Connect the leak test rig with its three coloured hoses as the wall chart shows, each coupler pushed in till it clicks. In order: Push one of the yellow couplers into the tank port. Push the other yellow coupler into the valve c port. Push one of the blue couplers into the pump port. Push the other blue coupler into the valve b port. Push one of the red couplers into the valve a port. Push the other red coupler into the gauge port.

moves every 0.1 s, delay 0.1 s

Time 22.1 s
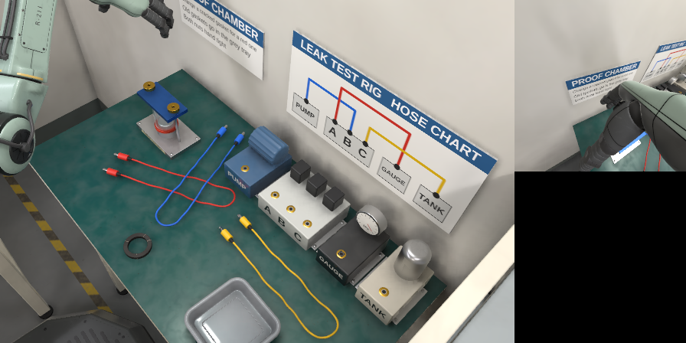C552 R436647476488587548599516495115t519487648i527625649m505626650r484626645e397642376

hold
Rt508504502i500504499m500501500
Rt544531501i502518492m500511498r500505499
Rt569567485i505534480m500527495r498514495
Rt561597460i506540471m500541486r496535482
Rt513603444i505528476m501543476r495535480
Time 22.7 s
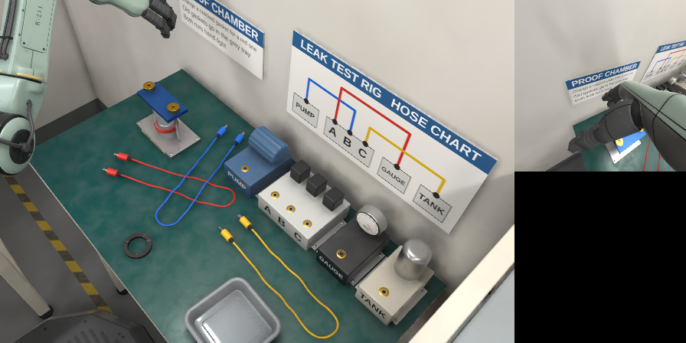C552 R436647476488587548599516495106t564515648i529642641m505638648r483632644e397642376

Rt480575455m501524484r496529479
Rt478536478i501506493m501512489r498511491
Rt489509495i499502498m500504496r499503497
Rt496490509i492476519m499473517r500486511
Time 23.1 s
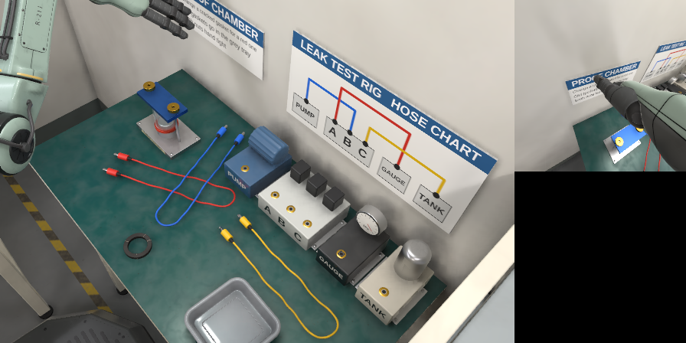C552 R436647476488587548599516495034t576620591i534667622m506678628r478670621e397642376

Rt490474515i488434532m499415521r502440524
Rt478458513i490409526m501381482r507393497
Rt464449500i498419508m503408446r508399451
Rt466458492i502453496m502459449r505442440
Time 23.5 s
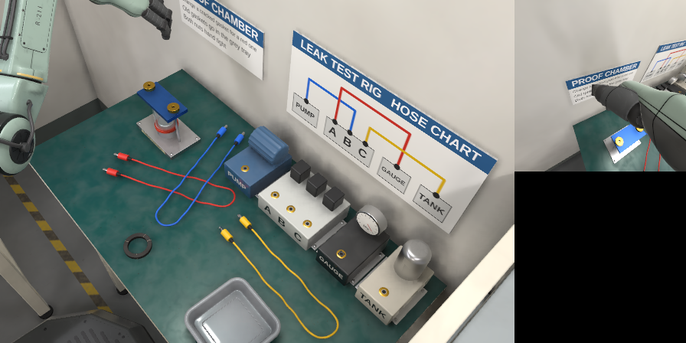C552 R436647476488587548599516495000t562597606i521606653m505594645r481606644e397642376

Rt477473491i502480496
Rt489489494m501498492
Ri501495498r500500494
R502502495500498500500t498499499i500498499m500500496
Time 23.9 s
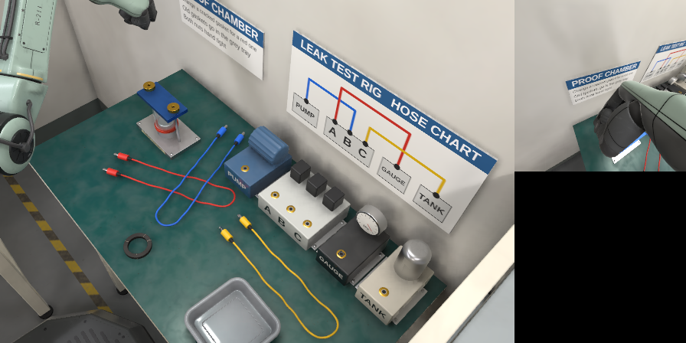C552 R436647476488587548599516495000t529554598i523560650m508553593r486548584e397642376

R504506486501496500500t499499499
R508510475502493500500
R512515464502489500500
R514518457502486500500
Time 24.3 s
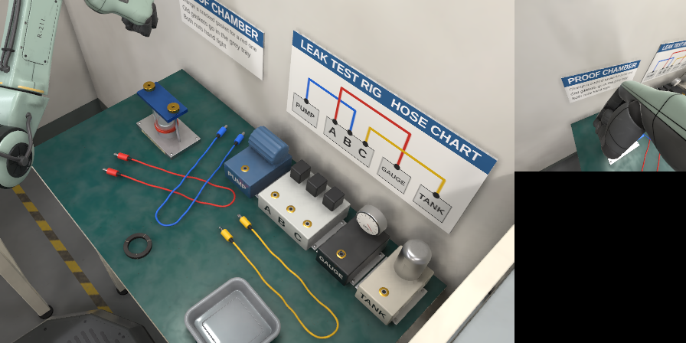C552 R438649470485587548599516501000t527553596i523558649m508553589r486548580e397645369

R514520454502486500500
R514522454502486500500
R514522455502486500500
R514522456502486499500
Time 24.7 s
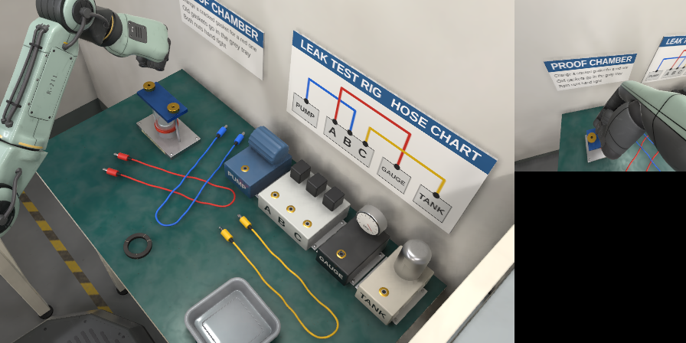C552 R443658450475585546596516523000t527553596i523558649m508553589r486548580e394650347

R514522456502486499500
R514521458502486500500
R515521459501487500500
R515522460501487499500
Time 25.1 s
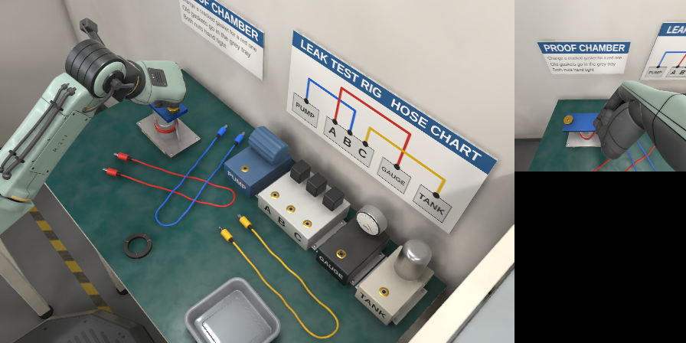C552 R449667431466584542589514544000t527553596i523558649m508553589r486548580e387651334

R514523460501486499500
R513524459501486499500
R511526458501487498500
R508529458501488497500
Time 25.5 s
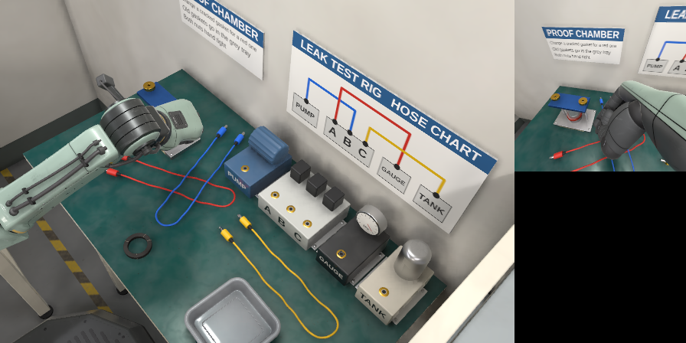C552 R455677412458583537578512562000t527553596i523558649m508553589r486548580e384651333

R505532460501489497500
R502534462501490497500
R501534467501491497500
R500532475501493498500
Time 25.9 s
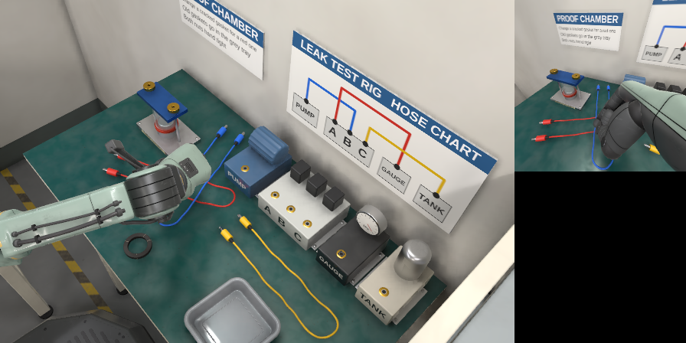C552 R458691394456584532567506574000t527553596i523558649m508553589r486548580e382651333

R499526484500496498500
R499518492499498499500
R499510497
hold
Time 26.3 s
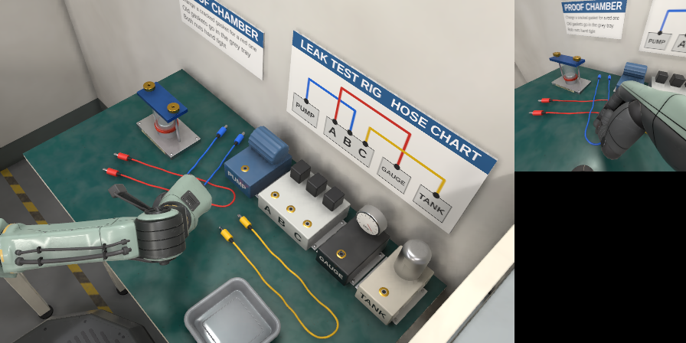C552 R458703386456584531561503579000t527553596i523558649m508553589r486548580e382651334

hold
hold
hold
R500506501
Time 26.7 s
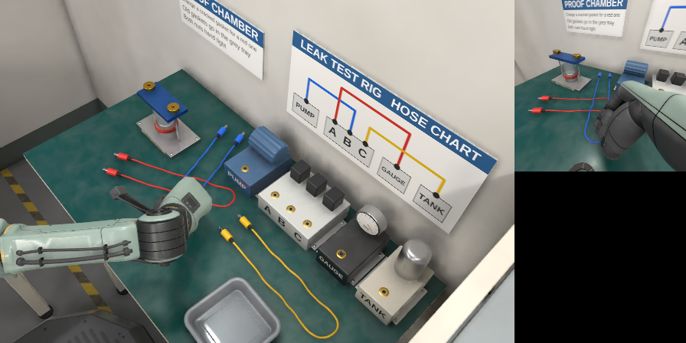C552 R458703386456585530561504579000t527553596i523558649m508553589r486548580e382651334

R500512501
R500513500500500499500
R499513500
R499511500
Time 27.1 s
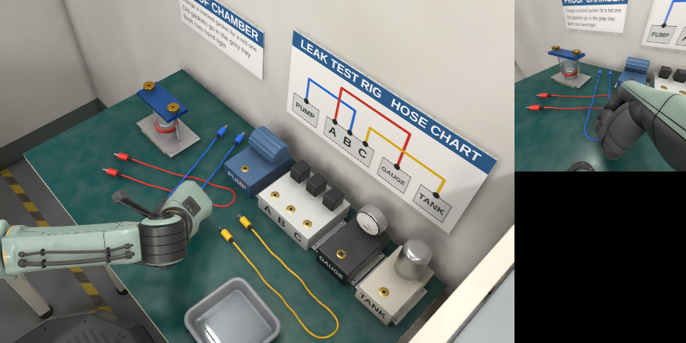C552 R458708386456585530561504579000t527553596i523558649m508553589r486548580e382651334

R500509499
R500505493
R500501486i499504502
R501501477
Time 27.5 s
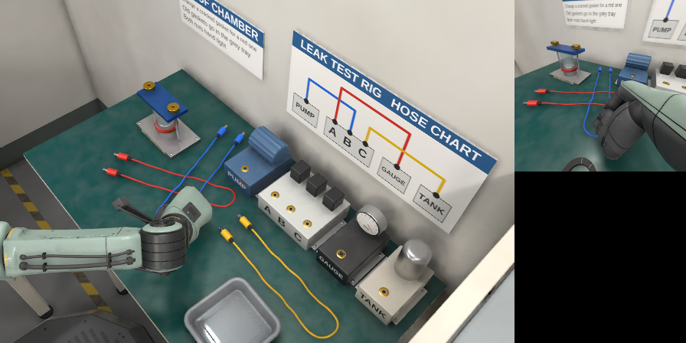C552 R457711385457585530561503579000t527553596i523557649m508553589r486548580e383651334

R504502469i499503501
R508502459
R510503451i500499500
R506503448
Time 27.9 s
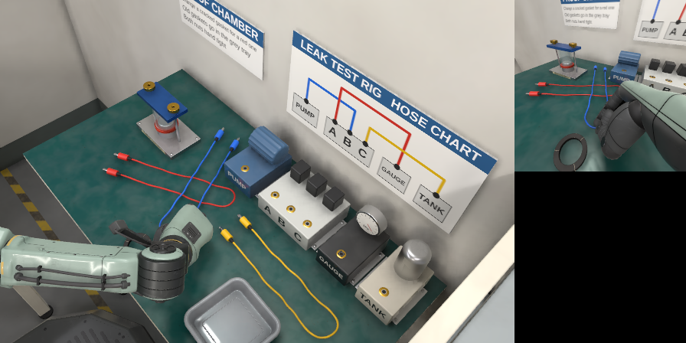C552 R459711372457585531561502579000t527553596i523561650m508553589r486548580e384651335

R500502450i500498499
R495502460i501495498
R492502470
R493501480i501495498
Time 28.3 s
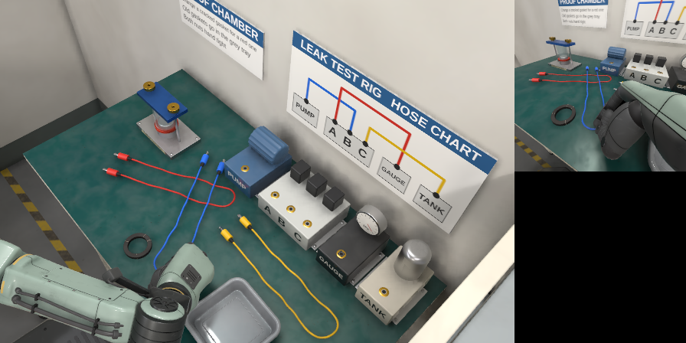C552 R460711352457585531562502579000t527553596i523558649m508553589r486548580e389651334

R495501486i500498499
R497501492i500496499
R499500497i500499500
hold
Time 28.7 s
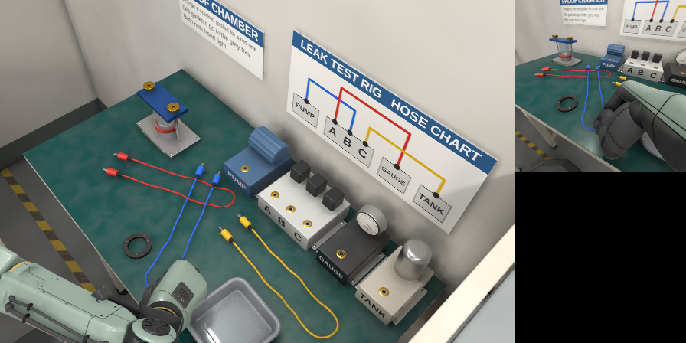C552 R458711345457585531562503579000t527553596i524554647m508553589r486548580e389651334

R500500500500499500500i499503501
Ri500502500
Ri500502500
Ri499503501
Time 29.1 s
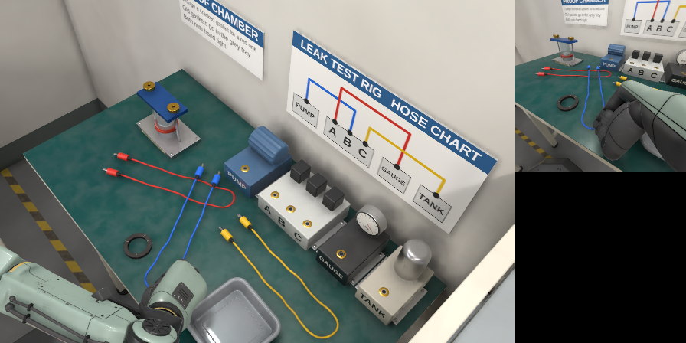C552 R458711345457585530561503579000t527552597i524555648m508553589r486548580e390651334

hold
hold
Ri499503501
R500501501i499504501
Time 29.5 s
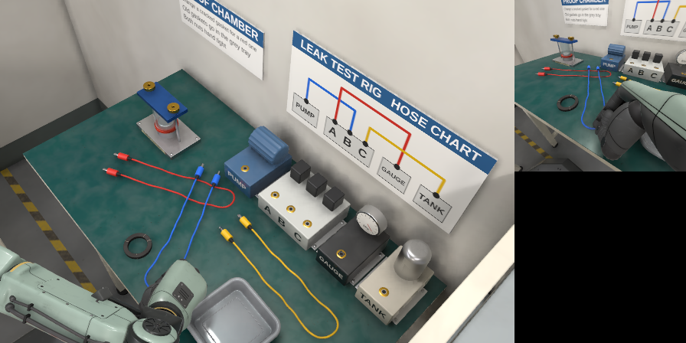C552 R458711345457585530561503579000t527552597i523556648m508553589r486548580e390651334

hold
hold
R501498502i499505501
R502493505
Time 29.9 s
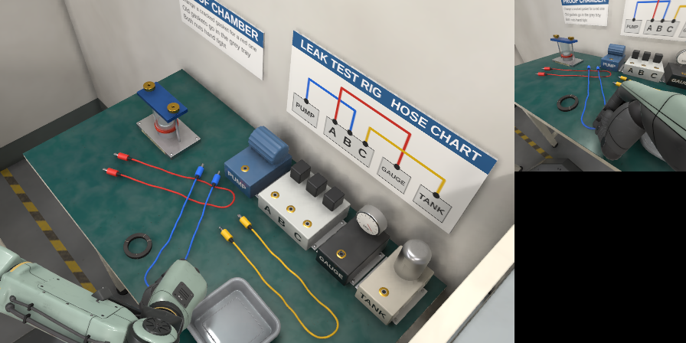C552 R458711345457585530561503579000t527552597i523556648m508553589r486548580e390651334

R503486507
R504481508i500502501
R505480509
R505481509i500501500
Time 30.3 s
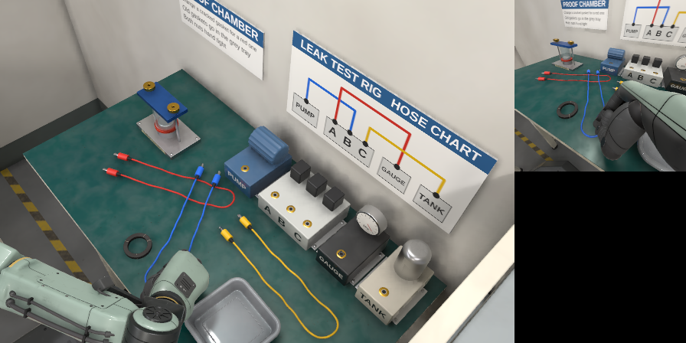C552 R459706348457585530561503579000t527552597i523558649m508553589r486548580e389651334

R503487507i500499500
hold
Ri500499500
R500500500
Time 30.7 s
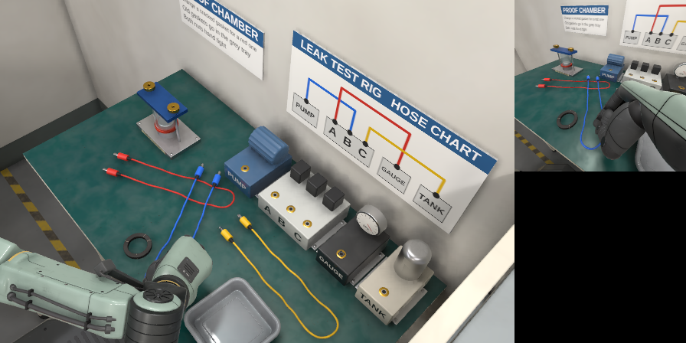C552 R461700351457585530561503580000t528553596i523558649m508553589r486548580e389651334

hold
hold
Rt500501506i499508502
Rt498494530i497529505
Rt494468549i496550503
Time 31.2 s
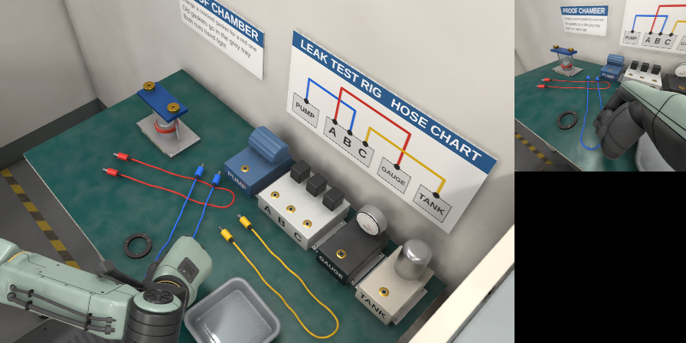C552 R461700351457585530561503579000t527553597i523559649m508553589r486548580e389651334

Rt493440543i498551499
Rt495445522i499542494
Rt498466504i500524495
Rt499486498
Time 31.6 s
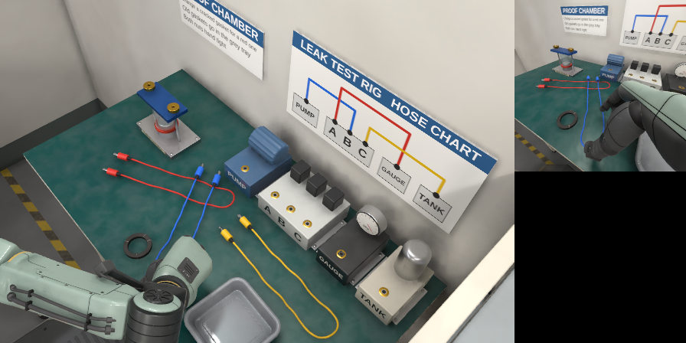C552 R461700351457585530561503579061t520502650i520611652m508553589r486548580e389651334

Rt499494498
R501500500t499500500i500498501
R508497502500503500500t500504501i500493502
R516494506500507500500t500509501i500490501
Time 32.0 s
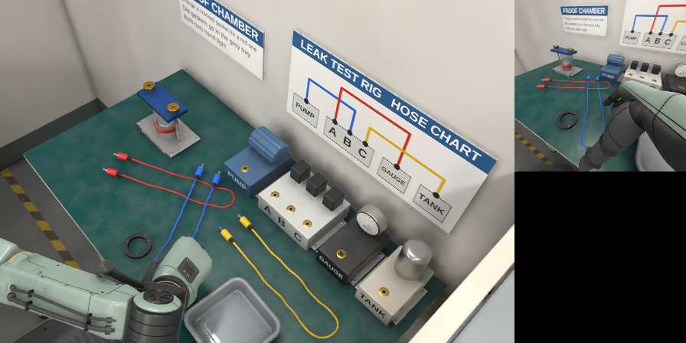C552 R461700351457585530561503579081t519488648i520624649m508553589r486548580e389651334

R527490511501511499500t501511500i500491500
R537488515501515499500t500511500i500493499
R542490518501517499500t500510499i500493499
R544494521501517498500t500510500i500491500
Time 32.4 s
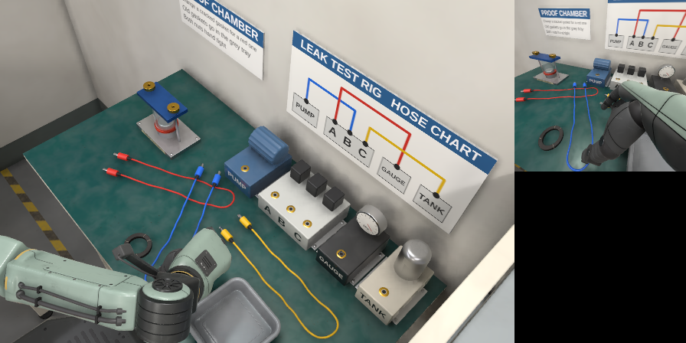C552 R472696356462585537573502569062t520501649i520611650m508553589r486548580e392651333

R540506523501516498500t500509497i500490495
R533517524501514498500t500510491i500489490
R520521519501510498500t501511483i501490484
R508520512t502509483i502491485
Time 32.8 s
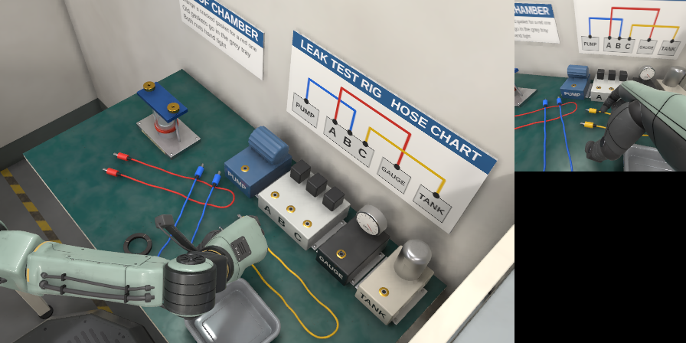C552 R490698366472585545586501551042t520514646i520597645m508553589r486548580e397651333

R501513506500502499500t502507489i502491491
R500505502t501507496i502491497
Rt501507499i501494500
Rt500508500i501495500
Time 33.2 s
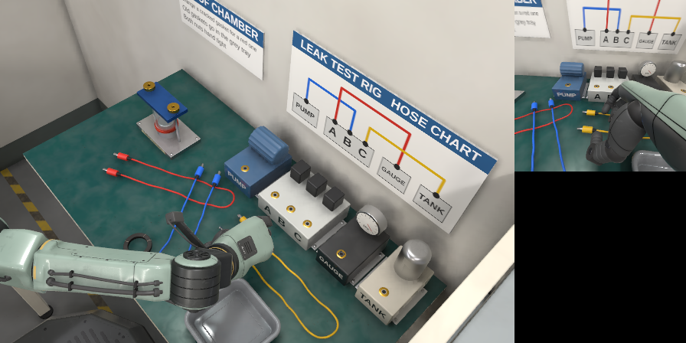C552 R493704369475585547588500547025t522525629i522585631m508553589r486548580e397651334

Rt500506500i500496500
Rt500497499i501495499
Rt500502498i501490497m500500497r500501497
Rt500499500i500499500m500500501r501500500
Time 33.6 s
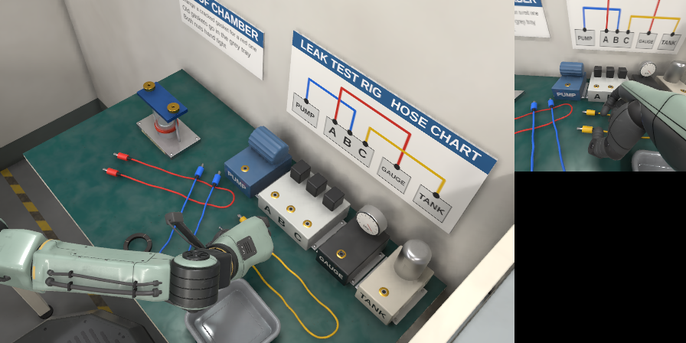C552 R493704369475585547588500547015t522532629i523579631m508553589r486548580e397651334

Rt500503501i499503501m500500501r500500501
R497502505t500502501
R494505511
R492510514
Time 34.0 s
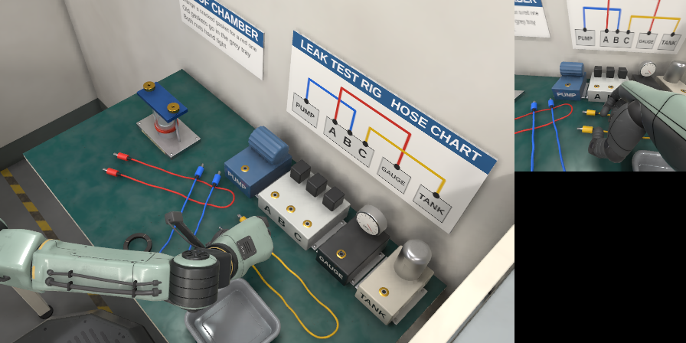C552 R492704370475585547588500547014t522533629i523579631m508553589r486548580e396651334

R491515515
R494517510
R498516504
R500513501
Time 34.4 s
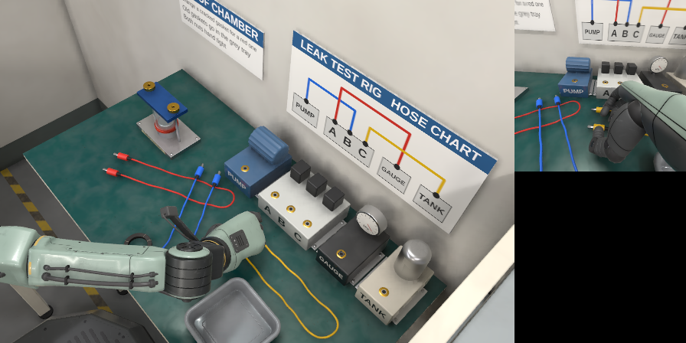C552 R489710376475585547588500547013t522534629i523579631m508553589r486548580e393651334

R500510500
R500506500500495500500
R501502500500490500500
R502501500500487500500
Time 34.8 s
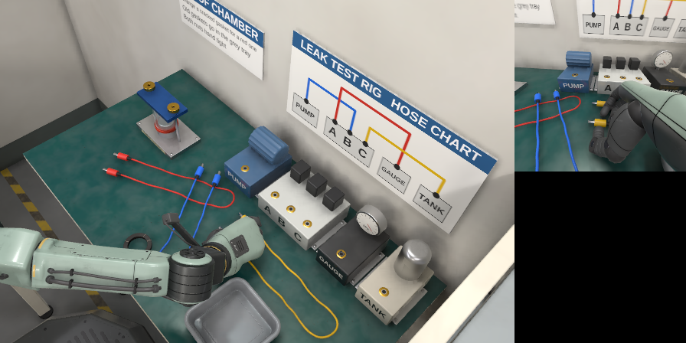C552 R489715376474585546587500550013t522534629i523579631m508553589r486548580e396651334

R501502499500487500500
R501501499500491500500
R500500500
hold
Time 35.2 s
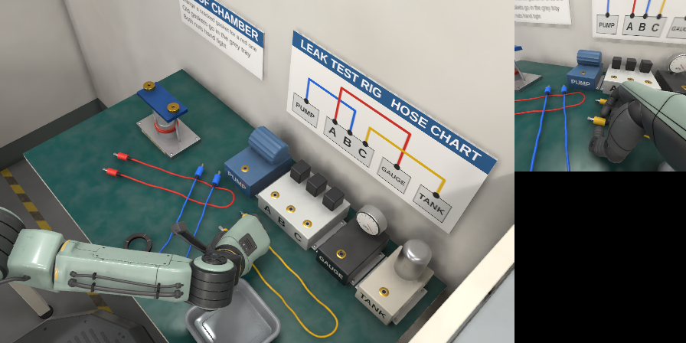C552 R489715375467585541577499564013t523534629i523579631m508553589r486548580e404650334

hold
hold
Rt500501500i500498500
Rt500505500i501495500
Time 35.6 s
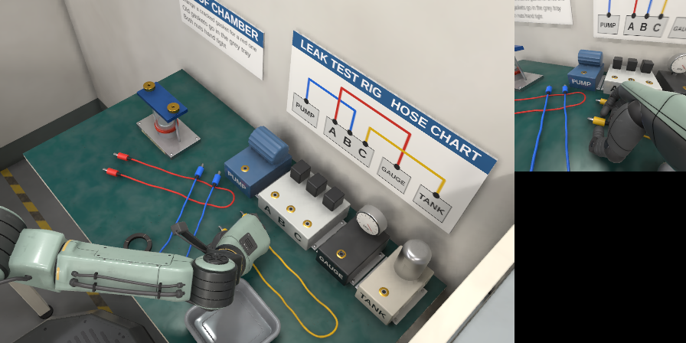C552 R489715376466585541577500564013t522534629i523579631m508553589r486548580e404650334

Ri501495500
Ri501495500
Ri501495500
Ri500495500
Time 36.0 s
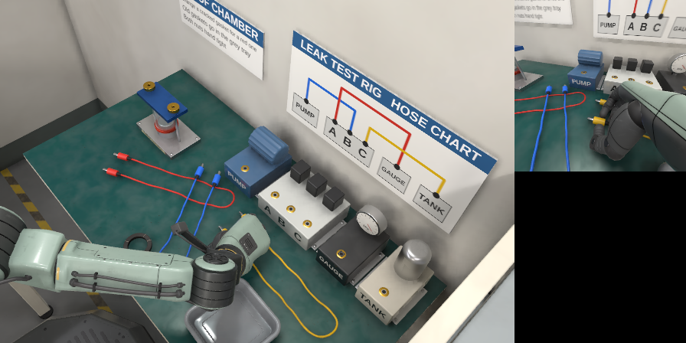C552 R489715376466585541577500564006t523538629i524574631m508553589r486548580e404650334

Rt499501500i500495500
Rt500502500i500495500
Rt500500499i500498499
Rt500503499i501496498m500500498r500500498
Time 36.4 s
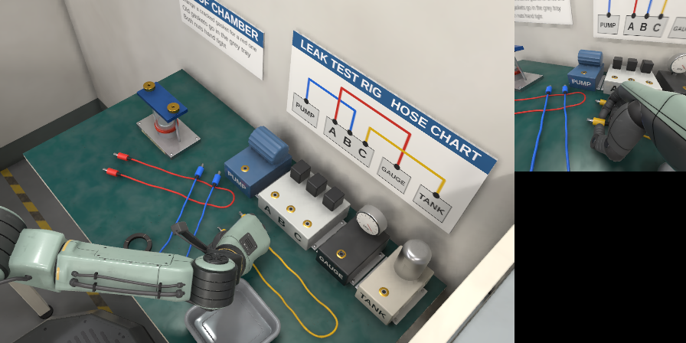C552 R489715376466585541577500564003t522539629i524569631m508553589r486548580e404650334

Rt500506497i501494496m500500496r500500496
Rt501504498i501496498
Rt500504499m500500496r500500496
Rt500503499m500500496r500500497
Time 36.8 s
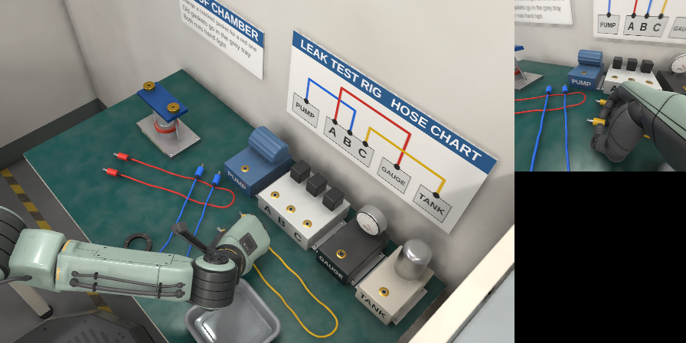C552 R489715376466585541577500564002t522540628i525568630m508553586r486548577e404650334

Ri500497499r500500497
Rm500500497r500501498
Rr500501498
hold
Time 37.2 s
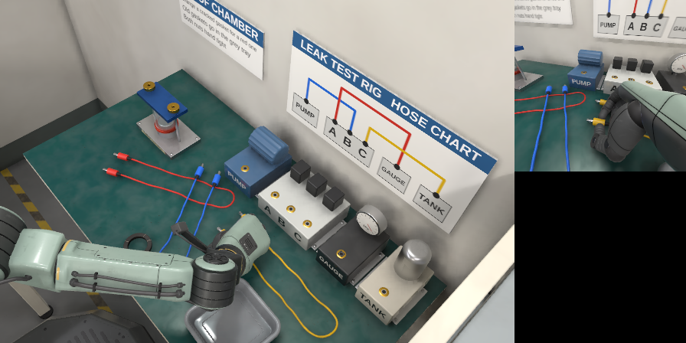C552 R489715376466585541577500564002t522540629i524568631m508553582r486549573e404650334

R500495500
R501490500
R505485498498499498500
R510481495495498494500
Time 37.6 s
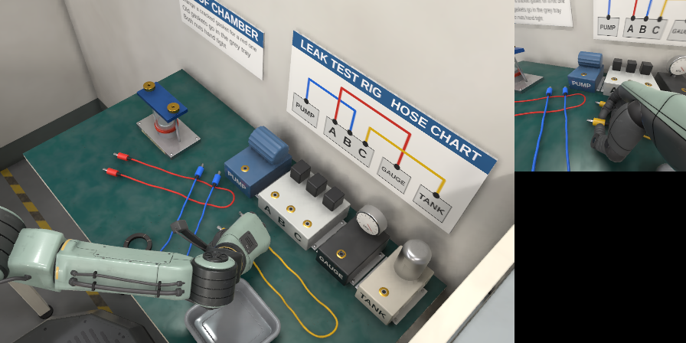C552 R489713376466585541577500564002t522540629i524568631m508553581r486549572e404650334

R517479493492497490500i501496498r500501500
R523480491490496487500i501497498
R526480489490495486500
R525481489491495485500
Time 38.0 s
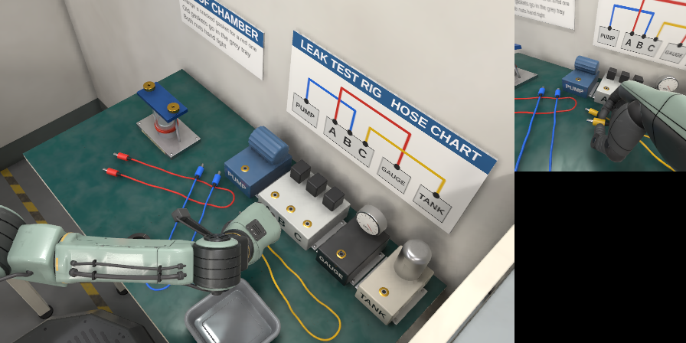C552 R497705372478593530574496567002t522540629i525568631m508553581r486550572e405650334

R525483489491495485500i500497499
R525484489491495485500
R524484489491495484500
R524485488491494484500
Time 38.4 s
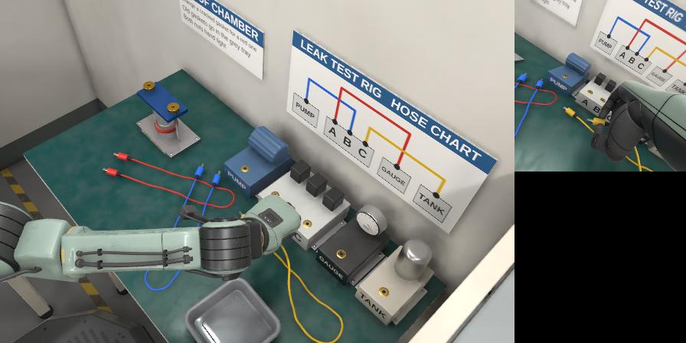C552 R509697366498599516567490574002t522540629i524569631m508553581r486550572e408649334

R525485489492494484500
R525486488492494484500
R525490488492494484500
R527493488492493484500t501504499i501496498m500500499r500500499
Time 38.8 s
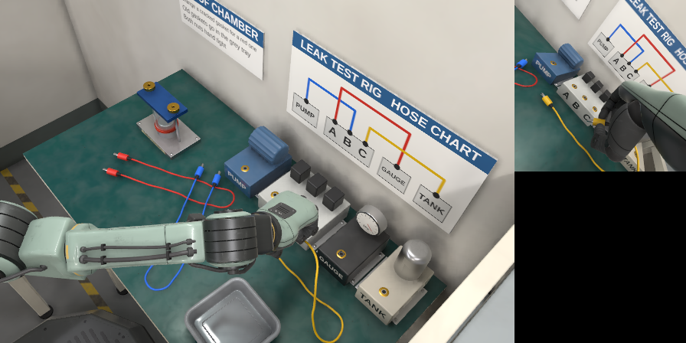C552 R521691361521598504556485581002t522540629i524569631m508553581r486550572e410649334

R528496487491493485500i501495498m500501498r500500498
R529498486491494485500t501505498i501495497m500501497r500501497
R528499487491494484500t501506498i501494497m500501497
R528498487492494484500r500501498
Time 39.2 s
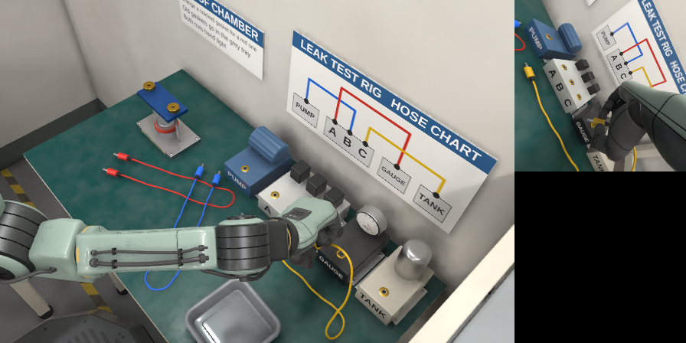C552 R534688355543590495544484589002t522540629i525568631m508554579r486551570e415647333

R528499486492494484500m500500498
R529500486492494484500
R529501486493494484500
R529502486493494484500
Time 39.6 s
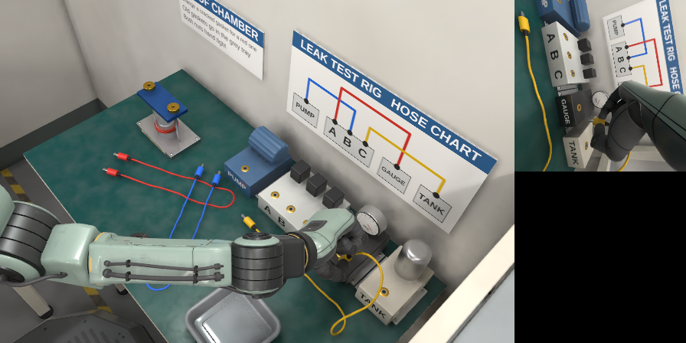C552 R548687348564576490531486594002t522540629i525568630m508554576r486552568e420646332

R528502486494494484500
R526504487495494485500
R520506490496495488500
R514507493497497491500
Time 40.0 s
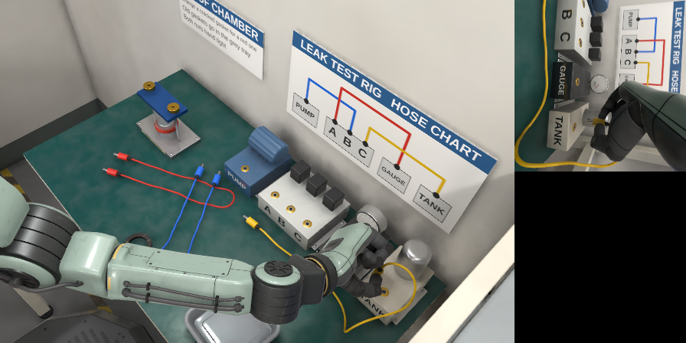C552 R561688343581558490519489598002t522540629i525568630m508554576r486552568e428643329

R508505496498498495500t500505498
R502502499t500503499i500497499
Rm500500502r500499501
Rm500500503r500499502
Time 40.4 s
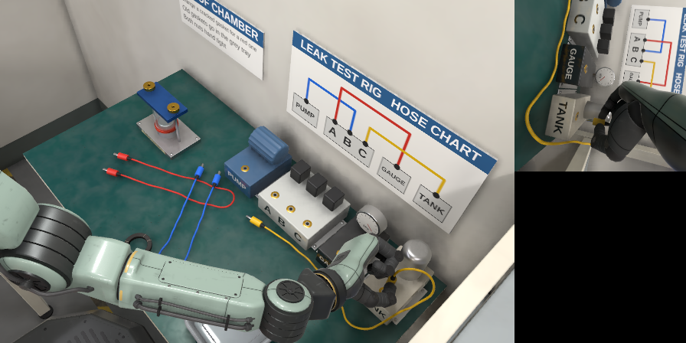C552 R566690340586550492515490598002t522540629i524568631m508554576r486552568e432641327

Rm500499503r500499503
Rm500499503
hold
hold
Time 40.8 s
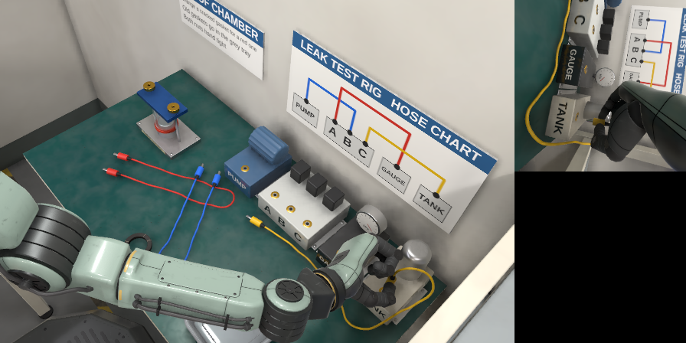C552 R566690340586550492515491598002t522540629i524568631m508553580r486550571e432641328

R500503501501500500500
R500506501
R500509500501501501500
R499510500502501501500
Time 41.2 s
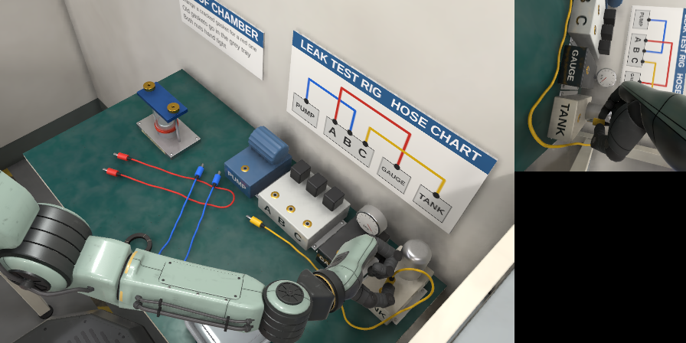C552 R566692341586551492515490598002t522540629i524568631m508553580r486550571e432641327

R499510500
R500508500
R500506500
R500504501
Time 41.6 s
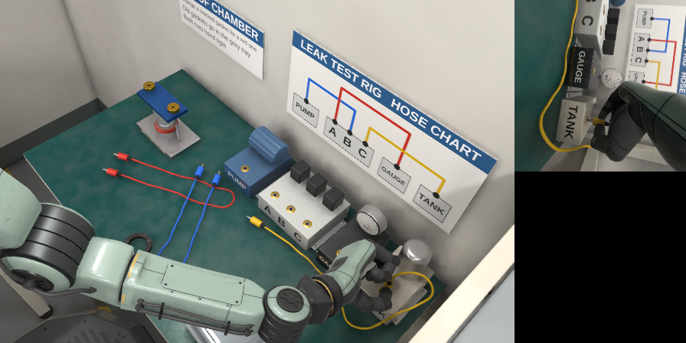C552 R566696341585551492516488598002t522540629i524568631m508553580r486550571e433640327

hold
R499501500
hold
R500501500
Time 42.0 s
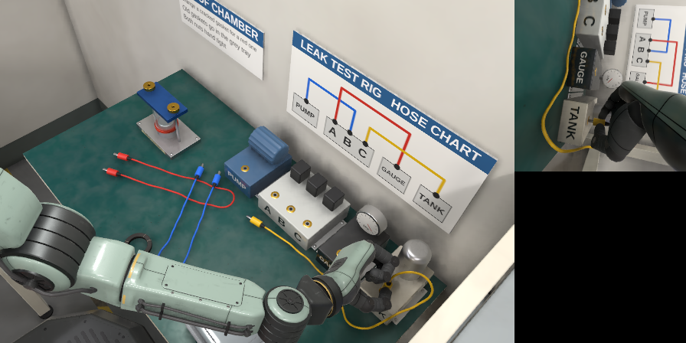C552 R565696341585551492516488598002t522540629i524568631m508553580r486550571e434640327

hold
hold
R500504500501500500500
R499507500502500500500t501505498i501494497m500500501r500500501
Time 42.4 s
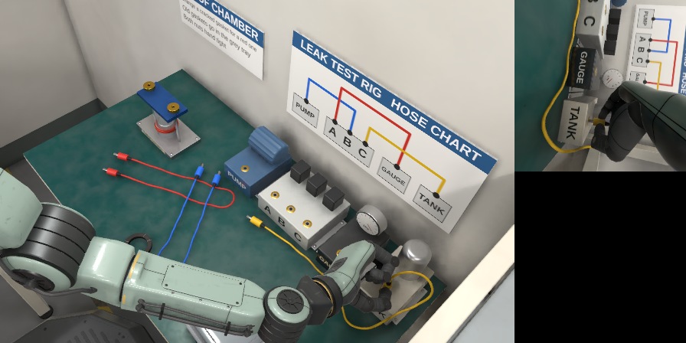C552 R566696341585551492516488598002t521540629i524568631m508553580r486550571e434640327

R499508500504500499500t502509496i502491495m500501500
R500508501505500499500t503514493i503486492m500501499r500500499
R500509501505500500500t503517492i503484491m500501497r500501497
R499510501504500500500t504519490i503483489m500500497
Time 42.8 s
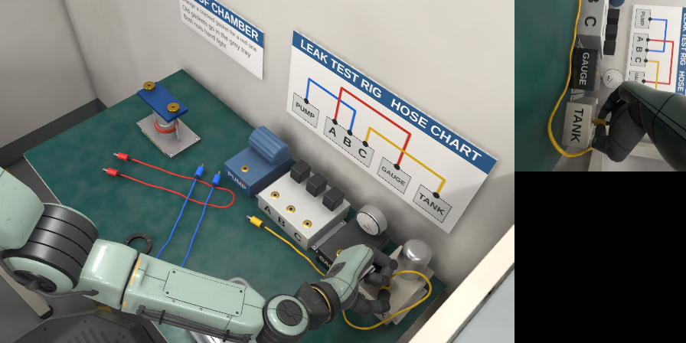C552 R565698341586551495516482597001t520540628i526568630m508553580r486550571e435639326

R499511501504500499500t505521489i502481488m500500497r500501498
R499511501t507520490
R499508501502500500500i503481488r500500499
R499506501
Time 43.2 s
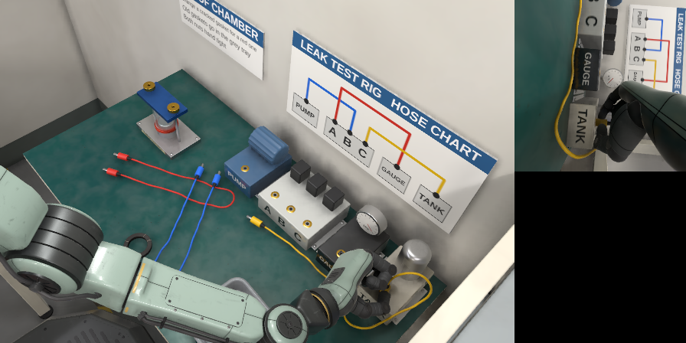C552 R565700341587550498516477596000t518541628i526568630m508554577r486552568e438638325

R499503501
R499500501
R500497501
R500495501t509520489m500501499
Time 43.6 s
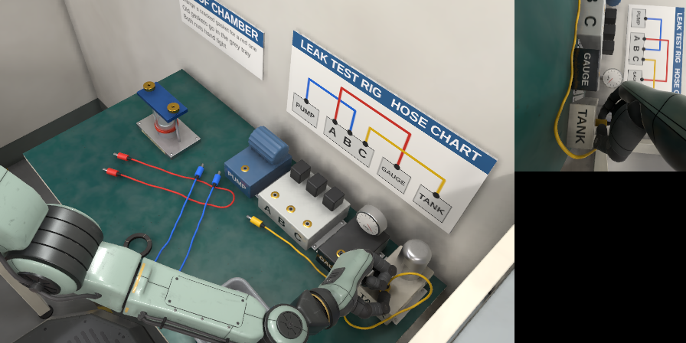C552 R565700341586551498516477596000t518541628i525567631m508554576r486551568e437638325

hold
R500496501
hold
hold
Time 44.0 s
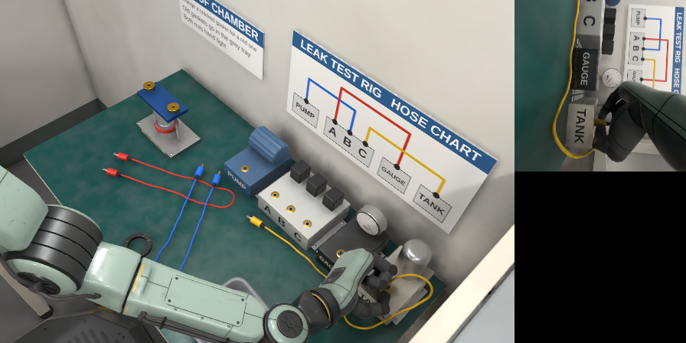C552 R566699341586550498516477596001t520540629i525567631m508554576r486551568e437638325

hold
R499500502
R499502502
R499504502
R499506502
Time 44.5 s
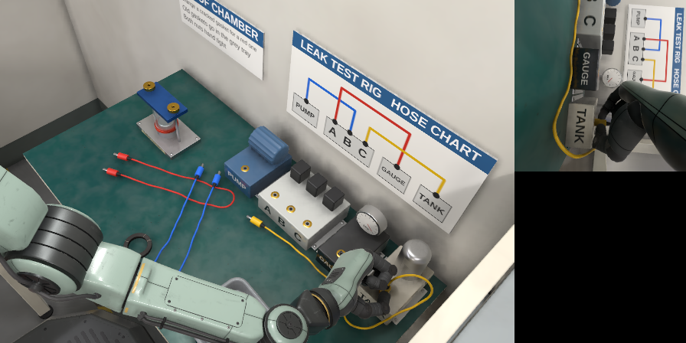C552 R566699341587550498516477596001t520540629i525567631m508554576r486551568e437638325

hold
hold
R499504502t506516492i502486492
R500503501t502506498i500495498
R500502501t500499500i499500500
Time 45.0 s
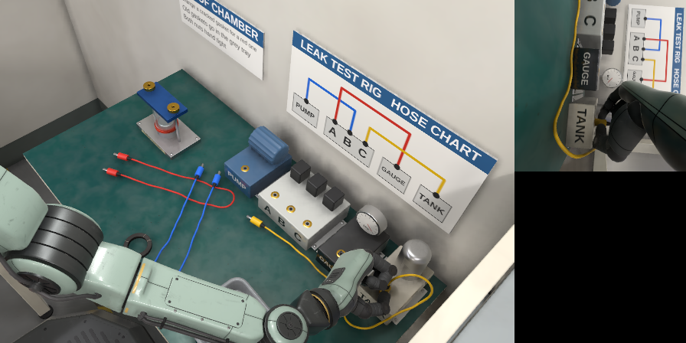C552 R566700341587550498516477596001t519541628i527567631m508554576r486551568e437638325

R500501501i496501500
Rt501499500i499501500
R500499500t501499500i499501500
R497498501t501497500i499503500
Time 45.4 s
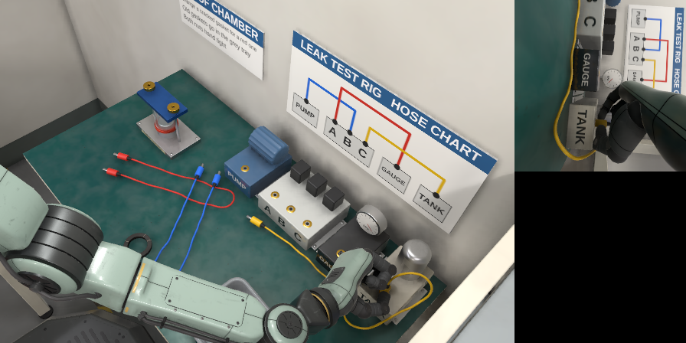C552 R565700341586550498516476596004t518539629i526568631m508554576r486551568e437638325

R493498501t502493500i498510499m500499504r500499503
R490498502t502492501i498511499m500498508r500498507
R489497502t502496500i498508500m500498509r500497508
R493498501t502501500m500499509r500498507
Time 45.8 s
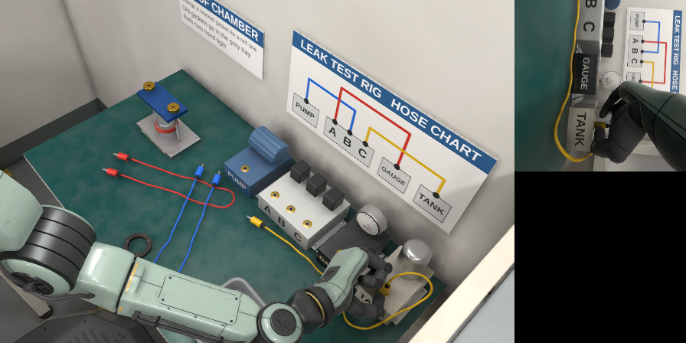C552 R563699341586550498516476596014t520532629i524577630m508553579r486550571e433640326

R498499500i500500501m500500506r500499505
Ri500499500
Rr500500502
R498500500m500500501
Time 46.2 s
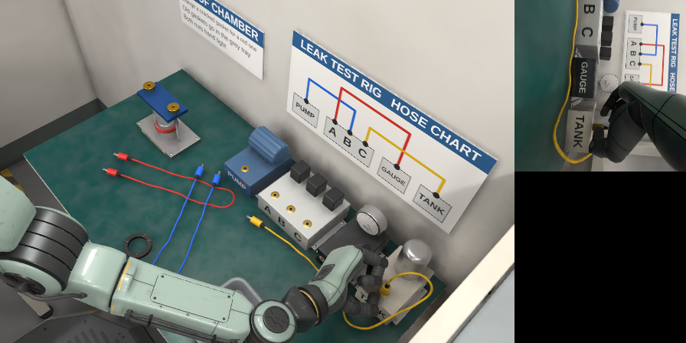C552 R561698342586550498516476596014t522533629i523579631m508552588r486548579e431641327

R492498499
R485495497
R476491495
R470488494
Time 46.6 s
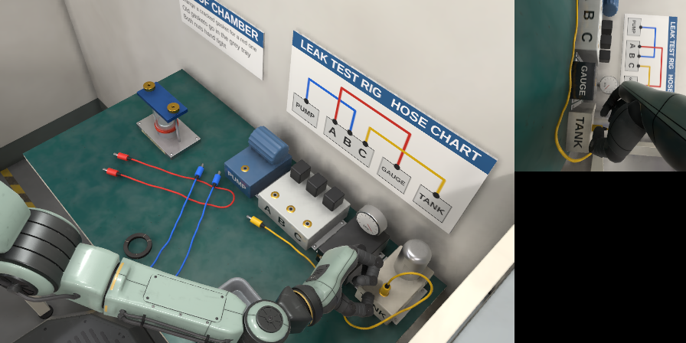C552 R558698341586550498516476596013t522533629i523579631m508552589r486548579e426643327

R468483496502503503500
R470479499505507505500
R475479502507510507500
R481482504508512508500
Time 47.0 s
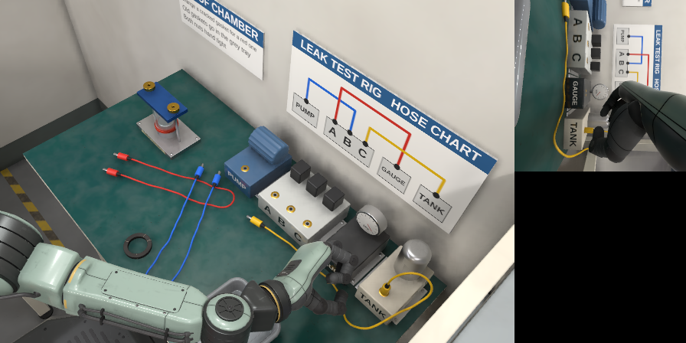C552 R544691339584554496522474594013t522533629i523579631m508552589r486548580e410649330

R484484505509513508500
R484486505510513508500
R485488506511513507500
R485489506511513507500
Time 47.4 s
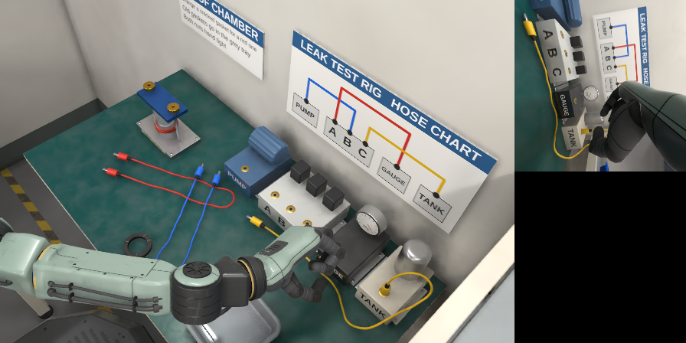C552 R536684341574566489543466584013t522533629i523579631m508552589r486548580e398651333

R485491507511513507500
R486492507511513506500
R487494508511513505500
R488496509510513505500
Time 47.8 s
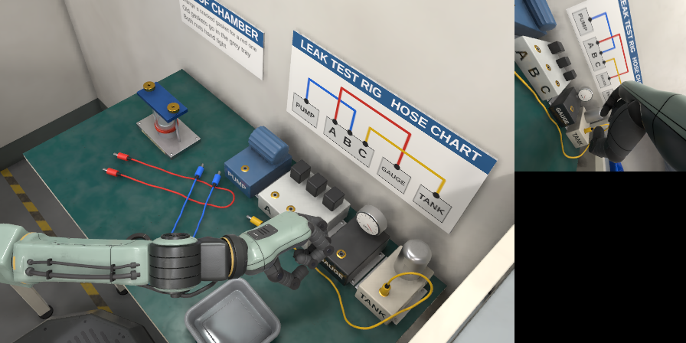C552 R529680343564575486562459567013t522533629i523579631m508552589r486548580e390651334

R489499510510513505500
R490501511510512505500
R491504512509512505500
R492506514509512506500
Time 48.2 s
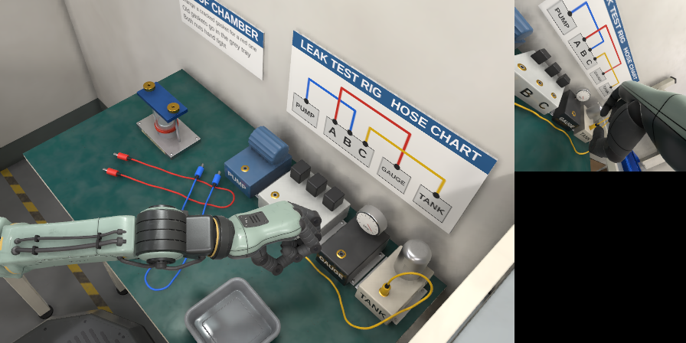C552 R523680348556582487576456547013t522533629i523579631m508552589r486548580e384651335

R492508515510512506500
R492509515510512506500
R491509515511512506500
R490508515512513506500
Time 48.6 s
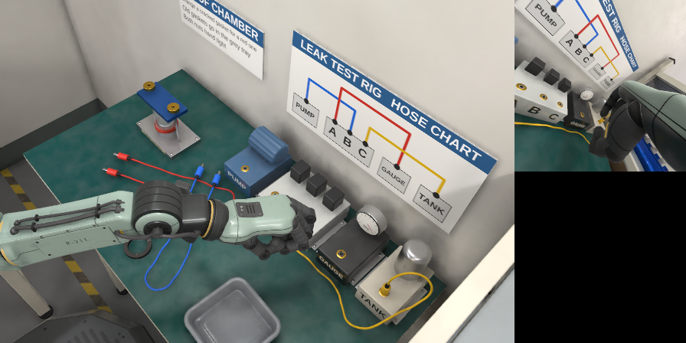C552 R519683354546588490587458525013t522533629i523579631m508552589r486548580e383651334

R489508515511513507500
R488507515510513507500
R488508515510514507500
R488509516510514507500
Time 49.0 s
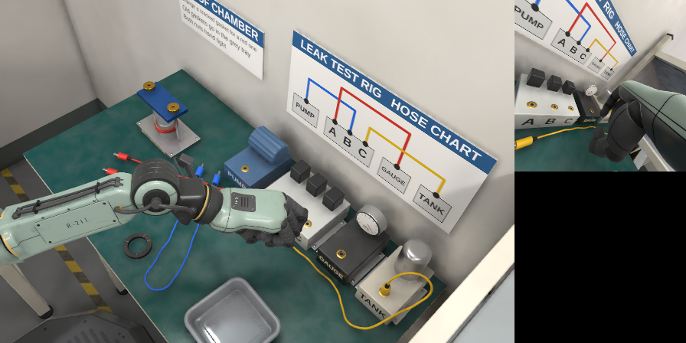C552 R514687361535593497594465501013t522533629i523579631m508552589r486548580e383651333

R488509517510514507500
R488510516510514508500
R488511516510513508500
R488512517510513507500
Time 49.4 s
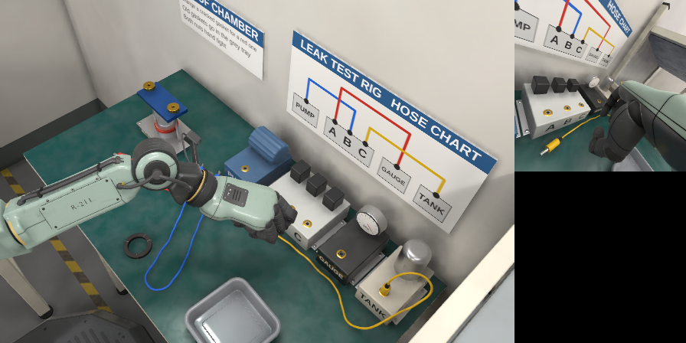C552 R508691368525597505594477475013t522533629i523579631m508552589r486548580e385651334

R487512518511513506500
R487513518511513505500
R487514518511513505500
R487515518511512505500
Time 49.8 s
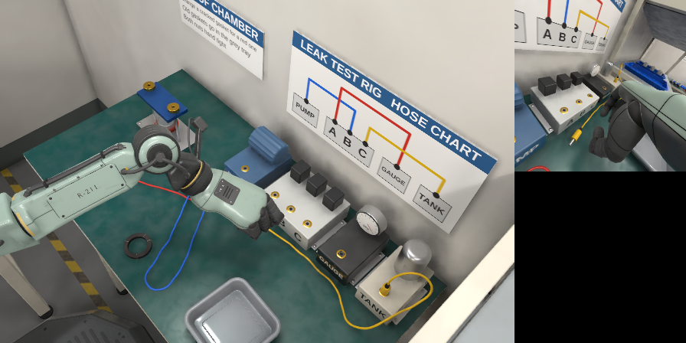C552 R502697376519597516588490454013t522533629i523579631m508552589r486548580e388651335

R489516516511511504500
R493515513508508502500
R496512509505505501500
R498506504
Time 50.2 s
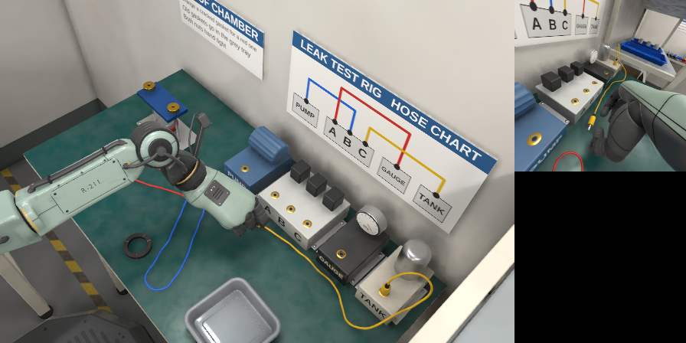C552 R497704384518594528579503439013t522533629i523579631m508552589r486548580e389651335

hold
hold
R500500500
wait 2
R504501505
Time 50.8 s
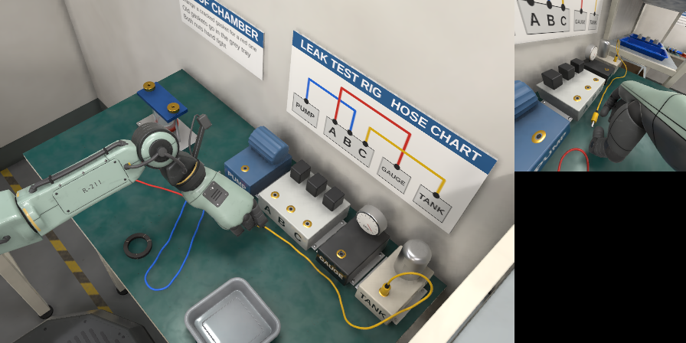C552 R497705385518594529578505438013t522533629i523579631m508552589r486548580e389651335

R508504510501500500500
R510509514501501500500
R510513514501502500500
R507514509
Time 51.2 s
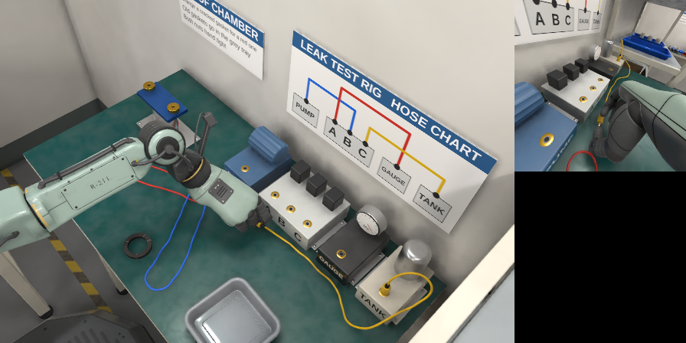C552 R499707389518594530578505437013t522533629i523579631m508552589r486548580e393651338

R503514504
R500511501501500499500
R499508499
R496506495500496500500
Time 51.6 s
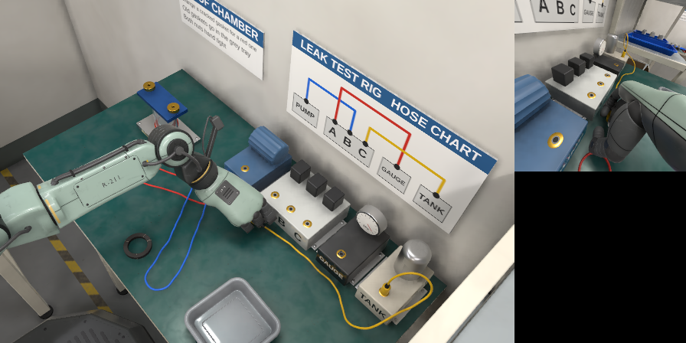C552 R502713392519593531577505436013t522533629i523579631m508552589r486548580e395651340

R494502491499492500500
R492501487499488499500
R491501486499485498500
R492500486498483498500
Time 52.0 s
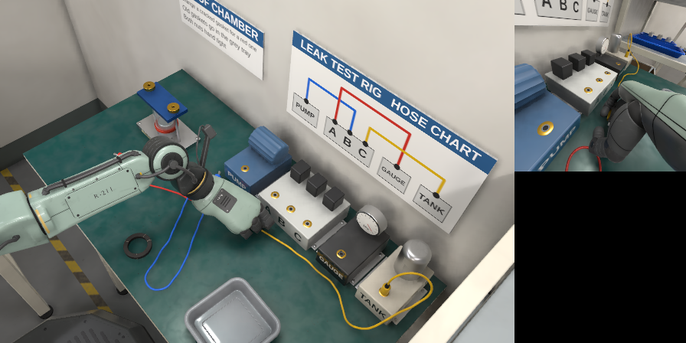C552 R499715388516593532584504446013t522533629i523579631m508552589r486548580e391651336

R494500487498482498500
R495500489498481499500
R496500489498481499500
R497500490498482499500
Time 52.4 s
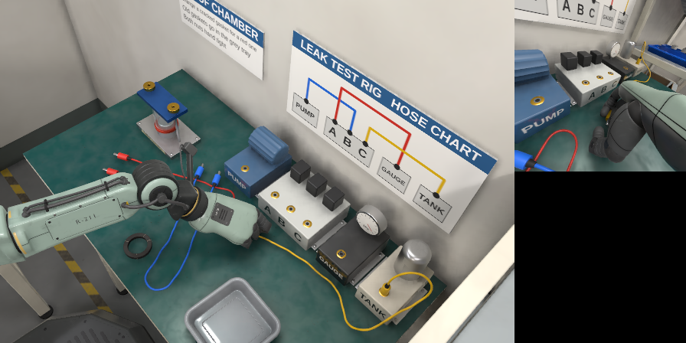C552 R496715383509594532596501471013t522533629i523579631m508552589r486548580e383651332

R497500490499482500500
R497500491499482500500
R498500491499482500500
R499500491499482500500
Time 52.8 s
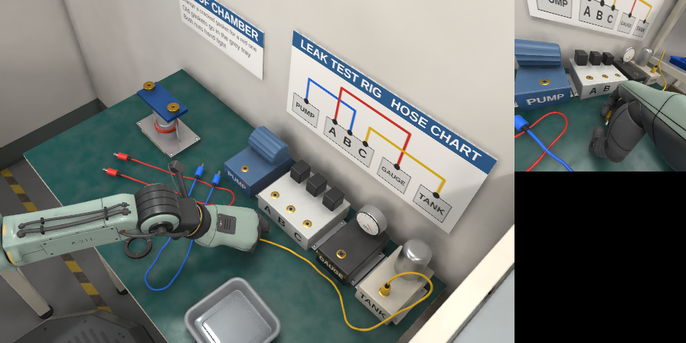C552 R494715378500595532600500498013t522533629i523579631m508552589r486548580e381651333

R499500491499481500500
R500500492500481500500
R500500492501481500500
R500500493501481501500
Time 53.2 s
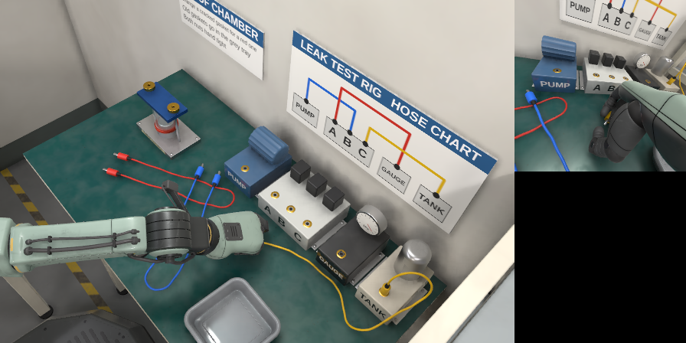C552 R493715375492595530596500526013t522533629i523579631m508552589r486548580e385651334

R502500494502481502500
R502500495503481502500
R503500495503482502500
R505500497503482503500
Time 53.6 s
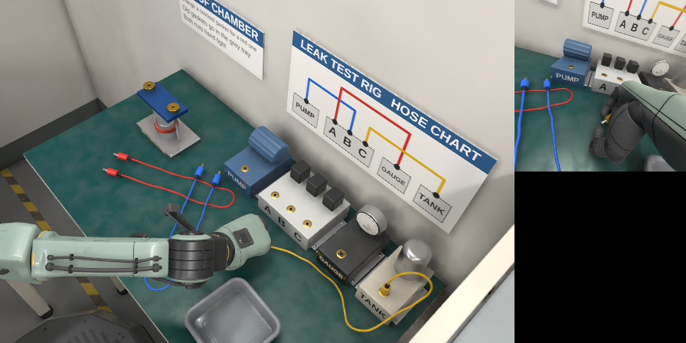C552 R493715372482594529585500553013t522533629i523579631m508552589r486548580e395651335

R506500499504482504500
R506500500504482505500
R507501499503482505500
R507502500502482504500
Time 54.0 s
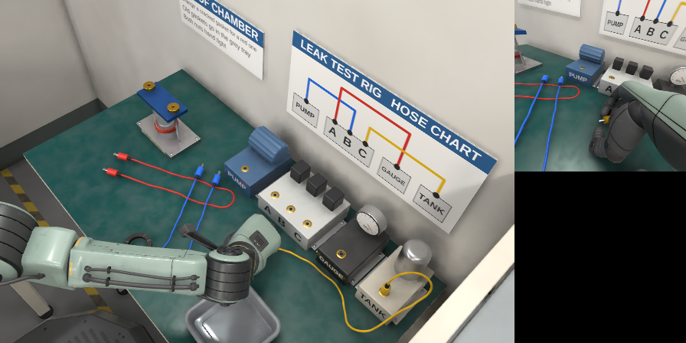C552 R495715371469591528567500574013t522533629i523579631m508552589r486548580e411648333

R506502500501482503500m500501501
R504502501501483503500
R504502501500486502500m500501502
R502502500500491501500
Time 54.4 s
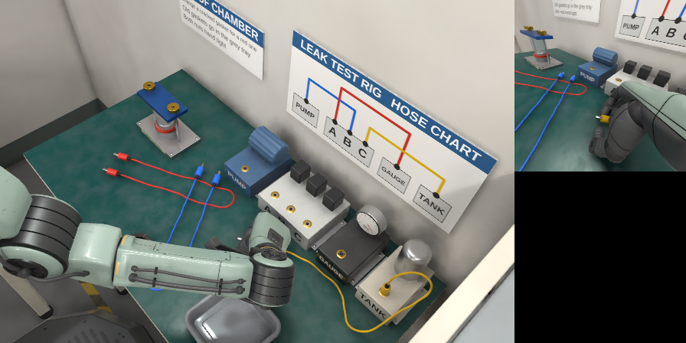C552 R497715371458589521544500590013t522533629i523579631m508552588r486548580e429642333

hold
R500501500
hold
hold
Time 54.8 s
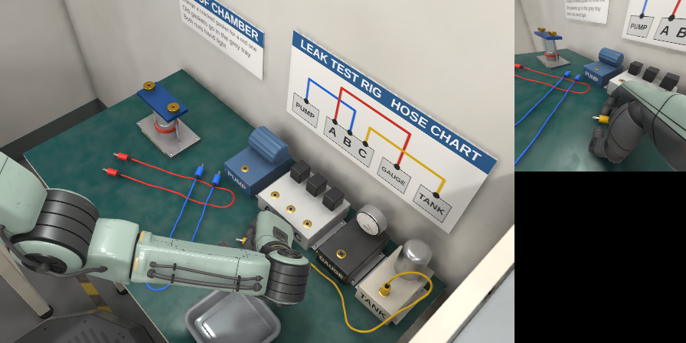C552 R498715371456588517537500593013t523534629i523579631m508553590r486548580e434640333

R503500499499496498500
R506499499499493496500m500499500
R507500498499492496500
R505501496499493496500
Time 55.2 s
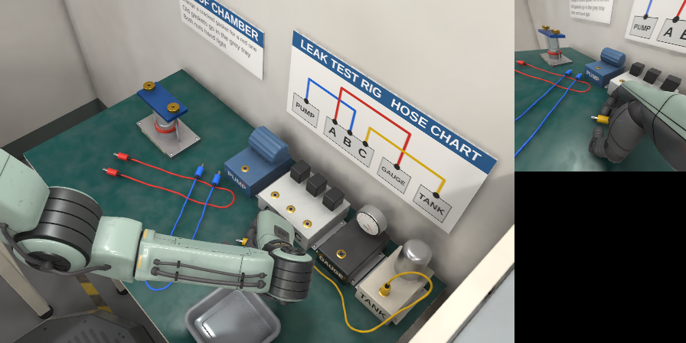C552 R499715370458590514532500595013t522534629i523579631m508553590r486548580e436639333

R503501497499496497500
hold
Ri500501500
hold
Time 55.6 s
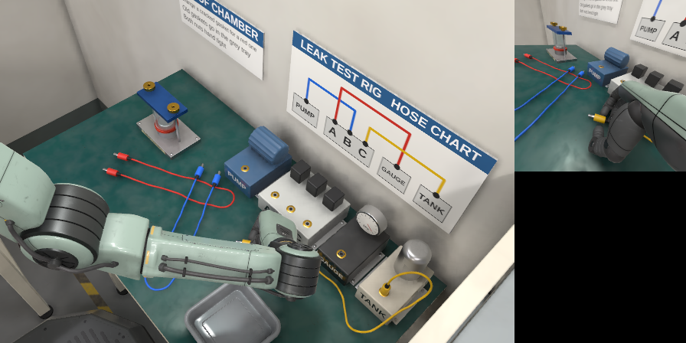C552 R500715369461591510525500597012t523534628i523579630m508552590r486548580e438638334

hold
Rt499503500i500497500
R500500500t499504500i500496500
Ri500495500
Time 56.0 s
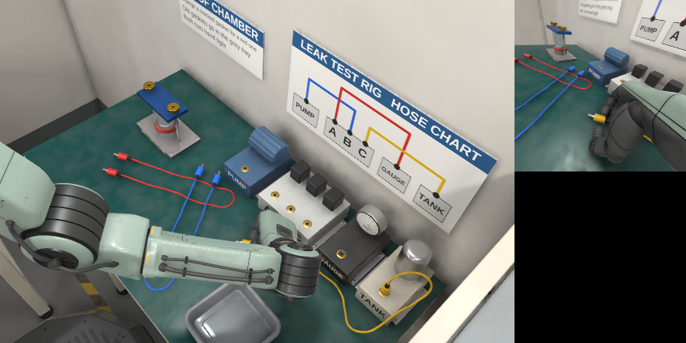C552 R500716369461591510525500597012t523534628i523579630m508552590r486548580e438638334

Rt500503500i501495500m500501500
Ri501495500
Ri501495500
Rt499502500i500495500
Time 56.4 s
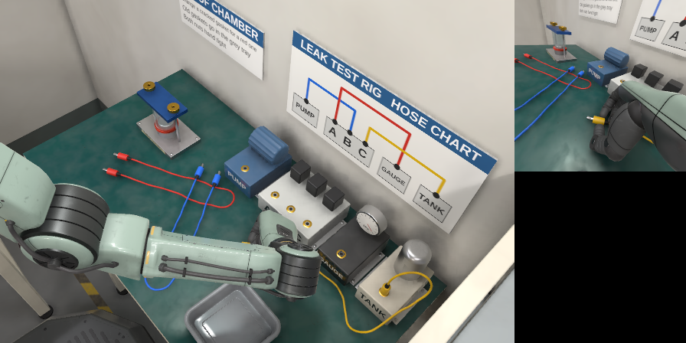C552 R500715369461591510525500597005t523538628i524573630m508552590r486548580e438638334

Rt500502500i500495500
Rt500499500i500499500
Rt500501499i500498498m500500498r500501499
Rt500504498i501496497m500499496r500500496
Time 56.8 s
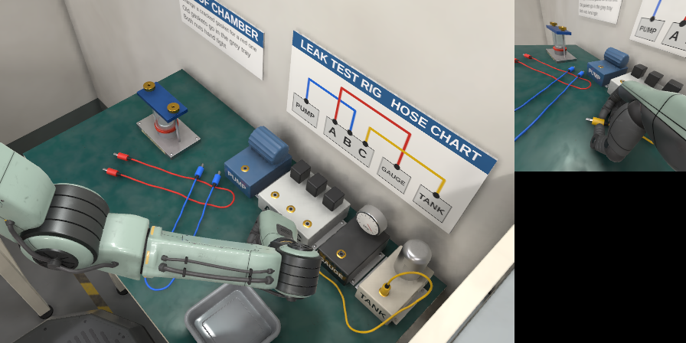C552 R500715369461591510525500597004t522539628i524569631m508553590r486548579e438638334

hold
Rt501505499i501496499m500500496r500500496
Rt500503500i500497500m500500496r500500497
Rt500502500i500498500m500500496r500500497
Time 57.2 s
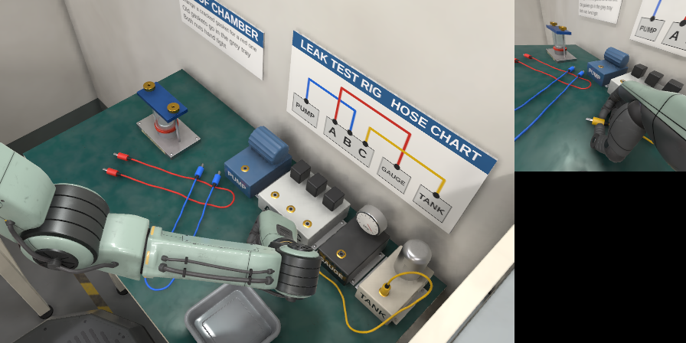C552 R500716369461591510525500597002t522540628i525569630m508552585r486548575e438638334

Rm500500496r500501497
Rm500501497
Rm500501499
Rr500501500
R500498500
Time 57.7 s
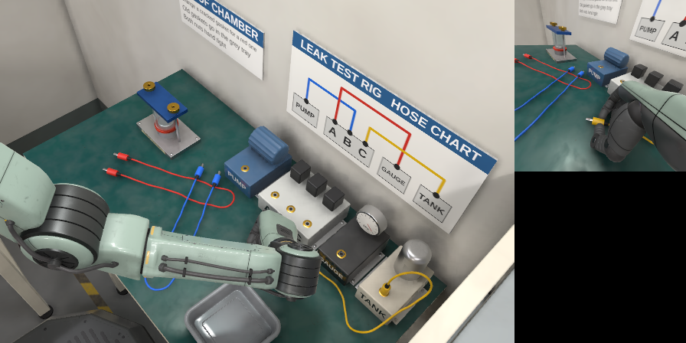C552 R500715369461591510525500597003t522539628i524569631m508553580r486549571e438638334

R500492500
R500485500500500498500
R499479499499500494500
R497476498499500490500
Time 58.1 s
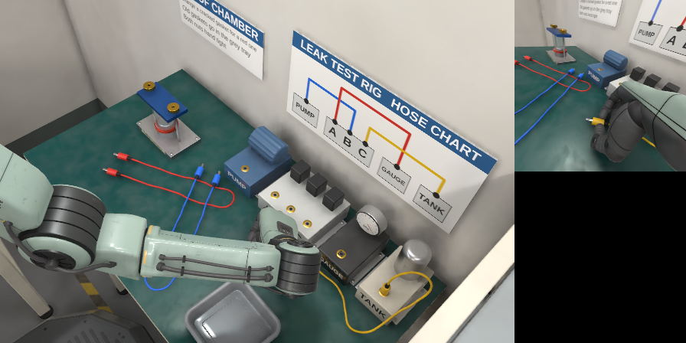C552 R501712369462592510525500597003t522539629i524569631m508553580r486550572e436639334

R497475498499501488500t501503498i501497498r500500499
R497476497498501487500t501504498i501496498m500500498r500500498
R497476497498501484500t501505498i501495497m500500497r500501497
R498476498498501482500t500505498
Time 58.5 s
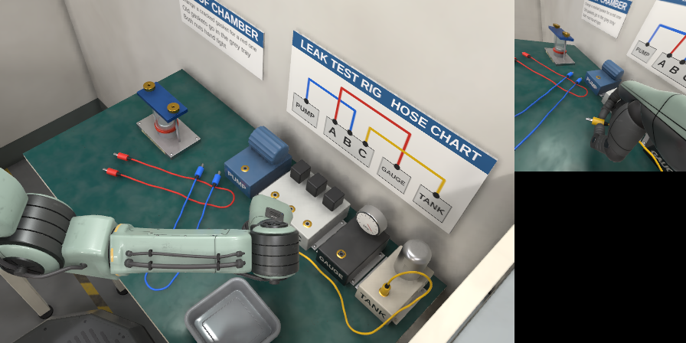C552 R500701368479597508526497596002t523539628i525569631m508553580r486550571e423645334

R499477498498501482500i501495497m500501498r500501498
R500478499498500482500t500506498i501494498m500501498
R502481500498500481500
R504484502498501481500
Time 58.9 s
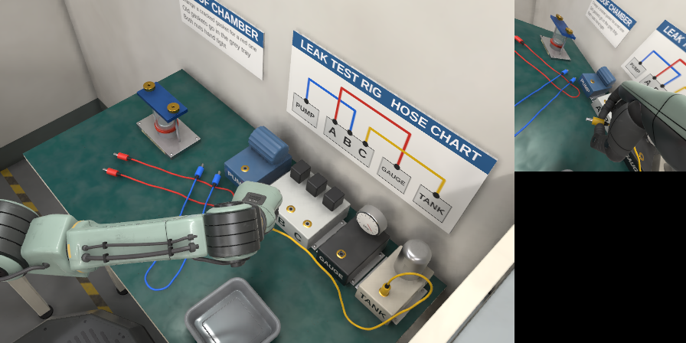C552 R501691367507600505526493596002t522540628i525568630m508554577r486551568e409649334

R508487504498501481500
R511491506497501481500t501505498i501495497
R515496507497501481500t501506498
R517500507498501481500
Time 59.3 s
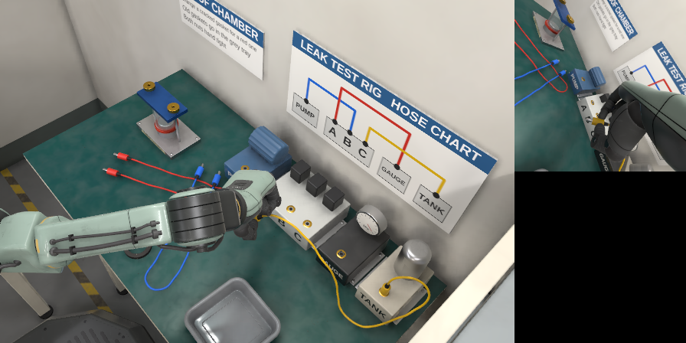C552 R506685368535594502525489596002t522540628i525568631m508554576r486551568e399651335

R519502507498501481500
R519503508497501481500
R519504508497501481500
R519504508497500481500
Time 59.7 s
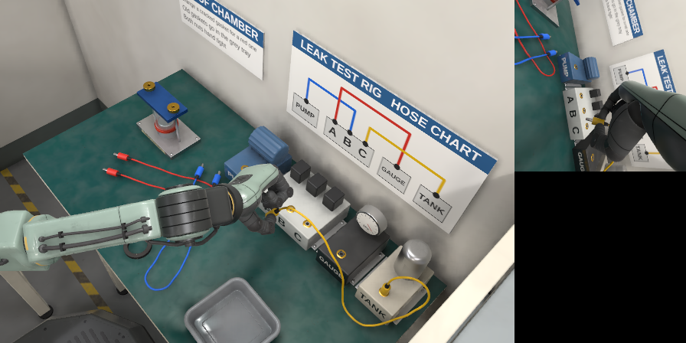C552 R515685371560580497523486596002t522540629i525568631m508554576r486551568e393651335

R519505508496500480500
R520505508495500480500
R520507508495499482500
R519508507496499483500
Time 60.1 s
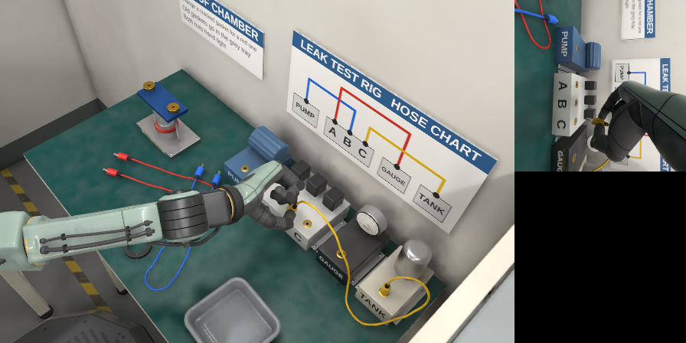C552 R525685375580560493519486597002t522540629i525568631m508554576r486551568e391651335

R514509506497499486500
R510510504497500490500
R505507501t501505498
R501503500t500503499i500497499
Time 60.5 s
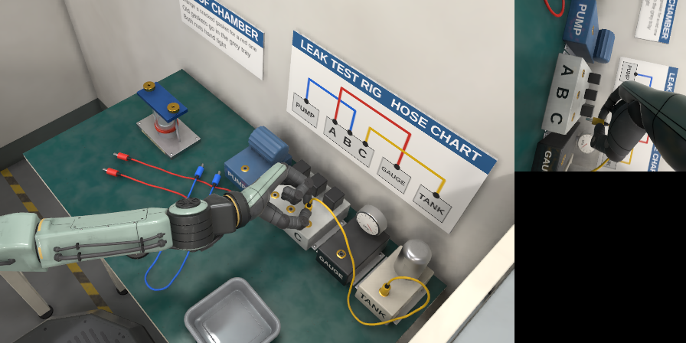C552 R532688377590542491516488598002t522540629i525568631m508554576r486551568e394651336

Ri500498499m500499501r500500501
Rm500499503r500499502
Rr500499503
Rm500500503
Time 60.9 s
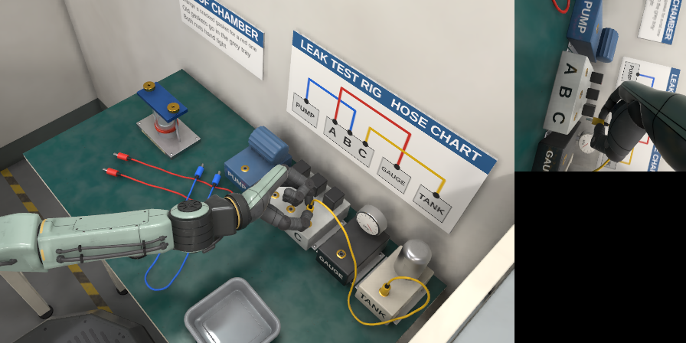C552 R532689377591541491516488598002t522540629i524569631m508553577r486551569e394651336

hold
hold
hold
R500503500499498498500
R500506500498495497500
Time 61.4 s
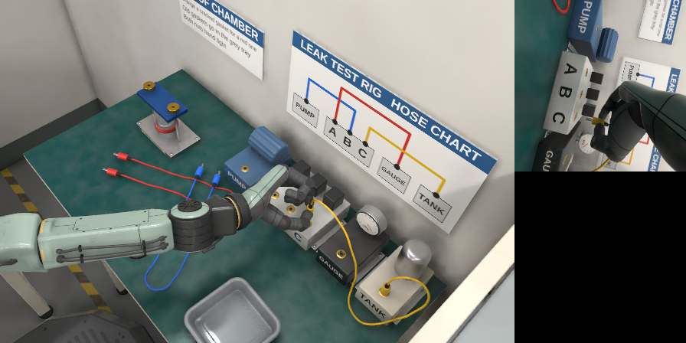C552 R532689377591541491516488598002t522540629i524569631m508553580r486550571e394651336

R500509499498495497500
R500510499498496498500
R500510500499497499500
R501508500
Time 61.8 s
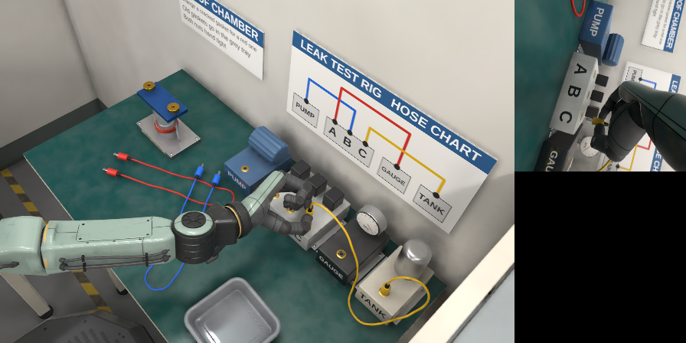C552 R532693377593537496508490599002t522540629i524569631m508553580r486550571e396651336

R500506500
R500504500
hold
hold
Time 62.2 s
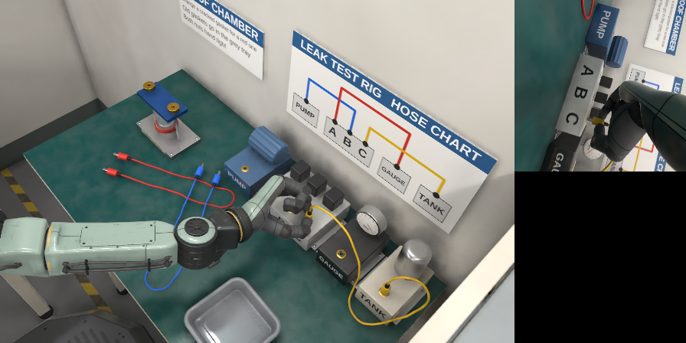C552 R532695377593536497507490599002t522540629i524569631m508553580r486550571e397651336

hold
R500501500
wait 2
R500503500501500500500t501504498i501495498m500500501r500499501
R499507500502500500500t502507497i502493497
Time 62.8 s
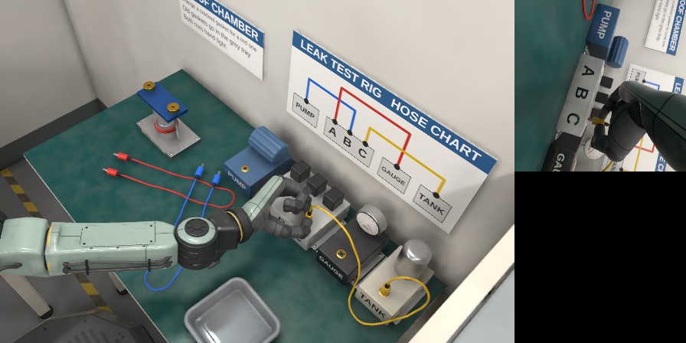C552 R532695377593537497507490599002t522540629i524569631m508553580r486550571e397651336

R499508500504500500500t502511495i502489494m500500499r500500499
R499509500505500500500t503514494i502487493m500500497r500501498
R499509501504500499500t503516492i502486491r500501497
R499510501504500500500t505518491i504484491m500501497r500501498
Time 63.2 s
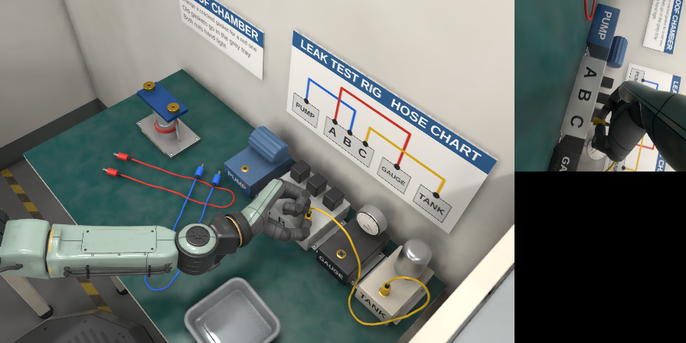C552 R532697377593536499507485599001t521540628i525567630m508553579r486550570e398651336

R499510501504500500500t506519490i503482489r500501498
R499509500503500500500t508520489i500482488
R500506501
hold
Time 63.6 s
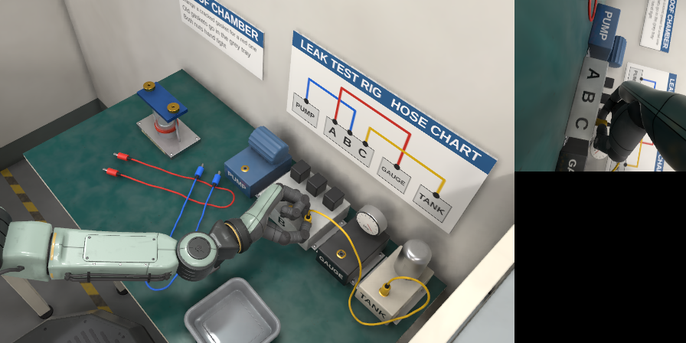C552 R532699377593536500508479598000t518541628i525567630m508554576r486551568e399651336

R500501502
R500498502
R500496501
R500494501
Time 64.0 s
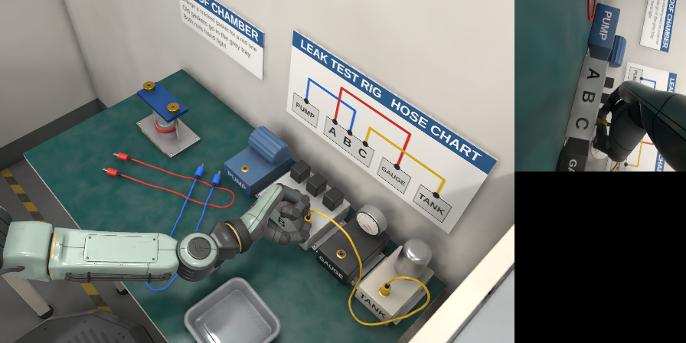C552 R532699377593536500508479598001t519541628i525567630m508554576r486552568e398651336

R500494501
hold
hold
R500495502
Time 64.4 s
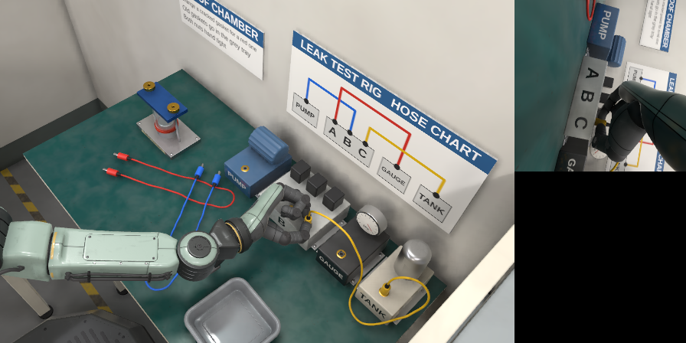C552 R532699377593536500508480598001t520541628i525567630m508554576r486552568e398651336

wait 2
R500499502t507521489i503483489m500500499
R500502502
R499504502
R500506502
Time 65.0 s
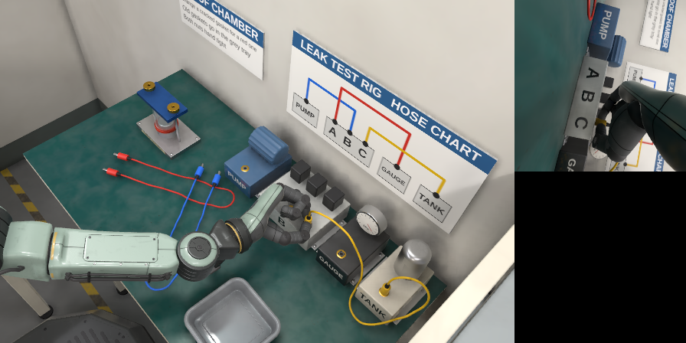C552 R532699377593536500508480598001t520541628i525567631m508554576r486552568e399650336

hold
hold
R500504502t508516492i503486492
R500502501t503506498i501495498
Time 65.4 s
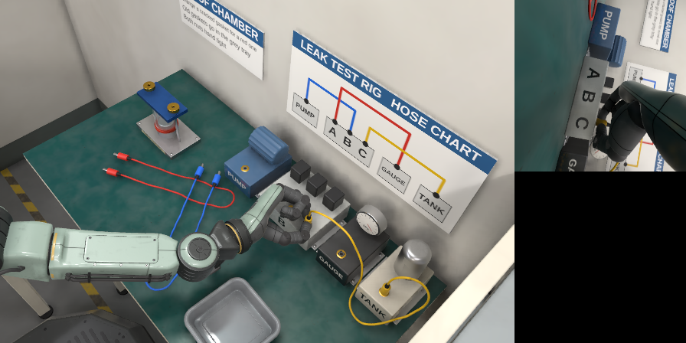C552 R532699377593536500507479598001t519541628i525567631m508554575r486552568e399650336

R500501501t500499500i501500500
R501500501501500500500i500501500
R501499501i500501500
R500499500t501499500i500501500
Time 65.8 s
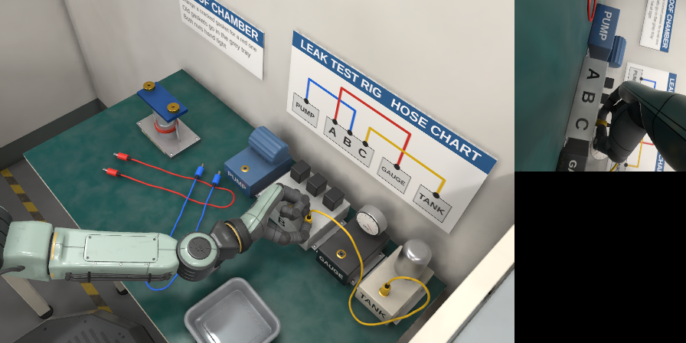C552 R532699377593536501507479597003t518539628i525568631m508554575r486552568e399651336

R497499500t501497500i500503500
R494498501t502493500i499509499m500499504r500499503
R490497501t502492501i498511499m500498508r500498507
R489497501t502496501i498507500m500498509r500497508
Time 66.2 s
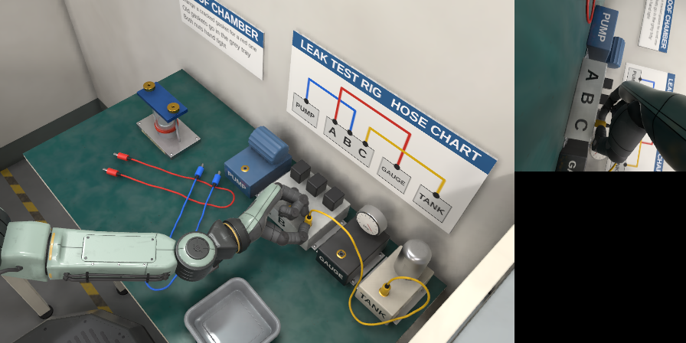C552 R531699377593536501507479597008t519536628i525572631m508554576r486551568e397651336

R493498501t502500500i499503500m500499508r500498508
Rt501502500m500500506
R500501500t501502500r500500503
Rm500501502
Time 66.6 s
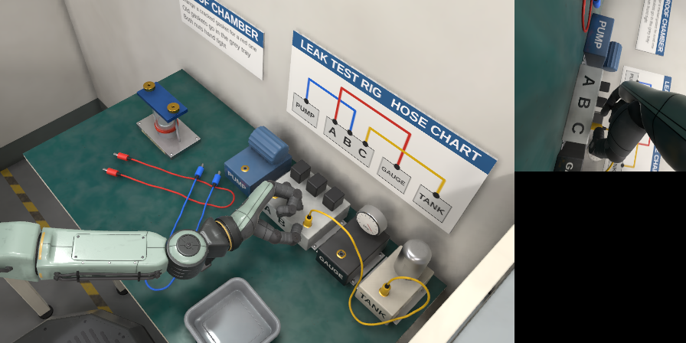C552 R528698378593536501507479597014t522533629i523579630m508552587r486548578e394651335

R498499499r500500501
R492497498m500500501
R484495496
R475491493
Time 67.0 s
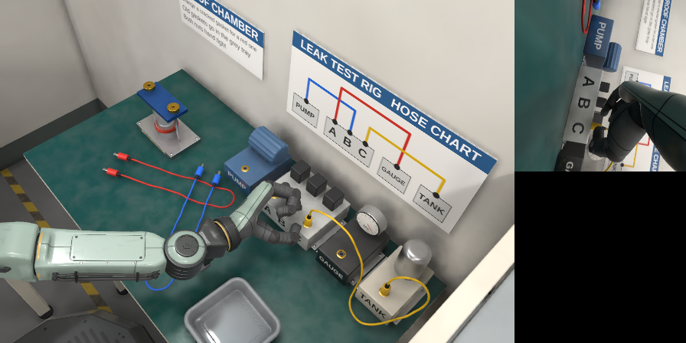C552 R526698377593536501507479597013t522534629i523579630m508553589r486548579e392651335

R470487491
R479480492503502503500
R492474494506504506500
R501473496508506508500
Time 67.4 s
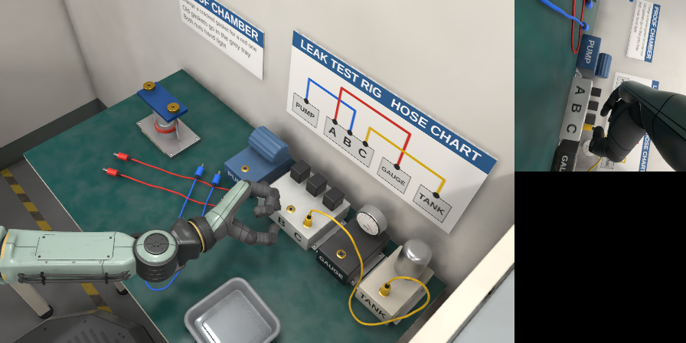C552 R515692374593538500509477597013t522534629i523579630m508552589r486548580e379651334

R506477498508506508500
R509479500509507508500
R510480501510507508500
R509481501510507508500
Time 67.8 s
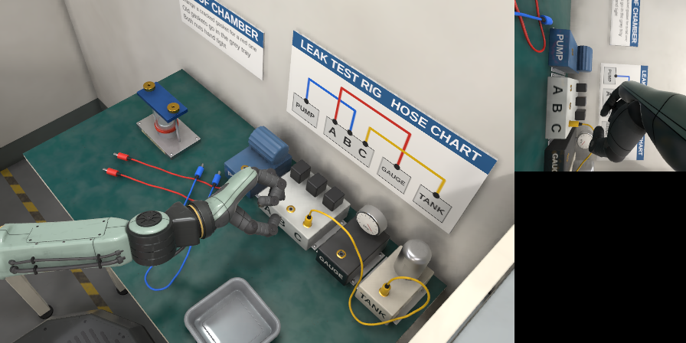C552 R517682373587549497521467592013t522534629i523579630m508552589r486548580e379651333

R508482501510508508500
R508483502511509508500
R507485503511509507500
R504488504511509506500
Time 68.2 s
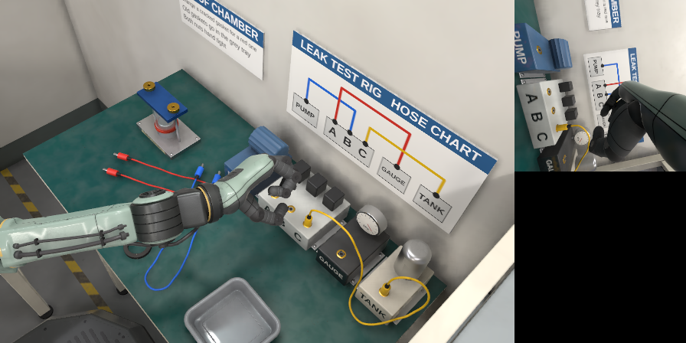C552 R521674373580560496537457583013t522534629i523579630m508552589r486548580e382651334

R503489505510509506500
R502491505510509506500
R500494506509509505500
R498497507509510505500
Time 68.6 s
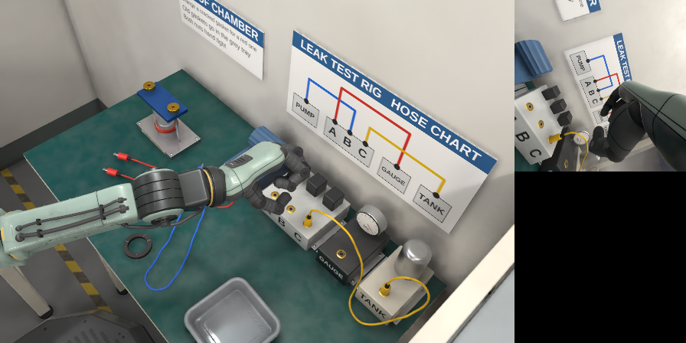C552 R522670375573568495552450569013t522534629i523579630m508552589r486548580e384651334

R496498507509510505500
R495500508508509505500
R494502509507509504500
R493503509508509504500
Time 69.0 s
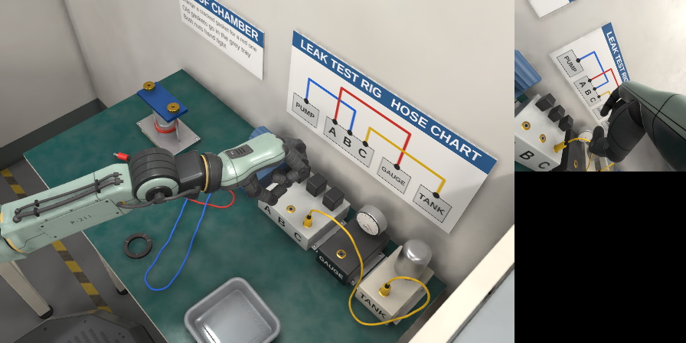C552 R520669378566575495565446554013t522534629i523579630m508552589r486548580e384651333

R490505510508510505500
R489506511508510505500
R487508513508511505500
R484511515509512505500
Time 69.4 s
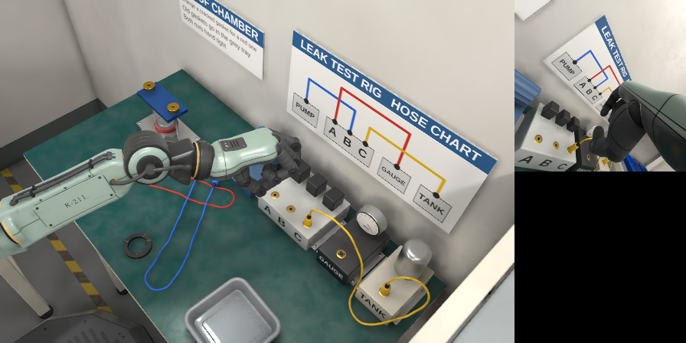C552 R516672382560580494575446537013t522534629i523579630m508552589r486548580e383651332

R482513517510513505500
R479515518510514506500
R477515518511514506500
R477515516512513506500
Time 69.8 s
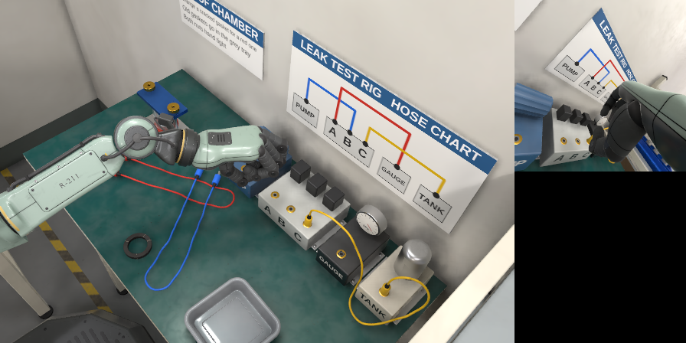C552 R508677389553585495585448513013t522534629i523579630m508552589r486548580e384651332

R477514513513513506500
R478512510513513506500
R479511509513513506500
R479510509512513507500
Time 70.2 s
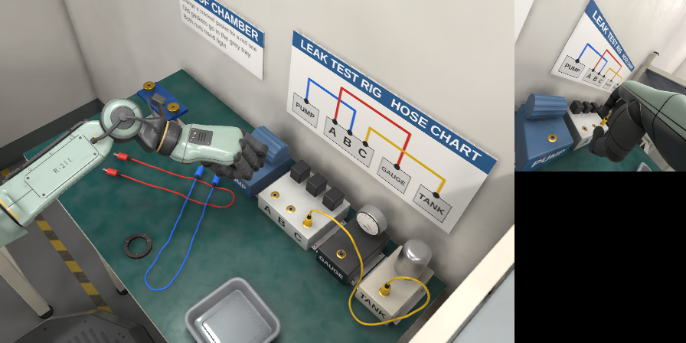C552 R497683396546589502588455486013t522534629i523579630m508552589r486548580e385651332

R478511510511513507500
R478513510511513507500
R477514511512514508500
R476514512512514507500
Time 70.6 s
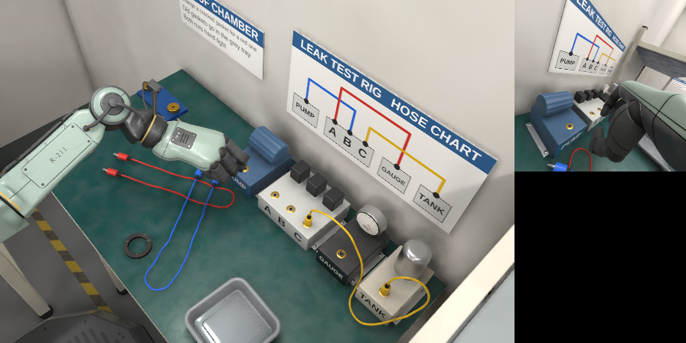C552 R487688400539592510586467461013t522534629i523579630m508552589r486548580e386651333

R475515512512513506500
R475517513513513506500
R474519513514513506500
R474520513513512504500
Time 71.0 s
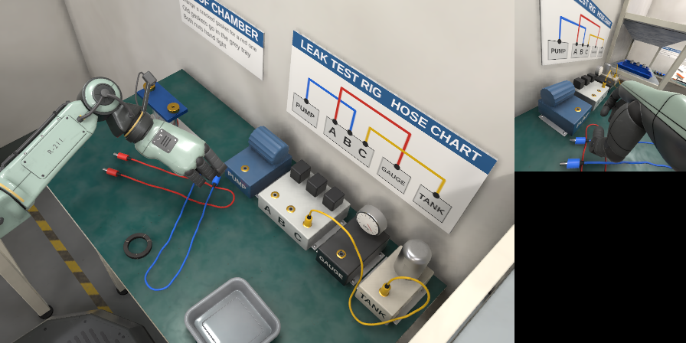C552 R476695406535592520578484439013t522534629i523579630m508552589r486548580e388651335

R478519512511510503500
R484518511508507503500
R490514508505504502500
R496506504503502501500
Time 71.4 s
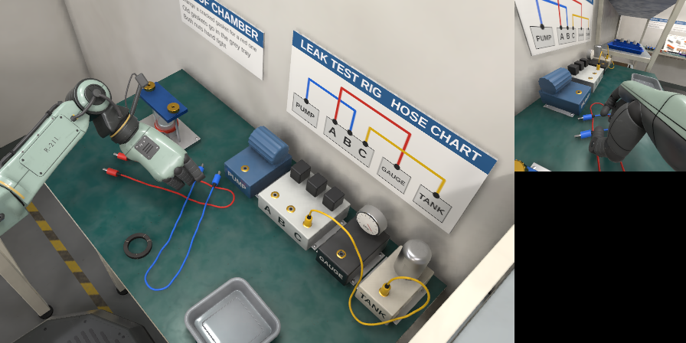C552 R466703411535589529567498426013t522534629i523579630m508552589r486548580e388651336

hold
R500500500
hold
hold
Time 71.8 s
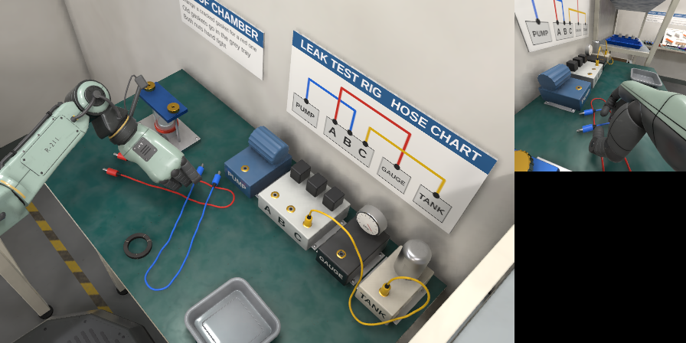C552 R465704412535588531566500425013t522534629i523579630m508552589r486548580e388651336

R505502504
R510505508500499500500
R512511511500498500500
R512516511500498500500
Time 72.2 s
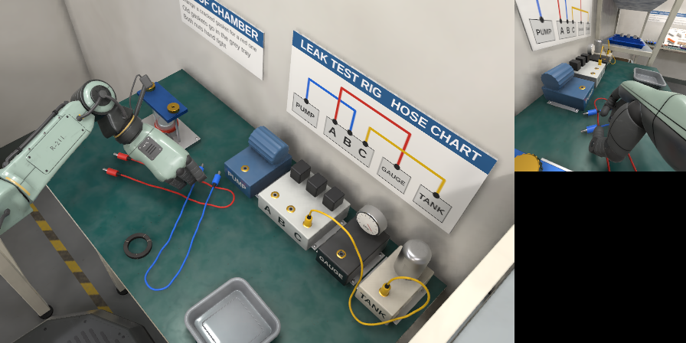C552 R468706415535588531567500425013t522534629i523579630m508552589r486548580e389651338

R508516507
R503515502
R500512500
R500509499500499500500
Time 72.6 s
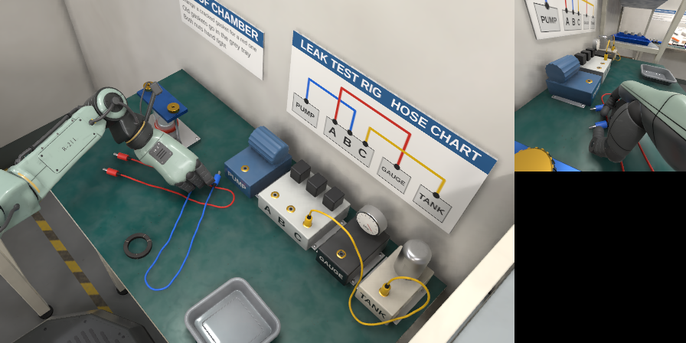C552 R471713417535588532568500426013t522534629i523579630m508552589r486548580e391651343

R500505499500494500500
R500502499500489500500
R500500499500486500500
R500500498500484500500
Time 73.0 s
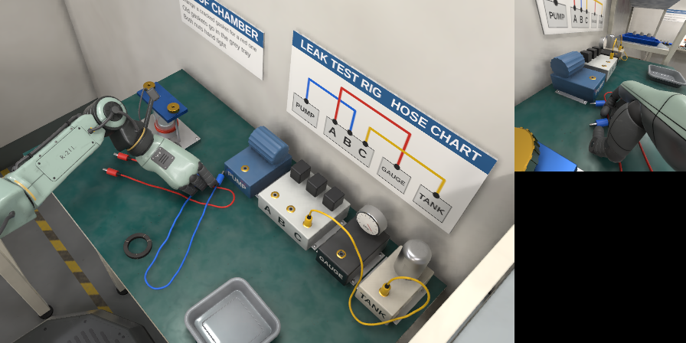C552 R471715417531589535576500435013t522534629i523579630m508552589r486548579e390651340

R501500498501483500500
R501500498501484500500
R501501498500484500500r501500501
R500501498500483500500
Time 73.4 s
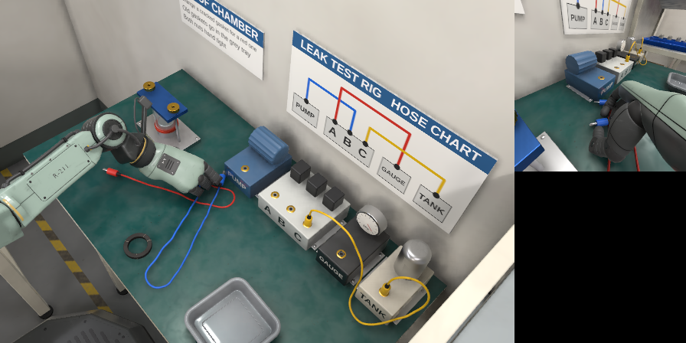C552 R471715417520589542589500455013t522534629i523579630m508552589r486548580e386651332

R500501498501485499500
R501501499501488499500
R501501499500493500500
Rr499501500
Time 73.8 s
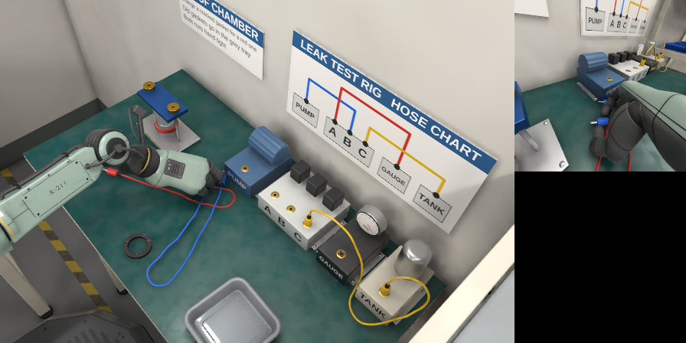C552 R471715417512589545597500475013t523534629i523579630m508552589r487548580e383651328

hold
hold
Rt499499500i500500501
hold
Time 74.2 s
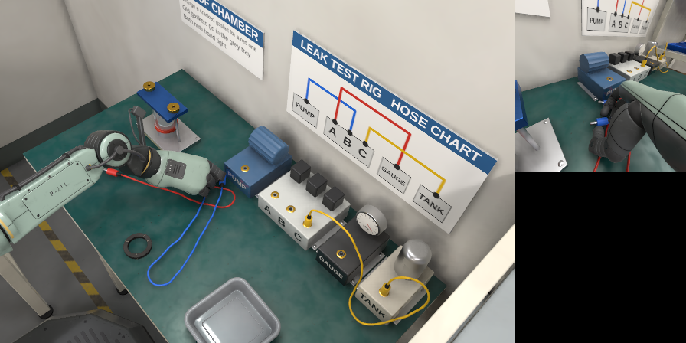C552 R471715416511589545597500475013t523534629i523579630m508552589r486549580e382651327

hold
hold
hold
R501501500501500500500t500501500i500497500
R502501499t500504500i501495500
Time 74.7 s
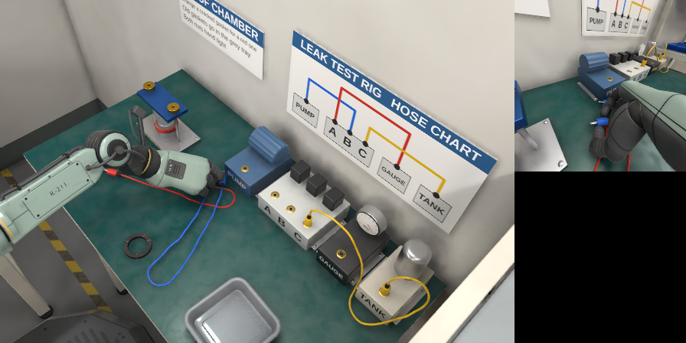C552 R471715416512588545597500475013t522534629i523579631m508552589r486549580e382651327

Ri501495500
Rt500504500i501495500
Ri500495500
Rt499500500i500498500
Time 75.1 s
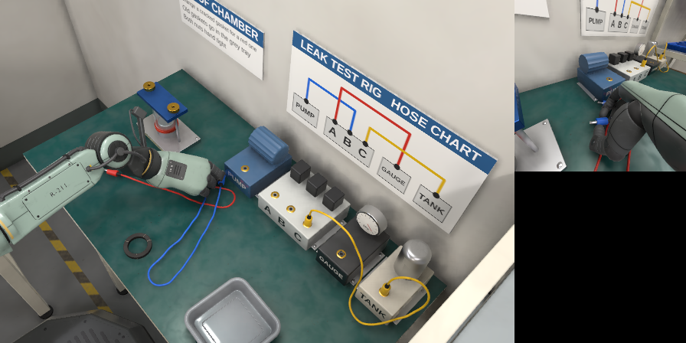C552 R471715416512588546597500475007t522537629i524573631m508552589r486549580e382651327

Rt500500499i500497498r500500499
Rt500503498i501495497m500500497r500500497
Rt500506498i501493497m500499496r500500496
hold
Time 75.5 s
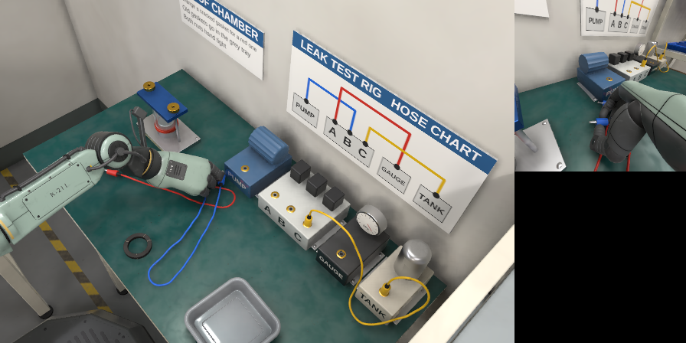C552 R471715416512588545597500475005t522538628i524570630m508552588r486549578e382651327

Rm500500496r500500497
Rt501506498i501495498m500500496r500500497
Rm500500496r500500497
Rm500500496r500501497
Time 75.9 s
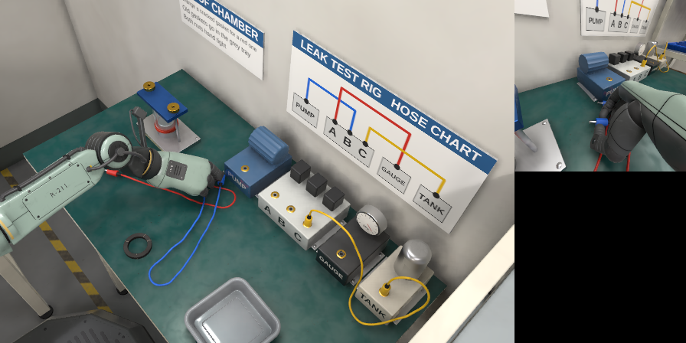C552 R471715416512588546597500475003t522538628i524569630m508552583r486549574e382651327

Rt500504499i501496499m500500496r500501497
Rt500502499i500497499m500501497r500501497
Rt500503499
Ri500497499m500501501
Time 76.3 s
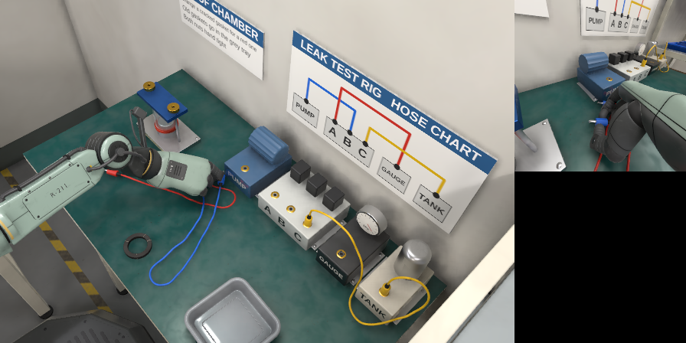C552 R471715416512588546597500475004t523538628i524569630m508552578r486550571e382651327

Rr500500501
Rm500500502
hold
hold
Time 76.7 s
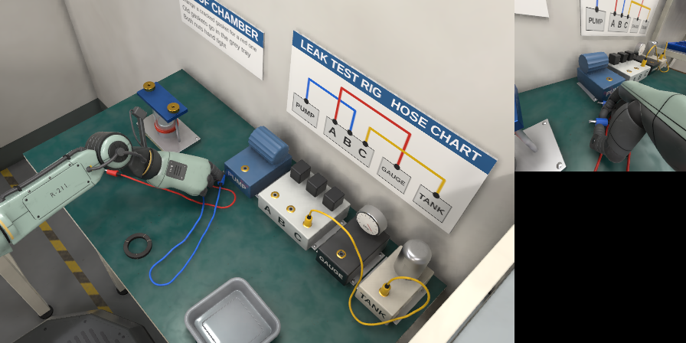C552 R471715416512588546597500475004t523538628i524570631m508553580r486550571e382651327

R500500500499500500500m500500501r500500501
Rt500501499i500500499m500500503r500499503
R499500501498500501500t499498500i499505500m500500507r500499506
R499500501498500501500t499496501i499508500m500500507r500498507
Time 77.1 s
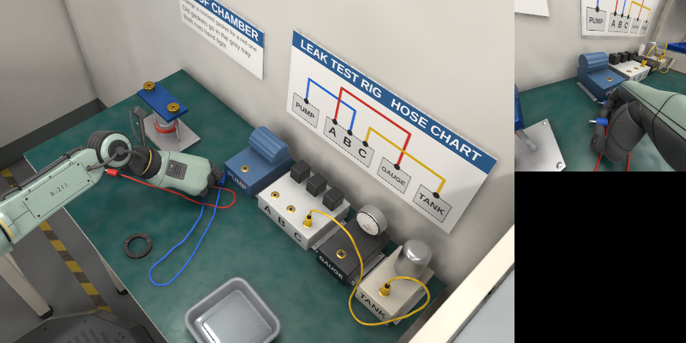C552 R471715416511589544597500475004t523538628i524570631m508552582r486550573e382651328

R500500500498500500500i499507500m499500506r500499506
R500500500498500500500t500497501i499506500r500500505
R499501501498500501500i500502500m500500502
R499501501498500501500
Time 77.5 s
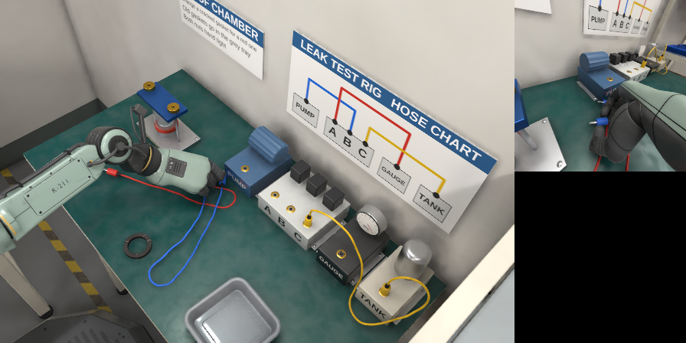C552 R471715416511590541597500475012t522535629i523579631m508552589r486548581e383651328

Ri500499500
Rt500498501r500500499
hold
hold
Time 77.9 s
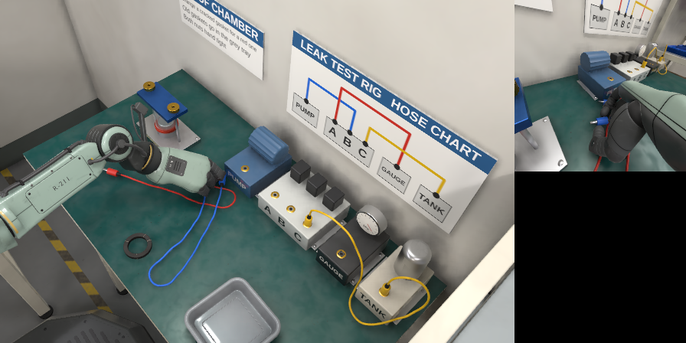C552 R470715416510591540597500475012t522535629i523578630m508552590r486549581e384651329

Rr500500499
hold
hold
hold
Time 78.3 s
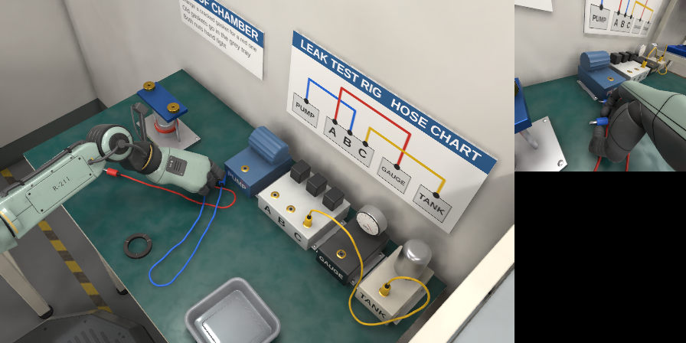C552 R471715416510591540597500475012t523534629i523578630m508552590r486549580e384651329

Rt499499500
hold
R500501500498500500500
R500500500494498501500t499499501
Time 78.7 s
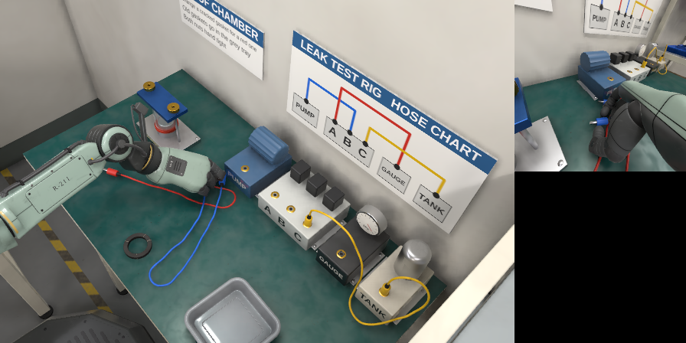C552 R471715416510591540597500475012t522534628i523578630m508552590r486549580e384651329

R500500499493494502500
R500501498496489501500
R499501498498485500500t499500501
R498501497499483500500
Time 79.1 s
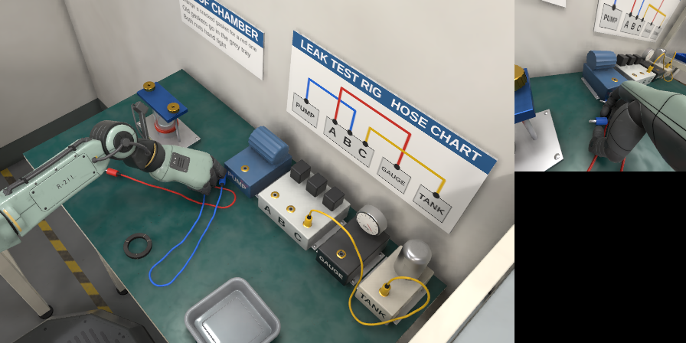C552 R470715416504594534599500487012t523534629i523578630m508552590r486549580e384651330

R499501497499484500500
R499501497499486499500
R499501498500489499500t498499500
hold
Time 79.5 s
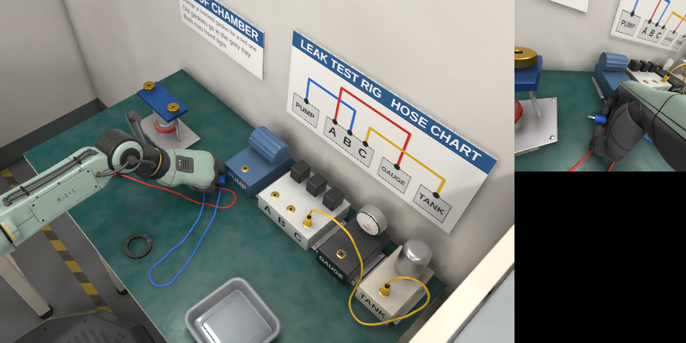C552 R469715415497595532600500510011t523535629i523578630m508552590r486549580e382651328

R500501500500499500500
R500501500
hold
hold
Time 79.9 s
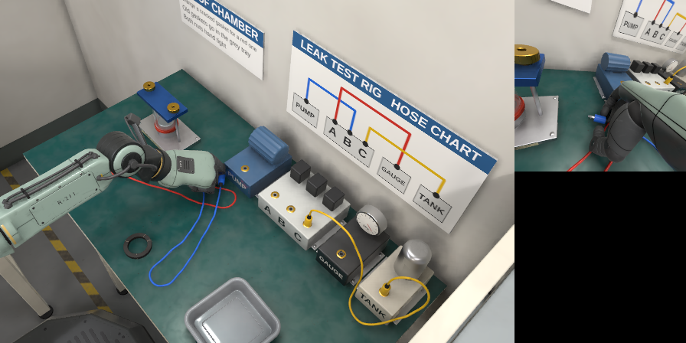C552 R469716414496595532599500512011t522535628i523578630m508552590r486549580e381651328

Rt500502500i501497500
Rt500504500i501495500
hold
Ri500495500
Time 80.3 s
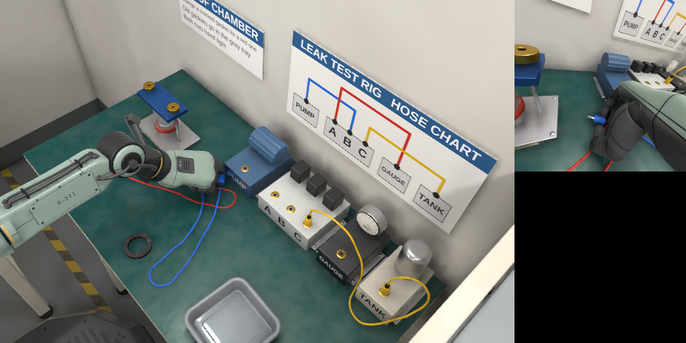C552 R469716414496595532599500512008t522537628i524575631m508552590r486549580e381651328

Rt500502500i500495500
Rt500502500i500495500
Rt500502500i501495500
Rt500499500i500498499
Rt500503499i501496498m500500498r500500498
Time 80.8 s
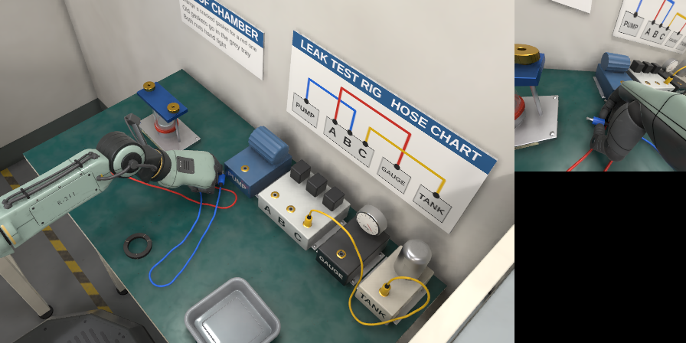C552 R469716414496595532599500512003t523539628i524569631m508552590r486549580e381651328

Rt500506498i501494497m500499496r500500496
hold
Ri501494497m500500496r500500496
Rm500500496r500500497
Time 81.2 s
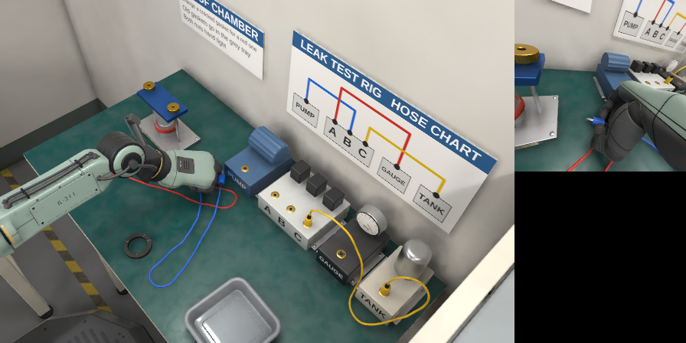C552 R469716414496595532599500512002t522539628i525568630m508552586r486549576e381651328

Rm500500496r500500497
Rm500500496r500501497
hold
Rm500500496r500501497
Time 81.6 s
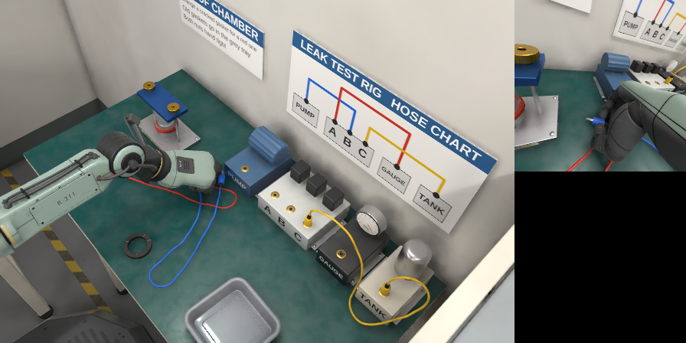C552 R469716414496595532599500512002t522539628i525568630m508552582r486549573e381651328

R500498500
R500493500m500501497r500501497
R500486501498499499500t501504498i501495498
R498480502495497497500t500503499i500497499m500502499r500501499
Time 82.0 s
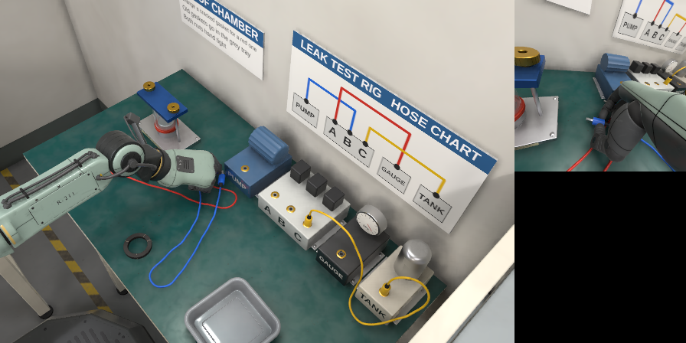C552 R469714414496595532599500512002t522539628i525568630m508552578r486550569e381651328

R496478504492495494500m500501501r500500501
R495479505488494492500t500503499m500500503r500500502
R495480506486493490500t501504499i501496498
R496482506487492490500i501495498m500500501
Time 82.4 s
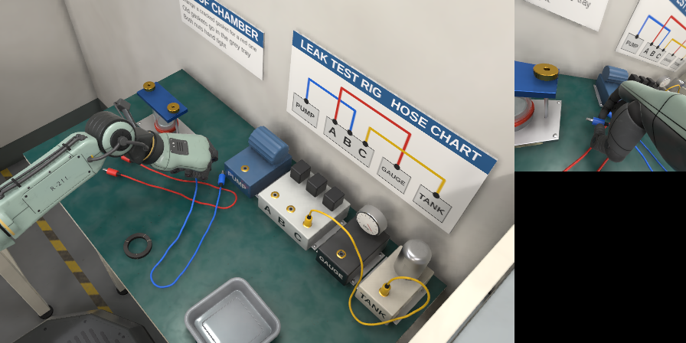C552 R468705415503598520598493519003t522539629i524568631m508554578r486551569e382651328

R497483506487491490500t501505498m500500498r500500499
R497485505487491489500r500501498
R498486504488491489500t500503499i501497499r500500499
R500488503489490489500m500500501r500500501
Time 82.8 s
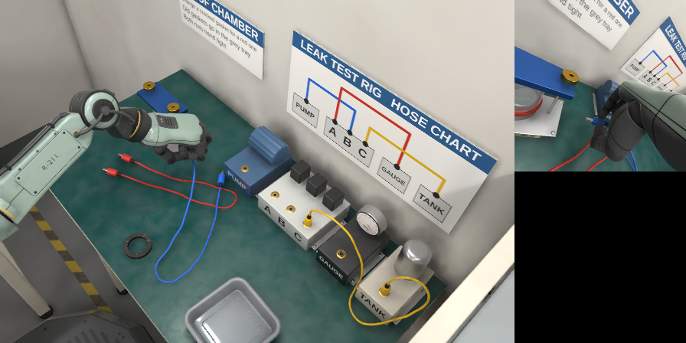C552 R467698417518598502592482534003t523539629i525568631m508553578r486551569e384651329

R503489503489490489500i500497498m500500502r500499502
R505491502488490489500m500500503r500499502
R509493501489490489500
R513494500489490489500
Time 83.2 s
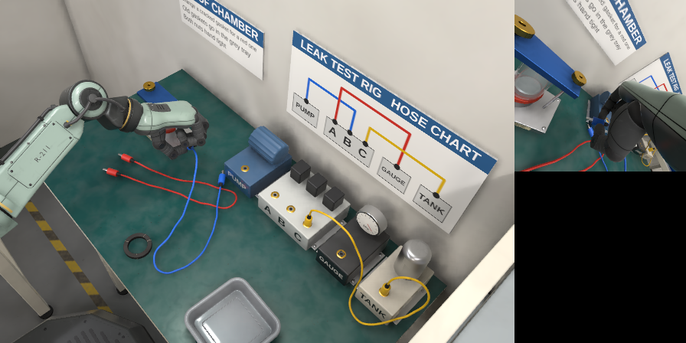C552 R469692417536593489582475551003t522539629i524568631m508553579r486550571e385651329

R515495498489490489500t500504498i501496498
R516496498489490489500m500500499
R517498497489490488500t500505498i501495498m500500498r500501498
R517498497489490488500i501494497m500501497
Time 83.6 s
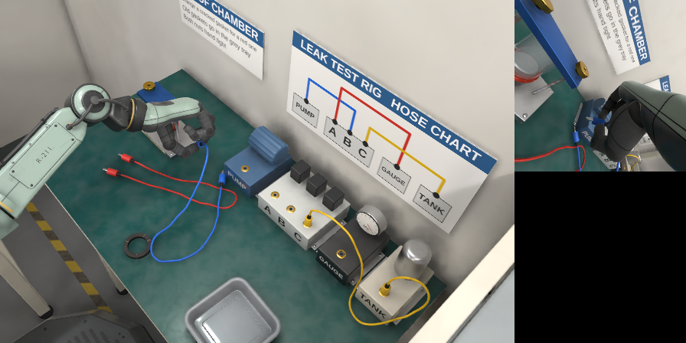C552 R476690417553583480568472567003t522539629i525568631m508553580r486550571e385651329

R516498497490490488500t500506498m500501497r500501497
R516498497490490488500i501494497
R516498496490489488500
R517499496490489488500m500500499
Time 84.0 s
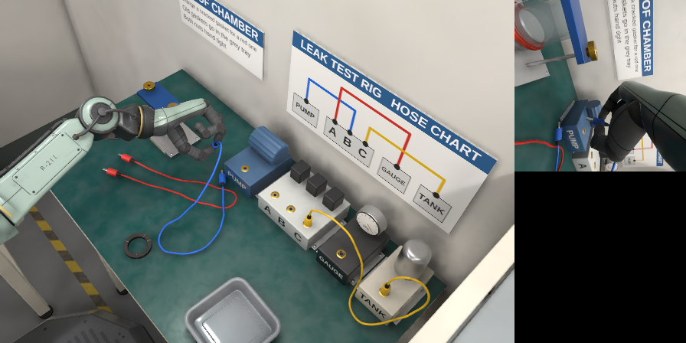C552 R484688415570568477552473581003t522539629i525568631m508554577r486551568e384651329

R517500496491489488500
R517501496492489487500
R517501496492490487500
R517502496492490488500
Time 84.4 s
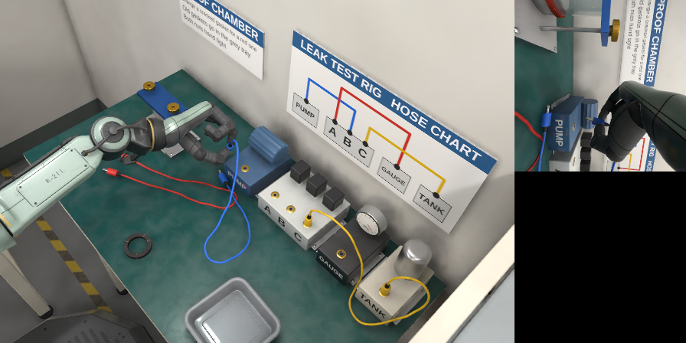C552 R492687414585550482533478592003t522539629i525568631m508554576r486551568e383651328

R515504496494491489500t501504498i501496498
R510506497495493492500t501505498i501495498
R506506498497496495500t500503499i500497499m500500501
Rm500499502r500500502
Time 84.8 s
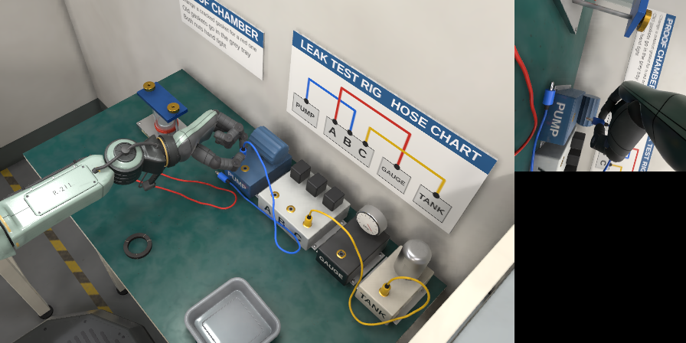C552 R499689413593534489517484597003t523539629i525568631m508554576r486551568e382651329

R500501500m500499503r500499503
R500500501500500500500m500499503
hold
R500500500
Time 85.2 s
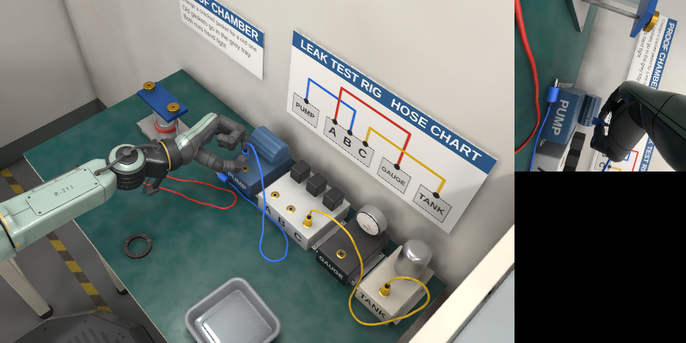C552 R500689413594532490515484598003t522539629i524568631m508553579r486550570e383651330

hold
hold
R500502500500499501500
R501506499500499502500
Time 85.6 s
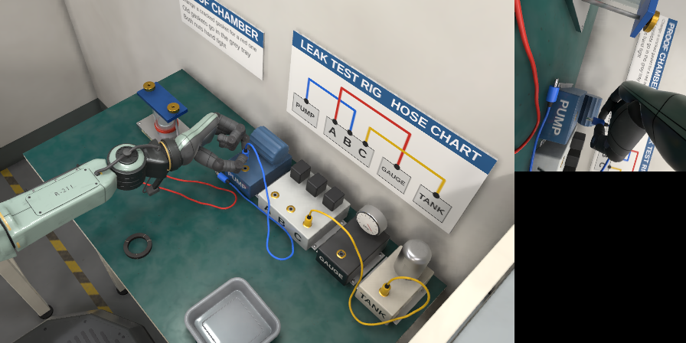C552 R500689413594532490515484598003t522539629i524568631m508553580r486550571e383651330

R501509499500500502500
R501510500499500502500
R500510500
R500509500
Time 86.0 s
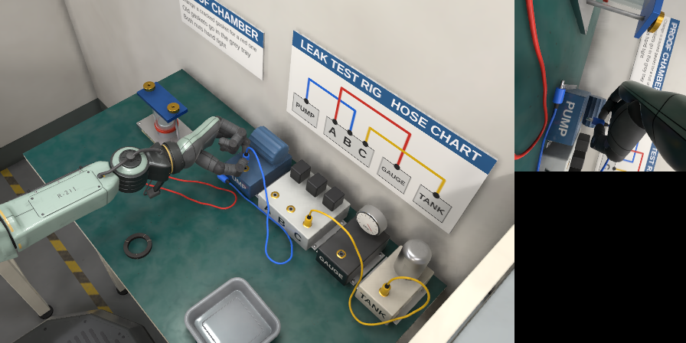C552 R500693412593535491515485598003t522539629i524568631m508553580r486550571e383651330

R500507500
R500505500
R499503500
R498502500m500500501r500500501
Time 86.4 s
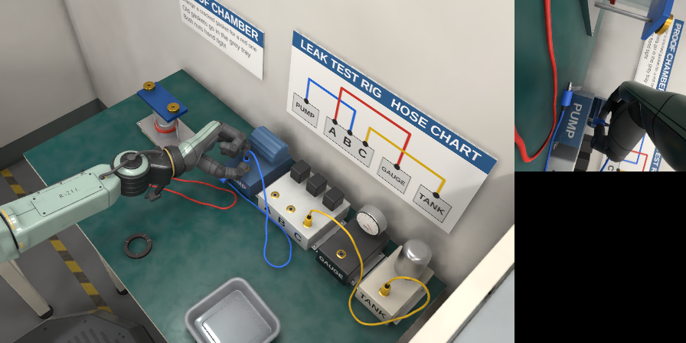C552 R500696412593535491515485598002t522539629i524568631m508553580r486550571e384651331

R498502500t501504498i501495497m500501500r500501500
Rt501505498m500501498r500501499
Ri501494497m500501497r500501497
Rt502506498m500500497
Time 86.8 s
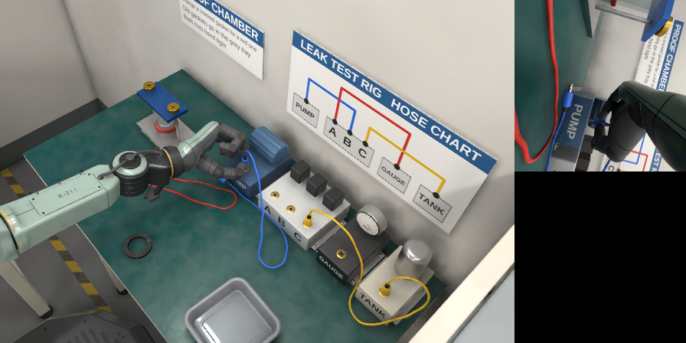C552 R500696413593535491515485598002t521539629i524568631m508554579r486551571e384651331

Ri501494497
Rr500500499
hold
hold
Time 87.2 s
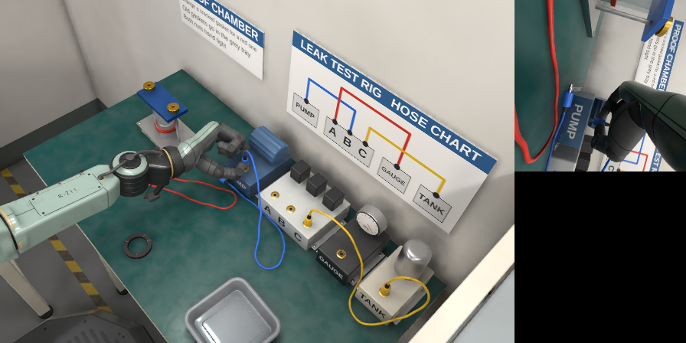C552 R500696412593535491515485598002t521540629i524568631m508554576r486551568e384651331

R499504500502500500500t502511495i502489494m500500501r500500501
R499506500503500500500t503518491i503483490
R499507500503500499500t504521489i504481488
R499508500504500499500t504522489i504480488m500500499r500500499
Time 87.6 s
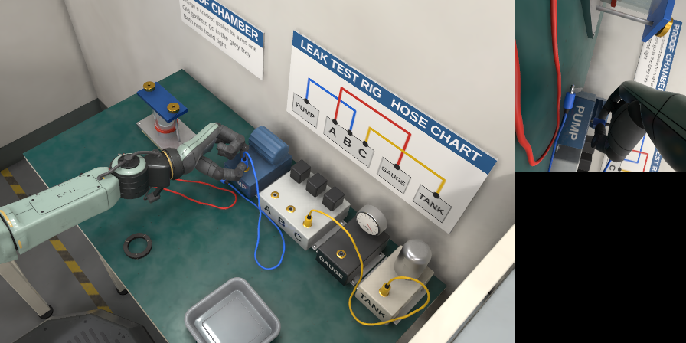C552 R499697412593535492515483597001t521540628i525567630m508554577r486551568e384651331

R499510500504500500500
R499510500504500500500t506521489
R499509500504500500500
R499509501503500500500
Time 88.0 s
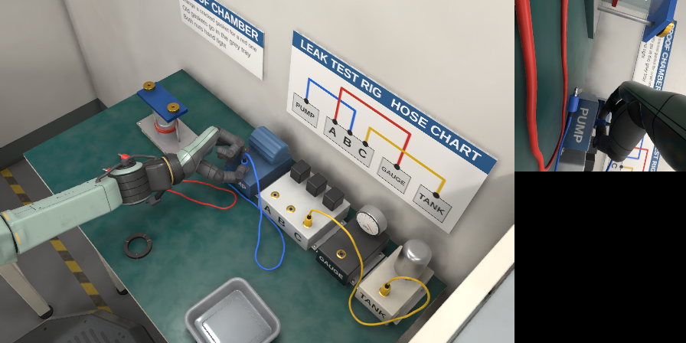C552 R499699412594534494515477596000t519541628i525567631m508554576r486551568e384651331

R498509501502500500500
hold
R499505501
R499502500
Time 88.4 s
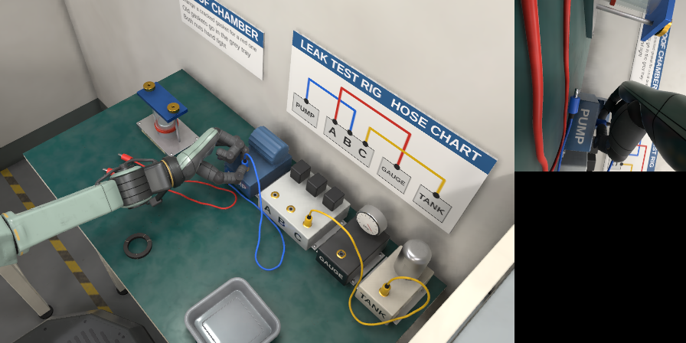C552 R499699412594534495515473595000t518541628i525567631m508554576r486551568e385651332

R499499500
R499497500
hold
Rt505522488
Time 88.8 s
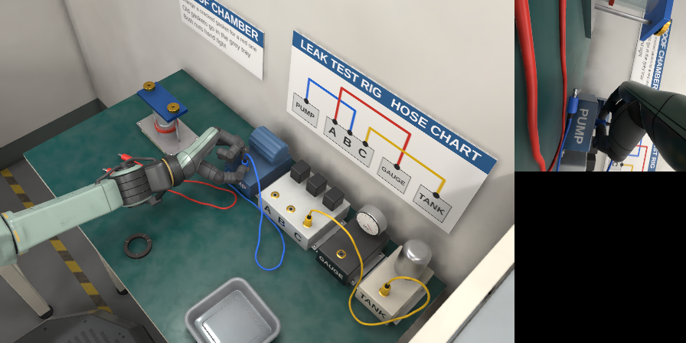C552 R499699412594535495515474595001t519540629i525566631m508554576r486551568e384651331

hold
hold
hold
R499500500
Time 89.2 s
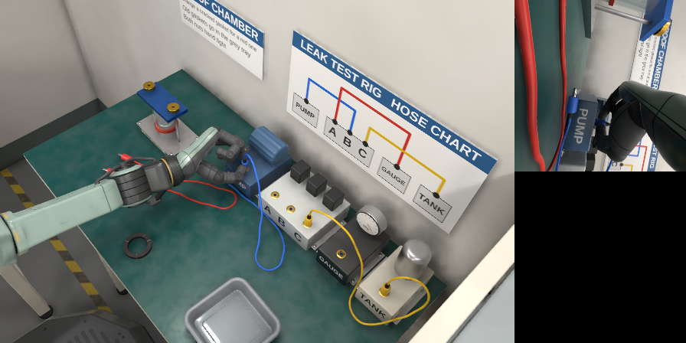C552 R499699412594534495515473595001t519540629i525566631m508554576r486551568e384651331

R499502500
R499504501
R499505501
R499505500
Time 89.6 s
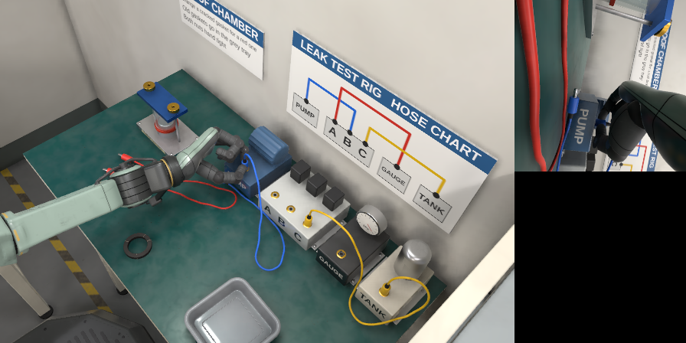C552 R499699413594534495515473595000t519541629i525566631m508554576r486551568e384651331

hold
hold
R500504500t504516492i503485491
R500502500t502506497i501494497
R500501500t500499500i499500500
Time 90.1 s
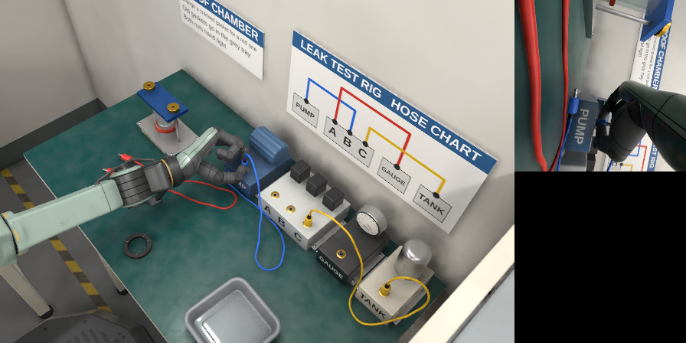C552 R499699413594534495515473595000t518541629i525567631m508554576r486551568e384651331

R500500499i499501500
Rt500499500
R500499500i500501500
R497499500t500497500i500502500
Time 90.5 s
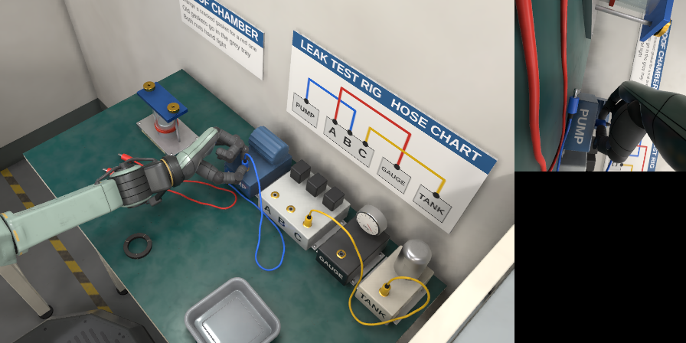C552 R499699412594534495515473595003t518539629i524569631m508554576r486551568e384651331

R493498501t502494500i499508499m500499504r500499503
R490498501t503492500i499512499m500499508r500498507
R489498502t503496500i499508499m500498509r500497508
R493499501t502500500m499500507r500498508
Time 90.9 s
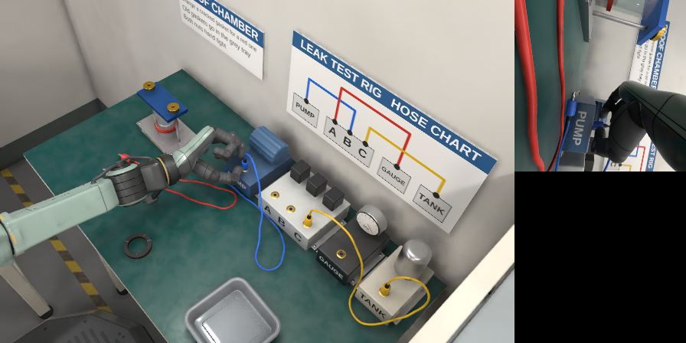C552 R497698413594534495515473595012t520533629i524576631m508552580r486550571e383651330

Rm499500505
Rm500501504r500500503
Rt501501500
R499499501t501502500i500499500r500500501
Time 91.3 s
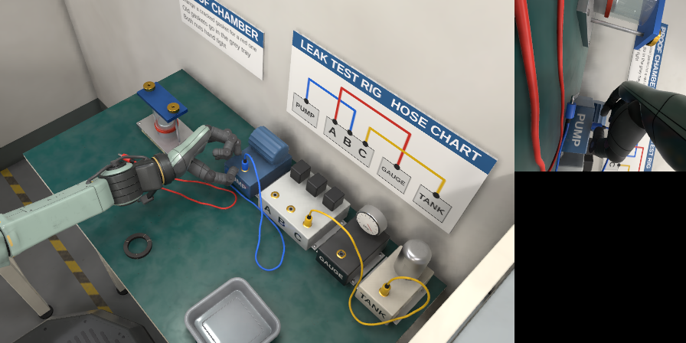C552 R495698413594534495515473595014t522533629i523579630m508552588r486548579e382651329

R498494503t501505500i501495501
R496489506500501501500t500504500
R496489505500503503500t500503500
R497492503500505504500t500500499i500499499
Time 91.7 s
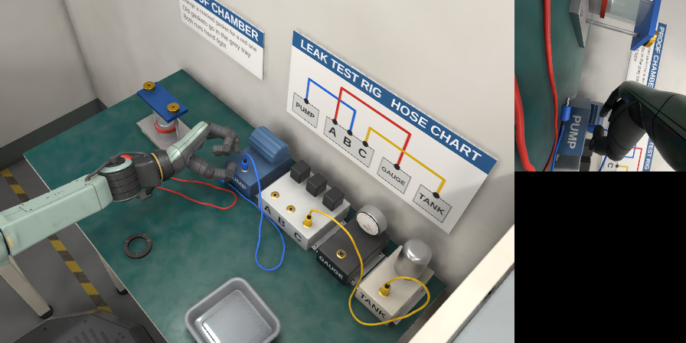C552 R494695414594535494516473595009t523537629i524576631m508553589r486548579e382651328

R497494502501505505500t500500499i500497498m500500499
R497494501501505505500t500498500i500499500m499500500
R497493501500506506500t500501500
R496491502500508508500t500503499i500498499m500500499r500500499
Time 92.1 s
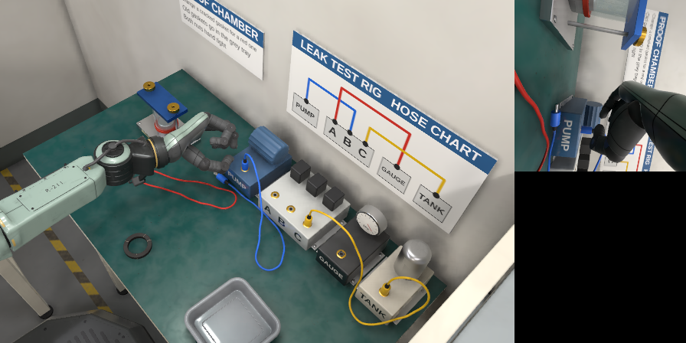C552 R493692415590541488525474593007t522537628i524573630m508553589r486548579e382651328

R494490503500510510500t500502500i500501500m500500501r500500501
R494490502500511512500
R494491501499511514500m500500501r500500501
R493491500499511514500
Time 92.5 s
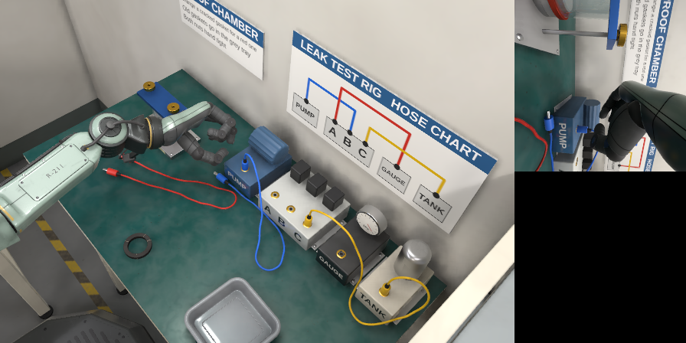C552 R490689415581554476541479589005t522539628i524574630m508552589r486548580e385651330

R491493499499511514500
R489503498499510515500
R488513498500510515500
R490527500500509514500
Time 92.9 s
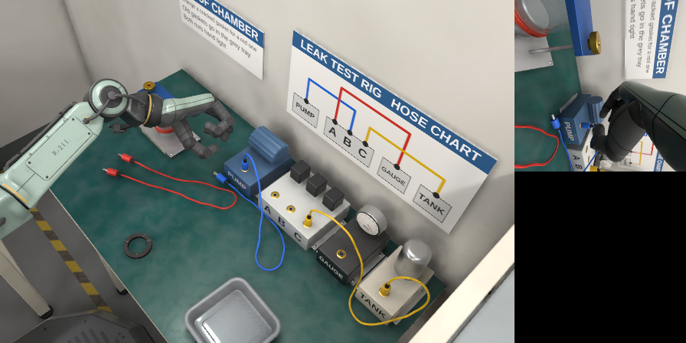C552 R485688414562569463558491581006t522539628i524574631m508552590r486548580e388651336

R492536503500507511500
R495533504501504507500
R498524502501502503500
R499512500
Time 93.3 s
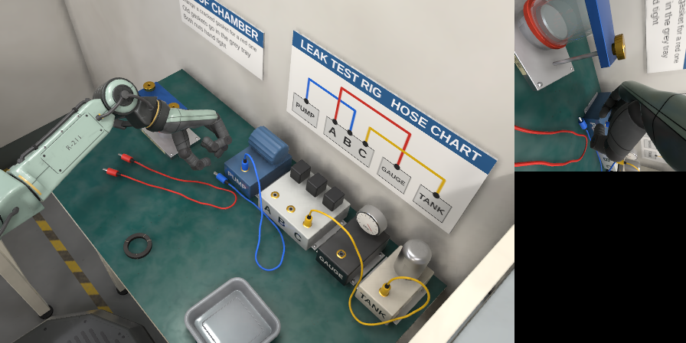C552 R481702415546578458566501575006t522539628i524574631m508552590r486548580e392651341

R500503500
hold
hold
hold
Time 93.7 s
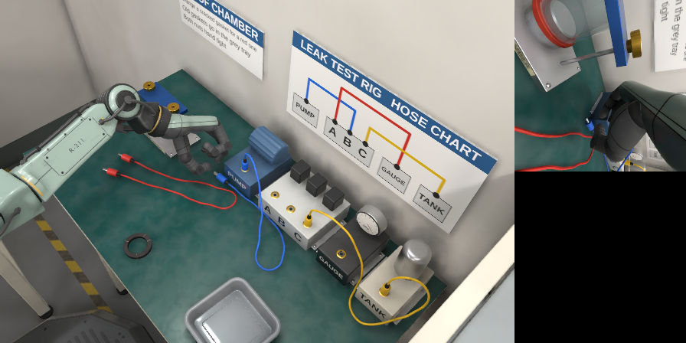C552 R480705415545579458567501574006t522539628i524574631m508552590r486548580e392651341

R502506501498500498500
R503513501496500496500
R503517501495499496500
R502517501496499496500
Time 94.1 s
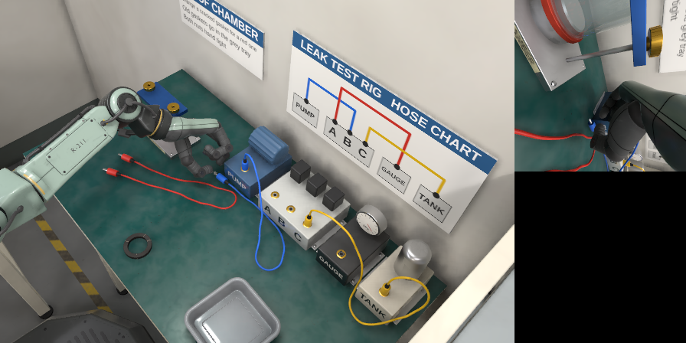C552 R482708415548575455567502574006t522539628i524574631m508552590r486548580e392651343

R500514500498500497500
R499510500
R500505500
hold
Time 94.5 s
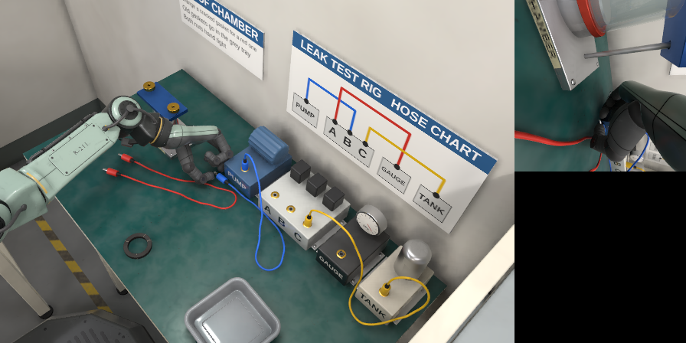C552 R482714415551572453567502574006t522539628i524574630m508552590r486548580e393650344

hold
hold
Ri499500500
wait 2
Rt500503500i500497500
Rt500505500i501496500
Ri501495500
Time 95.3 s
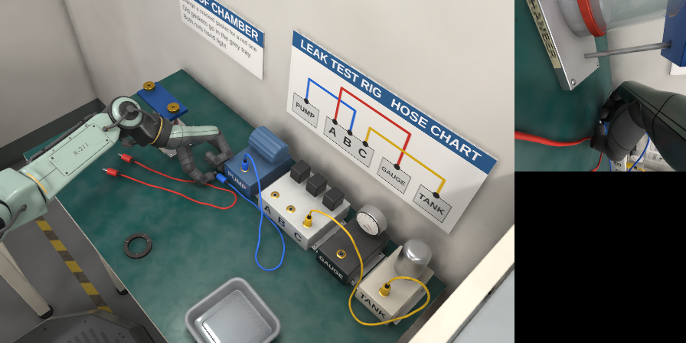C552 R482714415551572453567501574004t522540628i524573630m508552590r486548580e393650344

Rt500503500i501495500
Rt500502500i500496500
Rt500503500i500496500
Rt500503500i500496500
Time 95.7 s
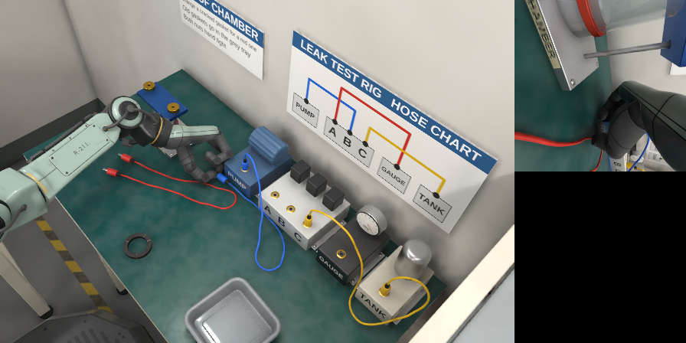C552 R482714415551572453567501574000t522544629i525568630m508552590r486548580e393650344

Rt500504500i501496500
Rt500499500i500499500
Rt500501498i500498498m500500499r500500498
Rt501504497i501496497m500500496r500500496
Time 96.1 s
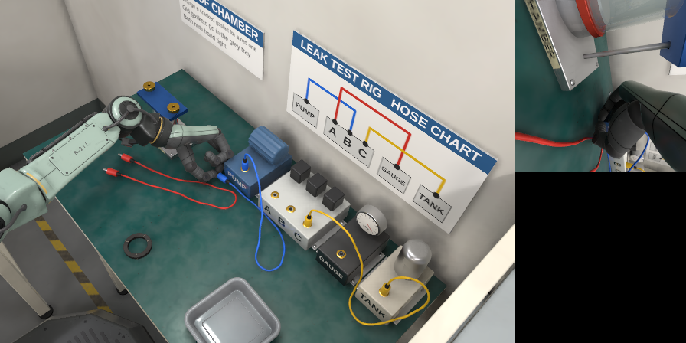C552 R482714415551572453567501574000t522545629i525567631m508552589r486548580e393650344

hold
Rt501505498i501496498m500500496r500500496
Rm500500496r500500497
Rm500500496r500500497
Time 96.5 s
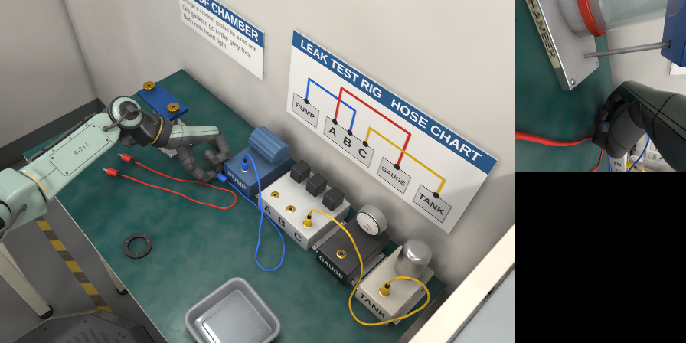C552 R482714415551572453567502574000t523546628i525566630m508552585r486548575e393650344

Rm500500496r500501497
Rm500500496r500501497
hold
Rm500500497r500501497
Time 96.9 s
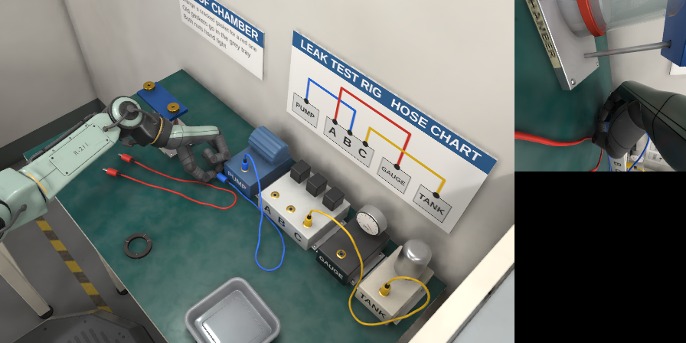C552 R482714415551572453567502574000t523546628i525566630m508553580r486549571e393650344

R499500500501500502500
R497500501503499504500m500501498r500501497
R495500503506499507500t500504499i500496499m500501498r500501498
R493500504508498510500t500503499i500497499r500502499
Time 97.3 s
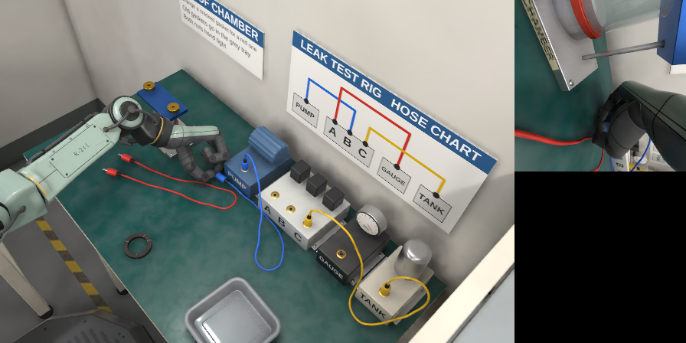C552 R481714416548576456566502575000t522546628i525566630m508553577r486550568e393651344

R492500504510498512500
R490500505511498513500t501502499i500498499m500500501r500500501
R490500505511498514500i500497499
R491501506512497514500t501503498
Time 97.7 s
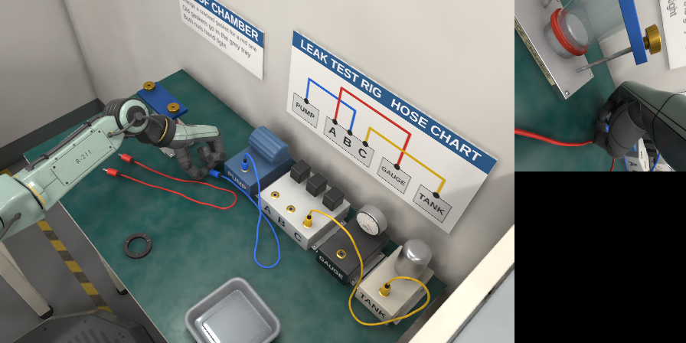C552 R476714418534589470563503577000t522546628i525566630m508554576r486552568e392651340

R490501506512497514500i501496498
R489501506511498514500t502505498m500500499r500500499
R489501506510498514500i501495497
R489501507510497514500i501496498r500501499
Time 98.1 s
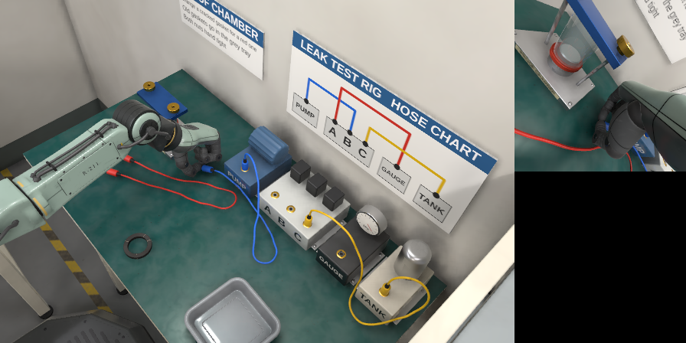C552 R471715422514598487560502580000t522546628i525566630m508554576r486551568e391651338

R488501507510497514500t501505498i501495498
R487501507510497514500
R488501507508497512500
R489501507506497509500
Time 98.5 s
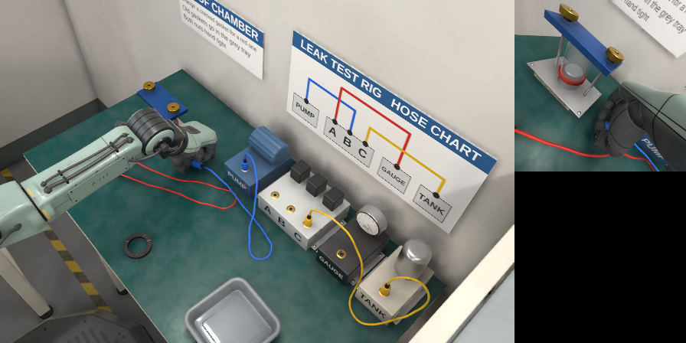C552 R464715425494600501555502583000t523547628i525566630m508554576r486552567e392651339

R492500505504498505500t500504498i500496498m500501500
hold
R499501500500500501500t500503499i500497498
Rt500501499i500498499m500499502r500499501
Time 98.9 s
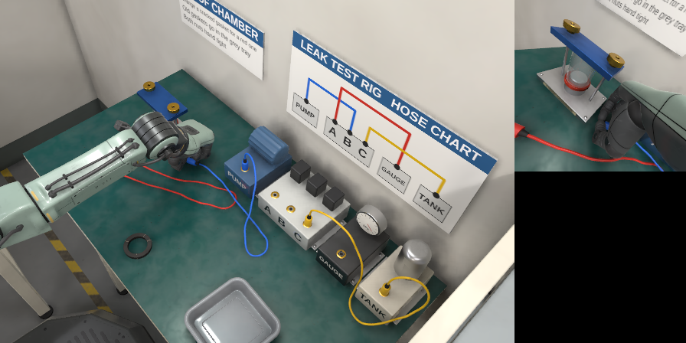C552 R462715427488599506553502585000t523547628i525566631m508554576r486552567e393651339

Rm500499503r500499503
Rm500499503
Rm500500503r500499503
hold
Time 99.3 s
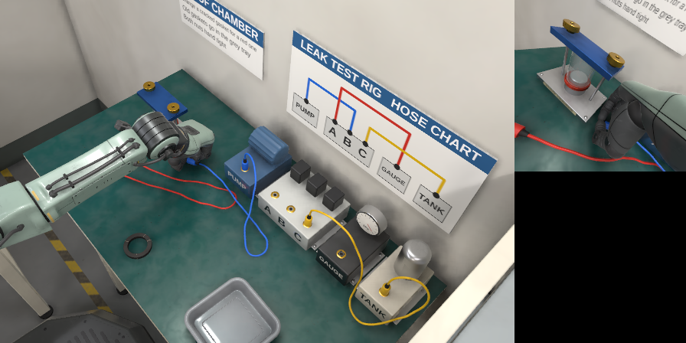C552 R462715427487599505553502585000t523546628i525566630m508553579r486551570e393651339

hold
Rt500501500i500499500
Rt499500500i500499500m500500499r500501499
R500500500t500499500i500501500
hold
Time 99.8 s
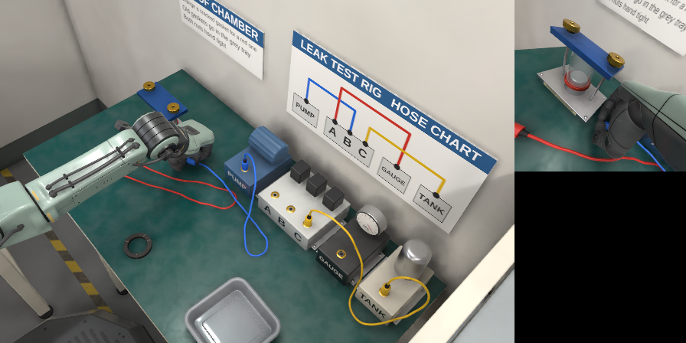C552 R462715427487599505553502585000t522546628i525565631m508553580r486551571e393651339

Rt500498500i500502500
Rt500498500i500502500
Rt500494500i499505500r500499501
Rt500491501i499509500m500499505r500498504
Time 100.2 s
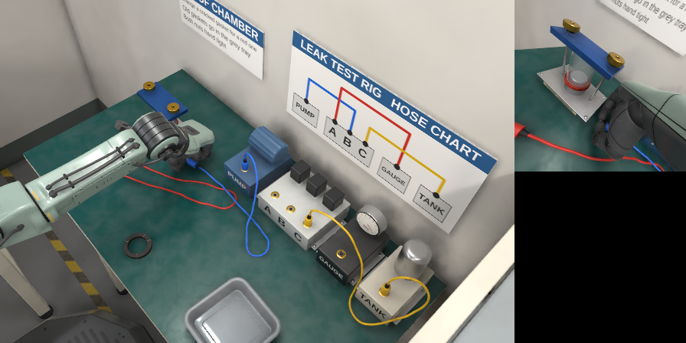C552 R462715427487599505553502585000t522544628i525568630m508553579r486551570e393651339

Rt500490500i499510500m500500507r500499506
Rt500494501m500500507r500499506
Rt500497500i499504500m500500505r500499505
Rm500500503
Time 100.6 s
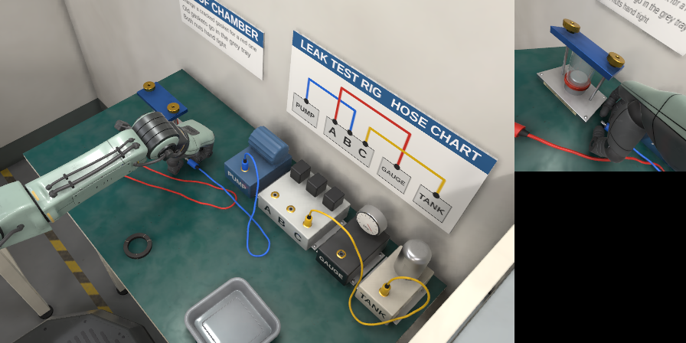C552 R462715427487599505553502585012t522534629i524578630m508553586r486549577e393651339

Rm500500502
Rr500500501
R502500499501500502500m500500501
R505500497503501504500
R508501494506501507500
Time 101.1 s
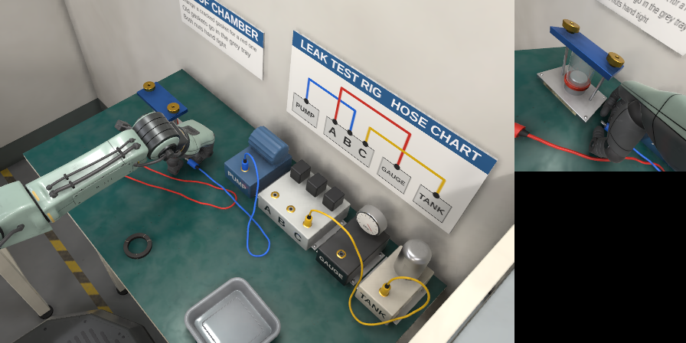C552 R462715427486599506553502585013t522534629i523579631m508553589r486548579e393651339

R511501493508501509500
R512501493507501509500
R509502494506501508500
R505502496504501505500
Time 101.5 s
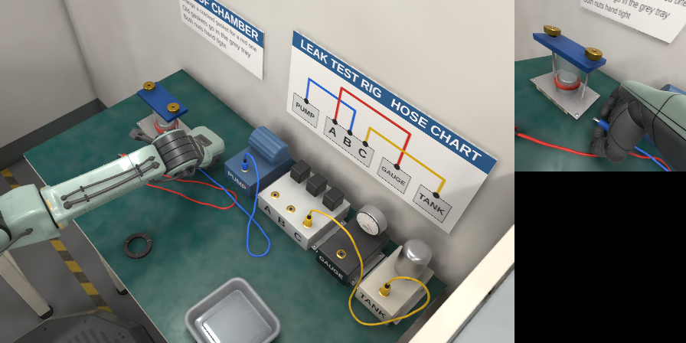C552 R466715425475595516554500584013t522534629i523579631m508553589r486549580e397651341

hold
hold
R500501500500500500500
hold
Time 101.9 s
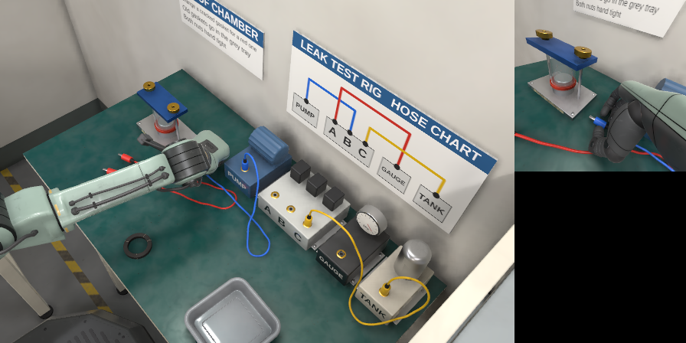C552 R467716424470593520555500584013t523534628i523579630m508553589r486549580e398650341

hold
R500501499500504500500t499503500i500497500
R500501498500508500500t500505500i501495500
R500500498500510500500
R500500498500510500500i501495500
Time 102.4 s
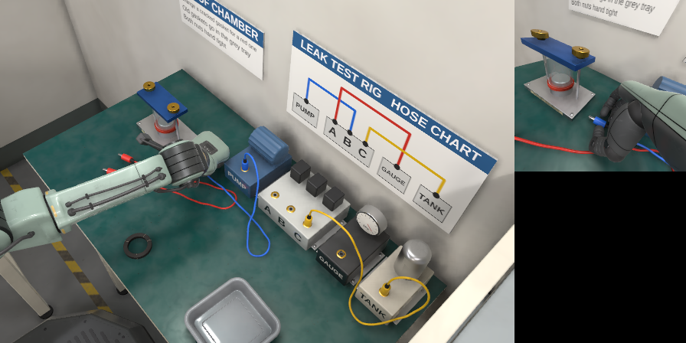C552 R467716423471593521560500580010t523536628i523577630m508553589r486549580e396651340

Ri500495500
Ri500495500
Rt499501500i500495500
Rt499499500i500501500
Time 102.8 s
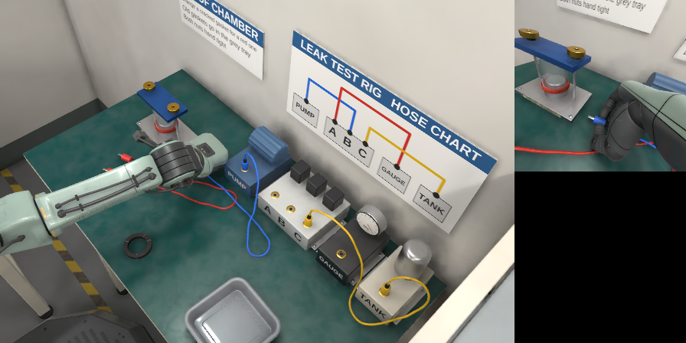C552 R467716423473593524567500575004t523539628i524571631m508553589r486549580e394651338

Rt500500499i500499499
Rt501503499i501497498m500500497r500500497
Rt501505498i501494497m500500496r500500496
Ri501495498
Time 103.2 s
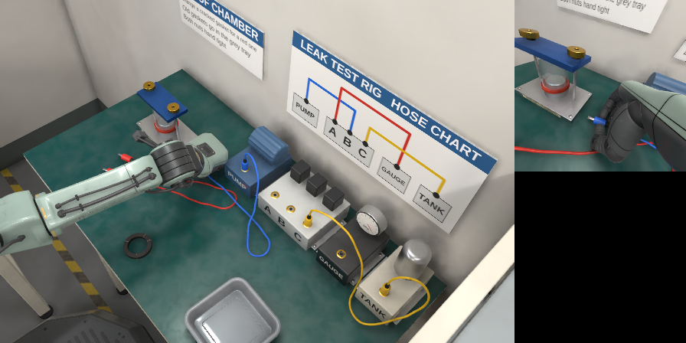C552 R467716423473593524567500575004t523539628i524570630m508553589r486549579e394651338

Rm500500496r500500497
Rt500503499i501497499m500500496r500500497
Ri500497499m500500496r500500497
Rm500500496r500501497
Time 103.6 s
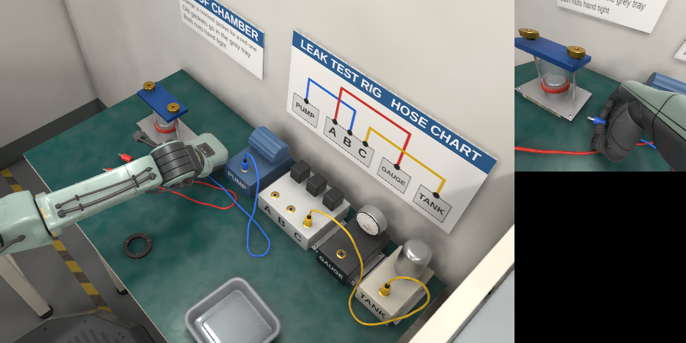C552 R467716423473593524567500575002t523540628i525569630m508553583r486549574e394651338

Rm500500496r500501497
Rt500502500i500498500r500501497
Rm500500499r500501499
R500495500m500500501
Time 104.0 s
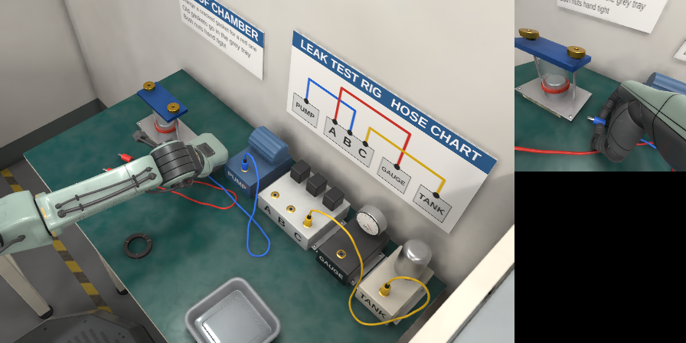C552 R467716423473593524567500575002t522539628i524569630m508553579r486550570e394651338

R500490500t500502499m500500502r500500501
R499483500t500504499i500496499r500500501
R499476500
R498467500
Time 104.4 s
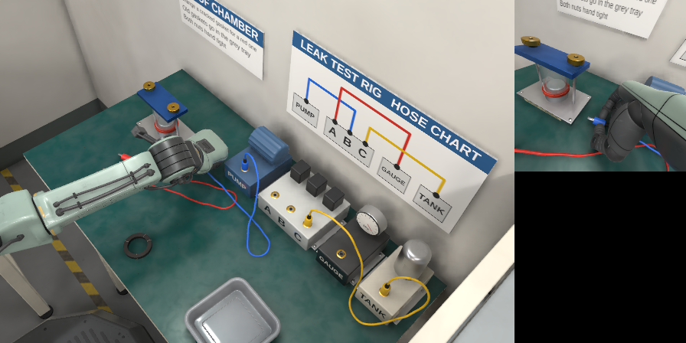C552 R467711423473593524567500575003t522539629i524569631m508553580r486550571e393651338

R497459499499500498500i501496498
R495453499497500497500t501504498i501495497m500500499r500500499
R494449499496499496500t501505498m500501498r500501498
R492447498496499494500t501506497i501495497m500501497
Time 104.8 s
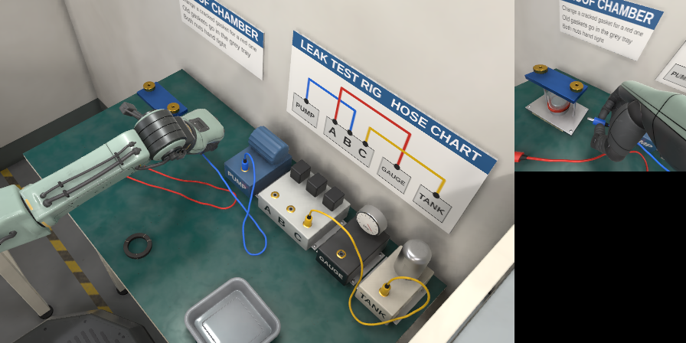C552 R466694423476595522567499574002t522540629i524568631m508553580r486550571e391651337

R490448497495499492500i501494497m500501497r500501498
R488449495493498489500t501506497
R488451493491498487500r500500498
R491457492491498486500
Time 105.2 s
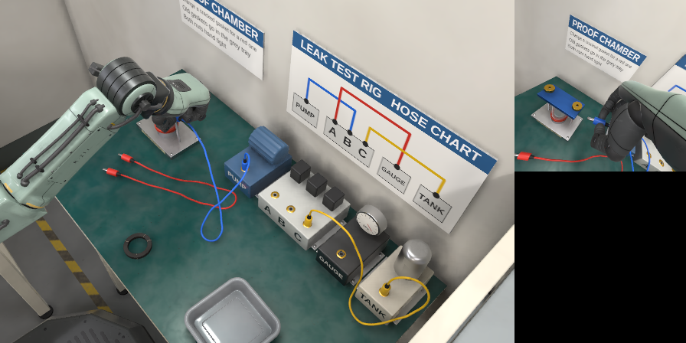C552 R462671421489598515566496575002t522540628i524568631m508554577r486551569e391651337

R494464492490498486500
R498472491490498485500
R503479490490498485500
R509487488490497485500
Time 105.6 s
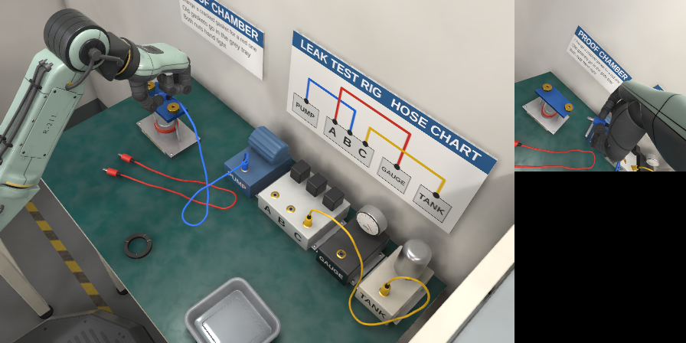C552 R460655416512599501563492577002t522540628i524568631m508554576r486551567e391651338

R514493487490497485500
R520500485490498485500t501505498i501495497m500500499
R526506484490498484500t501504499i501495498
R532512482490498484500i501496498m500500501r500500501
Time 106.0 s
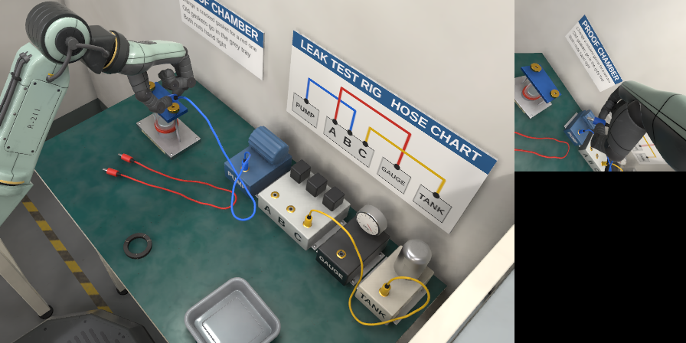C552 R467651410534593488558490581002t522540628i524568631m508554576r486551567e390651337

R536516481491498484500i501495498m500500501
R539520481491498485500t501505498i501495497
R541522481491498486500t501506497i501494497m500500499
R542523482491499486500r500500499
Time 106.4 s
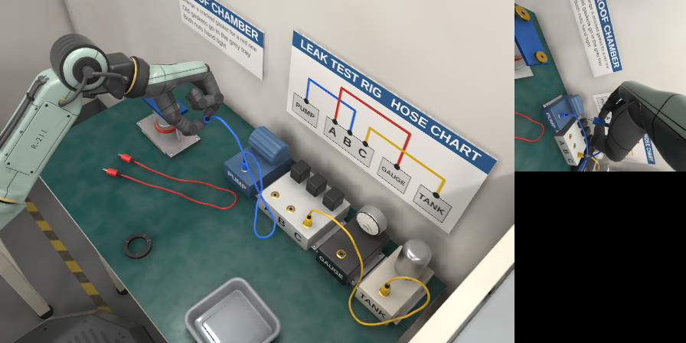C552 R484657401555580476553489584002t523540629i525568631m508554577r486551568e386651333

R542525482492499486500
R540525483492498486500
R538526483491498485500
R538530485490498484500
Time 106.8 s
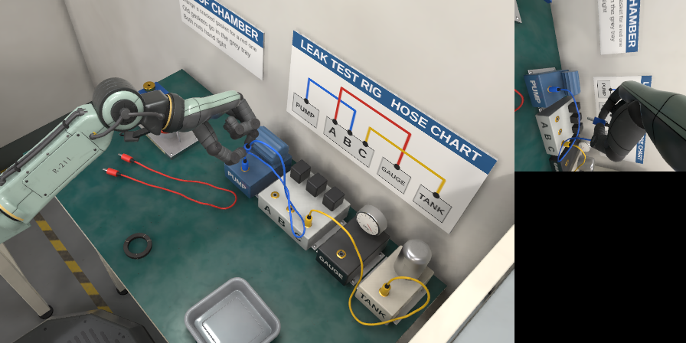C552 R503667393570564468549490587002t523540628i525568631m508554576r486551567e385651332

R536535487490498485500
R530535490492498488500
R524532492494499490500
R515528494496499493500
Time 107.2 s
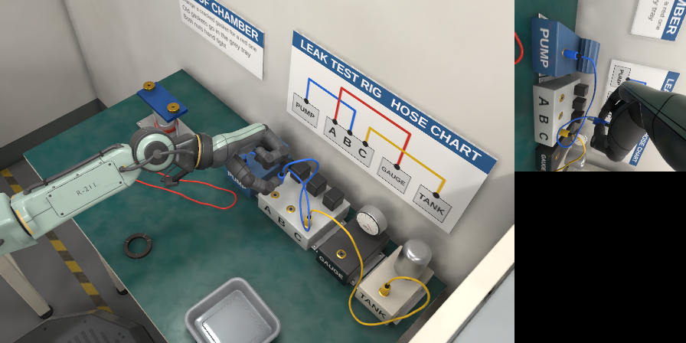C552 R519680387582543462545493589002t523540628i525568631m508554576r486551567e388651335

R508523497498499496500
R504515499
Rt500504499i501496498
Rt500503499m500500502r500500502
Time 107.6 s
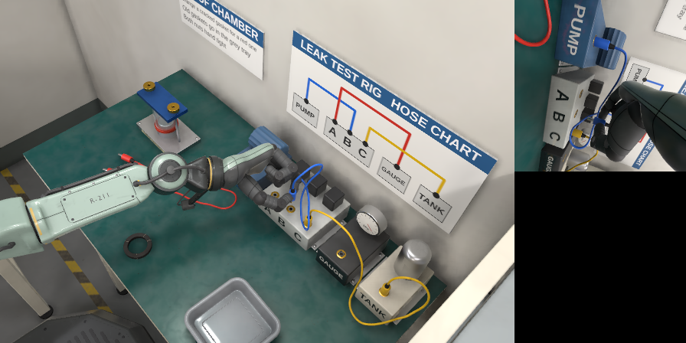C552 R524689385585535461544494589002t523540628i525568631m508554576r486551567e391651336

Rm500499503r500499503
Rm500499504r500499503
Rr500499502
R500501500
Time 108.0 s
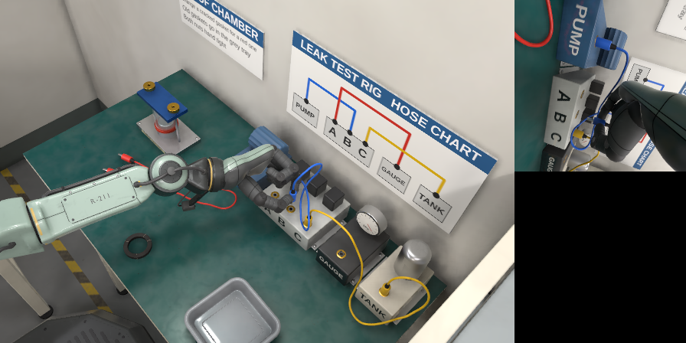C552 R524689385585536461544493589002t522540629i525568631m508553579r486550570e391651336

hold
R500500500
hold
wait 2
R500503500501500499500
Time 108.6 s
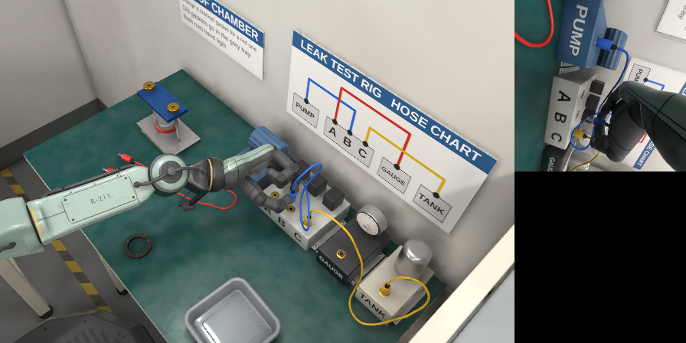C552 R524690385585536461544493589002t522540629i525568631m508553580r486550571e391651336

R500506500
R500509500501500499500
R500510500502499499500
R500510500
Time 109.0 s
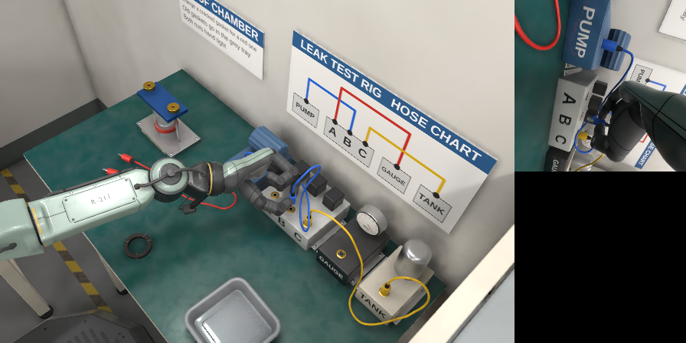C552 R524693385585535462544491589002t522540629i525568631m508553580r486550571e391651337

R500508500
R500505500
R500503500
R500502500
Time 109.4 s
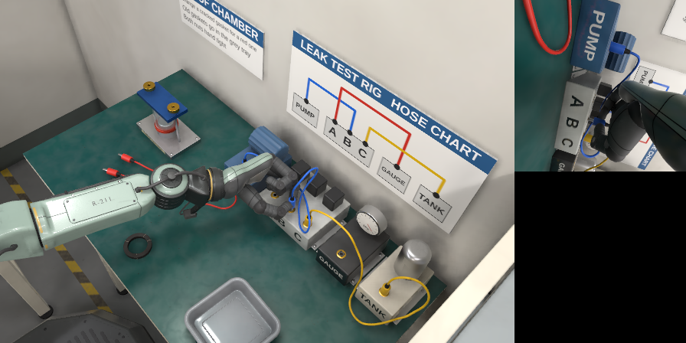C552 R524696385586535462543490590002t522540629i525568631m508553580r486550571e391651337

hold
R500501500
hold
hold
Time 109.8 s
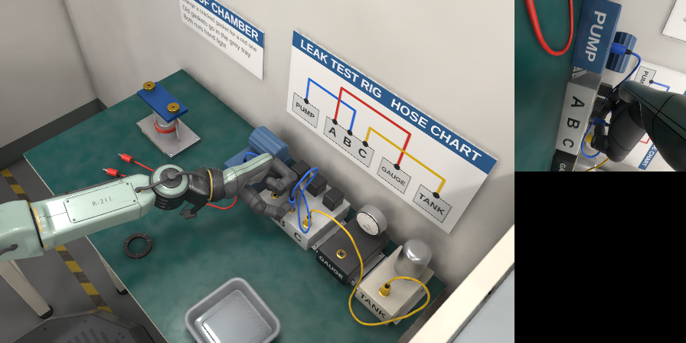C552 R524696385586535462543490590002t522540629i525568631m508553580r486550571e392651337

R500504500501500499500t501505498i501495498m500500501r500500501
R500507500502500499500t501510496i501491495
R500508500503501499500t502515493i502486492m500500499r500501500
R500508500504500498500t503519490i503482489m500500498r500501498
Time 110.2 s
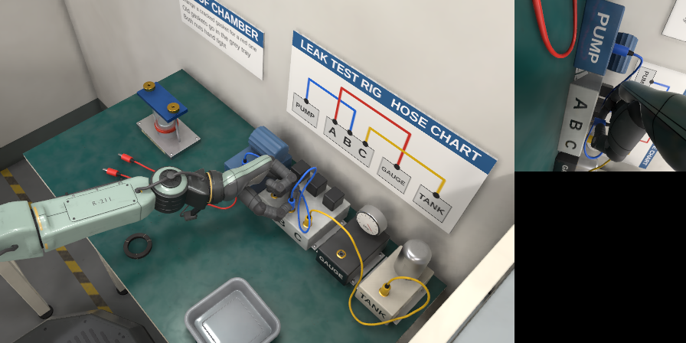C552 R524697385586535463543488589001t521540628i525568631m508553581r486550571e392651337

R499508500504500498500t504521489i504480488m500501497r500501497
R499510500504500498500m500501497
R499510500504500499500r500501498
R499510500503500499500
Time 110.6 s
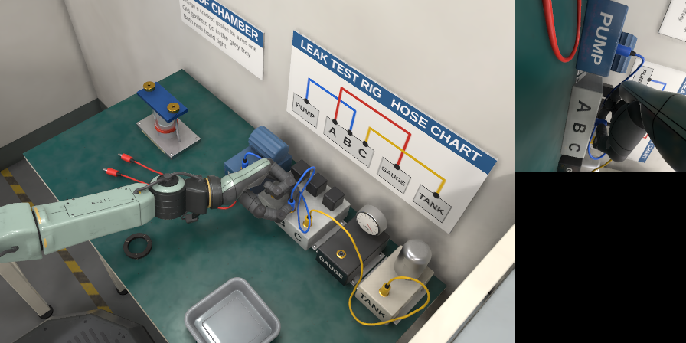C552 R524699385587534465543481588000t518541628i525567630m508554577r486551569e393651337

R499508501
R499507501
R499504501
R499500500
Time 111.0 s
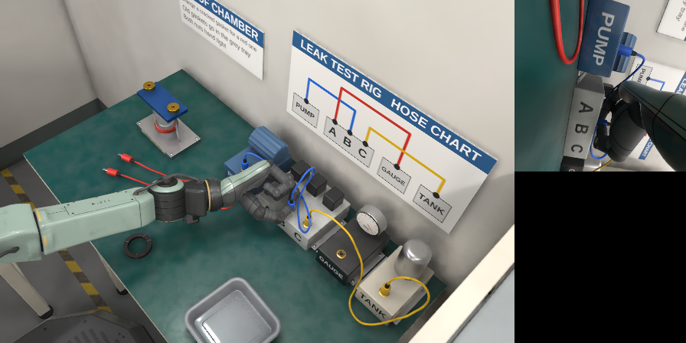C552 R524699385587534466543478588000t518541628i525567630m508554576r486552568e393651338

R500498500
R500496500
hold
Rt505520490i503482489m500500499
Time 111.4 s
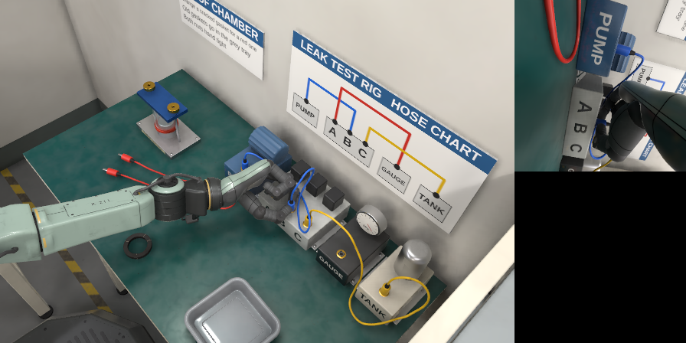C552 R524699385587535466543479588000t520541629i525567630m508554576r486552568e392651337

R500497501t505522488i503480487
hold
hold
R499500500i503480487
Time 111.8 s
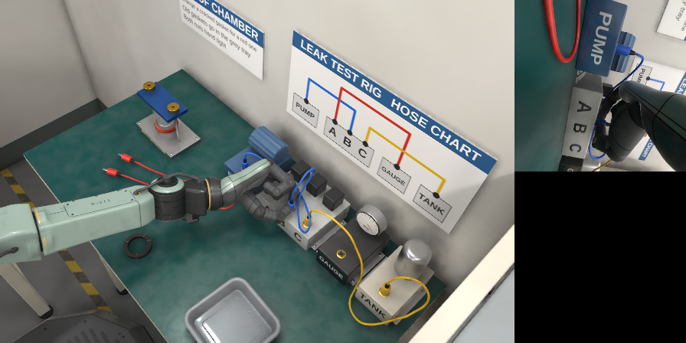C552 R524699385587534466543479588000t520541629i526566631m508554576r486552568e392651337

R499502500
R499504501
R499505501
R499505500
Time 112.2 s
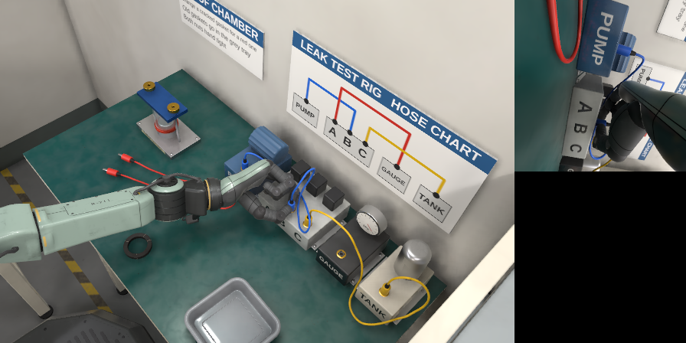C552 R524699385588534465543478588000t519541629i525566631m508554576r486552568e392651337

hold
hold
R500503500i504480487
R500502499t505516492i502487491m500499503r500499502
R500501499t504503499i500501497m500499507r500497507
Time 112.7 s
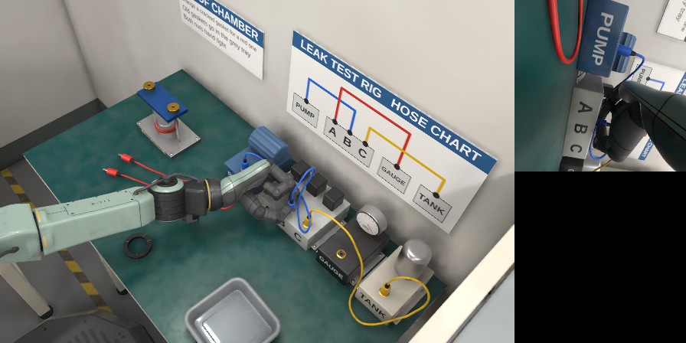C552 R524699385588534466543478588000t519541629i525567631m508554576r486552568e392651337

R499500500t503494500i498511500m500497510r500498508
R499501500t503492501i494514501m500499509r500499507
Rt502491501i496513501m500500507r500499506
R497500501t500496500i497504500
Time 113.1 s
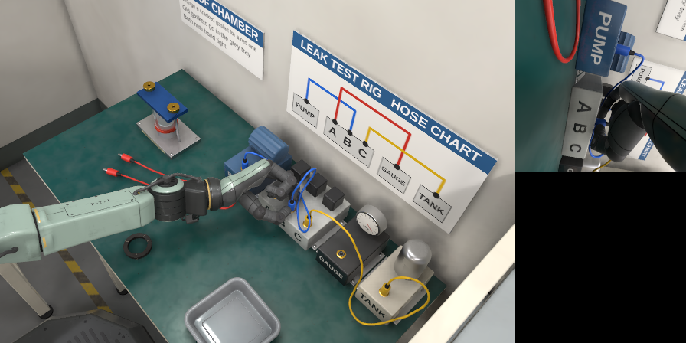C552 R524699385587534466543478588008t522537629i525576630m508551586r486549576e392651337

R493499503t500500499i499500500
R490498504i500498500
R490497504t500501500
R494499503
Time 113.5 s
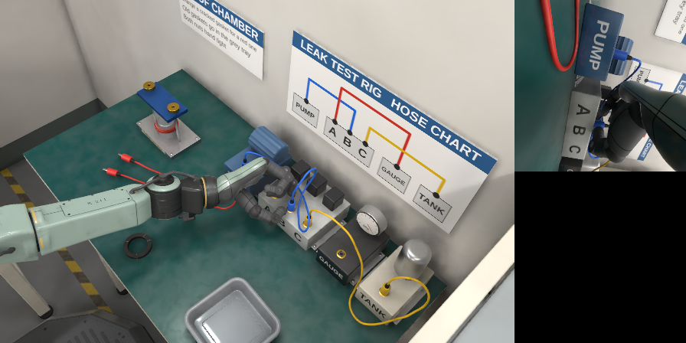C552 R522698386587534466543479588014t522533628i523580631m508552589r486548580e391651336

R498500501
hold
hold
R494495503
R487490506
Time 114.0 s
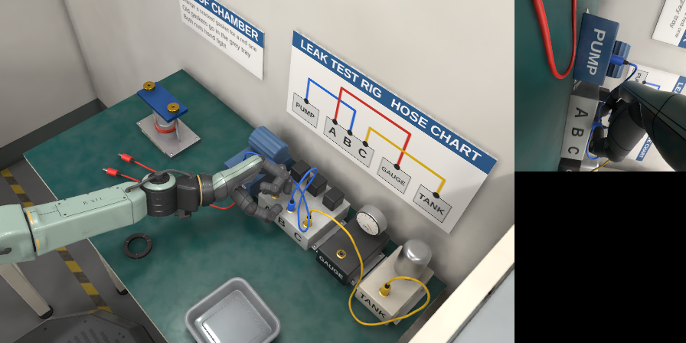C552 R520698387587534466543479588013t522534629i523579631m508552589r486548580e389651336

R480485510
R477482511500500501500
R485482506501501503500
R495485500502501505500
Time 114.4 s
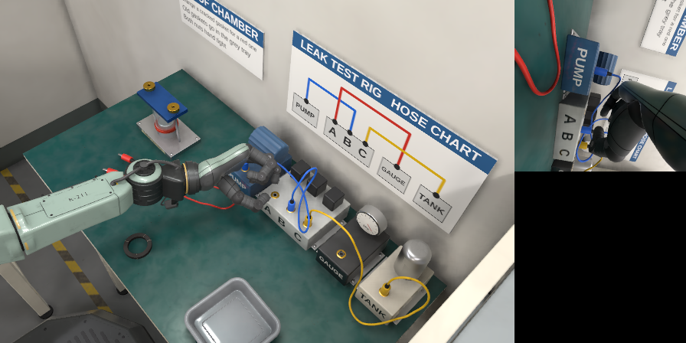C552 R512692391587535466543479588013t522534629i523579631m508552589r486548580e384651332

R500486498503502506500
R500487498503502506500
R501489497503501508500
R501490496503501509500
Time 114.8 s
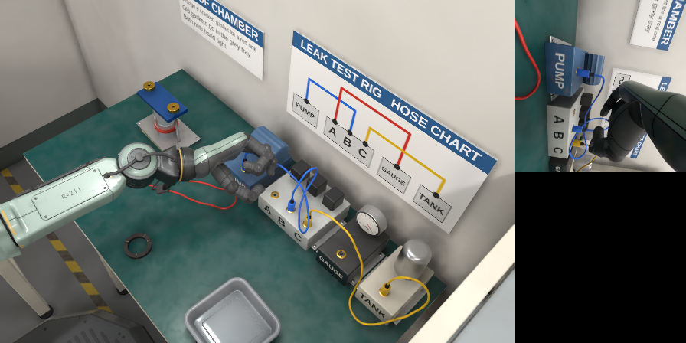C552 R511686390583544465547479586013t522534629i523579631m508552589r486548580e383651331

R502491496503502509500
R502491496503502510500
R501491495503501513500
R498490495503500515500
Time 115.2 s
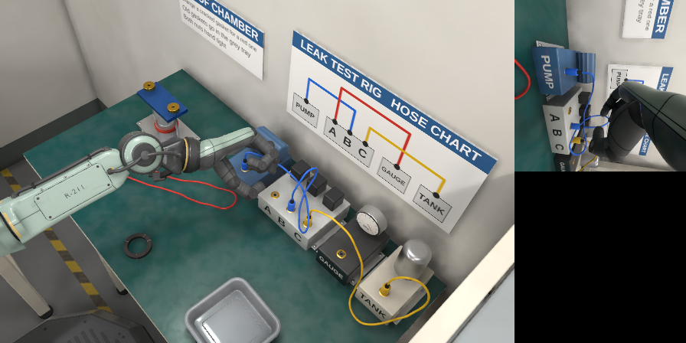C552 R511682389575557466552483584013t522534629i523579631m508552589r486548580e384651332

R494491497503499517500
R490492499503498518500
R485494501503497518500
R479496503504496518500
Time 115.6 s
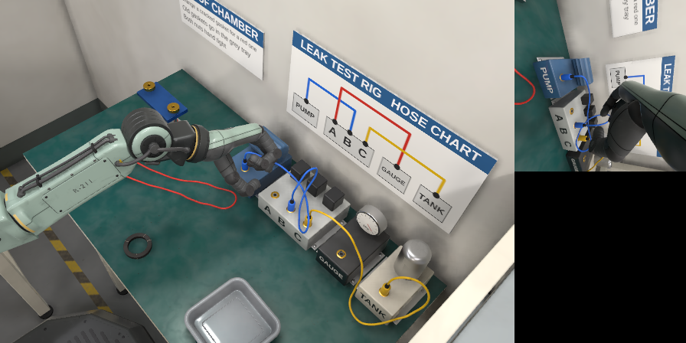C552 R508679387559575470553492584013t522534629i523579631m508552589r486548580e387651334

R473498505505495518500
R468499507505495518500
R463502509505495518500
R459504511506494517500
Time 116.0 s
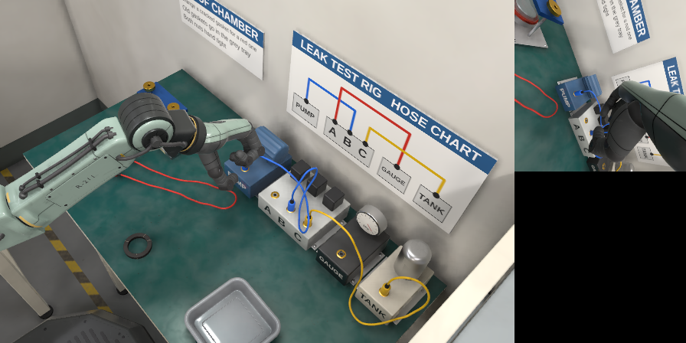C552 R495679390540589479547500588013t522534629i523579631m508552589r486548580e389651335

R456505513507494517500
R454507514507494517500
R455508514507495518500
R458510513507495518500
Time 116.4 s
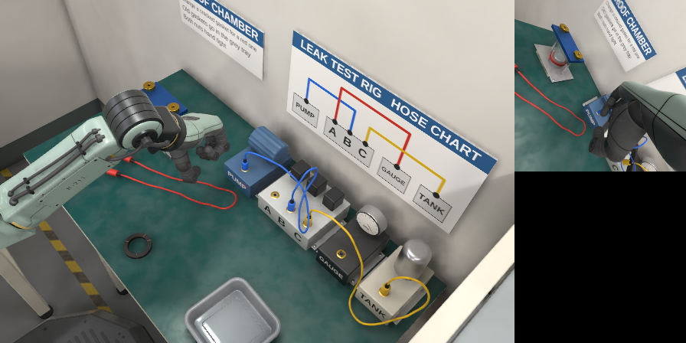C552 R475681396518598491538502593013t522534629i523579631m508552589r486548580e386651333

R463513513506495518500
R466517513505495518500
R468519514505495518500
R468520515506496519500
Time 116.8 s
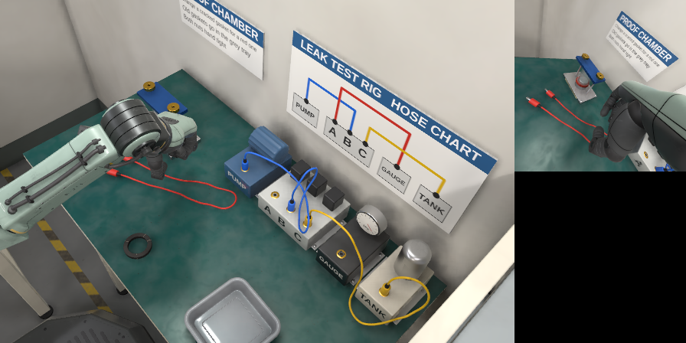C552 R457686402493600500529502596013t522534629i523579631m508552589r486548580e384651332

R467521515506496519500
R466522515505495518500
R466523516504495517500
R467525516504496517500
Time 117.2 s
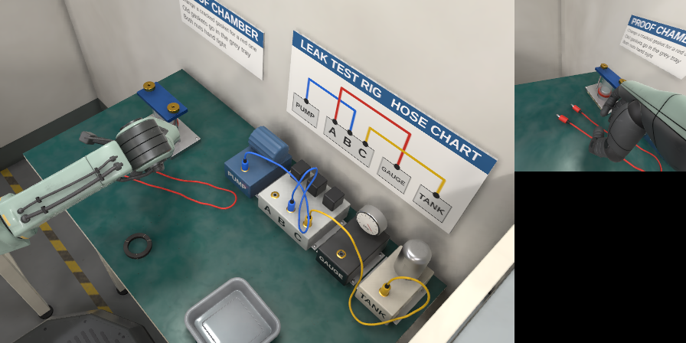C552 R441694409467594506521501598013t522534629i523579631m508552589r486548580e384651333

R474523512503498513500
R482519508502499509500
R490512504
R496505501
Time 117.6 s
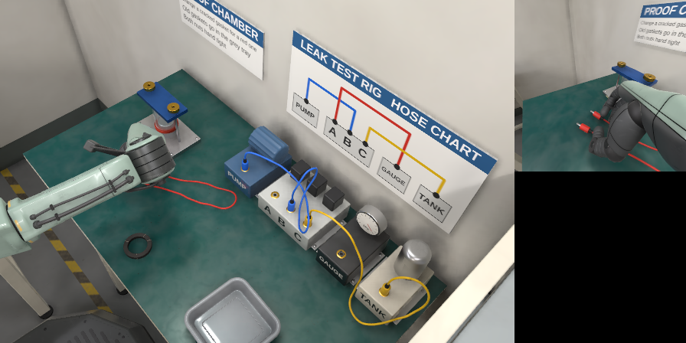C552 R429703415449585508515500599013t522534629i523579631m508552589r486548580e385651333

hold
R500500500500500501500
hold
hold
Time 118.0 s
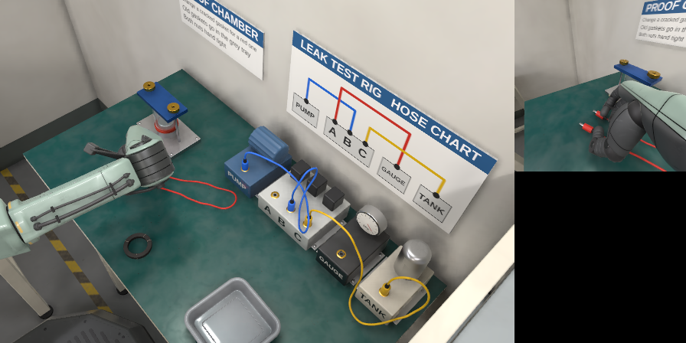C552 R428704415447585508516500599013t522534629i523579631m508552589r486548580e385651333

hold
R492504501
R485508502
R483513503500500499500
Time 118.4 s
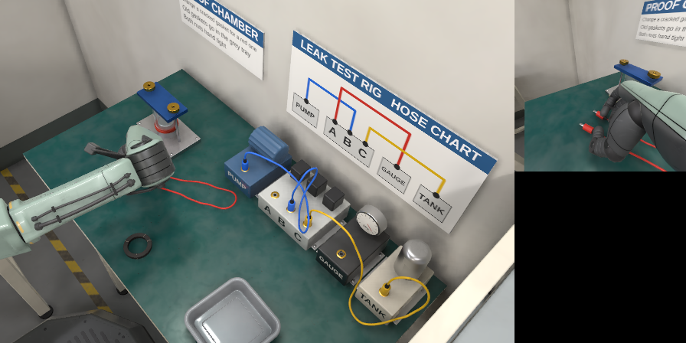C552 R426705415447584508516500599013t522534629i523579631m508552589r486548580e385651333

R485517503
R491518502
R497515500
R500511500
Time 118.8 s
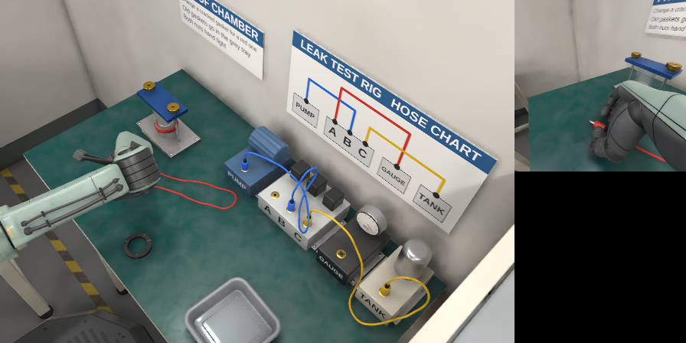C552 R420712416448585508515500599013t522534629i523579631m508552589r486548580e382651330

R500509500
hold
R500507500m499501501
hold
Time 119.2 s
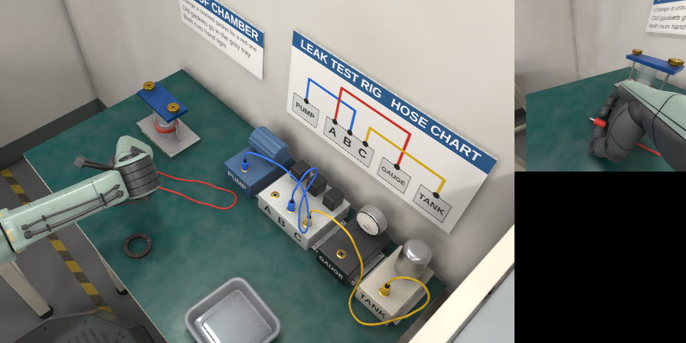C552 R420714416449585510515498599012t522534629i524577630m508552589r486548580e382651330

Ri498503502
Rm500501501
Ri498504502
hold
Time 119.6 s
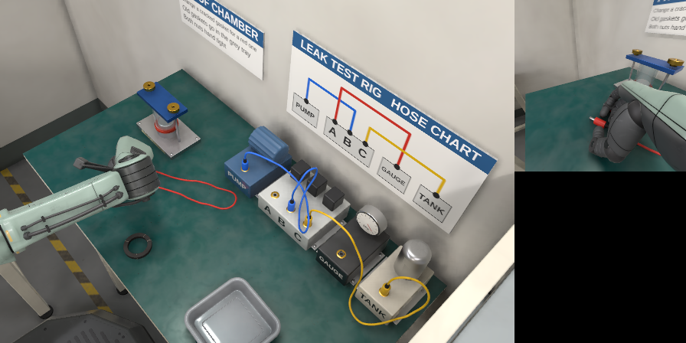C552 R420714416449585510515497599012t522534629i524577630m507553590r486548580e382651330

Ri498504501
Ri498505501
Rr501500501
Rm501500500
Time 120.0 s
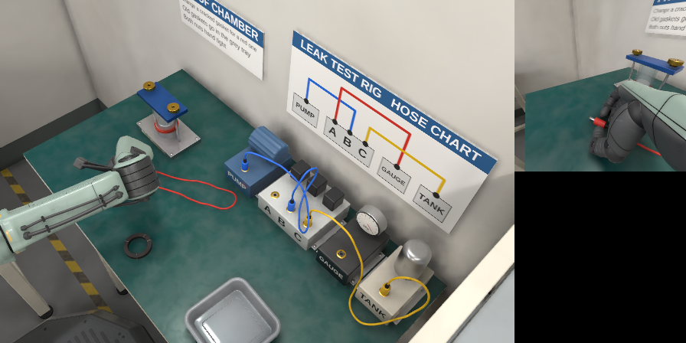C552 R420714416449585510515497599013t522534629i523578630m507553590r486548580e382651330

hold
hold
Rm500499499
hold
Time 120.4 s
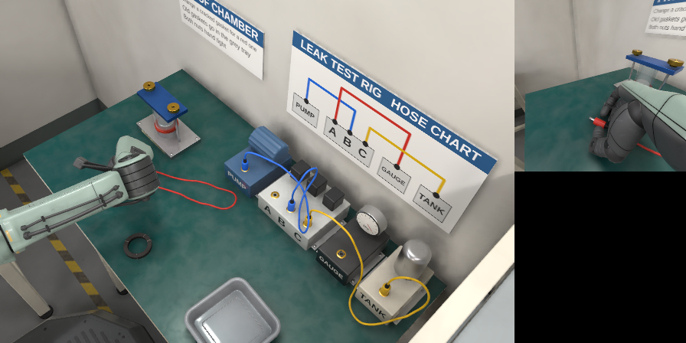C552 R420714416449585510515497599014t522534629i523579630m508553590r487548580e382651330

R499503500497501501500r499500499
R499501500496502500500
R500501500496506497500
R500501498496510494500
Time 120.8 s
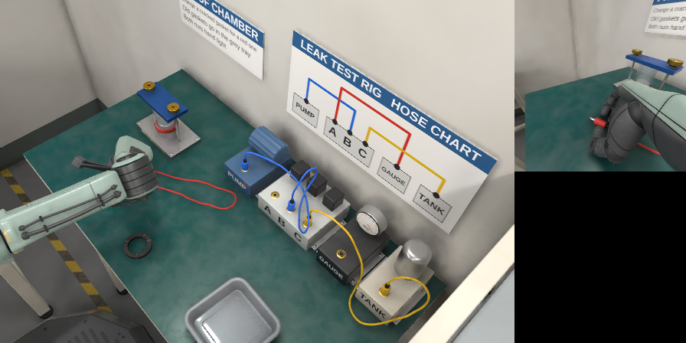C552 R420714416450586510517498599014t522534629i523580631m508552589r486548580e381651329

R499500497497511493500i500499500
R500500497498510493500i500497499
R500502498499507495500
R500504500i500498499
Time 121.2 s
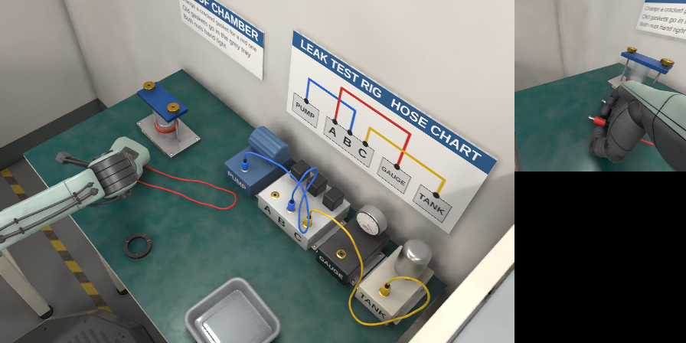C552 R421714415460591513532500595014t522534629i523581631m508552589r486548580e374650323

hold
hold
R500501500
hold
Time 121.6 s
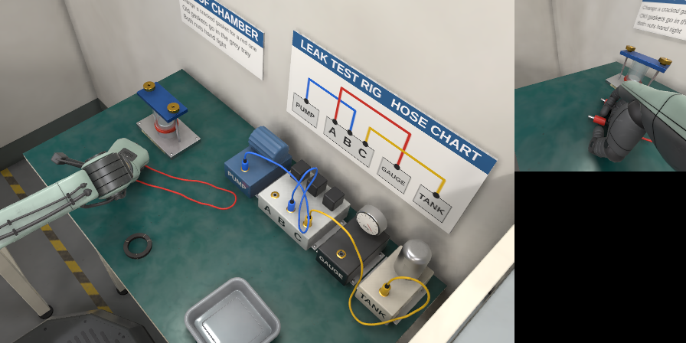C552 R421715415462592514534500594013t523534629i523579630m508552589r486548580e373649322

hold
hold
hold
hold
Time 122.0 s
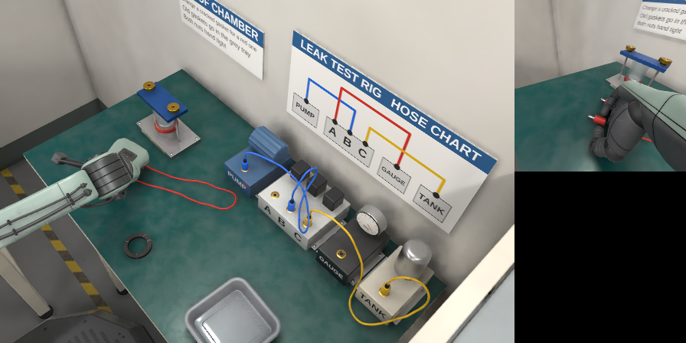C552 R421715415462592514534500594013t523534629i523579630m508552589r486548580e373649322

Ri500499500
Rt500503500i501496500
Rt500504500i501495500
Ri501495500
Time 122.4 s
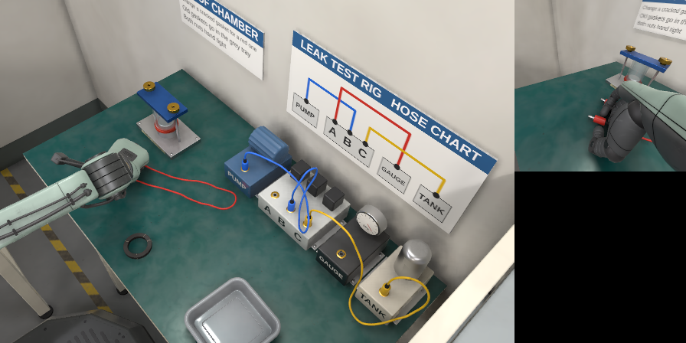C552 R421715415462592514534500594012t523534629i523578630m508552589r486548580e373649322

Rt499503500i500495500
Ri500495500
Rt499502500i500495500
Rt500502500i501495500
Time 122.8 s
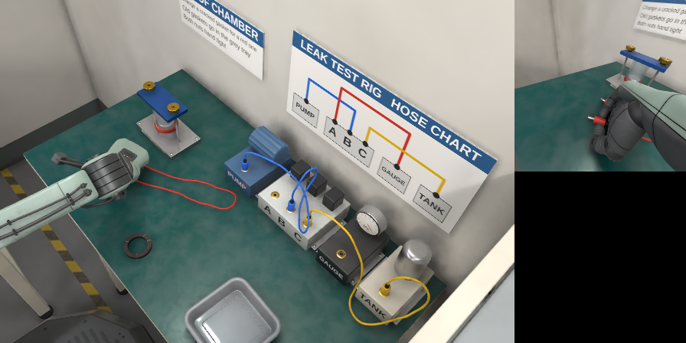C552 R421715415462592514534500594005t523538628i524572631m508552589r486548580e373649322

Rt500499500i500501500
Rt500500499i500499499
Rt500503499i501497498m500500497r500501497
Rt500504498i501494497m500500496r500500496
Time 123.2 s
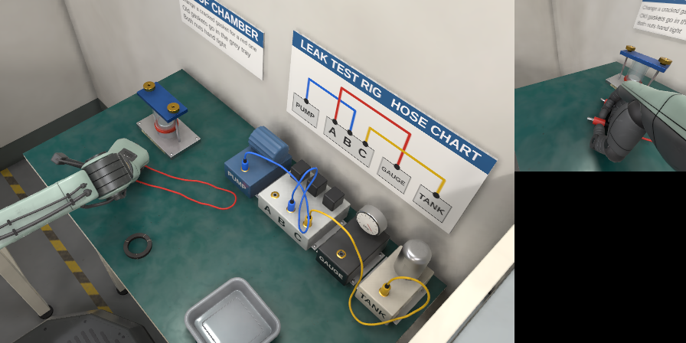C552 R421716415462592514534500594004t523538628i524570631m508552589r486548580e373649322

hold
Rt500505499i500496499m500500496r500500497
Rt500503500i500498500m500500496r500500497
Rt500502500m500500496r500500497
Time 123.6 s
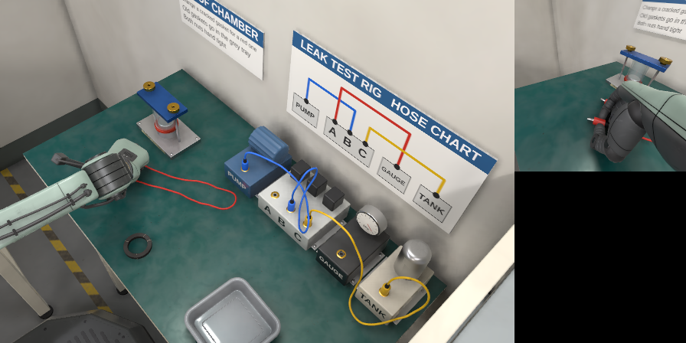C552 R421716415462592514534500594002t523539628i525568630m508552585r486548575e373649322

Rm500500497r500501497
Rm500501497
Rm500501499
Rt500503499i500497498
R500497500i501496498m500500499r500501499
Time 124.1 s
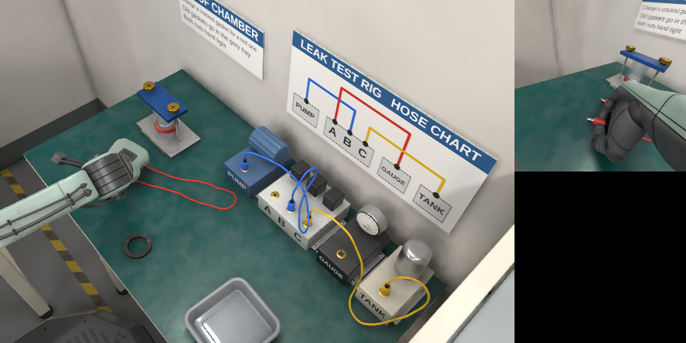C552 R421715415462592514534500594003t523539628i524568631m508553580r486550571e373649322

R500491500t500502499i500498499
R505486499499498499500m500500499
R511483497497496497500m500500501r500500501
R521479496495494494500t501503499i501497499
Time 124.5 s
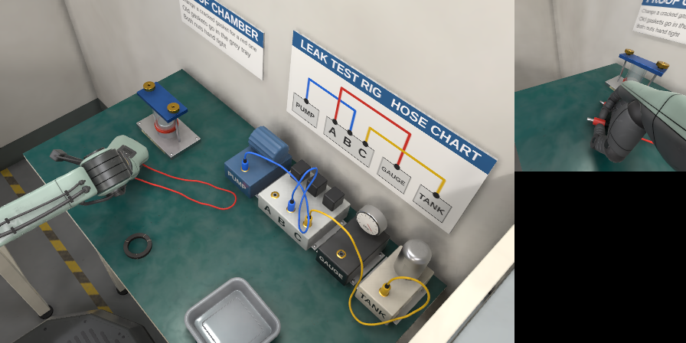C552 R422712415463592513533500595003t522539628i524568630m508553579r486551570e373649322

R530475495494491492500
R537473493493490490500
R540473491492489488500t500504499i500496498m500500499r500500499
R541474491492489487500m500500498r500501497
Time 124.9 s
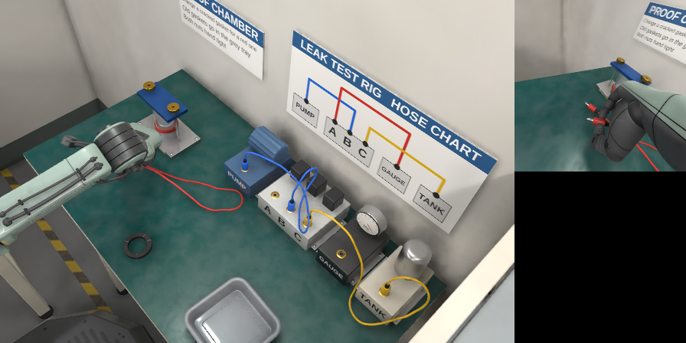C552 R434702412473596502522504598003t523539628i525568631m508553580r486551572e379651328

R541474490492489486500t500505498m500501497
R542474490493490486500t501506498i501495498
R542475489494490485500m500501498r500500499
R542476488495491484500t501506498i501494497r500500499
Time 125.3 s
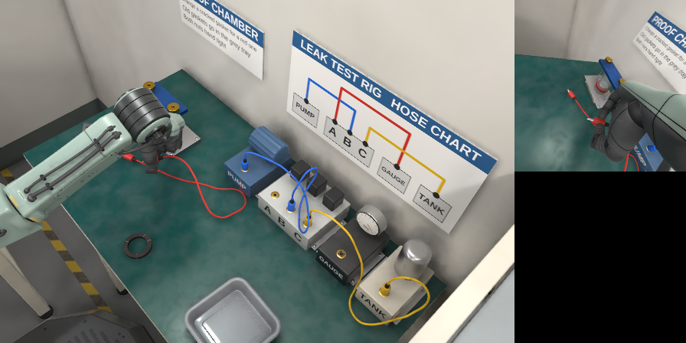C552 R453691407494599489508512599003t522539628i524568631m508554577r486551569e390651336

R541477487496493483500t501506498
R538480486498494482500
R535483485501496482500
R530486484503498482500
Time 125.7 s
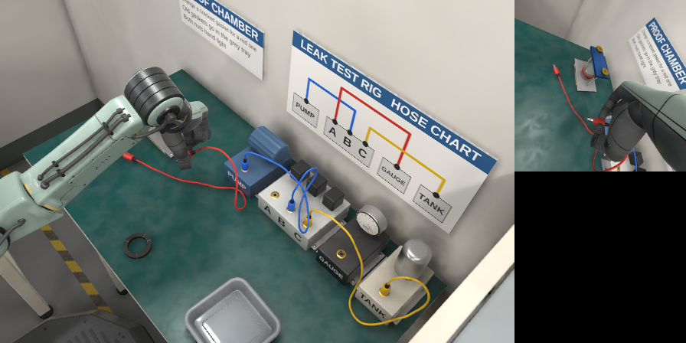C552 R472681401521597485500516599002t523540628i524568631m508554576r486551568e396651339

R526490483505500482500
R525491481506501482500
R526492478505500482500
R529493479504500481500
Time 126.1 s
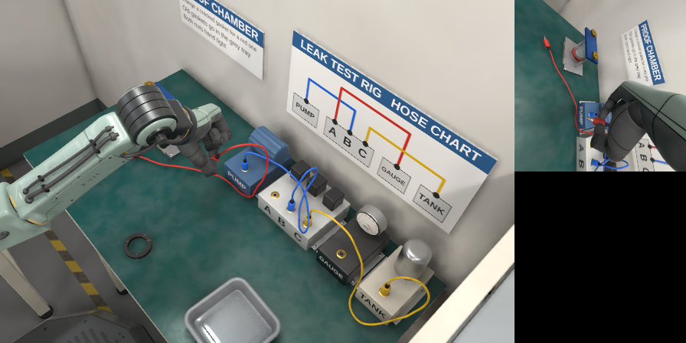C552 R486675394545589492502508600002t523540628i524568631m508554576r486551568e391651336

R532495481503499481500
R532501488503499481500
R530508496504499481500
R526515505504499481500
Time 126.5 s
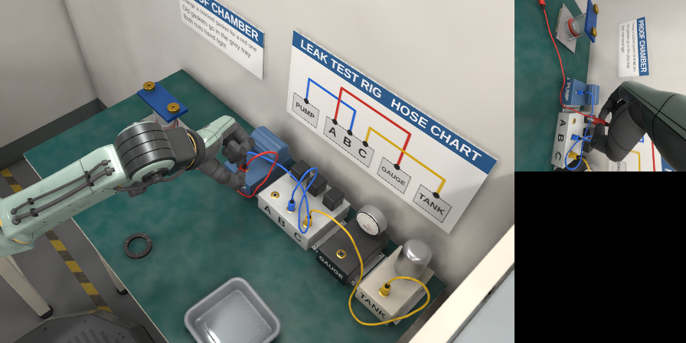C552 R501673386568573497502502600002t523540628i524568631m508554576r486551568e386651334

R523522511504500481500
R519527515503500483500
R515529517503499484500
R511527515502499487500
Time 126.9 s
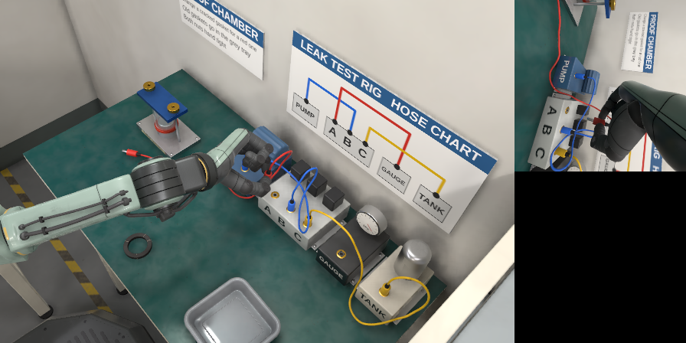C552 R512680390585553501501496600002t523540629i524568631m508554576r486551568e384651333

R507524509501500492500
R503516506501500496500
R500507503501500498500
Rt501504498i501495498
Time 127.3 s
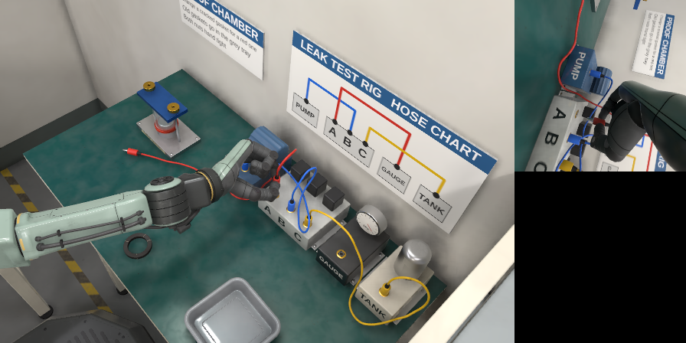C552 R516690395591540502500494600002t523540629i524568631m508554576r486551568e386651334

Rt501503499i501497499m500499501r500500501
Rm500499503r500499502
Rr500499503
Rm500499503
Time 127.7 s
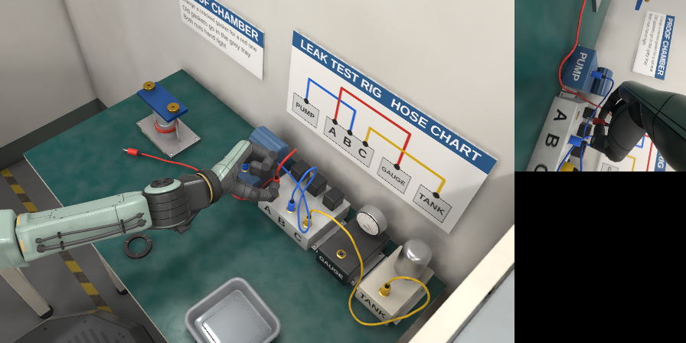C552 R516690395592540503500493600002t523539629i525568631m508554577r486551569e386651334

hold
hold
R500502500
R500505500501500499500
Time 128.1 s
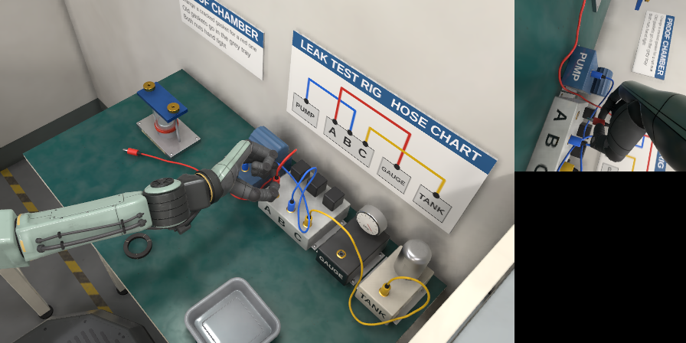C552 R516690395592540503500493600002t523539629i525568631m508553580r486550571e386651334

R500507500502500498500
R500510500502500498500
R500510500
R500508500
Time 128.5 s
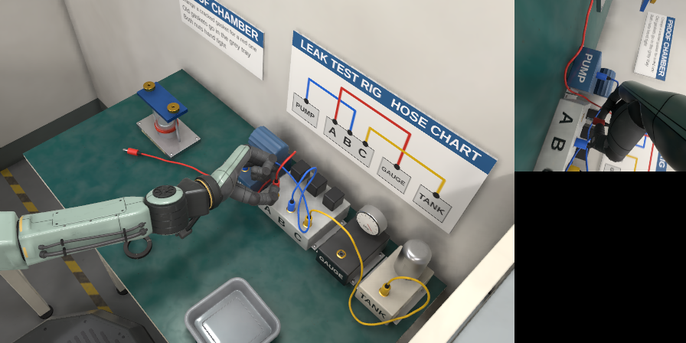C552 R516694395593538504500491600002t523539629i525568631m508553580r486550571e386651334

R500506500
R499504500
R499502500
R500502500
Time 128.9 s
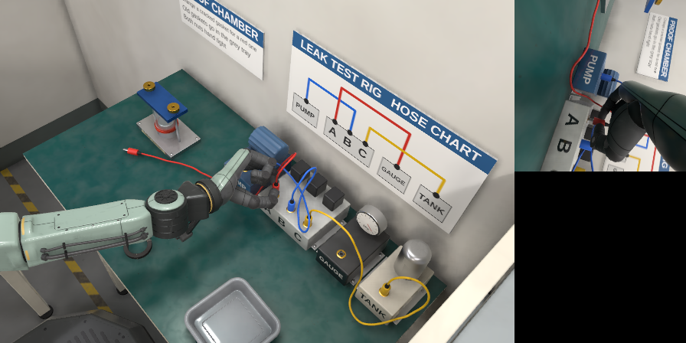C552 R516696395593538504500491600002t523539629i525568631m508553580r486550571e387651334

hold
hold
Ri500496498r500500501
Rt501504499
Rt501505498i500495497m500501499r500500499
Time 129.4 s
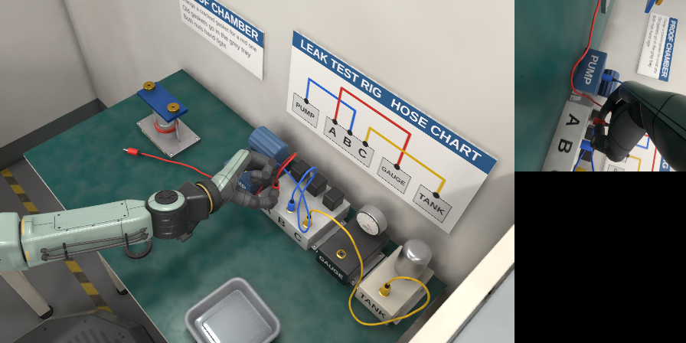C552 R516696395593538504500491600002t523539629i525568631m508553580r486550571e387651334

Rt501504498i501496498m500501498r500500498
Rt501503499m500501499r500500499
R500502500501500500500t501506498i501494498m500500501
R500505500502500500500t502509496i502491495m500500501
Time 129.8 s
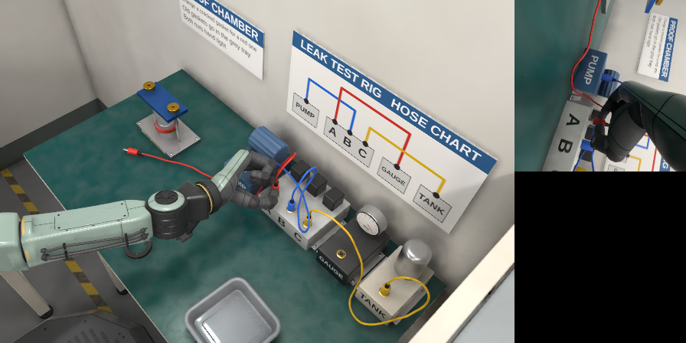C552 R516696395593538504500491600002t522539628i525568631m508554579r486550570e387651334

R500508500503500500500t502514494i502487493m500500499r500500499
R499509500504500500500t503515493i503486492m500500498r500501498
R499509501505500500500t504517492i503485491m500500497
R499509501505500500500t505519490i503483489
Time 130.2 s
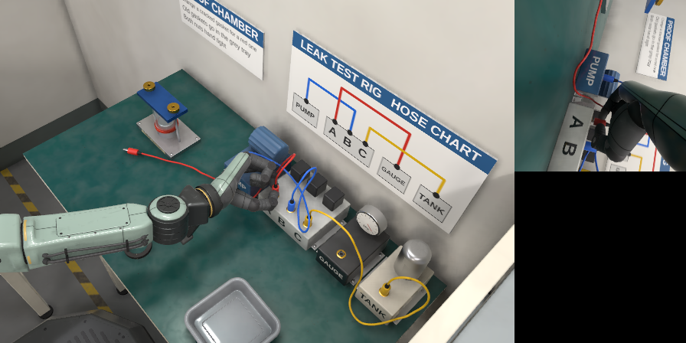C552 R516698395593537505500486599001t521540628i525567630m508554578r486551569e387651335

R499510500504500501500t506521489i500481488r500500499
R499510500503500501500t508521489
R500508501502500500500i503482488
Rt509521489m500501499
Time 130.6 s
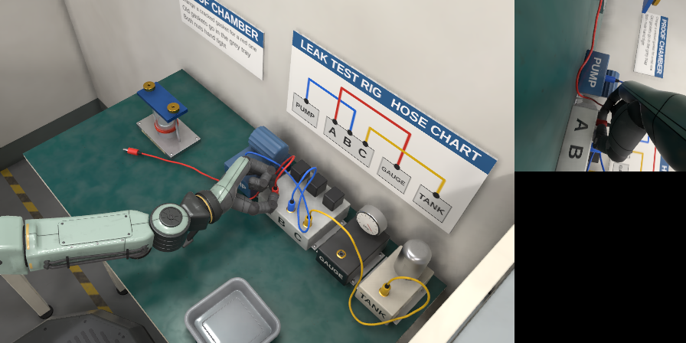C552 R516700395593537508500480598000t518540628i525567631m508553576r486551568e388651335

R500504501
R500500501
R500498501
R501496501
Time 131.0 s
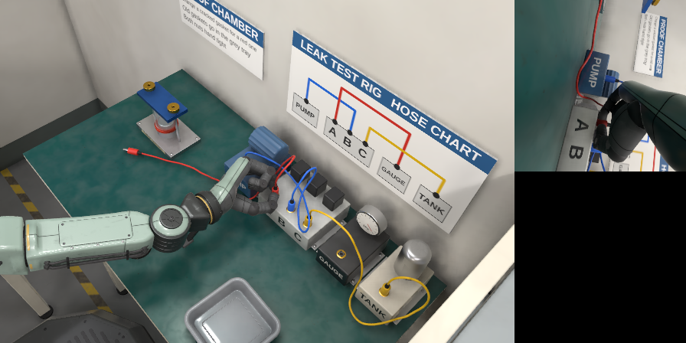C552 R516700395592537508500480598001t519540628i525567631m508554575r486551568e388651335

R500495501
R500495501
hold
hold
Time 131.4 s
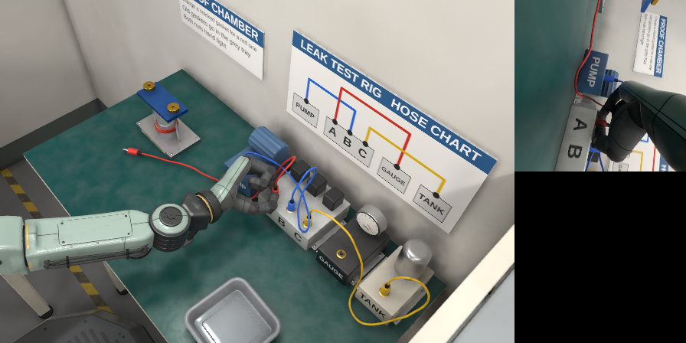C552 R516699395592537508500480598001t521540629i525566631m508554575r486551568e388651335

hold
R500500501
R500503501
R500504502
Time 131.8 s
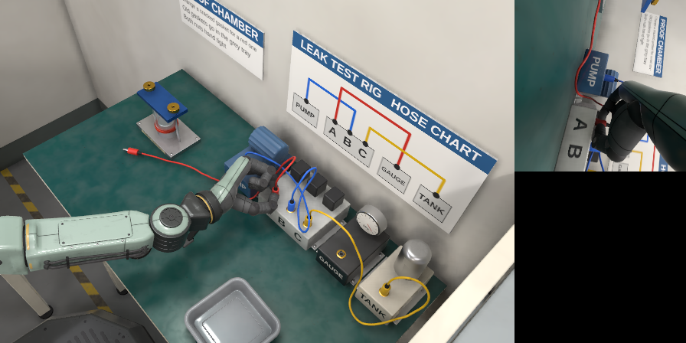C552 R516699395593537508500480598001t521540628i525566631m508554575r486551568e388651335

R500506502t508522488i504482489
hold
hold
R500504501t507517492i503486492
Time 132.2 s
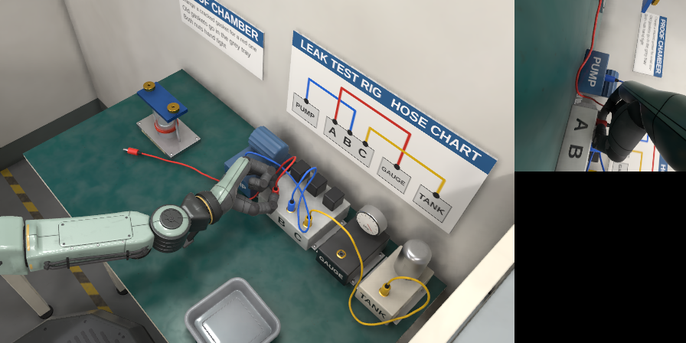C552 R516699395593537508500479598001t520540628i525566631m508554575r486551568e388651335

R500503501t503506498i501495498
R500501501t500499500i500501500
R501500501
Rt501499500
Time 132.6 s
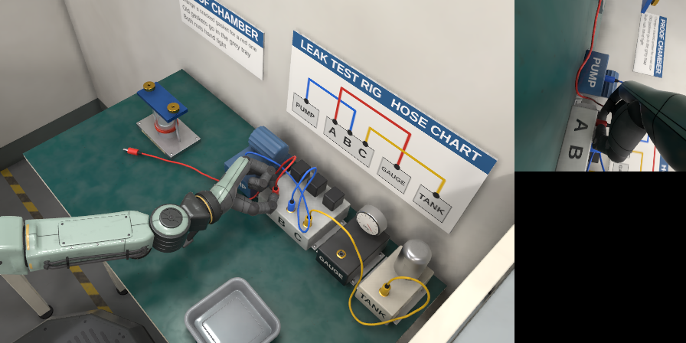C552 R516699395592537508500479598003t519539628i525567631m508554575r486551568e388651335

R500499500t501499500i500501500
R497498500t501497500i500503500
R494498500t501493501i499509499m500499504r500499503
R490498500t502492501i499511499m500498508r500498507
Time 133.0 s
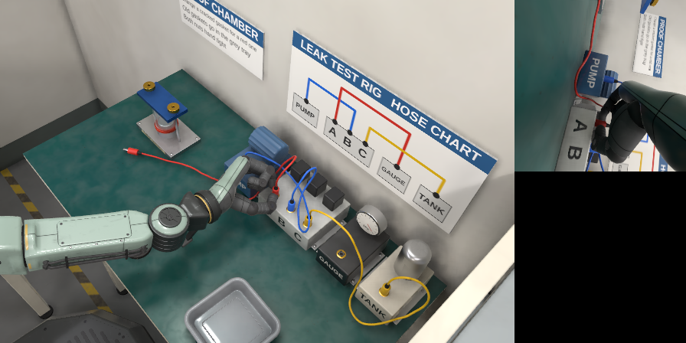C552 R515699395592537508500479598007t520537628i525570631m508554576r486551568e387651335

R489497500t502496500i499508500m500498509r500497508
R493498500t501500499m500499509r500498508
Rt501503499
Rm500500504r500500503
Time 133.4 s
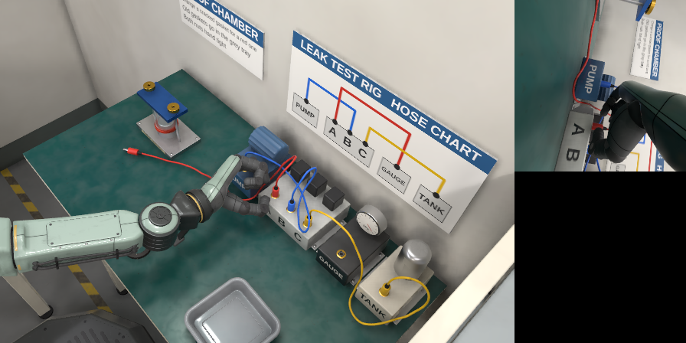C552 R511698395593537508500479598015t522531628i523579630m508552587r486548577e384651333

hold
R500499500
R497495495t500500501r500500501
R494490491
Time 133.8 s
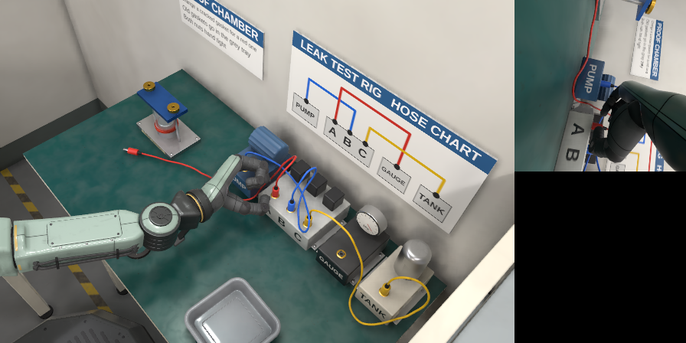C552 R511698395593537508500479598013t522533628i523579631m508552589r486548579e384651333

R491483488501500502500
R490478487502500505500
R492480491501499508500
R495486496501499510500
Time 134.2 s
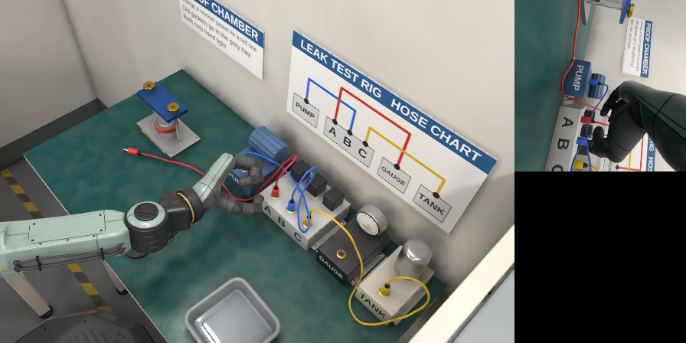C552 R507690390590542509501478597014t522533629i523579631m508552589r486548580e377651332

R496488499501499512500
R495488501500498514500
R494487501500498515500
R492487501499499516500
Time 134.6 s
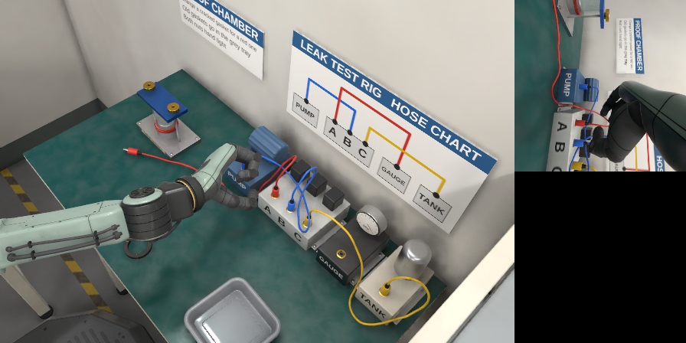C552 R505685389581558512502478597014t522533629i523579631m508552589r486548580e377651332

R489488502498499518500
R486489505497499519500
R483490508497499519500
R478492510496501518500
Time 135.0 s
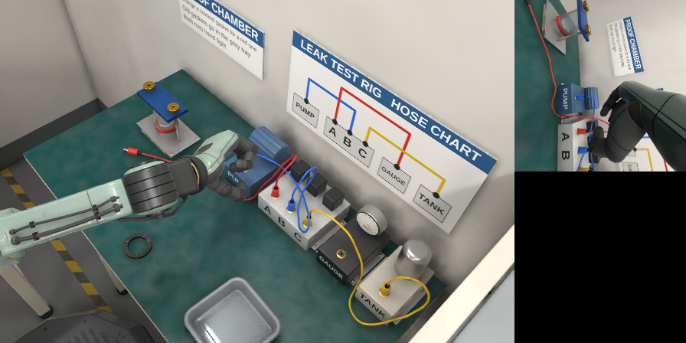C552 R498681391562578510506482598014t522533629i523579631m508552589r486548580e382651333

R471495512496503518500
R464498514496504518500
R459502515496505518500
R457506513496506517500
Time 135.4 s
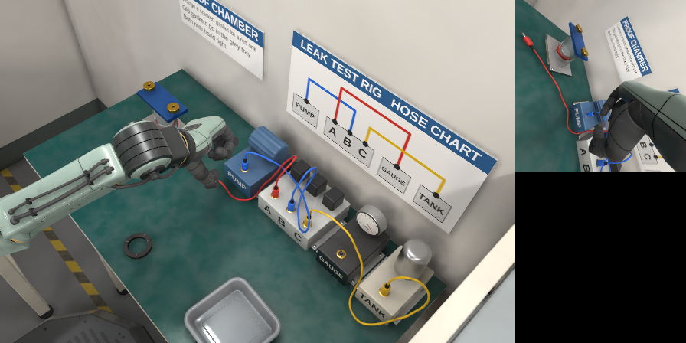C552 R483680395540592502515492599014t522533629i523579631m508552589r486548580e384651333

R456509511496506517500
R457511508496505518500
R459512507495503518500
R461514508496503518500
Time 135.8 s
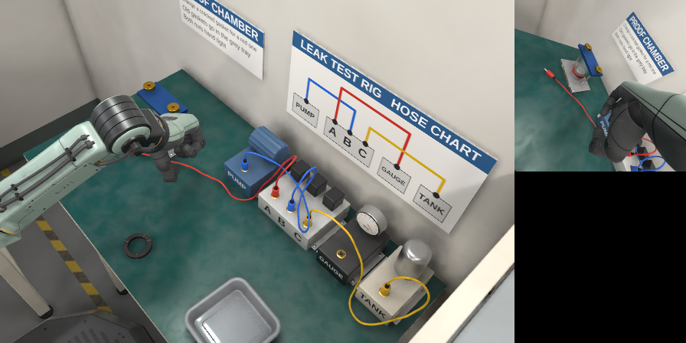C552 R463685399515599493524504597014t522533629i523579631m508552589r486548580e382651331

R462516511498504519500
R464518515500505518500
R468520520502508516500
R472521525504510515500
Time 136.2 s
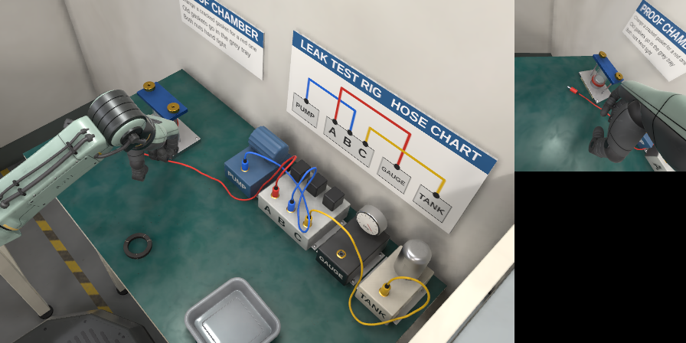C552 R446692405488599489529514595014t522533629i523579631m508552589r486548580e382651330

R477520529506512512500
R481520531508513510500
R483520531509513507500
R487519527508512505500
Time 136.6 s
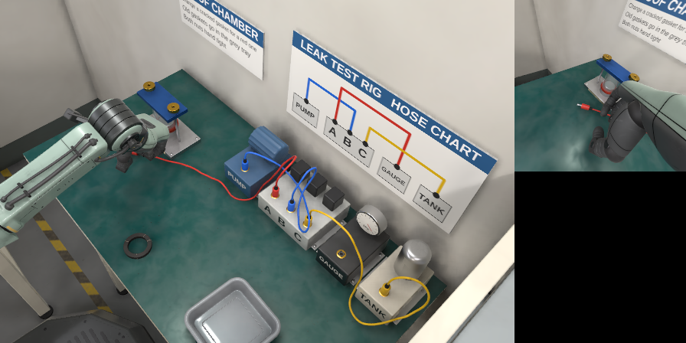C552 R435701418470595501543513589014t522533629i523579631m508552589r486548580e381651329

R492515521506508503500
R496510513504505501500
R499504506
hold
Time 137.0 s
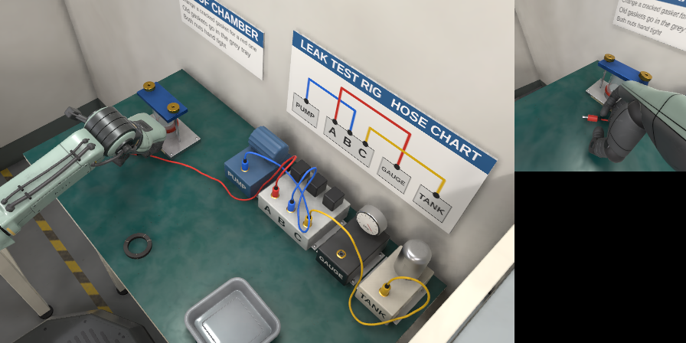C552 R431707426467594511552509585014t522533629i523579631m508552589r486548580e381651327

hold
R500500500
hold
hold
R498504506502499500500
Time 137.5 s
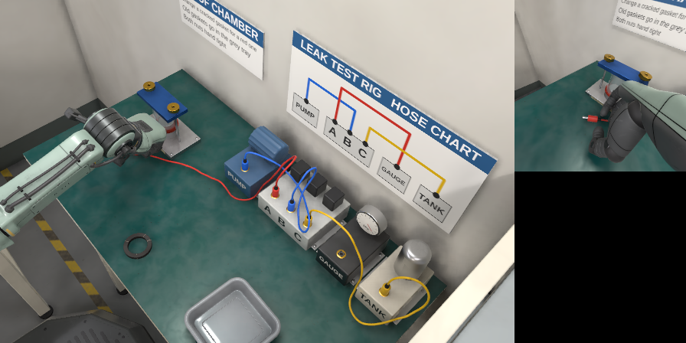C552 R431707426467594511553508585014t522533629i523579631m508552589r486548580e381651327

R496508513504499500500
R496512513506499499500
R497515509507499499500
R498515505505500500500
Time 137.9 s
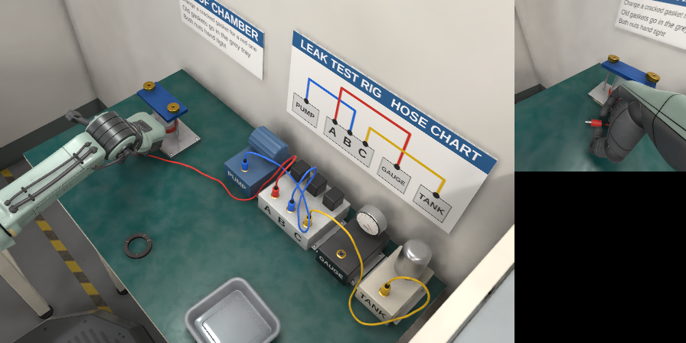C552 R430710430467593516551504586014t522533629i523579631m508552589r486548580e382651328

R499512501502500500500
R500507498501496500500
R500502495501493501500
R499500493501490502500
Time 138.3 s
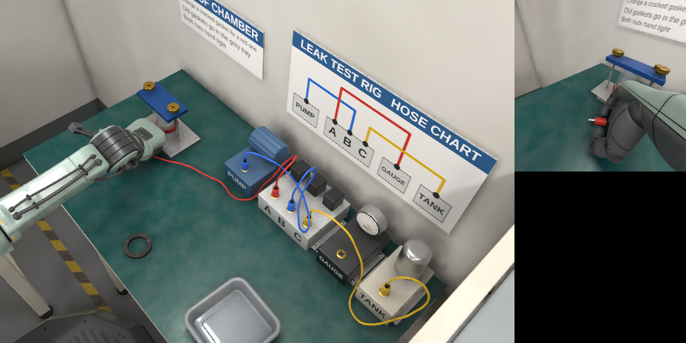C552 R430715431467592519549500587014t522533629i523579631m508552589r486548580e382651328

R499500492501487502500
R499501492501486503500
R499502492501486504500
R500502494501488505500
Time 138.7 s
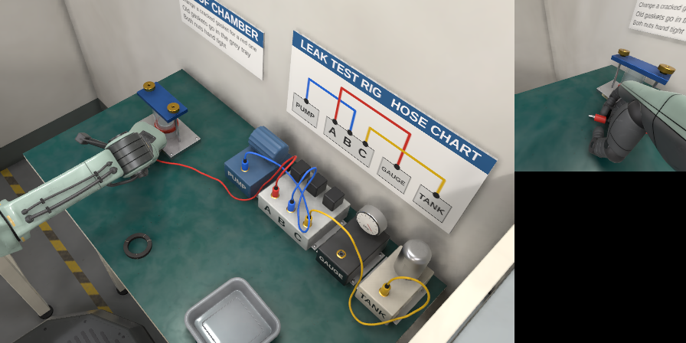C552 R429715428461591514532499595014t522533629i523579631m508552589r486548580e384651331

R500502495500491504500
R500502497500495502500
Rt499499500
R499501499500500501500
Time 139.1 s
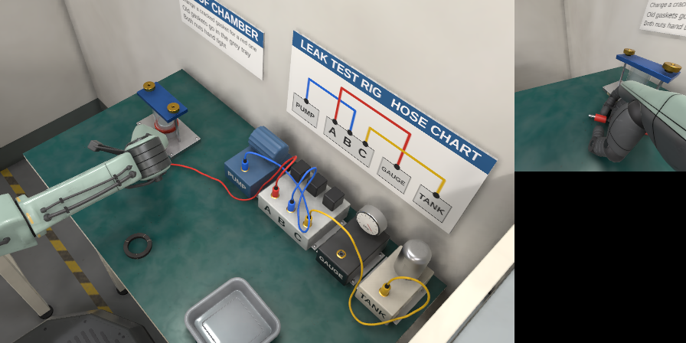C552 R429715426455589509519499598012t523534628i523579631m508552589r486548580e389651335

hold
R500501500t499498501
Ri500499500
Rt498498501i499499500
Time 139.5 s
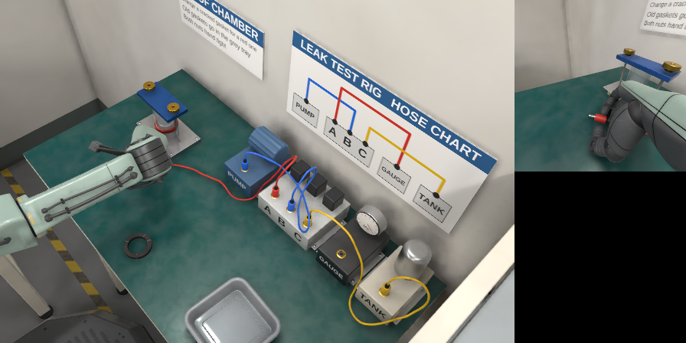C552 R428715425454588509519499598012t523534628i523579630m508552589r486548580e389651335

hold
hold
hold
Rt499502501i500496500
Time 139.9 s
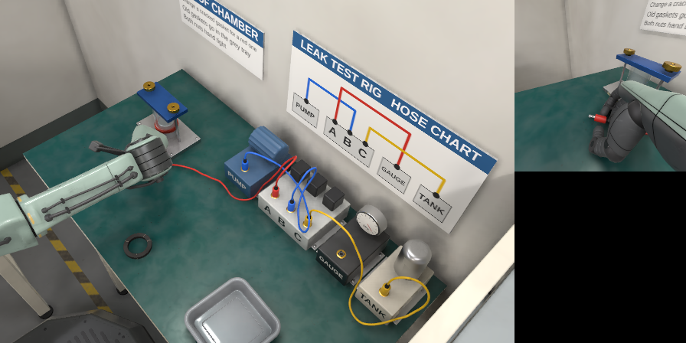C552 R428715426454588509519499598012t522534628i523579630m508552589r486548580e389651335

Rt500504500i501495500
Ri501495500
Ri501495500
Rt499502500i500495500
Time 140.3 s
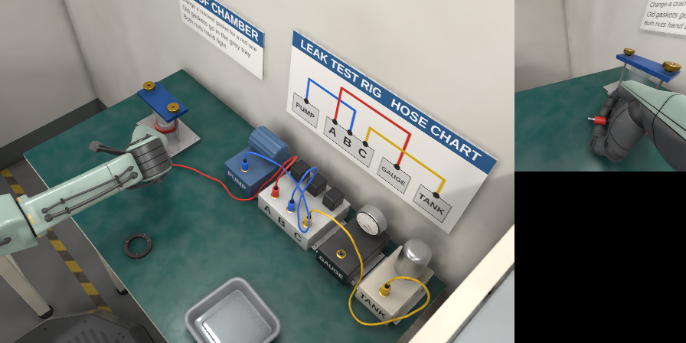C552 R428715425454588509519500598008t523537628i524574631m508552589r486548580e389651335

Rt499502500i500495500
Rt499503501i500495500
Rt499499500i500499499
Rt500503499i501496498m500500499r500500498
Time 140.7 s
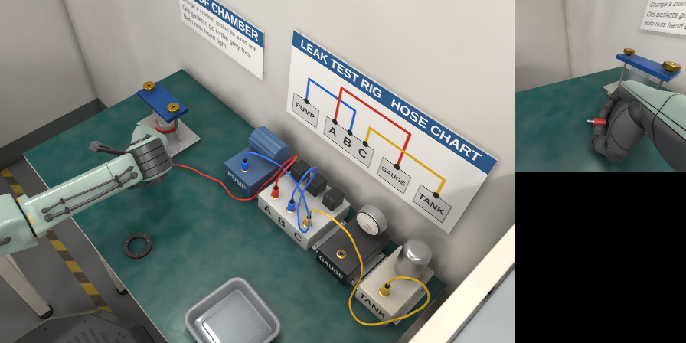C552 R428715425454588509519499598004t523538629i524570631m508552589r486548580e389651335

Rt500506498i501494497m500500496r500500496
Rt500506498i501493497
Rm500500496r500500496
Rt500506498m500500496r500500497
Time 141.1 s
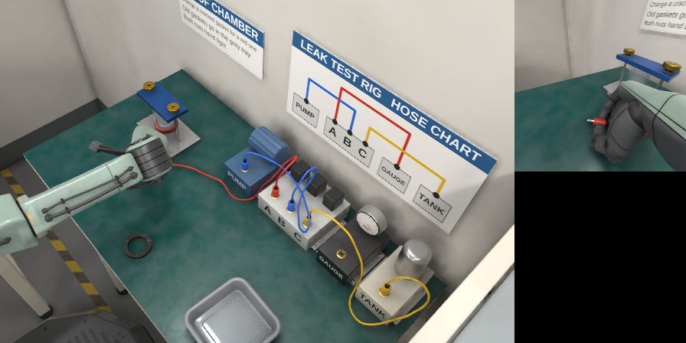C552 R428715425454588509519500598002t523539628i525568630m508552586r486548576e389651335

Rm500500496r500500497
Rm500500496r500501497
hold
Rm500500496r500501497
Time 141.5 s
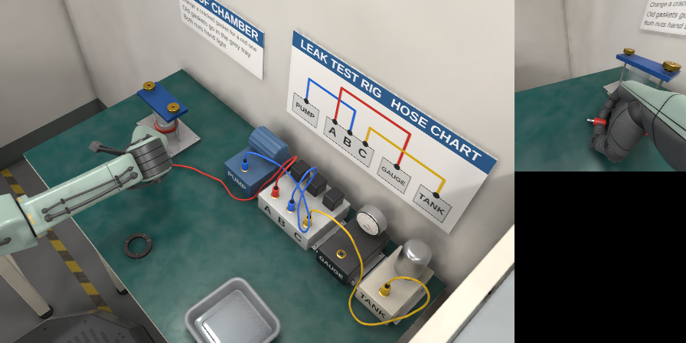C552 R428715425454588509519499598002t523539628i525568630m508552581r486548573e389651335

R498498500
R495495497m500501497r500501497
R496490493500500499500t500505498i501495498
R499486488499499498500t500503499i501497499m500501499r500502499
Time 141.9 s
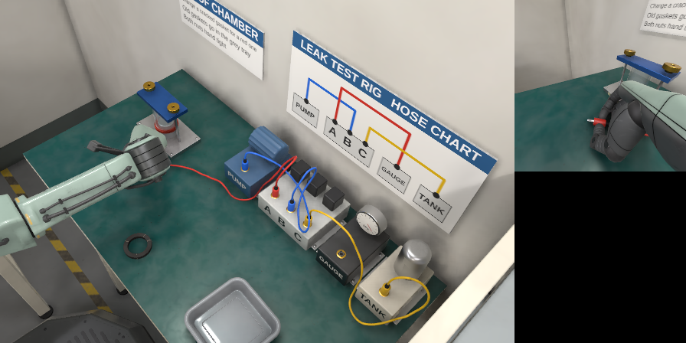C552 R427714425454588509519499598002t523539629i525568630m508552577r486550569e388651335

R506481481499497496500m500500501r500501501
R513478474499495494500m500500502
R519477469498494492500t500504498i500496498m500500501
R524477465498494491500t500505498i500495498m500501499r500500499
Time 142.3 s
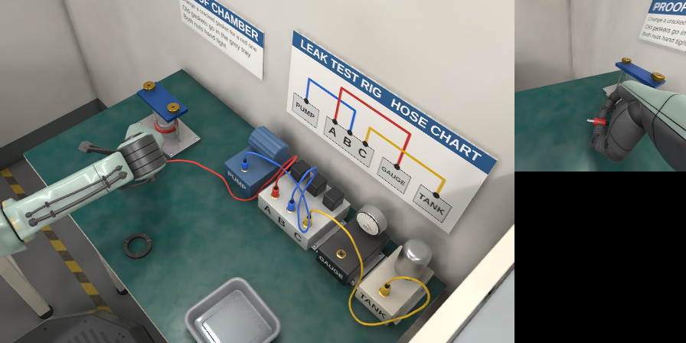C552 R430707417459591507515499599003t523539629i525568631m508553577r486551569e384651332

R528477464498494490500i501494497
R530477465498494488500t500506497
R533479467498495487500m500500499r500501499
R537481470499496486500
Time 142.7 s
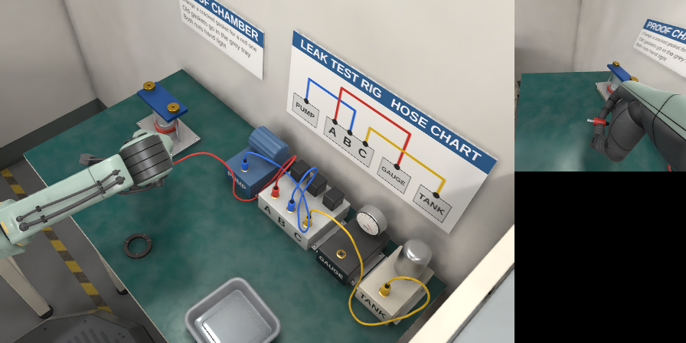C552 R442696401474597503507499600003t523539629i525568631m508554577r486551568e383651332

R540482474499497485500
R543484478500498484500
R544486480501499484500
R546487481501500484500
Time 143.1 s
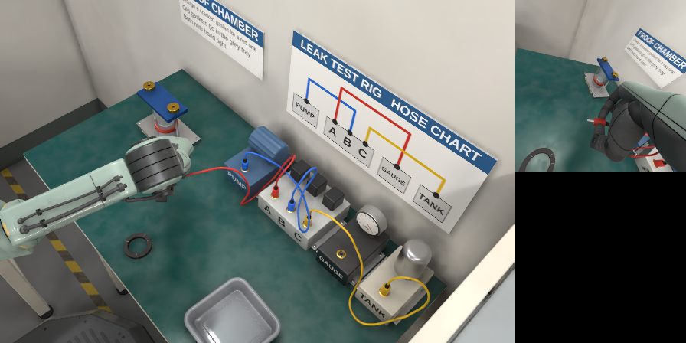C552 R460689389496600503502497600003t523539628i525568631m508554576r486552568e386651334

R546488481501501484500
R545488480501501484500
R544487478501501484500
R542486475501501485500
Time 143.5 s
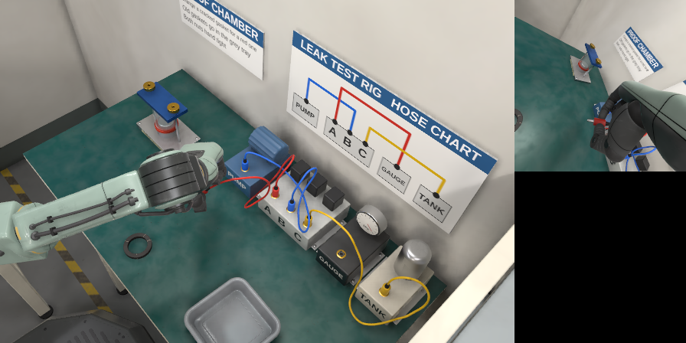C552 R481683381520598506502494600003t523539628i525568631m508554576r486552568e393651335

R541487474500500485500
R541487473500500485500
R541488473501500485500
R541488473501500485500t501505498i501495497
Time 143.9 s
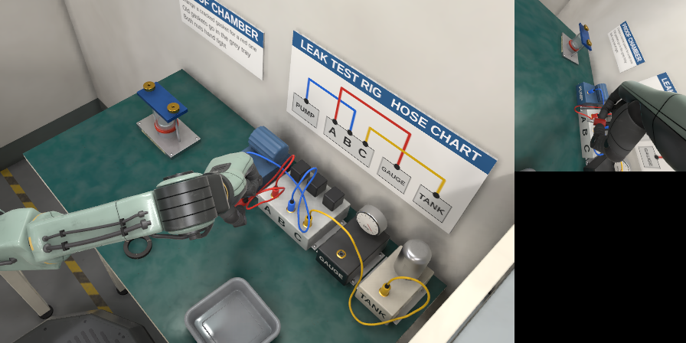C552 R501677370541591507500492600003t523539628i525568631m508554576r486552568e400650335

R541491474501500485500
R542493475501500484500t501506498i501494497
R543498479501500483500
R543504484501500482500
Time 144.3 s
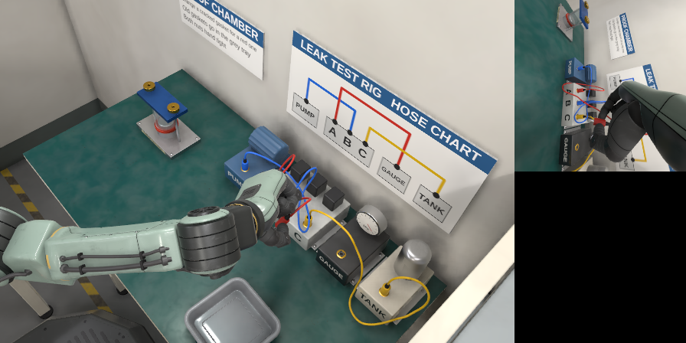C552 R520672358560579510497490599003t523539628i525568630m508554576r486552568e408649332

R541512492501501481500
R538521502501502481500
R531529511501502483500
R524533517500501485500
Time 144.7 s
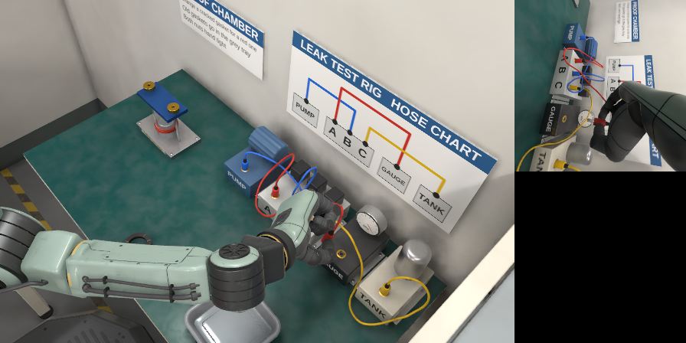C552 R539676354579560511495489599003t523539629i525568630m508554576r486552568e414648331

R515531516500501489500
R507525511500501494500
R502515506500501497500
R500506503
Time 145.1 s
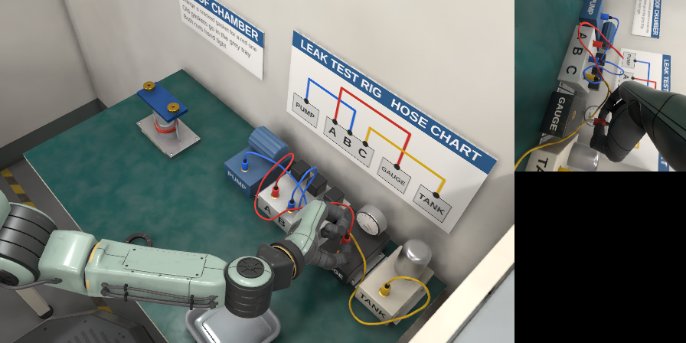C552 R548689360588546510495489599003t523539629i525568630m508554576r486552568e417647332

R499502502t500506498i501495498
Rt499504499i500496499
Ri500497499m500500502r500499502
Rm500499503r500498503
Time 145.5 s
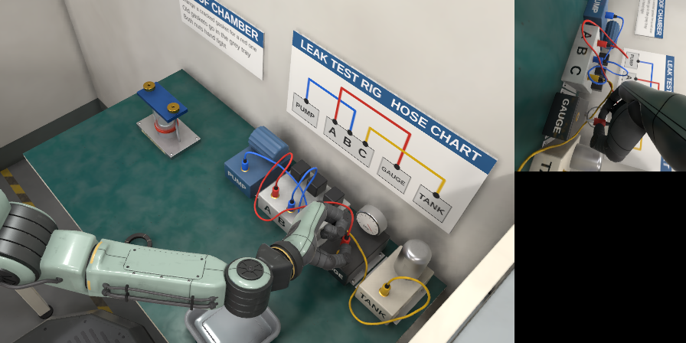C552 R548690361589545509495489599003t523539629i525568631m508554576r486552568e417647332

Ri501496498m500499504
Rr500499502
hold
R500502500501500500500
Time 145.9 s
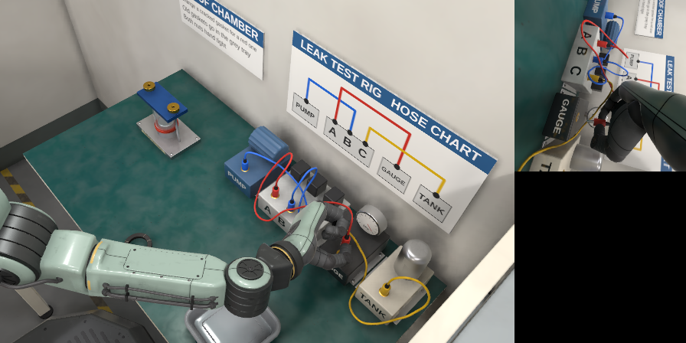C552 R548690361589545509495489599003t522539629i525568631m508553580r486550571e417647332

R500505500503500499500
R499508500504500499500
R499510500504500499500
R500510500503500499500
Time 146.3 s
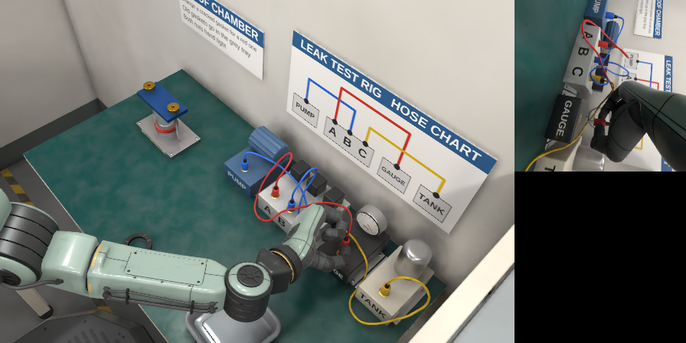C552 R548692361589544511495485599003t522539629i525568631m508553580r486550571e418647332

R500509500
R499507500t501505498i501495498
R499504500t501506498m500500499r500501499
R499504500i501494497m500501497r500501498
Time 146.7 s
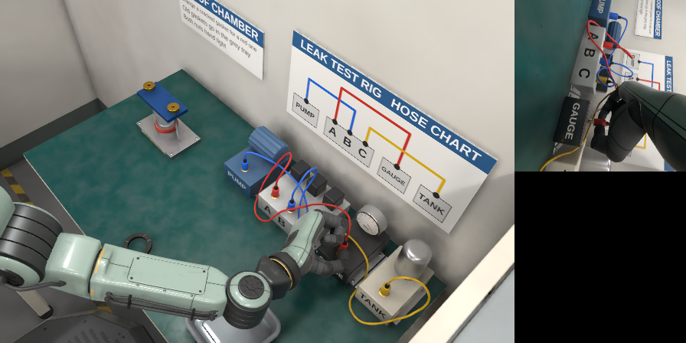C552 R548696361589543512495483598003t522539629i525568631m508553580r486550571e419646331

R500503500t502507497i501494497r500501497
Rt502507497i501493497m500501497
hold
hold
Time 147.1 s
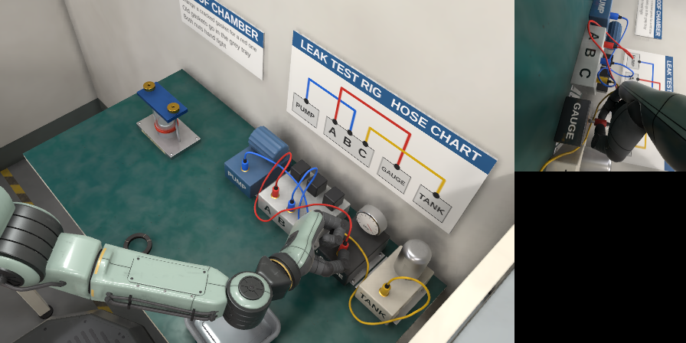C552 R548696361589543512495483598002t521539629i525568631m508554577r486551568e420646331

R499499500r500501499
R499496500
R500494500i501494497
R500493500t501504498i501496498
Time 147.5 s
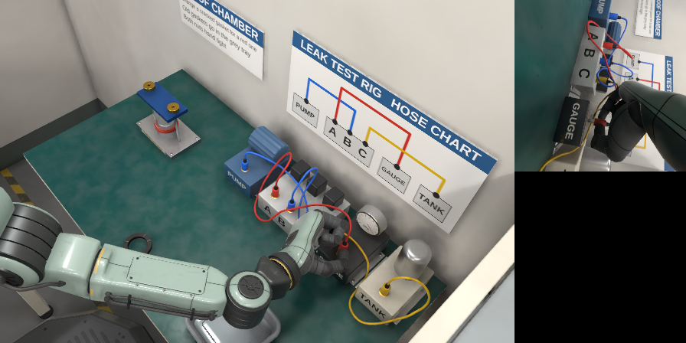C552 R548695361589543512495483598003t522539629i525567631m508554576r486552567e419646331

R500495500i500496498m500499502r500499502
Rm500499503r500498503
R500499500m500499503
Rm500500503r500499502
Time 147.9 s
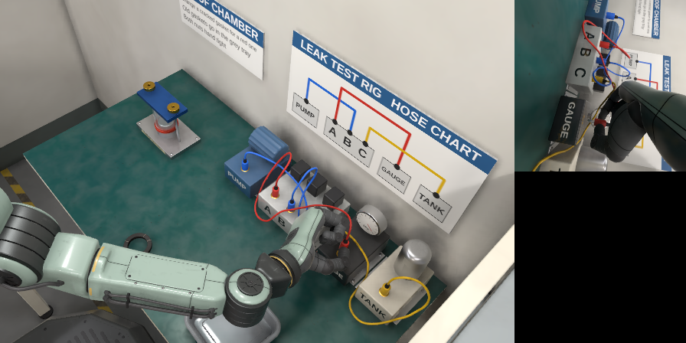C552 R548693361589543512495483598003t522539629i524567631m508553578r486551569e418646331

hold
hold
R501502501501500501500
R502504501502501502500
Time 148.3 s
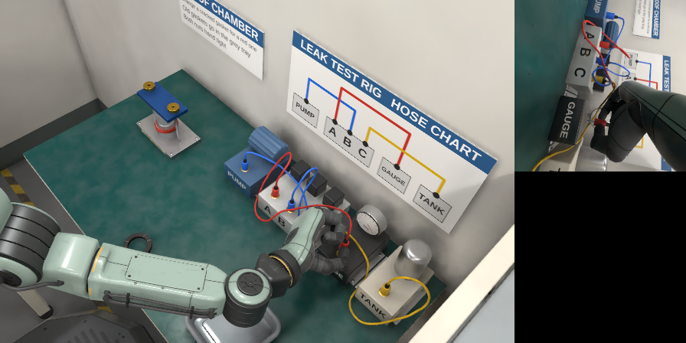C552 R548693361589543512495483598003t522539629i524567631m508553580r486550571e418646331

R502505500502501501500
R501507500501500500500
R500506500
R499504500
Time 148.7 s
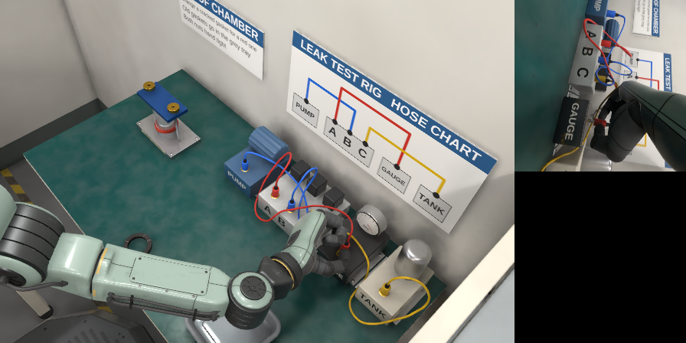C552 R548696361589544513496480598003t522539629i524567631m508553580r486550571e420646331

R499503500
R498502500t501504499r500500501
hold
R499501501t501505498i501495498m500500499r500501500
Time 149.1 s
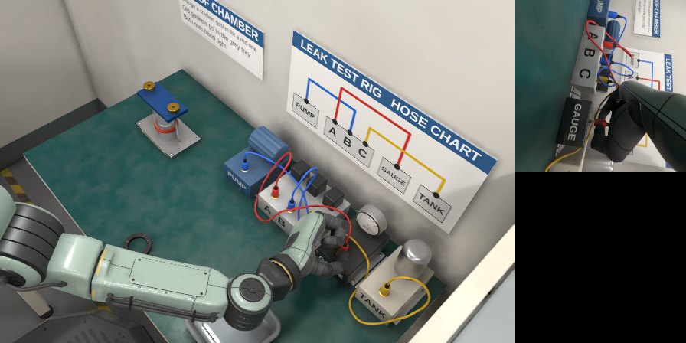C552 R548697361589544513496480598003t522539629i524567631m508553580r486550571e420646331

Rt501506498m500500498r500501498
Rt501507497i501494497m500500497r500501497
R499501500
Rt501508497i501493497m500501498r500500498
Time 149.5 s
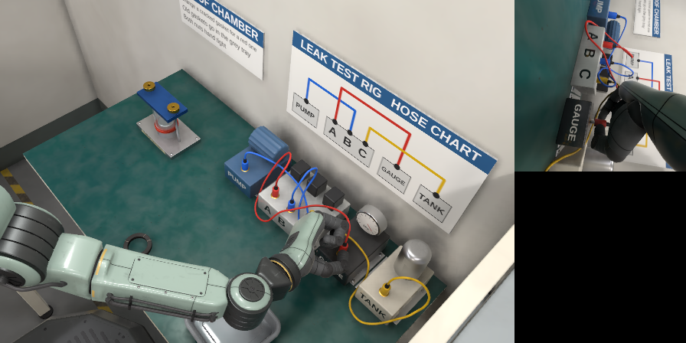C552 R548697361589544513496480598003t521539629i524567631m508553578r486551569e420646331

Rt502508497m500501498
Rr500501499
Rt502510496i502491495
R500503500501500500500t503517492i503485491m500499502r500500501
R499506501502500500500t504523488i505480487m500499501
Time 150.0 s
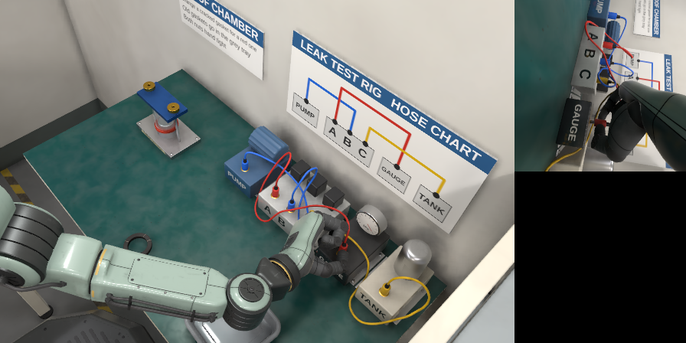C552 R548697361589544513496480598003t521539629i525567631m508554576r486552568e420646331

R499508501503500500500i504480487
R499509501503500500500m500501499r500500499
R499509501503500501500
R499510501504500501500t505523488
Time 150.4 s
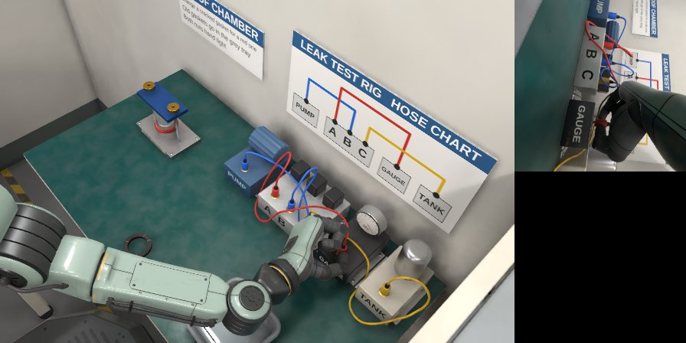C552 R548699361589543515496476597002t519540629i525566630m508554577r486551568e421645331

R499511501
R499510502502500500500
R499508502
hold
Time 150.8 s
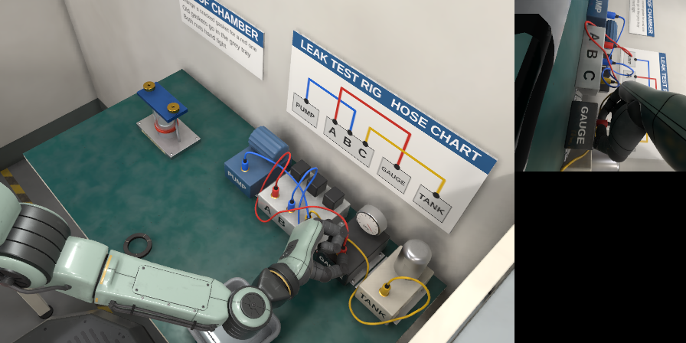C552 R548700361589543516496472596001t518540629i525566631m508554576r486551568e423645330

R499504502
R499501501
R499498501
R499496501
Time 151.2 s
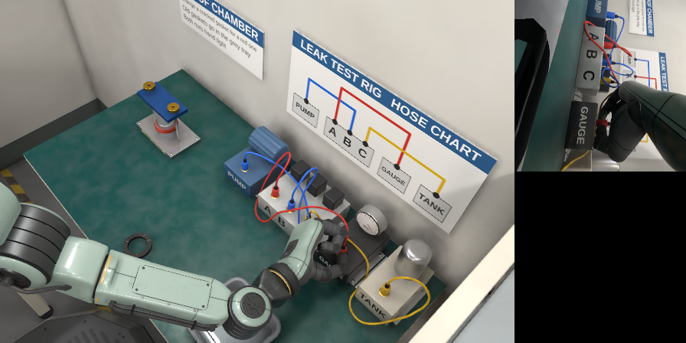C552 R548700361589543516496472596001t518540629i525566631m508554576r486551568e423645330

hold
hold
hold
R500497501
hold
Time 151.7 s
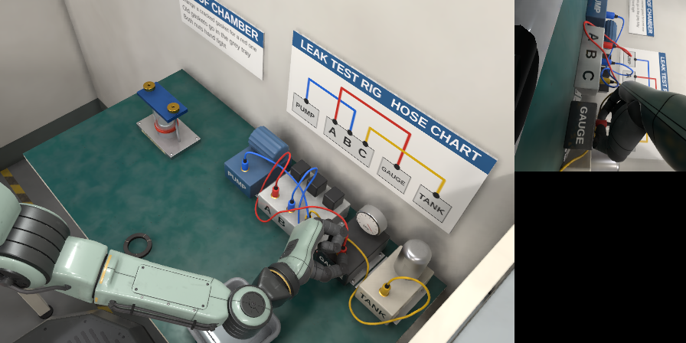C552 R548700361589543516496472596002t519540630i525566631m508554576r486551568e422645330

hold
R499499501
R499502501
R499503501
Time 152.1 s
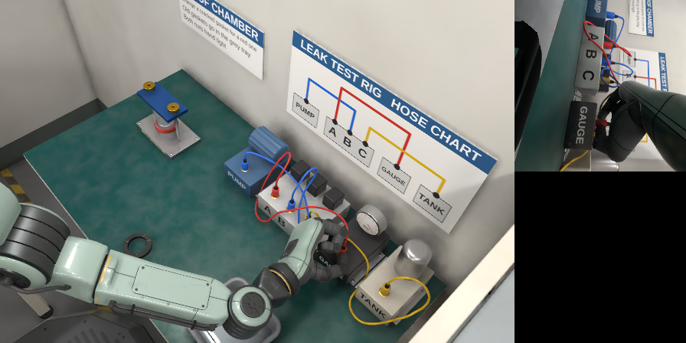C552 R548700361589543516496472596002t519540629i525566631m508554576r486551568e422645330

R499505501
hold
R499504501500500501500
hold
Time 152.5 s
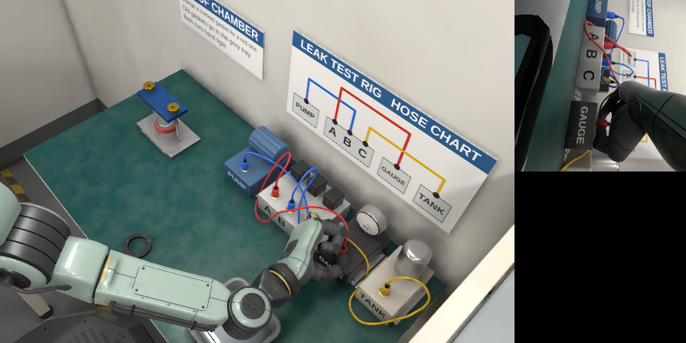C552 R548700361589543516496472596001t519540629i525566631m508554576r486551568e423645330

hold
R499503501
R500502501t506517492i503487492m500499502r500499502
R500501501t504504498i500501497m500500507r500497507
R500499501t504495500i499512500m500497510r500498508
Rt503493500i498513500m499500507r500499507
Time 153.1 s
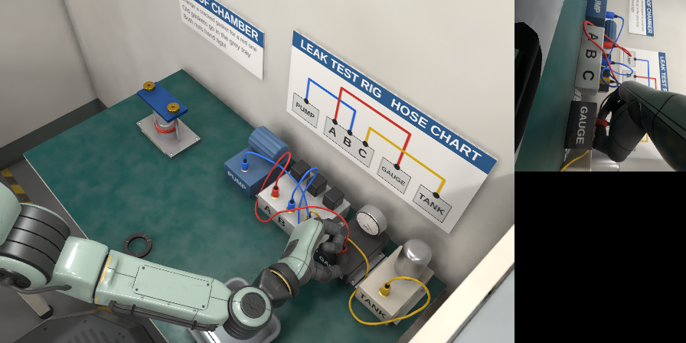C552 R548700361589543516496472596002t519540629i525568630m508554581r486549572e423645330

R499499501t503493500i498513501r500500506
R496497501t502494500i499508500m500500504
R493494500m500500503
R490489499t501498500m500499503
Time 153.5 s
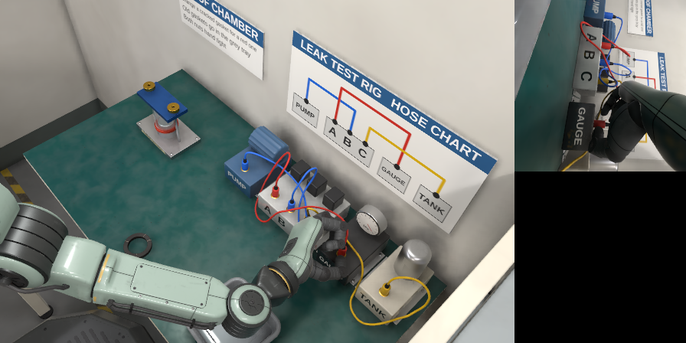C552 R547698361589544516496472596017t523532629i523582630m508553588r486549579e421645331

R489487499t499502500m500500501
R492492500i500499501
hold
Ri500498501
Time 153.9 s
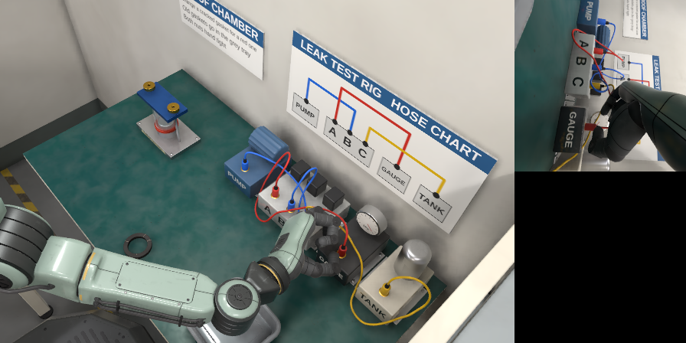C552 R543694361589544516496472596016t522533629i523582631m508552589r486549579e415647331

R501500500i500498500
Ri500498500
hold
hold
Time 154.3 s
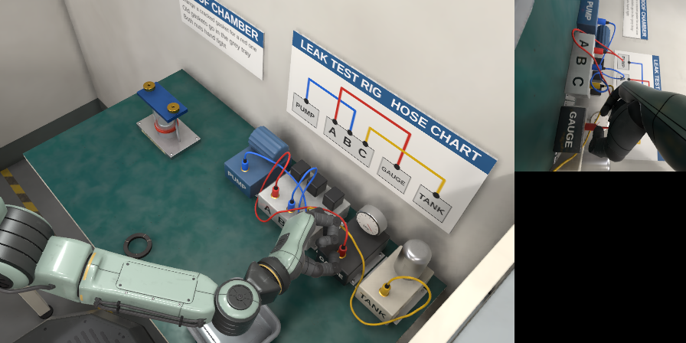C552 R543694361589543516496472596014t522533629i523580631m508552589r486549579e415647331

R496498498
R489496495i500499499
R481493492
R475491490
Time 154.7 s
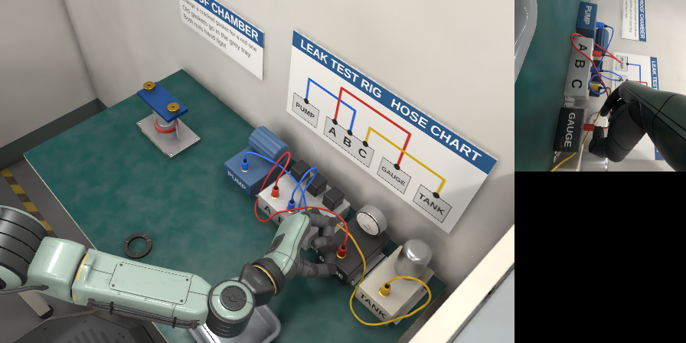C552 R540693359589544516496472596014t522533629i523579631m508552589r486549579e413648331

R471484489
R469475487
R468469486
R467468486
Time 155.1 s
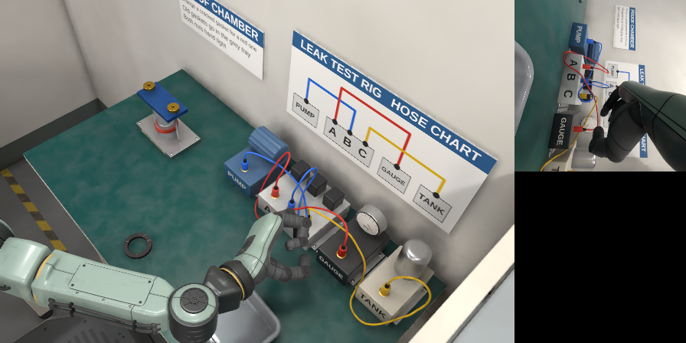C552 R527685354589544516496472596013t522533629i523579630m508552589r486549579e399650332

R465468486
R465469486
R465471485
R466473486
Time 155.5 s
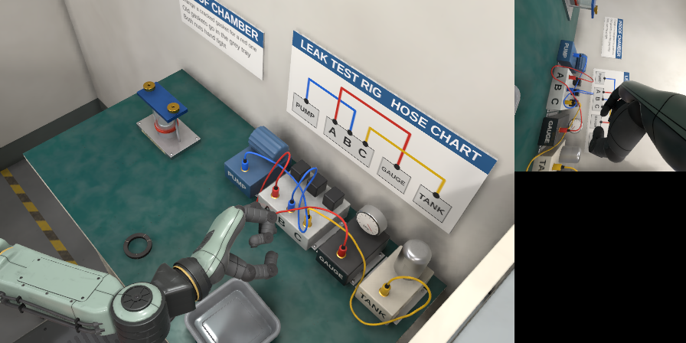C552 R511671347589544516496472596013t522533629i523579630m508552589r486549580e385651336

R473479489
R481485492
R490492495
R497497498
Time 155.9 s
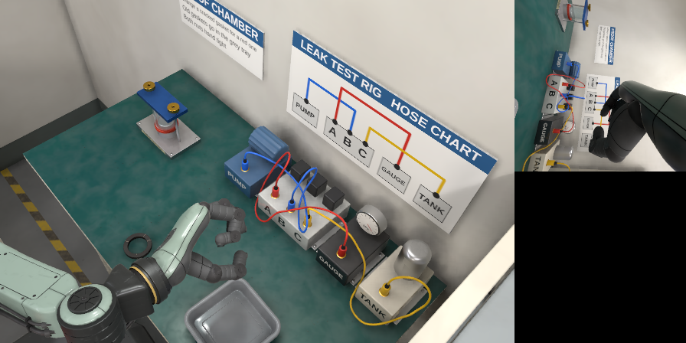C552 R500662343589543516496472596013t522533629i523579630m508552589r486549580e377650340

hold
hold
hold
hold
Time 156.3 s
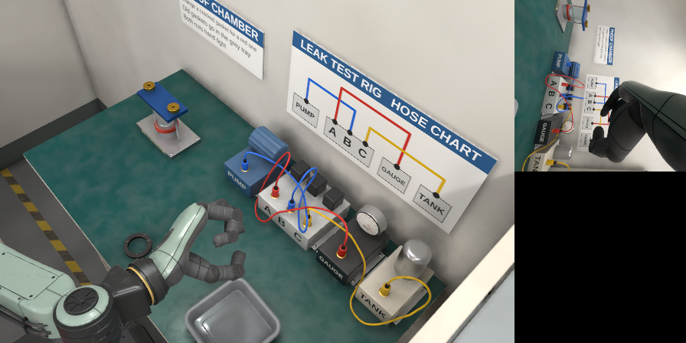C552 R500662343589543516496472596013t522533629i523579630m508552589r486549580e376650340

hold
hold
hold
hold
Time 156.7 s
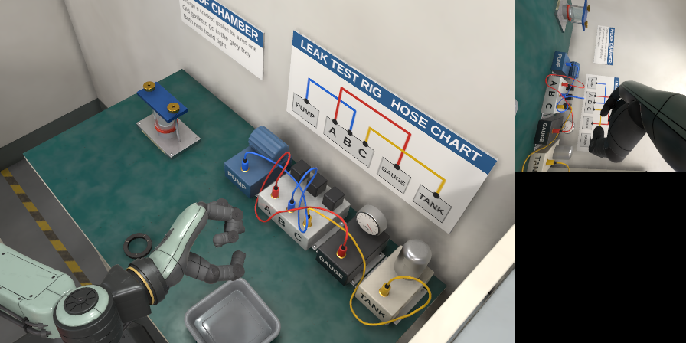C552 R500662343589543516496472596013t522533629i523579630m508552589r486549580e376650340

done
